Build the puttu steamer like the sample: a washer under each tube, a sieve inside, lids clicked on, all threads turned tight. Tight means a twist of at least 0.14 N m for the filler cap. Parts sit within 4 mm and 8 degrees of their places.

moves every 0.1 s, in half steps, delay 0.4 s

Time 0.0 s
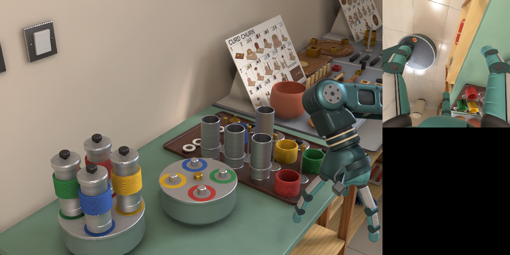C528 R571656442500600500441500581148t500416653i573542653m427542653e626601466

hold
R495492503498506501500t500506500i495497500m505497500
R484482509496514501500t500512500i490494500m510494500
R474470515492522503500t500511500i490494500m510494500
R467462523490528502500t500509500i491495500m509495500
R466454531488532504500t500506500i491495500m509495500
R465450541485536503500t500505500i491495500m509495500
R466448550485538503500t500505500i491495500m509495500
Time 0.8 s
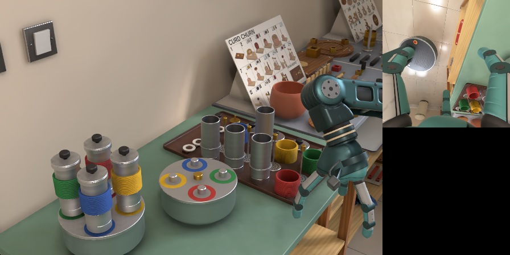C528 R569654443500600498447501585134t500425653i565538653m435538653e625601467

R469448558487538502500t500507500i491495500m509495500
R476448568490538502500t500508500i491495500m509495500
R482450576490538502500t500508500i490494500m510494500
R489452583490538502500t500508500i490494500m510494500
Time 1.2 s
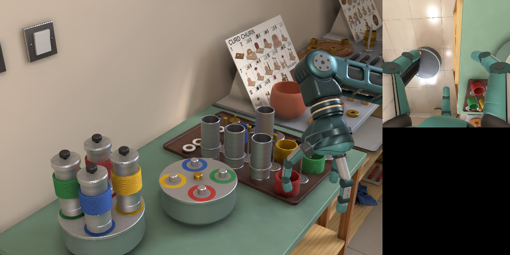C528 R561644450496599489468509594112t500433653i554531653m446531653e624600473

R498454592491538504500t500508500i490494500m510494500
R506458600492540503500t500508500i489494500m511494500
R512464606494540502500t500509500i489494500m511494500
R521470607498538501500t500512500i489494500m511494500
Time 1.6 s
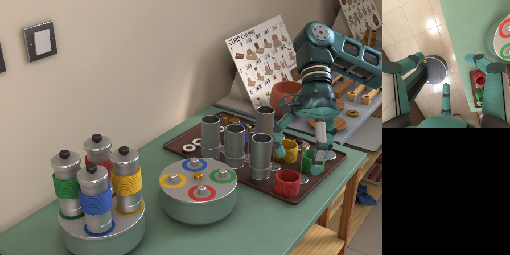C528 R557633464490598483495517598088t500443653i543525653m457525653e624599482

R529474609501538502500t500512500i489493500m511493500
R536480609501538502500t500513499i489493499m511493499
R541484608501536502500t500513499i494497499m506497499
R547488603503536501500t500513500i495497500m505497500
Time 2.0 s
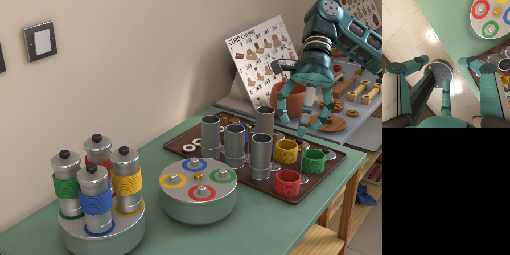C528 R558625485483597482523522595062t500454653i531518653m469518653e628601492

R552490603504536499500t500512500i497498500m503498500
R555492601507536500500t500503499i494496498m506496498
R559494600507536500500t500514494i479488489m521488489
R562496596507536500500t500502499i498499499m502499499
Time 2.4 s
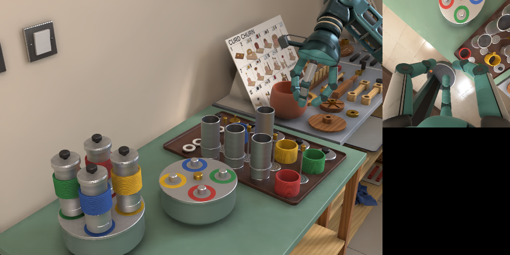C528 R566621508477597487547522586034t500470652i520512652m480512652e635604501

R565498594507538500500t500510497i491495495m509495495
R566500593507538500500t500495503i510506505m490506505
R569500593507538500500t500499501i501501501m499501501
R571500592507536500500t500495503i508505504m492505504
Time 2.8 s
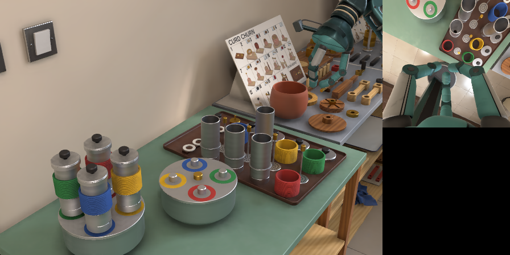C528 R578619529475597497567519571006t500483649i507504648m493504648e643606508

R571500589507536500500
R571498589507536500500t500499501
R571498589508538502500
R571496589509538503500
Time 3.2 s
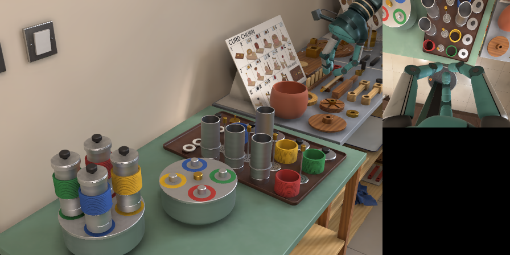C528 R592619549475597509584517551014t500482651i512507650m488507650e652608512

R573496588509536503500
R573494591509534503500
R570494590509534503500
R569492589511532505500
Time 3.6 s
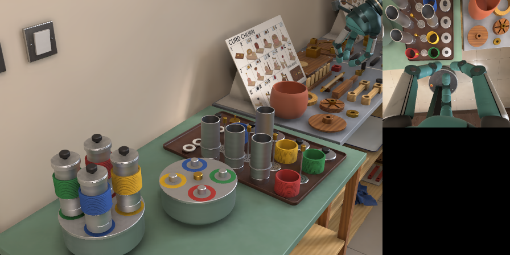C528 R608619567478596520595516528021t500481652i516509652m484509652e660609516

R564490585511530505500
R554490572509526503500
R541492556508520504500
R527494535507512503500
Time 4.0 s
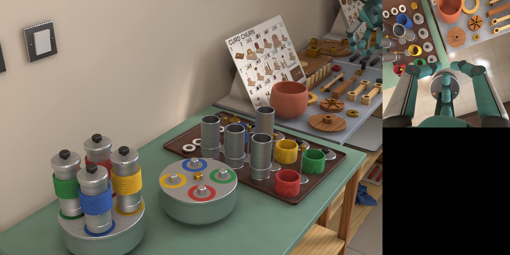C528 R623617586482593530598518505022t500481652i516509652m484509652e667608521

hold
hold
hold
hold
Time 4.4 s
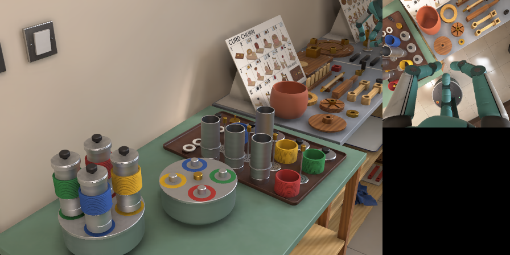C528 R634616601484591539597521489022t500481652i516509652m484509652e671607525

hold
B501500500
B508500498
B522500495
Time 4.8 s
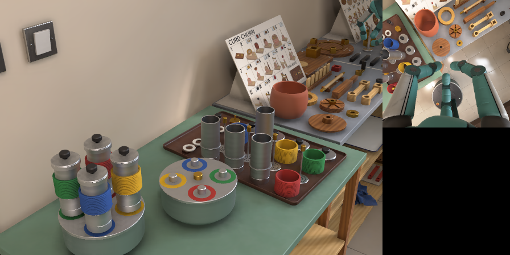C528 R635615601485591540597521489022t500481652i516509652m484509652e672607525

B537500492
B549500489
B557499487
B562499485
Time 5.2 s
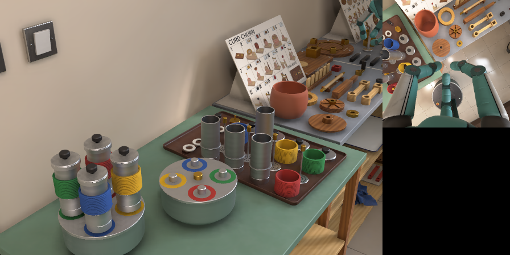C528 R634615602485590540597521489022t500481652i516509652m484509652e671607526

B562499486
R503498498 B559499488
B552499489
B541500492
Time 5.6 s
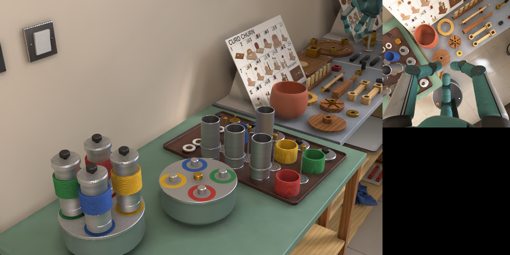C528 R626615622487591540597521485022t500481652i516509652m484509652e662607541

B528500495
B513500497
B503500502
B499500512
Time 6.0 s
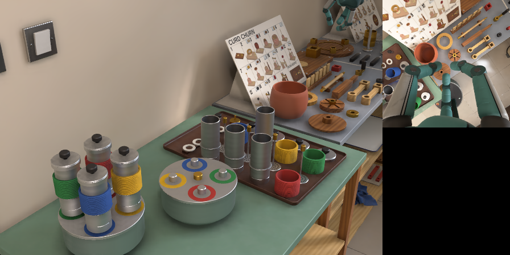C528 R619616644488591541596521482022t500481652i516509652m484509652e652607563

B500500524
R497500500 B500500536
B500500547
R492504503 B500500556
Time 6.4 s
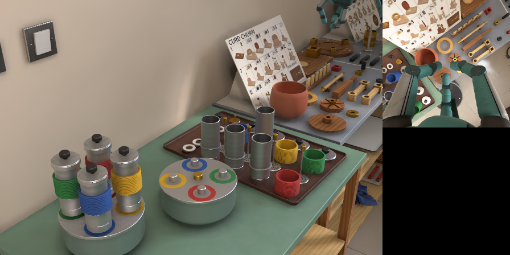C528 R616616649488591540596521482022t500481652i516509652m484509652e648606570

B501500563
B501500569
B500500575
R497500499 B500500580
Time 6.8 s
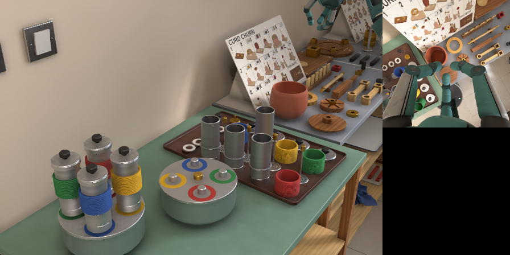C528 R600616642483591539597521492022t500481652i516509652m484509652e642607567

B500500582
R498500501 B501500584
B500500583
B500500582
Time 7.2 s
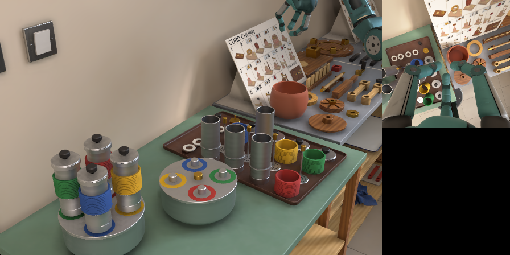C528 R573615625476591535597521512022t500481652i516509652m484509652e629607562

B500500578
B501500573
B501500566
B500500558
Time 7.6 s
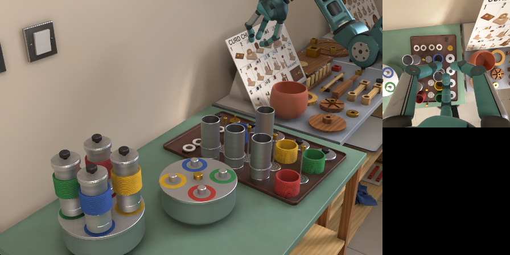C528 R546616600468591528591521535022t500481652i516509652m484509652e616607551

B500500550
R502500502 B500500540
B500500530
R502500502 B500500518
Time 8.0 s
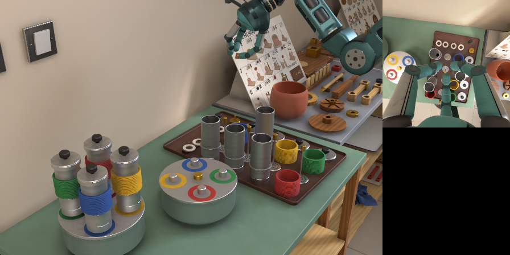C528 R528615573463591521582521553022t500481652i516509652m484509652e607607540

R502500502 B500500508
R501500504
hold
hold
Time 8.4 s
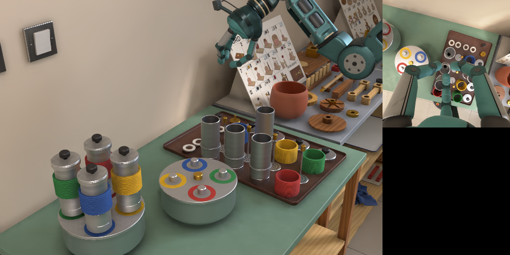C528 R521615558461591517576521562022t500481652i516509652m484509652e603607532

hold
hold
R503486515498504500500
R507472534495510497500
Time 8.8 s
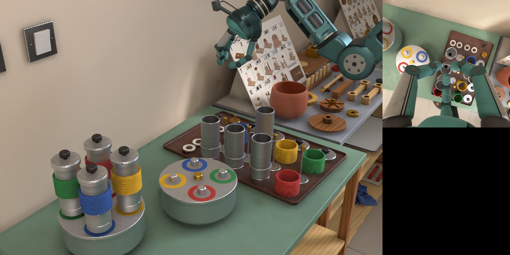C528 R521615557461591517575521562022t500481652i516509652m484509652e602606531

R510460559489518494500
R513456574485524493500
R514456582486530491500
R514460582486532491500
R515464578484532489500
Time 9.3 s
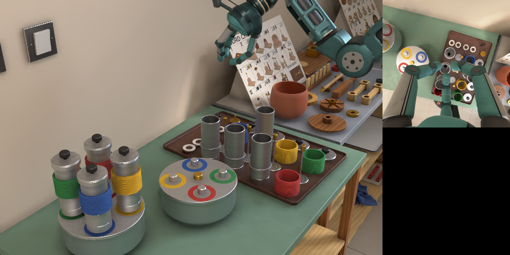C528 R522613560462591516577521560022t500481652i516509652m484509652e601605534

R513468576486532489500
R513472576488534489500
R513478576488534489500
R512482580488534489500
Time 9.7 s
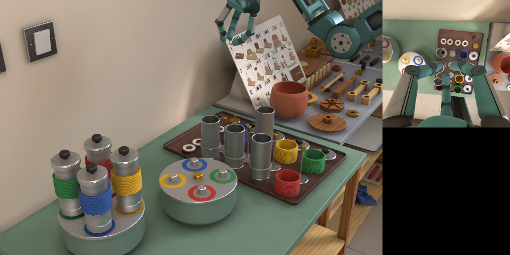C528 R525604577471595513589522541022t500481652i516509652m484509652e597596544

R512488582490534488500
R513494588492534488500
R514502591492534488500
R516510593494530489500
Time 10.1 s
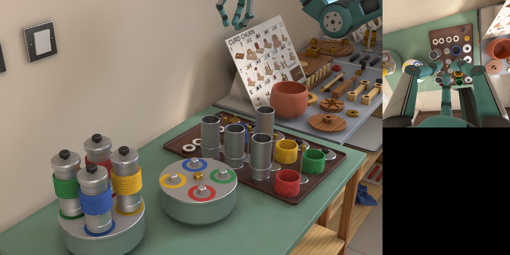C528 R528598592481598508597518516022t500481652i516509652m484509652e594585554

R515518589496526489500
R512522572498520491500
R508522549499514496500
R503514525
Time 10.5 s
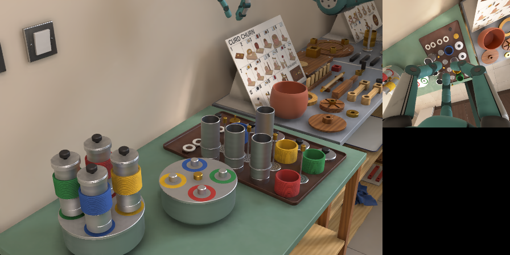C528 R532598613493600503599508488022t500481652i516509652m484509652e593568565

hold
R498500500
hold
hold
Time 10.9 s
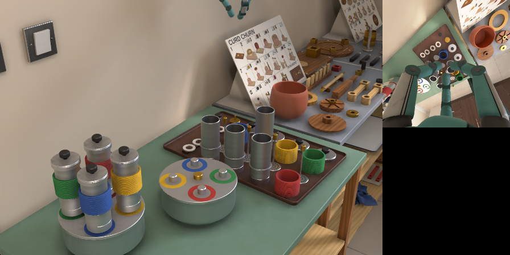C528 R535601625498600501597502475022t500481652i516509652m484509652e593558570

hold
R500502500
R500506498e500508500
R500514498e500516500
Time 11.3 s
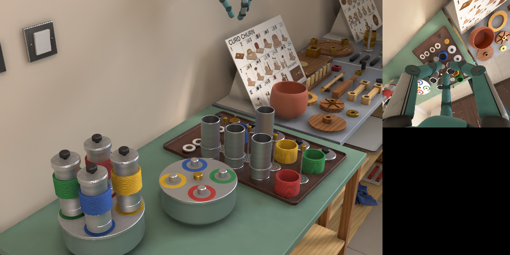C528 R535602626498600502597502475022t500481652i516509652m484509652e594557570

R500524498e500524500
R500530500e500530500
R500538500e500536500
R500544500e500540500
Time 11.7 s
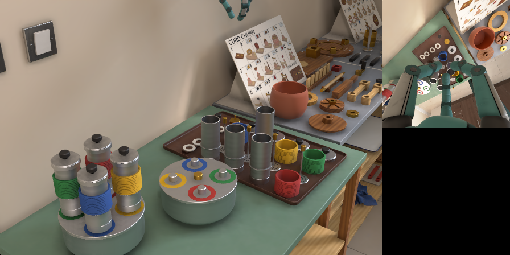C528 R535604626498600502597502475022t500481652i516509652m484509652e594559570

R500544500e500538500
R500540500e500536500
R500536500e500536500
R500536500e500538500
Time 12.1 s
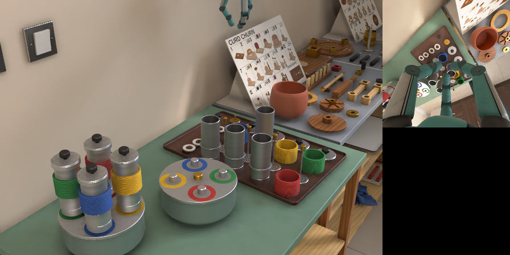C528 R535610626498600502597502475022t500481652i516509652m484509652e594564570

R500538500e500540500
R500540500e500542500
R500542498e500544500
R500540498e500540500
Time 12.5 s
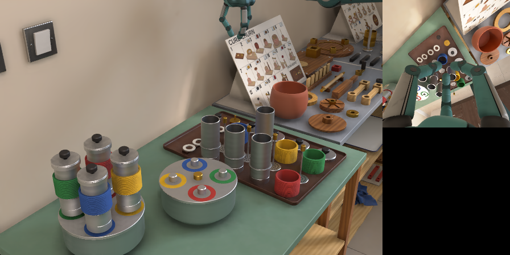C528 R535619626498600502597502475022t500481652i516509652m484509652e594572570

R500534500e500534500
R500534500e500536500
R500538500e500538500
R500540500e500538500
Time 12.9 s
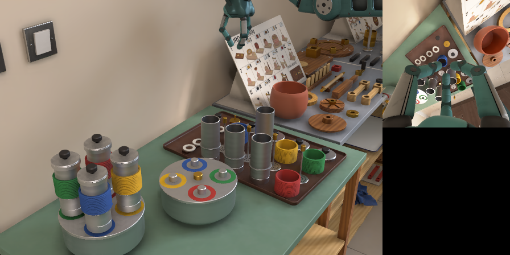C528 R535627626498600502597502475022t500481652i516509652m484509652e594580570

R500536500e500536500
R500536500e500536500
R500534500e500536500
R500538498e498540502
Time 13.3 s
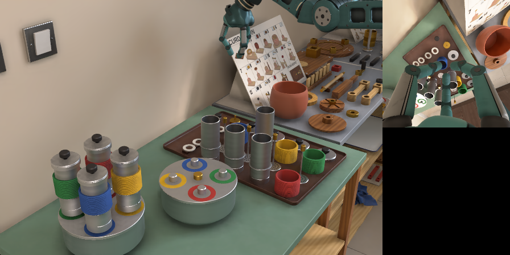C528 R535635626498600502597502475022t500481652i516509652m484509652e594588570

R500538500e500540500
R500540500e500540500
R500540500e500540500
R500540500e500540500
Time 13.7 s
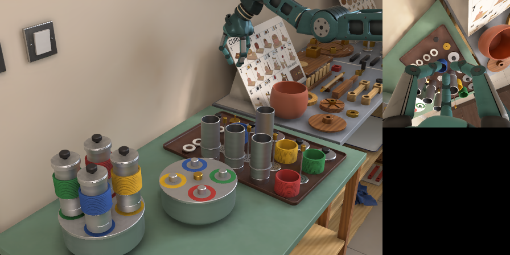C528 R535643626498600502597502475022t500481652i516509652m484509652e594596570

R500544500e500542500
R500540500e500542500
R500542498e500542500
R500536500e500538500
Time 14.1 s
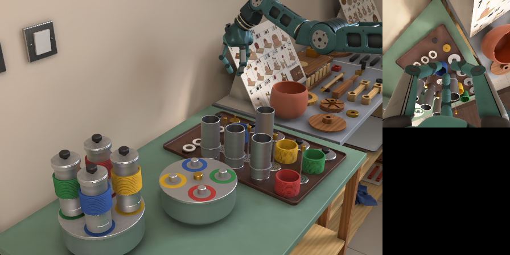C528 R535651626498600502597502475022t500481652i516509652m484509652e594604570

R500538500e500540500
R500540500e500542500
R500542500e500542500
R498542500e500542500
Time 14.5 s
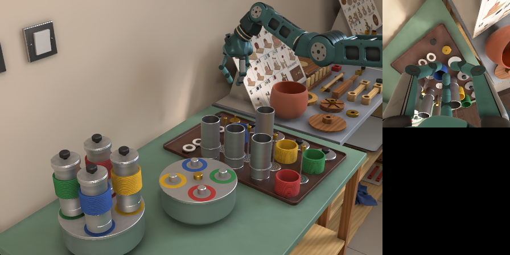C528 R535660626498600502597502475022t500481652i516509652m484509652e594613570

R500544500e500544500
R500544498e500544500
R500540500e500540500
R500540500e500540500
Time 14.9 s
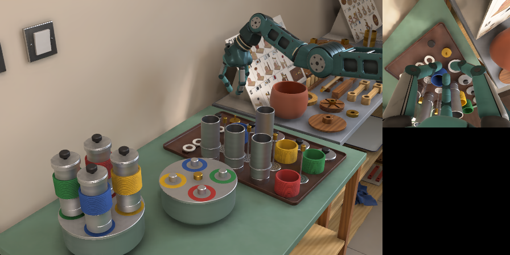C528 R535669626498600502597502475022t500481652i516509652m484509652e594623570

R500540500e500540500
R500536500e500538500
R500528500e498536502
R500520498e498530500
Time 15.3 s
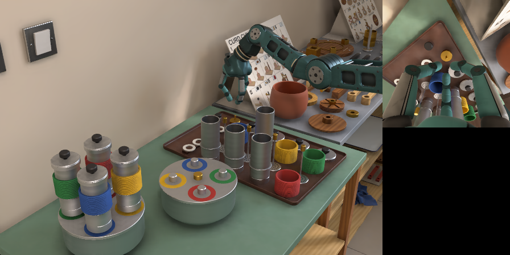C528 R535677626498600502597502475022t500481652i516509652m484509652e594630570

R500512500
hold
hold
hold
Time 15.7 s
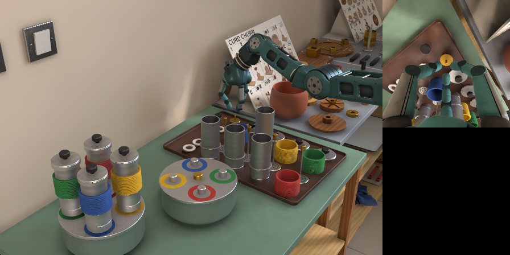C528 R535684626498600502597502475022t500481652i516509652m484509652e594638570

R500516498t500501500
R500528498t500505500i496498500m504498500
R500536498
R500534500t500505500
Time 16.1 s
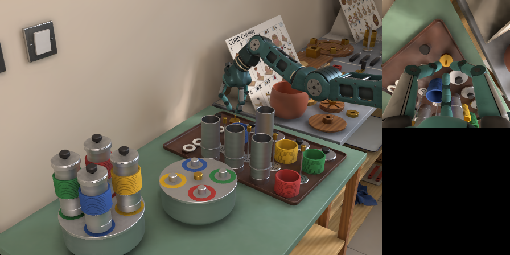C528 R535685626498600502597502475022t500481652i516509652m484509652e594640570

R500524500t500505500i496498500m504498500
R500514500t500505500i496498500m504498500
Rt500505500i496498500m504498500
Rt500505500i496498500m504498500
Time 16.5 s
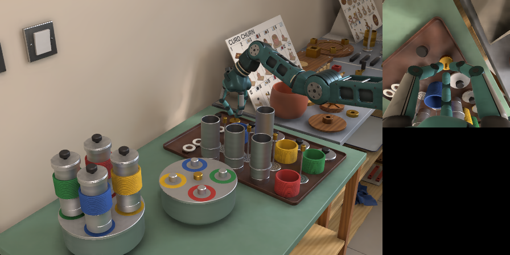C528 R535690626498600502597502475014t500485652i513508652m487508652e594642570

Rt500499500i496498500m504498500
Ri498499500m500500499
Rt500505497i496498497m504497497
Rt500509497i492495495m509495495
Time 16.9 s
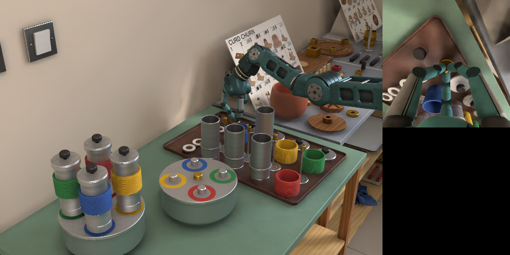C528 R535693626498600502597502475005t500490653i509505652m490506652e594643569

Rt500509496i491495494m510494494
Rt500506497i493496495m508495495
R500498500i493496496
R500488500e498488500
R500474500m508496496e498474500
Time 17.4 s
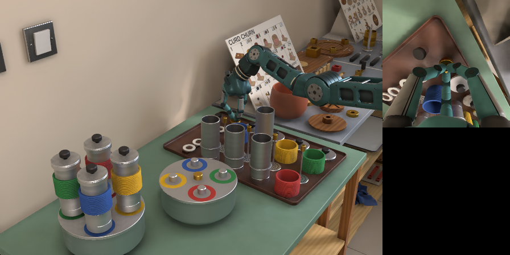C528 R535693626498600502597502475002t500491652i508505652m491505652e594643569

R500458500e498460500
R500448498e498454500
R500440498t500507497i492496496m510495495e498448500
R500444500t500508496i491495495m511495494e498448500
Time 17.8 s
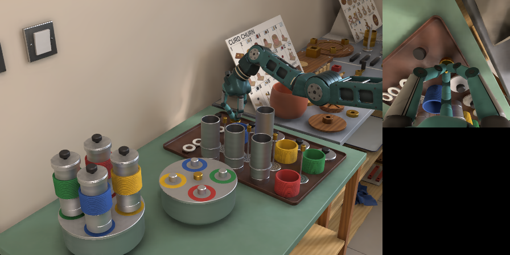C528 R535692626498600502597502475002t500492652i508505652m491505652e594642569

R500452500i490495495m511494494e500452500
R500454500t500509496i489495494m512494493e500452500
R500452500i490495494m512494493e500452500
R500452500i490495494m512494493e500452500
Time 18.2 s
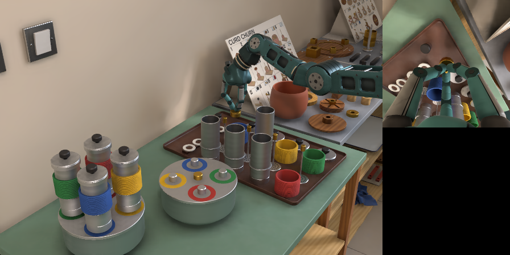C528 R535682626498600502597502475002t500492652i508505652m491505652e594633569

R500454498i490495494m512495493e500454500
R500454498i490496494m512495493e500454500
R500452500i490496494m512495493e500452500
R500452500i490496494m512495493e500452500
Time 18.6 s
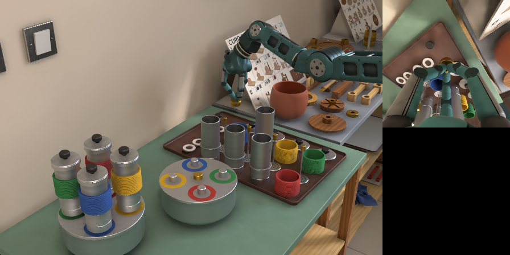C528 R535672626498600502597502475001t500492652i508504652m491505652e594623570

R500460500i489496494m512495493e500454500
R500472500i489496494m512495493e500464500
Rt500509495i489496494m513495493e500482500
Ri489496494m513495493
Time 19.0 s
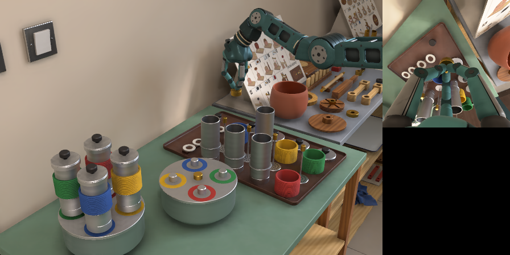C528 R535662626498600502597502475001t500492653i508504652m491505652e594613569

Ri489496494m512495493
R500496500i489497494m512496493
Ri489497494m512496493
R500496498i489497494m513496493
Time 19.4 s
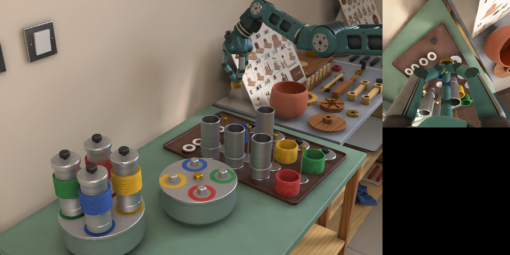C528 R535656626498600502597502475001t500492653i508504652m491505652e594606569

R495492483500496500500i489497494m513496493
R490484461500490500500i489497494m513496493
R483478435500482498500i489497494m513496493
R479474414500474498500i489497494m513496493
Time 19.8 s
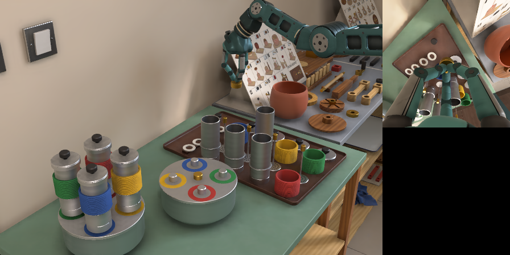C528 R535656626498600502597502475001t500493652i508504652m491505652e594606569

R476476399500466500500i489497494m513496493
R476480395500462500500i489497494m513496493
R476482399500460498500i489497494m513496493
R475484403500460498500i489497494m513496493
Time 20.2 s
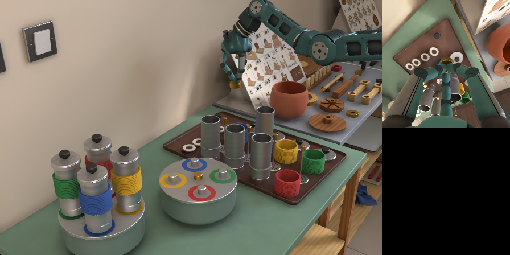C528 R533653619498600502598502482001t500493652i508504652m491505652e593612566

R476488407498460500500i489497494m513496493
R478492410498460500500i489497494m513496493
R479494412498460498500i489498494m513496493
R479498414500460498500i489498494m513496493
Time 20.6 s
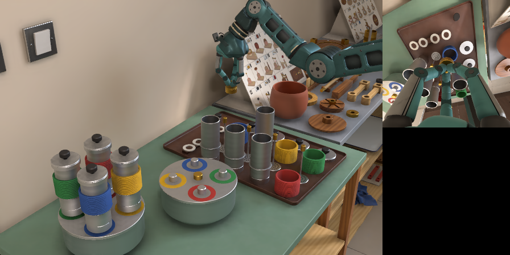C528 R527648596498600503599502511001t500493652i508504652m491505652e588622556

R478502416500462500500t500508495i489498494m513497493
R476504416498462500500t500508496i489498495m514497493
R476506416498460498500i489498495m514497493
R474508415498460498500i489498495m514497493
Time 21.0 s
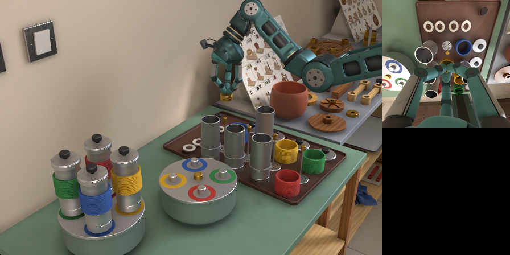C528 R522647577498600502592501539001t500493652i508504652m491505652e584624549

R475512413498462500500i488498495m514496493
R473516411498462500500i488498495m514496493
R473522405498460498500i488498494m514497493
R469524402500460498500i488498494m514497493
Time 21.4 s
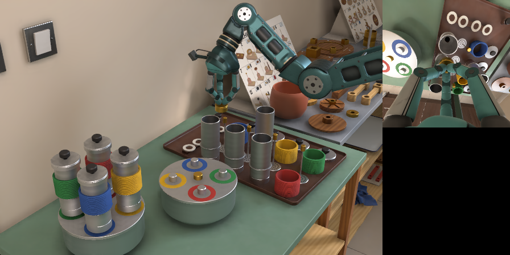C528 R518648562498600502580500560001t500492652i508505652m492505652e581625543

R465528401500462500500i488498494m514497493
R464532399498464500500i488498494m514497493
R467536403498468498500i488498494m514497493
R467538410498472500500i488498494m514497493
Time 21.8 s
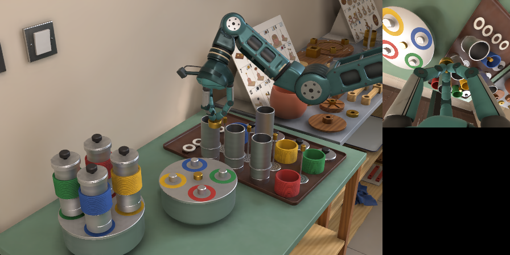C528 R512652543499600501559500580001t500492652i508504652m492505652e577625534

R474534429500478500500i488498494m514497493
R480530447500486500500i488498494m514497493
R490518471500492500500i488498494m514497493
Ri488498494m514497493
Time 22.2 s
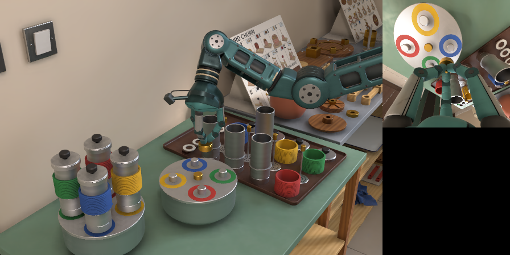C528 R504658522500600500536500593001t500492652i508504652m492505652e571622524

Ri488498494m514498493
Ri488498494m514498493
Ri488498494m514498493
R500504500i488498494m514498493
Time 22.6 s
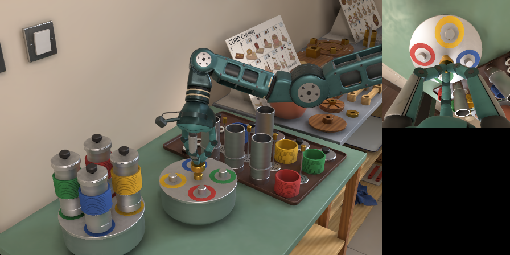C528 R500665510501600500525499597001t500492652i508504652m492505652e568618517

R498508498i488498494m514498493
R498510498i488498494m514498493
R498510498i488498494m514498493
R500510500i488498494m514498493
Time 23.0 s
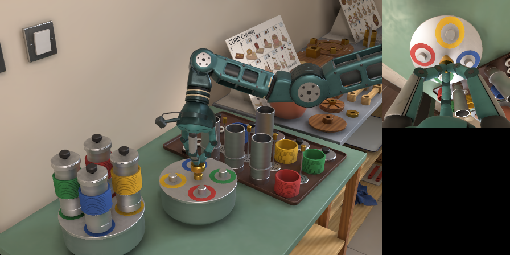C528 R500665511501600500525500597001t500492652i508504652m492505652e568618517

R502512500i488498494m514498493
R502512500i488498494m514498493
R500512500i488498494m514498493
R500510500i488498494m514498493
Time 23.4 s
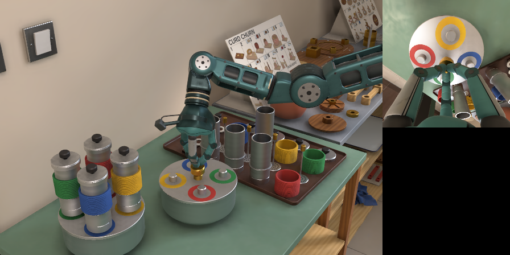C528 R500667510501600500525500597001t500492652i508504652m492505652e568618517

R500510500i488498494m514498493
R498506500500500502500i488498494m514498493
R500500500500500500500i489498494m514498493
Ri489498494m514498493
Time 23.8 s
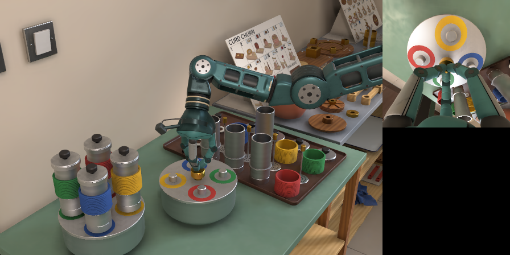C528 R500670510501600500525500597001t500492652i508504652m492505652e569619517

R498500500i489498495m515497493
Ri489498494m514498493
Ri489498494m514498493
Ri489498494m514498493
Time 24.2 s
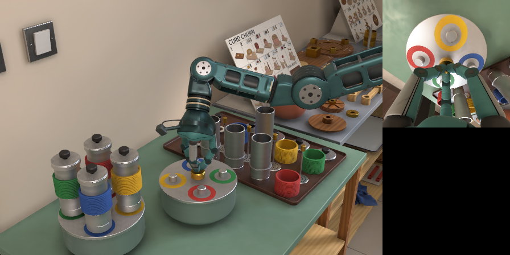C528 R500670510500600500525500597001t500492652i508504652m491505652e569619517

Rt500507496i490498495m512497494
R498502500t500503499i496499499m505499498
Rt500499500i501500500m499500500
Ri501501500
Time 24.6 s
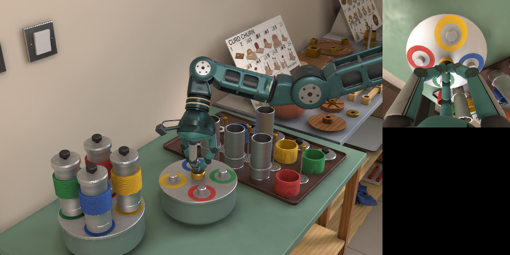C528 R500670510501600500525500597001t500492652i507504652m491505652e569619517

Rt500498500i502501500m499501500
R500502500499486504500t500498500i502501500m499501500
R502498500500468508500t500495500i504502500m497502500
R504496501502444511500t500489500i509505500m491505499
R502496500504426511500t500485500i513508500m487508499
R502498500506416511500t500484500i514508501m486508500
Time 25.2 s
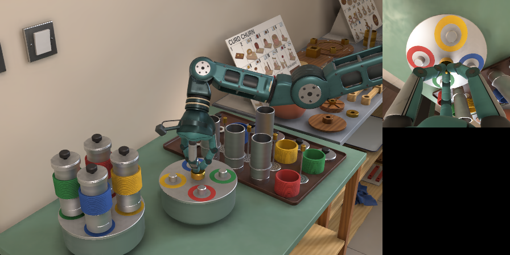C528 R500670510500600500524500597006t500490653i509505652m489506653e569619517

R502500498507414514500m491505501
R502502498509422516500
R500504498511434518500i502501500
R500508500509454514500
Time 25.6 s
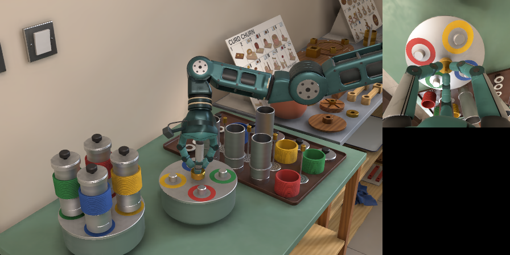C528 R500670510493600500489499599024t500480653i517510652m482511652e567615517

R502516500505472507500
R502520500
R502524500502496500500
R502516500
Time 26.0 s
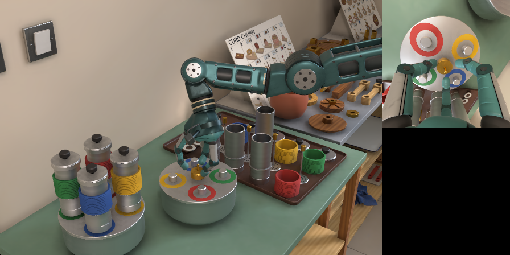C528 R500670510482598500439489578045t500470653i526515653m473515653e565610516

hold
R500502500
hold
hold
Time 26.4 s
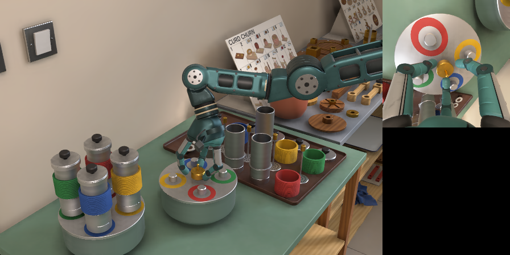C528 R500674511479598500430484570045t500469653i526515653m473515653e565612515

R500498500498506500500t500502500i498499500m502499500
R500498500498510498500t500505500i495497500m505497500
R500500500496512497500t500505500
R498500500496512497500t500505500i495497500m505497500
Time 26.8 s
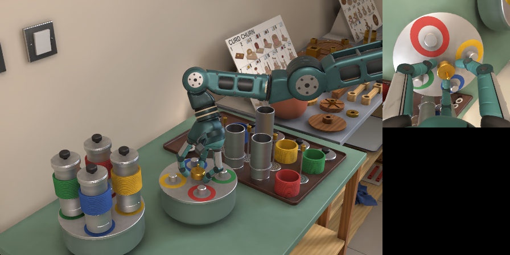C528 R500675510479598501430484569045t500469653i526515653m473515653e565612515

R500500500498512498500t500501500i495497500m501500500
R498500500496520497500t500501499i499499499m502499499
R498500500491554492500t500506498i494497497m507496497
R498500502486592487500t500509496i491495495m513493494
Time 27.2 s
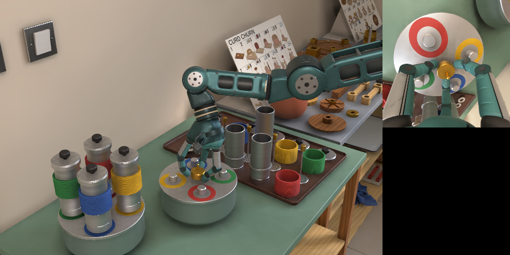C528 R500675510480598501434486573037t500473653i523513653m476514653e565612515

R498500500484612487500t500509497i491495496m512493495
R498500500484616489500t500510497i490494496m513492495
R500498498487618493500t500511496i489494495m514492494
R500498498488618498500t500512495i488493495m515491493
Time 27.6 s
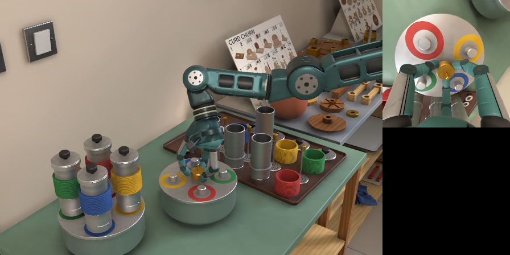C528 R500675510483599501450490586035t500474653i521512652m477513653e566613516

R501498496489618502500m515491493
R501498496489618502500m515490493
R501498496490618500500i489494495
R499498496492610500500
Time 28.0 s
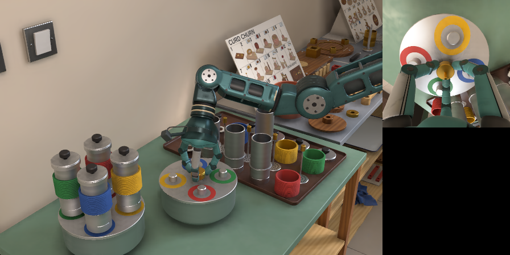C528 R500675511492600501528501596032t500475653i519511651m478513652e574628517

R497498495495572503500
hold
hold
R498498498500500500500
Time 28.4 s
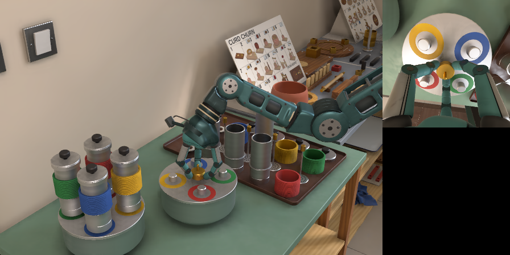C528 R500675511493600500590507542032t500475653i519511651m478513652e582641512

Ri489494496m515490493
R500500500m515490493
Rm514490493
Rm514490493
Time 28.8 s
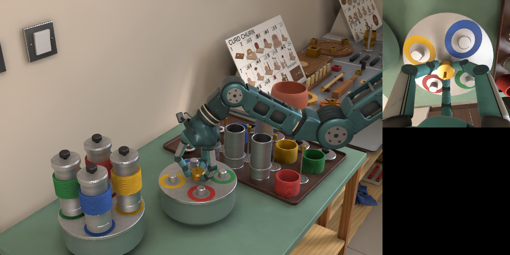C528 R500675511492600500599508512032t500475653i519511651m478513652e584643509

Rm514490493
Rm514490493
Rm514489493
Ri490494497m514489493
Rm514489493
Rm513490494
R498500500500498500500t500506498i495497498m507495497
R498498498500492500500t500499500i500500499m500500501
R496498497500488502500i501500500m499500500
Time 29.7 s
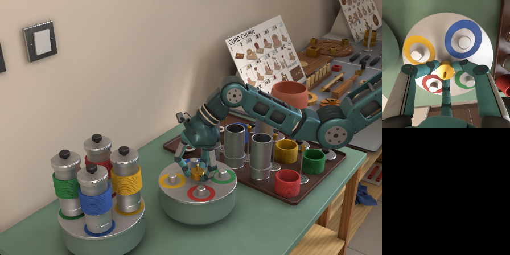C528 R500675511492600500599508512032t500475653i519511651m478513652e584643509

R496498497500488502500t500498500i501501500m499501500
R498500498502462500500t500498500i501500500m498501499
R500502500506420499500t500497500i501501500
R500502502508390500500i500500499
R500500502510380500500
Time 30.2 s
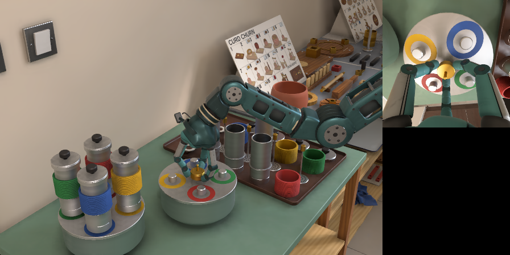C528 R500675511492600500598508517036t500474653i521512652m476514653e583642509

R500500502510378500500i501500500
R498500500508378500500
R498498500509380504500i502501501
R500498500512380511500i502501501
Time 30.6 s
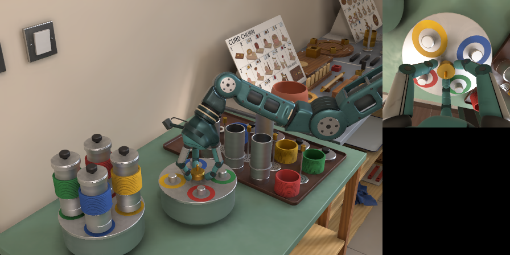C528 R500675510492600500572505569040t500471653i523513651m475515652e581639513

R504500499515380515500
R504500499519382518500
R502500498516412513500
R501500496507456506500
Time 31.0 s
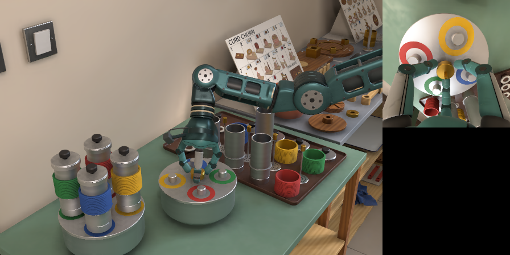C528 R500675511490599501494499600041t500471653i524514652m475515652e571623517

hold
hold
Rt500501500
R500498500500504500500t500506500i496498500m504498500
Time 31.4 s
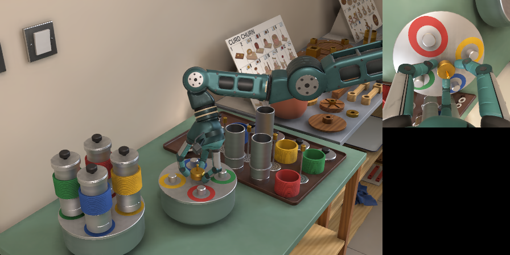C528 R500675510479598501431485571041t500471653i525514652m475515652e566612515

R500498500498510500500
R500500500496512497500t500503500i496498500m504498500
R500502502496520497500t500503499i499499500m501499500
R498500502491554492500t500507497i494496497m506496497
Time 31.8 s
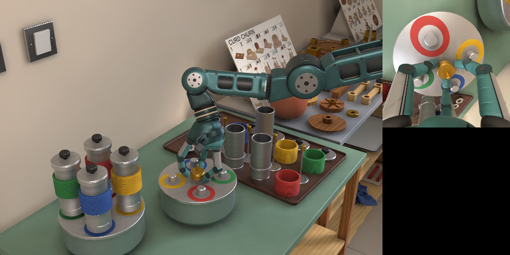C528 R500675510479598500430485570041t500472653i525514652m475515652e565611515

R496500501484594487500t500511496i489493495m511493495
R495500503483616484500t500513495i486492493m514492494
R498498502484620487500i487493494m513493494
R500498502487620493500
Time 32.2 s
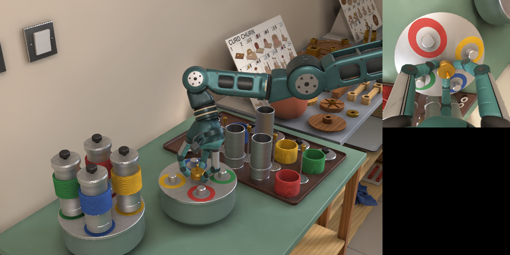C528 R500675510481598501440488579035t500475653i522513653m477513653e565612515

R500498500488620500500i489494495
R502498500489620502500
R502498500489620502500
R500498500490620500500
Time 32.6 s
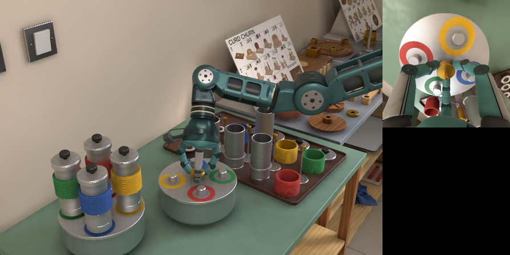C528 R500675510492600501515500599032t500476653i520512651m478512652e571623517

R500498498490612500500
R500498498493574503500
hold
hold
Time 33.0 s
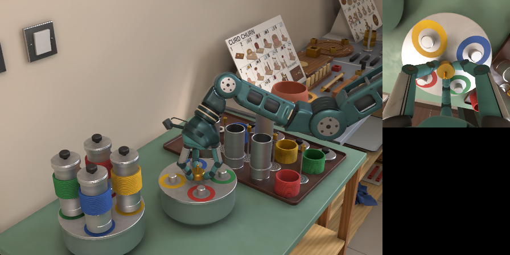C528 R500675511492600500585506552032t500476653i520511651m478512652e581639513

hold
hold
R498498500500496500500t500509496i493495498m510494496
R498498500500490500500t500503499i497498499m503498499
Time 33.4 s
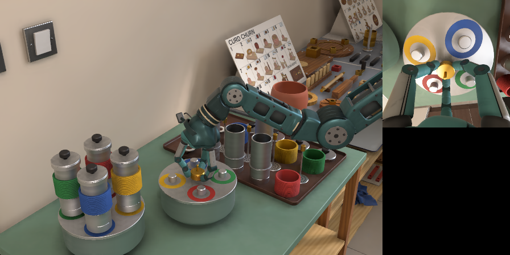C528 R500675511492600500599508512032t500476653i520511651m478513652e584643509

R498498500500488500500t500499500i501500500m499500500
R498500500500480500500t500499500
R500502500504444501500t500498500i501501500m499501500
R502502500506406499500t500497500i501501500m498501500
R500502500508384500500
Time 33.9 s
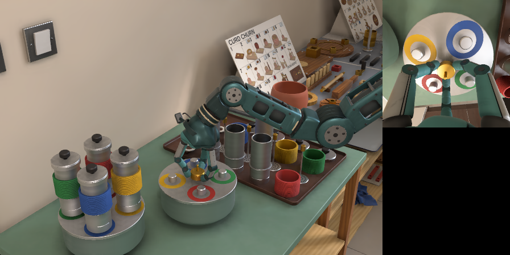C528 R500675511492600501598508516033t500475653i521512651m477513652e584642509

R498500502508380500500
R498500502508380502500t500498500m500500499
R500498500510380502500m501500500
R500498500513380507500i501501501
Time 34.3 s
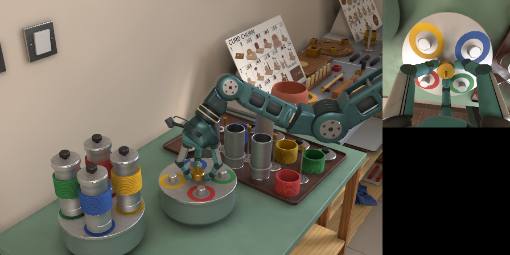C528 R500675510492600500580506559038t500472653i523513651m475514652e582640512

R500498498514380513500i502501501
R502500498515380515500t500500499m499500500
R504500499517388516500
R502498498512428511500
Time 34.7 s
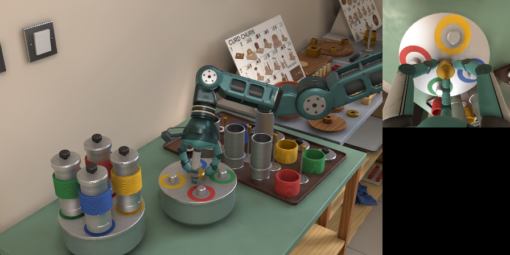C528 R500675511491600501507500600040t500470653i523513651m475514652e572626517

R502500498505472505500
R500500500
hold
Rt500502500i498499500m502499500
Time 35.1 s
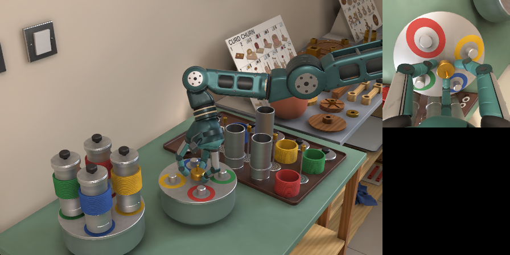C528 R500675510480598500433486573042t500470652i525514652m475515652e565611516

R500500500500506498500t500504500i496498500m504498500
R500500500498510498500t500504500
R500500500496512497500t500504500i496498500m504498500
R500500500496518497500t500499500i499500500m501500500
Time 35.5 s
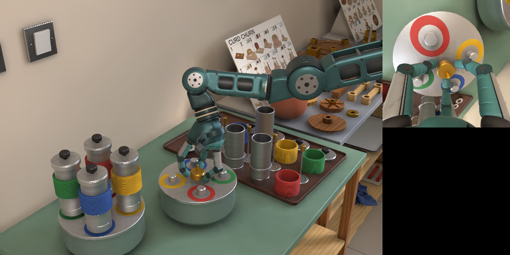C528 R500675510479598500430485570042t500470652i525514652m475515652e565612515

R498500502491554492500t500503499i494497498m505497498
R496500501484594487500t500508497i489494495m510494495
R498500502483616484500t500511496i486492494m514492494
R498500500484620489500i488493494
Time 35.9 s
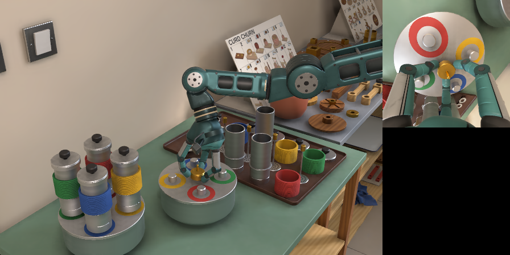C528 R500675510480598500435487575035t500474652i522513653m478513653e565611515

R500498500487620493500t500511496
R500498498488620498500i490494495
R500498498490620500500
R500498498489620502500i490494496
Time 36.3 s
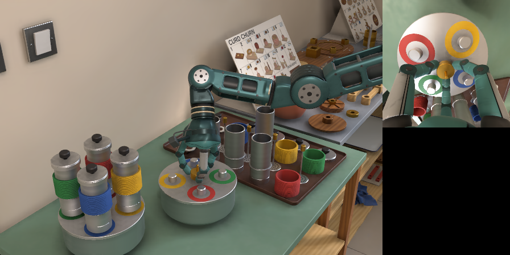C528 R500675511490599501494498600032t500474652i520511652m479512652e569619517

R500498498489620502500
R498498498491612502500
R498498498494572501500
R498498498498530502500
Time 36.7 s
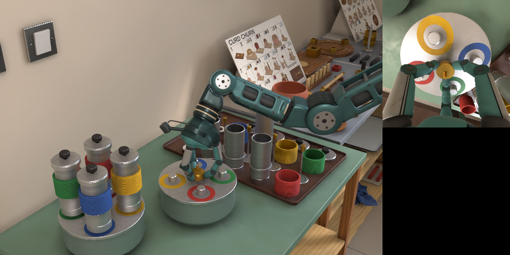C528 R500675511493600500572505569032t500474652i520511651m479512652e579636515

hold
Rm512491493
R496498499500498500500t500508496i493496497m510493495
R496498499500494500500t500503499i497498499m503498499
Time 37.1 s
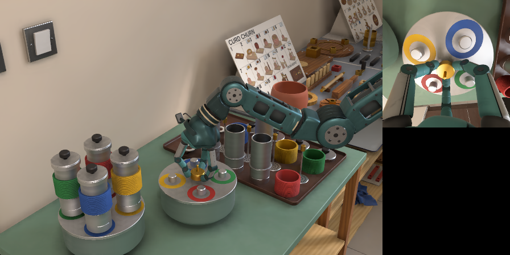C528 R500675511492600500599508512032t500475652i520511651m479512652e584642509

R496498499500490500500t500499500i501500500m499500500
R496500499500488500500t500498500m499501500
R498500500502480500500t500498500i501501500m499501500
R500500500504442499500t500497500i501501500m499501500
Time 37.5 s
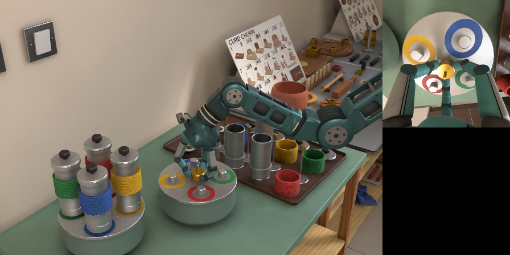C528 R500675511492600500599508512032t500475652i520512651m479512652e584643509

R500500500508404500500t500498500
R500500502508384500500
R500500502508380500500
R500500502510380500500i501500500m499501500
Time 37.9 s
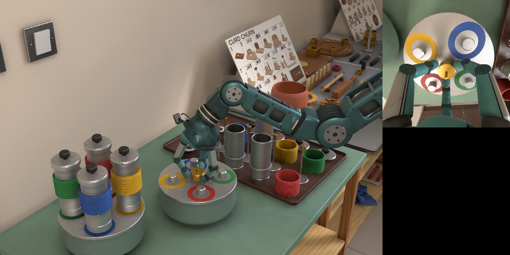C528 R500675510492600500597508525037t500473652i522513652m476514653e584642509

R498500500510380502500
R500498500511380506500i502501501
R502498500514380513500
R502500498517380516500
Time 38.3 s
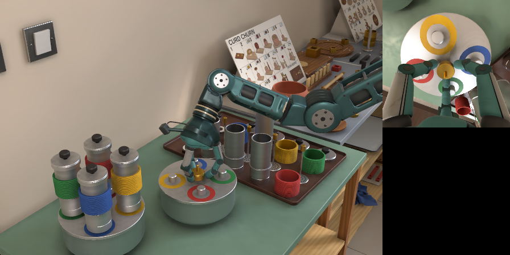C528 R500675511492600500548503588039t500471652i523513652m476514653e578635515

R502500498517388516500
R503498496512428511500
hold
R500500500502496500500
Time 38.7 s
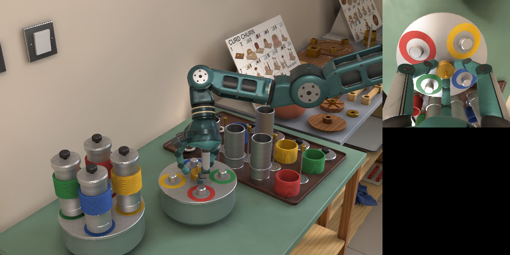C528 R500676511485599501465494593041t500471652i525514652m475515653e568618517

hold
R500500500500500500500
hold
hold
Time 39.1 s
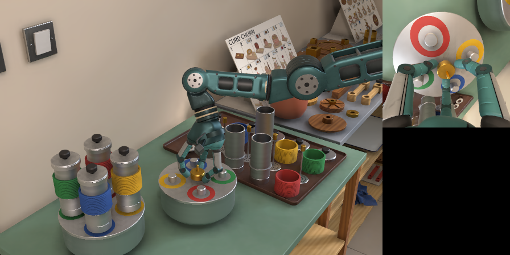C528 R500675510479598501430484570042t500471652i525514652m475515653e565612515

R500500500498506500500t500503500i498499500m503498500
R500500500498510498500t500505500i496498500m505497500
R500500502498512498500t500505500
R498500500496518497500t500500501i496498500m505497500
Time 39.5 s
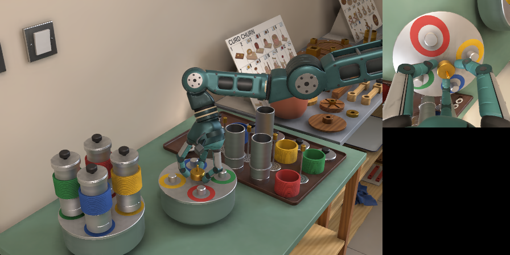C528 R500675510479598501430484570041t500471652i525514652m475515653e565611515

R498500502489554492500t500503499i496498498m504497498
R496500501484594487500t500508497i491495496m509495495
R498502502483616484500t500509496i491495496m510494495
R498500500484620489500t500510496i491495496m511494495
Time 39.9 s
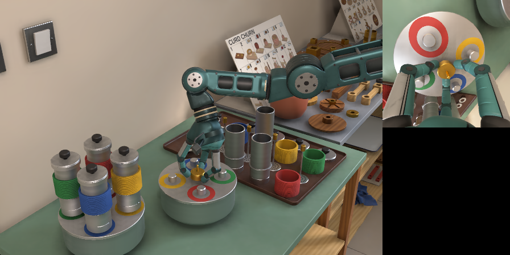C528 R500675510480598501435486574035t500474653i523513653m478513653e565611515

R500498500487620493500t500511496i491494496m512493495
R500498500488620498500t500512495i490494496m513492494
R500498498490620500500m513492494
R500498498489620502500m513491494
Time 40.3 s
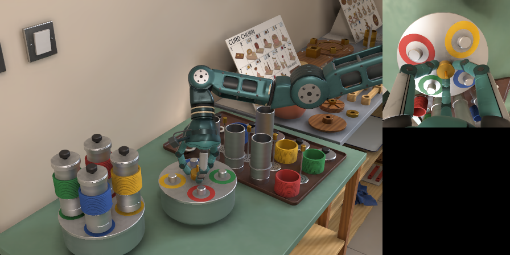C528 R500676511491600501505500600033t500474653i520512651m479512652e571623517

R500498498489620502500m513491494
R498498498491612502500
R498496498494572501500i491494496m513491494
R498496500498530502500i491494496m513491494
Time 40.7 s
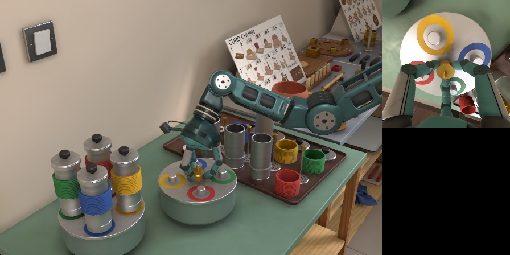C528 R500676511493600500572505569032t500475653i520511651m479512652e579636515

Ri491494496m513491494
Rm513490493
Rt500509496i493496497m510493495
R496498499500494500500t500503499i498498499m503497499
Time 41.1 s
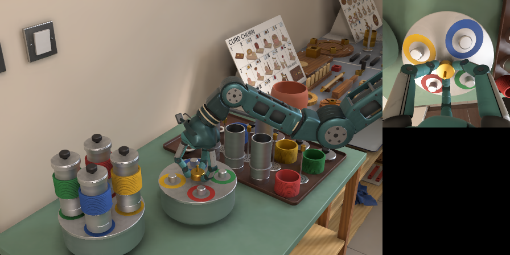C528 R500676511492600500599508512032t500475653i520511651m479512652e584643509

R496498499500488500500t500499500i501500500m499500500
R496498499500486500500t500498500m499501500
R498500500502480500500t500498500i501500500m499501500
R500502500504444499500t500497500i501501500m499501500
R500502500506404499500
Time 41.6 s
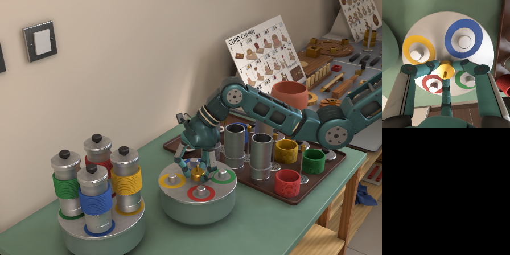C528 R500676511492600500599508512033t500475653i520512651m478512652e584643509

R500500500508384500500
R500498502508380500500
R500500502508380500500i501500500m499501499
R498500500510380502500
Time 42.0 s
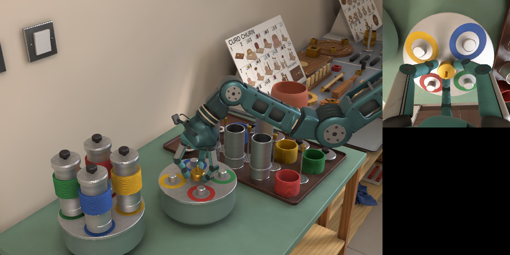C528 R500676510492600501594507533038t500472653i523513651m476514653e583642510

R500498500511380506500i502501501
R502498500514380513500
R502500498517380516500
R503500496519388516500
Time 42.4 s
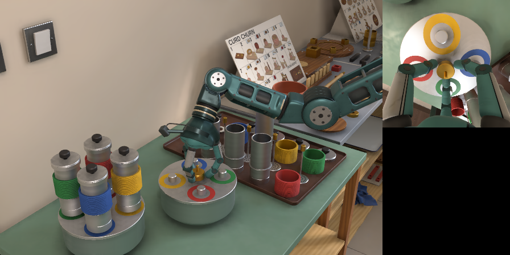C528 R500676511492600501538502592040t500471653i523513651m476514653e575631516

R503498496512428511500
hold
R500502502500496500500
hold
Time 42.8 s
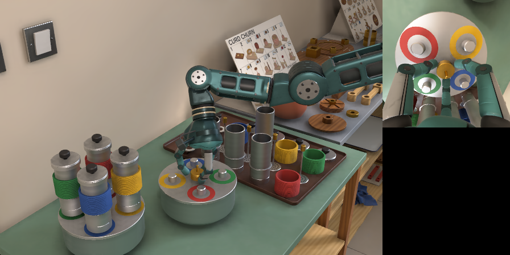C528 R500676511484599501455491589041t500471653i524514652m475515652e566614516

R500500502t500499500
hold
hold
R500500500500504500500t500502500i498499500m502499500
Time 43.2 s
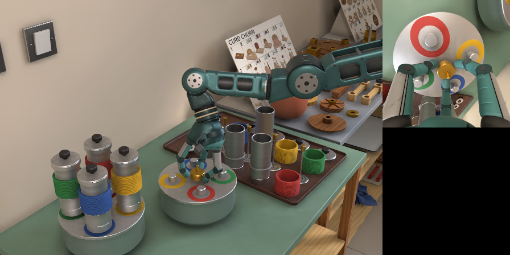C528 R500675510479598500430485570041t500471652i525514652m475515652e565610515

R500500500498510500500t500504500i496498500m503498500
R500500500498512500500t500504500
R498500500496520497500t500504500i496498500m503498500
R498500502490554490500t500499500i501500500m504498500
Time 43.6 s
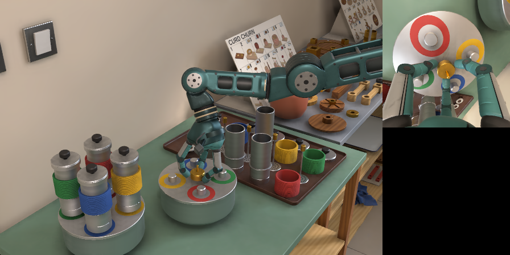C528 R500675510479598500430485570041t500471652i525514652m475515652e565610515

R496500501485594485500t500502499i497498499m502499499
R498502502483614484500t500506497i492496496m506496497
R498500500486618489500t500512496i487493495m510494496
R500500500487620493500t500513495i487493494m512493494
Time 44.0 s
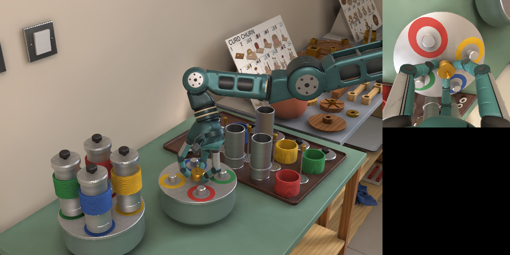C528 R500676510480598501437487576036t500474653i522513653m477513652e565612515

R502500498488620498500i489493495
R502498498490620500500m512492494
R500498498489620502500
R500498498489622502500m511493495
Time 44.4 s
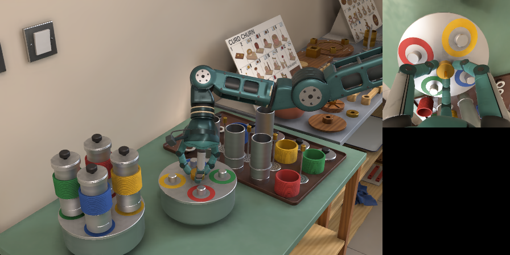C528 R500676511491600501504500600033t500474652i520511652m478512652e571623517

R500498498491612502500
R498498498496572501500
R496496497498528502500i490494496m511492495
Rm511492495
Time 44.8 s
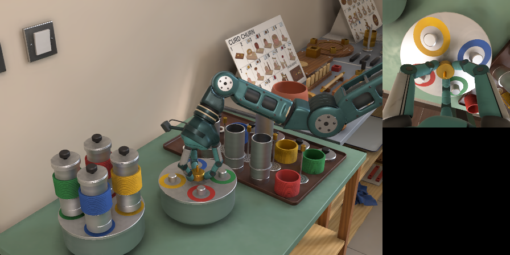C528 R500676511493600500579506561032t500474652i519511651m479512651e581639513

R498496500500500500500i490493496m511492495
Ri490493496m512491494
Ri490493496m512491494
Rt500509497i493495497m509493496
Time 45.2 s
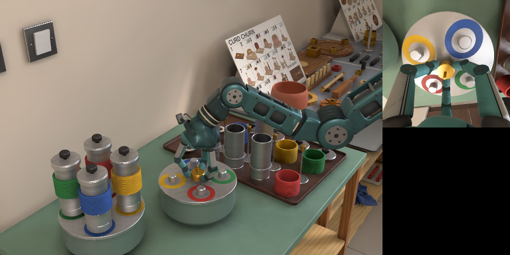C528 R500676511492600500599508512032t500475652i519511651m479512652e584643509

R496498497500494502500t500503499i497498499m503498499
R496498497500490502500t500499500i501500500m499500500
R496500499500488500500m499501500
R498500500502482500500t500498500i501500500m498501500
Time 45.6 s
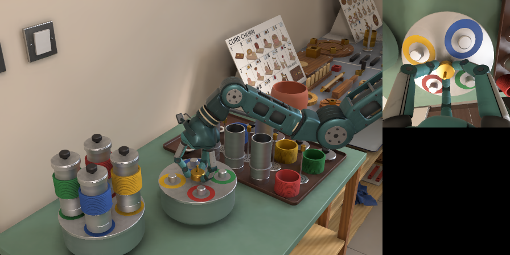C528 R500676511492600500599508512032t500475652i519511651m479512652e584643509

R498500500504450499500t500498500
R500502500506418499500
R500500500508400500500
R500500500508398500500
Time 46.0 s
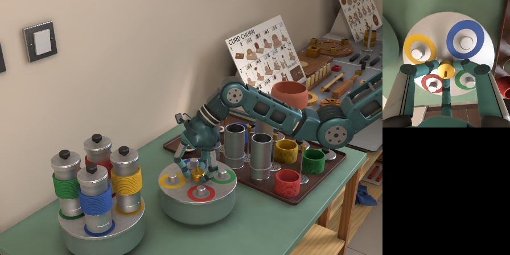C528 R500676510492600500598508517036t500474652i522512652m477513652e584642509

R500500500508398500500
R500500500506398499500
R500500500508398502500
R500498502509398504500i499500499
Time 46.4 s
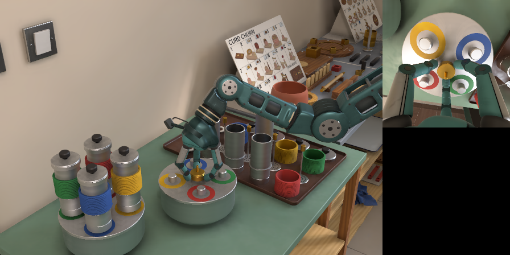C528 R500676510492600501578506562038t500472652i522513652m476514652e581639513

R500498500511396508500
R502498498514398513500
R504500499515398517500
R504500499517406516500
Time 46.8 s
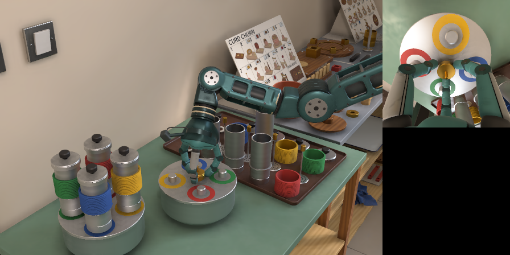C528 R500676510492600501517501599038t500472652i522513652m476514652e572626517

R502498498513438509500
hold
Ri499500500
Rt500499500
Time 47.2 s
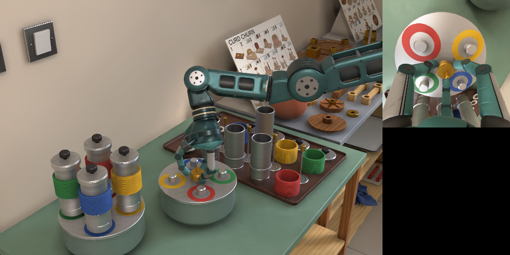C528 R500676511482598501447490584038t500472652i522513651m476514652e566613516

Rt500502500i502501501m502499500
R500502500498504500500t500504500i502501501m504498500
R500502500498510500500i502501501
R498502502498512500500t500499500m501500500
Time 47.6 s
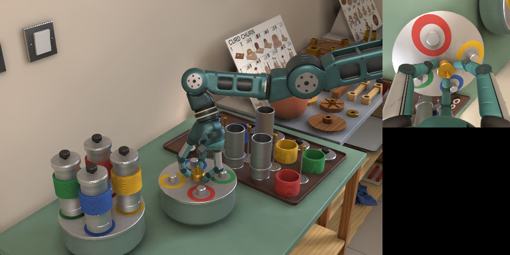C528 R500675510478598501427483566039t500472652i523513651m476514652e565610514

R498502502496520497500t500503498i495497498m504498498
R496502501489554492500t500507497i490494496m509495496
R494500499484594487500t500511496i486492494m513493494
R496500501483614484500i489494496
R496500499484620487500
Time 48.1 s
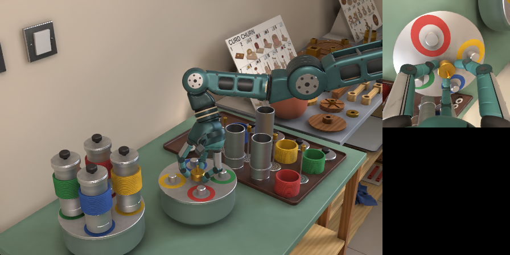C528 R500676510479598501430484570037t500474652i525514652m478513652e565611515

R498498500485620493500
R498498500488622498500
R500500500490620500500i491495497m511493495
R500500500489620502500
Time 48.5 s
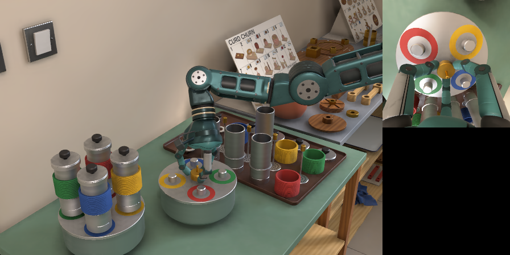C528 R500676511488599501478496597032t500475652i521512651m480512651e568618517

R500500500489620502500
R498498500491612502500
R498498500493572503500t500511496i492495497m511492495
R498498500498530502500m511492495
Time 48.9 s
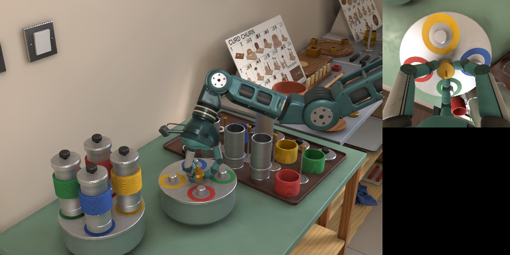C528 R500676510493600501560504580032t500475652i520512651m479512651e578635515

Rm511491495
Rm511491495
Rt500508497i494496498m509493496
R498498500500494502500t500503499i498499499m503498499
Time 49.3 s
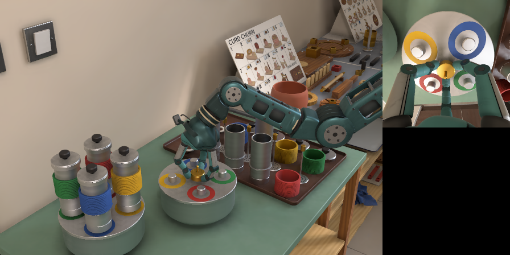C528 R500676510492600500598508519032t500475652i520512651m479512651e584642509

R498500500500488502500t500499500i501500500m499500500
R498500502500486500500t500499500
R498500502500480498500t500498500i501501500m499501500
R500502500504446499500t500498500
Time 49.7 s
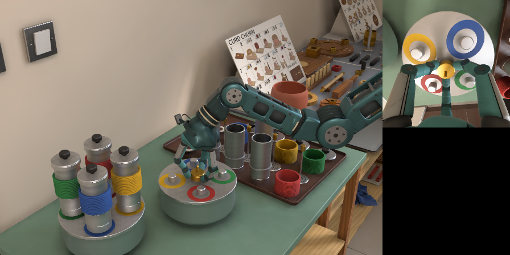C528 R500676510492600501598508517032t500475652i521512651m479512652e584642509

R500502500506406499500
R500500502508386500500m500500499
R500498502508382500500
R500500500508382500500i499500500
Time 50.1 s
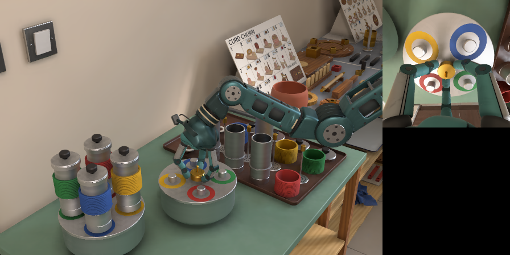C528 R500676510492600500595508530037t500473653i523513651m476514652e583642510

R500500498508382502500
R500500498511384506500
R502498500514382513500
R502498498517384518500
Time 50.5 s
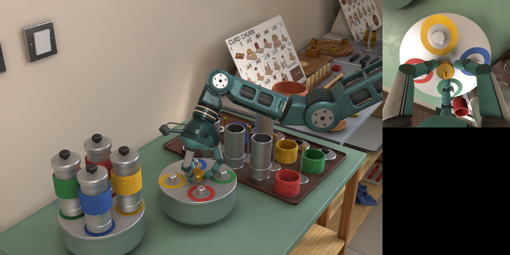C528 R500676511492600501535502594038t500472653i523513651m476514651e575630516

R504498499517392516500t500499500i501501501m499500501
R502498498513430509500
R502500498505472503500t500499500
hold
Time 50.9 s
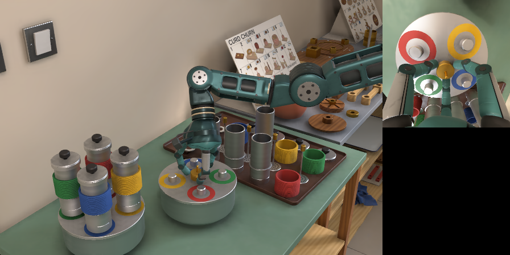C528 R500676511485599501464494593038t500472653i522513651m476514651e568617517

R500502500500500500500
hold
hold
R498500502500506500500t500501500i499499500m502499500
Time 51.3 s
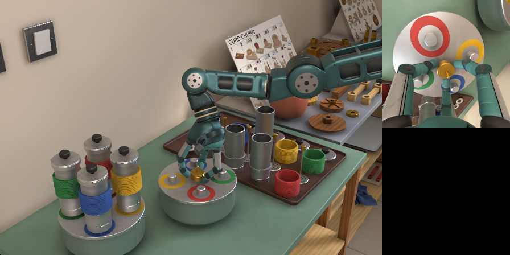C528 R500675510479598500430485570039t500472652i523514652m475514652e565611515

R498500502498510500500t500504500i497498500m504498500
R500502502498512500500
R500502500496518499500t500499500i501500500m504498500
R498502502491554492500t500502499i497498499m503498499
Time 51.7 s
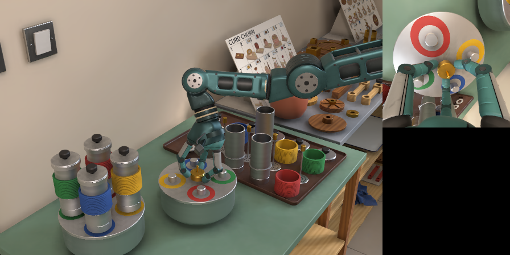C528 R500676510479598500430485570039t500472652i524514652m475514652e565611515

R496502501484594487500t500506498i491495497m508496497
R496500499483616484500t500511496i487493494m511493494
R498500500484620487500t500512496m512493494
R498500500485620493500m512493494
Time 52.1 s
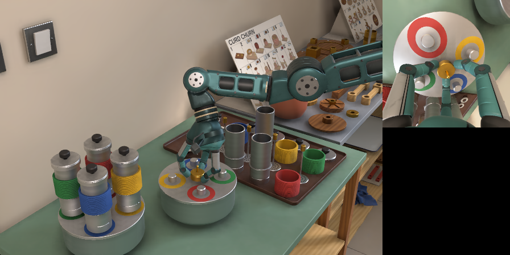C528 R500676510480598501440487579036t500473652i523513652m478513653e566613515

R500498500488620498500i490494496
R500498498490620500500i491494496m512492494
R500498498489620502500m512492494
R500498498489620502500
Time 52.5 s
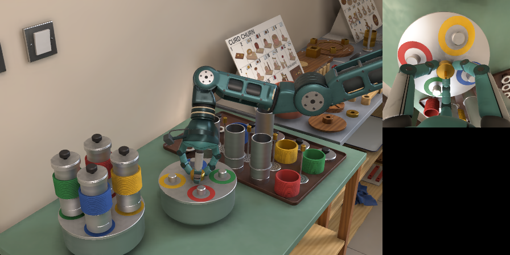C528 R500676511492600501516500599032t500474652i520511651m479512652e571624517

R498498498491612502500m511492494
R496498499493572503500t500511495i491494497m511492494
R498498500498528502500i491494497m511492494
Ri491494497m511491494
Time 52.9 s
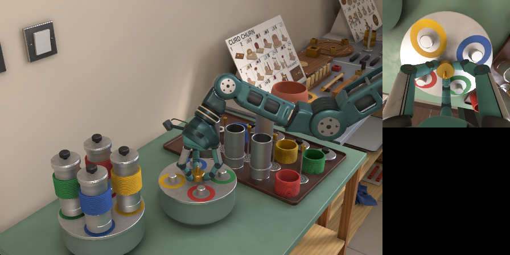C528 R500676511492600500585506552032t500474652i520511651m479512652e581639513

R498498500500500500500i491494497m511491494
Ri491494497m511491495
Rt500508497i493495498m509493496
R498498500500494500500t500503499i498498499m503498499
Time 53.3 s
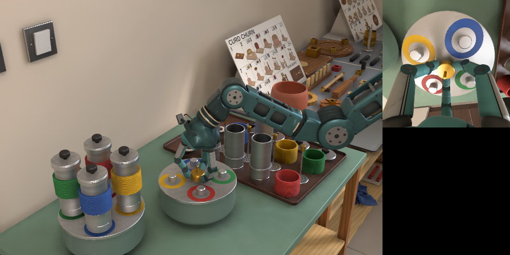C528 R500676510492600500599508512032t500475652i520512651m479512652e584643509

R496498499500490500500t500499500i501500500m499500500
R496500499500488500500t500499500m499501500
R498500500500480500500t500498500i501501500m499501500
R500502500504446499500t500498500
R500502502506410499500
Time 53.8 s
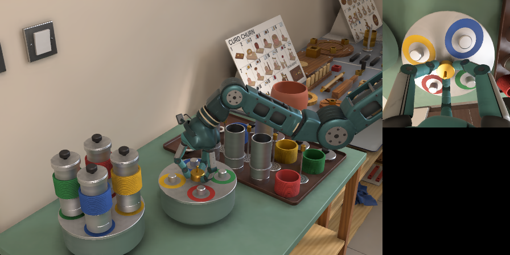C528 R500676510492600501599508514033t500474652i521512651m478513652e584643509

R500500502508388500500i500500499m500500499
R500500502508384500500
R500500500508384500500i499500500
R500500500508386500500
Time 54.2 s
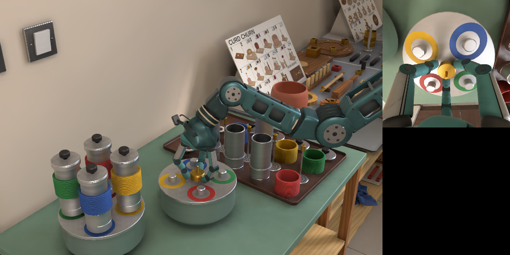C528 R500676510492600501595507532038t500473652i523513651m477514652e583642510

R502500500509386504500
R502498500510386510500
R502498498516386513500
R502496498517392516500
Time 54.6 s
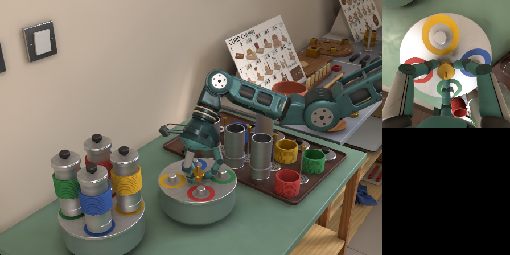C528 R500676510492600501542503591038t500472652i523513651m476514652e576632516

R502498498510430510500
hold
hold
hold
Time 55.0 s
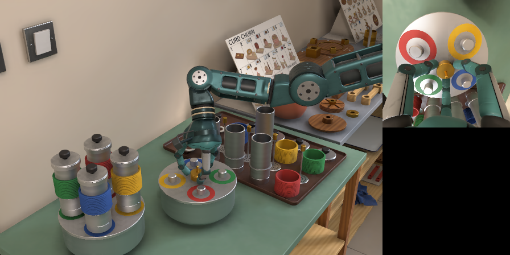C528 R500676511485599501463494593038t500472652i522513651m477514651e567615517

R500500500500506500500t500504500i502501501m502499501
R500502500498510498500
R500502500498512498500t500504500m503498501
R498500502496518497500t500501500i499499500m501499500
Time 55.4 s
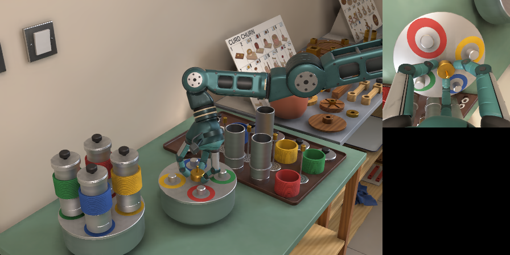C528 R500676510481598500437488577038t500472652i522513651m477514651e565610515

R496502501491552492500t500505498i493496498m506497497
R496502501488590487500t500508497i489494496m510494495
R496502501486610487500t500508497i493496497m507496496
R498500500487614491500t500509497i493496497m508495497
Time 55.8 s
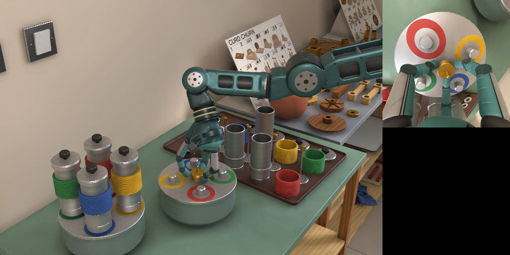C528 R500676510482598500443489581036t500475653i524514652m478513653e565611516

R500500500489614496500t500510496i492495497m509494496
R500500500490614500500t500511495i491495496m511493495
R500500500489616502500i491494496m512493495
R500500500489616502500
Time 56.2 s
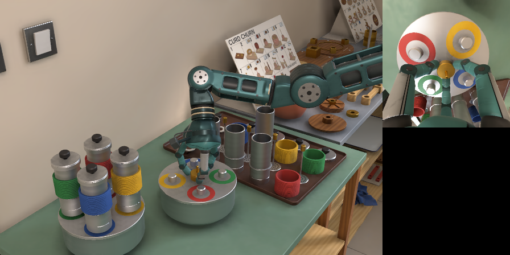C528 R500676511490599501491498600033t500474652i521512651m479512652e569620517

R500498500490614500500m511492495
R500498500492606500500m511492495
R498498500493568503500i492495497m511492495
R498498500497528504500i492495497m511492494
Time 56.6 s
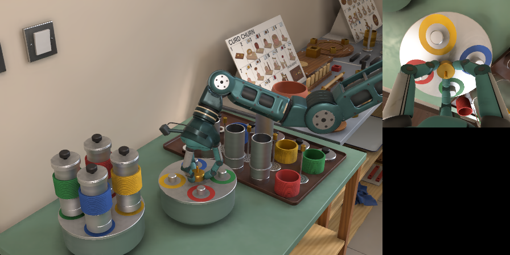C528 R500676510492600501567505574032t500475652i521512651m479512651e579637514

Ri492494497m511492494
Rm511491494
R498498500500498500500t500508497i494496498m508493496
R498498500500494500500t500503499i498499499m503498499
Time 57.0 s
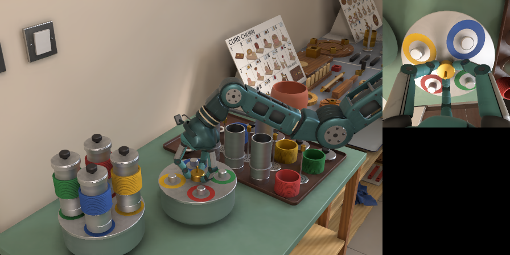C528 R500676510492600500599508514032t500475652i520512651m479512652e584643509

R498500500500490500500t500499500i501500500m499500500
R498500500500486500500t500498500
R498500500500480500500t500498500i501501500m499501500
R500500500504448499500
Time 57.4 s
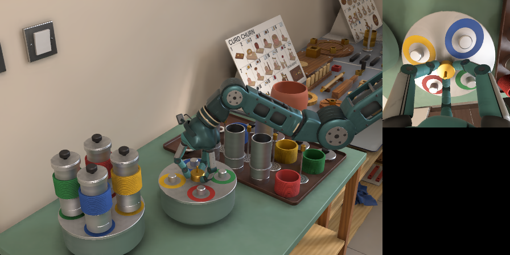C528 R500676510492600500599508511032t500475652i521512651m479512652e584643509

R500500500506414499500t500499500
R500500502508396500500
R500500502508392500500
R500500502508392500500i499499500
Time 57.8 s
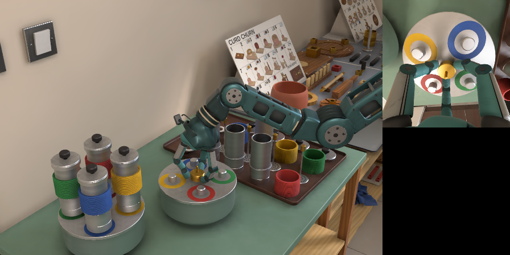C528 R500676510491600500598508520037t500473652i523513651m477513652e584642509

R500500500508392500500
R500500500509392504500
R500498500509392506500
R500498500512394511500
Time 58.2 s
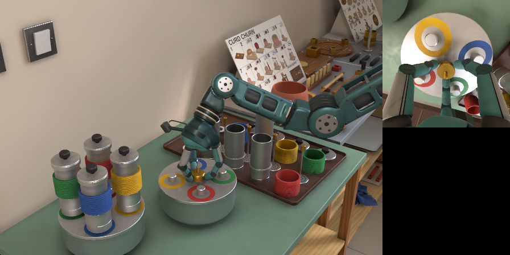C528 R500676510492600501563505577038t500473652i523513651m476514652e579636515

R502500498513400515500
R504500499508436510500
R502500498504474503500
R500500500
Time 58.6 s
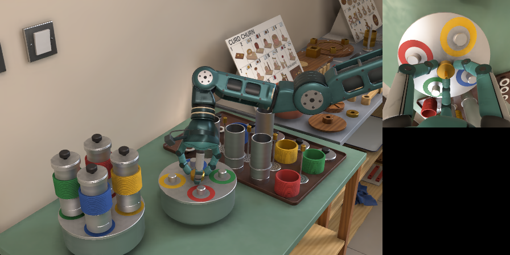C528 R500676511490599501491498600037t500472652i522513651m477514652e569620517

hold
Ri499499499
R500500500500502500500t500502500i502501501m501499500
R500500500500506500500t500504500m503498500
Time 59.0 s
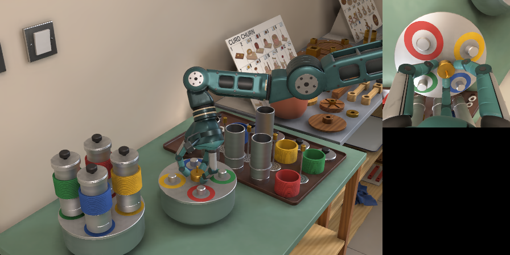C528 R500676510483599500446491584038t500473652i523513651m476514652e565611516

R500502500498510500500i502501501
R498502500498512500500t500501500m500500501
R498502502496518497500t500504498i495497498m505497498
R496502501494554491500t500508497i489494496m510494495
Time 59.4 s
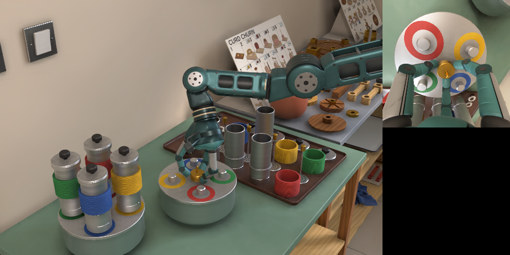C528 R500676510483599500447491584037t500473652i523513651m477513652e565611516

R496502501489594485500t500511496i487492495m513492494
R498500502488610489500i489494496
R500500502489608496500
R500500500490610500500i491495497
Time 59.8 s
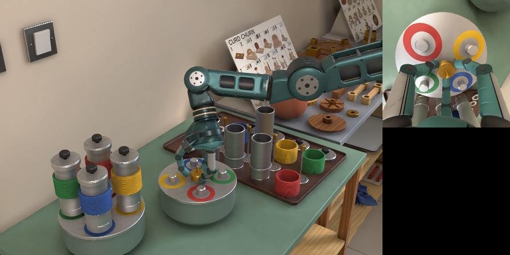C528 R500676510484599500454492589036t500474652i524514652m478513652e566613516

R500500500490616500500
R500500500490618500500
R500500500490618500500
R500500500491586502500
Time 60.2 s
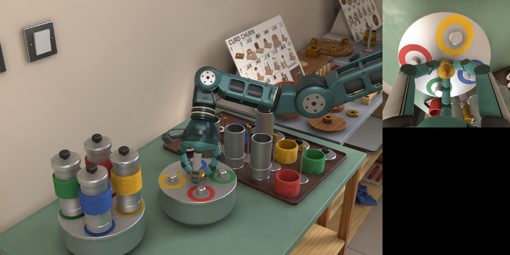C528 R500676510492600501523501597033t500475652i521512651m479512652e573627517

R500498500495540503500
Rt500508497i495497498m509493496
Rt500507497m508494497
Rm508494496
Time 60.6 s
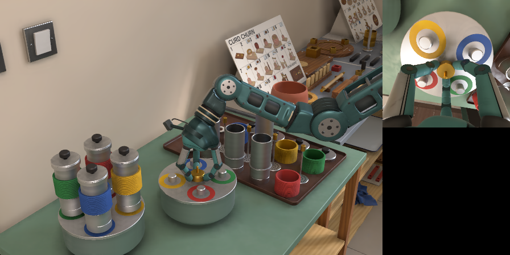C528 R500676510493600501587506548033t500475652i521512651m479512652e582640512

R498498500500496500500t500503498i497498499m504497498
R498498500500492500500t500499500i499500500m500500499
R498498500500488500500i501500500m499500500
R498500500500486500500t500498500i501501500m499501500
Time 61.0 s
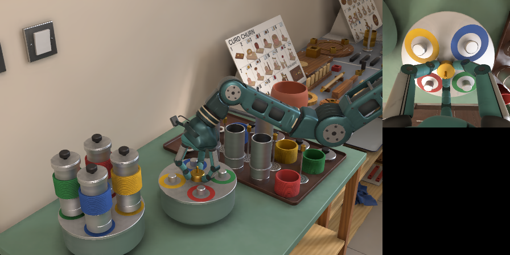C528 R500676510492600500594508532033t500475652i521512651m478513652e583642511

R500500500504460501500t500498500i501501500
R500500500508422500500
R500500500508396500500
R500500502508388500500i499500500
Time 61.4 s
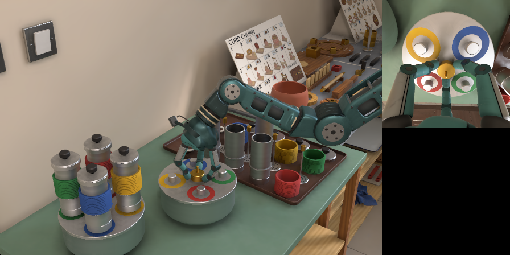C528 R500676510492600500593508537036t500474652i522513651m477513652e583641511

R500500502508386500500
R498500500508386502500t500499500i501500500m499500500
R500500500511388506500
R502500498514390513500
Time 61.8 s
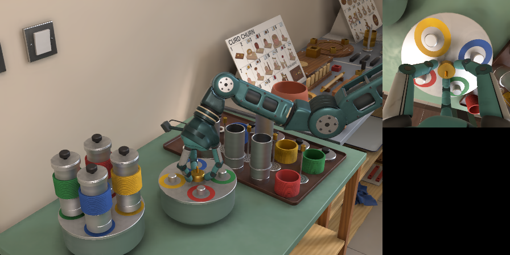C528 R500676510492600501565505576039t500472652i523513651m476514652e579636514

R502500498510420512500
R502500498503464505500
hold
R500500500500500500500
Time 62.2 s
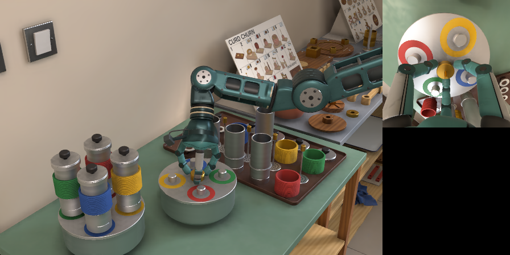C528 R499676511490599501490498599039t500471652i523513651m476514652e569619517

hold
Ri501500500
Rt500501500i501501501
R500500500500504500500t500504500i498499501m503498500
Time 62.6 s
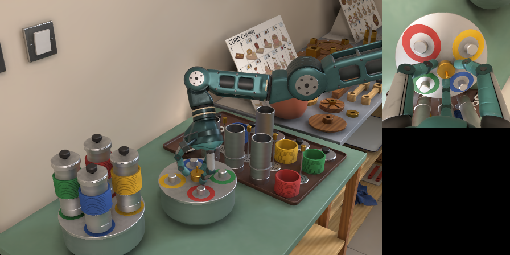C528 R500676510485599500456493589040t500471652i524514651m476514652e566613517

R500500500498508498500
R500500500498512498500t500504500i496498500m503498500
R500500500498512498500t500499500i496498500m499500500
R498500500498512500500i499499500
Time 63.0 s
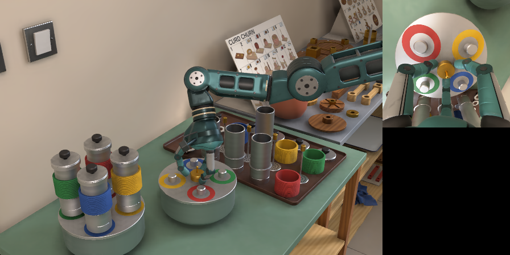C528 R500676510484599500456493590040t500472652i525514652m476514652e566613517

R498500500498512498500t500506498i494497498m506496498
R500500502497530495500t500512496i488493494m514492494
R500500502493552493500t500515494i484491491m518490492
R500500502491568492500i484491492
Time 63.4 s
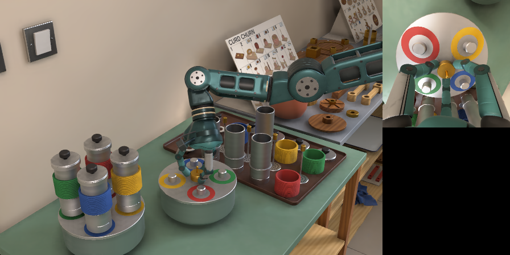C528 R500676510486599500463494593036t500473653i522513653m477513652e567614517

R500500500493572494500t500515494i483490492m518489491
R502500500492574498500i483490492m519489491
R502502500494574501500i484491492
R502506498494574499500
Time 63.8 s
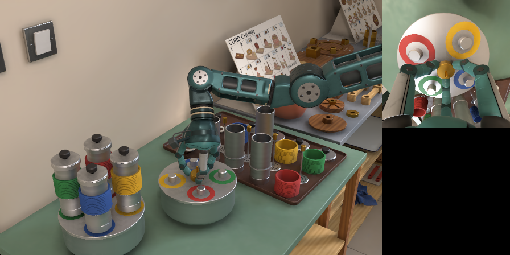C528 R500676510490599500489499599032t500475652i520511651m478513652e568618517

R500506498494574499500t500517493
R500506500494574501500
R500506500494574501500
R500506500494576501500
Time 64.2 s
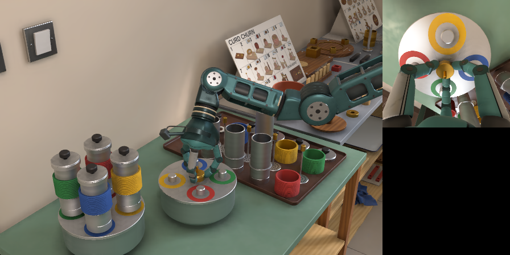C528 R500676511492600500546503589031t500475652i519511651m479512652e576633516

R500506498494576499500
R500506498496556499500
R500506500498528500500i483490491m516491492
R500502500500508500500
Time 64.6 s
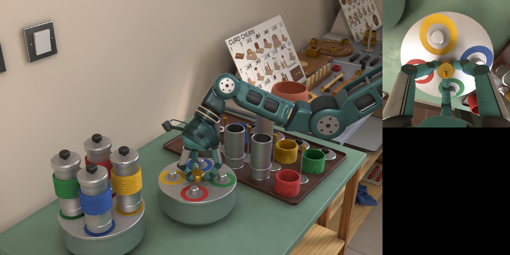C528 R500676511492600500580507560032t500475652i520512652m479512651e581638514

R502500500
R502498500
hold
hold
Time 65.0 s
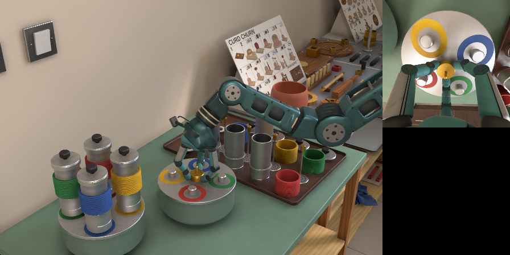C528 R500677510492600500594508533031t500475652i520512652m480512651e583642511

hold
Rt500514494i485490492m515492493
R500496500t500507497i493495497m507496497
Rt500499500i500500501m500500501
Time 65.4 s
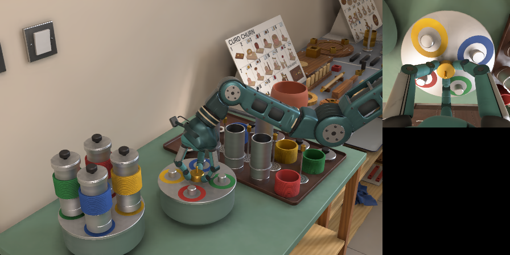C528 R500676510492600500594508533032t500475652i520512652m480512651e583642511

R500492502t500499500i501500500m499500500
R500476500t500498500i501501500m499501500
R501456504t500498500i502501499m499501499
R504440519500504500500
R508434542500506500500
R510440571502512502500i501501501m499501501
R512450592502516502500
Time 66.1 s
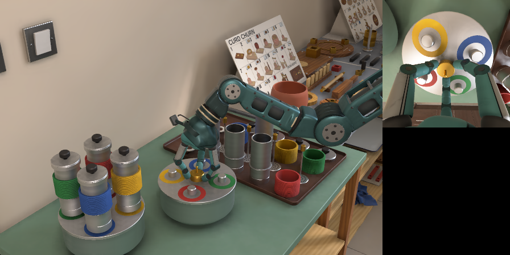C528 R500675510492600500594508533036t500473653i522513652m477513652e583641511

R512458602502518502500m498501501
R509462604504520503500i501500500
R509468604504522503500
R509470606504524503500
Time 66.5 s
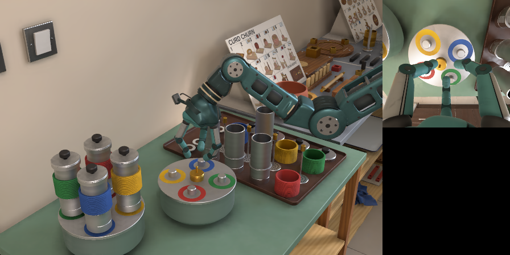C528 R502661521490600501596509527039t500471653i524514652m476514652e580637517

R509474608503526505500
R509474608503526505500
R511478608503526505500
R511480608503526505500
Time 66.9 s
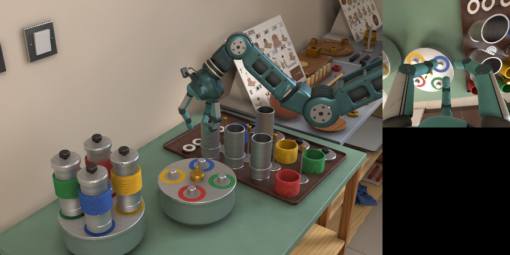C528 R504654540489599504598511514041t500471653i525514653m475514653e580635525

R513484609503526505500
R515484609501524504500
R517486608501522504500
R517486608503522507500
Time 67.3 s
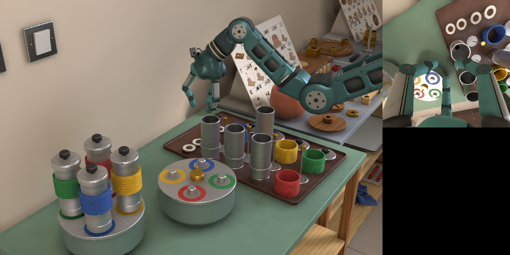C528 R506648563487599508599513496041t500471653i525514653m475514653e581630535

R519488608503522507500
R523490609501520504500
R525490607501518504500
R525490605501516504500
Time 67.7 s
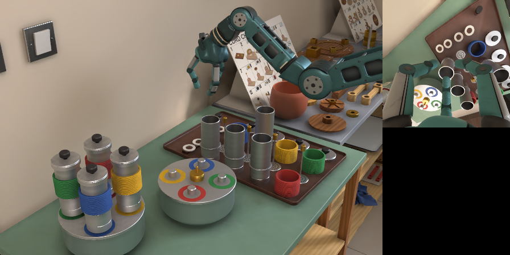C528 R509645586486598511596516479041t500471653i525514653m475514653e582625545

R526492601501514504500
R526494593502512502500
R522498574502510502500
R516502552502506502500
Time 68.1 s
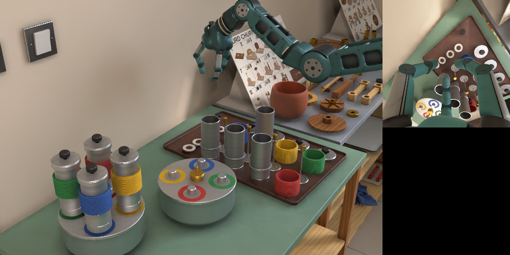C528 R514643608484598514592520465041t500471653i525514653m475514653e585617556

R509504528
R504502511502502500500
hold
hold
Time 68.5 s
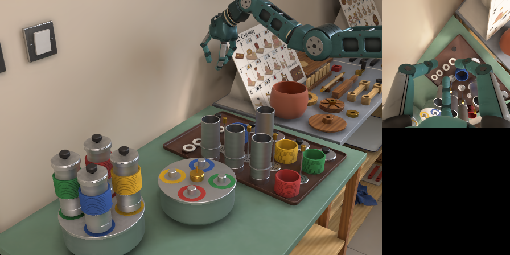C528 R519642628484597515588521457041t500471653i525514653m475514653e588605565

hold
hold
R500502500
R500510500e500512500
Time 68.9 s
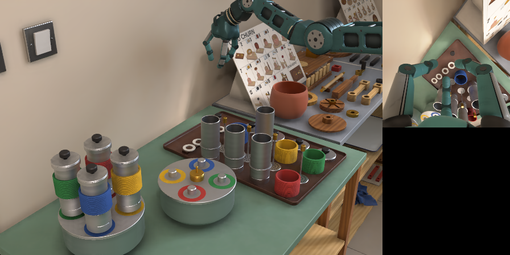C528 R520642631483597516587522456041t500471653i525514653m475514653e589603566

R500522498e500524500
R500534498e500534500
R498544500e500538500
R500552500e500544500
R500542500e500542500
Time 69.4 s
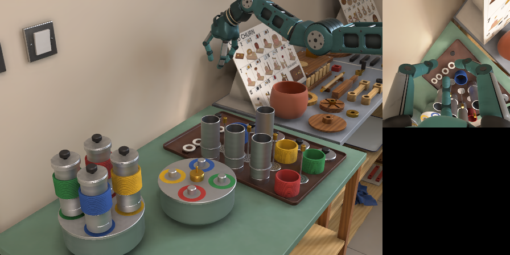C528 R520643631483597516587522456041t500471653i525514653m475514653e589604566

R500540500e500542500
R500542500e500544500
R500548500e500546500
R500546500e500546500
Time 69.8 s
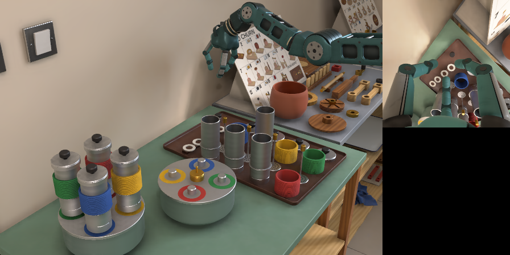C528 R520652631483597516587522456041t500471653i525514653m475514653e589612566

R500544500e500546500
R500544500e500546500
R500546500e500546500
R500546500e500548500
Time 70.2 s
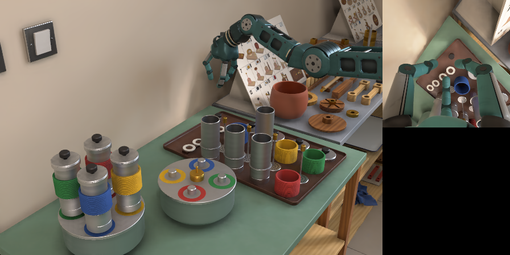C528 R520661631483597516587522456041t500471653i525514653m475514653e589621566

R500546498e500548500
R500542498e500544500
R500542500e500540500
R500540500e500540500
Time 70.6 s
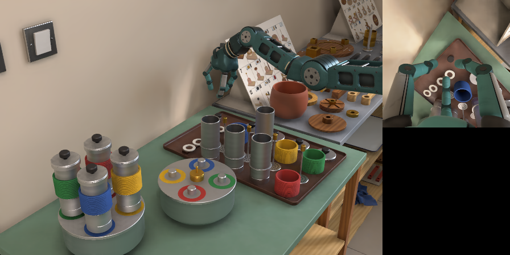C528 R520671631483597516587522456041t500471653i525514653m475514653e589631566

R500536500e500540500
R500528500e500536502
R500514500
hold
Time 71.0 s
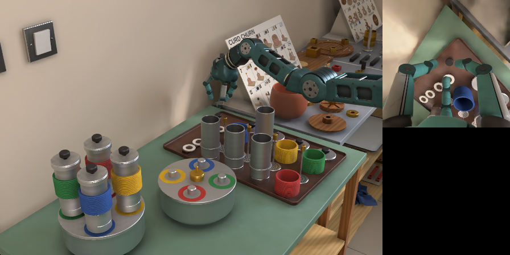C528 R520680631483597516587522456041t500471653i525514653m475514653e589640566

hold
hold
hold
hold
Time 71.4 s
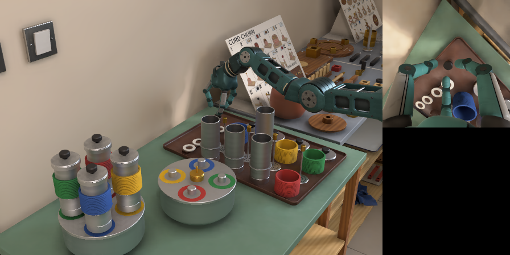C528 R520686631484597516587522456041t500471653i525514653m475514653e589647566

R500518500t500506500i496497500m504497500
R502536500
R502546498t500506500i496497500m505497500
R500542498t500506500i495497500m505497500
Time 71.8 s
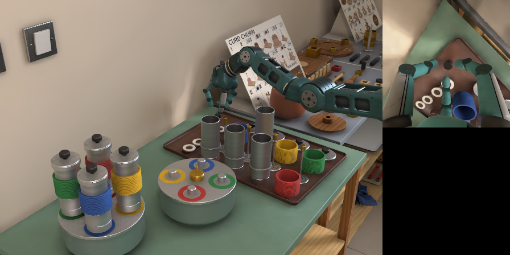C528 R520686631483597516587522456041t500471653i525514653m475514653e589647566

R500528500t500506500m505497500
R500516500t500506500i495497500m505497500
R500506500t500506500i495497500m505497500
Rt500501500i495497500m500500499
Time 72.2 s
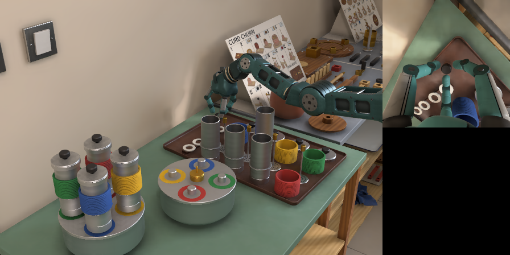C528 R520694631483597516587522456028t500479653i520512653m480511653e590650566

R500502500t500503498i496498498m504498498
Rt500508496i492495495m509495495
Rt500512494i488493492m515492492
Ri487493492
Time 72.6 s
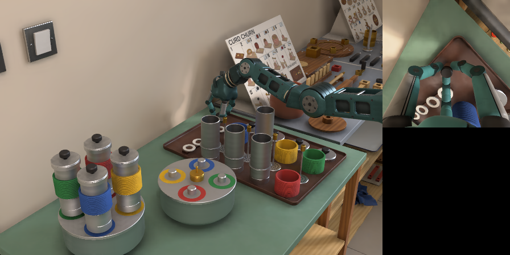C528 R520696631483597517587522456019t500484654i516509653m484509653e590650566

R500496498m514492493
R499478496500498500500
R494454491500496500500i487493493
R486432471500492500500
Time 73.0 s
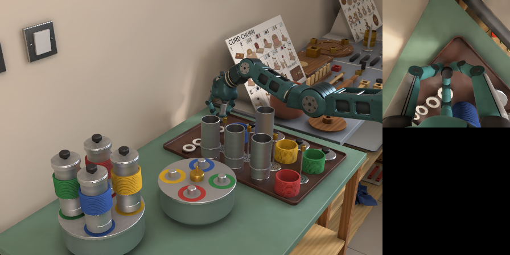C528 R520696631483597516587522456016t500486652i515509652m485509652e590650566

R478424447500486498500
R472424429499480496500
R471424421499478496500
R472428415499476496500
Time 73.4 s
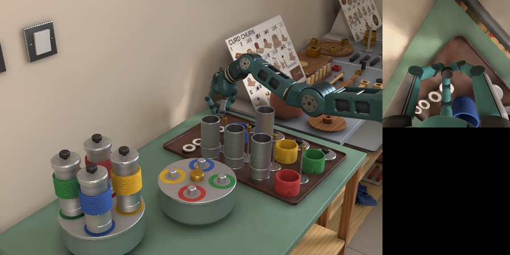C528 R520690630483597516588522457016t500486652i515509652m485509652e590650566

R476432409498474498500
R478438406498472498500
R481444404498470498500
R482452398499468496500
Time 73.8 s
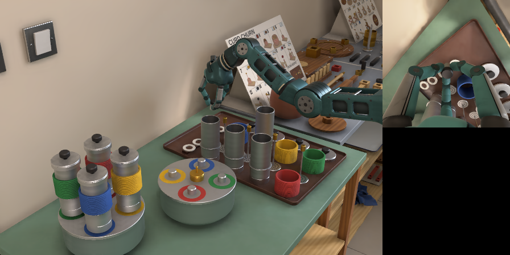C528 R514674615483598514593520470016t500486652i515509652m485509652e585649562

R483458394498468498500
R485466391498470498500
R488474389498470498500
R490482388498470500500
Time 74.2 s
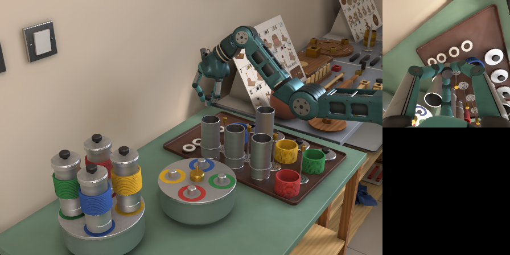C528 R509661592483598509598518493016t500486652i515509652m485509652e579647554

R490488388498472500500i486494493m514493493
R490496388498474500500i486494493m514493493
R491500386500474500500i486494493m514493493
R493506386500476500500i486494493m514493493
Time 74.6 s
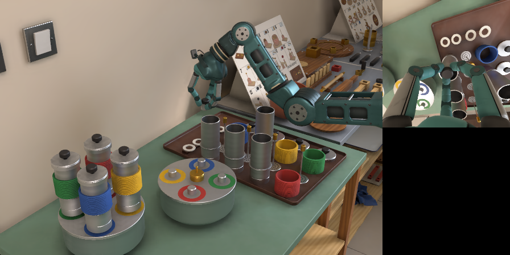C528 R506655572482598506598517512016t500486652i515509652m485509652e575647548

R491510386498478500500i486494493m514493493
R490514388498480502500t500508496i486494493m514493493
R490518390500480502500i486494493m514493492
R489520396500484502500i486494493m515493492
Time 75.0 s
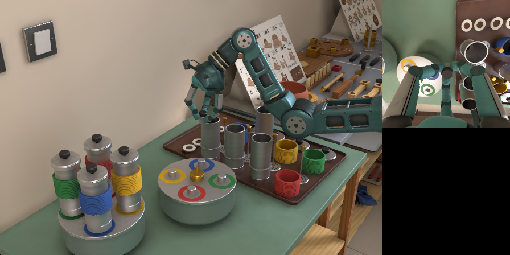C528 R504654548481598502594517530016t500486652i515509652m485509652e570651538

R487524402500486500500i486494493m515493493
R489522422498488502500i486494493m514493493
R493520445498492502500i486494493m514493493
R497512473i486494493m515493492
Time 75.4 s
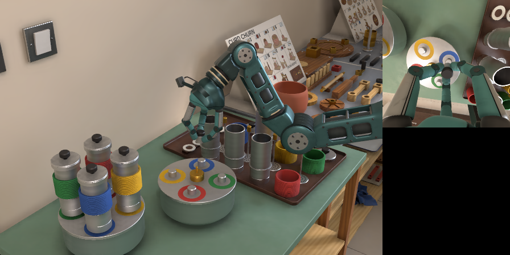C528 R501658525480598499588518544016t500486652i515509652m485509652e568656526

Ri486494493m515493492
R500500500500500500500i486494493m515493492
Ri486494493m515493492
Ri486494493m515494492
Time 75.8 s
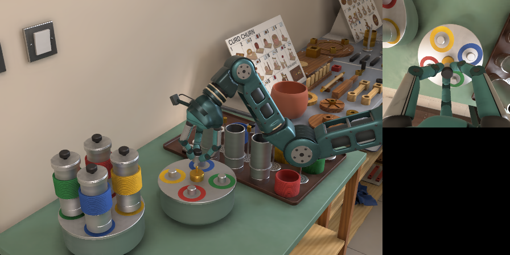C528 R499662510479598497585519550016t500486652i515509652m485509652e567660516

R500500502501500494500i486494493m515494492
R498500502504500489500i486494493m515494492
R496498499505500487500i485495493m515494492
R498498500505500487500i485495493m515494492
Ri485495493m515494492
Ri485495493m515494492
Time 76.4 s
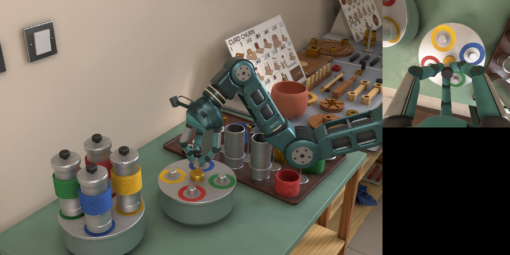C528 R499662510481598497585518550016t500486652i515509652m485509652e567660515

Ri485495493m515494493
Ri485495493m515494493
Ri485495493m515494493
R498504498i485495493m515494492
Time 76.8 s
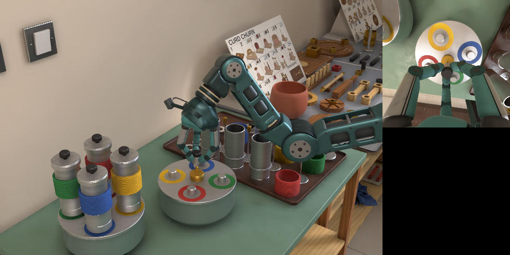C528 R499662510489599500586509550016t500486652i515509652m485509652e565655514

R499510496i485495493m515494492
R500512498i485495493m515494492
R500512500i485495492m515494492
R500510500i485495492m515494492
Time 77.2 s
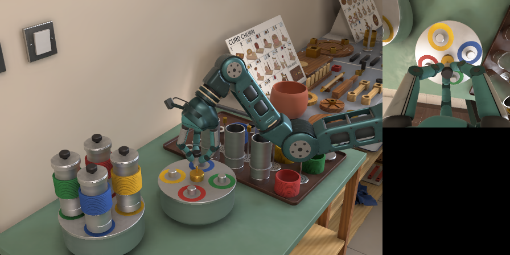C528 R499662510489599500586509550016t500486652i515509652m485509652e565655514

R500510500i485495492m515494492
R500510500i485495493m515494492
R500512500i485495493m515494492
R500512500i485495493m515494492
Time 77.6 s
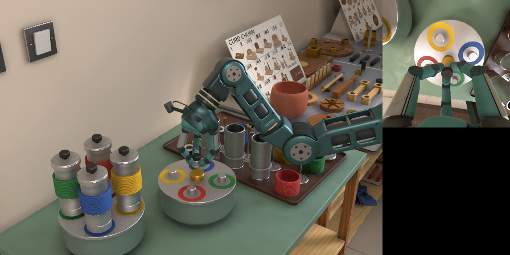C528 R499665510489599500586509550016t500486652i515509652m485509652e566657514

R500512500i485495493m515494492
R500512500i485495493m516494492
R500510500t500508497i485495493m516494492
R500510500i485495493m516494492
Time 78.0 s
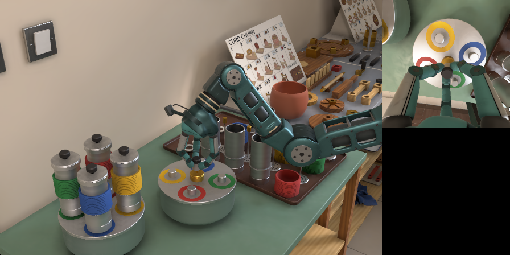C528 R499668510489599500586509550016t500486652i515509652m485509652e567659514

R500510500i485495493m516494492
R500508500t500506497i487496494m514495493
Rt500506497i486496494m514495493
Rt500508496i485495493m516494492
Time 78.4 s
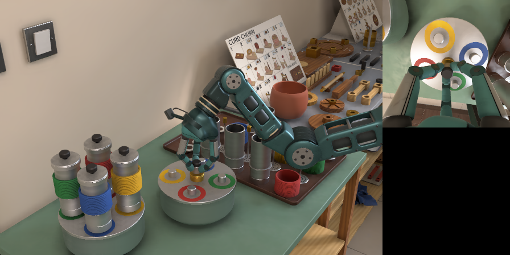C528 R499670510489599500586509550016t500486652i515509652m485508652e567660514

Ri485495492m516494492
R500500500i485495493m515495493
Ri485495493m515495492
Ri485495493m515495492
Ri485495493m515495492
Ri485495493m515495492
Rt500507497i485495493m516495493
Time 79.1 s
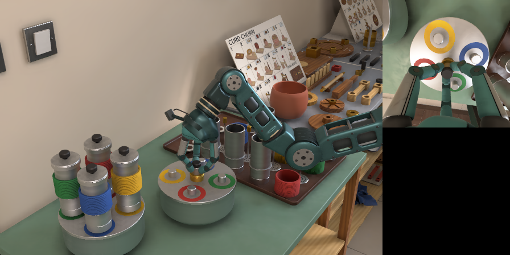C528 R499670510489599500586510550016t500486652i515509652m485508652e567661514

Rt500504498i491497496m510497496
Rt500501500i498499500m502499500
R500498500t500499500i501500500m499500500
Rt500499500i501501500m499501500
R500498500t500498499i501501499m499501499
R500496500t500498499i502501499m498501499
R500492500t500492500i506503500m494503500
R500482500
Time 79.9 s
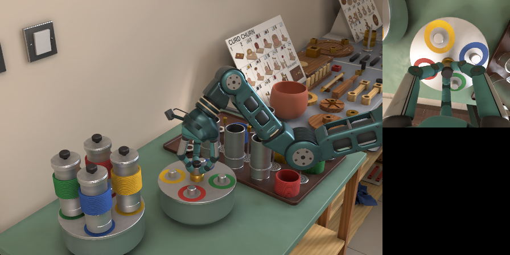C528 R499670510489599500586509550019t500485652i517510652m484509653e567660514

R500472500m497502501
R500464500i500500501
R500468500t500499500
R500482500
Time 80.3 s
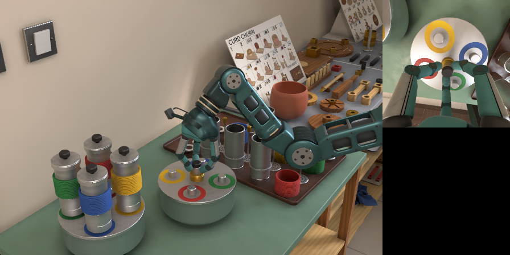C528 R499669510489599500586509550028t500479652i520512652m480511652e567660514

hold
hold
Rt500498501i501501500m499501500
Rt500486504i512507503m489507503
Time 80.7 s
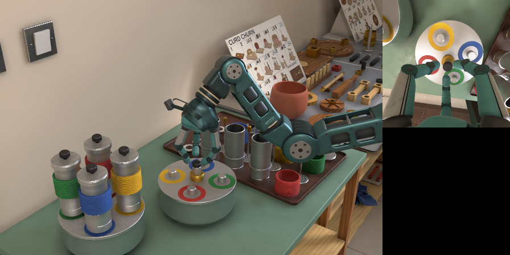C528 R499662510489599500586509550033t500476652i522513653m478512653e565655514

Rt500466506i530517505m470517505
Rt500454501i543525501m457525501
Rt500458496i540523496m460523496
Rt500472494
Rt500486496
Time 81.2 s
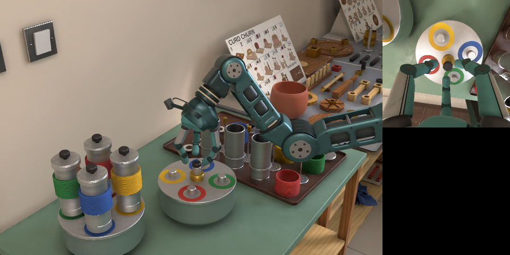C528 R499662510489599500586509550048t500467655i528516655m472516655e565655514

hold
Rt500498500
Rt500500501
Rt500501500
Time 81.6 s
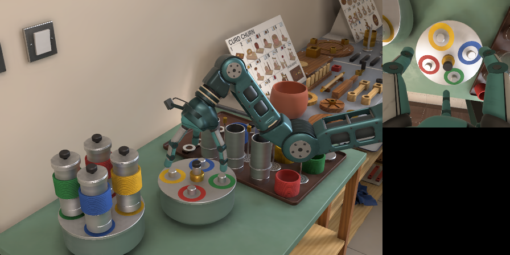C528 R499662510489599500586509550148t500418653i571541653m429541653e565655514

R499494506t500508500i496498500m504498500
R496482522500498498500t500513500i491495500m509495500
R495472546500494498500t500512500i490494500m510494500
R495466575500494498500t500509500i491495500m510494500
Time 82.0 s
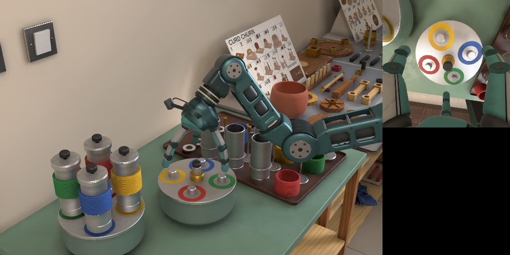C528 R499662510489599500586509550148t500415653i573542653m427542652e565655514

R499468596502494498500t500505500i491495500m510494500
R503474607502494498500t500504500i490494500m510494500
R508482610502494498500t500504500i490495500m510494500
R514486611500494498500t500506500i490494500m510494500
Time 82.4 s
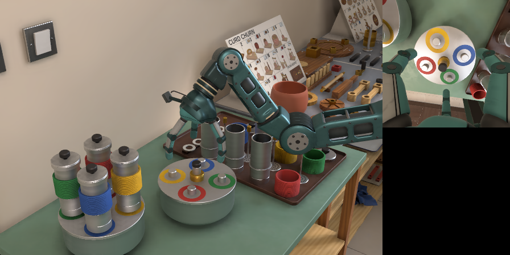C528 R498659516490600500585508552129t500428653i563536653m437536653e564651517

R518490612500496498500t500508500i490494500m510494500
R520496610502498498500t500509500i490494500m510494500
R522502611t500509499i490494498m510494496
R525508609502502498500t500508500i490494493m510494492
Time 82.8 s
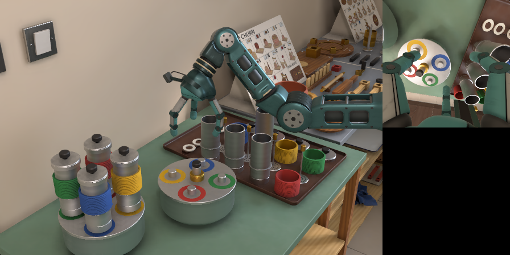C528 R499654538492600501583506556107t500434653i552530653m449529653e565642530

R527512608502504500500t500508500i490494489m510494488
R529520606502506500500t500510499i490494486m505497492
R532528604502508500500t500512493i496498493m504498493
R532536602502510500500t500512489i497498495m503498495
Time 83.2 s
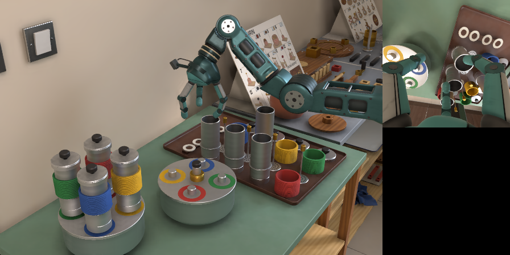C528 R504653561493600502582505557080t500445652i539523652m462522650e570635544

R529546598502514500500t500511486
R525560589504518501500t500508495i497498497m503498498
R517574577504522503500t500498502i500500499m500500499
R505592556504524503500t500499500
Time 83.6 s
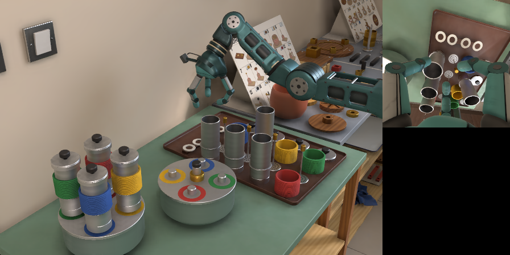C528 R511658583493600503585504553056t500459648i529517639m470517639e576631555

R493600535504526503500t500501498i499500500m501499500
R483602511504522503500t500504498i495497498m505497498
R480592496504518503500t500501498i501500500m500500501
R484574491502512502500t500501497m498501501
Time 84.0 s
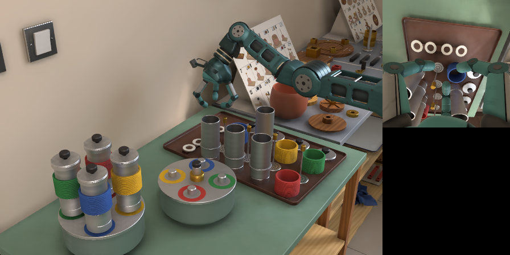C528 R515671601493600505591505541048t500465642i527516636m473516636e582632562

R489548494
R496522497
hold
hold
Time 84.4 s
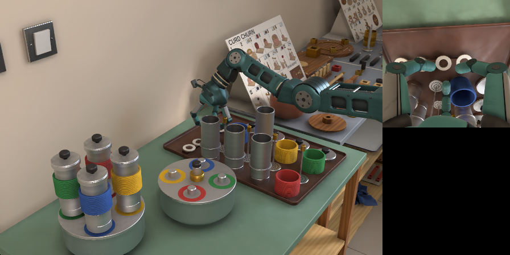C528 R512692603492599508596505527044t500468639i526515635m475515636e583644561

R500508500500500502500
R498516500502500502500
R500522500
R498518500
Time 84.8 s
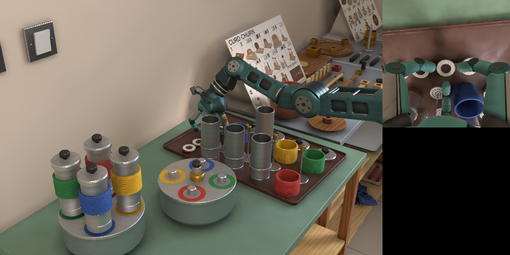C528 R512696603492599508596506526047t500468637i528516636m473516637e583647560

R500512500
R500506500
R500504500
hold
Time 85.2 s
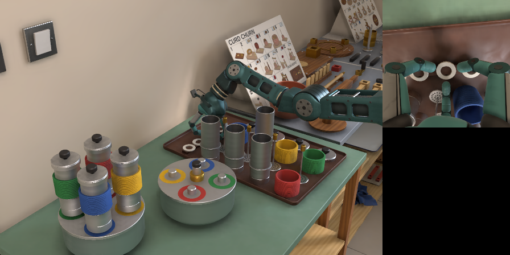C528 R511699603491599509596506526047t500468637i528516636m472516637e583650559

hold
hold
Rt500504500i496498501m505497500
hold
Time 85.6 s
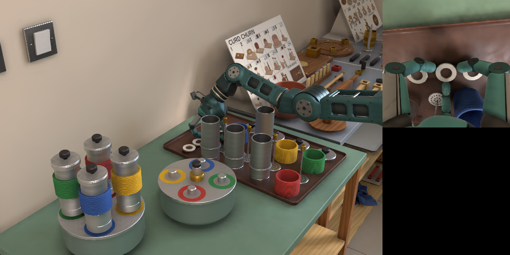C528 R511701603491599509596506526047t500468637i528516636m472516637e583650559

Ri496498500
Rt500505500i495497500m505497500
Rm505497500
Rt500499500i499500500m502499500
Rt500501499i497498498m503499498
Rt500503497i495497496m504497496
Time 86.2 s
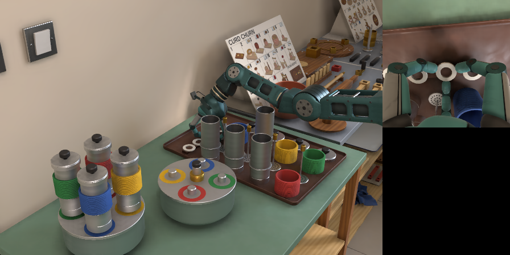C528 R511701603491599509596506526039t500472636i524514637m477513637e583650559

Rt500501499i497498498m503498498
Rt500502498
Rt500502499i496498499
hold
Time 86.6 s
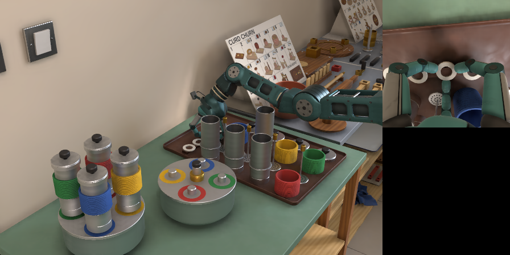C528 R511700603491599509596506526036t500473637i523513637m479512637e583650559

Rm503498498
R500488500i496498498
R500466500
R497438504502498502500
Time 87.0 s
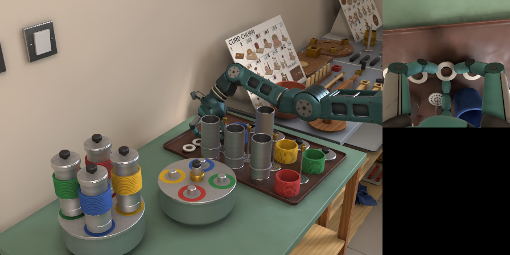C528 R511700603491599509596506526035t500473636i523513636m479512636e583650559

R496414507503494505500t500503498
R492398509507490507500
R487390505511486508500i495497497
R480394488512482511500
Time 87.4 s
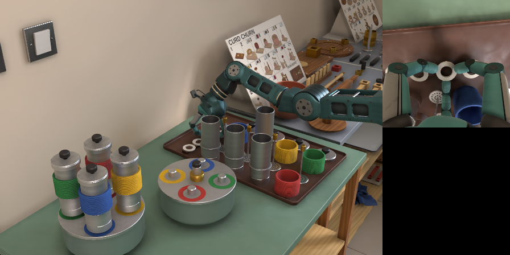C528 R511698603491599509596506526035t500473636i523513636m480512636e583649559

R475402464512480513500
R470418439508482510500
R467432420505488507500i495496497
R468448406501492504500t500504498i495496497
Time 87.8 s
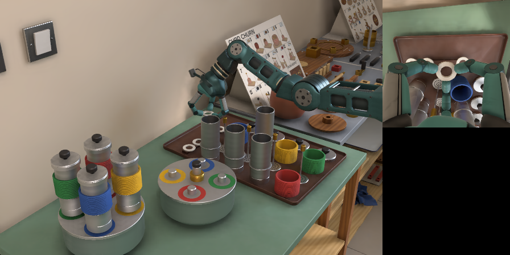C528 R510678604486598513594509533035t500473636i523513636m480512636e582641561

R470462398i495496497m503498499
R469474394496498501500
R471482392492502498500
R473488392491504496500
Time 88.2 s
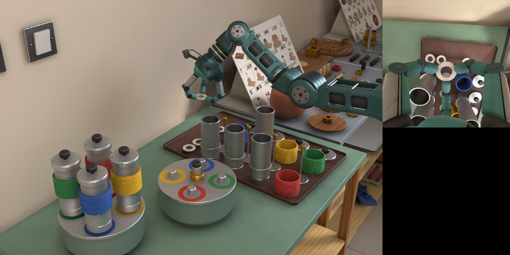C528 R502658591476596517588514545035t500473636i523513636m480512636e577640554

R473494390491506496500
R473500390491506494500
R473506390491508492500
R475512391490510490500
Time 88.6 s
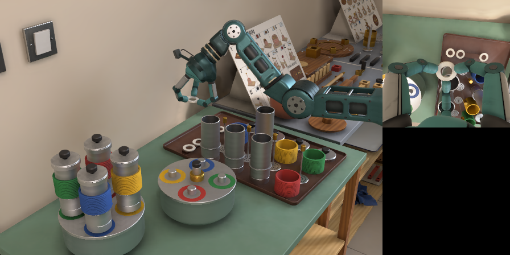C528 R497654572476596514588515546035t500473636i523513636m480512636e572641546

R475518391490512490500
R477526393492514488500
R478536396495516487500i495496496
R481550404495516485500i495496496m502498499
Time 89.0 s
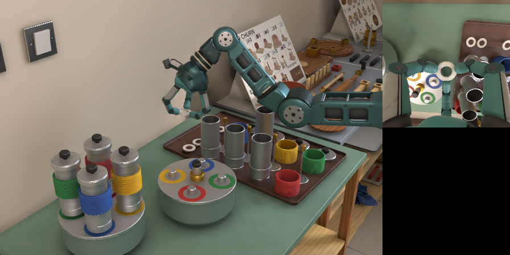C528 R491653549480598509590514540035t500473636i523513636m480512636e566642533

R481560421497514487500i495496496
R487564444498510491500i495496497
R494560468499506496500i495495497
R498542487i495495497
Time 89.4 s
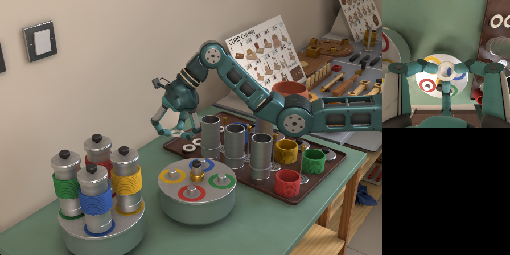C528 R486659526490599505595508530035t500473636i523513636m480512636e562641520

R501520496i495495497
R500502500500500500500i495495497
Ri495495497m502498500
Ri495495497
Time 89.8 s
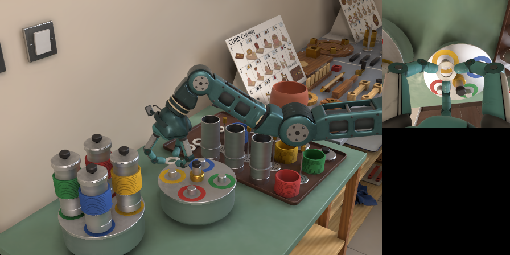C528 R484671514498600503597502523035t500473636i523513636m480512636e562643511

Ri495495497
R500502502i495495497m503498499
R500506502i495495497
R500510502i495495497
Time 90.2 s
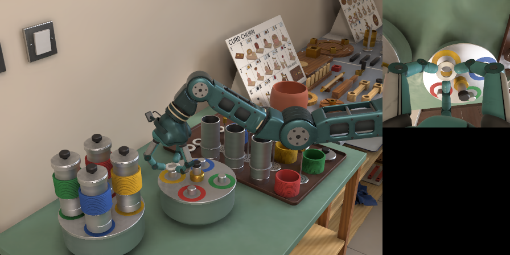C528 R484674513498600503597501522035t500473636i523513636m480512636e562644511

R500512500i495495497
R500512500i495495497
R500510500i495495497
R500510500i495495497
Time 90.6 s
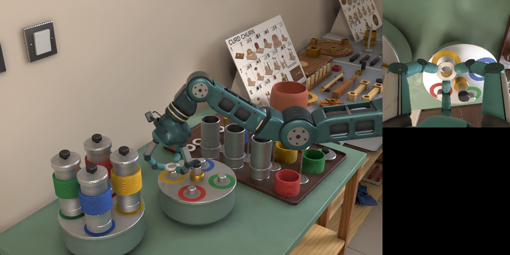C528 R484674513498600503597501522035t500473636i523513636m480512637e562644511

R500510500i495495497
R500510500i495495497
R500510500i495495497
R500510500i495495497
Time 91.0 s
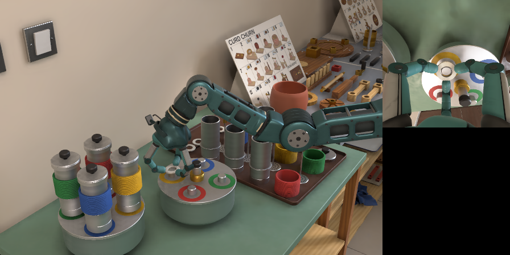C528 R484677513498600503597501522035t500473636i523513636m480512637e562646511

R500510500i495495497
R500508500i495495497
Ri495495497
Ri495495497
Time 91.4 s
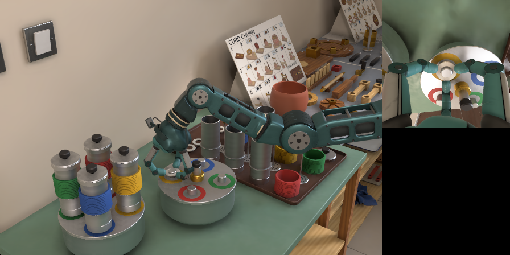C528 R484679513498600503597501522035t500473636i523513636m480512637e563647511

Ri495495497
Ri495495497
Rt500502499i497497498m501499499
Rt500500501i499500500m501500500
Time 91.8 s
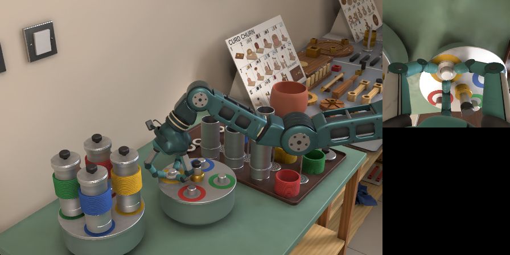C528 R484680513498600503597501522035t500473636i523513636m480512637e563648511

Rt500499500i501501500m499500500
Rt500498500i502501500m498501500
Rt500497500i503502500m498501500
Rt500497500i503502500m497502500
Rt500497500i503502500m494503500
hold
R500486500
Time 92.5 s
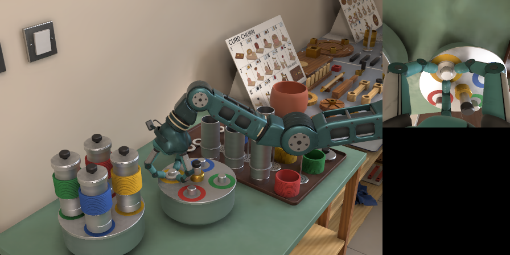C528 R484680513498600503597501522037t500472636i524514636m478512637e563648511

R500464500
R501436504m500500499
R503412513
R509406535498498498500
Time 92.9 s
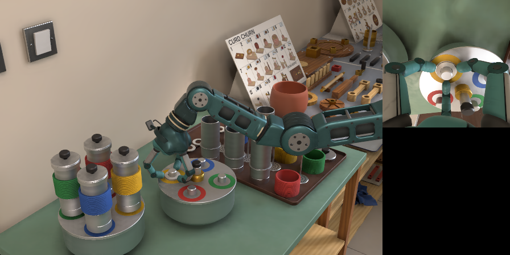C528 R484680513498600503597501522046t500469636i527516636m474515637e563648511

R518416561499496496500
R525440587499498496500
R532466602499500496500
R537488610497504495500
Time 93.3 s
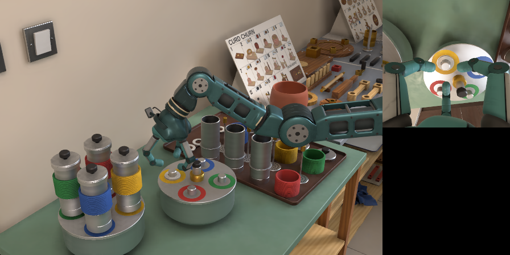C528 R484669514498600503597501522047t500468636i527516636m473516636e561640512

R539500610497506495500
R541506608498510498500
R543510609498512498500
R543514609498514498500
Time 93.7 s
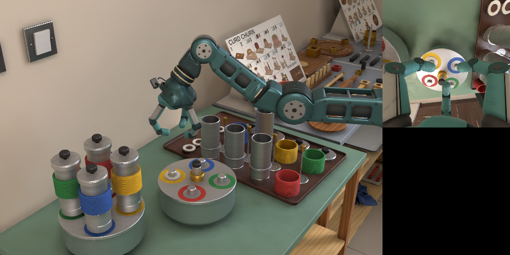C528 R489655530501600503597499524047t500468636i527516636m473516636e562631522

R543516609498518498500
R542518606498522500500
R542520606500524500500
R542526606500526500500
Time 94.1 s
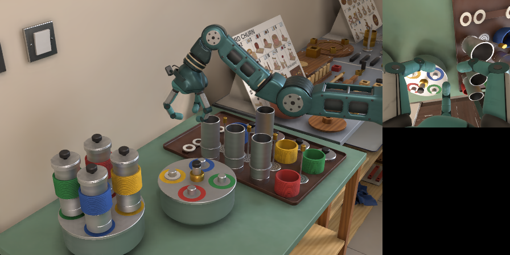C528 R498656553503600501598497518047t500468636i527516636m473516636e566633536

R540532604500530500500
R538538602502534500500
R537546599502536500500
R532560592502538502500
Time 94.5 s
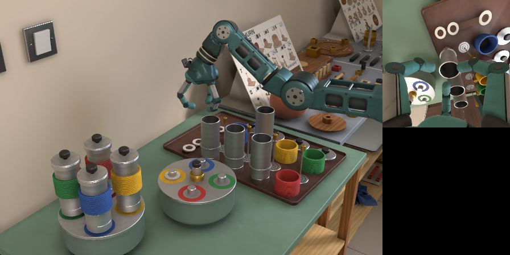C528 R507660575503600499600497503047t500468636i527516636m473516636e572635548

R528574581504538503500
R521588566504534503500
R511592547504528503500
R507588528502520500500
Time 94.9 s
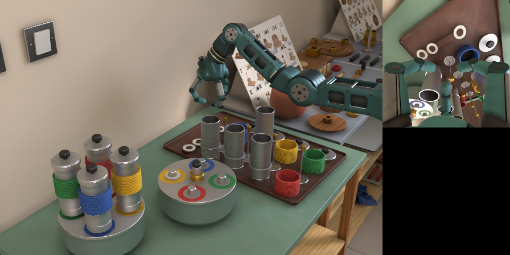C528 R515668597503600498598497479047t500468636i527516636m473516636e578637557

R502572513502510500500
R501546504
R500520500
hold
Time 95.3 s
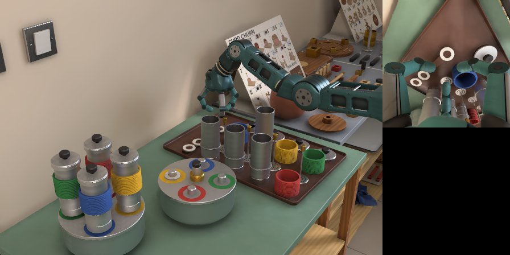C528 R520687612501600499589499454047t500468636i527516636m473516636e584645561

hold
hold
hold
R500508500
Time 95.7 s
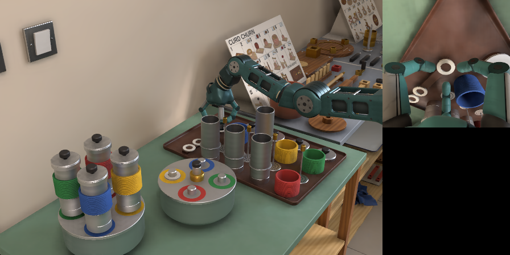C528 R520696613501600500588499452047t500468636i527516636m473516636e584648561

R500516500
R500520500
R500518502
R500514500
R500508500
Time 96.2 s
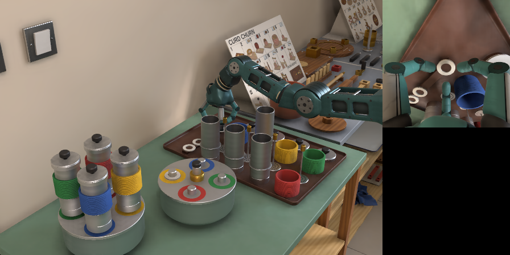C528 R520697613500600500588499452047t500468636i527516636m473516636e584648561

hold
hold
hold
Rt500504500i496498500m504498500
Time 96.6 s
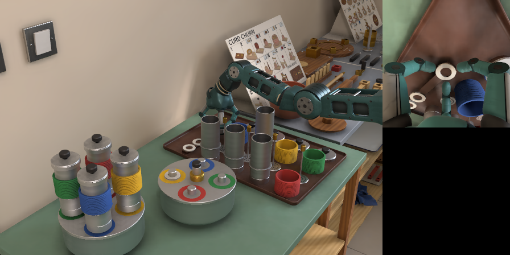C528 R520700613501600500588499452047t500468636i527516636m473516636e584649561

hold
Ri496498500m504498500
Rt500505500i496498500m504498500
Ri496498500m504498500
Ri496498500m504498500
Rt500499499i498499499m501499499
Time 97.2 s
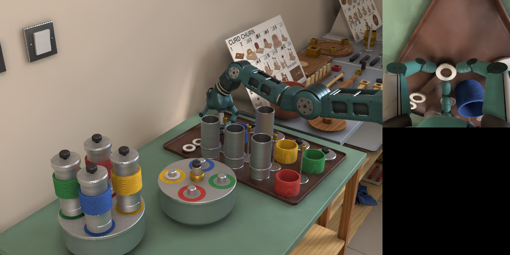C528 R520700613500600500588500452041t500471636i525514636m475514636e584649561

Rt500501498i495497497m504498497
Rt500503498m505497497
Ri495497497
Rm504497498
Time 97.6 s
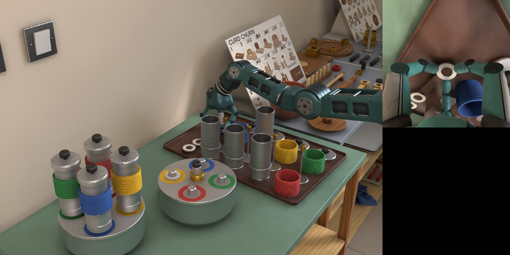C528 R520700613500600500588500452035t500474637i523513637m478513637e584649561

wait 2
R500478500
R498452498
R495422493500496500500
R492408480500492500500
R485400462500484500500
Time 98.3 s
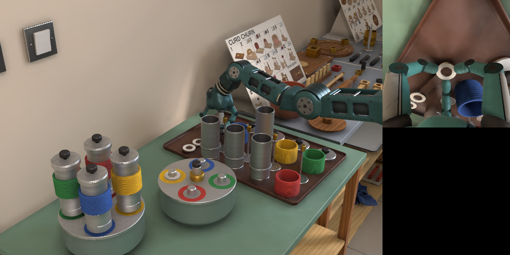C528 R520700613500600500588500452035t500474636i522513636m478513636e584649561

R480406447500478500500
R478414430502472500500
R474426417500470500500
R474440407500466500500
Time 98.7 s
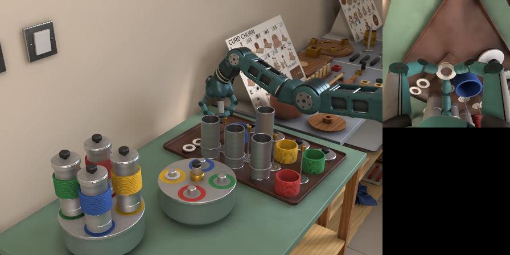C528 R519686611500600500589500455035t500474636i522513636m478513636e583644561

R475448401500464500500
R476460395500464500500
R475466393500464500500
R477476391498464500500
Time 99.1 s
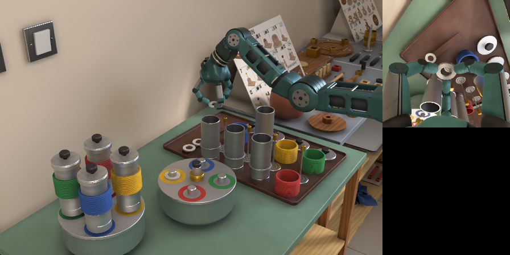C528 R515668598500600501596501472035t500474636i522513636m478513636e579641556

R480480390498464500500
R480486390498464500500
R480490388500462500500
R482496388500462500500
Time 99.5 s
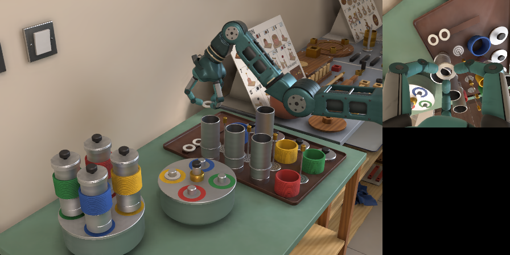C528 R509659576499600502600501497035t500474636i522513636m478513636e573641548

R482500386498462500500
R484504387498464500500
R484508389498464500500
R486514389500462498500
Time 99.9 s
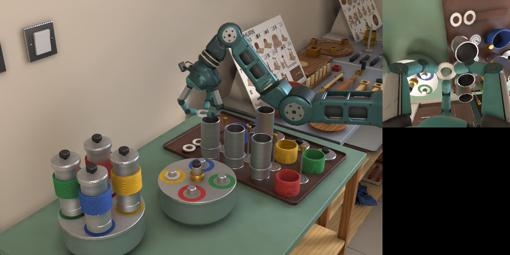C528 R505656553499600501597501524035t500474636i522513636m478513636e568642538

R486518389500462498500
R488524389498462498500
R487532393498462498500t500503498i495496497m504497498
R489542404498462500500i495496497m504497498
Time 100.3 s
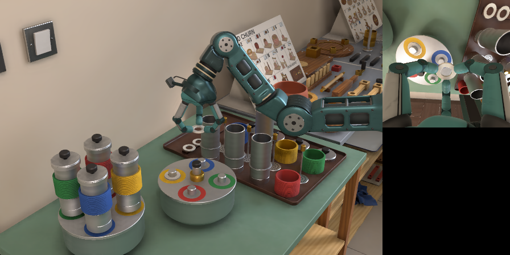C528 R501656530498600501587501549035t500474636i522513636m478513636e564644526

R492552417498466500500i495496497m504497498
R495554444500478500500i496496497m504497498
R498548471500488498500i496496497m504497498
R500528490500494500500i496496497m504497498
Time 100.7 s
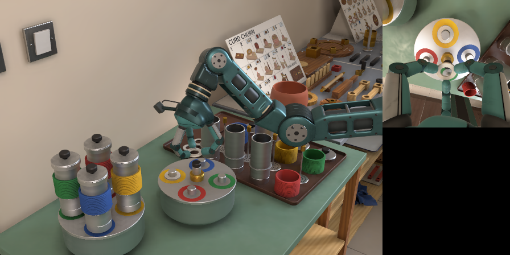C528 R498662507500600501570500571035t500474636i522513636m478513636e562644514

R500510498i496496497m504497498
Ri496496497m504497498
Ri496496497m504497498
Ri496496497m504497497
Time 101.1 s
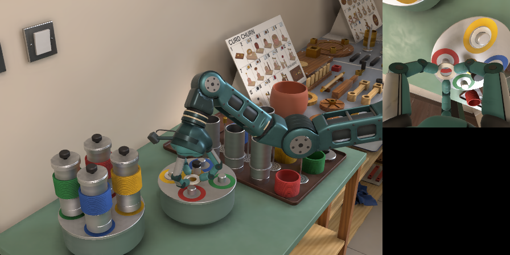C528 R497672494501600501557499582035t500474636i522513636m478513636e563648507

R498504502i496496497m504497497
R497508504i496496497m504497497
R498512502i496496497m504497498
R500512502i496495497m504497498
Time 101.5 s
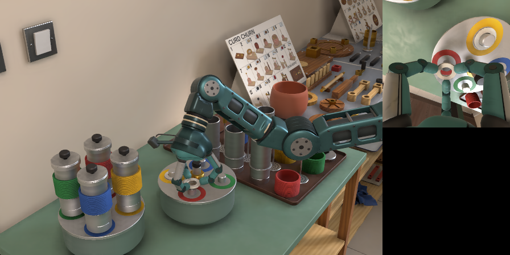C528 R497673494501600501556499583035t500474636i522513636m478513636e563649507

R500512500i496495497m503497498
R500512500i496495497m503497498
R500512500i496495497m503497498
R500512500i496495497m503497498
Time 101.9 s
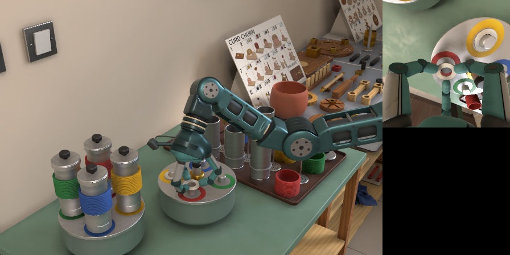C528 R496675494501600500556499583035t500474636i522513636m478513636e563650507

R500510500i496495497m503497498
R500510500i496495497m503497498
R500510500i496495497m503497498
R500512500i496495497m503497498
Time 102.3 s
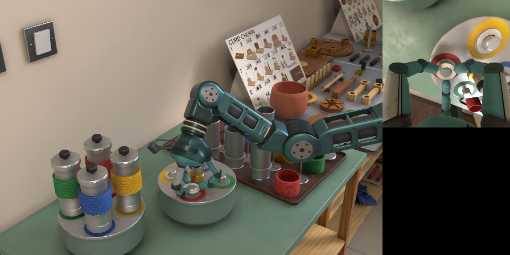C528 R496678494501600500556499583035t500474636i522513636m478513636e564651507

Ri496495497m503497498
Ri496495497m503497498
Ri496495497m503497498
Ri496495497m503497498
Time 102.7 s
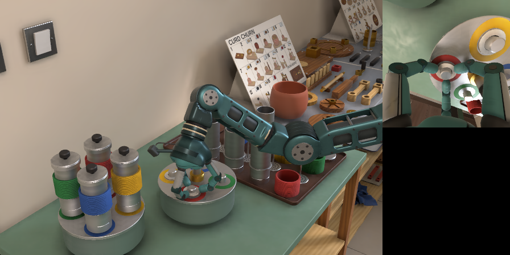C528 R496680494501600500556499583035t500474636i522513636m478513636e564653507

Ri497496498m503497499
Rt500501499i499499499m501499499
Rt500499500i501500500m499500500
Ri501501500m499501500
Rt500498500i502501500m498501500
Rt500495500i504503500m495503500
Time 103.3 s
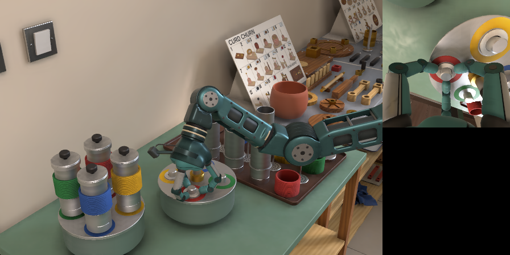C528 R496680494501600500556499583035t500474636i522513636m478513636e564653507

Rt500496500
hold
R500498500
R500484500
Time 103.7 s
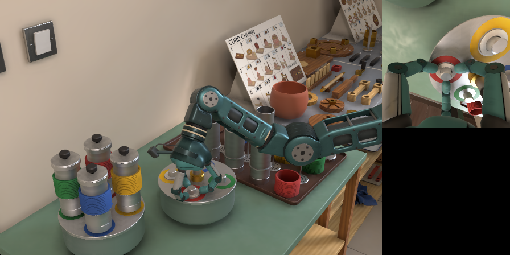C528 R496680494501600500556499583038t500472636i524514636m477513636e564653507

R500464500
R500452500
R502452500
R502470500
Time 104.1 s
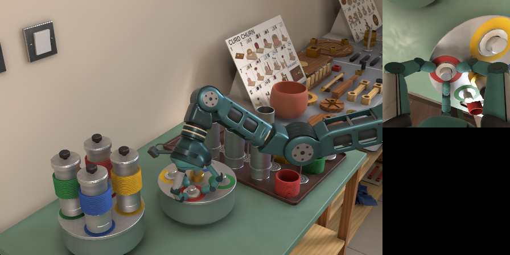C528 R496680494501600501556499583046t500469636i527515636m473516636e564653507

R500488500
hold
hold
R494480507500502500500t500498502i503502503m497502503
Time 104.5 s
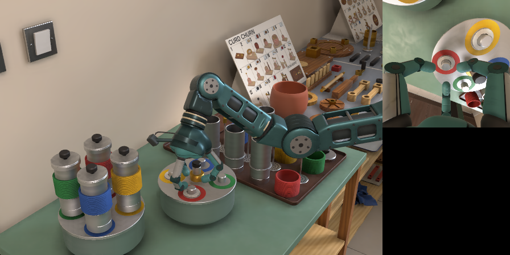C528 R496671494500600501556499583046t500469636i527515636m473516636e562647507

R488460518t500494508i508505511m492504511
R482446539500506498500t500489515i508505513m492504513
R483446562500508498500t500490513i509505512m491505512
R489450582500508500500
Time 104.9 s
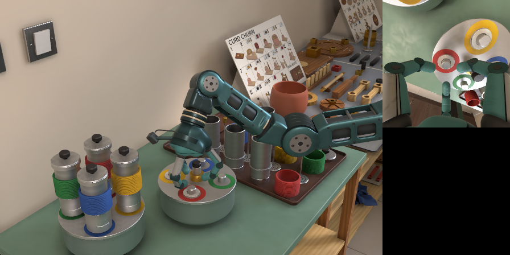C528 R496670494501600500556499583046t500469636i527515636m473516636e562647507

R499458596500508500500
R510470602500508502500
R515478605502506502500t500498500
R522490604502506502500
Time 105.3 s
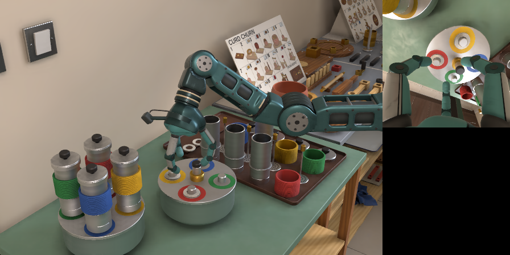C528 R493660504502600501559498580071t500457651i538522651m462522651e561634511

R526494603500506502500
R530500604500506502500
R532504602502506502500
R533508601501504504500
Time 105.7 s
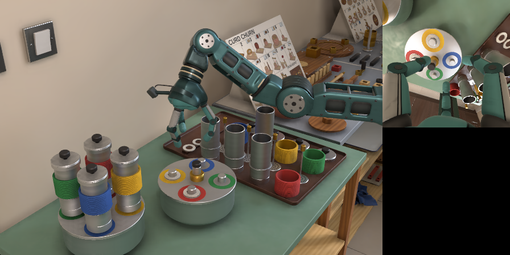C528 R495654525501600501563499577074t500455652i539523652m461523652e562628523

R535512599501504504500
R534514595502504502500
R532518584502504502500
R526520564
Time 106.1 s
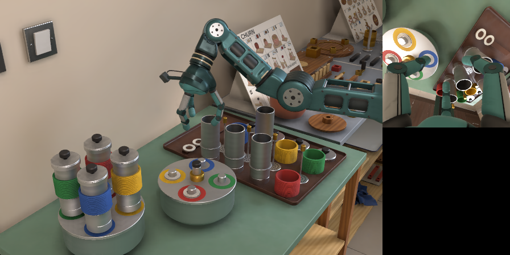C528 R502654546498600501567500575074t500455652i539523652m461523652e566630536

R519520545
R509512524
hold
R500500500
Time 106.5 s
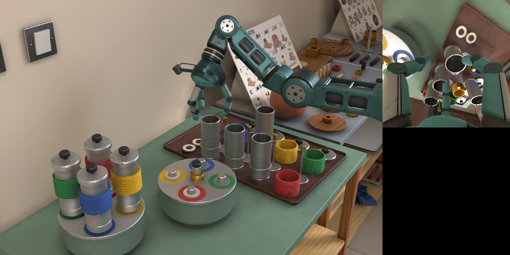C528 R509658566496600502569502573074t500455652i539523652m461523652e572634549

hold
R500504498500502500500t500503498i498499498m502499498
R500522498t500505495i496498495m504497495
R500544498502502502500t500506494i495497494m505497494
R500554500t500505493i496498493m504497493
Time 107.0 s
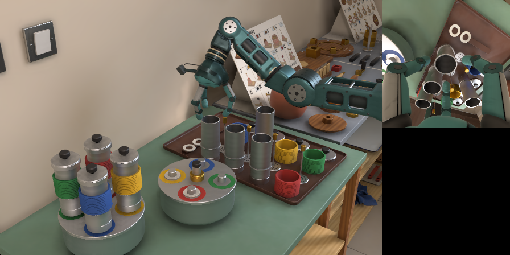C528 R510659570496600502568502573074t500455652i539523652m461523652e574634551

R500552500t500504493i496498493m504498493
R500536500t500504493i496498493m504498493
R500522500t500503496i496498493m504498493
Rt500502499i499500500m501500500
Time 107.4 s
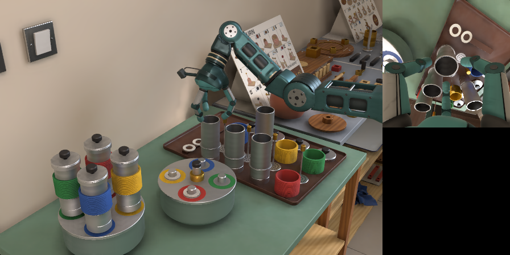C528 R511665569495600502569502572063t500461647i534520647m466520647e574642550

Rt500501505i496497501m504497501
Rt500505503i491495499m509495499
Rt500508500i487492495m513493495
Rt500509498i488493495m512493495
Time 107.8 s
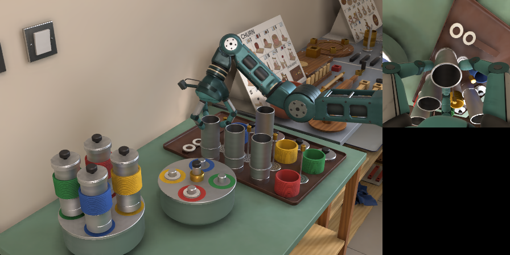C528 R510672569495600503569502572055t500465640i531518640m469518640e575646550

hold
R500498498m511493496
R498480498
R493460493t500509497
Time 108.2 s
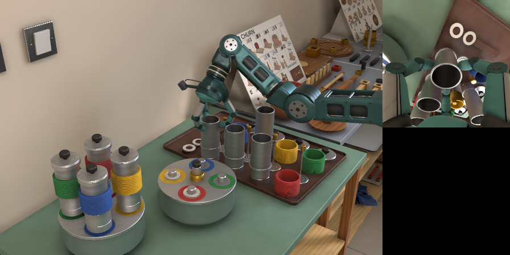C528 R511672569495600503569502572053t500465644i530517641m470517641e575646550

R481440472500506500500
R472432449500512500500
R463426431500518500500
R460428427500524498500
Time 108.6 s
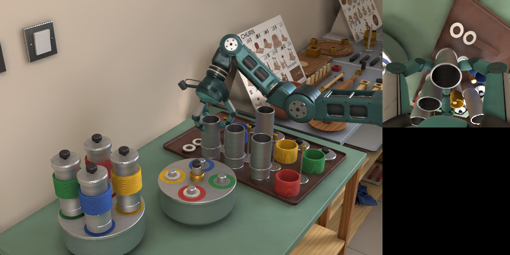C528 R511671569495600502569502572052t500465645i529517641m470517641e575645550

R460432425500532500500t500510496i489494497
R465438423500536500500
R466448418500536500500
R463458411500536502500
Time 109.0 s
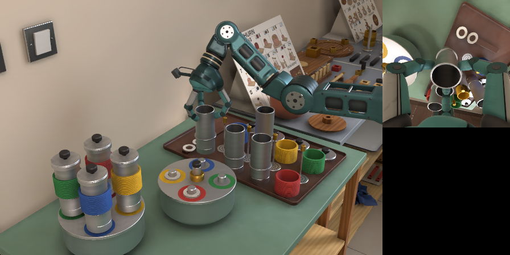C528 R505658560495600503575502566052t500465645i529517641m470517641e570636545

R458472404502534502500
R457482401502530500500
R458492406500524500500
R462500415500520502500
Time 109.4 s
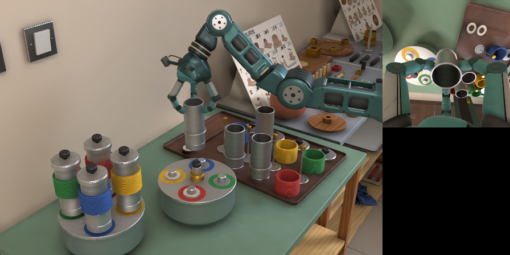C528 R497645544497600503588501547052t500466645i530517642m470517641e565627533

R469508432500514502500
R477510450500508502500t500510495m511494497
R489506475
hold
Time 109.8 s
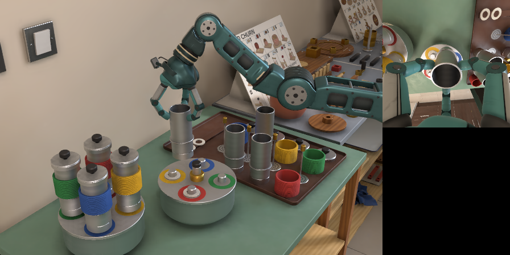C528 R488641524498600504597501526052t500466645i530517642m470517641e561620518

hold
hold
R500500500
hold
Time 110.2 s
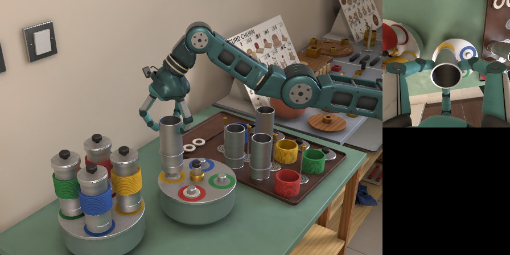C528 R483643513497600504598502519052t500466644i530517642m470517642e561616511

R502500500
R502504500
R504508501
R504510501
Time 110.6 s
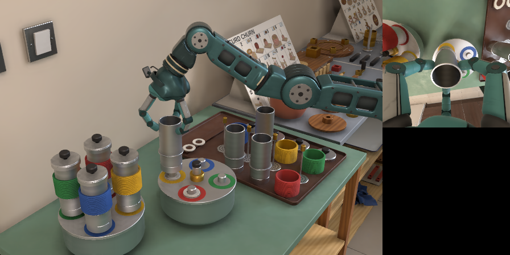C528 R483643514497600504598502519052t500466644i530517642m470517642e561616511

R502510500
R502510500
R502508498
R502510498
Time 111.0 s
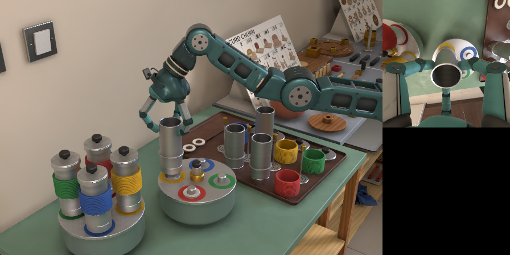C528 R483644514497600504598502519052t500466644i530517642m470517642e561618511

R500510500
R500508500
R500508500
R502510500
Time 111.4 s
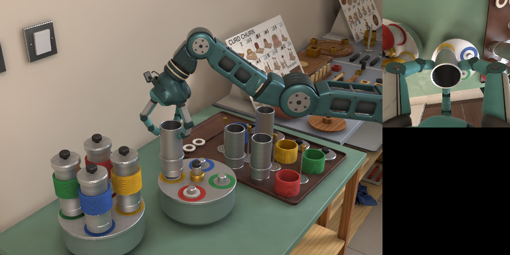C528 R484647514497600504598502519052t500466644i530517642m470517642e560622511

R502508500
Ri490494497
R500498500
R498498500
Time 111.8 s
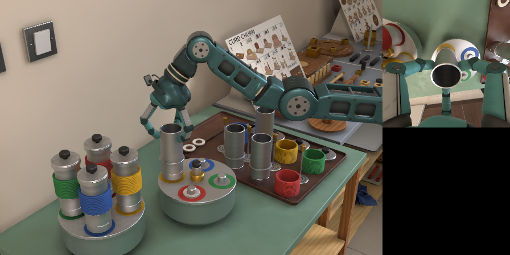C528 R483649514497600504598502519052t500466644i530517642m470517642e560624511

hold
hold
hold
hold
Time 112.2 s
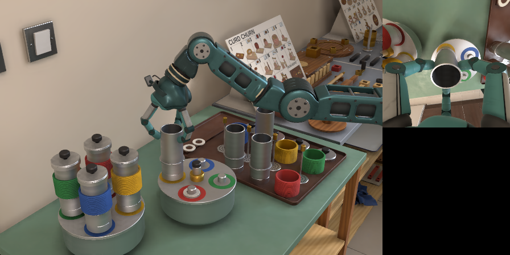C528 R484649514497600504598502519052t500466644i530517642m470517642e560624511

Rt500505498i495497498m505497498
Rt500500499i499500500m501500500
R502498500t500499502i501500502m499500502
R500494500t500499502i501501503m499501503
R500484500t500498504i502501504m499501504
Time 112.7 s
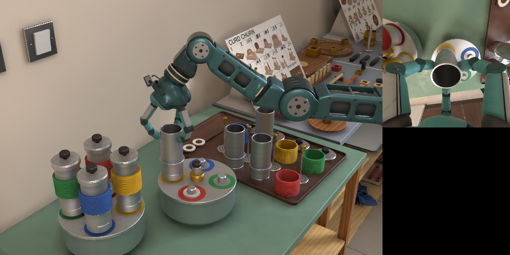C528 R483649514497600504598502519053t500466644i530517642m470517642e560624511

R500470500t500498503i502501504m498501504
R502460500t500498503
R502460500t500498502m499501502
R500474500t500498500i501501501m499501501
hold
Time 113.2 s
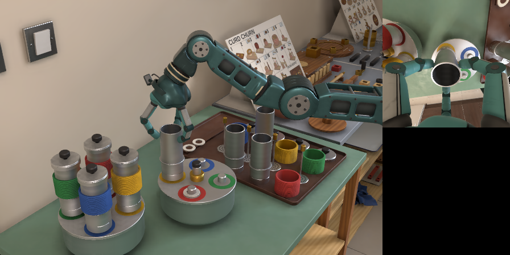C528 R484647514497600504598502519059t500462648i532519646m468519646e560620511

Rt500499499i502501500m499501500
hold
R501500504t500501497i499499496m501499496
R508494520500502500500t500505492i496498493m503498493
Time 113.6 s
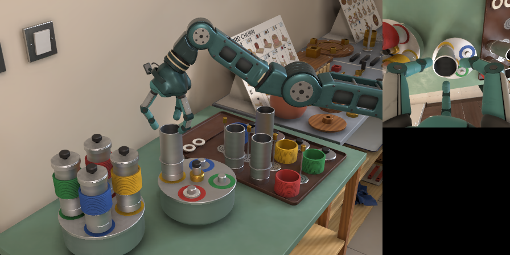C528 R484640514497600504598502519062t500460650i534519648m466520648e561614511

R516492542500504500500t500504494m504498494
R523498568500506500500t500504494i496498493m504498493
R527512587500508498500i496498494m504498494
R527526597498512498500
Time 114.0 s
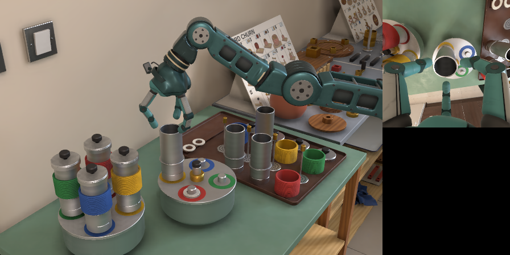C528 R484640514497600504598502519062t500460647i534519646m466519646e561614511

R523538599498514498500t500502497
R517550597500516500500t500503497
R514560593500518500500t500501501i497498499m503498499
R509570587500520500500t500499501i501500500m500500499
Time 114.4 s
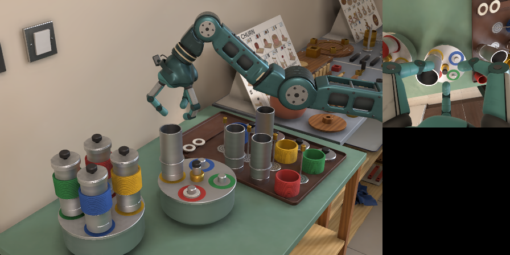C528 R489641529497600504599502514050t500465640i528516637m472516638e561620518

R505574585500520500500t500501499m499500500
R504578580500520500500
R507580577500520500500
R510582573500520502500
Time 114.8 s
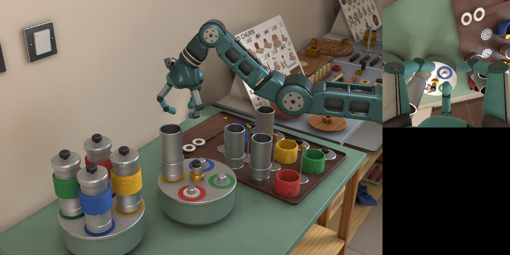C528 R493654551498600504600502500046t500467639i526515636m474515636e564632532

R511582576500520502500
R515580577500518502500
R519578575500518502500
R524574574502516502500
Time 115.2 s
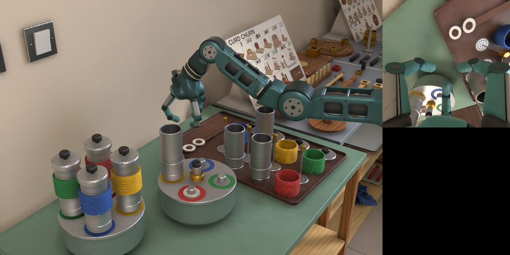C528 R494668565499600503599501487047t500468637i528516636m472516636e567637537

R525564568502514500500
R522552553502512500500
R515538538
R508522520500504502500
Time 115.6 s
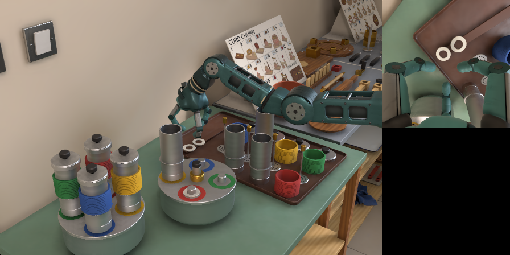C528 R498685581498600503597502474047t500468637i528516636m472516636e571644544

R503508507
R500500500500500500500
hold
hold
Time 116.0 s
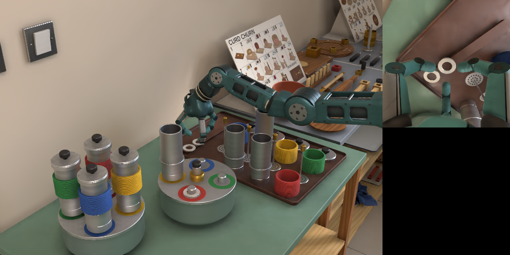C528 R502695591498600504595503468047t500468637i528516636m472516636e575647549

R500508498
R500518498
R500522498
R500520500
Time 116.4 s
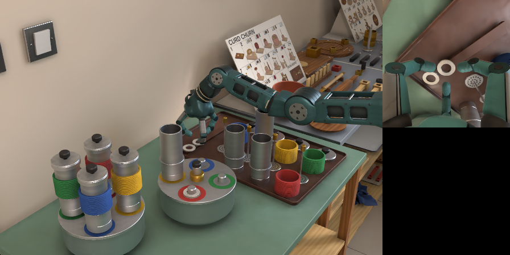C528 R502696592498600503594503467047t500468637i528516636m472516636e575647549

R500512500
R500508500
hold
hold
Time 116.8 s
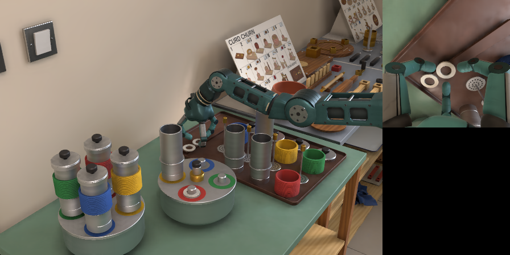C528 R502699591498600503594503467047t500468637i528516636m472516636e575649549

hold
Rt500504499i496498500m504498500
hold
Rt500504500i496498500m504498500
Rt500505500i496498500m504498500
Ri496498500m504498500
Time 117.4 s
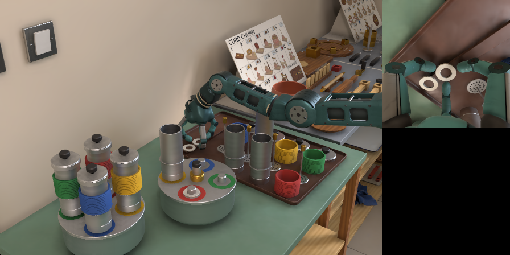C528 R502700591498600503594503467047t500468637i528516636m472516636e576649549

Rt500503500i496498500m504498500
Rt500499499i499499499m502499499
Rt500501498i496498497m504498497
hold
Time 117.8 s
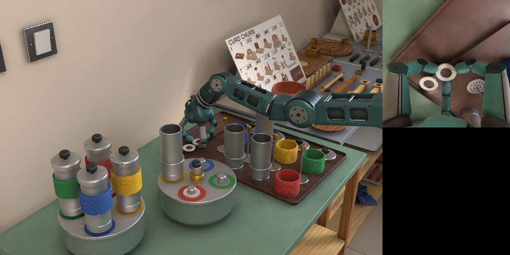C528 R502701591498600503594503467037t500474636i523514636m477514636e576649549

Rt500504499i495497498m505497498
Rm505497498
hold
hold
R499480496t500504498
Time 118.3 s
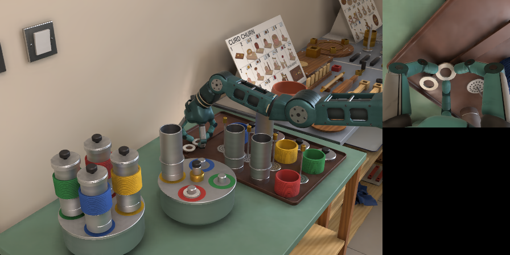C528 R502700591498600503594503467035t500474636i522513636m478513636e576649549

R499458485500496498500
R494444458500488498500
R492444429498482498500
R490444408496478497500
R489442402495476497500
R491442402496474497500
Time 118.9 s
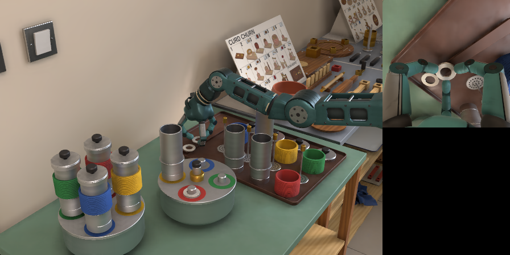C528 R502696590498600503595503468035t500474636i522513636m478513636e575649548

R493442403498474498500
R496444401498476500500
R498446400498476502500i495496497m505496497
R503454396499478506500
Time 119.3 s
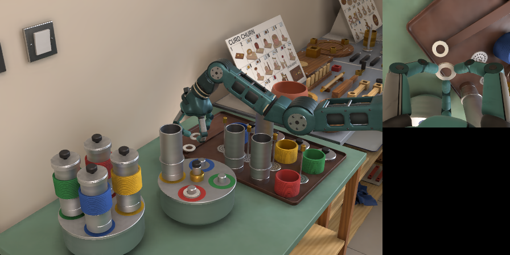C528 R500685573499600501598501483035t500474636i522513636m478513636e572652542

R509464396498482510500
R516486399500488512500
R523510409499494514500
R522530433500500512500
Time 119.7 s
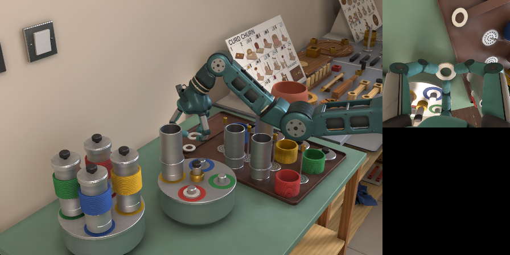C528 R498673553499600501600501500035t500474636i522513636m478513636e569652533

R518534461500502508500
R509522484499502504500i495496497m505496497
Ri495496497m505496497
Ri495496497m505496497
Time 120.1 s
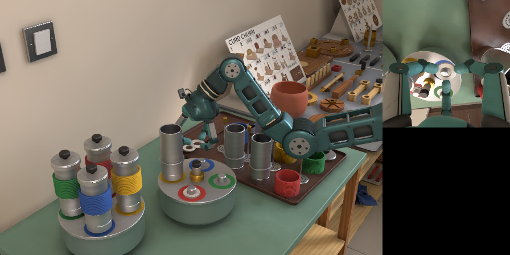C528 R501669532490599500599510510035t500474636i522513636m478513636e569661523

R500500502i495495496m505496497
Ri495495496m505496497
Ri495495497m504496497
R500502500i495495497m504496497
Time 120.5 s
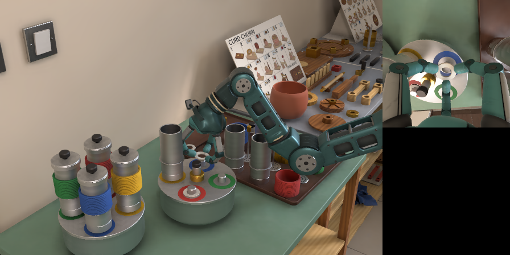C528 R503674526485599501599515509035t500474636i522513636m478513636e572669519

R498506500i495495497m504496497
R498510500i495495497m504496498
R500510500i495495497m504496498
R500510500i495495497m504496498
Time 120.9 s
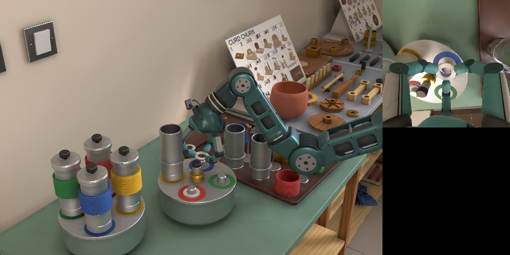C528 R503674527486599500599514509035t500474636i522513636m478513636e572669520

R500510500i495495497m504496497
R500512500i495495497m504496497
R500510500i495495497m504496497
R500510500i495495497m504496498
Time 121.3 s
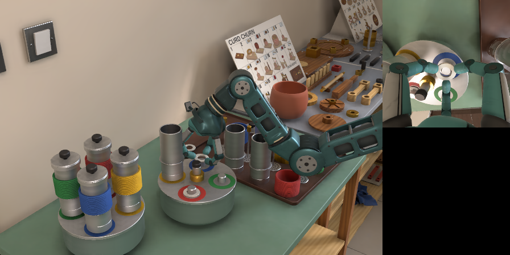C528 R503676527486599500599514509035t500474636i522513636m478513636e573670519

R500510500i495495497m504496498
R500510500i495495497m504496498
R500510500i495495497m504496497
R500508500i495495497m504496497
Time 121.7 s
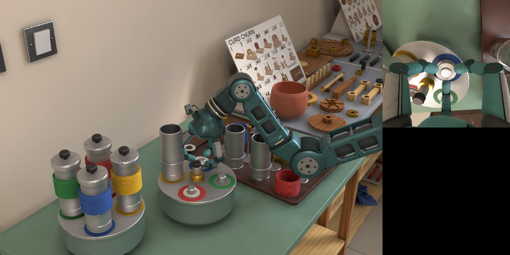C528 R503678527486599500599514509035t500474636i522513636m478513636e573671519

Ri495495497m504496497
Ri495495497m504496498
Ri496495497m504496498
Ri496495497m504496498
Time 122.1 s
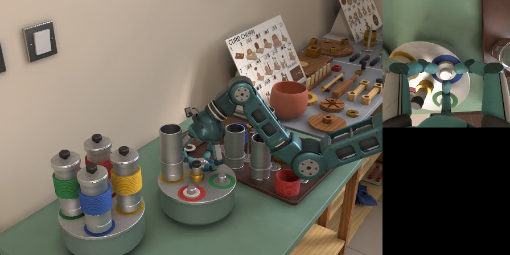C528 R503680527486599500599514509035t500474636i522513636m478513636e574672519

Rt500502499i498497499m502498499
Rt500500499i500500501m501500500
Rt500499500i501501500m499500500
Rt500498500i502501500m498501500
Rt500497501i503502500m497502500
Rt500496500i503502500m496502500
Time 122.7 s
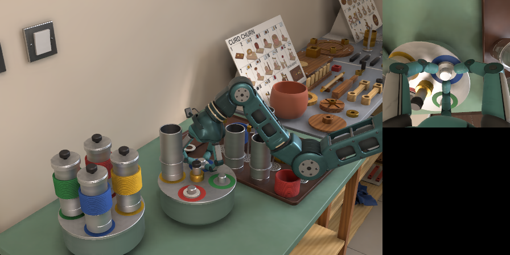C528 R503680527486599500599514509035t500474636i522513636m478513636e574672519

Rt500496500i503502500m495503500
hold
Rt500499500
Rm498501501
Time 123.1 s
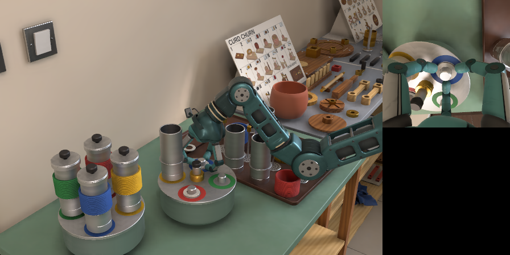C528 R503680527486599500599514509039t500472637i524514637m477514636e574672519

Rm498501501
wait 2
R500496500
R500484500e500484500
R500470500m500500501e500468500
R500464500m501499500e502464500
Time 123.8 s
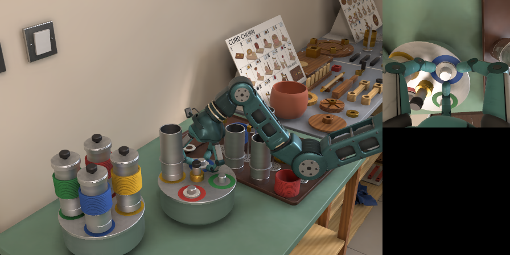C528 R503680527486599500599514509046t500468636i527515636m473516636e574672519

R502476500e502474500
R500490500
hold
hold
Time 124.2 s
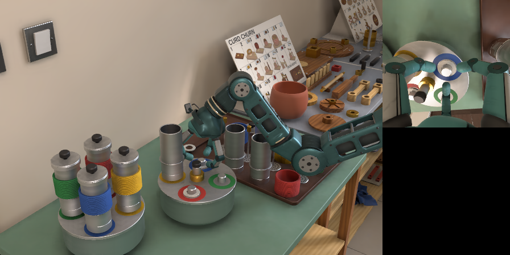C528 R503676527486599500599514509047t500468636i527515636m472516637e574669519

hold
R495482513500500498500
R487468532501502494500
R479468561502506490500
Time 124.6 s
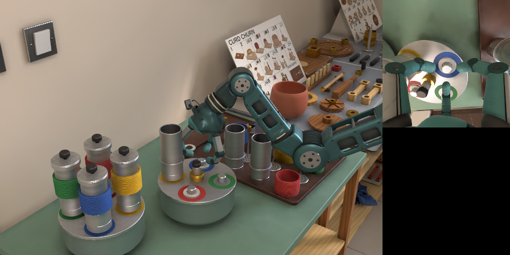C528 R503674527486599500599514509046t500469636i527515636m472516637e575666519

R477484583504510489500
R482508596506512491500
R488532600506512493500
R490550598505512497500
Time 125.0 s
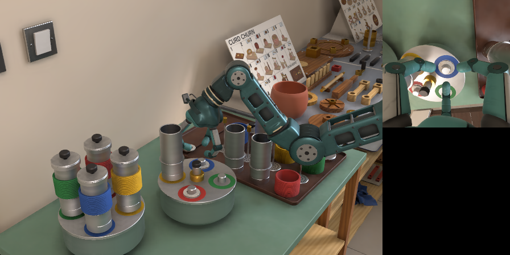C528 R501670531489599501599511508046t500469636i527515636m472516637e573662521

R489558596506512501500
R487562593505510503500
R488562591505508503500
R487560585505508503500
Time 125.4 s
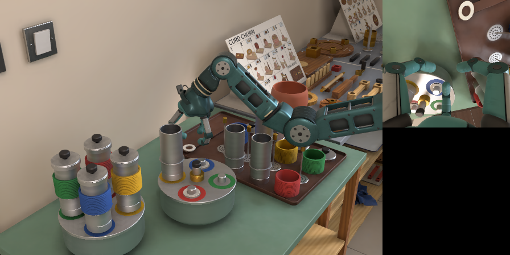C528 R498673551496600505600504500046t500469636i527515636m472516637e570653529

R486556577505506505500
R488548561503504505500
R489538543504502503500
R494522521
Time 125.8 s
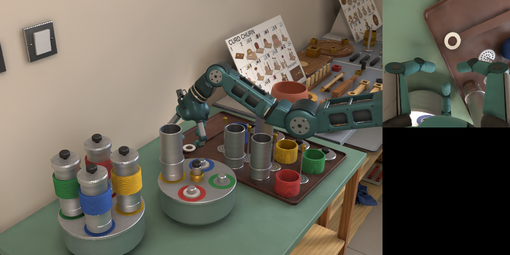C528 R496688573496600509600505492046t500469636i527515636m472516637e573650539

hold
hold
hold
hold
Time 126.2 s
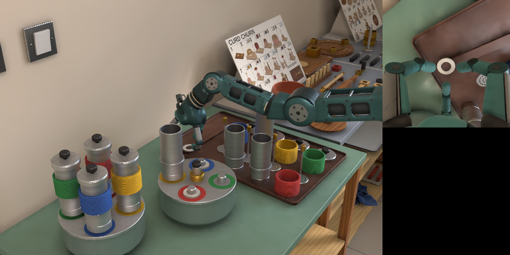C528 R494695582495599511599506490046t500469636i527515636m472516637e573645543

R498508500500502502500
R498516500
R500522500
R500520500
R500514500
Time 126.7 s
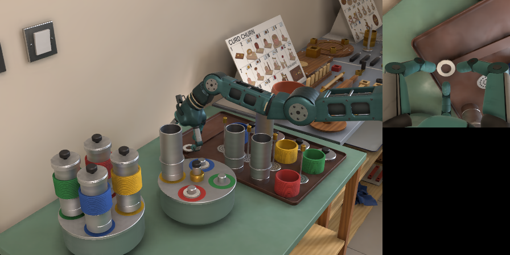C528 R494696582494599511599507491046t500469636i527515636m472516637e573645543

R500508500
hold
hold
hold
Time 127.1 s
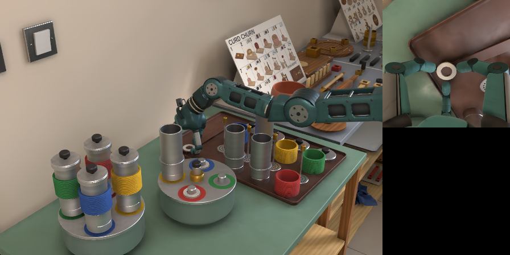C528 R494700582493599511599508490046t500469636i527515636m472516637e573646543

Rt500504500i496498500m505497500
hold
Rt500504500i496498500m505497500
Rt500505500i496498500m505497500
Ri496498500m505497500
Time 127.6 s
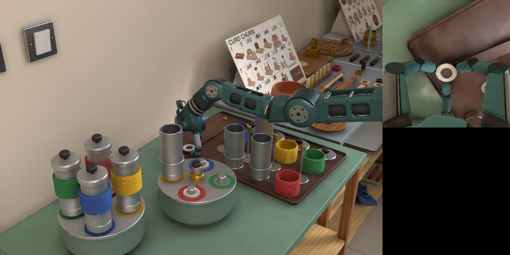C528 R494701582493599511599508490046t500469636i527515636m472516637e573646543

Rt500499499i499499499m502499498
Rt500501498i496498497m504498496
Rt500503498i495497497m506497496
hold
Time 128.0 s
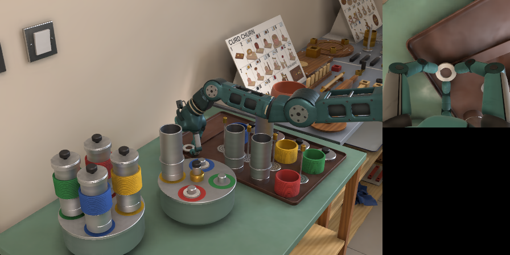C528 R494701582493599511599508490036t500473637i523513637m478513637e573646543

Rm504497498
R500502500t500503498
hold
hold
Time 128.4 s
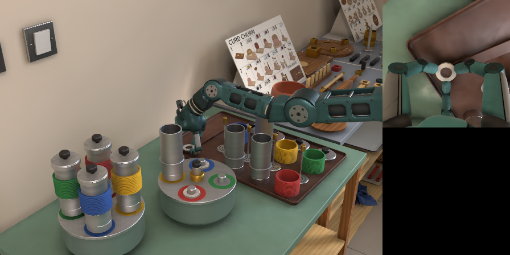C528 R494700582493599511599508490035t500473636i522513636m479512636e573646543

R500480500
R500454498
R501422494
R505406485502498502500
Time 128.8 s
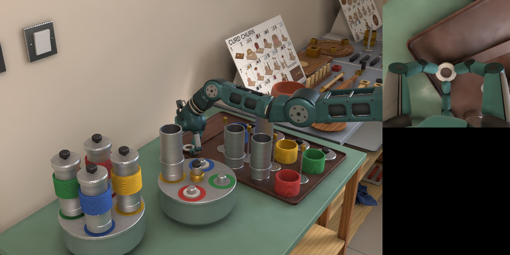C528 R494700582493599511599508490035t500473636i522513636m479512636e573646543

R510396473503498507500
R514398462503496507500
R517400455503494507500
R521402449504492509500
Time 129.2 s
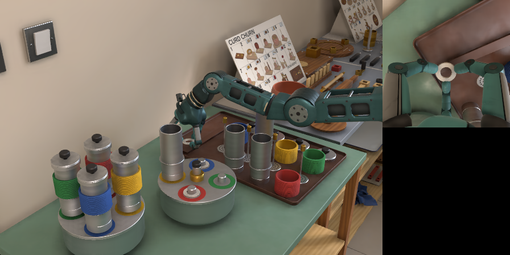C528 R494692582493599511599508490035t500473636i522513636m479512636e573645543

R522408441504490511500
R523412435504488511500
R527418428504484511500i495496497m503498499
R529426420504478509500
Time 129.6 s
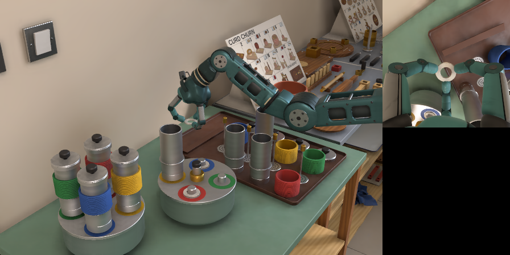C528 R496671575488598513599513493035t500473636i522513636m479512636e573648541

R530446412503472505500
R531468406502466500500i495496497
R529502406501464496500i495496497
R525530407500462490500i495496497
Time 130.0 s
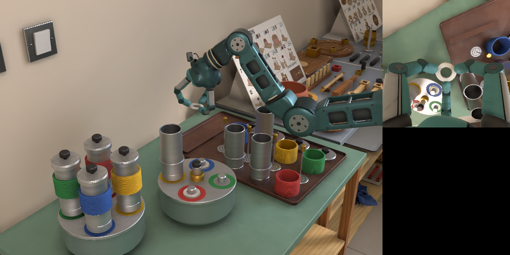C528 R501652562478596515598522502035t500473636i522513636m479512636e572650536

R523552409497464483500i495496497
R522562413498468481500i495496496
R521568417498472481500i495495496
R519572416496476481500i495495496
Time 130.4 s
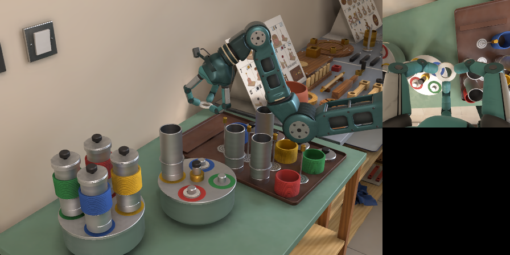C528 R507645543473596512594524524035t500473636i522513636m479512636e570652530

R518570420495480483500i496495497
R517564428497482485500i496496497m502498499
R513552446498486487500t500502499i497496498m501499501
R510540461500492492500i497496498
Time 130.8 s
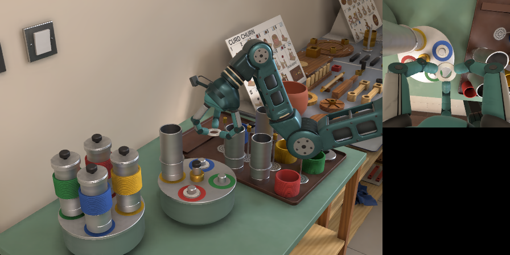C528 R512657524482598506588513545035t500473636i522513636m479512636e571659522

R504524480i497496498m501499500
R501508494i497497498m502498499
Ri497497498
Ri497497498m502498499
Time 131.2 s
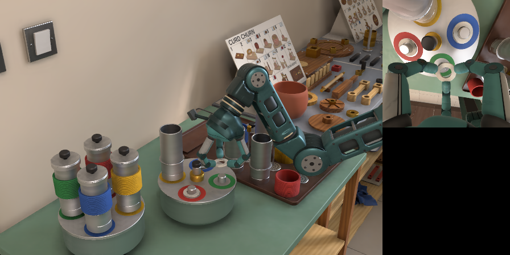C528 R515671509493600502582504556035t500473636i522513636m479512636e574666513

R500500500i497497498m502498499
R498504500i497497498m502498499
R498508502i497497498m502498499
R498510502i497497498m502498499
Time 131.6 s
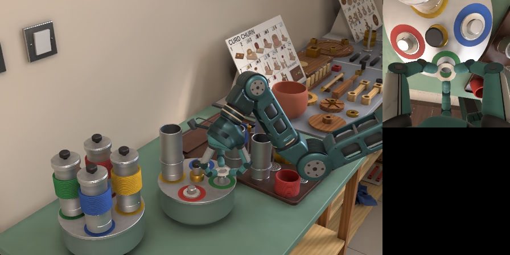C528 R516674507494600502582503557035t500473636i522513636m478513637e575668512

R500510502i498497498m502498499
R500510500i498497498m502498499
R500510500i498497498m502498499
R500510500i498497498m502498498
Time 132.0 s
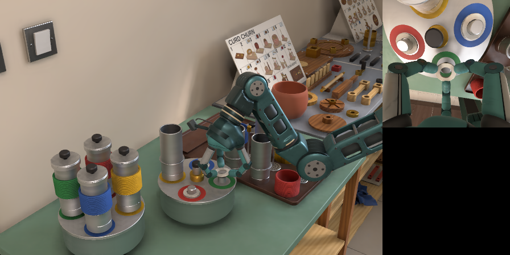C528 R516675507495600502582503557035t500473636i522513636m478513637e575669512

R500510500i498497498m502498498
R500510500i497496498m502498498
R500510500t500503499i497496498m502498499
R500510500i497496498m502498499
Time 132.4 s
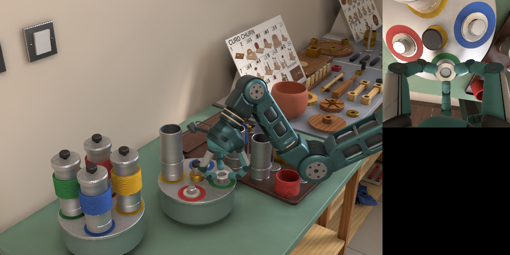C528 R516677507494600502582503557035t500473636i522513636m478513637e576670512

R500508500i497496498m502497499
Rt500503498i497496498m502497499
R500502500i497496498m502497499
Ri497496498m502497499
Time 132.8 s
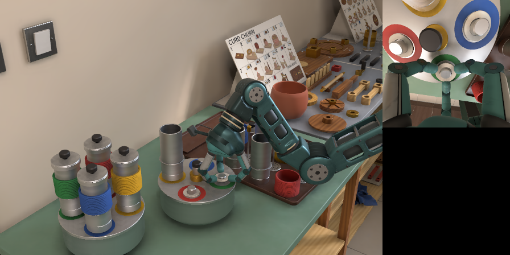C528 R516679507495600502582503557035t500473636i522513636m478512636e577671512

Ri497496498m502497499
Rt500502499i498497499m501498500
Rt500501500i499499500m500499500
Rt500499500i501500500m499500500
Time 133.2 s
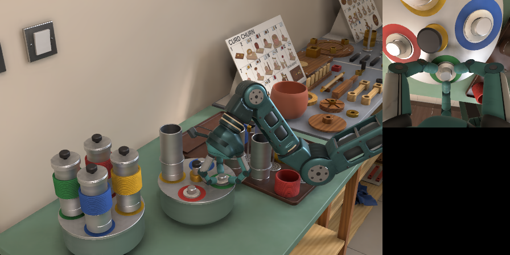C528 R516680507494600502582503557035t500473636i522513636m478512636e578672512

Rt500498500i501501500
Rt500497500i502501500m498501500
Rt500497500i503502500m498501500
Rt500497500i503502500m497502500
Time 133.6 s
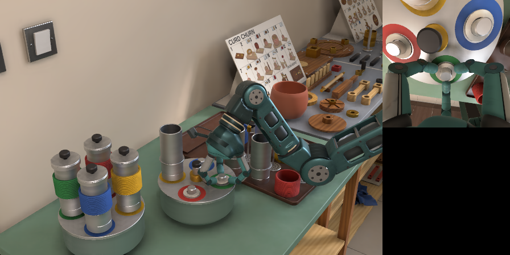C528 R516680507494600502582503557035t500473636i522513636m478513637e578672512

Rm496502500
Ri502501500
hold
hold
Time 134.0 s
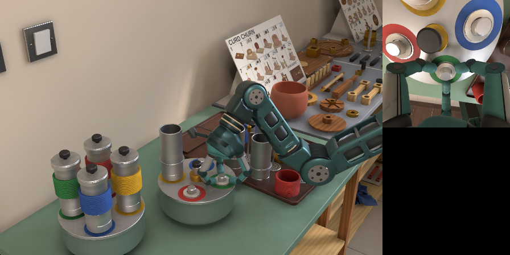C528 R516680507494600502582503557040t500470636i524514636m477514637e578672512

hold
R500494500
R500486500e498486502
R500476500e500474502
R500466500e500462500
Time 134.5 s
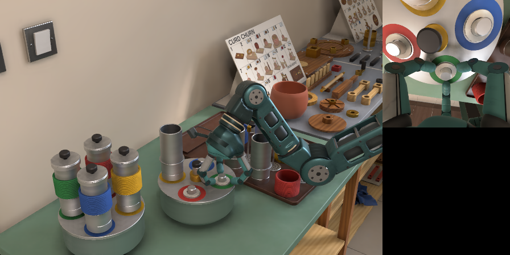C528 R516680507494600502582503557046t500468636i527516636m473516637e578672512

R500458500e500456500
R500448500e498450502
R500442500e494446501
R500448500e496450501
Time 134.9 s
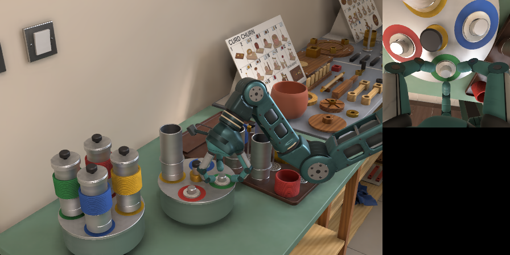C528 R516677507495600502582503557046t500468636i527516636m473516637e577669512

R500454500e498454502
R502458500e500456500
R500456500e500456500
R500456500e500454502
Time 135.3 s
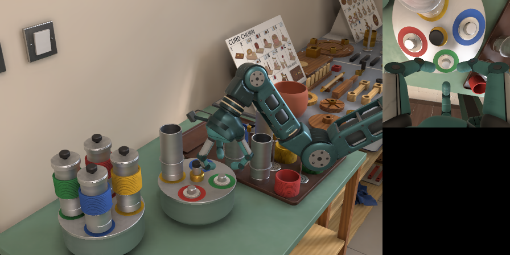C528 R516667507494600502582503557046t500468636i527516636m473516637e577659512

R500454500e498454502
R500458500e500456502
R500460500e500458500
R500458500e500458500
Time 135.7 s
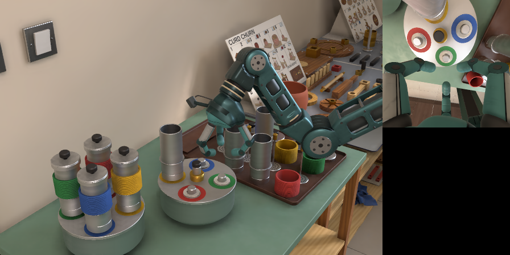C528 R516657507494600502582503557046t500468636i527516636m473516637e577650512

R500458500e500458500
R500458500e500456500
R502458500e500456500
R500456500e500456500
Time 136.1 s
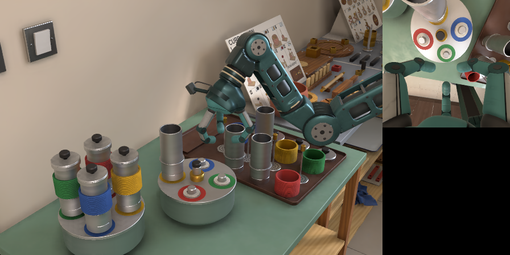C528 R516648507495600502582503557046t500468636i527516636m473516637e577641512

R500456500e498454502
R500458500e500456500
R500458500e500456500
R500456500e500456500
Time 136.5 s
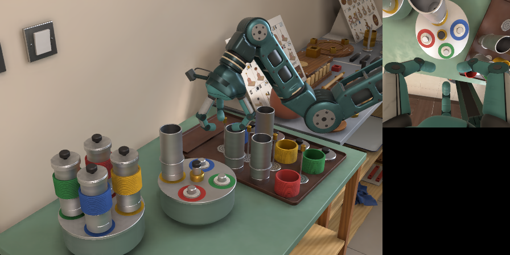C528 R516639507495600502582503557046t500468636i527516636m473516637e577632512

R500456500e498454502
R500458500e500458500
R500466500e504462501
R500478500e506472501
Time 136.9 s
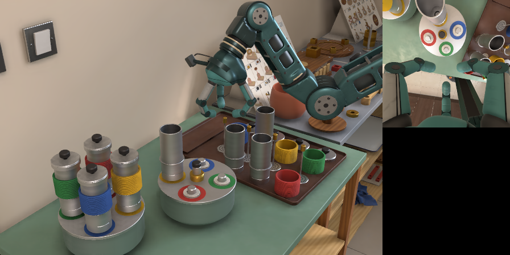C528 R516630507495600502582503557046t500468636i527516636m473516637e577623512

R500488500
hold
hold
hold
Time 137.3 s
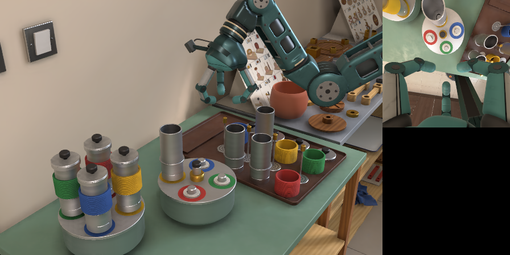C528 R516622507494600502582503557046t500468636i527516636m473516637e577614512

hold
Rt500498502i502501502m498501502
Rt500487511i511507511m489506510
Rt500471517i528516517m472516517
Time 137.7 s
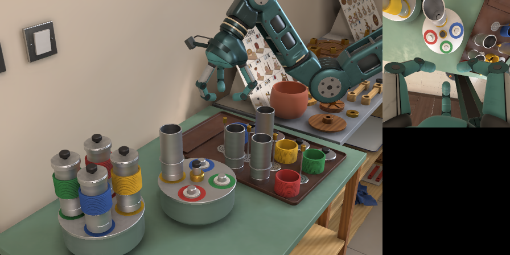C528 R516620507494600502582503557046t500468636i527516636m473516637e578612512

Rt500461513i537521513m463521513
Rt500465505i533519505m467519505
Rt500476499i520512499m480512499
hold
Rt500495499
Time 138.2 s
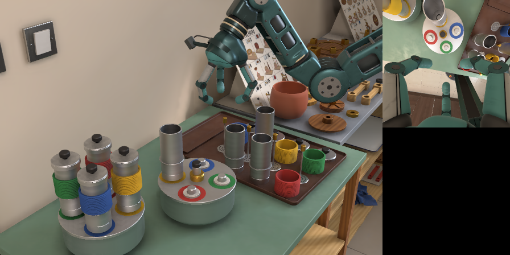C528 R516620507494600502582503557074t500454648i539523648m461523648e577612512

hold
hold
hold
R504498521500502500500t500509500i495497500m505497500
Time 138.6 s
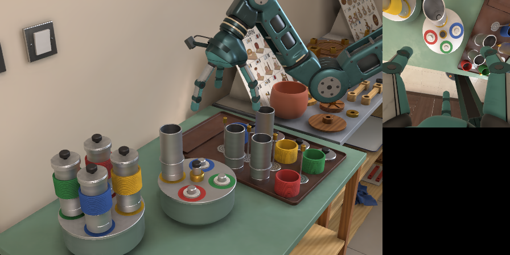C528 R516620507494600502582503557148t500417652i572542653m428542653e577612512

R507498544498504500500t500513500i490494500m510495500
R512508570498510498500t500512500i490494500m510494500
R515520587498516498500t500508500i490494500m509495500
R516534593498522500500t500505500i490494500m509495500
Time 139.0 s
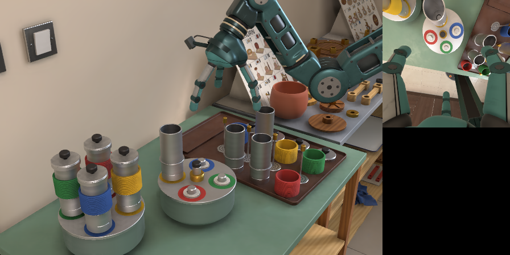C528 R516620507494600502582503557148t500416652i573542652m427542653e577612512

R517542589498526500500t500504500i490494500m509495500
R517550577498530498500t500505500i490494500m509495500
R515556564498534498500t500507500i490494500m509495500
R516560550500536498500t500508500i490494500m510495500
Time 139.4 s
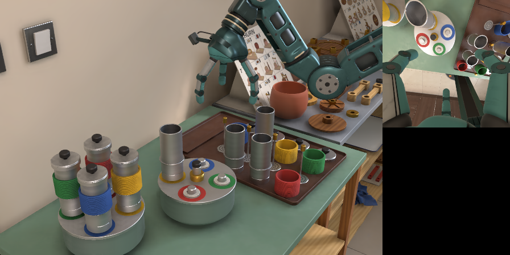C528 R518622520496600501586503552125t500430652i561535653m438536653e580613519

R516560544500534498500t500508500i491495500m510494500
R516562542498534498500t500508500i496498500m509495500
R516566544499534496500t500508500i496498500m504498500
R517570548501532496500t500508500m503498500
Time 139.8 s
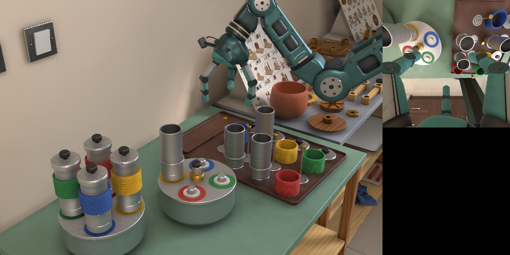C528 R522632536497600500595503532102t500437652i549528653m449529653e586619526

R516570550500528498500t500501500m503499500
R514562540500520500500t500503500i493496499m508496499
R509548526500512500500t500504500i499500500m500500499
R503528513i497498499m503499499
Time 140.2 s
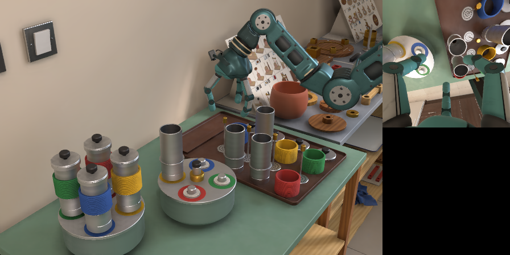C528 R525645546499600500600501508082t500447652i541524653m459523653e593625526

Ri503502500m497502500
hold
hold
hold
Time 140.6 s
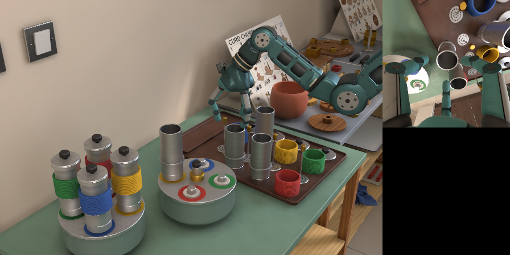C528 R528658554500600499600500492071t500452653i536521652m464521652e599629527

R500516500t500503500i498499500m502499500
R500532500t500505500i496498500m504498500
R502542500t500505500
R502538500t500505500i496498500m504498500
R500528500t500505500i496498500m504498500
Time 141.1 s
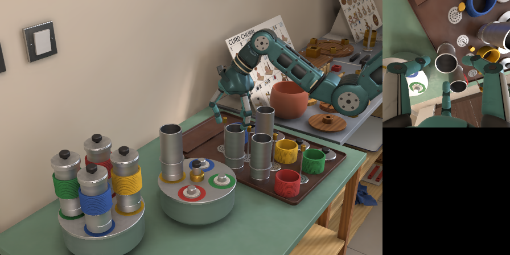C528 R528659554500600500600500492074t500454653i539522652m461522652e599629527

R500516500t500505500i496498500m504498500
R500508500t500505500i496498500m504498500
Rt500505500i496498500m504498500
Rt500500499i496498500m499500500
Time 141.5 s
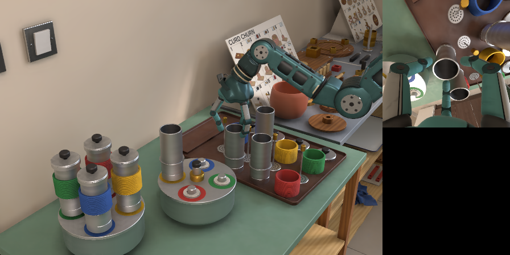C528 R528667555501600500600499492065t500460653i535520652m465520652e602631526

Rt500501500i499500500m501500500
Rt500507498i493496498m507496498
Rt500513497i488493496m514492496
Rt500515496i483490494m518489494
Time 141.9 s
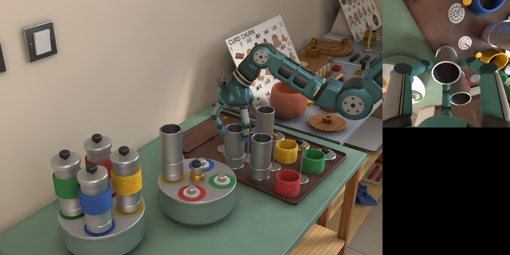C528 R528669555500600500600500492056t500464652i531518653m468519652e602632526

R500498500
R500496500
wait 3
R496478489502498500500
R491456476502494500500
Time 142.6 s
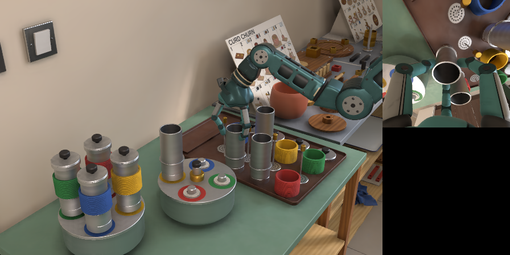C528 R528669555500600500600500492052t500467652i530517652m470518652e602632526

R484434460500490502500
R478424447500488500500
R474416436500486500500
R474416429500482500500
R471420423500480500500
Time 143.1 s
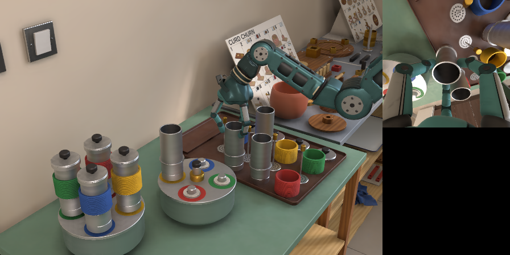C528 R527665552500600501600500494052t500467653i530517652m470518652e601631525

R469424420500480500500
R468430418498478500500
R467436414498476500500
R462446408498472500500
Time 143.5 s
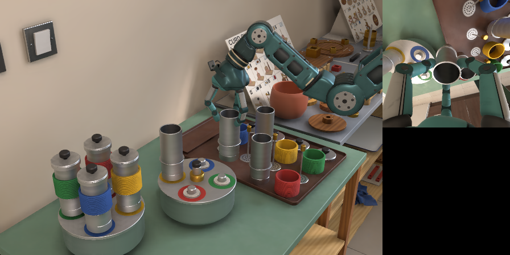C528 R522649540499600501600501504052t500467653i530517652m470518652e593626523

R456458405498470500500
R448478406500470498500
R443500409500472498500
R443526421498474500500
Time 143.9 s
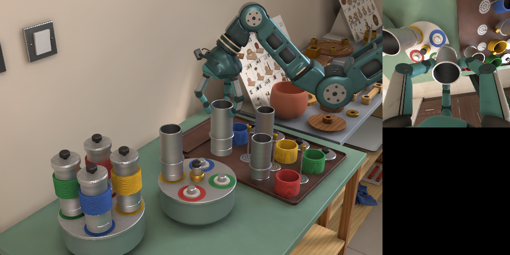C528 R515634523499600500598500520052t500467653i530517652m470518652e583618517

R447544438498480500500
R463552462500488500500
R477546481500494502500
R491528496
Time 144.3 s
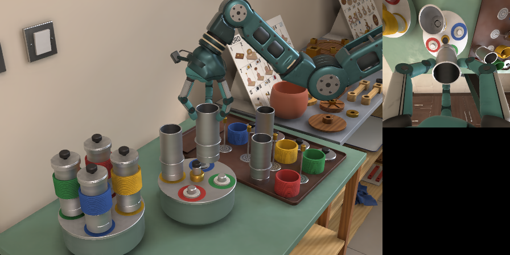C528 R505629503501600501592499540052t500467653i530517652m470518652e575608508

R498510500
hold
hold
hold
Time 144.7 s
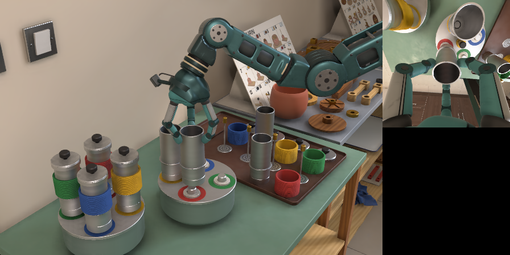C528 R496639494502600500587498550052t500467653i530517652m470518652e572605504

R500504500
R498508502
R500510500
R500508500
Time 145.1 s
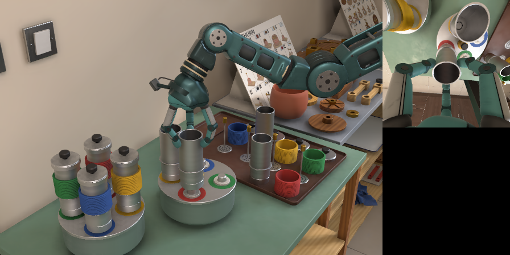C528 R496640494501600500587499550052t500467653i530517652m470518652e572605504

R500510500
R500510500
R502512500
R502510500
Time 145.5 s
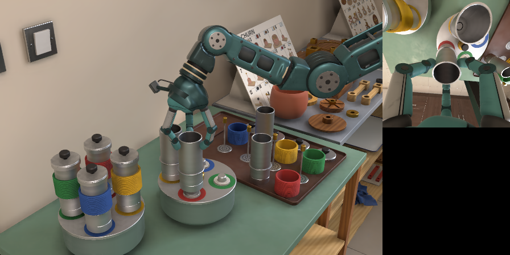C528 R495642494501600500587499550052t500467653i530517652m470518652e573605504

R500510500
R500510500
R500510500
R500510500
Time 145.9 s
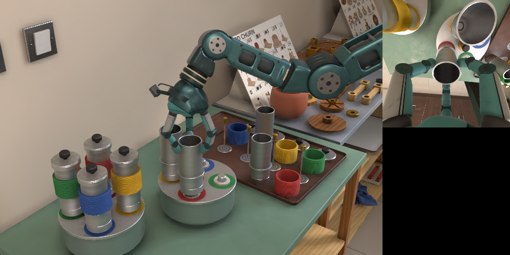C528 R495645494501600500587499550052t500467653i530517652m470518652e573606504

hold
R500498500
hold
hold
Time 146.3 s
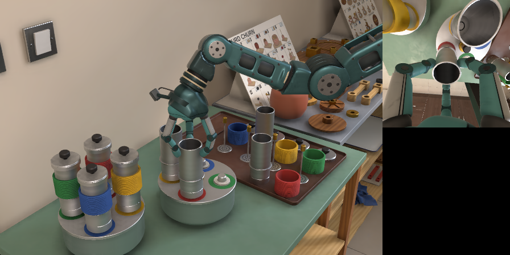C528 R495647494501600500587499550052t500467653i530517652m470518652e574607504

R500500500i483492494
hold
Ri483492494
Rt500512496i484492494m516491494
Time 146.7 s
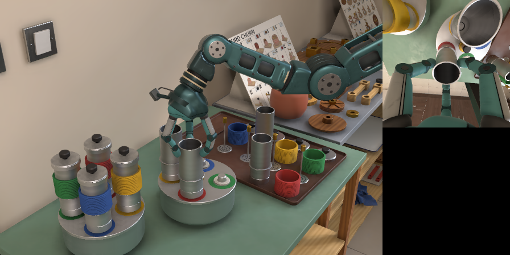C528 R495647494501600500587499550052t500467653i530517652m470518652e573607504

Rt500506498i492496498m508495498
R500498500t500499500i500500501m500500501
Ri501501500m499500500
R500496500t500499500i501501500m499501500
R500486500t500498500i502501499m499501499
R500468500t500497500i502501500m498501500
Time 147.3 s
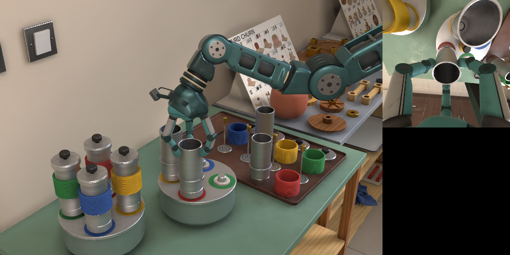C528 R495647494501600500587499550052t500467653i530517652m469518652e574607504

R509454516500502500500t500491500i507504500m493504500
R523450539500506500500t500491500m493504500
R536458564500512500500m495503500
R546472583500516500500m498501500
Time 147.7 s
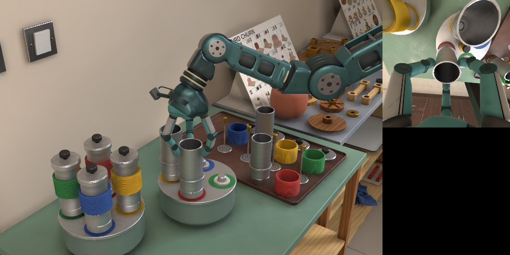C528 R495645494501600500587499550057t500464653i532518653m467519653e573607504

R552486594500520500500
R554496597500524500500
R552504594500526500500
R553512592500528500500
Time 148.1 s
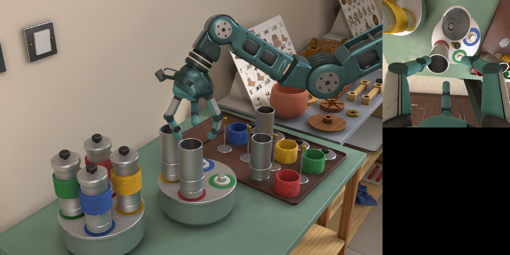C528 R499636501500600500589500546073t500455653i538522652m461523653e574608507

R553518592500530500500
R553524590502530498500
R553530588502530498500
R553534588500528498500
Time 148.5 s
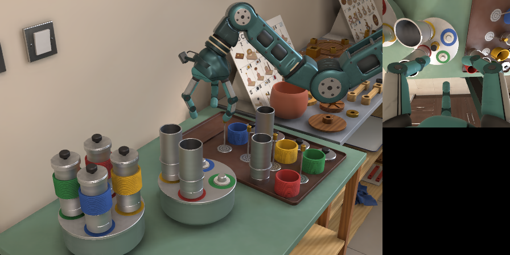C528 R511634520499600500595501531074t500455653i539522652m461523653e581615517

R556536587500526500500
R556536585500526500500
R556536585500524498500
R556536585500522498500
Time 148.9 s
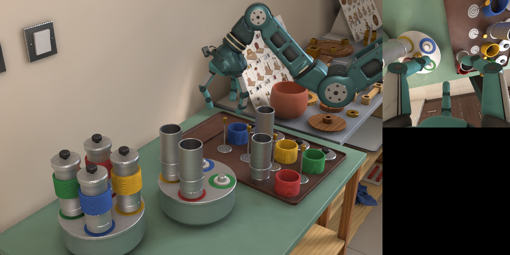C528 R522639539499600500600501510074t500455653i539522652m461523653e589622524

R558536585502520498500
R560536584502518500500
R557534579500516500500
R554532574500516498500
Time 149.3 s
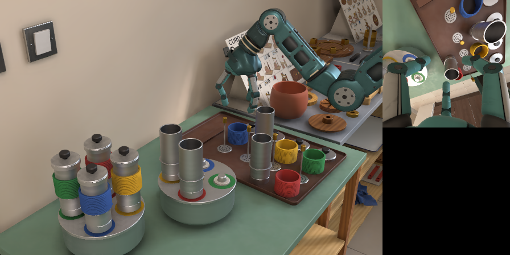C528 R534647557500600500600500491074t500455653i539522652m461523653e599628530

R546528563500512498500
R536524546500508500500
R521516529
R508508512
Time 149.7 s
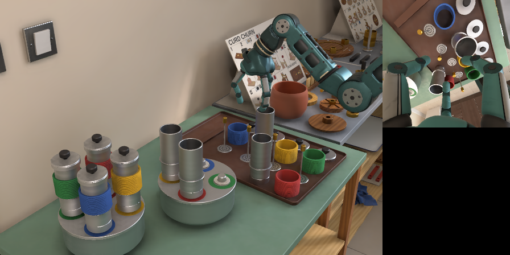C528 R546654574500600500597500478074t500455653i539522652m461523653e607631536

hold
hold
hold
hold
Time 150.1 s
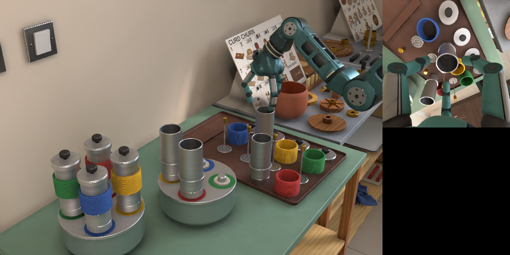C528 R554659585500600499596500471074t500455653i539522652m461523653e612632539

R500516498500502500500t500504500i497498500m503498500
R501532496t500505500i496497500m504497500
R501542494t500505500
R501540496t500506500i496497500m505497500
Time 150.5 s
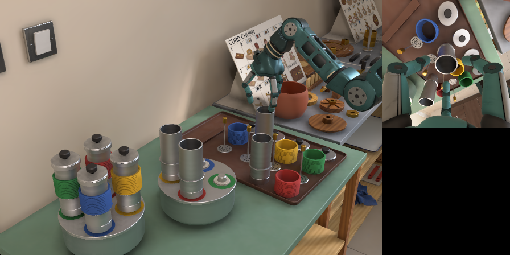C528 R554659585500600500596500471074t500455653i539522652m461523653e612632539

R500528500502500500500t500506500i496497500m505497500
R502516500t500506500i496497500m505497500
R500508500t500506500i496497500m505497500
Rt500501500i496497500m501500500
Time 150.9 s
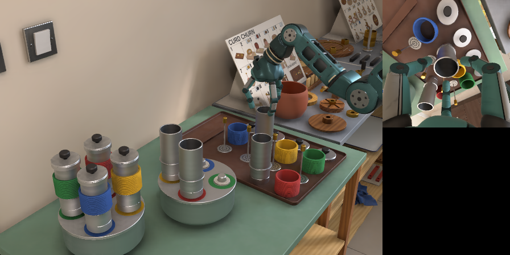C528 R554665584500600500596500471066t500459653i535520653m464521653e614634537

Rt500503499i497498499m503498499
Rt500508498i491495497m510494497
R500500500t500514495i485491494m517490494
Rt500515495i483490494m518489493
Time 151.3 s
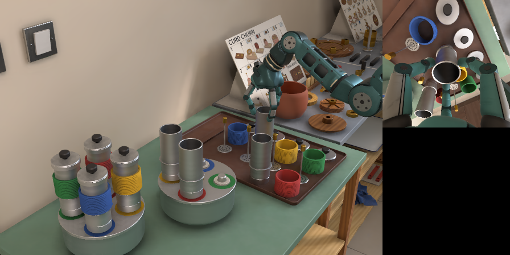C528 R554669584500600500596500471055t500465653i531518653m468518653e615635535

hold
R500498500
R500496500
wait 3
R498474500
R496450501500498500500
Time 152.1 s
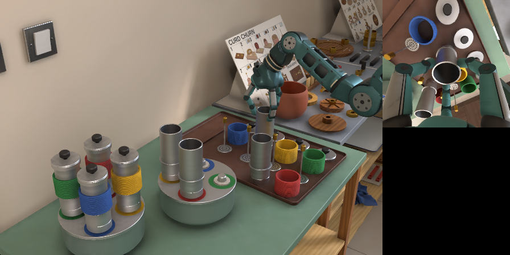C528 R554669584500600500596500471052t500467652i529517652m470518652e615635535

R485424501502494500500
R475408501502488502500
R458400496502480502500
R446406487504474503500
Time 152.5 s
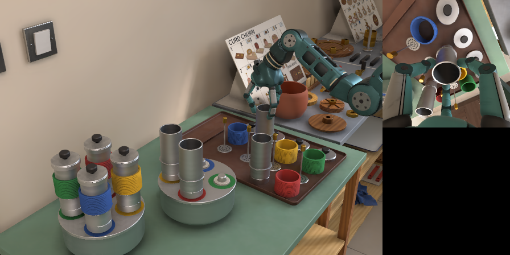C528 R554666584500600501596500471052t500467652i529517652m470518652e615634536

R435418466504468503500
R433430448503466505500
R433450429501468504500
R436468415500472502500
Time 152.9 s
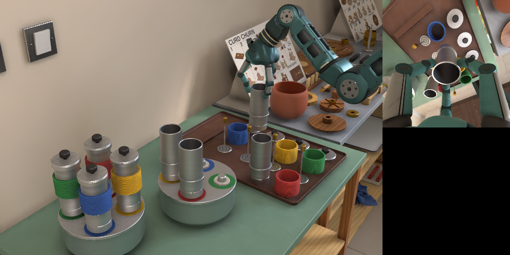C528 R548647584498600502598502481052t500467652i529517652m470518652e607628542

R437482408498476500500
R440490406498480500500
R442500404498484498500
R442506404498488498500
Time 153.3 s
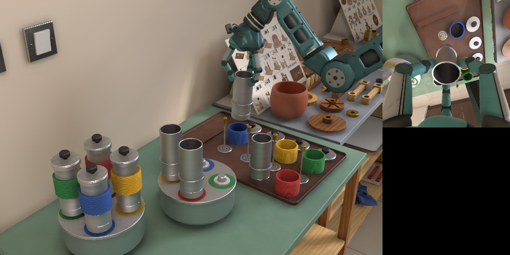C528 R534635573495600503600504504052t500467652i529517652m470518652e596620542

R442510404498492498500
R442514406498494498500
R440516412498496498500
R445520421498496498500
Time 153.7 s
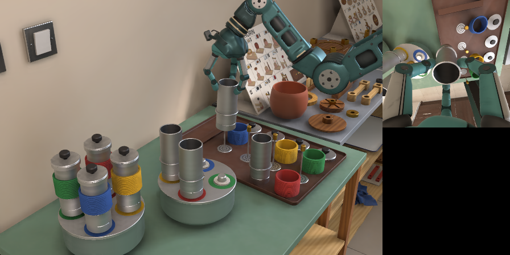C528 R521633553497600502598503518052t500467652i529517652m470518652e588617534

R456520438498498498500
R468520457
R484512478
hold
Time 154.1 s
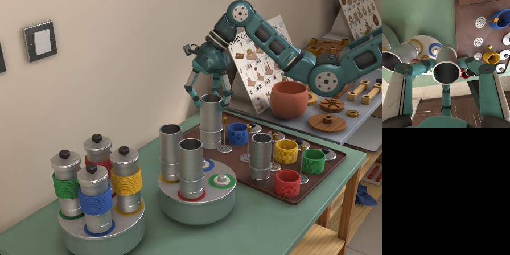C528 R508637534499600501598501522052t500467652i529517652m470518652e581614524

hold
hold
hold
R500500500
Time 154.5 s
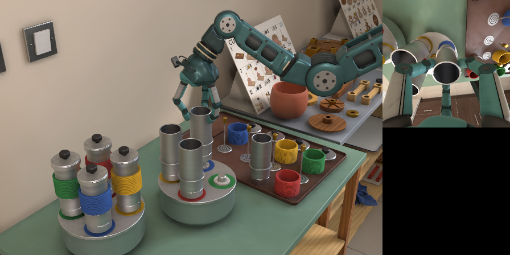C528 R502641526500600500597500523052t500467652i529517652m470518652e578611519

R500504500i483492494
R502508500
R502510500i483492494
R502508500i483492494
R502508500i483492494
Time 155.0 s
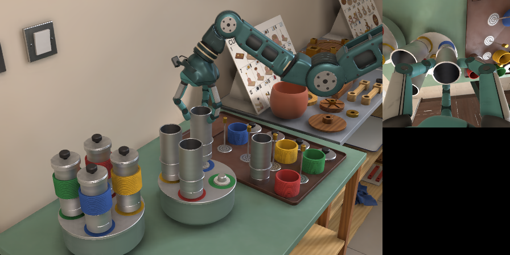C528 R502641527500600500597500523052t500467652i529517652m470518652e578612519

R500510500i483492494
R500510500i483492494
R500510500i483492494
R502510500i483492494
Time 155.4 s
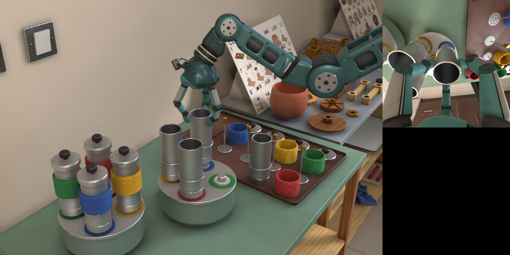C528 R503643527500600500597500523052t500467652i529517652m470518652e579613519

R502508500i483492494
R500508500i483492494
R500506500i483492494
Ri483492494
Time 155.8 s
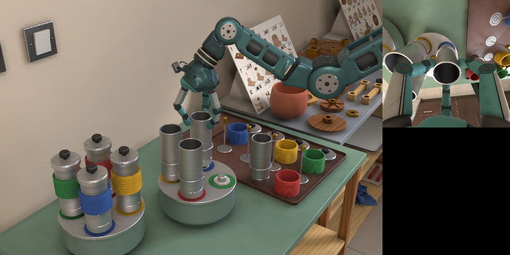C528 R503645527500600500597500522052t500467652i529517652m470518652e579613519

Ri483492494
Ri483492494
Ri483492494
R500502500t500507498i491496497m509495497
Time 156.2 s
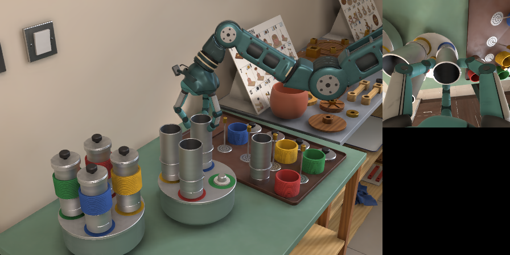C528 R503647527500600500597500522052t500467652i529517652m470518652e580614518

Rt500499500i499500500m501500500
R500500500i501500500m499500500
R500498500t500499500i501501500m499501500
R498488500t500499500i502501500m498501500
R498470500t500498500i502501500m498501500
R513454505t500491500i507504500m493504500
R538448512t500491500i507504500m493504500
R565458521500504498500m495503500
R586474530498506498500m498501500
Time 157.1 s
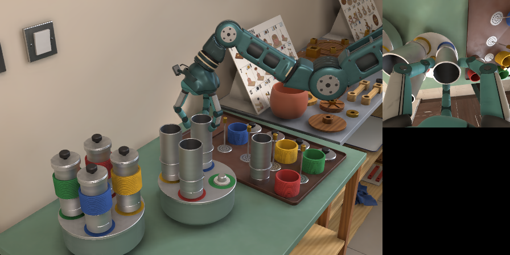C528 R503646527500600500597500523057t500464653i531518652m467519653e580614519

R597498536498510498500
R596522538500512498500
R591546535500514498500
R582564529500516498500
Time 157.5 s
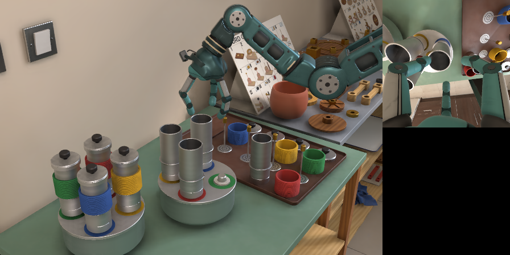C528 R512636530500600500598500521073t500455653i538522652m461523653e583617521

R573574521500516498500
R566574516500514498500
R553566509500510500500
R538554506
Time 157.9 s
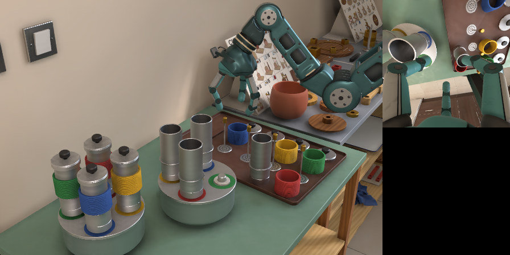C528 R529640536500600500599500514074t500455653i539522652m461523653e593626523

R522536502500502500500
R508516502
hold
hold
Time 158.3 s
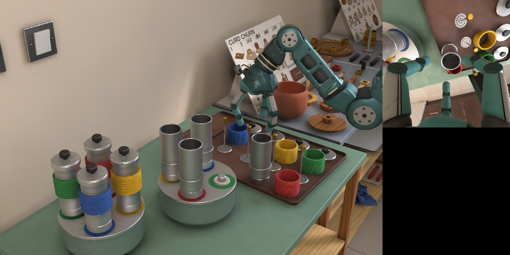C528 R543654539500600500600500504074t500455653i539522652m461523653e609637520

hold
R500516500t500505500i496498500m504497500
R500534500
R500544500t500505500i496498500m504497500
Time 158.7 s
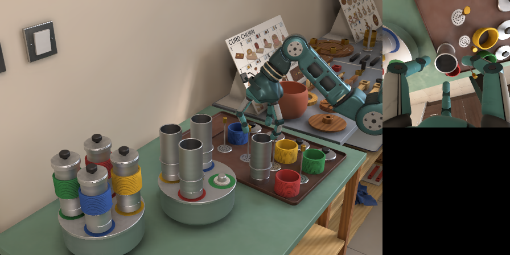C528 R546659540500600500600500503074t500455653i539522652m461523653e613639519

R500540500t500505500i496498500m505497500
R500530500t500505500i496498500
R500518500t500505500i496498500m505497500
R500508500500500500500t500505500i496498500m505497500
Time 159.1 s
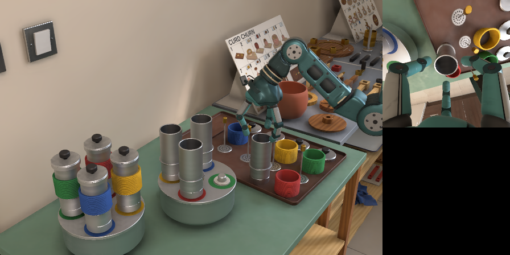C528 R546662540500600500600500503068t500458653i536521652m463521653e615640518

Rt500501500i496498500m501500500
Ri496498500
Rt500504499i496498499m505497499
Rt500510497i491495497m512493496
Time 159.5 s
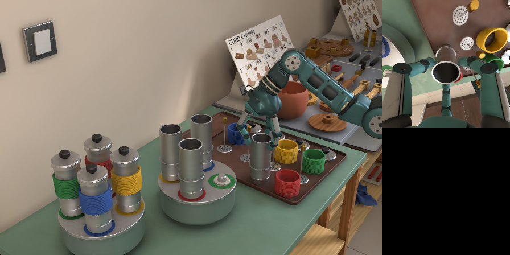C528 R545669540500600500600500503057t500464653i532519652m468519653e617641517

Rt500515495i485491494m518489493
Rt500515495i484491494m519489493
R500498500m518489493
R500496500e500494500
Re500492500
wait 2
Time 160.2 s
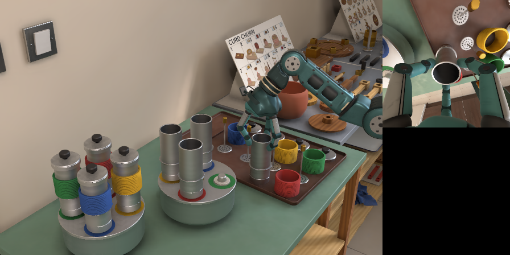C528 R546669540500600500600500503052t500466652i529517652m470518652e617641517

hold
R490478490500498500500
R480456480500494500500
R464436466500486500500
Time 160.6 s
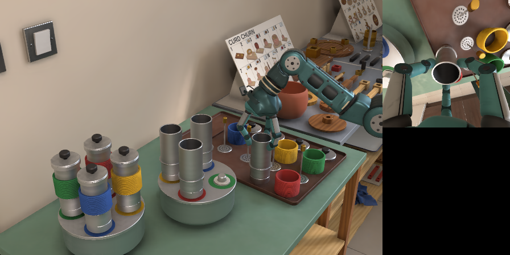C528 R546669540500600500600500503052t500466652i529517652m470518652e618640517

R456424454500480500500
R454412448500474500500
R454410444500470500500
R450420437500472500500
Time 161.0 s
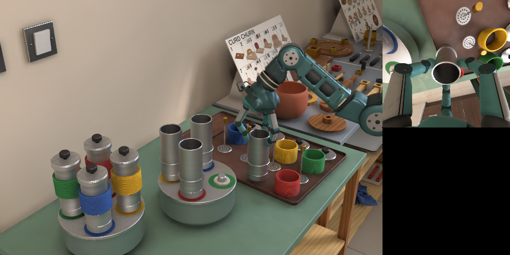C528 R543663537500600500600500506052t500466652i529517652m470518652e615639517

R441436427498476500500
R436460424498484500500
R433480427500490500500
R445498440500494500500
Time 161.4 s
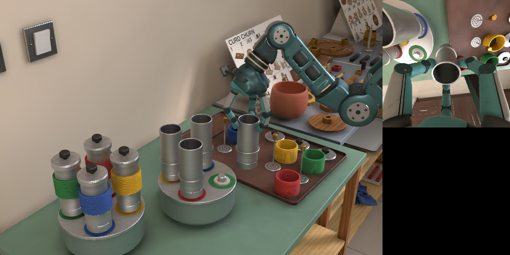C528 R533646526500600501597500525052t500466652i529517652m470518652e601632518

R460506457m517489493
R480506480m517489493
Rm517488494
R502500500m517488494
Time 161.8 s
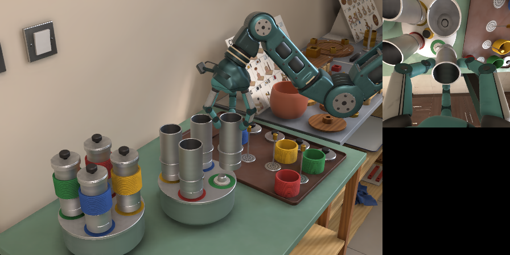C528 R519639511501600500594499535052t500466652i529517652m470518652e588623512

R502500500m517488494
Rm517488493
R500502500m517488493
R500508500m517488493
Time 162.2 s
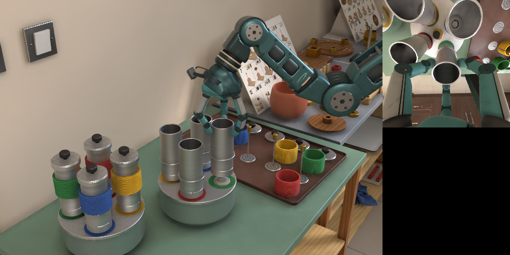C528 R515640507501600500593499536052t500466652i529517652m470518652e585620509

R500512500m517488493
R500510500m517488493
R502510500m517488493
R502510500m517488493
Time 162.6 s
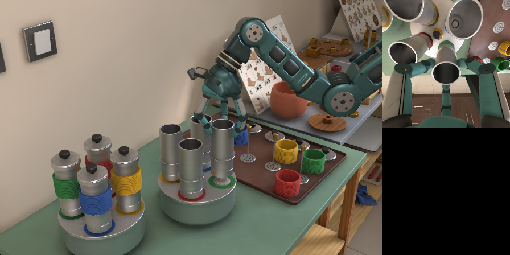C528 R515641507501600500593499536052t500466652i529517652m470518652e585621509

R500510500m517488493
R500510500m517488493
R500512500m517488493
R502512500m517488493
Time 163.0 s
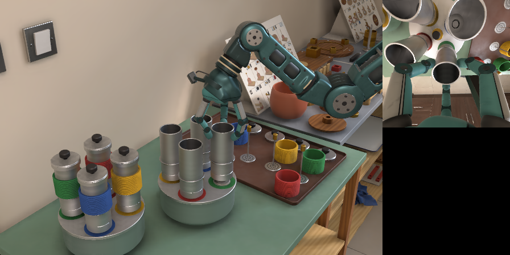C528 R515643507501600500593499536052t500466652i529517652m470518652e586622509

R500510500m517488493
R500508500m517488493
Rm517488493
Rm516488494
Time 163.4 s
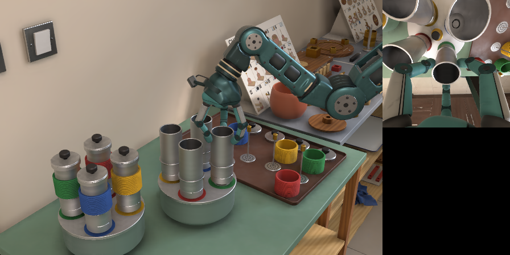C528 R515646507501600500593499536052t500466652i529517652m470518652e587623509

R500498500m516488494
Rm516488494
Rm517488494
Rm517487493
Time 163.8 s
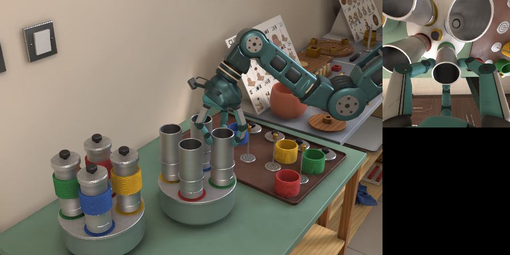C528 R516647507500600500593500536052t500466652i529517652m470517652e588623509

R500500500m517487493
Rm517487493
Rt500507498i492495497m509493497
Rt500499500i499500500m500500501
R500498500i501500500m499500500
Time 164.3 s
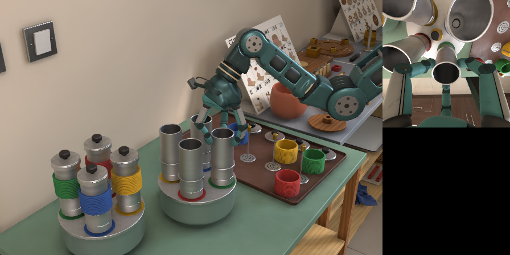C528 R515647507501600500593499536053t500466652i529517652m469518652e588623509

R500496500t500499500i501501500m499501500
R500490500t500498500i502501500m499501500
R500478500t500498500i502501500m498501500
R500470500t500495500i504502500m496502499
R500464500i504502500
R500472500m498501500
R500484500
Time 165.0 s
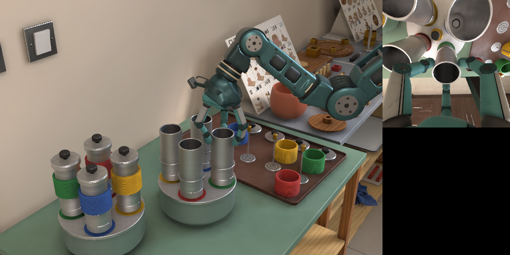C528 R515645507501600500593500536058t500463652i531518652m467519653e587622509

hold
hold
hold
R511490515500502500500t500494500i505503500m496503500
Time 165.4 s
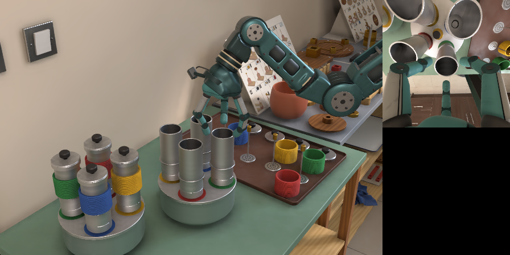C528 R515639507500600500593500536066t500459652i535520652m464521652e585620509

R524480533500506500500t500490500i509505500m492505500
R537480557502512502500
R548488573502518502500
R559502583502524502500
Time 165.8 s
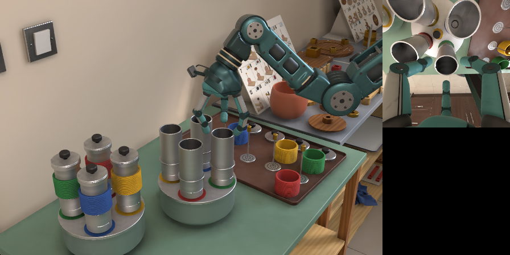C528 R516639507501600500593500536066t500459652i536521652m464521653e585620509

R560516586502526500500
R560534584502528500500
R557546579502528502500
R556556575502528502500
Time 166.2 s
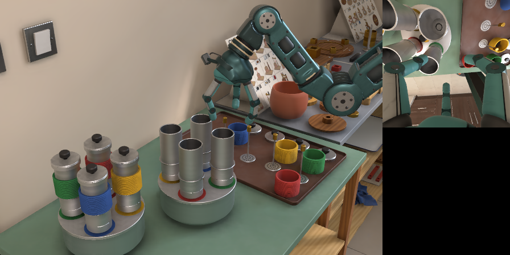C528 R524635519499600501596501526085t500449652i544525652m456525653e588623514

R555560570502528502500
R558566567502528502500
R557570563502526502500
R557572559502524502500
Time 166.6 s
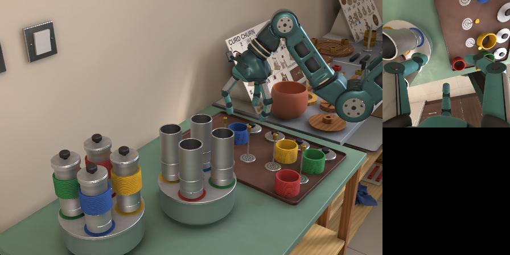C528 R537643536497600502600503506085t500449652i544525652m456525653e599630520

R558572557502524502500
R560572555502524502500
R561572553502522502500
R559568549502518502500
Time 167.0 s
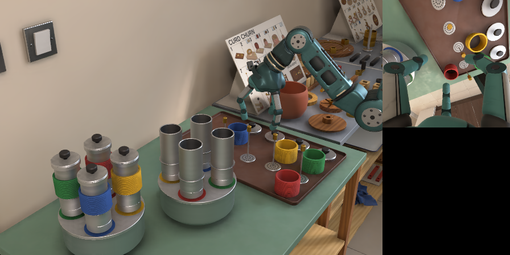C528 R548657550496600503599504487085t500449652i544525652m456525653e614638521

R554562546502516502500
R544552535502512502500
R530540522502508500500
R516522511
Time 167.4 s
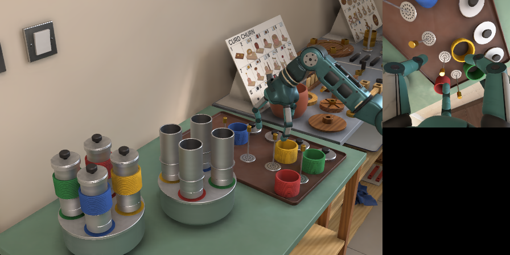C528 R561672561495600504595506471085t500449652i544525652m456525653e627643518

R505508505500502500500
hold
hold
R500512498t500503500i498499500m502499500
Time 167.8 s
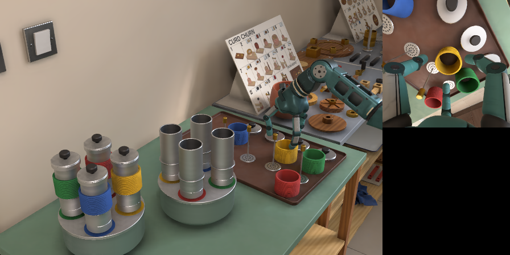C528 R569682568494600505593507464085t500449652i544525652m456525653e635644515

R501526496502500498500t500505500i496497500m504498500
R503536496t500505500
R500534498t500505500i496498500m504497500
R500524500t500505500i496498500m504497500
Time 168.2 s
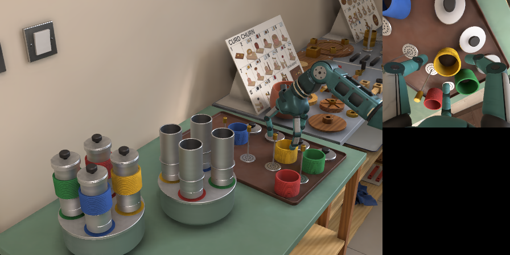C528 R570683568494600505593508463085t500450652i544525652m456525653e636644515

R500512502t500505500i496498500m504497500
R500506500t500505500i496498500m505497500
R500502500t500505500i496498500m505497500
Rt500499500i496498500m500500499
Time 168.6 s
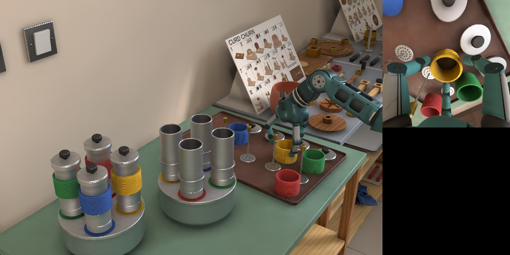C528 R570689568494600506593507463075t500455652i540523652m460523653e637645514

Rt500506499i492496499m508495498
Rt500514497i484491496m517490495
Rt500520494i478487492m524486492
R500496500
R498476502
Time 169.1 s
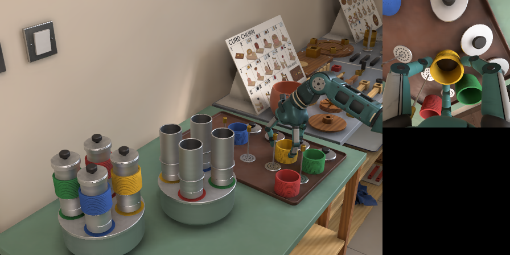C528 R570690568494600506593507463067t500459653i536521653m463521653e637645513

R493452505500498500500
R479430512500492500500
R464416517500486500500
R450406516500482500500
R441404508498480500500
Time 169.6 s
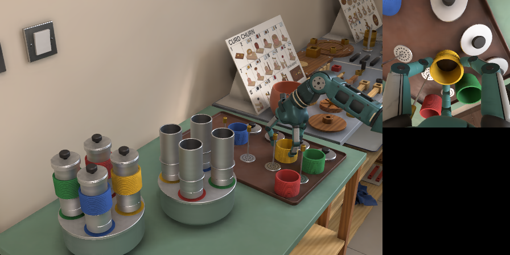C528 R570689568494600506593507463064t500461652i535520652m465520652e637645514

R437404497498478498500
R433408486498476498500
R431412476500476500500
R429416469500476500500
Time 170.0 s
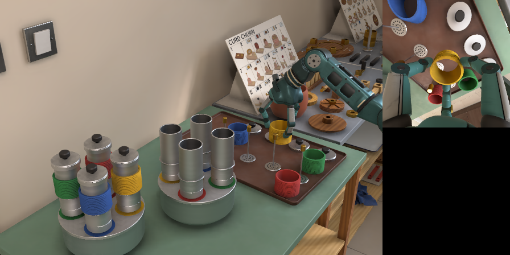C528 R563672571494600505596508471064t500461652i535520652m465520652e628642521

R427422459500474500500
R426428452498474500500
R426434444498474500500
R425440440500474500500
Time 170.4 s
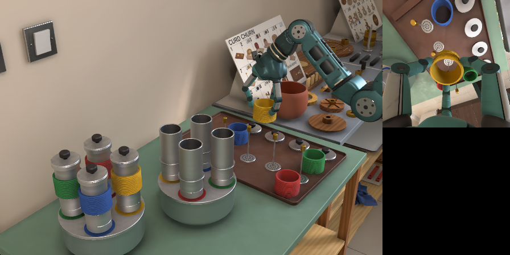C528 R550653569494600504599507488064t500461652i535520652m465520652e613635531

R424448433500474500500
R423454429500474502500
R421462427500476502500
R421468425500476502500
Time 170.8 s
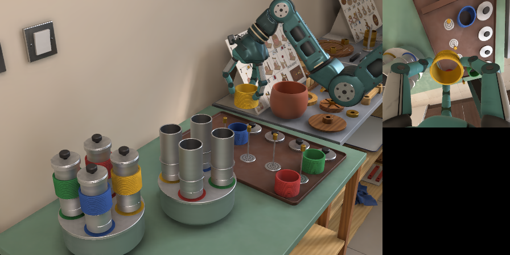C528 R534638559494600502600506506064t500461652i535520652m465520652e598625534

R422476421500476502500
R420484420500476502500
R420492420500476502500
R420498422500478502500
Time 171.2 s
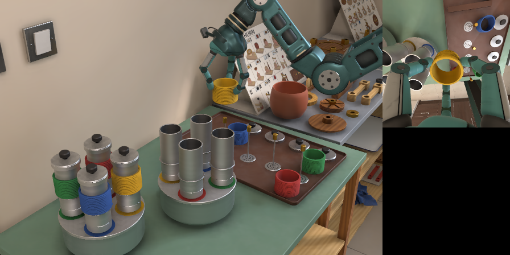C528 R516627543494600501596506526064t500461652i535520652m465520652e582612528

R421508427500480502500
R428518434500482502500m523485492
R443524452500486502500m523485492
R459526469500490502500m522485492
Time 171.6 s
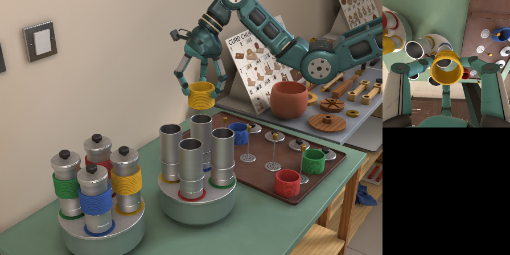C528 R501624529493600500591506541064t500461652i535520652m465520652e574604523

R478516487m522485492
R493506496500498502500m522485492
R500500502m522485492
R502500502500500502500m522485492
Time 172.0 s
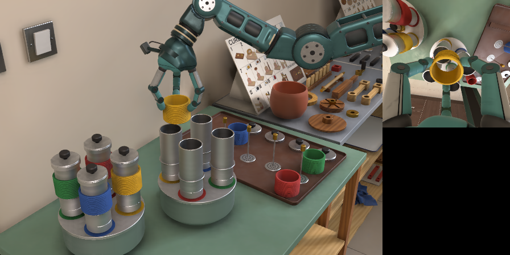C528 R485628514494600499585506553063t500461652i535520652m465520652e566590516

Rm522485492
Rm522485492
Rm522485492
R500502500m522485492
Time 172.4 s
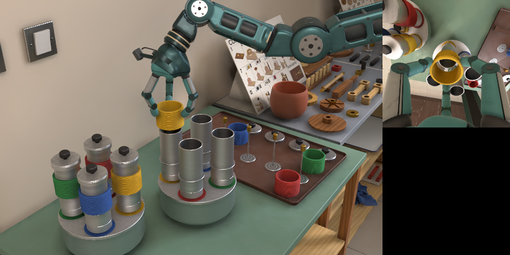C528 R483629513493600499584507555063t500461652i535520652m465520652e566589515

R500504500m522485492
Rm522485492
Rm522485492
R500500500m522485492
Rm522485492
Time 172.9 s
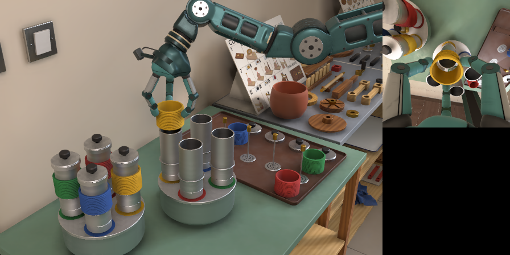C528 R483630513492600499584507554063t500461652i535520652m465520652e566589515

Rm522485492
Rm522485492
R500502500m522485492
R500506502m522485492
R500510502m522485492
R500510502m522485492
R502510500m522485492
R502510500m522485492
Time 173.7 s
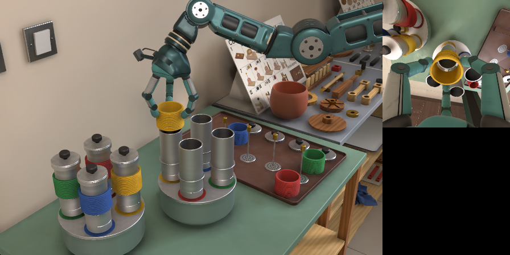C528 R483630513492600499584507554063t500461652i535520652m465520652e566590515

R500510500i478489492m522485492
R500510500i478489492m522485492
R500510498i478489492m522484492
R500510498i478489492m522484492
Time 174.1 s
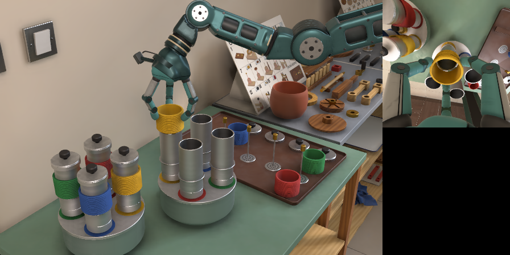C528 R483632514492600499584507554063t500461652i535520652m465520652e566590516

Ri478489492m522484492
Ri478489492m522484492
Ri478489492m522484492
Ri478489492m522484492
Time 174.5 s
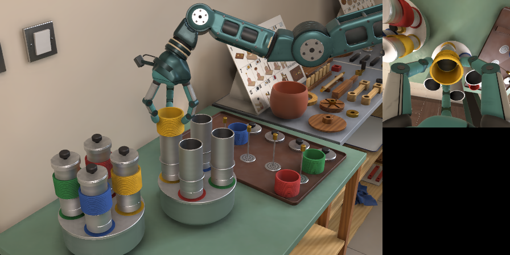C528 R483634514492600499584507554063t500461652i534520652m465520652e567591515

R500502502i478489492m522484492
R500518502i478489492m521484492
R500542500i478489492m521484492
R500564500i478489492m521484492
R500576500i478489492m521484492
R500570500i478489492m521484492
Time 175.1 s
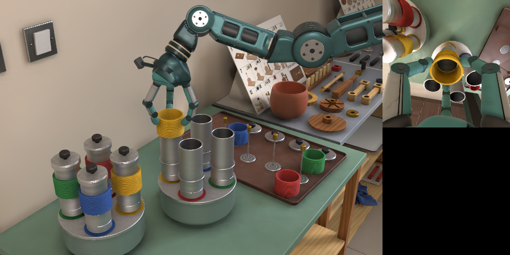C528 R483635513492600499584507554063t500461652i534520652m465520652e567591515

R502556500i478489492m521484492
R500530500i478489492m521484492
R500512500i478489492m521484492
Ri478489492m521484492
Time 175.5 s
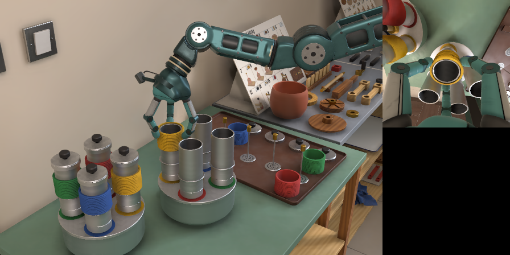C528 R483649514493600499584507554063t500461652i534520652m465520652e568594515

Ri478489492m521484492
R500502500t500515496i481490494m518486494
Rt500506498i492496498m508494498
R500500500t500499500i501500500m500500501
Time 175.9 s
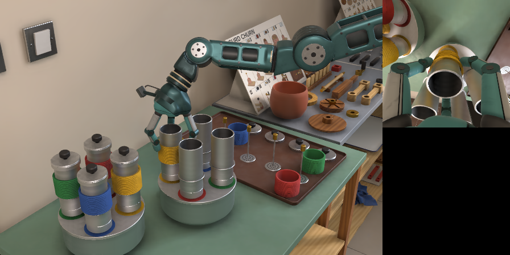C528 R483654514492600499584507554063t500461652i534520652m465520652e568594515

Rt500499500m499501500
R500496500t500499500i501501500m499501500
R500482500t500498500i501501500m498501500
R500464500t500496500i504502500m497502500
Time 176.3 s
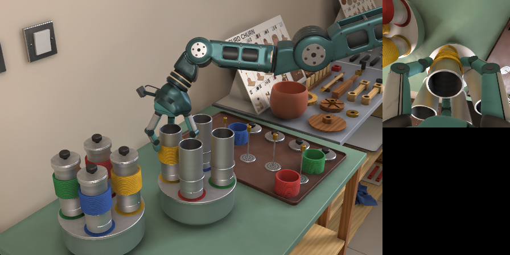C528 R483654514492600499584507554066t500459652i535520652m464521652e568594515

R500436500t500491500i508504500m493504500
R504418501m494503500
R523426507500504500500
R552454517498510498500
R573474521498514498500
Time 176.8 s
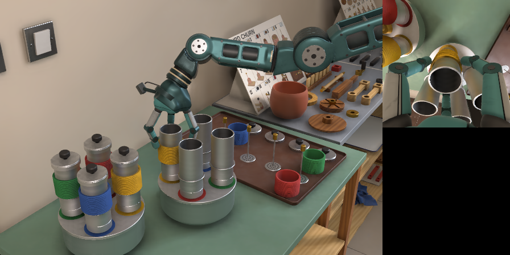C528 R483651513492600499584507554071t500457652i537522652m462522653e568595515

R589480524498518498500
R601486527498520498500
R607494528499520496500
R607504526499520494500
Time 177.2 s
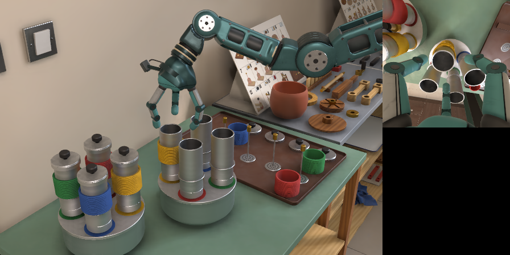C528 R488637515492600499585508552085t500449652i544525652m456525653e571600516

R605514524499518494500
R602526521501518496500
R598540518501516494500
R595552515499512494500
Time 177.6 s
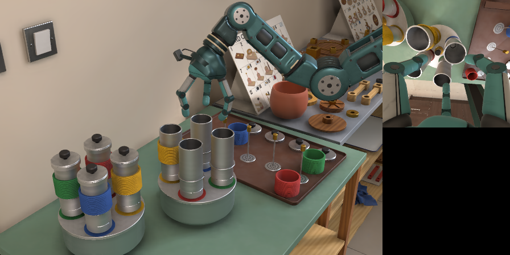C528 R508634520492600499591508540085t500449652i544525652m456525653e582615517

R589564512499508494500
R582572507
R575580503501502496500
R567584501501500496500
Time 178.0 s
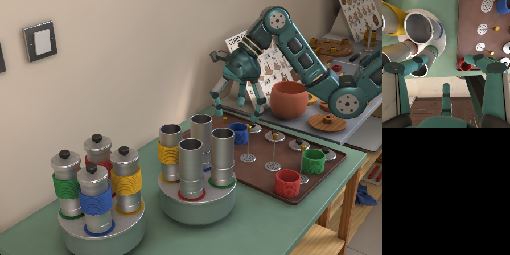C528 R529638524494600500596506528085t500449652i544525652m456525653e595628518

R563590501501498496500
R557590499501496496500
R552588496501496496500
R542580496500496498500
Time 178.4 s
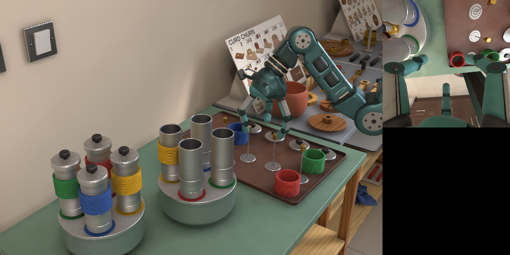C528 R547653526497600499597503524085t500449652i544525652m456525653e613638515

R529566498500496500500
R516550499
R508528500500498500500
hold
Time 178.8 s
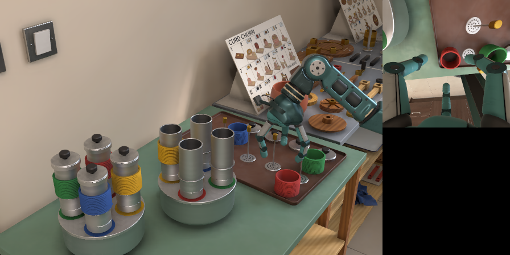C528 R559671525500600500597501526085t500449652i544525652m456525653e631644510

hold
hold
hold
R498514500t500504500i497498500m503498500
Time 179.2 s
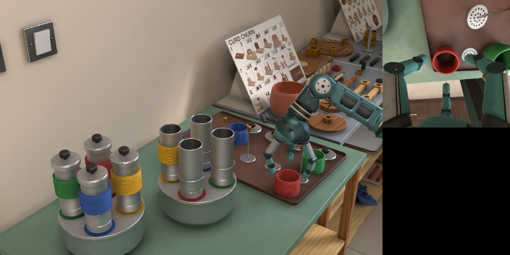C528 R563682525500600500596500528085t500449652i544525652m456525653e639645508

R496528501t500505500i496497500m504498500
R498536500500500498500t500505500m504498500
R500532500t500505500i496498500m504497500
R500524500t500505500i496498500m504497500
R500514500t500505500i496498500m505497500
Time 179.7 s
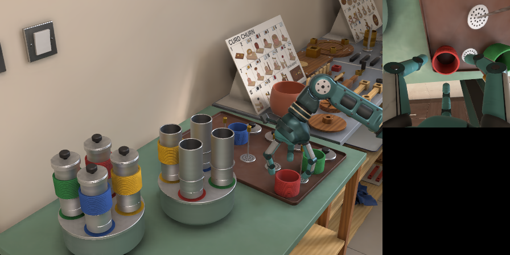C528 R563683525500600500596500528084t500450652i544525652m456525653e639645508

R500506500t500505500i496498500m505497500
Rt500505500i496498500m505497500
Rt500501500i499500500m501499500
Rt500507498i491495498m510494497
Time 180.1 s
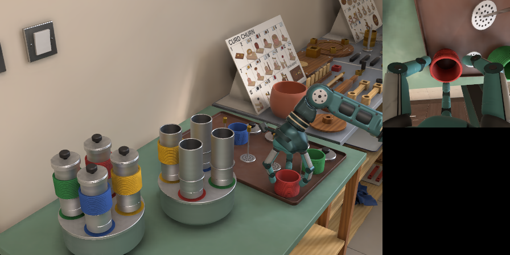C528 R563689525501600500596499528072t500457652i539522652m461522653e640645507

Rt500514496i482490495m518489494
Rt500519494i477487492m524486491
R500496500t500518495
R500478498m523487492
R497454495502498502500
R489428485501494504500
R482410476501490506500
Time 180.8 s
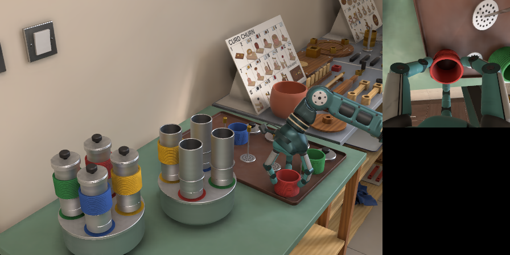C528 R563690525500600500596500528064t500461652i535520652m465520652e640645507

R477400471502488509500
R474396466502486511500
R468396465500486510500
R464398464500484508500
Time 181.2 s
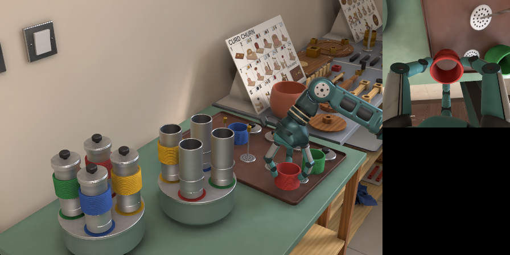C528 R562682524499600501595501530064t500461652i535520652m465520652e638645508

R459402463500484508500
R455406462500486508500
R446410463501486506500
R438414463499486504500
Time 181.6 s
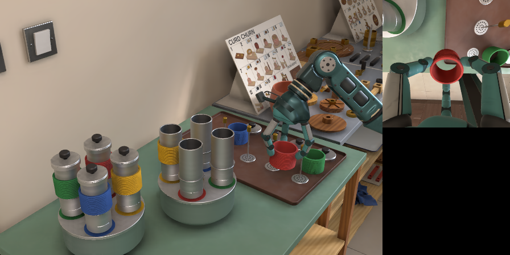C528 R556660517491600502592507539064t500461652i535520652m465520652e629644509

R426424462500488502500
R416434462500490500500
R405452464498494498500
R399466467497496493500
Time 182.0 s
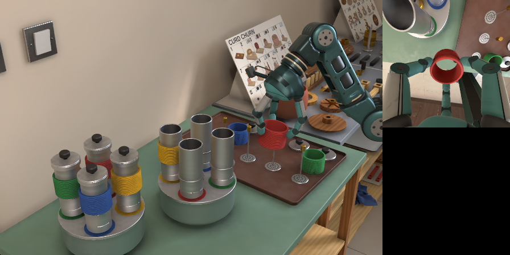C528 R547640509486599501586512549064t500461652i535520652m465520652e610638511

R392484470500500492500
R389496473500504490500
R395510476500506488500
R404520480500508488500
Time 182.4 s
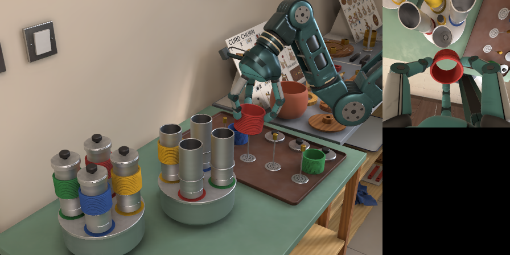C528 R530627502486599500583512555064t500461652i535520652m465520652e591625509

R424526484500506490500
R447526491499506494500
R474518497
hold
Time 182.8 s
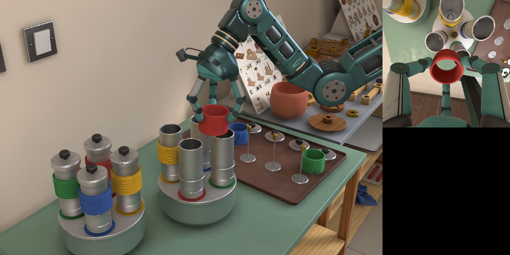C528 R507625496495600500584504554064t500461652i535520652m465520652e576610505

R500502500
hold
R500502500
R498506502
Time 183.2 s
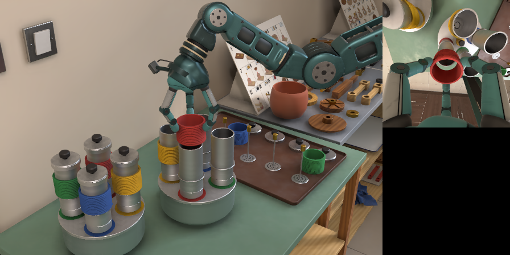C528 R496630494502600500586499550064t500461652i535520652m465520652e570600504

R497508504
R498510502
R500510502
R500510500
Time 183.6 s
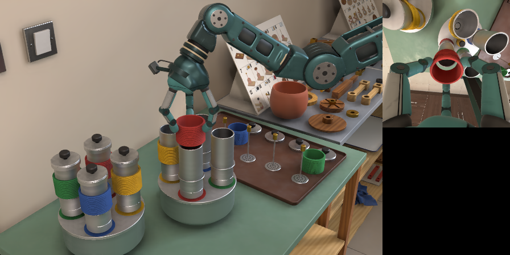C528 R496630494501600500586500550064t500461652i535520652m465520652e570600504

R500510500
R500510500
R500510500
R502512500
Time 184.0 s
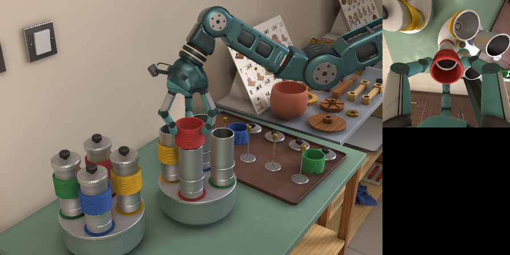C528 R495632494501600500586500550064t500461652i535520652m465520652e570601504

R500516500
R498500500
Rm521487494
hold
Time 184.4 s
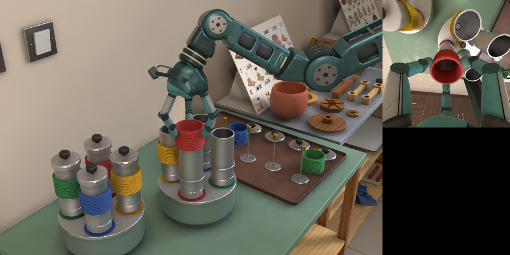C528 R495633494501600499586500550064t500461652i535520652m465520652e571601504

Rm522486493
hold
hold
R504500501
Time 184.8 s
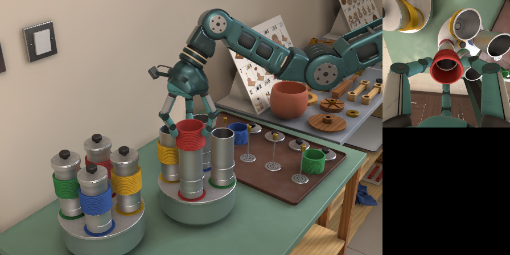C528 R495633494501600499586499550064t500461652i535520652m465520652e571601504

R504502501
R502504502
R500504502
R500504500
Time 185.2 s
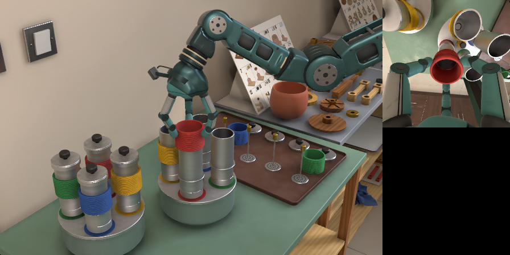C528 R495633494501600500586500550064t500461652i535520652m465520652e571601504

R498504498
R498504498
R500502498m522486493
R502502500m522486493
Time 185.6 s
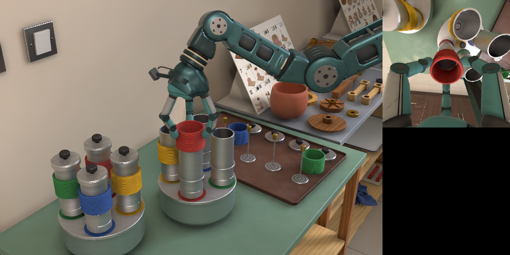C528 R496634494501600500586500550064t500461652i535520652m465520652e571602504

Rm522486492
Rm522486492
Rm522486492
Rm522486492
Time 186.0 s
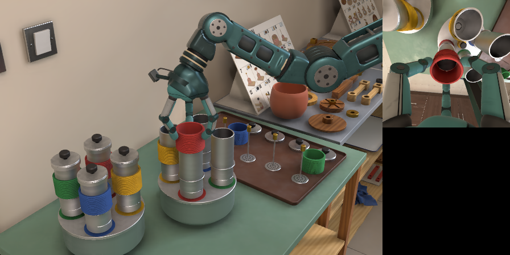C528 R496635494501600500586500550064t500461652i535520652m465520652e571602504

Rm522486492
R500504500m522486492
R500524500m522486492
R500548500m522486492
R502568500m522486492
R500576500m522486492
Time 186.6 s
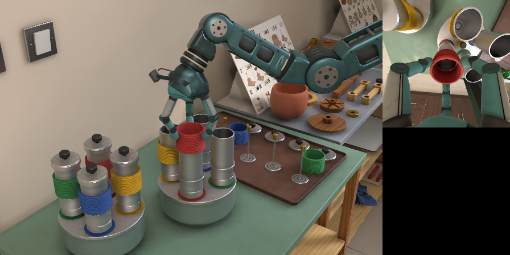C528 R496635494501600500586500550064t500461652i535520652m465520652e571603504

R500570502m522486492
R500550502m522486492
R500526500m522486492
Rm522486492
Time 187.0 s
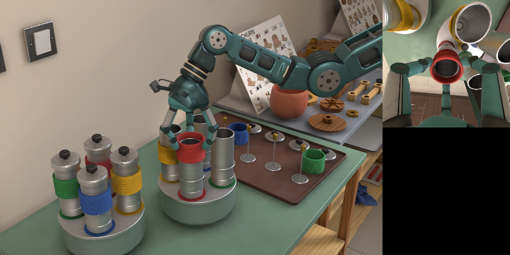C528 R496643494501600500586500550064t500461652i535520652m465520652e573606504

Rm522486492
R500502500m522486492
Rt500514496i484490495m516489495
Rt500505499i494497499m506496499
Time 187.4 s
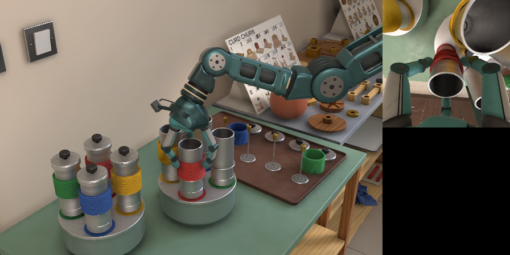C528 R496654494501600500586500550064t500461652i535520652m465520652e575609504

R500500500t500499500i501500500m499500500
Rt500499500
R500494500t500498500i501501500m499501500
R500476500t500498500i502501500m498501500
R500452502t500494500i505503500m495503500
R501426506t500492500i507504500m493504500
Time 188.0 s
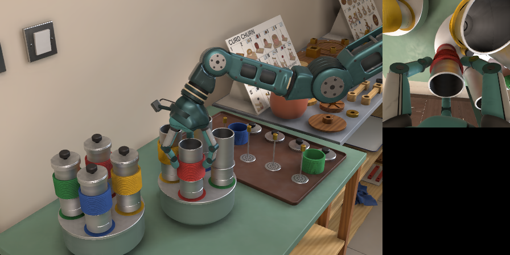C528 R496654494501600500586500550067t500459652i536521652m464521653e575609504

R507412518502504500500
R518426551502510500500
R529452586500518502500i501501501
R537478608500522502500
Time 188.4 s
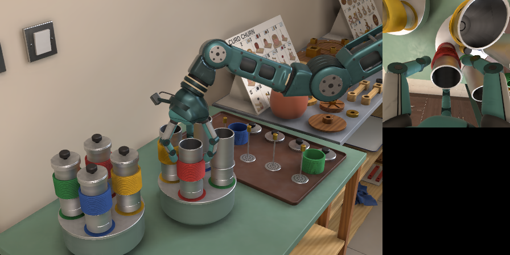C528 R496645495500600500586500550078t500453652i541523652m459524653e574607504

R540488612500522500500
R540500612500522500500
R539508610500522500500
R539516608502524500500
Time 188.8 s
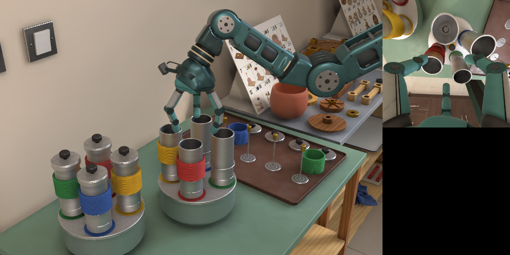C528 R500634507499600500591501542085t500450652i544525652m456525653e574607509

R539522608502524500500
R538530606502522500500
R538536606500522500500
R538544604500522500500
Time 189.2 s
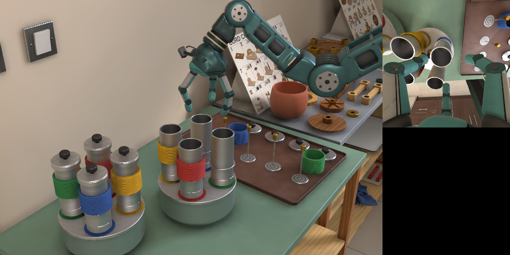C528 R510635533498600500597502525085t500450652i544525653m456525653e581614522

R537548599500522500500
R536554595502520498500
R534558595502520498500
R534562593500520500500
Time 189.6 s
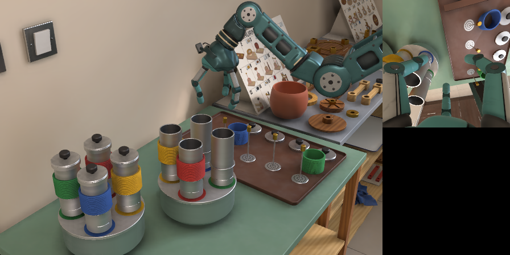C528 R517641552498600500599502511085t500450652i544525653m456525653e587617529

R535566591500518500500
R533572586500516500500
R530576582500516500500
R528578573500516498500
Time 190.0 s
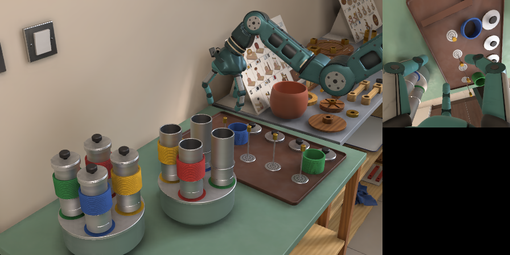C528 R524653572499600501600501496085t500450652i544525653m456525653e594620537

R524576564502514498500
R517566544502508500500
R511552527500504500500
R505530513500502500500
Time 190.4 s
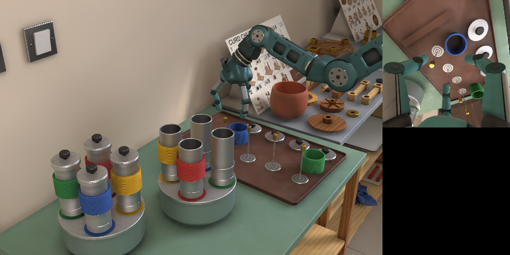C528 R532668590499600500599501484085t500450652i544525653m456525653e599620544

R501510504
hold
hold
hold
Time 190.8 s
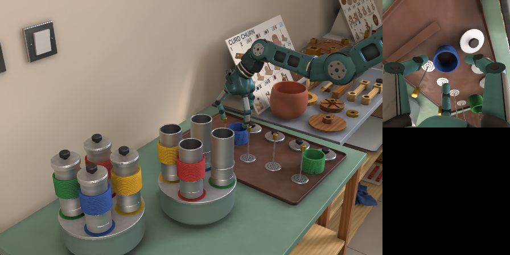C528 R535681598500600500598500478085t500450652i544525653m456525653e600618549

hold
R498516498t500505500i496498500m504498500
R499532496
R499538496t500505500i496497500m504497500
R498534498t500505500i495497500m504497500
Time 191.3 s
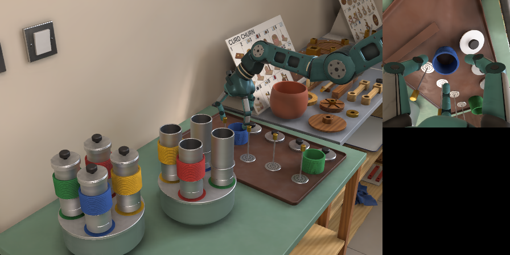C528 R535681598500600500598500478085t500450652i544525653m456525653e600617549

R500526500t500505500m504497500
R500516500t500505500i495497500m504497500
Rt500505500i495497500m504497500
R500502500t500499500i499500500m501500500
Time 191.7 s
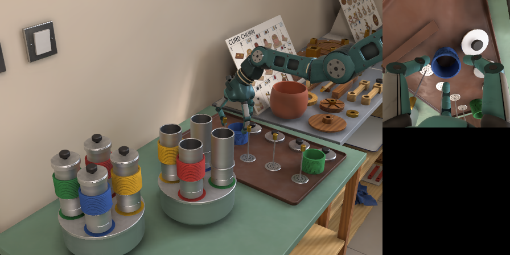C528 R535687598500600500598500478075t500455652i540523653m460523653e599616549

Rt500506499i491495498m509495498
Rt500513497i483490495m517490495
Rt500519495i476486491m523486492
hold
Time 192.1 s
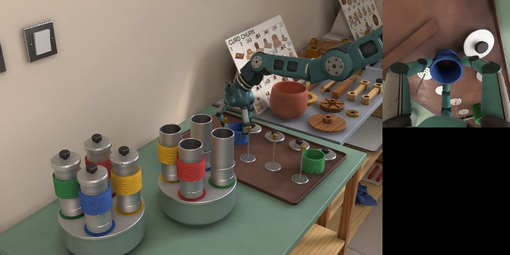C528 R535690598500600500598500478067t500460652i536521653m463521653e598615550

R500496500
R500476500
R503452496i478487492
R511428486500492500500
R520412473500484500500
R520402461500476500500
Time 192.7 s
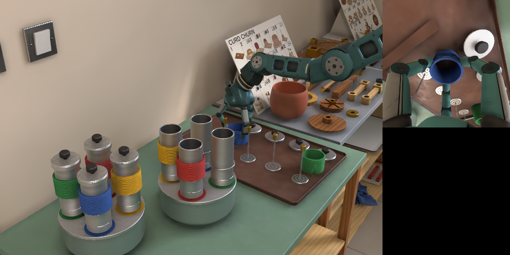C528 R535690598500600500598500478064t500461652i535520652m465520652e598615550

R516400452498470498500
R507400444498464498500
R499404443498462498500i477486492m519488493
R488412438498460498500
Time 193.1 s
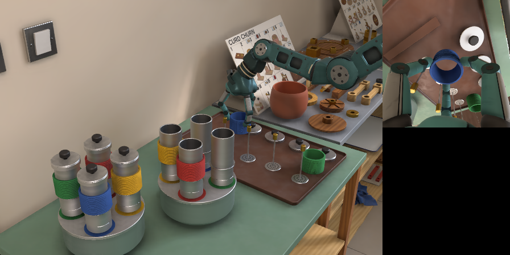C528 R537677595500600501599501483063t500460652i535520652m466520652e602621546

R480420437498460498500
R474428436498460498500
R468434436498460500500
R462442435498460500500i478486492
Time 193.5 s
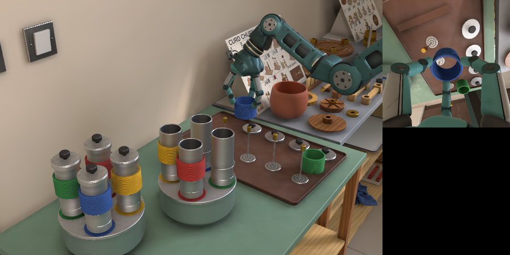C528 R539656584500600501600500506063t500460652i535520652m466519652e602623544

R459450432498460500500i478485492
R453456431498460500500i478485492
R449462428498462500500i478485492
R447468428500462500500i478485492
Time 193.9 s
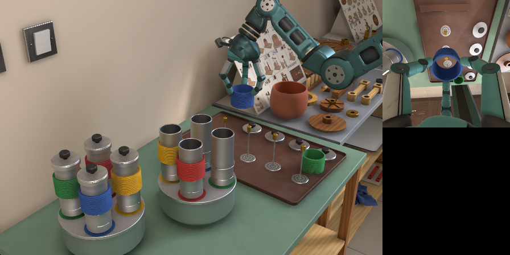C528 R533640570501600500593499538063t500460652i535520652m466519652e593616543

R446474426500462500500i478485492
R444480423500460500500i478485492
R443486421500460502500i478485492
R445494419500464502500i478484492
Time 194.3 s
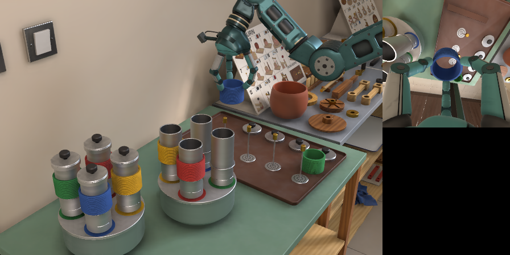C528 R524632557501600500580499560063t500460652i535520652m466519652e586610540

R449500422500466502500i478484492
R460510435500472502500i478484492
R475514454500482502500i478484492
R489512475500492500500i479484492
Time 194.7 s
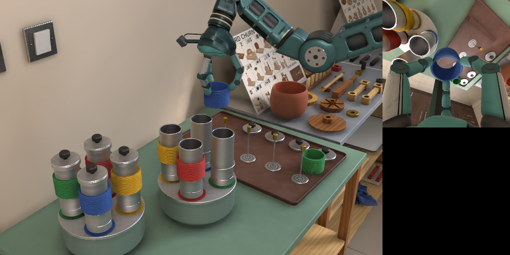C528 R512627541501600501560499580063t500460652i535520652m466519652e576601533

Ri479484492
Ri479484492
R502500502500500502500i479484492
R500500500i479483492
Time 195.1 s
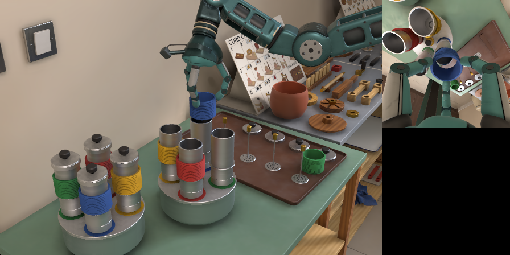C528 R504629528500600501543499590063t500460652i535520652m466519652e571595526

Ri479483492
Ri479483492
R500504500i479483492
R498508498i479483492m519488494
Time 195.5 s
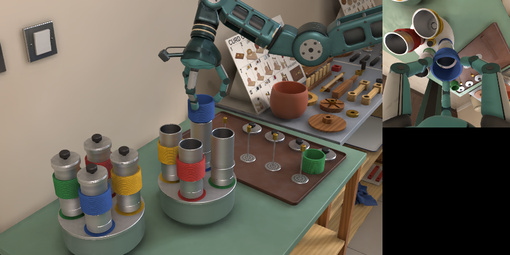C528 R503630527500600501542499591063t500460652i535520652m466519652e570595526

R498512498i479483492m519488494
R500512498i479483492m519488494
R500510500i479483492m519488494
R500510500i480482492m519488494
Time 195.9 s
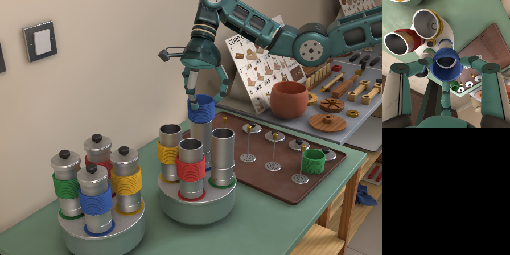C528 R503630527500600501542499591063t500460652i535520652m466519652e570595526

Rt500518494i480482492
Ri480482492m519488494
Ri480482492m519488494
Ri480482492m518489494
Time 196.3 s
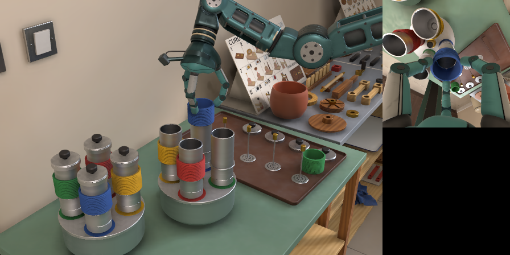C528 R503632526500600501542499591063t500460652i535520652m466519652e571596525

R500504500i480482492m518489494
R500522500i480482492m518489494
R500546500i480482492m518489494
R500568500i480482492m518489494
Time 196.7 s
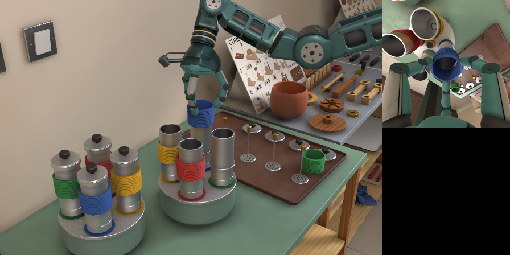C528 R503633526500600501542499591063t500460652i535520652m466519652e571596525

R500576500i480482492m518489494
R500568500i480482492m518489494
R500550500i480482492m518489494
R500528500i480482492m518489494
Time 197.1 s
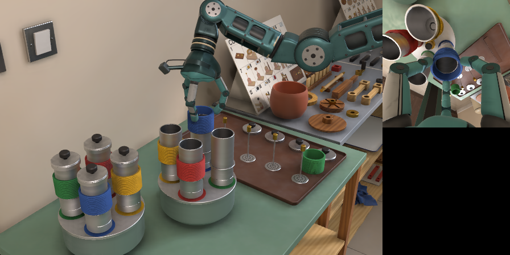C528 R503639526500600501542499591063t500460652i535520652m466519652e572598525

Ri480481492m518489494
Ri480481492m517489494
Ri480481492m517489494
Rt500514496i484487495m513492496
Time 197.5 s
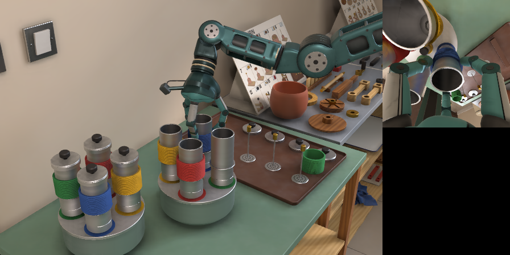C528 R503652526500600501542499591063t500460652i535520652m466519652e574602525

Rt500505499i495495499m505497499
R500500500t500499500i501500500m499500500
R500498500t500499500
R500494500t500498500i501501500m499501500
R500478500t500498500i501501500m498501500
R502456500t500495500i504503500m494504500
R505430503500502500500t500492500i507504500m492505500
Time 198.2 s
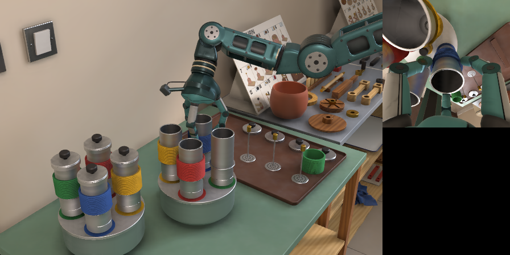C528 R503652526500600501542499591066t500459652i537521653m466520652e574602525

R517420506500508500500i506503500
R542434513500520502500i503502500
R567462520502532502500
R581484525502538502500
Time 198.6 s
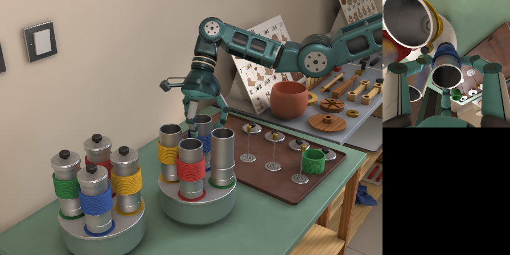C528 R503648526500600501542499591071t500456652i539522653m463521652e573601525

R585496525501538504500
R584506527500538502500
R582512527500538502500
R578518526500540502500
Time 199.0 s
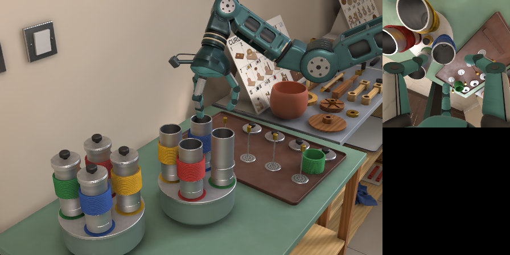C528 R511635529498600501553500585084t500449652i544525653m457525652e577607526

R578522526500538502500
R578526526500538502500
R576530526500538500500
R574534525500538500500
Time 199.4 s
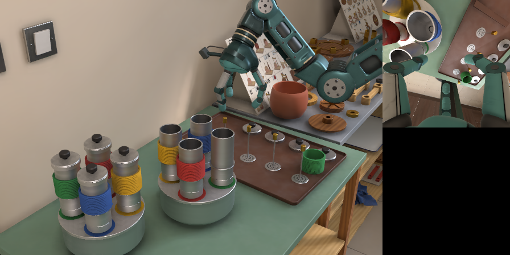C528 R528635534495600502574502567085t500449652i544525653m457525652e590621527

R574536525500538502500
R572540525500538502500
R571544525500538502500
R571548525500538502500
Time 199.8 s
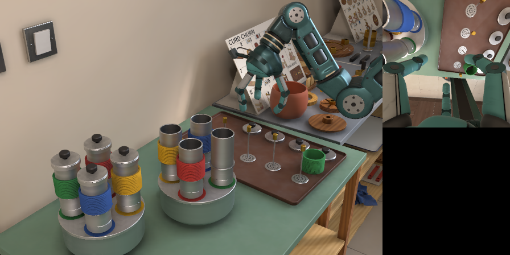C528 R546641540494600504591504540085t500449652i544525653m457525652e607634525

R569550524500538502500
R567554524498538500500
R565558521498538500500
R563562521500538502500
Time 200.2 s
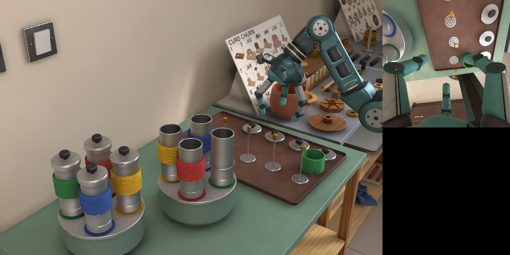C528 R560648544493600504598506517085t500449652i544525653m457525652e619640521

R559566520500538502500
R553572519500536502500
R546576515498532502500
R533568511500522500500
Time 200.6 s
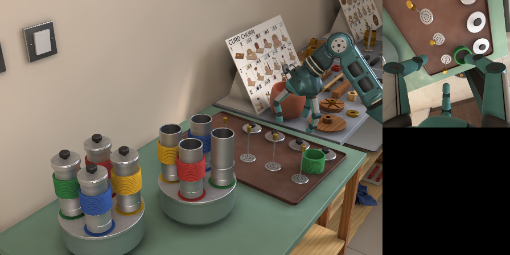C528 R575661550494600505599507486085t500449652i544525653m457525652e639645510

R517554506500514500500
R506530501
R502510500
hold
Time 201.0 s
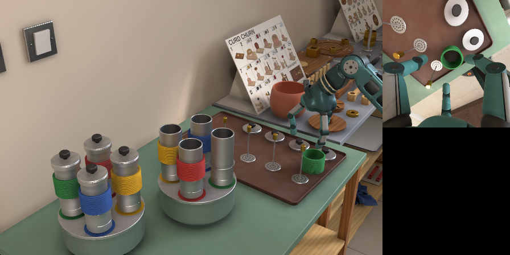C528 R585674553493600505593508464085t500449652i544525653m457525652e649645502

hold
hold
hold
R498516498t500505500i496498500m504498500
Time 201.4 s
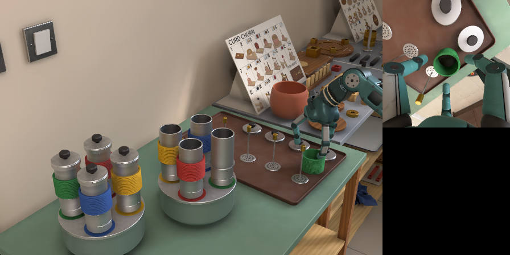C528 R588682554494600505591508459085t500449652i544525653m457525652e652645499

R499530496
R499538494500500498500t500505500i496497500m504498500
R501534496t500505500i496497500m504498500
R500526498t500505500i496497500m504498500
R500516500t500504500i496497500m504498500
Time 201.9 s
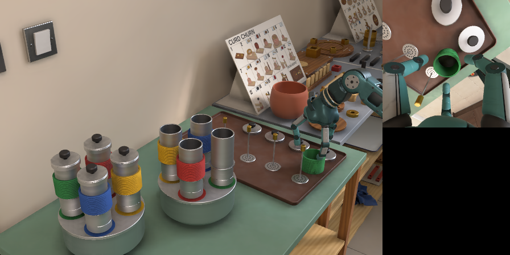C528 R587684554494600505591508459081t500452652i542524653m458524652e652645499

Rt500504500i495497500m504498500
R500502500t500504500i495497500m504498500
Ri495497499m504497500
Rt500510498i487492496m513492497
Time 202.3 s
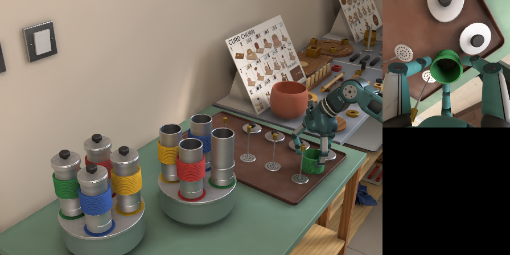C528 R587690553494600505591507459070t500458652i537522653m462522652e653645497

Rt500517495i479488492m521488493
Rt500518495i477487492m523487492
R500496500
R500478502
R495456503500498500500
R484432507500490500500
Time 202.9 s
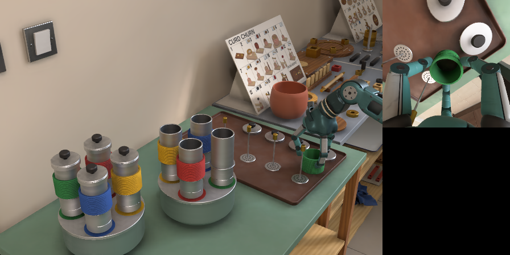C528 R587690553494600505591507459064t500460652i534520652m465520652e654645497

R471416510500482500500
R457406510500476500500
R450404504500472498500
R444406497500472498500
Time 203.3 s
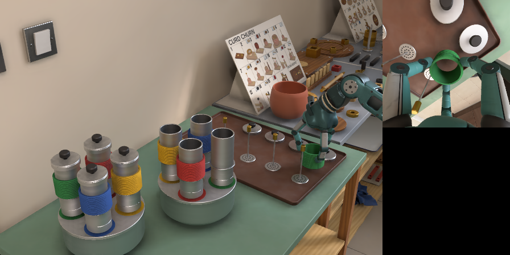C528 R586682553494600505592508461064t500460652i534520652m465520652e651645500

R441410490500472498500
R435414481500472500500
R430420473498472500500
R428426465498474500500
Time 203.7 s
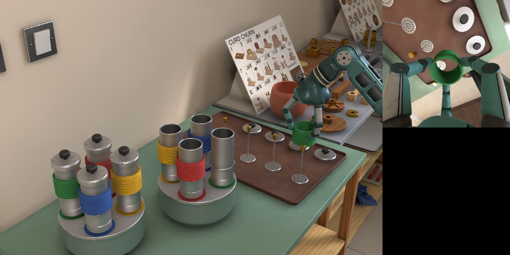C528 R578665555494600505597507477064t500460652i534520652m465520652e642645509

R425432458500474500500
R425440448500476500500
R424448444500480500500
R425454438498482500500
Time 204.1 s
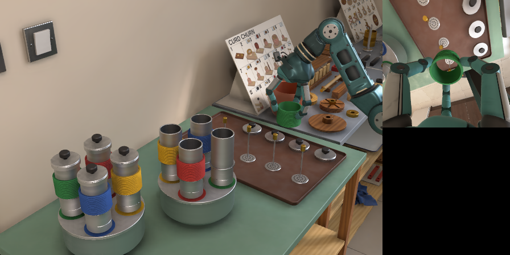C528 R564648551493600504600507497064t500460652i534520652m465520652e624641521

R424460433498484500500
R425466430500488502500
R425470426500490502500
R426476422500492502500
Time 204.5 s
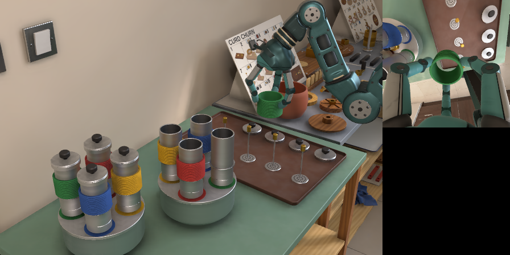C528 R548636540493600503599506513064t500460652i534520652m465520652e606634524

R428482422498494502500
R432490425
R439498430
R456510446
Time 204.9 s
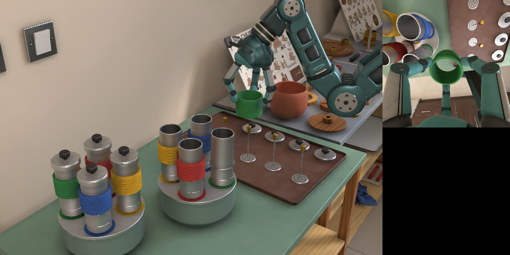C528 R532629525493600502597506522064t500460652i534520652m465520652e593626519

R473520464
R489516483
hold
R500500502
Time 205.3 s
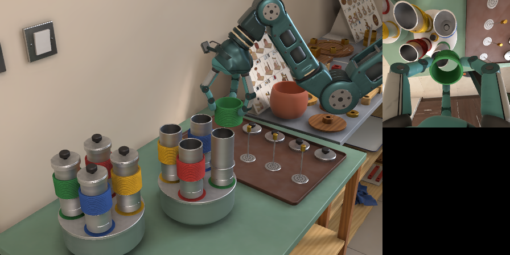C528 R518627510493600501597506523064t500460652i534520652m465520652e585620511

hold
R500502500
R500504502
R498508502
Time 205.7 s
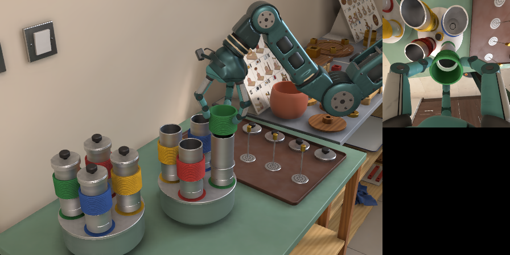C528 R516630507493600501597507523064t500460652i534520652m465520652e584620508

R500510502
R500510502
R500510502
R500510500t500517495i479488493m522486492
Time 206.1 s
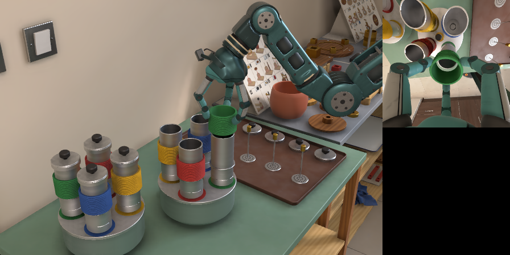C528 R516630507493600501597507523064t500460652i534520652m465520652e585620508

R500510500m522486492
R500510500m522486492
R500512500m521486493
R498500500500500500500m521486493
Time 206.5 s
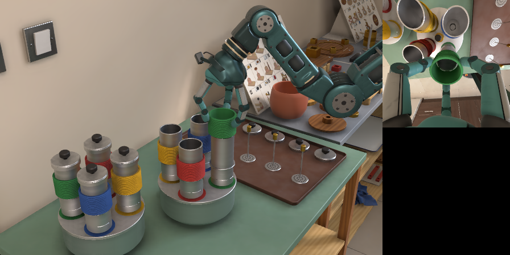C528 R515633507493600501597507523064t500460652i534520652m465520652e585621508

R498500500m521486493
Rm521486493
Rm521486493
Rm521486493
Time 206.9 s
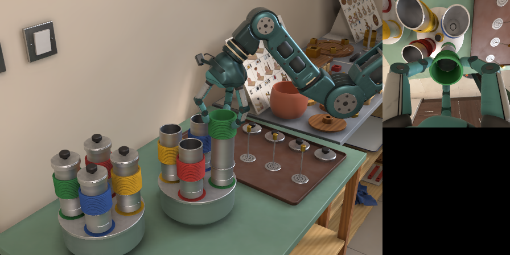C528 R516633507492600501597508523063t500460652i534520652m465520652e586621508

Rm521486493
Rm521486493
R502498500m521486493
R504496501m521486493
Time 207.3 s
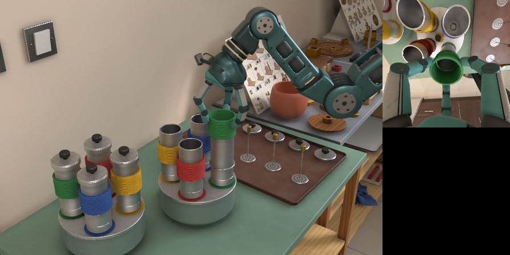C528 R515633507492600501597507523064t500460652i534520652m465520652e586621508

R504498501m521486493
R502504500m521486493
R500508500m521486493
R500510500m521486493
R500512500m521486493
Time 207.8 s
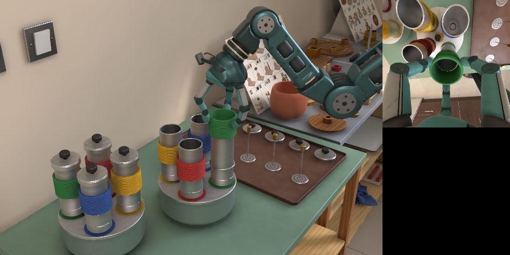C528 R516633507492600501597507523064t500460652i534520652m465520652e586621508

R498500500m521486493
Rm521486493
Rm521486492
Rm521486492
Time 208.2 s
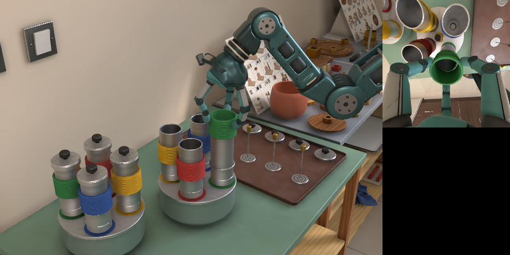C528 R516633507491600500597508523063t500461652i534520652m465520652e586622508

R502498500m521486492
Rm521486493
Rm521486493
R500500498m521486492
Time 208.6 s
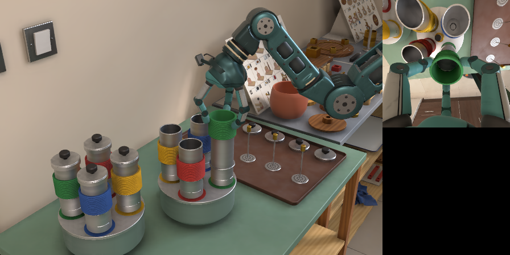C528 R515634507492600501597507523064t500461652i534520652m465520652e586621508

R502502498m521485492
R502504500m521485492
R502504502m521485492
R500504502m521485492
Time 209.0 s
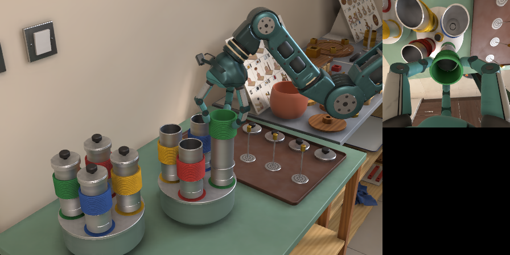C528 R516633507492600501597507523064t500461652i534520652m465520652e586621508

R498504502m521485492
R498504500m521485492
R498504498m521485492
Rm521485492
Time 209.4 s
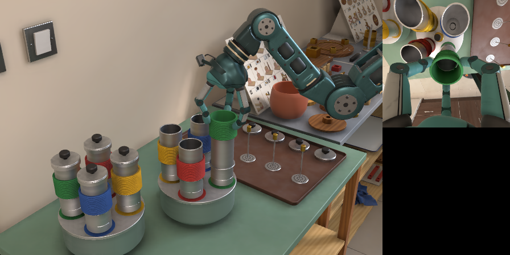C528 R516634507492600501597507523064t500461652i534520652m465520652e587622508

R502502500m521485492
R502500500m521485492
Rm521485492
Rm521485492
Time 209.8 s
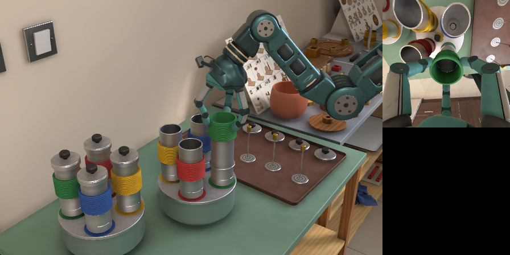C528 R516635507492600501597507523064t500461652i534520652m465520652e587622508

Rm521485492
R500504500m521485492
R500524500m521485492
R500548500m521485492
R502568500m521485492
R502576500m521485492
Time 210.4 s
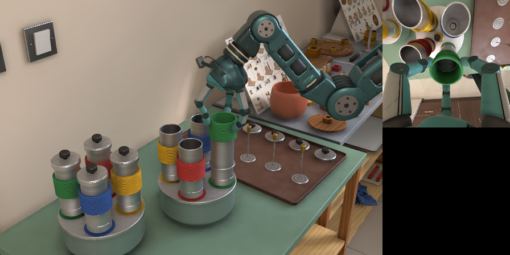C528 R516635507492600501597507523064t500461652i534520652m465520652e587622508

R500568500m521485492
R500550500m521485492
R500528500m521485492
Rm521485492
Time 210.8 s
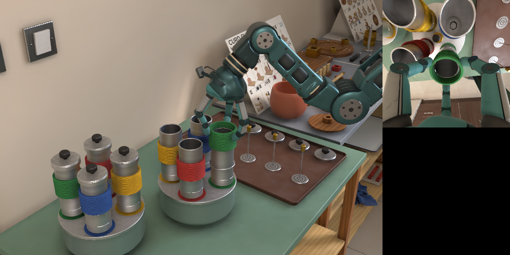C528 R516644507492600501597507523064t500461652i534520652m465520652e591626508

Rm521485492
Rm521485492
Rt500513496i484491495m516489495
R500500500t500504499i494497499m506496499
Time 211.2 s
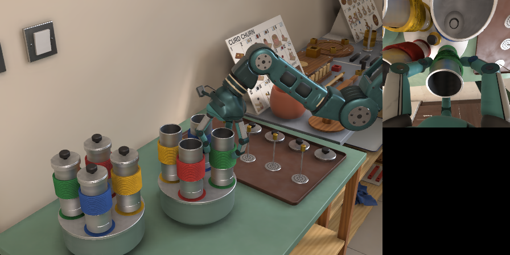C528 R516655507492600501597507523064t500461652i534520652m465520652e596629508

R500498500t500499500i501500500m499500500
Rt500499500
R498492500t500499500i501501500m499501500
R500470500t500498500i502501500m498501500
R500444500t500496500i504503500m496502500
R500428500t500496500
R500430500m498501500
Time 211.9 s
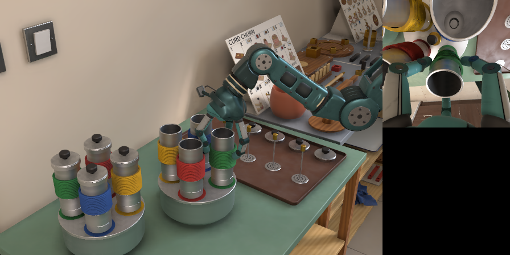C528 R516654507492600501597507523068t500458652i536521652m463521652e596629508

R500456500
R500484500
hold
hold
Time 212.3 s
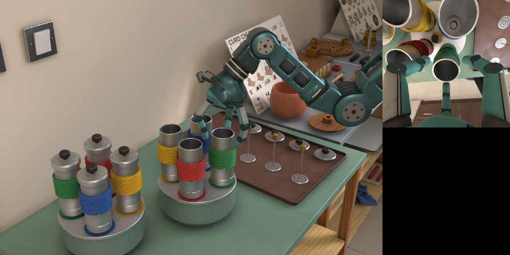C528 R516643507492600501597508523075t500454652i540523652m460523652e592626508

R503488517500502500500t500502500i498499500m502499500
R507478536t500508500i493496500m507496500
R509474565500504500500t500512500i490494500m510494500
R509480586498506498500t500511500i490494500m510494500
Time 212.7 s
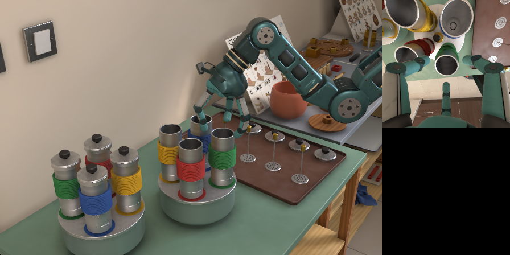C528 R516639507492600501597507523076t500454652i540523652m460523652e589624508

R507488604498508498500t500511500i490494500m510494500
R504496609498510498500t500511500i490494500m510494500
R500508608500514498500t500501500i498499500m501499500
R496520607500518498500t500506498i491495497m509495497
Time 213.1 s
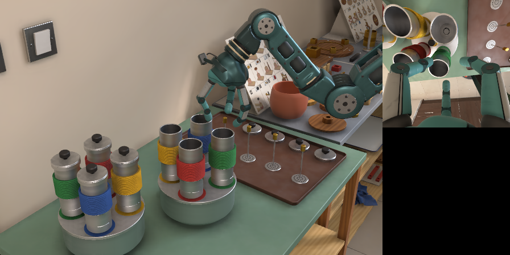C528 R517635516492600501598507521059t500463652i533519652m467519652e588623512

R495534603499520496500t500503500i497498500m503498500
R496546599499522496500t500503501
R497556595501524496500t500499501i500500501
R500562592500526498500t500507497i490494496m509495496
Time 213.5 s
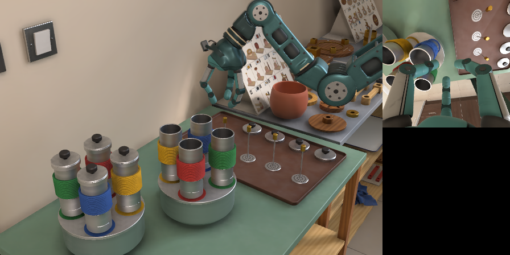C528 R518635539494600500599506513041t500472652i524514652m475514652e588620523

R507564587500526498500t500501500i499500500m501499500
R511566584500524498500t500504499i496498498m504498498
R517564579500520498500t500497502i505503502m496502502
R518560571500518498500
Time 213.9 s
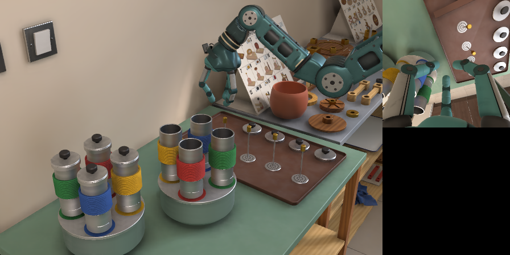C528 R518645559498600500600502496033t500475652i521512652m479512652e589618532

R517548557502514498500
R514536540502508500500
R508520520
R503508507500502500500
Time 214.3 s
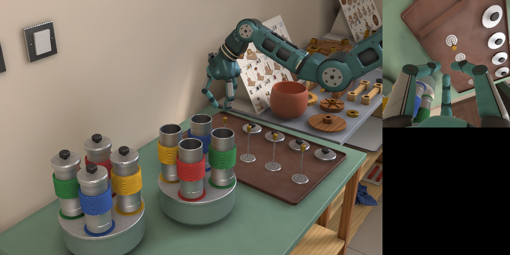C528 R521659576500600499598500480027t500478652i518511651m481511651e592618538

hold
hold
hold
hold
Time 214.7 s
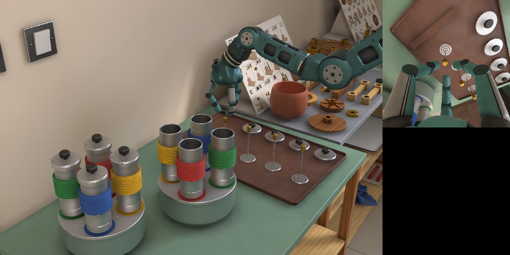C528 R523665584500600500597500475031t500476653i521512652m480512652e594617542

R498512500t500505500i496498500m503498500
R496524499502498500500
R498530500t500505500i496498500m504498500
R498528500t500505500i496498500m504498500
R500520500t500505500i496498500m504498500
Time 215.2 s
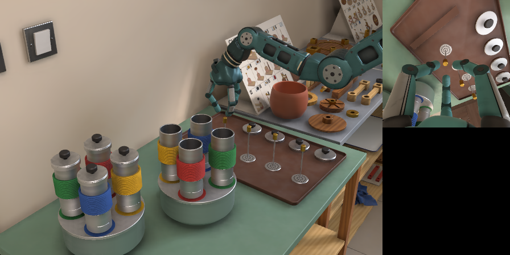C528 R523665584500600500597500474031t500476653i521512652m480512652e594617542

R500512498t500505500i496498500m504498500
Rt500505500i496498500m504498500
R500502500t500505500i496498500m504498500
Rt500505500i496498500m504498500
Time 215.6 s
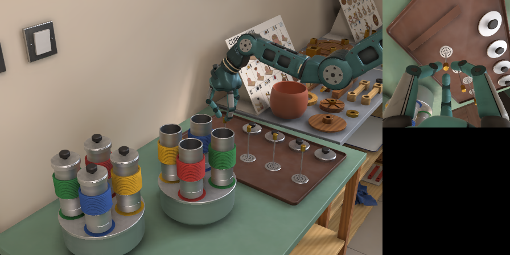C528 R523671584500600501597500475021t500482653i517510652m483510652e594618541

Rt500502499i499499499m501499499
Rt500504497i495497497m505497497
Rt500508495i491495494m509495494
R500498500t500509495i489494494m511493494
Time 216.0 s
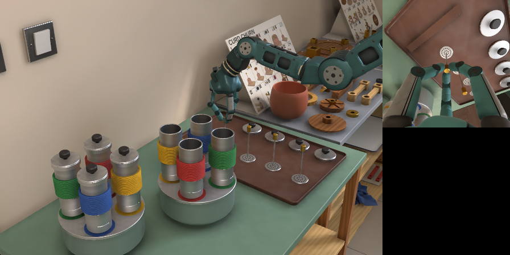C528 R523672584500600501597500475011t500488653i512507653m487507653e594618541

R498478498
R493456493
R477438475500498502500
R461430459500494502500
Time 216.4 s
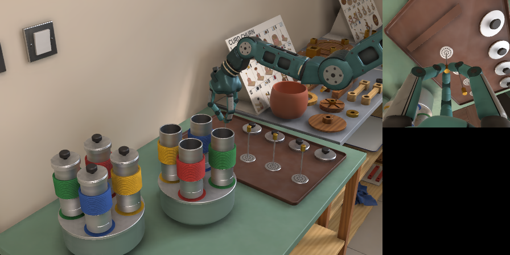C528 R523672584500600501597500475009t500489652i511507652m488507652e594618541

R451424449502492502500
R448420445502492500500
R448418445502492502500
R450416445500490502500
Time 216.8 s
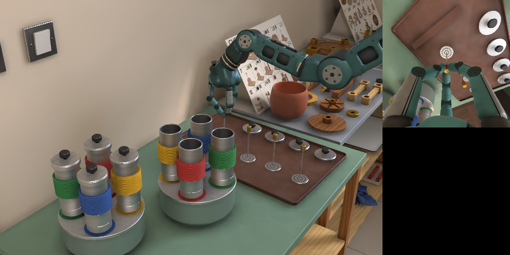C528 R521665582499600501597501476008t500490652i511506652m488507652e593617541

R452418443500488502500
R454416444500488502500
R457418442500486502500
R459416441500484500500
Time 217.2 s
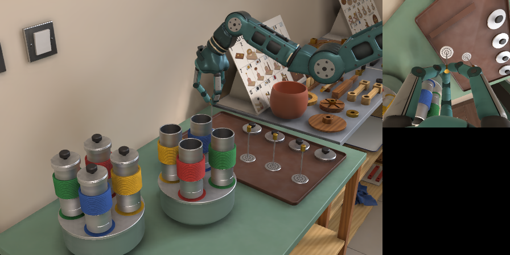C528 R510648571498600502598502481008t500490652i511506652m488507652e585611537

R462418437500482500500
R465420434500480500500
R469428424500478500500
R470438416500478498500
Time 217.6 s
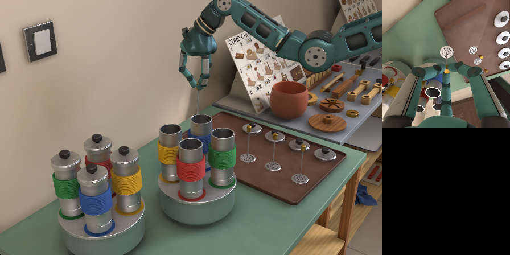C528 R500631559496600502599504490008t500490652i511506652m488507652e576601534

R470454406498478498500
R471470400499478496500
R473488401499480496500
R474502409498484498500
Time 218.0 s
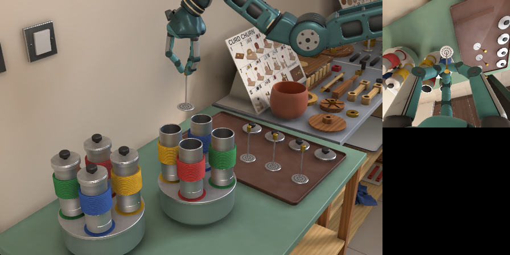C528 R493615545496600501600503504008t500490652i511506652m488507652e568588528

R480512429498490498500
R486516450500494498500
R493510476500496500500
R498504491
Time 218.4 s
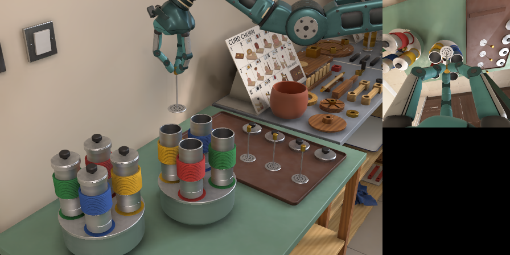C528 R487608525499600501598501520008t500490652i511506652m488507652e563579519

hold
R500500502
hold
hold
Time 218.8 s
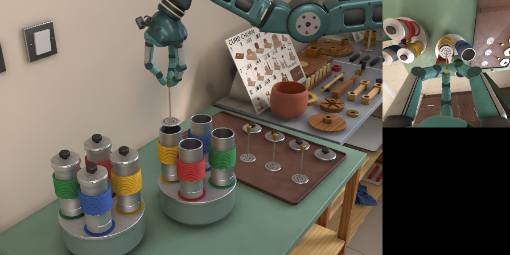C528 R483611514501600501597499525008t500490652i511506652m488507652e562575512

R500500500
R500502500
R500504500
R500504500
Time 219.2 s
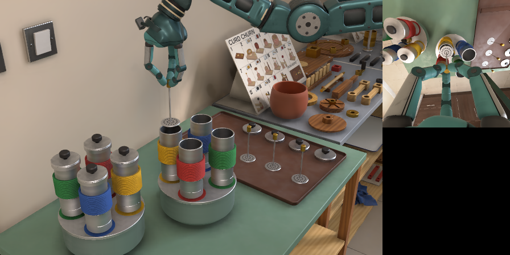C528 R483611514500600500597500526008t500490652i511506652m488507652e562575513

hold
hold
hold
R502500500
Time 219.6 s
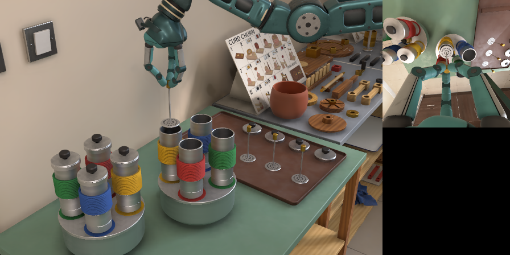C528 R483611514500600500597500526008t500490652i511506652m488507652e562576513

R502504498
R500508498
R500510498
R500510500
R500510500
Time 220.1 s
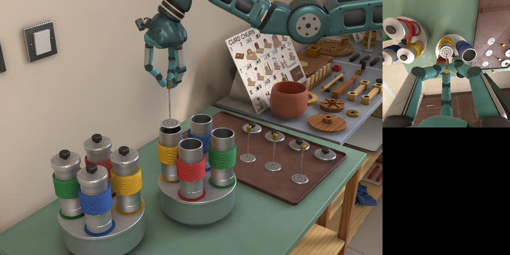C528 R483612514500600500597500526008t500490652i511506652m488507652e562576513

R500510500
R500510500
R500510500
R500508500
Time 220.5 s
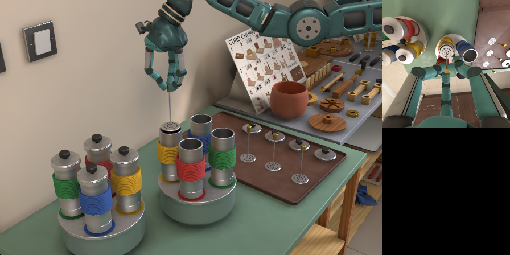C528 R483614513500600500597500526008t500490652i511506652m488507652e562578512

R500508500
hold
hold
hold
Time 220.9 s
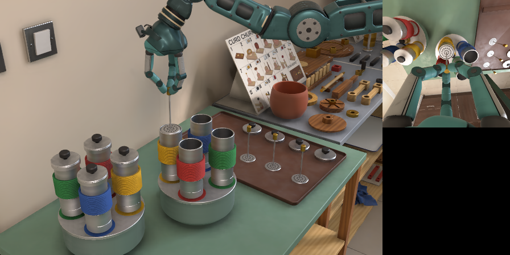C528 R483616513500600500597500526008t500490652i511506652m488507652e562578512

R502520500t500507497i489495495m511493494
R502544500
R500566500
R500574500
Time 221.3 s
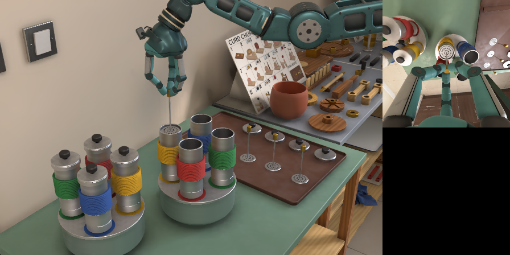C528 R483617513500600500597500526008t500490652i511506652m488507652e563579512

R500580500
R500574500
R500560500
R502544500
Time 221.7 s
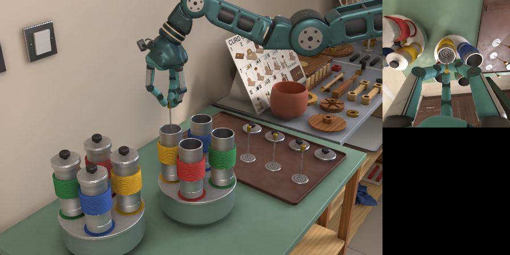C528 R483627513500600500597500526008t500489652i511506652m488507652e564583512

R500524500
R500508500
hold
hold
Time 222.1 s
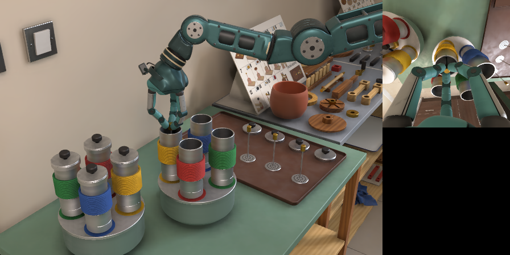C528 R483641513501600500597499526008t500489652i511506652m488507652e565589512

Rt500506497i492496495m508495495
R500498500t500502499i497499499m503498499
R500496500t500499500i501500500m499500500
R500492500t500499500i501501500m499501500
R500484500t500498500i501501500m499501500
R500476500t500498500i502501500m498501500
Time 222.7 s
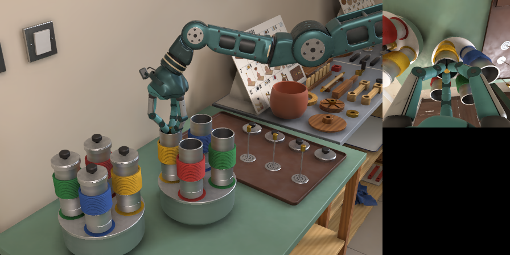C528 R483643513500600500597500526008t500489652i511506652m488507652e566590512

R500482500t500498500
Rt500497500m499500500
Rm501500500
hold
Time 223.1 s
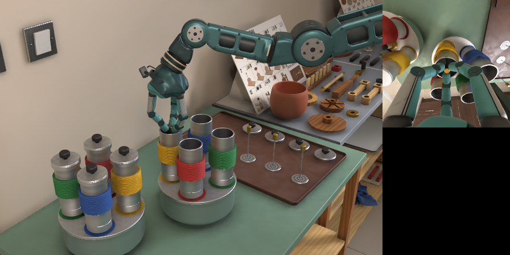C528 R483641513500600500597500526012t500488653i513507653m486508652e566589512

hold
hold
hold
hold
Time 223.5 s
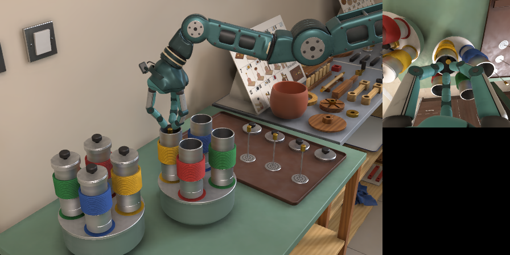C528 R483639513500600500597500526016t500484653i514508653m485508653e565589512

R502498502
R512486513500502500500t500494500i505503500m495503500
R527476526500506500500t500492500i506504500m493504500
R548472545500512500500
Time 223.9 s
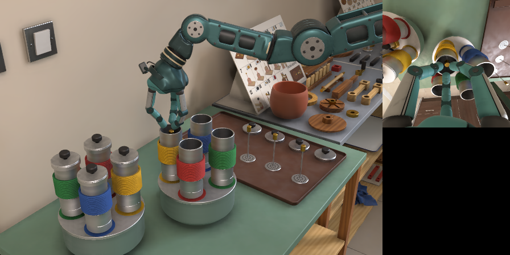C528 R483639513500600500597500526016t500484653i514508653m486508652e565589512

R565476562500514498500
R577484573500518498500
R582492576500520498500
R582508576500522498500
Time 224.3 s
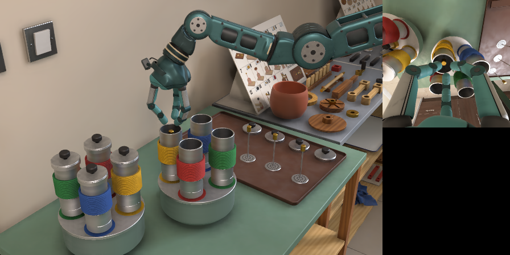C528 R485636516500600500597500524024t500479653i518510653m483510652e567593513

R580522578500524498500
R579536575500522498500
R575548572500520500500
R570558567500518500500
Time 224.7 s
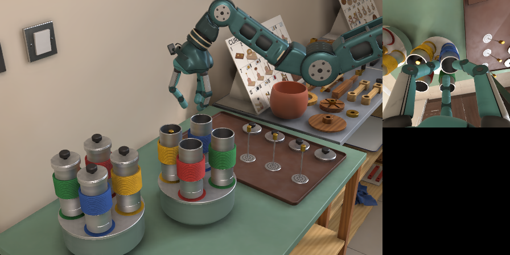C528 R501633530500600500599500512031t500476653i520512653m479512653e575606520

R566564567500516498500
R564566564500514498500
R563568564500512498500
R559566561500508500500
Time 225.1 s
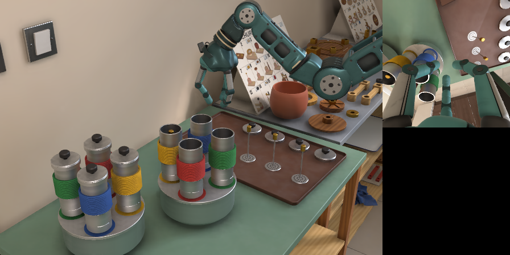C528 R517639545500600500600500496031t500476653i520512653m479512653e587618526

R554562556500506500500
R542552545500504500500
R528540532
R513522515
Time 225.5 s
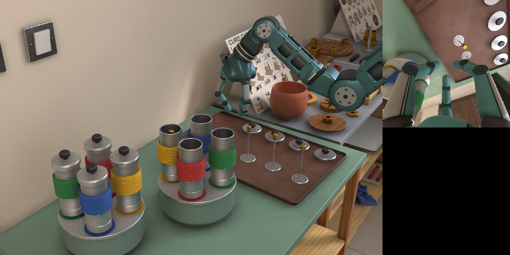C528 R531653558500600500599500485031t500476653i520512653m479512653e599628529

R505508503
R500500500
hold
R500502500t500503500i497498500m503499500
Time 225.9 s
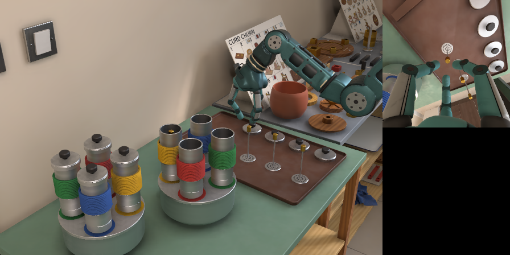C528 R540664568500600500598500482031t500476653i520512653m479512653e608632531

R498512502t500506500i495497500m504497500
R496524501
R496528499t500506500i495497500m505497500
R498528500t500506500i495497500m505497500
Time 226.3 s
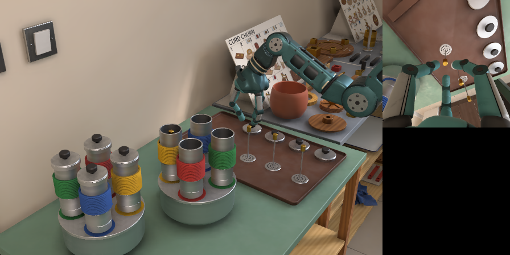C528 R541665569500600500598500482031t500476653i520512653m479512653e608632531

R500522500t500506500i495497500m505497500
R500512500t500506500i495497500m505497500
R500504500t500506500i495497500m505497500
Rt500502499i497498498m503498498
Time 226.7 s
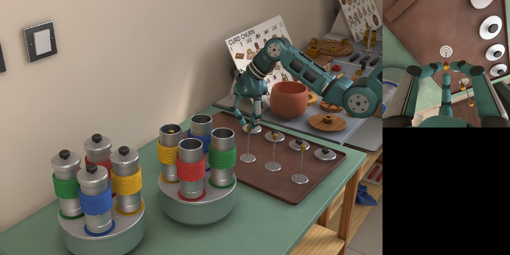C528 R540670569500600500598500482018t500483653i515509653m484509653e609633530

Rt500505496i493496495m507496495
Rt500508495i489494493m511494493
Rt500509495i488493493m512493493
hold
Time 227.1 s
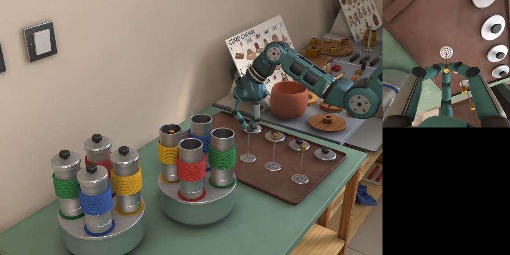C528 R540672569500600500598500482010t500488654i511506654m487507654e609633530

R500496500t500508496
R500478498
R497452495t500506497i490495495m510495495
R489428482502496502500t500505498i492496496m508496496
R482412470502490502500
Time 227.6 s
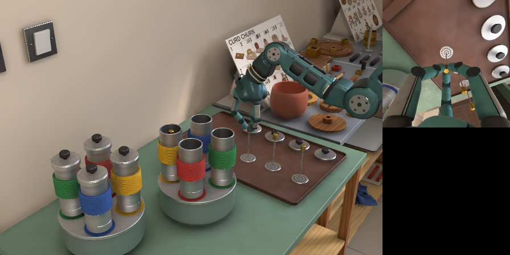C528 R540672569500600500598500482008t500489652i510506652m488507652e609633530

R477402461502486502500
R474400456502484502500t500507497i491495495m509495495
R471400451502484502500t500508496i490494494m510494494
R469402451502482502500i489494494m511494494
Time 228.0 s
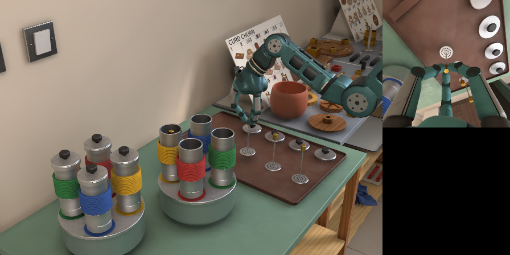C528 R539664567499600500599501483008t500489652i510506653m488507652e607632530

R468404448500480502500
R466408444500480502500
R463410441502478502500i489494493
R460414437502476502500
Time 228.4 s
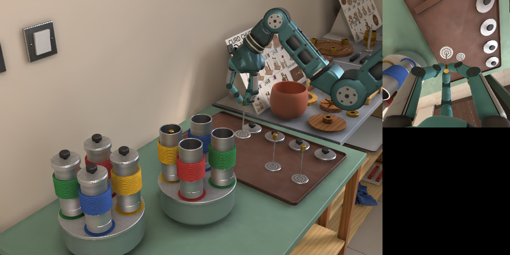C528 R534643559497600502600503494008t500489652i510506653m488507652e599627531

R457420430500476500500
R454428425500476500500
R451438421500474500500t500507497i490495495m510495495
R448448416498472500500i490495495
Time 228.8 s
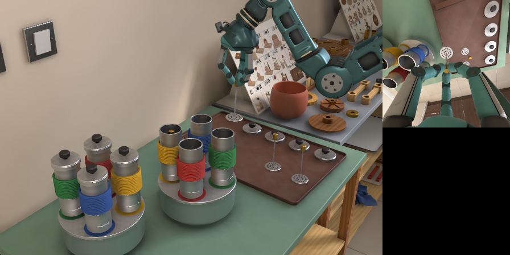C528 R527624547495600503599505509008t500489652i510506652m488507652e587617530

R447462410498472498500i490495495
R446476405498474498500i490495495
R445492401499476496500
R445504401499476496500t500508496i489494494m511494494
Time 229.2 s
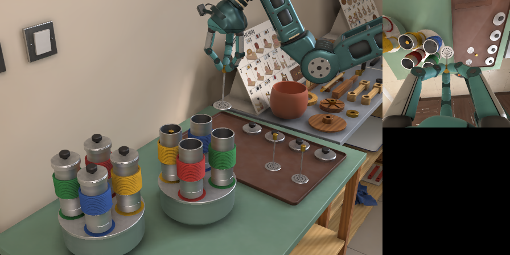C528 R517608532494600502596505527008t500489652i510506652m488507652e575604525

R451520408499480496500i488494494
R458532418499484496500i488494494
R471540441501490496500i489494494
R483536464500494498500
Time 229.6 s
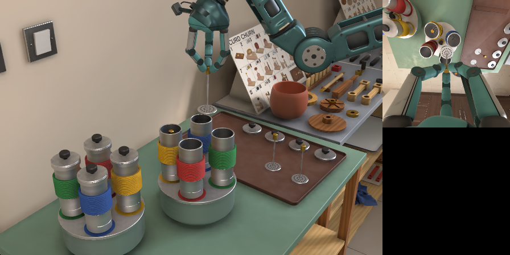C528 R505603513497600500589502545008t500489652i511506652m488507652e568594515

R493526486
hold
R500500502
hold
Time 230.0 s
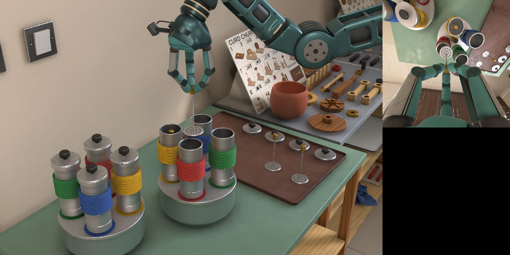C528 R496609496501600500583499555008t500489652i510506653m488507652e565588505

hold
R500500500
R500502500500500502500
R500506502499500504500
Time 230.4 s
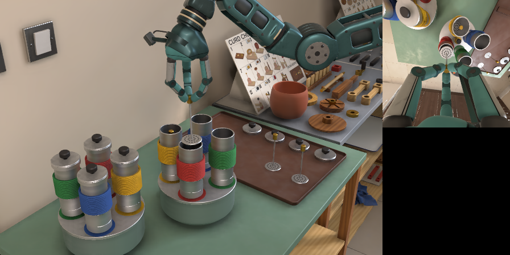C528 R495612494502600500583499556008t500489652i510506653m488507652e565589504

R501510504
R502512502
R500512500
R500512500
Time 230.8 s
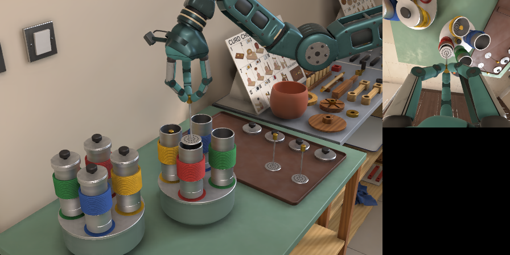C528 R495612494501600500583499556008t500489652i510506653m488507652e565589504

R500512500
R500510500i488495494
R500508500i488495494
Ri488495494
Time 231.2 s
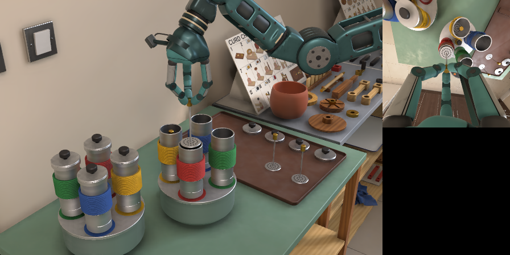C528 R495615494500600500583500556008t500489652i510506653m488507652e566592504

Ri488495494
Ri488495494
Ri488495494
R500510500i488495494
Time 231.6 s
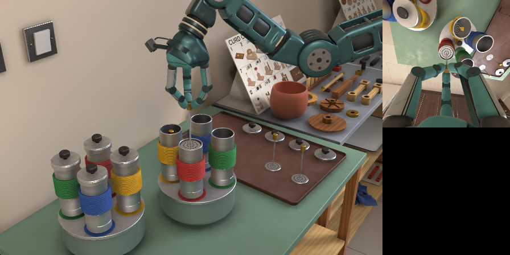C528 R495616494500600500583500556008t500489652i510506653m488507652e567593504

R500530500i488495493
R502554500i488495493
R500570500i488495494
R500576500t500505497i492497496m508496496
R500576500i492497496m508496496
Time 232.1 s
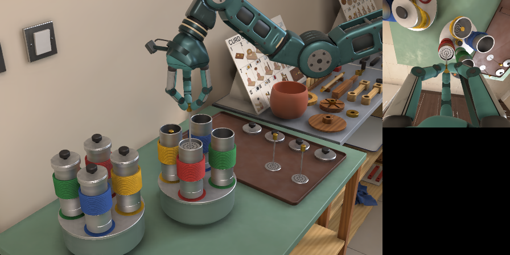C528 R495618494500600500583500556008t500489652i510506653m488507652e567593504

R502568500i491497496m508496496
R502554500i491497495m508496496
R500534500i491497495m508496496
Ri491497495m508496496
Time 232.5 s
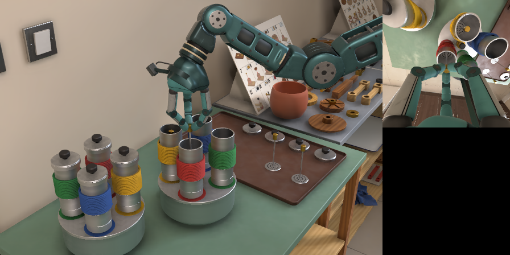C528 R495633494500600500583500556008t500489652i510506653m488507652e570600504

Ri491497496m508496496
Ri491497496m508496496
Ri491497496m508496496
Rt500503499i495498498m504498498
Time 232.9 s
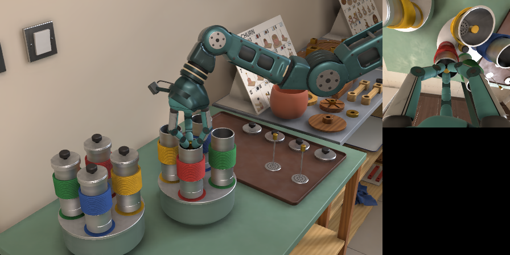C528 R495643494500600500583500556009t500489652i511506652m488507652e573605505

Rt500499500i499500500m501500500
R500498500i501500500m499500500
R500496500t500498500i501501500m499501500
R500490500i502501499m498501499
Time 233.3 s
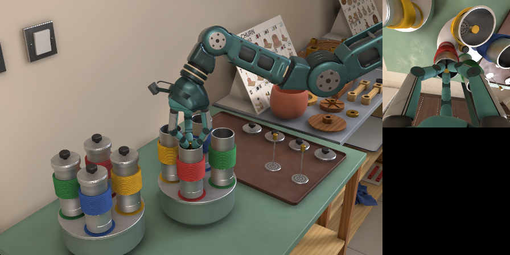C528 R495642494500600500583500556009t500489652i511506652m488507652e573605504

R500480500t500498499
R502480500t500498500i502501500m499500500
hold
R500498502
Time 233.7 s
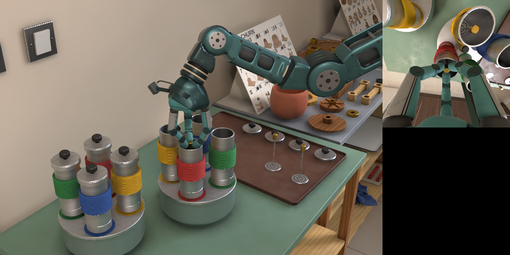C528 R495642494500600500583500556012t500486652i512507653m486508653e573605504

Rt500499500
hold
hold
hold
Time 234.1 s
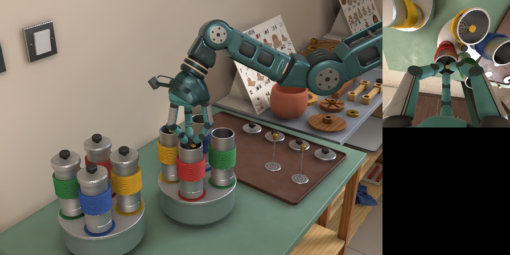C528 R496639494500600500583500556016t500485652i514508652m485508652e572604504

R513488509t500497500i503502500m498501500
R528480522500502500500t500492500i507504500m494504500
R548478543500506500500
R566484558500508500500
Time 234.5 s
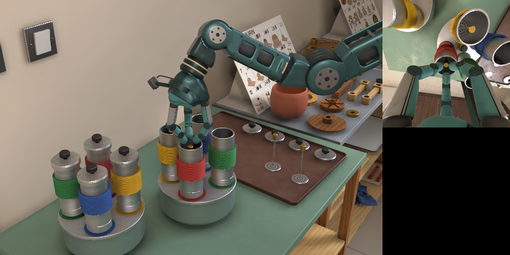C528 R495639494500600500583500556016t500484652i514508653m485508652e572604505

R576490569500512500500
R579496571500514500500
R579502573500516500500
R577510575500518498500
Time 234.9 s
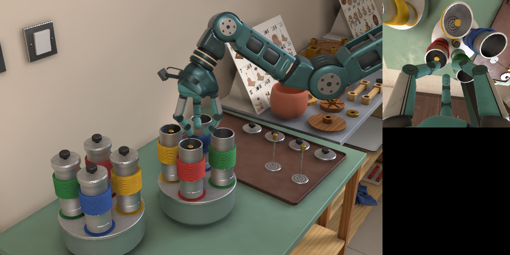C528 R502635500499600500584501554029t500477652i520511652m481511652e575608507

R576520577500522498500
R574528576500524498500
R571538574500524498500
R567544571500526498500
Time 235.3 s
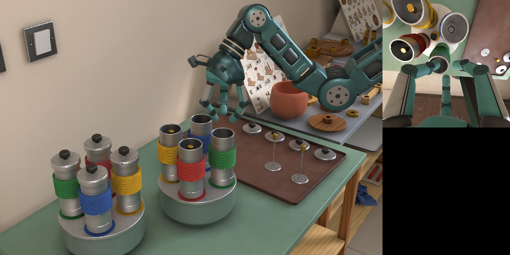C528 R519635515498600500589502545032t500476652i521512653m479512652e584619514

R563552570500526498500
R562556568500526498500
R560560565500524498500
R560560565500522498500
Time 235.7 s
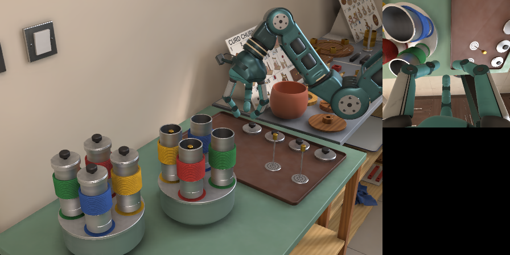C528 R534641530498600500596502529032t500476652i521512653m479512652e596628520

R557558561500518498500
R552554554500516498500
R543546541500512498500
R530536531502508498500
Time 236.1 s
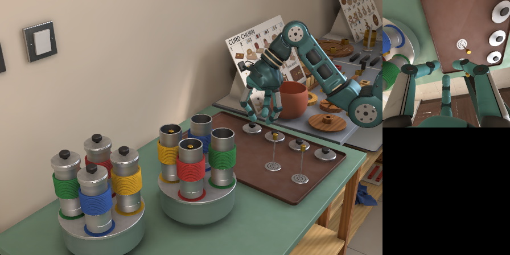C528 R547653544499600500599501511032t500476652i521512653m479512652e610636522

R515520515
hold
R500500500500500500500
hold
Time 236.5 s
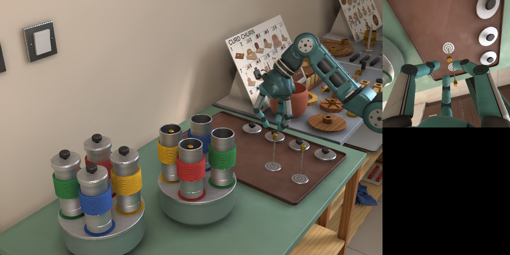C528 R557663554500600500600500500032t500476652i521512653m479512652e620640522

R498500500t500502500i497499500m502499500
R496512501t500504500i495497500m504498500
R496524501t500504500m504498500
R498530500t500504500i495497500m504497500
R498528500t500504500i495497500m504497500
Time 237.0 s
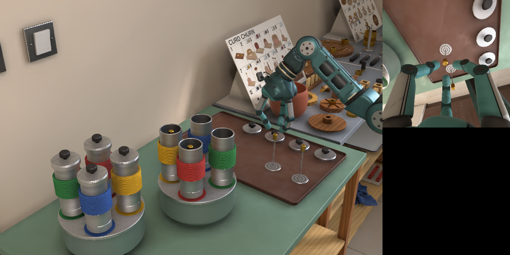C528 R559665556500600500600500500032t500476652i521512653m479512652e622641522

R498520500500500502500t500504500i495497500m504497500
R500512500t500504500i495497500m505497500
Rt500504501i495497500m505497500
Rt500504501i495497500m505497500
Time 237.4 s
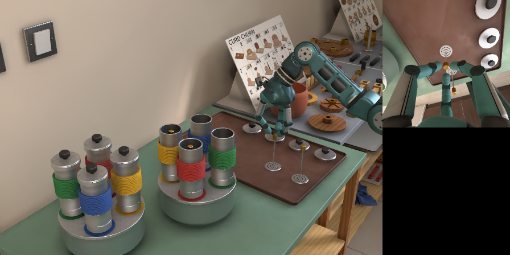C528 R558670556500600500600500500021t500481652i515509653m484509653e623641521

Rt500501500i498499499m502499499
Rt500503497i494497496m506497496
Rt500507496i490494494m510494494
Rt500509496i488493493m512493493
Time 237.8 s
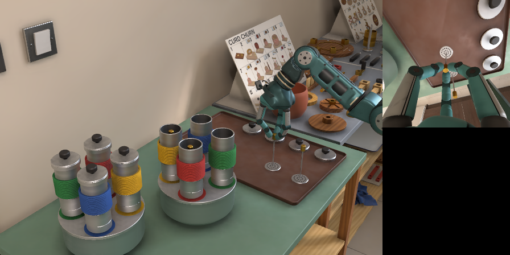C528 R558672556500600500600500500011t500485653i511506653m488507653e624641520

R500496500t500508496
R498478498
R493458496
R474440489
R455428481502500502500
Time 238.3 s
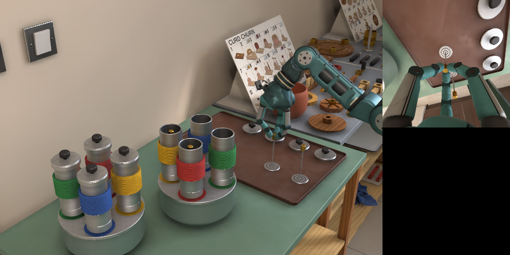C528 R558672556500600500600500500008t500486652i509505653m489506653e624641520

R442420476502498502500
R438418473500496502500
R438414473500496502500
R440414475502496502500
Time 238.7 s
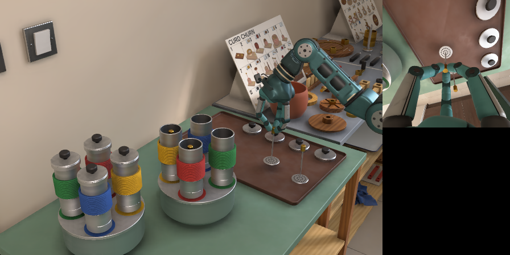C528 R556665555500600500600500499008t500487652i509505653m489506652e621640522

R442412476502494502500
R442412474499492504500
R442412474500490502500
R442412474500488502500
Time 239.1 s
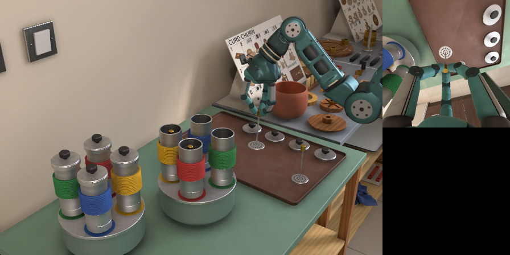C528 R543648550498600501600502502008t500487652i509505653m489506652e607633526

R442414472500486502500
R439416469500484500500
R434424462500480500500
R430436455498476498500
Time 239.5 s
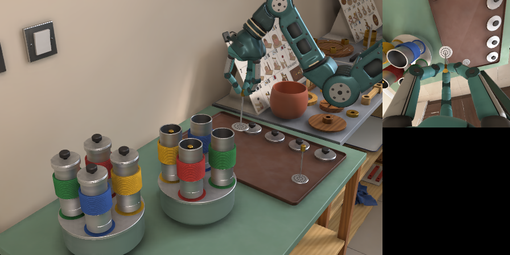C528 R531629545496600501600504507008t500487652i509505653m489506652e591622528

R429462447498474498500
R433488448498476498500
R451516459500482498500
R472530476500490500500
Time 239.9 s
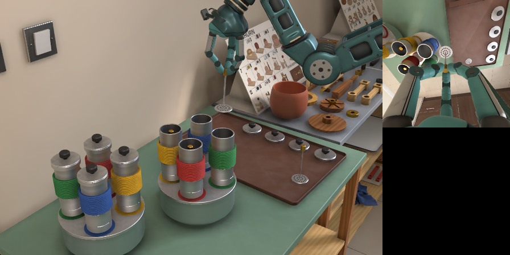C528 R518612538496600501598504519008t500487652i509505653m489506652e577606528

R489524492
R498510500
hold
R500500500500500500500
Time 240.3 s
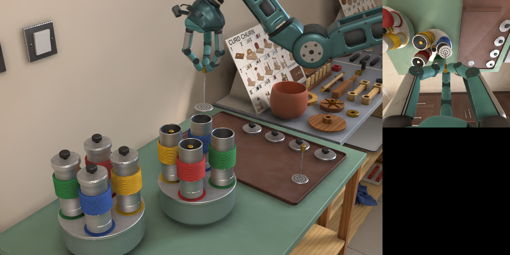C528 R505609528499600499594501535008t500487652i509505653m489506652e570595523

hold
hold
hold
R500504500500500498500
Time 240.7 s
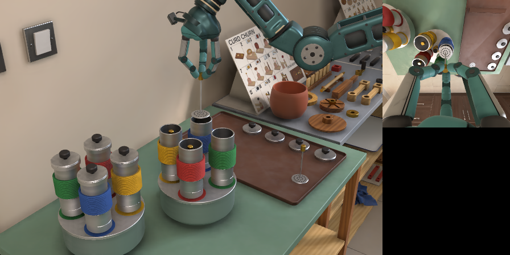C528 R503612527499600499593501536008t500487652i509505653m489506652e570596522

R500508500503500495500
R500508500
R500508500
R500510500
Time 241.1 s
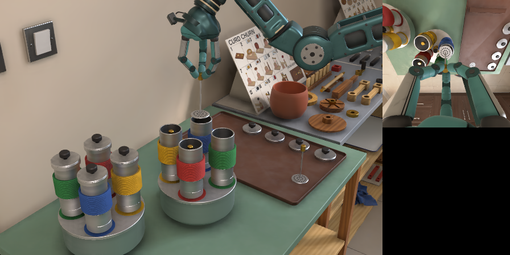C528 R503612527499600499593501536008t500487652i509505653m489506652e570596522

R500510500
R500510500
R500508500
R500508500
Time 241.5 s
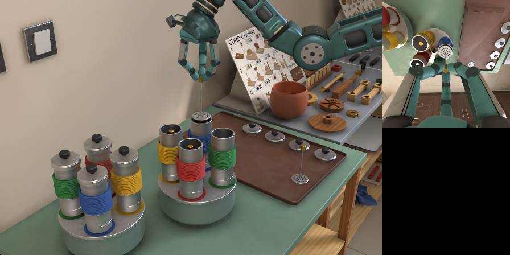C528 R503613527501600501593498536008t500487652i509505653m489506652e570596522

R500508500
R500506500
hold
hold
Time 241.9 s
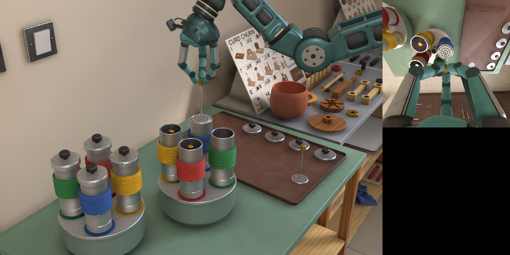C528 R503616527501600501593498536008t500487652i509505653m489506652e570597522

R500520500
R500544500
R502566500
R500572500
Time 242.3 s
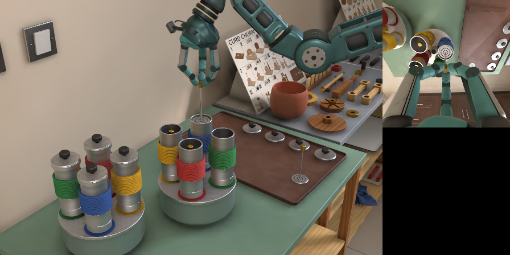C528 R503617527501600501593498536008t500487652i509505653m489506652e571598522

R502578500
R500574500
R500562500
R500544500
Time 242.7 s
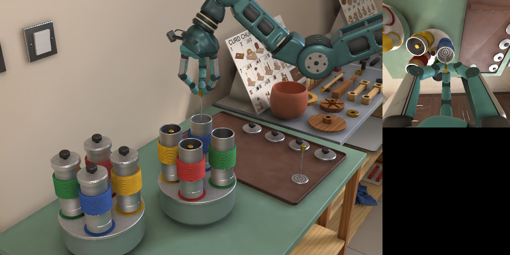C528 R503625527501600501593498536008t500487652i509505653m489506652e573602521

R500522500
R502508500
hold
hold
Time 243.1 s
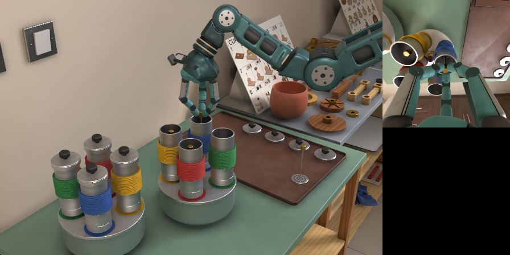C528 R503640527502600501593498536008t500487652i509505653m489506652e577609520

R500496500t500506497i491495495m508494495
Rt500502499i497498498m503498498
R498496500t500499500i501500500m499500500
R500494500t500499500i501501500m499501500
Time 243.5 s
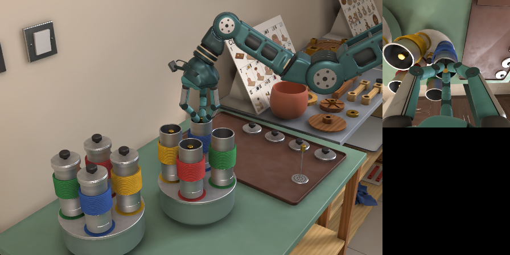C528 R503643527501600501593498536008t500487652i509505653m489506652e578611520

R500486500t500498500i501501500m499501500
R500478500t500498500i502501500m499501500
R500482500
Rt500499500i503502500m498501500
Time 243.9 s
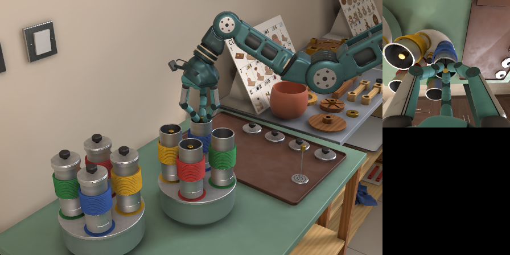C528 R503642527501600501593498536011t500485652i510506653m488507653e578610520

Rt500501500
Rt500501500
hold
hold
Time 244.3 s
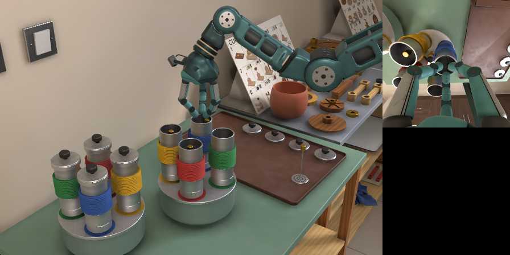C528 R503639527501600501593499536014t500483652i512507653m487508653e577609520

hold
R504498501t500499501
R522492504500502500500t500494501i505503500m495503500
R545484511500504500500t500492500i506504500m494503500
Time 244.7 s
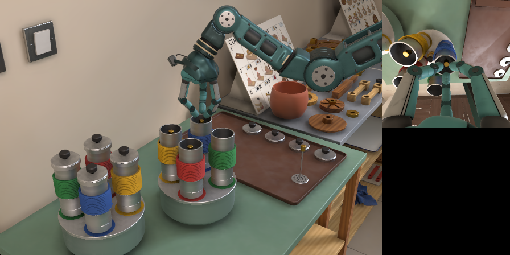C528 R503639527501600501593498536017t500484652i514508653m485508653e577609520

R574484519500506502500
R595488525500510502500
R609498528500514502500
R611508529500516500500
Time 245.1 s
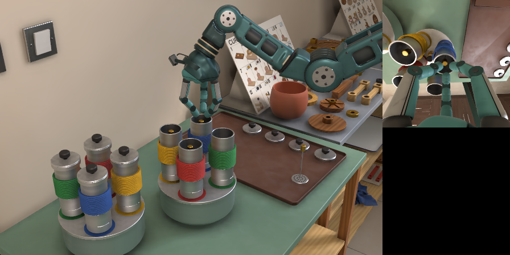C528 R505638527501600501593499536019t500482653i515509653m485509653e578610520

R609526526500518500500
R607542526500520500500
R602556521500520500500
R597564516500518500500
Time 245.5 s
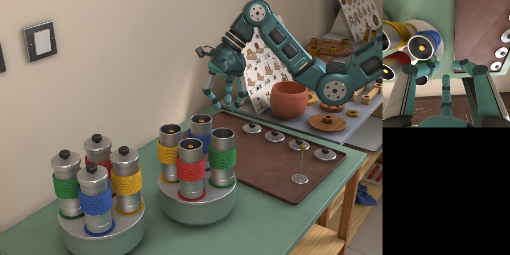C528 R523636532499600501596501529031t500476652i520512653m480512653e588621522

R596568509500516500500
R595568507500514498500
R593564505500512498500
R585558503500510498500
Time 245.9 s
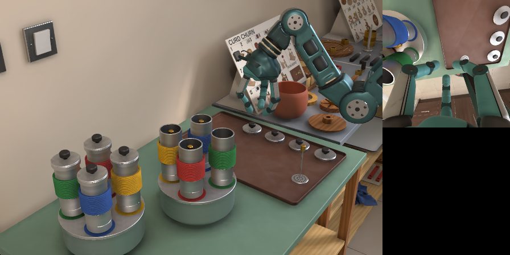C528 R545643537497600501599502516031t500476652i520512653m480512653e606634522

R569548502500506500500
R549536502
R526520501
R508508500
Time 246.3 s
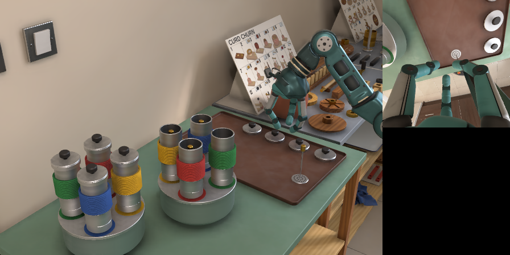C528 R564657538498600501600502505031t500476652i520512653m480512653e627643515

hold
hold
R498512502500502498500t500503500i497498500m503498500
R496524501t500505500i495497500m505497500
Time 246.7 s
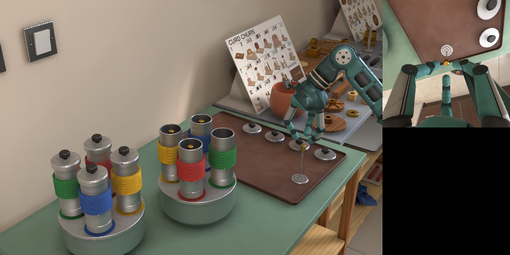C528 R576665539497600501600503503031t500476652i520512653m480512653e640645509

R498530502t500505500i495497500
R500530500t500505500i494497499m505497499
R500522500t500505500i494497499m505497499
R500512500t500505500i495497500m505497500
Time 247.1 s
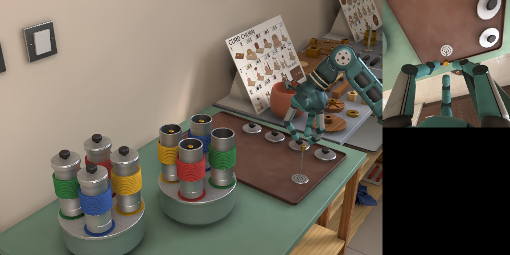C528 R575666539498600501600502502030t500476652i520512653m480511653e640645509

Rt500505500i496498500m504498500
R500502500t500505500i496497500m504498500
Rt500501499i497498498m503499498
Rt500504497i493496496m507496496
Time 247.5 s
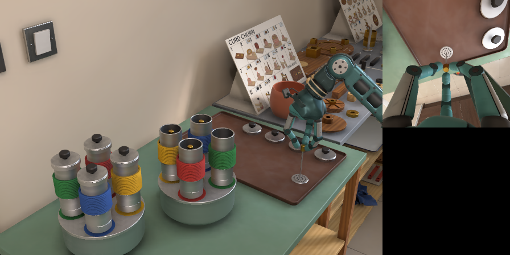C528 R575672539499600501600501502016t500483652i513508652m486508652e642645507

Rt500507495i489494493m511494493
Rt500509496m511494494
R500496500
R500478500t500508497
R496456499502500502500
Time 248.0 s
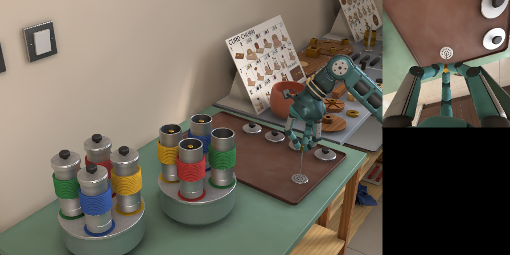C528 R575672539498600501600502502010t500486652i510506653m489507652e643645507

R482434496503500507500
R467420493504500511500
R455412491505500513500
R449410492505500515500
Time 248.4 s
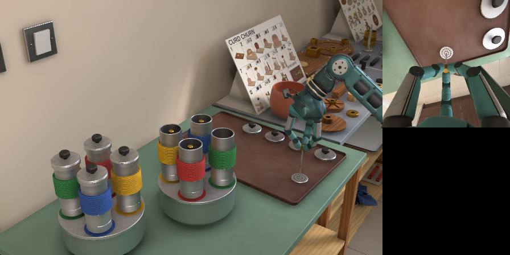C528 R575671539498600501600502502008t500487652i510506652m489506652e642645507

R442410492505498515500
R440412494503498515500
R436414493503496513500
R432418492502496511500
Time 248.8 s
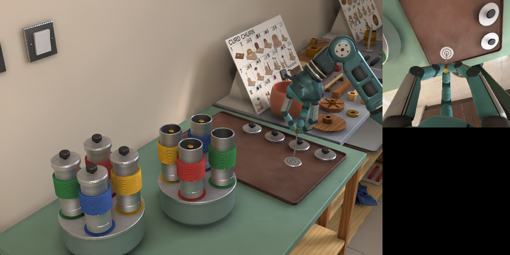C528 R569655538491600504600509502008t500487652i510506652m489506652e633644512

R429422490502494511500
R425424487500492508500
R422428482501490504500
R421432478500488502500
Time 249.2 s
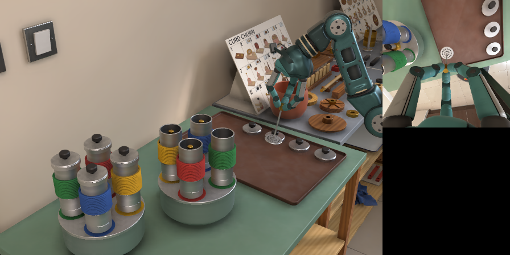C528 R556637536481598507598519504008t500487652i510506652m489506652e617639518

R419440467500484498500
R419446455499482494500
R425458440498480487500
R433470427497478483500
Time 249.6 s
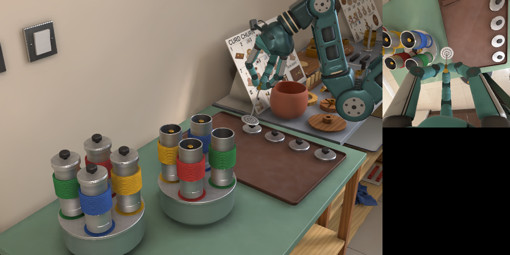C528 R540621534475597507597524509008t500487652i510506652m489506652e598629522

R449488418498478479500
R468502418499480477500
R485518436500486482500
R494522458498490489500
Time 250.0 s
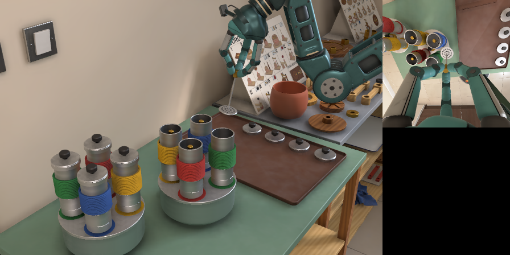C528 R524610525480598504596519521008t500487652i510506652m489506652e582615520

R498516479499496496500
R501506494
hold
hold
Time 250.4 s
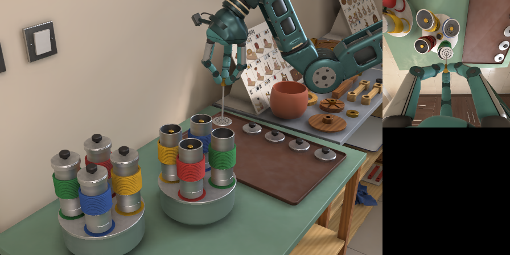C528 R516610509495600501594504534008t500487652i510506652m489506652e574606511

R500500500
R498504500
R498510502
R497512504
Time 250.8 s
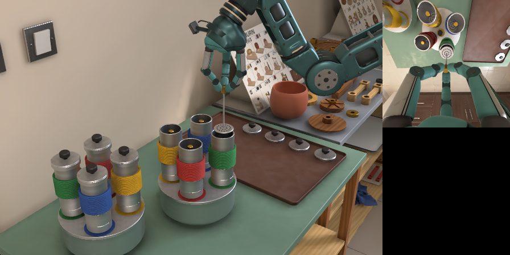C528 R516612507498600500593502536008t500487652i510506652m489506652e574607510

R499512504
R500510502
R500510500
R500510500
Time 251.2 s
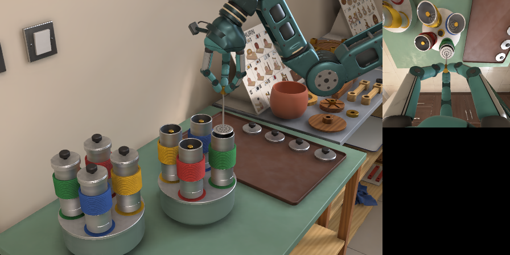C528 R516613506497600500593502536008t500487652i510506652m489506652e575607510

R500512500
hold
hold
hold
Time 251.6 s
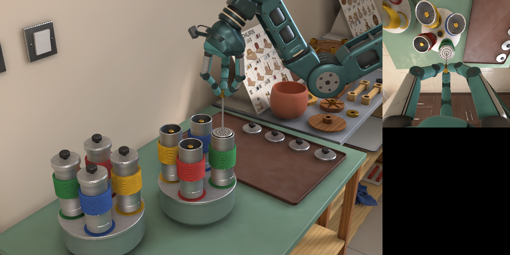C528 R516615507497600500593502536008t500487652i510506652m489506652e576609510

R500522500
R500544500
R502566500
R500574500
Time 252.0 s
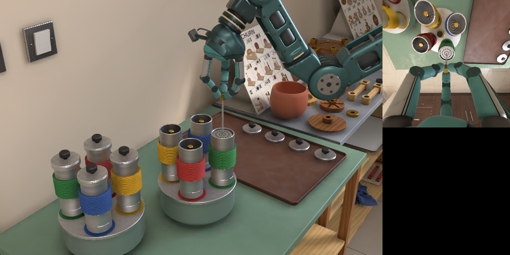C528 R516617507497600500593502536008t500487652i510506652m489506652e576610510

R500580500
R500574500
R502562500
R502546500
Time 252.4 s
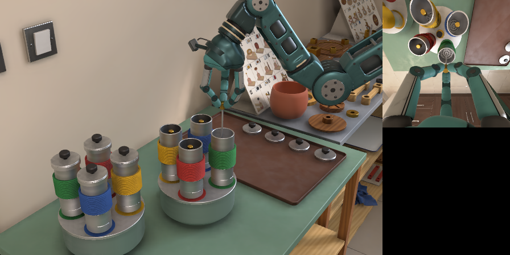C528 R516625507497600500593502536008t500487652i510506652m489506652e580614510

R500524500
hold
hold
Rt500508495i490495494
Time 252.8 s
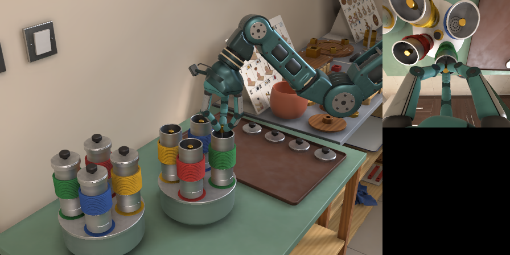C528 R516640507498600500593502536008t500487652i510506652m489506652e587622509

Rt500506497i492497496m508495496
Rt500502499i497499499m503498499
R500498500t500499500i501500500m499500500
R500496500t500499500i501501500m499501500
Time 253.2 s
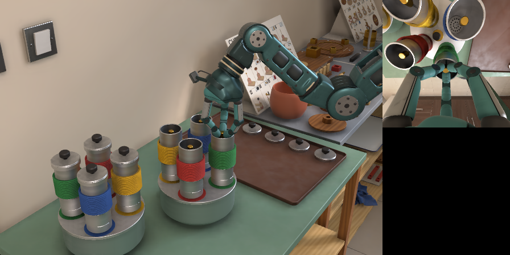C528 R516643507497600500593502536008t500487652i510506652m489506652e588623509

R500494500t500498500i502501500m498501500
R500484500t500498500
R500476500
R500480500i502501500
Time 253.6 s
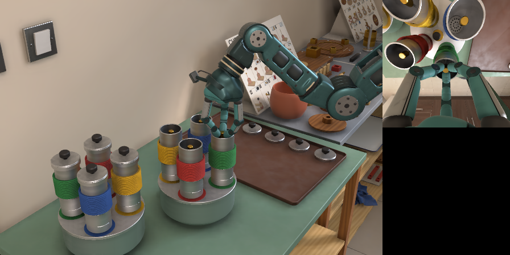C528 R516643507497600500593502536010t500486652i511506653m488507653e588623509

hold
Rm499501500
hold
hold
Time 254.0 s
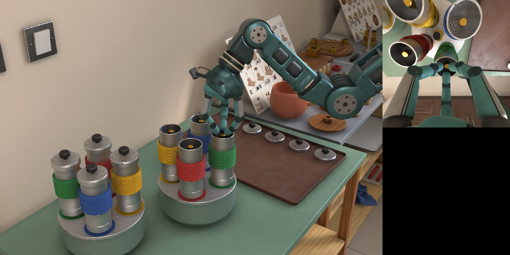C528 R516640507497600500593503536014t500484652i512507653m487508653e587622509

hold
hold
R507492516500502500500t500497500i503502500m498501500
R517484538500506500500t500492500i508504500m493504500
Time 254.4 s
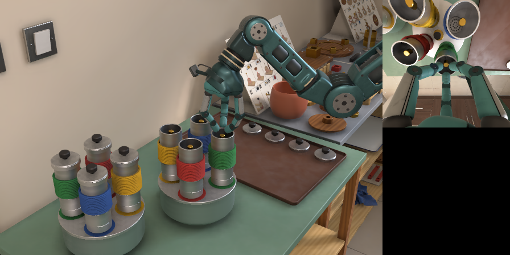C528 R516639507497600500593502536016t500484652i514508653m486508653e586621509

R526488564500510500500t500488500i511506500m489506500
R533498586500514500500m491505500
R537510599500518498500
R536516603500520498500
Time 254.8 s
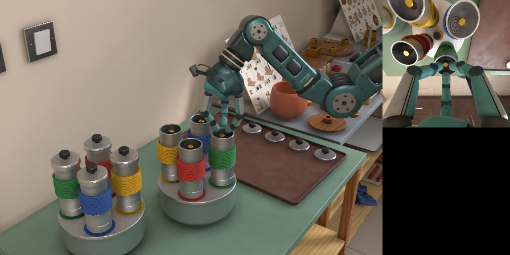C528 R516639508497600500593502535018t500483652i514508653m485509653e586621510

R534524603500522498500
R532530602500524500500
R528536602500526500500
R528542602500526500500
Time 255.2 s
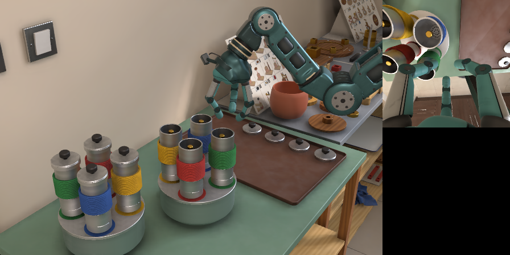C528 R523638524497600501596502526041t500471652i524514653m475514653e590624518

R525548599500526500500
R525552597500528500500
R524554595502530500500
R522556592502530500500
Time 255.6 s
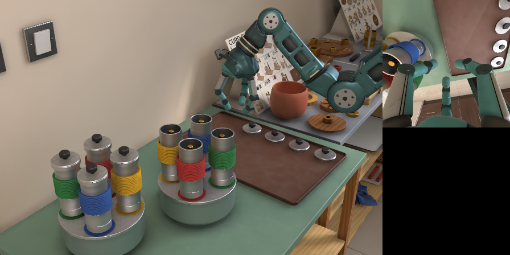C528 R530644546498600500600502510042t500471652i525515653m475515653e596627526

R522560592502528500500
R522562590502528500500
R522562590502528500500
R522560590502528500500
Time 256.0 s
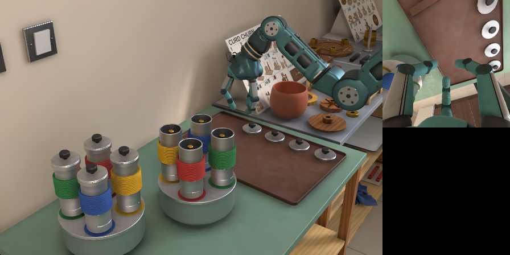C528 R535654566498600500599502489042t500471652i525515653m475515653e602628533

R524558593502528500500
R526558591502526500500
R527556587502524500500
R527550579502520502500
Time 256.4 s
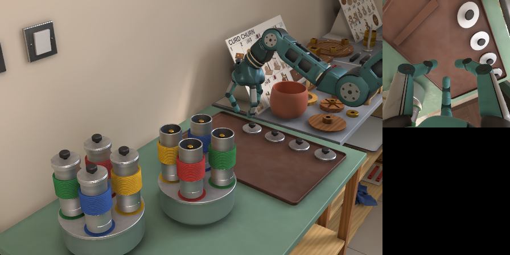C528 R540667585499600501595502469042t500471652i525515653m475515653e606628538

R522540564502516502500
R516530544502510500500
R508516522
R503506507502502500500
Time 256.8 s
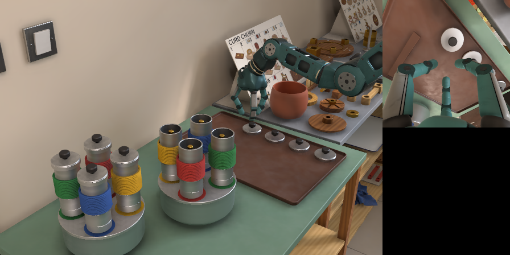C528 R546680604499600501588501452042t500471652i525515653m475515653e607624547

hold
hold
hold
hold
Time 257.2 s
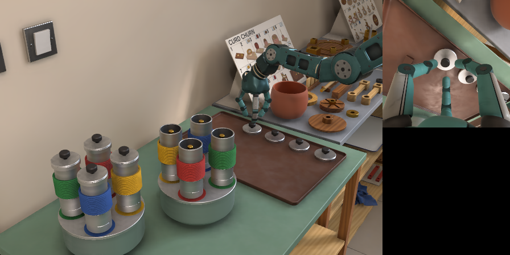C528 R549686614499600502583502445042t500471652i525515653m475515653e606619553

R498514500t500505500i495497500m505497500
R496528499500498500500
R496534499t500505500m505497500
R498530500t500505500i495497500m505497500e494496507
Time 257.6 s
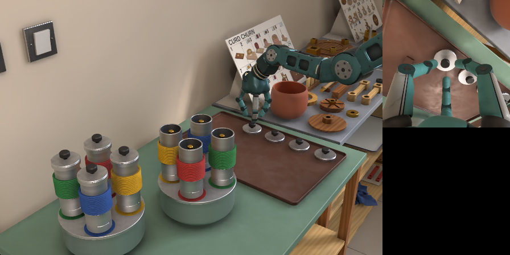C528 R549686614499600502583502445042t500471652i525515653m475515653e607619552

R500524500t500505500i495497500m505497500
R498514500t500505500i495497500m505497500
Rt500505500i495497500m505497500
Rt500505500i495497500m501500500
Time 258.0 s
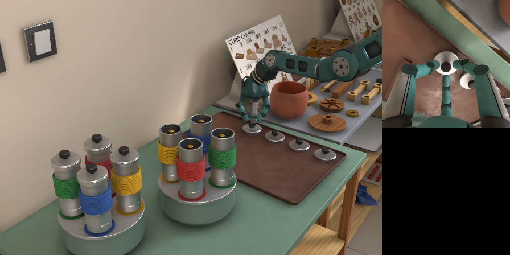C528 R549692614499600502584502445031t500476652i521512653m480512653e605618554

Rt500505498i492496496m508495496
Rt500511494i485491490m516491490
hold
Ri486492492m515491492
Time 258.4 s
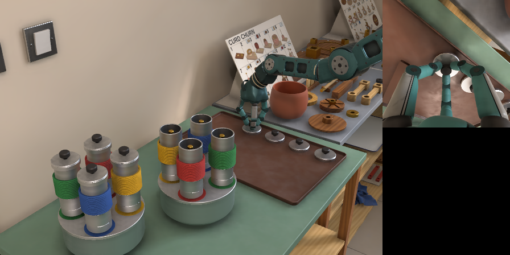C528 R548694614498600502584503445021t500481653i516509653m483510654e604617554

hold
hold
hold
hold
hold
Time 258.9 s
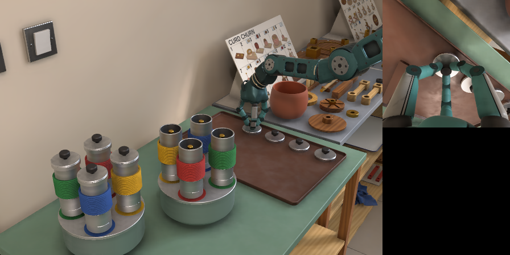C528 R549694614499600502584502445019t500483652i515509652m485509652e605617554

R490480488500498502500
R481460474500494502500
R468442457500490500500
R458430445500486500500i485492492m516491492
R452422437500484500500t500512494i483491490m518490490
R450422433500482500500t500514493i481490489m519489488
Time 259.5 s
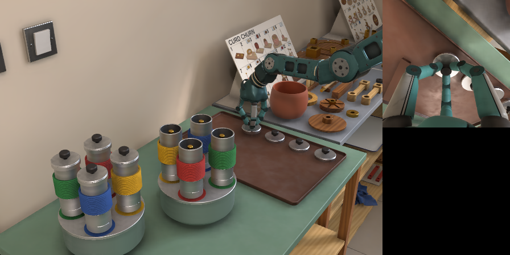C528 R547692612498600502584503446019t500483652i515509652m484509652e605618553

R451422431500482500500i480489488m520488487
R451422431500482500500
R449422430500480500500m520489488
R449424428500478500500
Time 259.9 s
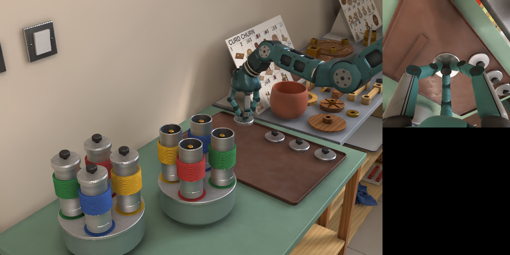C528 R538677601497600502589504455018t500483652i515509652m485509652e604623547

R450426426500478500500
R450428425500478500500
R449430422500476500500
R447432420498476500500
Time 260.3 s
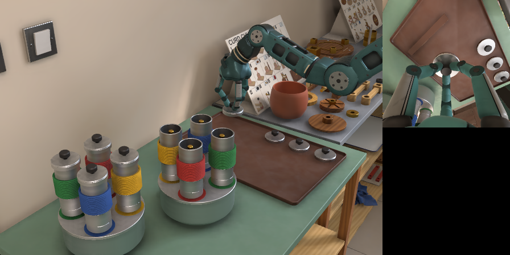C528 R528661586497600503595504468018t500483652i515509652m485509652e599622541

R448438416498474500500
R448442414498474500500
R449448412500474500500
R445454409500474500500
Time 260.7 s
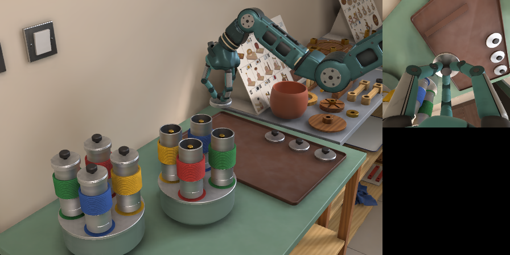C528 R517646571496600503599504484018t500483652i515509652m485509652e590617537

R446464405498474500500
R444470403498476500500
R444482403500476500500
R443492401500478500500
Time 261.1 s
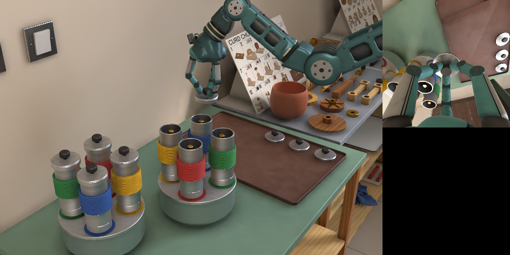C528 R506635553496600502600504503018t500483652i515509652m485509652e581610532

R446502405500480500500
R451510412500482500500
R461518431498488500500
R473520452498492502500
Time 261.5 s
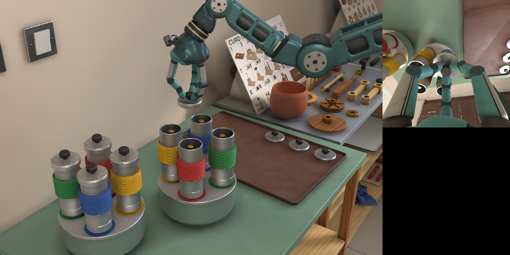C528 R494630532497600501598503521018t500483652i515509652m485509652e573601523

R486514477
hold
hold
hold
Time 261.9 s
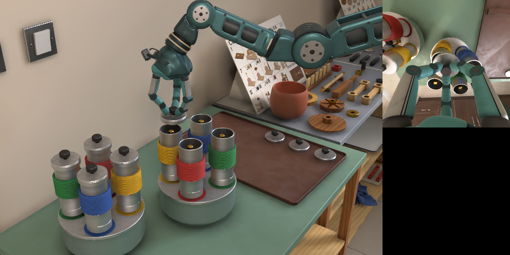C528 R485632516498600500595502531018t500483652i515509652m485509652e566592515

R500500500
R498504500
R498508500
R498508500
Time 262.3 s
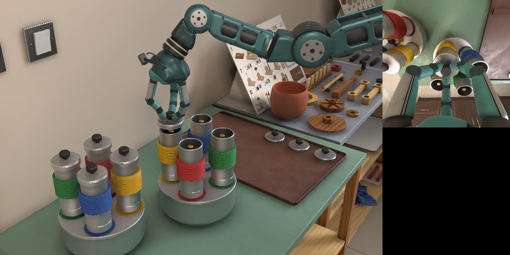C528 R483634514497600500595503532018t500483652i515509652m485509652e566591513

R500510500
R500510500
R500510500
R500510500
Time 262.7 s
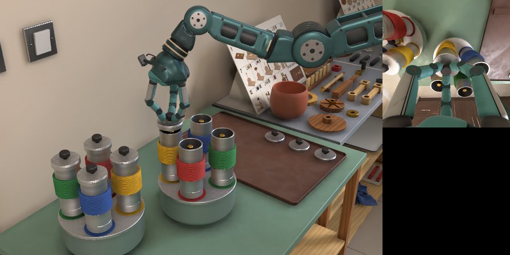C528 R483635514497600499595503532018t500483652i515509652m485509652e566591513

R500510500
R502510500
R502512500
R500516500
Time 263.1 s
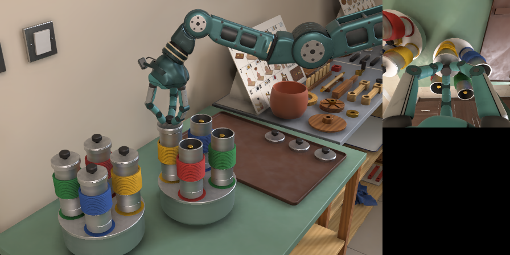C528 R483637514497600500595503532018t500483652i515509652m485509652e566591513

R500498500t500515492i480489488m519490489
hold
hold
hold
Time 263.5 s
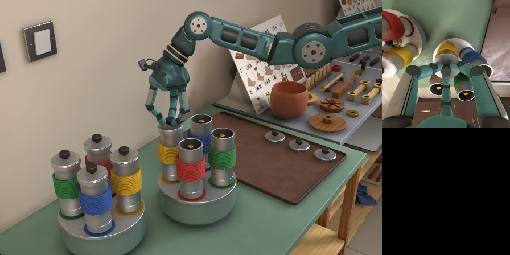C528 R483638514497600499595503532018t500483652i515509652m485508651e566592513

R500498500
hold
R500502500
R500506500
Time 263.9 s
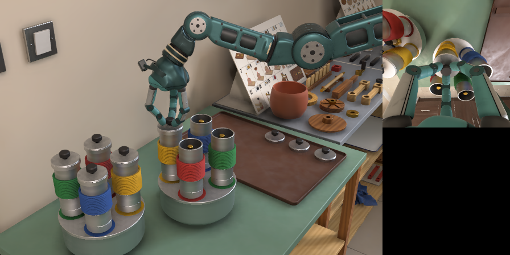C528 R483638514497600499595503532018t500483652i515509652m485509652e566592513

R500512500
R500512500
R500512500
R502512500
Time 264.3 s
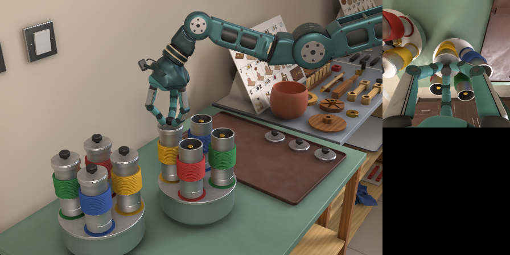C528 R483638514497600500595503532018t500483652i515509652m485509652e566591513

R502516500
R500522502500500498500
R500526502
R500530500
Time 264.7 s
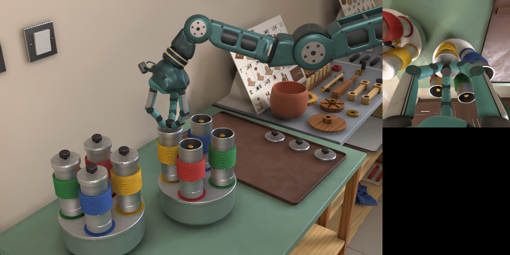C528 R483639514497600500595503532018t500483651i515509652m485509652e566592513

R500534500
R500538500
R502542502
R502546502
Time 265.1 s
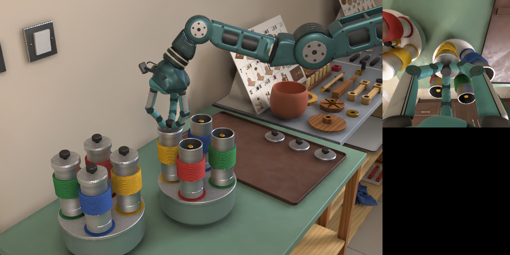C528 R483640514496600500595504532018t500483651i515508651m485509651e566592513

R502550502
R490508500500500498500
hold
hold
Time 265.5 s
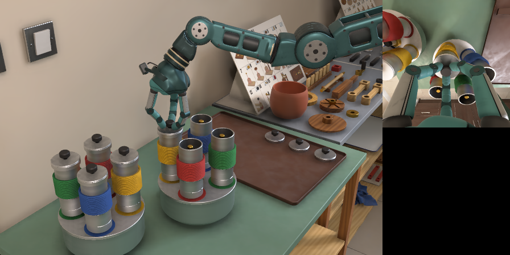C528 R483640514495600500595505532018t500483651i514508651m485509651e566592513

hold
R504510501500500500500
hold
hold
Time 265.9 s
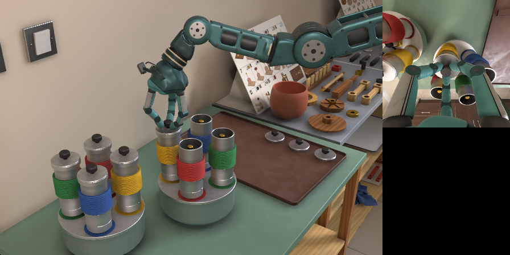C528 R481640514495600500595505532018t500483651i515508651m485509651e566591513

Rt500512495i483490491m517490491
Rt500505498i493496497m507496497
R500508500t500499500i500500501m500500501
R500504500i501500500m499501500
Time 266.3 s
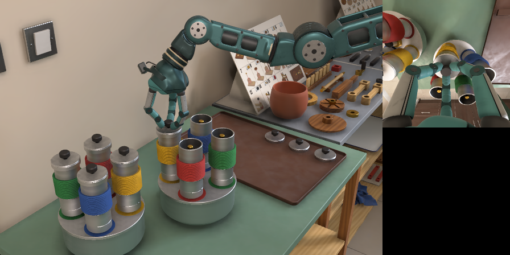C528 R482640514495600500595505532018t500483651i515508651m485509651e566591513

R500486500t500499500i501501500m499501500
R503468507t500498499i502501499m498501499
R526462532500504500500t500496499i504502499m497502499
R557474559498510500500t500492500i508505500m493504500
R576492577498514498500t500492501m493504501
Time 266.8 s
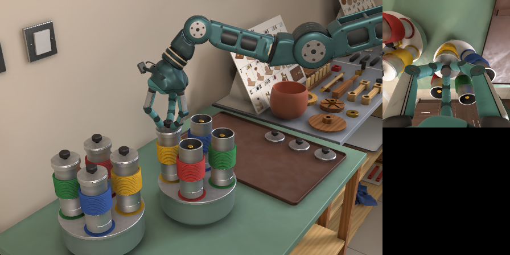C528 R482640514495600500595504532022t500481652i516509652m483510652e566591513

R579504585498516498500i505503501
R578516587499518496500
R577524583499520496500t500499501
R575530581501522496500
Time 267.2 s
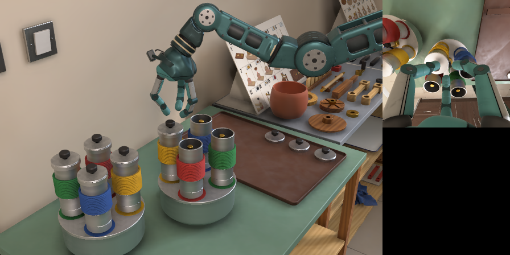C528 R489634521495600499596505528034t500475651i522513652m478513651e569597516

R573536580501522496500
R573542580498522498500
R572548578498524498500
R568554575500524498500
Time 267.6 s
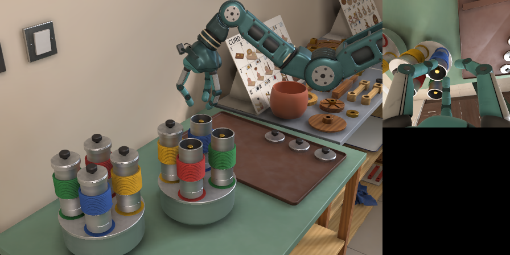C528 R505637539496600499599504515041t500471652i525514652m475514652e579610524

R567558573501524496500
R566560568500524498500
R566562568500524498500
R566566568500524498500
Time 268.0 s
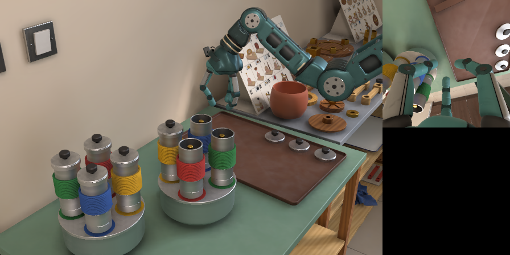C528 R521646555498600499600502498041t500471653i525514652m475514652e590620530

R566568567500522498500
R566568567500522498500
R566566565500522498500
R568564565502520498500
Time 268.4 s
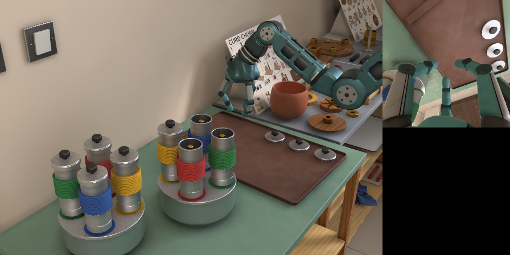C528 R536660571499600499598501479041t500471653i525514652m475514652e604629534

R569564563502518500500
R567560563502518500500
R562554557500516500500
R550544545500512500500
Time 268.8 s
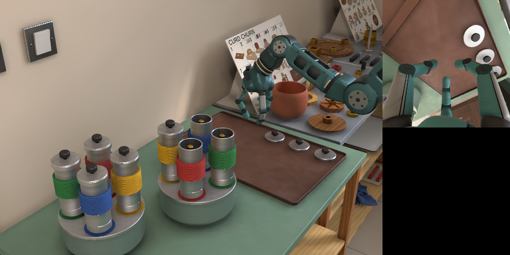C528 R549673583500600499594500465041t500471653i525514652m475514652e611633535

R536534532502508500500
R519520516
hold
hold
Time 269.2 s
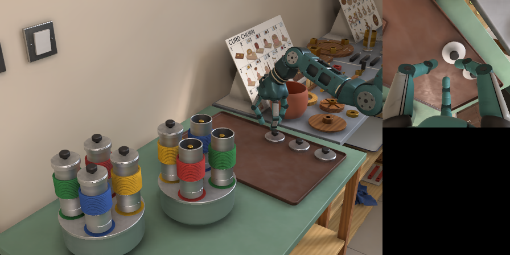C528 R562685596500600499589500454041t500471653i525514652m475514652e619635537

hold
hold
R500510500500500498500t500503500i498499500m501499501
R500520500t500506500i496498500m503498501
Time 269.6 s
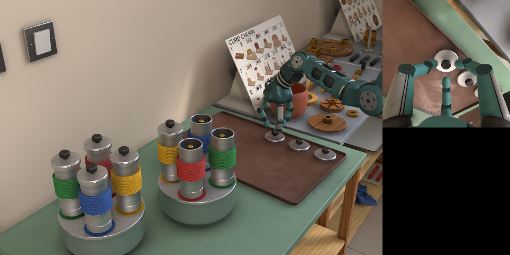C528 R566688599499600500588500452041t500471653i525514652m475514652e621636538

R500526502m504498500
R500524500t500506500i496498500m505497500
R500518500t500505500i496498500m505497500
R500510500t500505500i496498500m504497500
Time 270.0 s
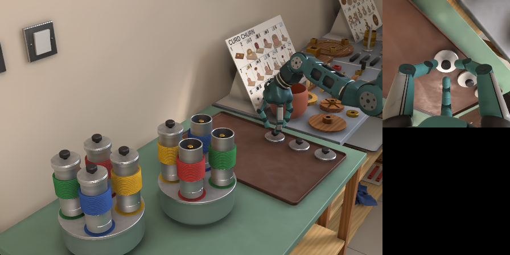C528 R566690599500600500588500452039t500473653i524514652m475514652e621636538

R500504500t500506500i496498500m505497500
Rt500506500i496498500m505497500
Rt500500499i496498500m501500500
Rt500502499i499499500m503498499
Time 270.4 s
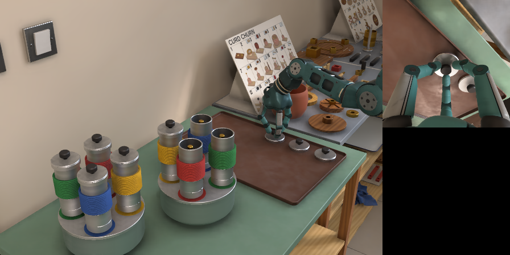C528 R566694599500600500588500452025t500481653i519511652m481511653e621636538

R500502500t500509496i491495495m511494494
Rt500515493i485491491m517490490
Rt500513494i486492492m516491491
hold
R500498500
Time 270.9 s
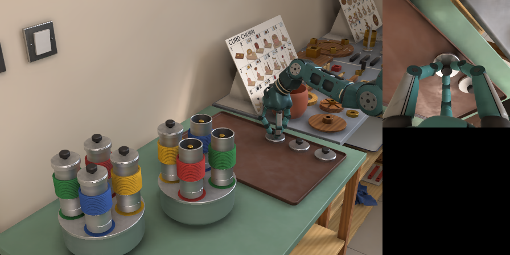C528 R566694599500600500588500452022t500482653i516510653m483510653e621636538

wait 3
R490482490500496500500
R480460476500494500500
R469440461500490500500
R463430450500486500500
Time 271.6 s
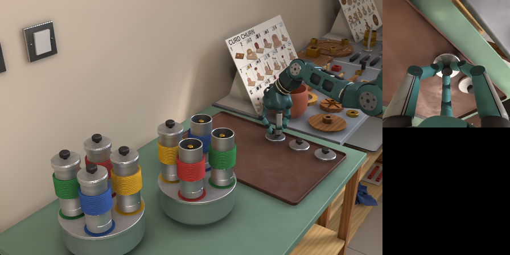C528 R566694599500600500588500452018t500485652i516509652m484509652e621636538

R457424440500484500500i485492492m516490491
R456422434500482500500t500514494i483491491m518489490
R455422432500480500500t500515492i482490489m520488488
R455422430500480500500t500516492i481489488m521488487
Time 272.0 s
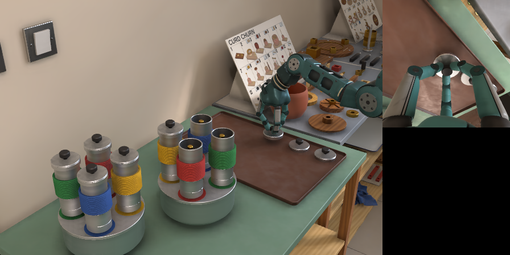C528 R563687595500600500590500456018t500485652i516509652m484509652e620636536

R458424428498480500500
R458426426498478500500
R458428424498478502500
R459430422500476502500
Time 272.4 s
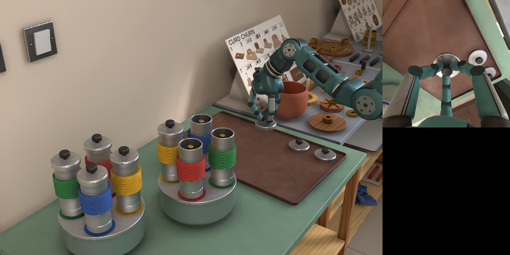C528 R553671581500600501595500468018t500485652i515509652m484509652e616636533

R459434420500476500500
R456436416500476500500
R456440414498474500500
R456444414498472500500t500511495i487493493m515491492
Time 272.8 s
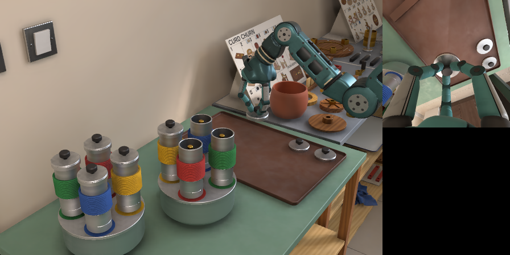C528 R544656566499600501598501483018t500485652i515509652m484509652e608633531

R455450411498472500500i487493493
R451454408500474500500i486493493
R450462406500474500500
R446468405498474500500
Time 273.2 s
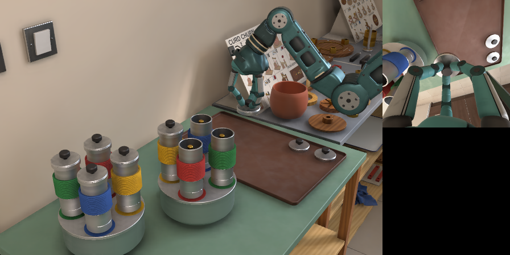C528 R535642549499600501600501501018t500485652i515509652m484509652e598628527

R443478407498474500500
R440484406500474500500i484491491m516490491
R435494409500474500500i484491491
R430500412500478500500t500513494i482490490m518489490
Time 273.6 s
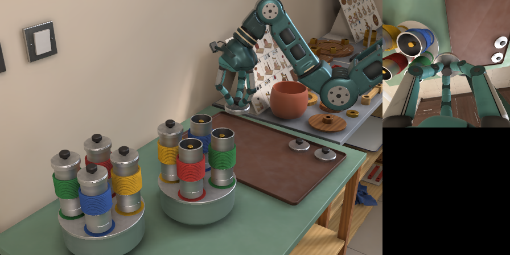C528 R525633530499600501598501520018t500485652i516509652m484509652e588622521

R431510419498480500500t500514493i480489488m520488488
R433516429498484500500t500515492i479489487m521488487
R445520448500488502500i479489487
R460518465500492502500i479489487
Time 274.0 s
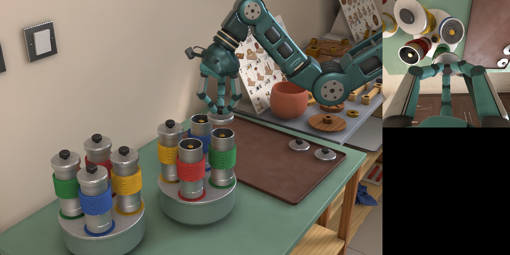C528 R512629511500600501592500538018t500485652i516509652m484509652e579614512

R479512483
hold
R500500502t500512494i482491490m518490490
Rt500509496i485493492m516492492
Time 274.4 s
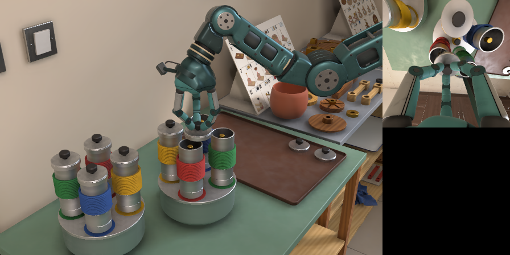C528 R499632496501600501587499549018t500486652i516509652m484509652e572604505

Ri484493492m516492492
Ri484492491m516492492
R498502500i484493491m516492492
R498506500t500510495i484493491m516492492
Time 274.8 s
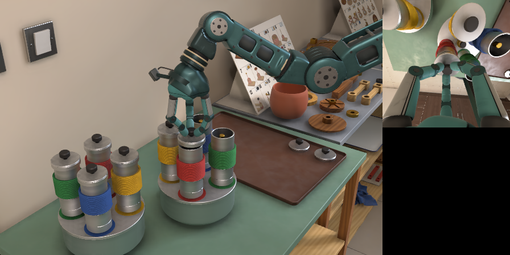C528 R496634494501600500586499551018t500486652i516509652m484509652e571603504

R496508501i484493491m516492492
R496510501i484493492m516492492
R496510501i484493492m516492492
R500510500i484493492m516492492
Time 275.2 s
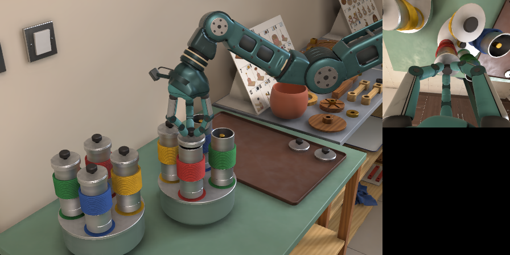C528 R496634494501600500586499550018t500486652i516509652m484509652e571603504

R502510500i484493492m516492492
R502512500i483492491m517492491
R500514500t500512494i480491489m519491490
R500516500t500514493i478490487m520490489
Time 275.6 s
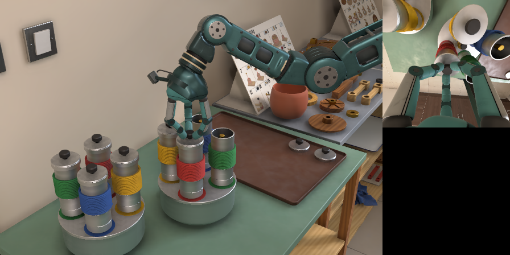C528 R495636494501600500586499550018t500486652i516509652m484509652e571603504

R498500500i478489487m521490489
Ri477489486m520490489
R500500500i477489486m521490489
Ri478490487m521490488
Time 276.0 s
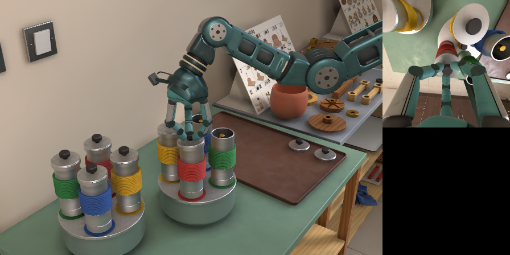C528 R495637494500600500586500551018t500485652i516509652m484509652e571603504

Ri478490487m521490488
Ri478490487m522490488
Rt500512494i480491489m519491490
R500504500t500509496i483493492m516494493
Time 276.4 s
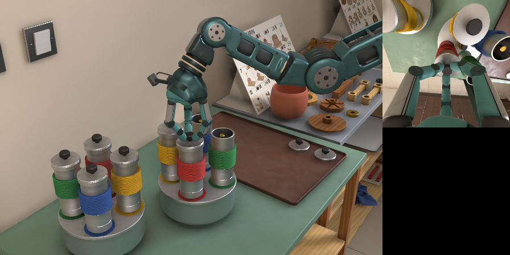C528 R495637494501600500586499550018t500486652i516509652m484509652e571603504

R500508500i483493492m516494493
R500512500i483493491m516494492
R500512500i483493491m517494492
R502514500t500510495i482493490m518493491
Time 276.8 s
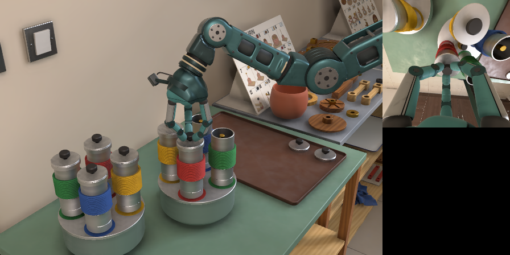C528 R495637494500600500586499550018t500486652i516509652m484509652e571603504

R502518500t500512494i480492489m519492490
R500522500t500513493i478491488m521491489
R500526500t500514493i478490487m522491488
R500530502i478491487m522491488
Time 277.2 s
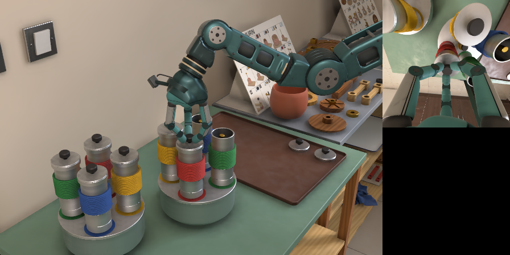C528 R495638494500600500586500550018t500486652i516509652m484509652e572604504

R500534502i478491488m522491489
R500538502t500515492i481489489m521488488
R500542502
R500546502
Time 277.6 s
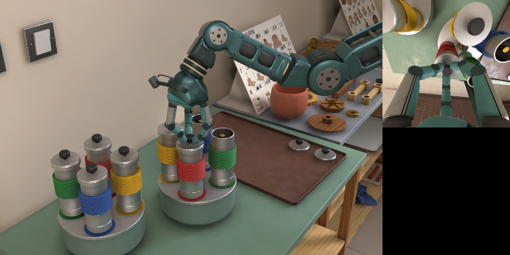C528 R495639494499600500586501550017t500486652i516509651m484509652e572604504

R492506500500500498500
hold
hold
hold
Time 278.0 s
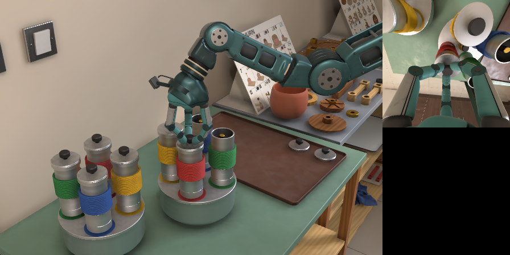C528 R495639494498600500586502550017t500487651i516509651m484509651e572604504

hold
hold
hold
hold
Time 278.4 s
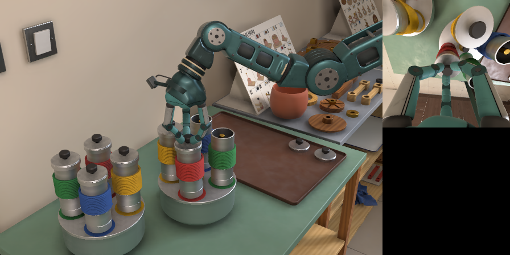C528 R493639494499600500586501550017t500486651i516509651m484509652e572604504

R498508500t500508496i489493495m512493494
R500506500t500501500i499499500m501499500
Rt500499500i501500500m499500500
R498502502t500499500i501501500m499501500
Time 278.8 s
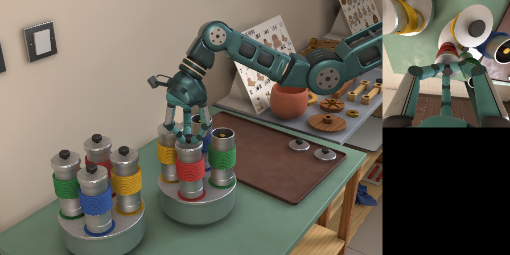C528 R494639494499600500586501550017t500486651i516509651m484509652e572604504

R500486502t500498500i501501500m499501500
R507466507t500497500i502501500m498501500
R529462530500506502500t500490500i507504500m493504500
R556472556500512502500t500489500i508504500m493504500
R573488574500514500500t500491500i505503500m495503500
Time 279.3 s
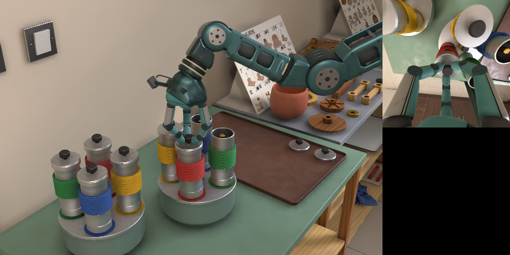C528 R494639494499600500586501550022t500485652i518510652m482510652e572604504

R578498579500516500500
R577510581500520500500i500500501
R578518579500522498500
R576524577500522498500
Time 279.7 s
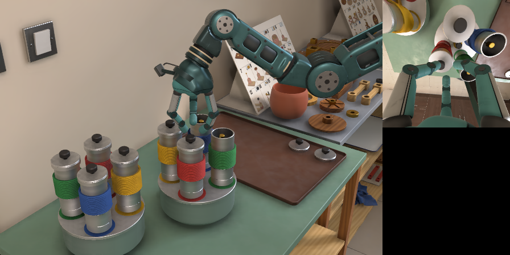C528 R499633499498600500588502547036t500476652i523513652m477513652e574608507

R576530577500522498500
R574536576500522498500
R573542574500524500500t500499501
R571548572500524500500
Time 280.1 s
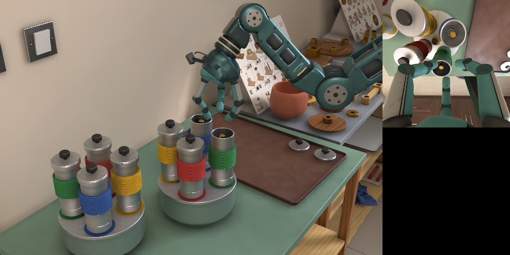C528 R516634516497600500594503535041t500471652i525515652m475514652e584619514

R569550571500524498500
R568552569500524498500
R568556569500526498500
R566560567500526498500
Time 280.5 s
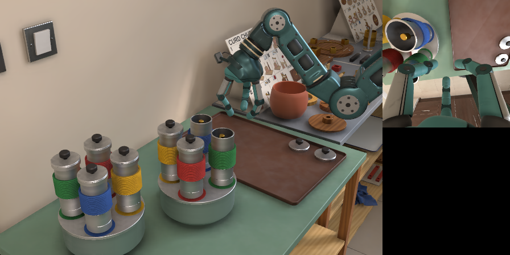C528 R531641531497600500598503519041t500471652i525514653m475514652e597629520

R566560567500524498500
R564562566500524498500
R564562566500524498500
R564562566500522498500
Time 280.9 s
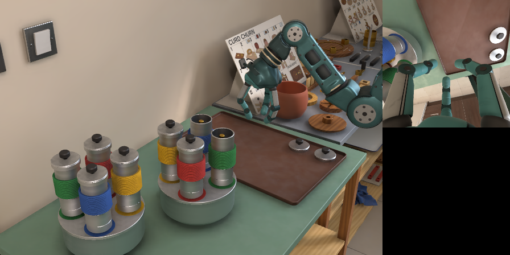C528 R546652546497600500600503501042t500470653i525514653m475514652e611637523

R564562568502522498500
R564562568500522498500
R564560566500522500500
R561556563500520500500
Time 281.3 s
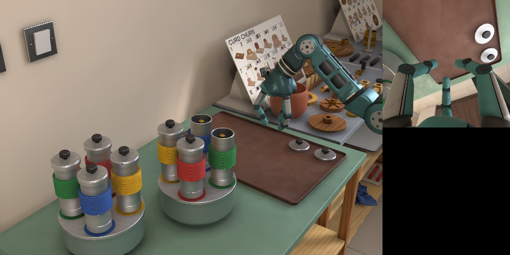C528 R561666561499600500598501481042t500470653i525514653m475515652e625642522

R555552558500516498500
R543542548500512498500
R532532533502510498500
R517518518
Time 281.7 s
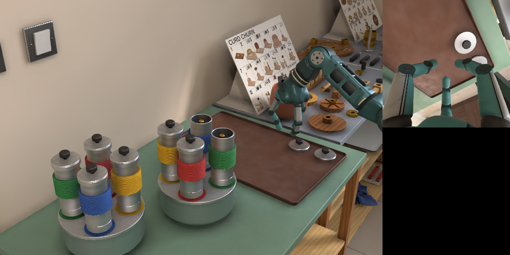C528 R573678573499600500595501468042t500470653i525514653m475515652e631643521

hold
R500500500
hold
R500502500t500504500i497498500m502499500
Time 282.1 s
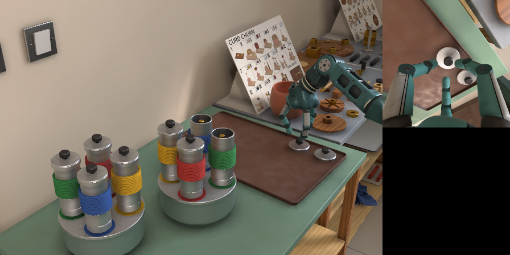C528 R583687583500600500591500459042t500470653i525514653m475515652e634644522

R498512500t500506500i495497500m504498500
R498522498t500506500
R498528498t500506500i495497500m504498501
R500528498t500506500i495497500m504498501
R500520500t500506500i495497500m504497500
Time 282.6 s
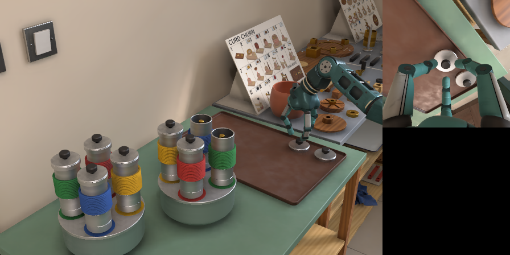C528 R584688584500600500591500458041t500471653i525514653m475514652e635644522

R500512500t500506500i495497500m506497500
Rt500506500i495497500m506497500
Rt500502499i498499499m502499499
Rt500507496i490494495m510494495
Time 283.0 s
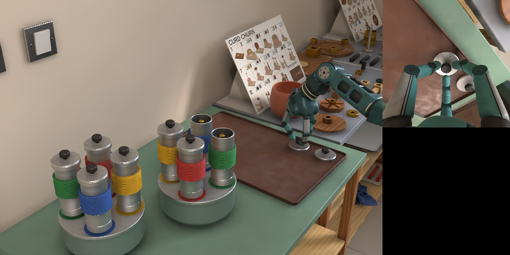C528 R583693584500600500591500458027t500479653i519511653m480512653e635644521

Rt500513492i483490489m517490489
Rt500517491i479488487m521488487
hold
hold
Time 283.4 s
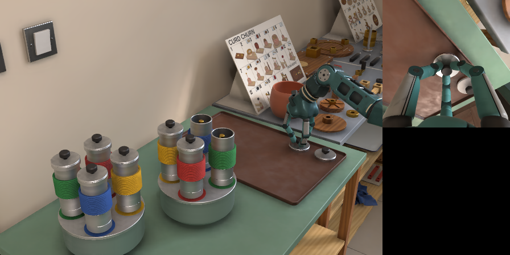C528 R583694584500600500591500458021t500483653i516509653m482510654e635644521

hold
hold
R500498500
hold
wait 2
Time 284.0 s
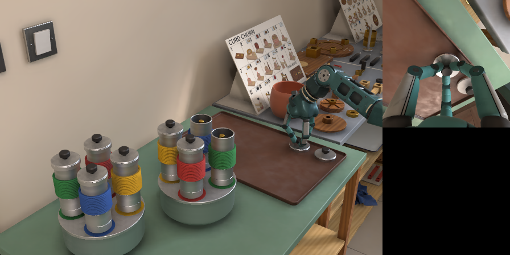C528 R583694584500600500591500458018t500485652i515509652m484509652e635644521

R487484493500498500500
R471466484500496502500
R452448474500492502500
R441440468500490500500
R434432462500486500500
R433428458500486500500
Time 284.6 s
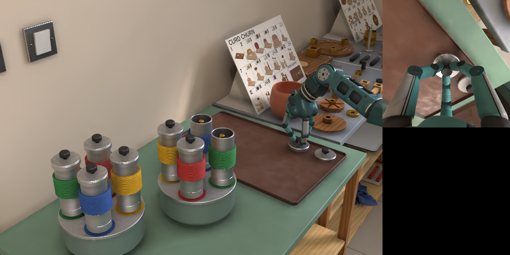C528 R582692583500600500591500459018t500485652i515509652m484509652e635644521

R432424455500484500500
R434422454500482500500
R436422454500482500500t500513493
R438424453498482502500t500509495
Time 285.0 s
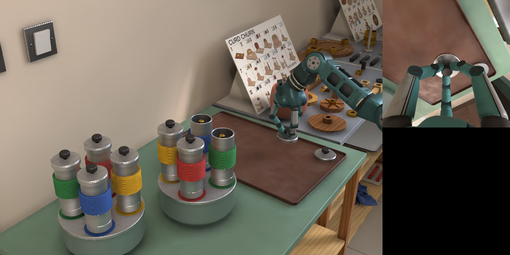C528 R570679576500600501594501467018t500485652i515509652m483510652e630643523

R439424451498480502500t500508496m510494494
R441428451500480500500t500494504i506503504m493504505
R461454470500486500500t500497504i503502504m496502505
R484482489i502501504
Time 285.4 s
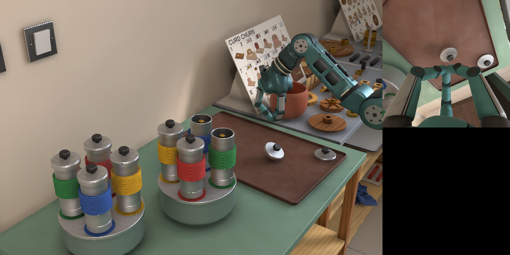C528 R556663567499600501598501478000t500493648i506503648m493504647e620639526

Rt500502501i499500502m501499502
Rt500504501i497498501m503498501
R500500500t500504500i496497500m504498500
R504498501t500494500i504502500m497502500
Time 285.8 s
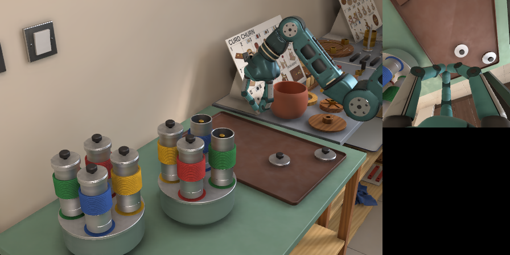C528 R546652559499600501599501490006t500490652i509505651m489506652e609634528

R517490506t500488499i509505499m492505499
R536490513500502500500t500483499i514508499m487508499
R555508519500506500500t500484500i515509500m486508500
R563534519500510498500
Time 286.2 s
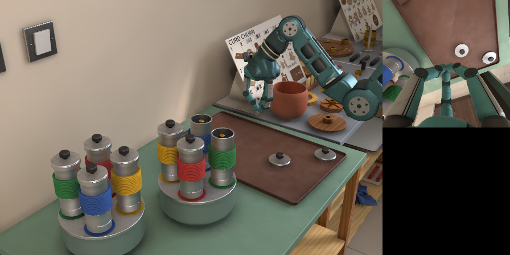C528 R546651559499600500599501490001t500492653i508504653m491505653e608634529

R554564513498510498500
R537584508498510498500i502501500
R524596501500512500500
R516598499502510500500
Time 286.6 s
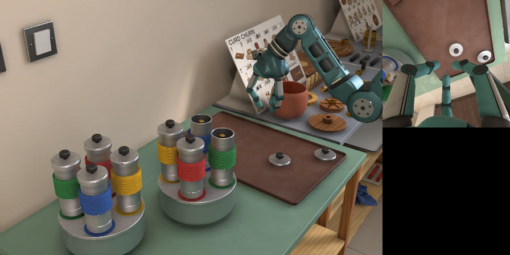C528 R554652562499600500599501487035t500473652i522513652m478513652e612635529

R515592499500508500500
R515580499500506500500
R510564500
R506546501502502500500
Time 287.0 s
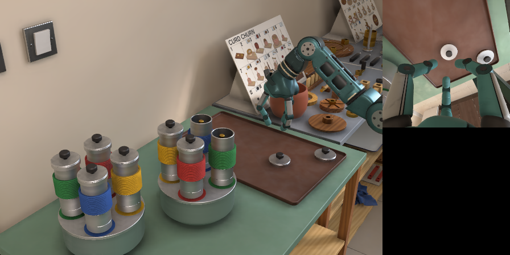C528 R562669563500600500598500479042t500471652i525515652m475515653e623641523

R500522500
hold
R500500500
hold
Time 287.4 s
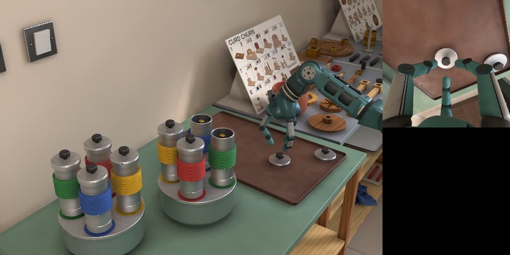C528 R564685563500600500597500476042t500471652i525515652m475515653e630644518

R500504500t500504500i497498500m504498500
R500516498t500505500i496498500
R500528498498500500500t500505500i496498500m504497500
R500532498t500505500i496498500m505497500
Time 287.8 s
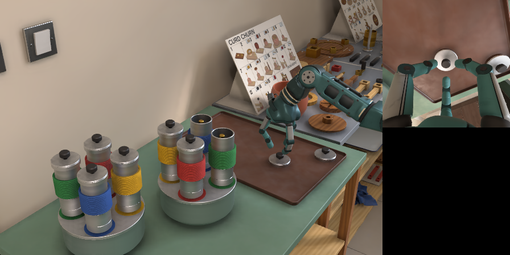C528 R564687563500600500597500475042t500471652i525515652m475515653e631644517

R500528500t500505500i496498500
R500520500t500505500i496498500m505497500
R500512500t500505500i496497500m505497500
Rt500505500i496497500m505497500
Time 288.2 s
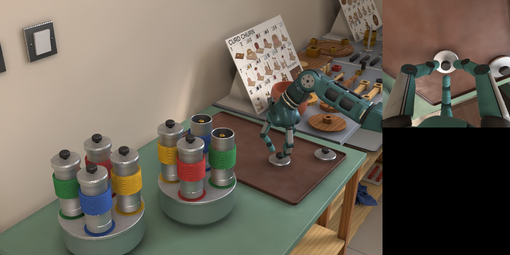C528 R564691562500600499597500475033t500476652i522512652m479512653e631644517

Rt500499500i496497500m500500499
Rt500499500i495497500m500500499
Rt500507497i494497497m508495496
Rt500513495i489493493m516491493
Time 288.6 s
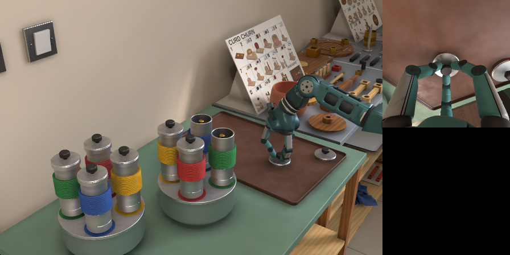C528 R564694562500600499597500475022t500481653i517510653m483510653e632644517

Rt500514494i487493492m517490491
hold
Rm516490492
Rm516490492
Rm516490492
hold
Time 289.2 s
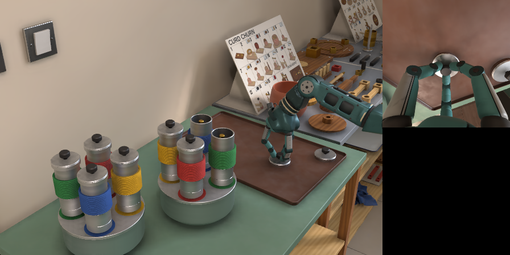C528 R564694562500600499597500475018t500482653i514508652m484509652e632644516

hold
R489480494500498500500
R478458485500496500500m515490492
R464436478500492500500m515490491
R455424470500490500500m515489491
R448412467500488500500m515489491
R446408464500486500500m515489491
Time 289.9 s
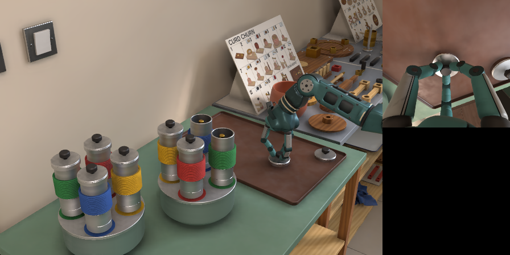C528 R563692562500600499597500476018t500482653i514508652m484509653e631644517

R446406463500484500500t500514494m516489491
R446408463500482500500t500515493i485491491m518487489
R446408463500482500500t500517492i483490490m520486488
R446408463498482500500t500518491i482489489m521486487
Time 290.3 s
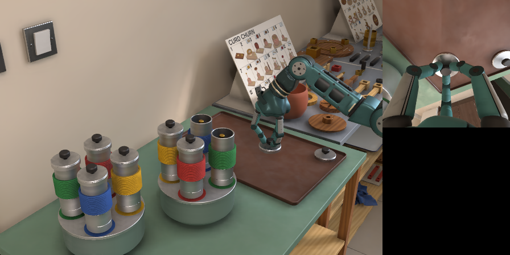C528 R552673555500600500599500485018t500482653i514508652m484509653e621641520

R444410462498480498500m521486487
R442412462500478498500t500513494i488493493m515489491
R435418458500476500500t500512494m515489491
R430424455498474500500m515488491
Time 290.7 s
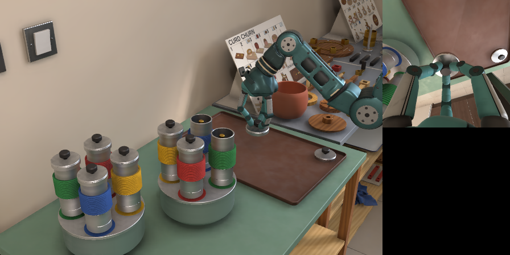C528 R542656548500600500600500496018t500483653i514508652m484509653e611637523

R420438453498474500500m515488491
R412452453500476502500m515488491
R409476455500478502500t500514494i487492493m515488491
R414496460500482502500t499515493i485491491m517486489
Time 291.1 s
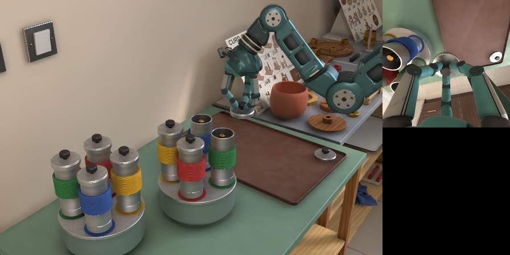C528 R529639540501600500599499512018t500482653i514508652m484509653e595626525

R433516470500488500500t499517492i483490490m519485488
R455524481500494502500t499518491i482489489m520485487
R477518491i482489489m520485487
Rt499517491i483490489m520484487
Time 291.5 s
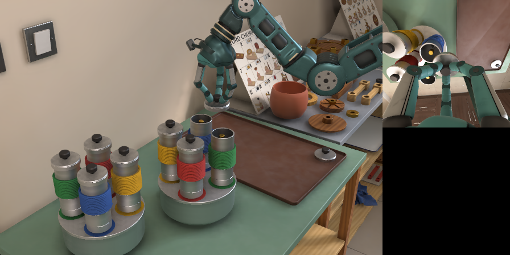C528 R511630530501600500596499529018t500482653i514508652m484509653e580613523

Rt499512494i489493493m514488491
Rt499512494m514488491
R502502500t499513494i489493494m514487491
R500506502496500499500t499513494m514487491
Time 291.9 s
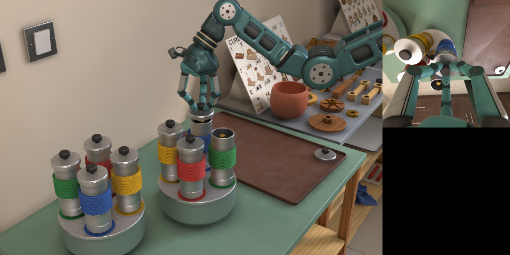C528 R503634527501600500594499533018t500483652i514508652m484509653e576607520

R499508504492500498500t499513494m514487491
R499508504t499513494m514487491
R500508502t499513494m514487491
R500510500t499513494m514487491
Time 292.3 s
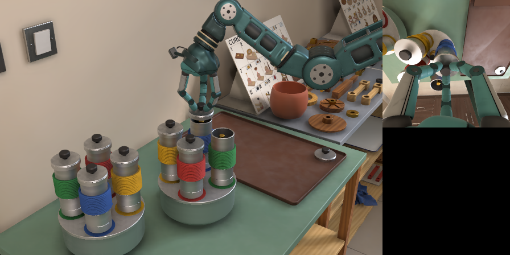C528 R503634527501600499594500533018t500482652i514508652m484509653e576608521

R500510500t499513494i489493494m514487491
R500510500t499513494m514487491
R502510500t499513494m514487491
R502512500t499513494m514487491
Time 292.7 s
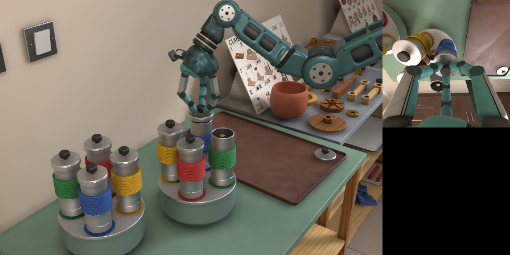C528 R503636527501600496594500533018t500482652i514508652m484509653e576608522

R500514500t499514493i488493493m515487491
R500516500t499516492i486491492m516486490
R500498500t499517491i483490490m517485489
Rt499517491m517485489
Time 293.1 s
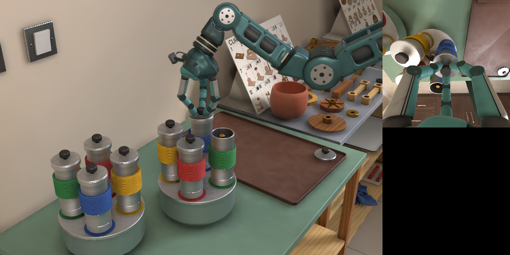C528 R503638527501600496594500533018t500482652i514508652m485509652e577608522

Rt499517491i484490490m517485489
Rt499517492m518484489
Rt499517492m518484489
Rt499517492m518484489
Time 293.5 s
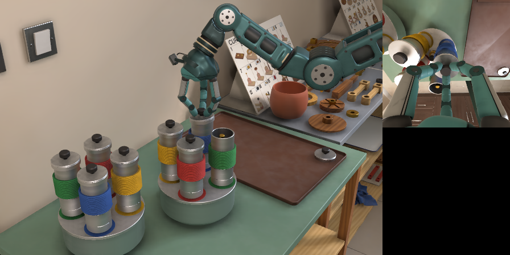C528 R503638527501600496594500533018t500483652i514508652m485509652e577609522

R500502500t499513494i490494495m514487492
R500508500t499513494m514487491
R500512500t499514494m514486491
R500512500t499514493m514486491
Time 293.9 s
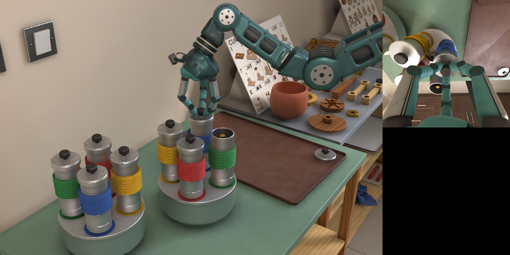C528 R503638527501600496594500533018t500483652i514508652m484509653e577609522

R500510500t499514493m514486491
R500516500t499515493i488492493m516485490
R500520500t499517492i485491492m518484488
R500524500t499518491i483490490m519483487
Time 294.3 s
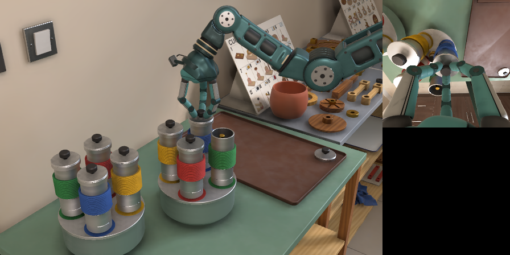C528 R503639527501600496594500533018t500483652i514508652m484509653e577609521

R500528500t499517491i484490490m519483487
R500532500t499517491m518483487
R500534500t500517492i482489489m522488487
R500540502
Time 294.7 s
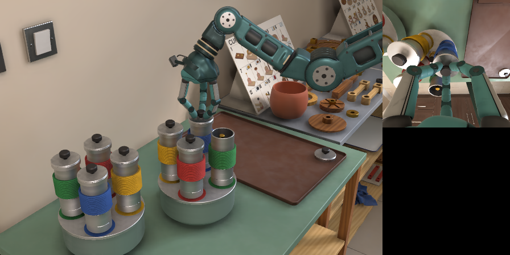C528 R503640527500600496594501533018t500483652i514508652m484509652e577609521

R500544502
R492506500500500498500
R492506500500500498500
hold
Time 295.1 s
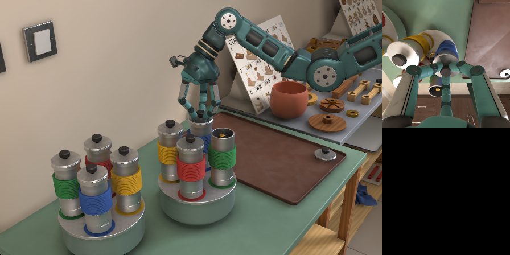C528 R503640527499600496594502533018t500483652i514508651m484509652e578610521

hold
hold
hold
hold
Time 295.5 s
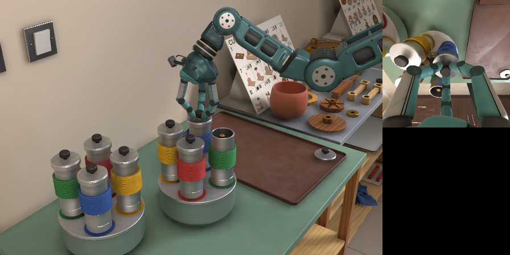C528 R501640527499600496594502533018t500483652i514508651m484509652e577610521

R496506501t500514494i485491492m518490491
Rt500505498i494497497m507496497
R500506500t500499500i501500500m499500500
R500500500t500499500
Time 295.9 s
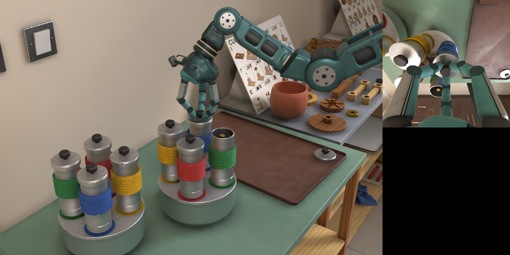C528 R502640527499600496594502533018t500483652i514508651m484509652e577610521

R500482500t500498500i501501500m499501500
R505464503t500498500i502501500m499501500
R538456516500506500500t500495500i504503500m496502500
R576466528500512498500t500491500i508505501m493504500
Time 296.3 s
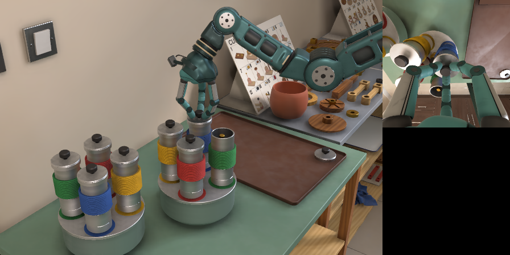C528 R502640527499600496594502533021t500481653i515509651m483510652e577609521

R601486537500516498500i508505501
R608504540501518496500
R608524542501522496500m498501500
R604536540501524496500
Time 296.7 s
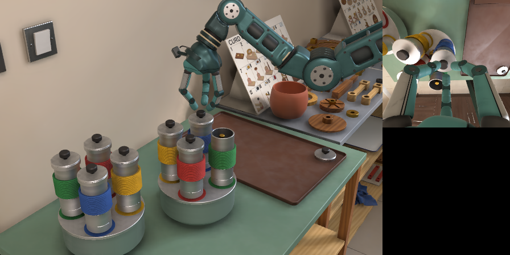C528 R506633529499600496595502530028t500477653i518510651m480511652e577609522

R600548539501524496500
R598556538501526496500
R594562538501526496500
R590566537501526496500
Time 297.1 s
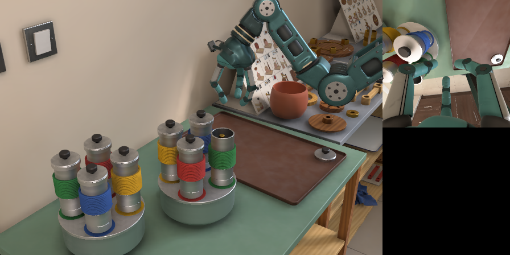C528 R528635537499600497599501517041t500471653i525514652m475514652e589621525

R586570538501524496500
R586572538500524498500
R584572538502524498500
R584570538502524498500
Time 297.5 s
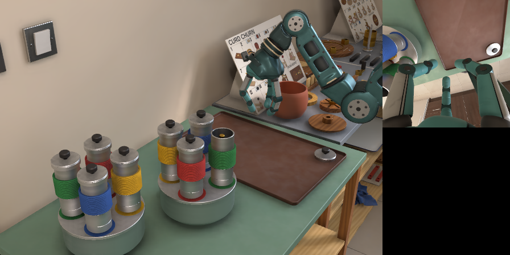C528 R548646545501600497600499498042t500471653i525514652m475514652e605634525

R584570540502524500500
R585570542502524500500
R585568542502522500500
R585564542502520498500
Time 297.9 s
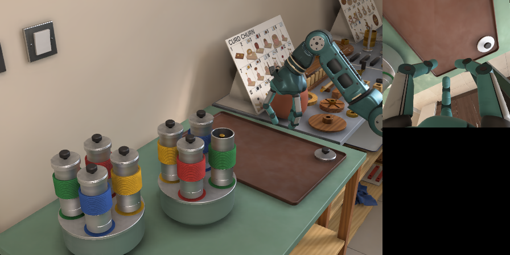C528 R566661552501600498598498481042t500471653i525514652m475514652e624642520

R583560541502520498500
R578554538504518501500
R563546531504514501500
R547534522502508498500
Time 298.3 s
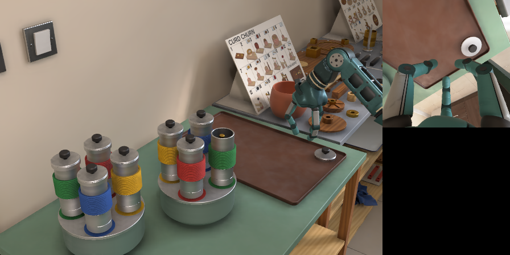C528 R584675561500600498594499465042t500471653i525514652m475514652e639646512

R524520513500504498500
R507506506
hold
hold
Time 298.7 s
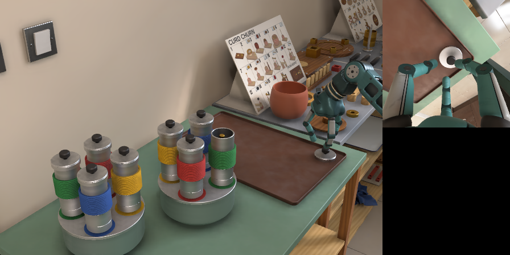C528 R599686568500600500589500454042t500471653i525514652m475514652e646646505

hold
R500512498502500500500t500504500i498499500m502499500
R500524498t500506500i496498500m504498500
R501530496t500506500i496498500
R498528498t500506500i496497500m504498500
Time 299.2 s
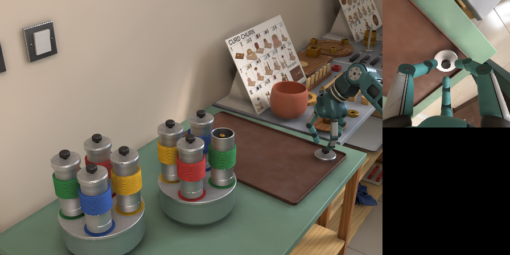C528 R601688569500600500588499453042t500471653i525514652m475514652e646646504

R500522498t500506500i496497500m504498500
R500512500t500506500i496497500m504498500
Rt500506500i496497500m504498500
Rt500506500i496497500m504498500
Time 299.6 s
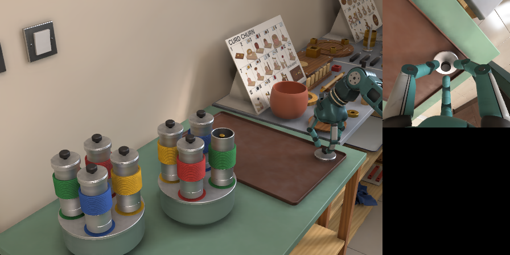C528 R601691569500600500588500453034t500476653i522513652m478513652e647646503

Rt500501500i498499500m504497500
Rt500505497i495497497m505497497
Rt500511494i487492493m513493493
Rt500517491i480489488m519489488
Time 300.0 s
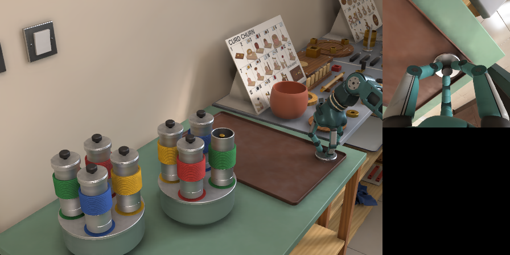C528 R601695569500600500588500453022t500483653i518510653m482510653e647646502

Ri480488488m520489488
hold
hold
hold
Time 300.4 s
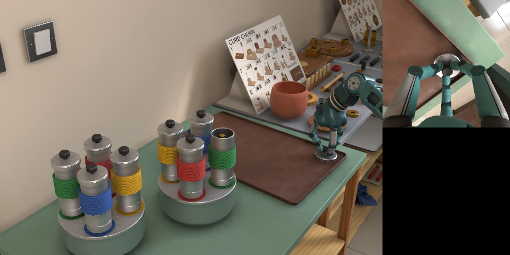C528 R601694569500600500588500453019t500485652i516509652m484509652e647646502

hold
R488482489500498500500
R474464476502494500500
R459446461502490502500
R447436450500486502500
R438428444500484502500
R434426446500482500500
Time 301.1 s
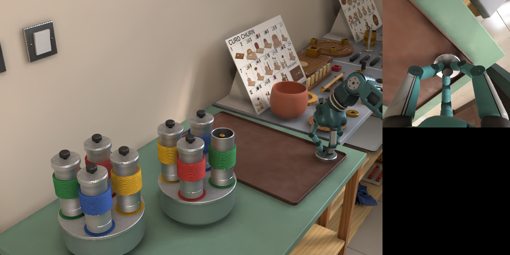C528 R600693568500600500589500454018t500486652i516509652m484509652e647646502

R434426446500480500500
R431424447500478502500
R429426447500478502500
R427426446500478502500
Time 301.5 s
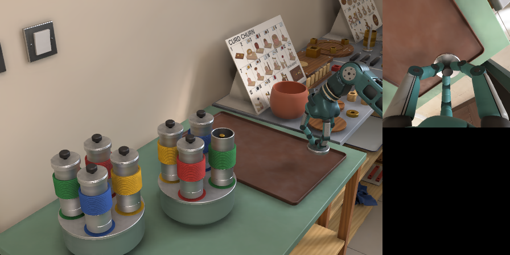C528 R590681559499600502592502462018t500486652i516509652m484509652e647646504

R427426448500476502500
R426428450498474500500
R424430450498472500500
R423430450498472500500
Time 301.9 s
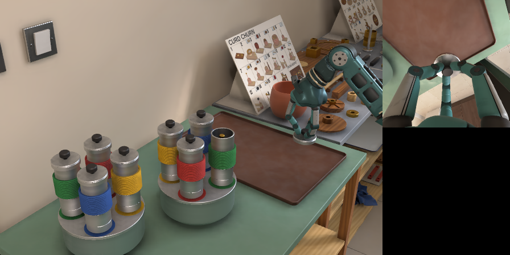C528 R575665548498600502597502476018t500486652i516509652m484509652e638646511

R421434449500472500500
R419438447500470500500
R417444444500470500500
R415448444498470500500
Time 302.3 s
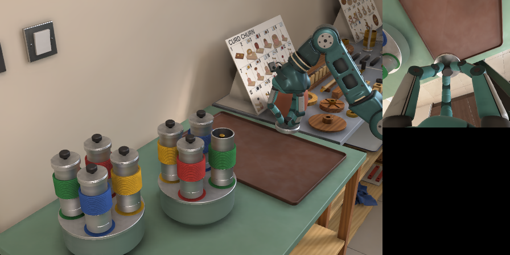C528 R560650537498600502600502495018t500486652i516509652m484509652e620641517

R412456441498468498500
R410466439498468498500
R413482437500472500500
R421498439500476500500
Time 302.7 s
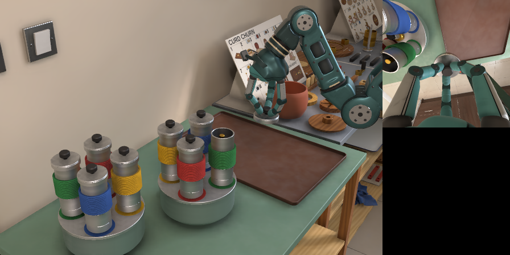C528 R543637526498600502599502516018t500486652i516509652m484509652e600632517

R442516454500482500500
R463526470500488500500
R484520489
R495508497
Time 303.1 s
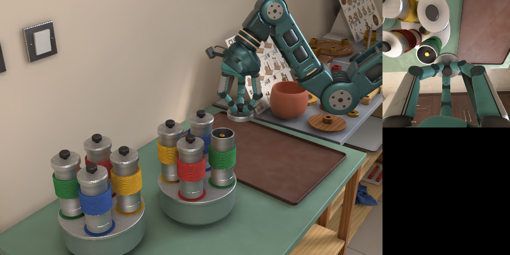C528 R524630514500600501593500537018t500486652i516509652m484509652e585621513

hold
hold
hold
R500504502
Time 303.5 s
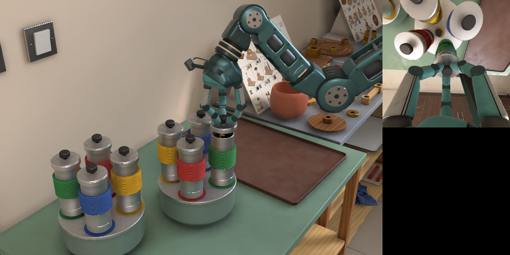C528 R515634506501600501589498546018t500486652i516509652m484509652e582617510

R498508502
R498510502
R498510500
R500510500
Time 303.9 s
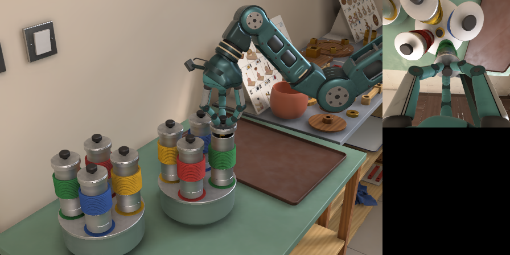C528 R515634506501600501589499546018t500486652i516509652m484509652e582618510

R500510500
R500510500
R500510500
R500510500
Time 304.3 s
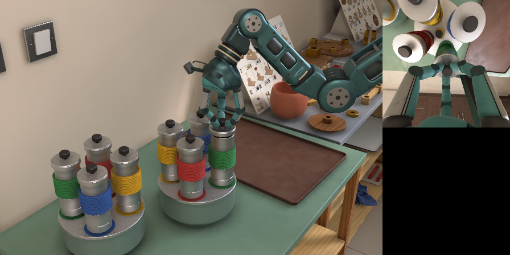C528 R515636507501600501589499546018t500486652i516509652m484509652e582618510

R500510500
R500512500i479489487m519490489
R500514500m519491490
R498500500m518491490
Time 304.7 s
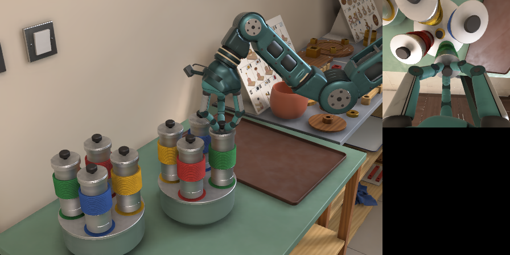C528 R515638507500600501589499545018t500486652i516509652m484509651e583619510

Rm519491490
Ri480489488m520490489
R502498500i480489488m520490489
R502498500i480489488m520490489
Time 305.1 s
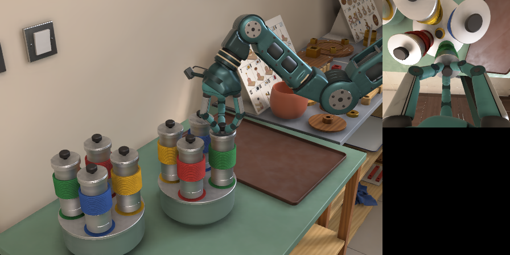C528 R515640507501600501589499545018t500486652i516509652m484509651e584619510

Ri480489488m520490489
Ri480489488m520490489
R500504500i480489488m520490489
R502508500i480489488m520490489
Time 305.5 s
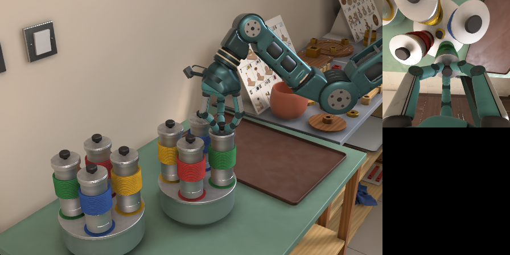C528 R515638507501600501589499546018t500486652i516509652m484509651e583619510

R502512500i480489488m520490489
R500512500i480489488m520490489
R500514500i480489488m520490489
R500518500i480489488m520490489
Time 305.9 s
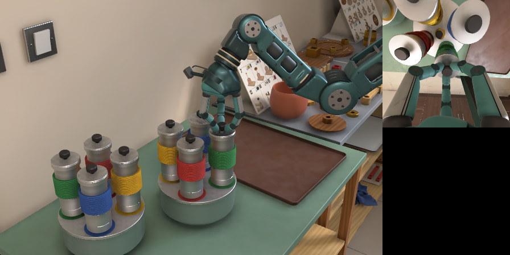C528 R515639507501600501589499546018t500486652i516509652m484509651e584619510

R500522500i480489488m520490489
R500528500498500498500i480489488m520490489
R500532500m520491490
R502534502
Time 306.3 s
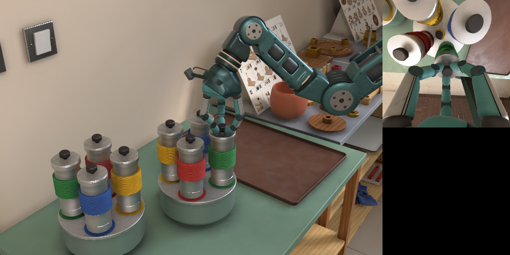C528 R515640507499600501589500546018t500486652i516509652m484509651e584620510

R500540502
R500544502
R492504500500500498500
hold
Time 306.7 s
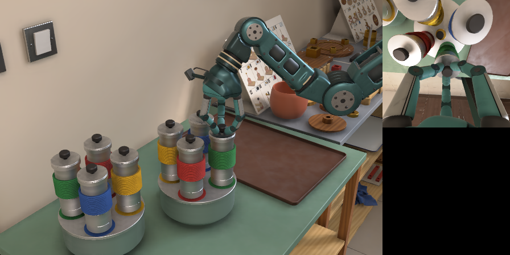C528 R515640506498600500589501546017t500486652i516509651m484509651e585620510

hold
R500506500
hold
hold
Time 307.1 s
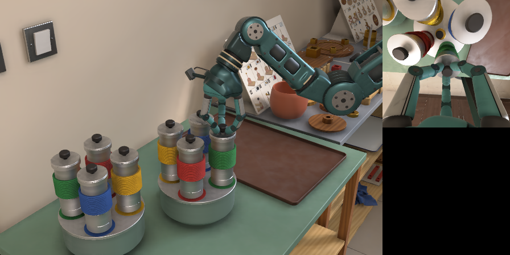C528 R514640507498600500589501546018t500486652i516509651m484509651e584620510

hold
Rt500513493i483490491m516490491
R498504500t500506498i493496497m507496497
R500504500t500499500i500500501m500500501
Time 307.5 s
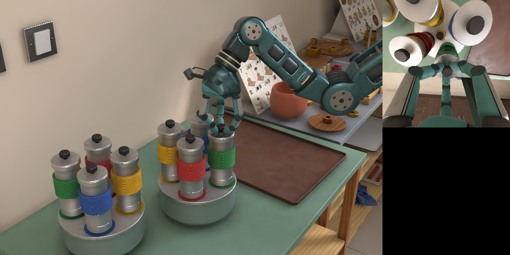C528 R514640507498600500589501545018t500486652i516509651m484509651e584620510

R500500500t500499500i501500500m499501500
R500482500t500498500i501501500m499501500
R498458498500500502500t500498499i502501499m498501499
R498430487500500512500t500495499i503502499m497502499
R501414476501498523500t500488500i509505500m491505500
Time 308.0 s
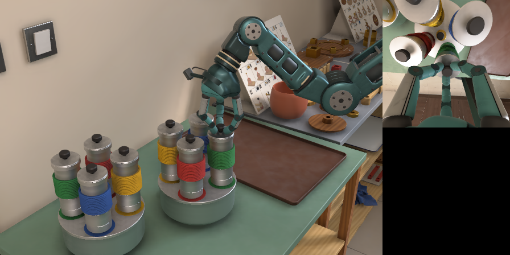C528 R514640507498600500589501546019t500485652i517510652m483510652e584620510

R503406474501498533500t500483501i513508501m487508501
R503410484501498537500t500481501i516509501m484509501
R505426507501498537500i511506500
R505444527501500535500m495503500
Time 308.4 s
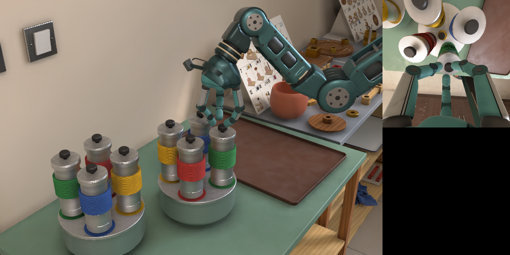C528 R514632506495600500589504545025t500482652i519511652m481511651e582618510

R506478540501500525500
R506506540499500516500
R503514525
hold
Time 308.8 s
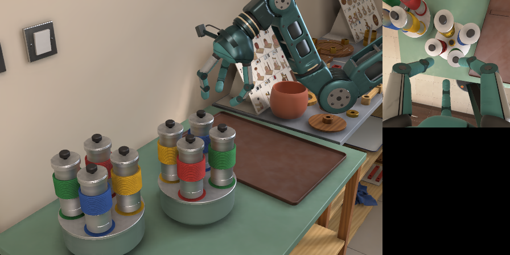C528 R514614503470595501584526547063t500461653i534520652m466520652e582618509

hold
hold
hold
hold
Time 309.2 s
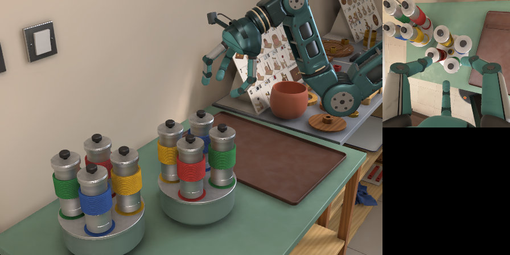C528 R514612510458591501580537547066t500459653i536521652m464521652e587622513

hold
hold
hold
hold
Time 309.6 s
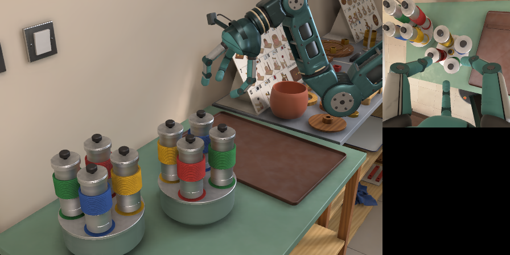C528 R514612510458591501580537547066t500459653i536521652m464521652e587622513

hold
hold
hold
hold
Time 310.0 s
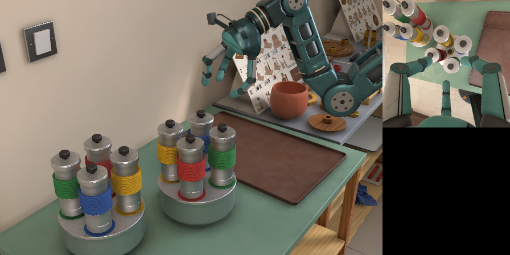C528 R514612510458591501580537547066t500459653i536521652m464521652e587622513

hold
hold
hold
hold
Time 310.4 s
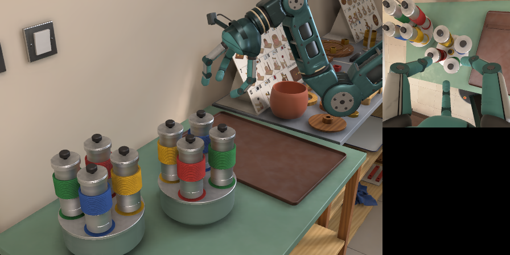C528 R514612510458591501580537547066t500459653i536521652m464521652e587622513

done
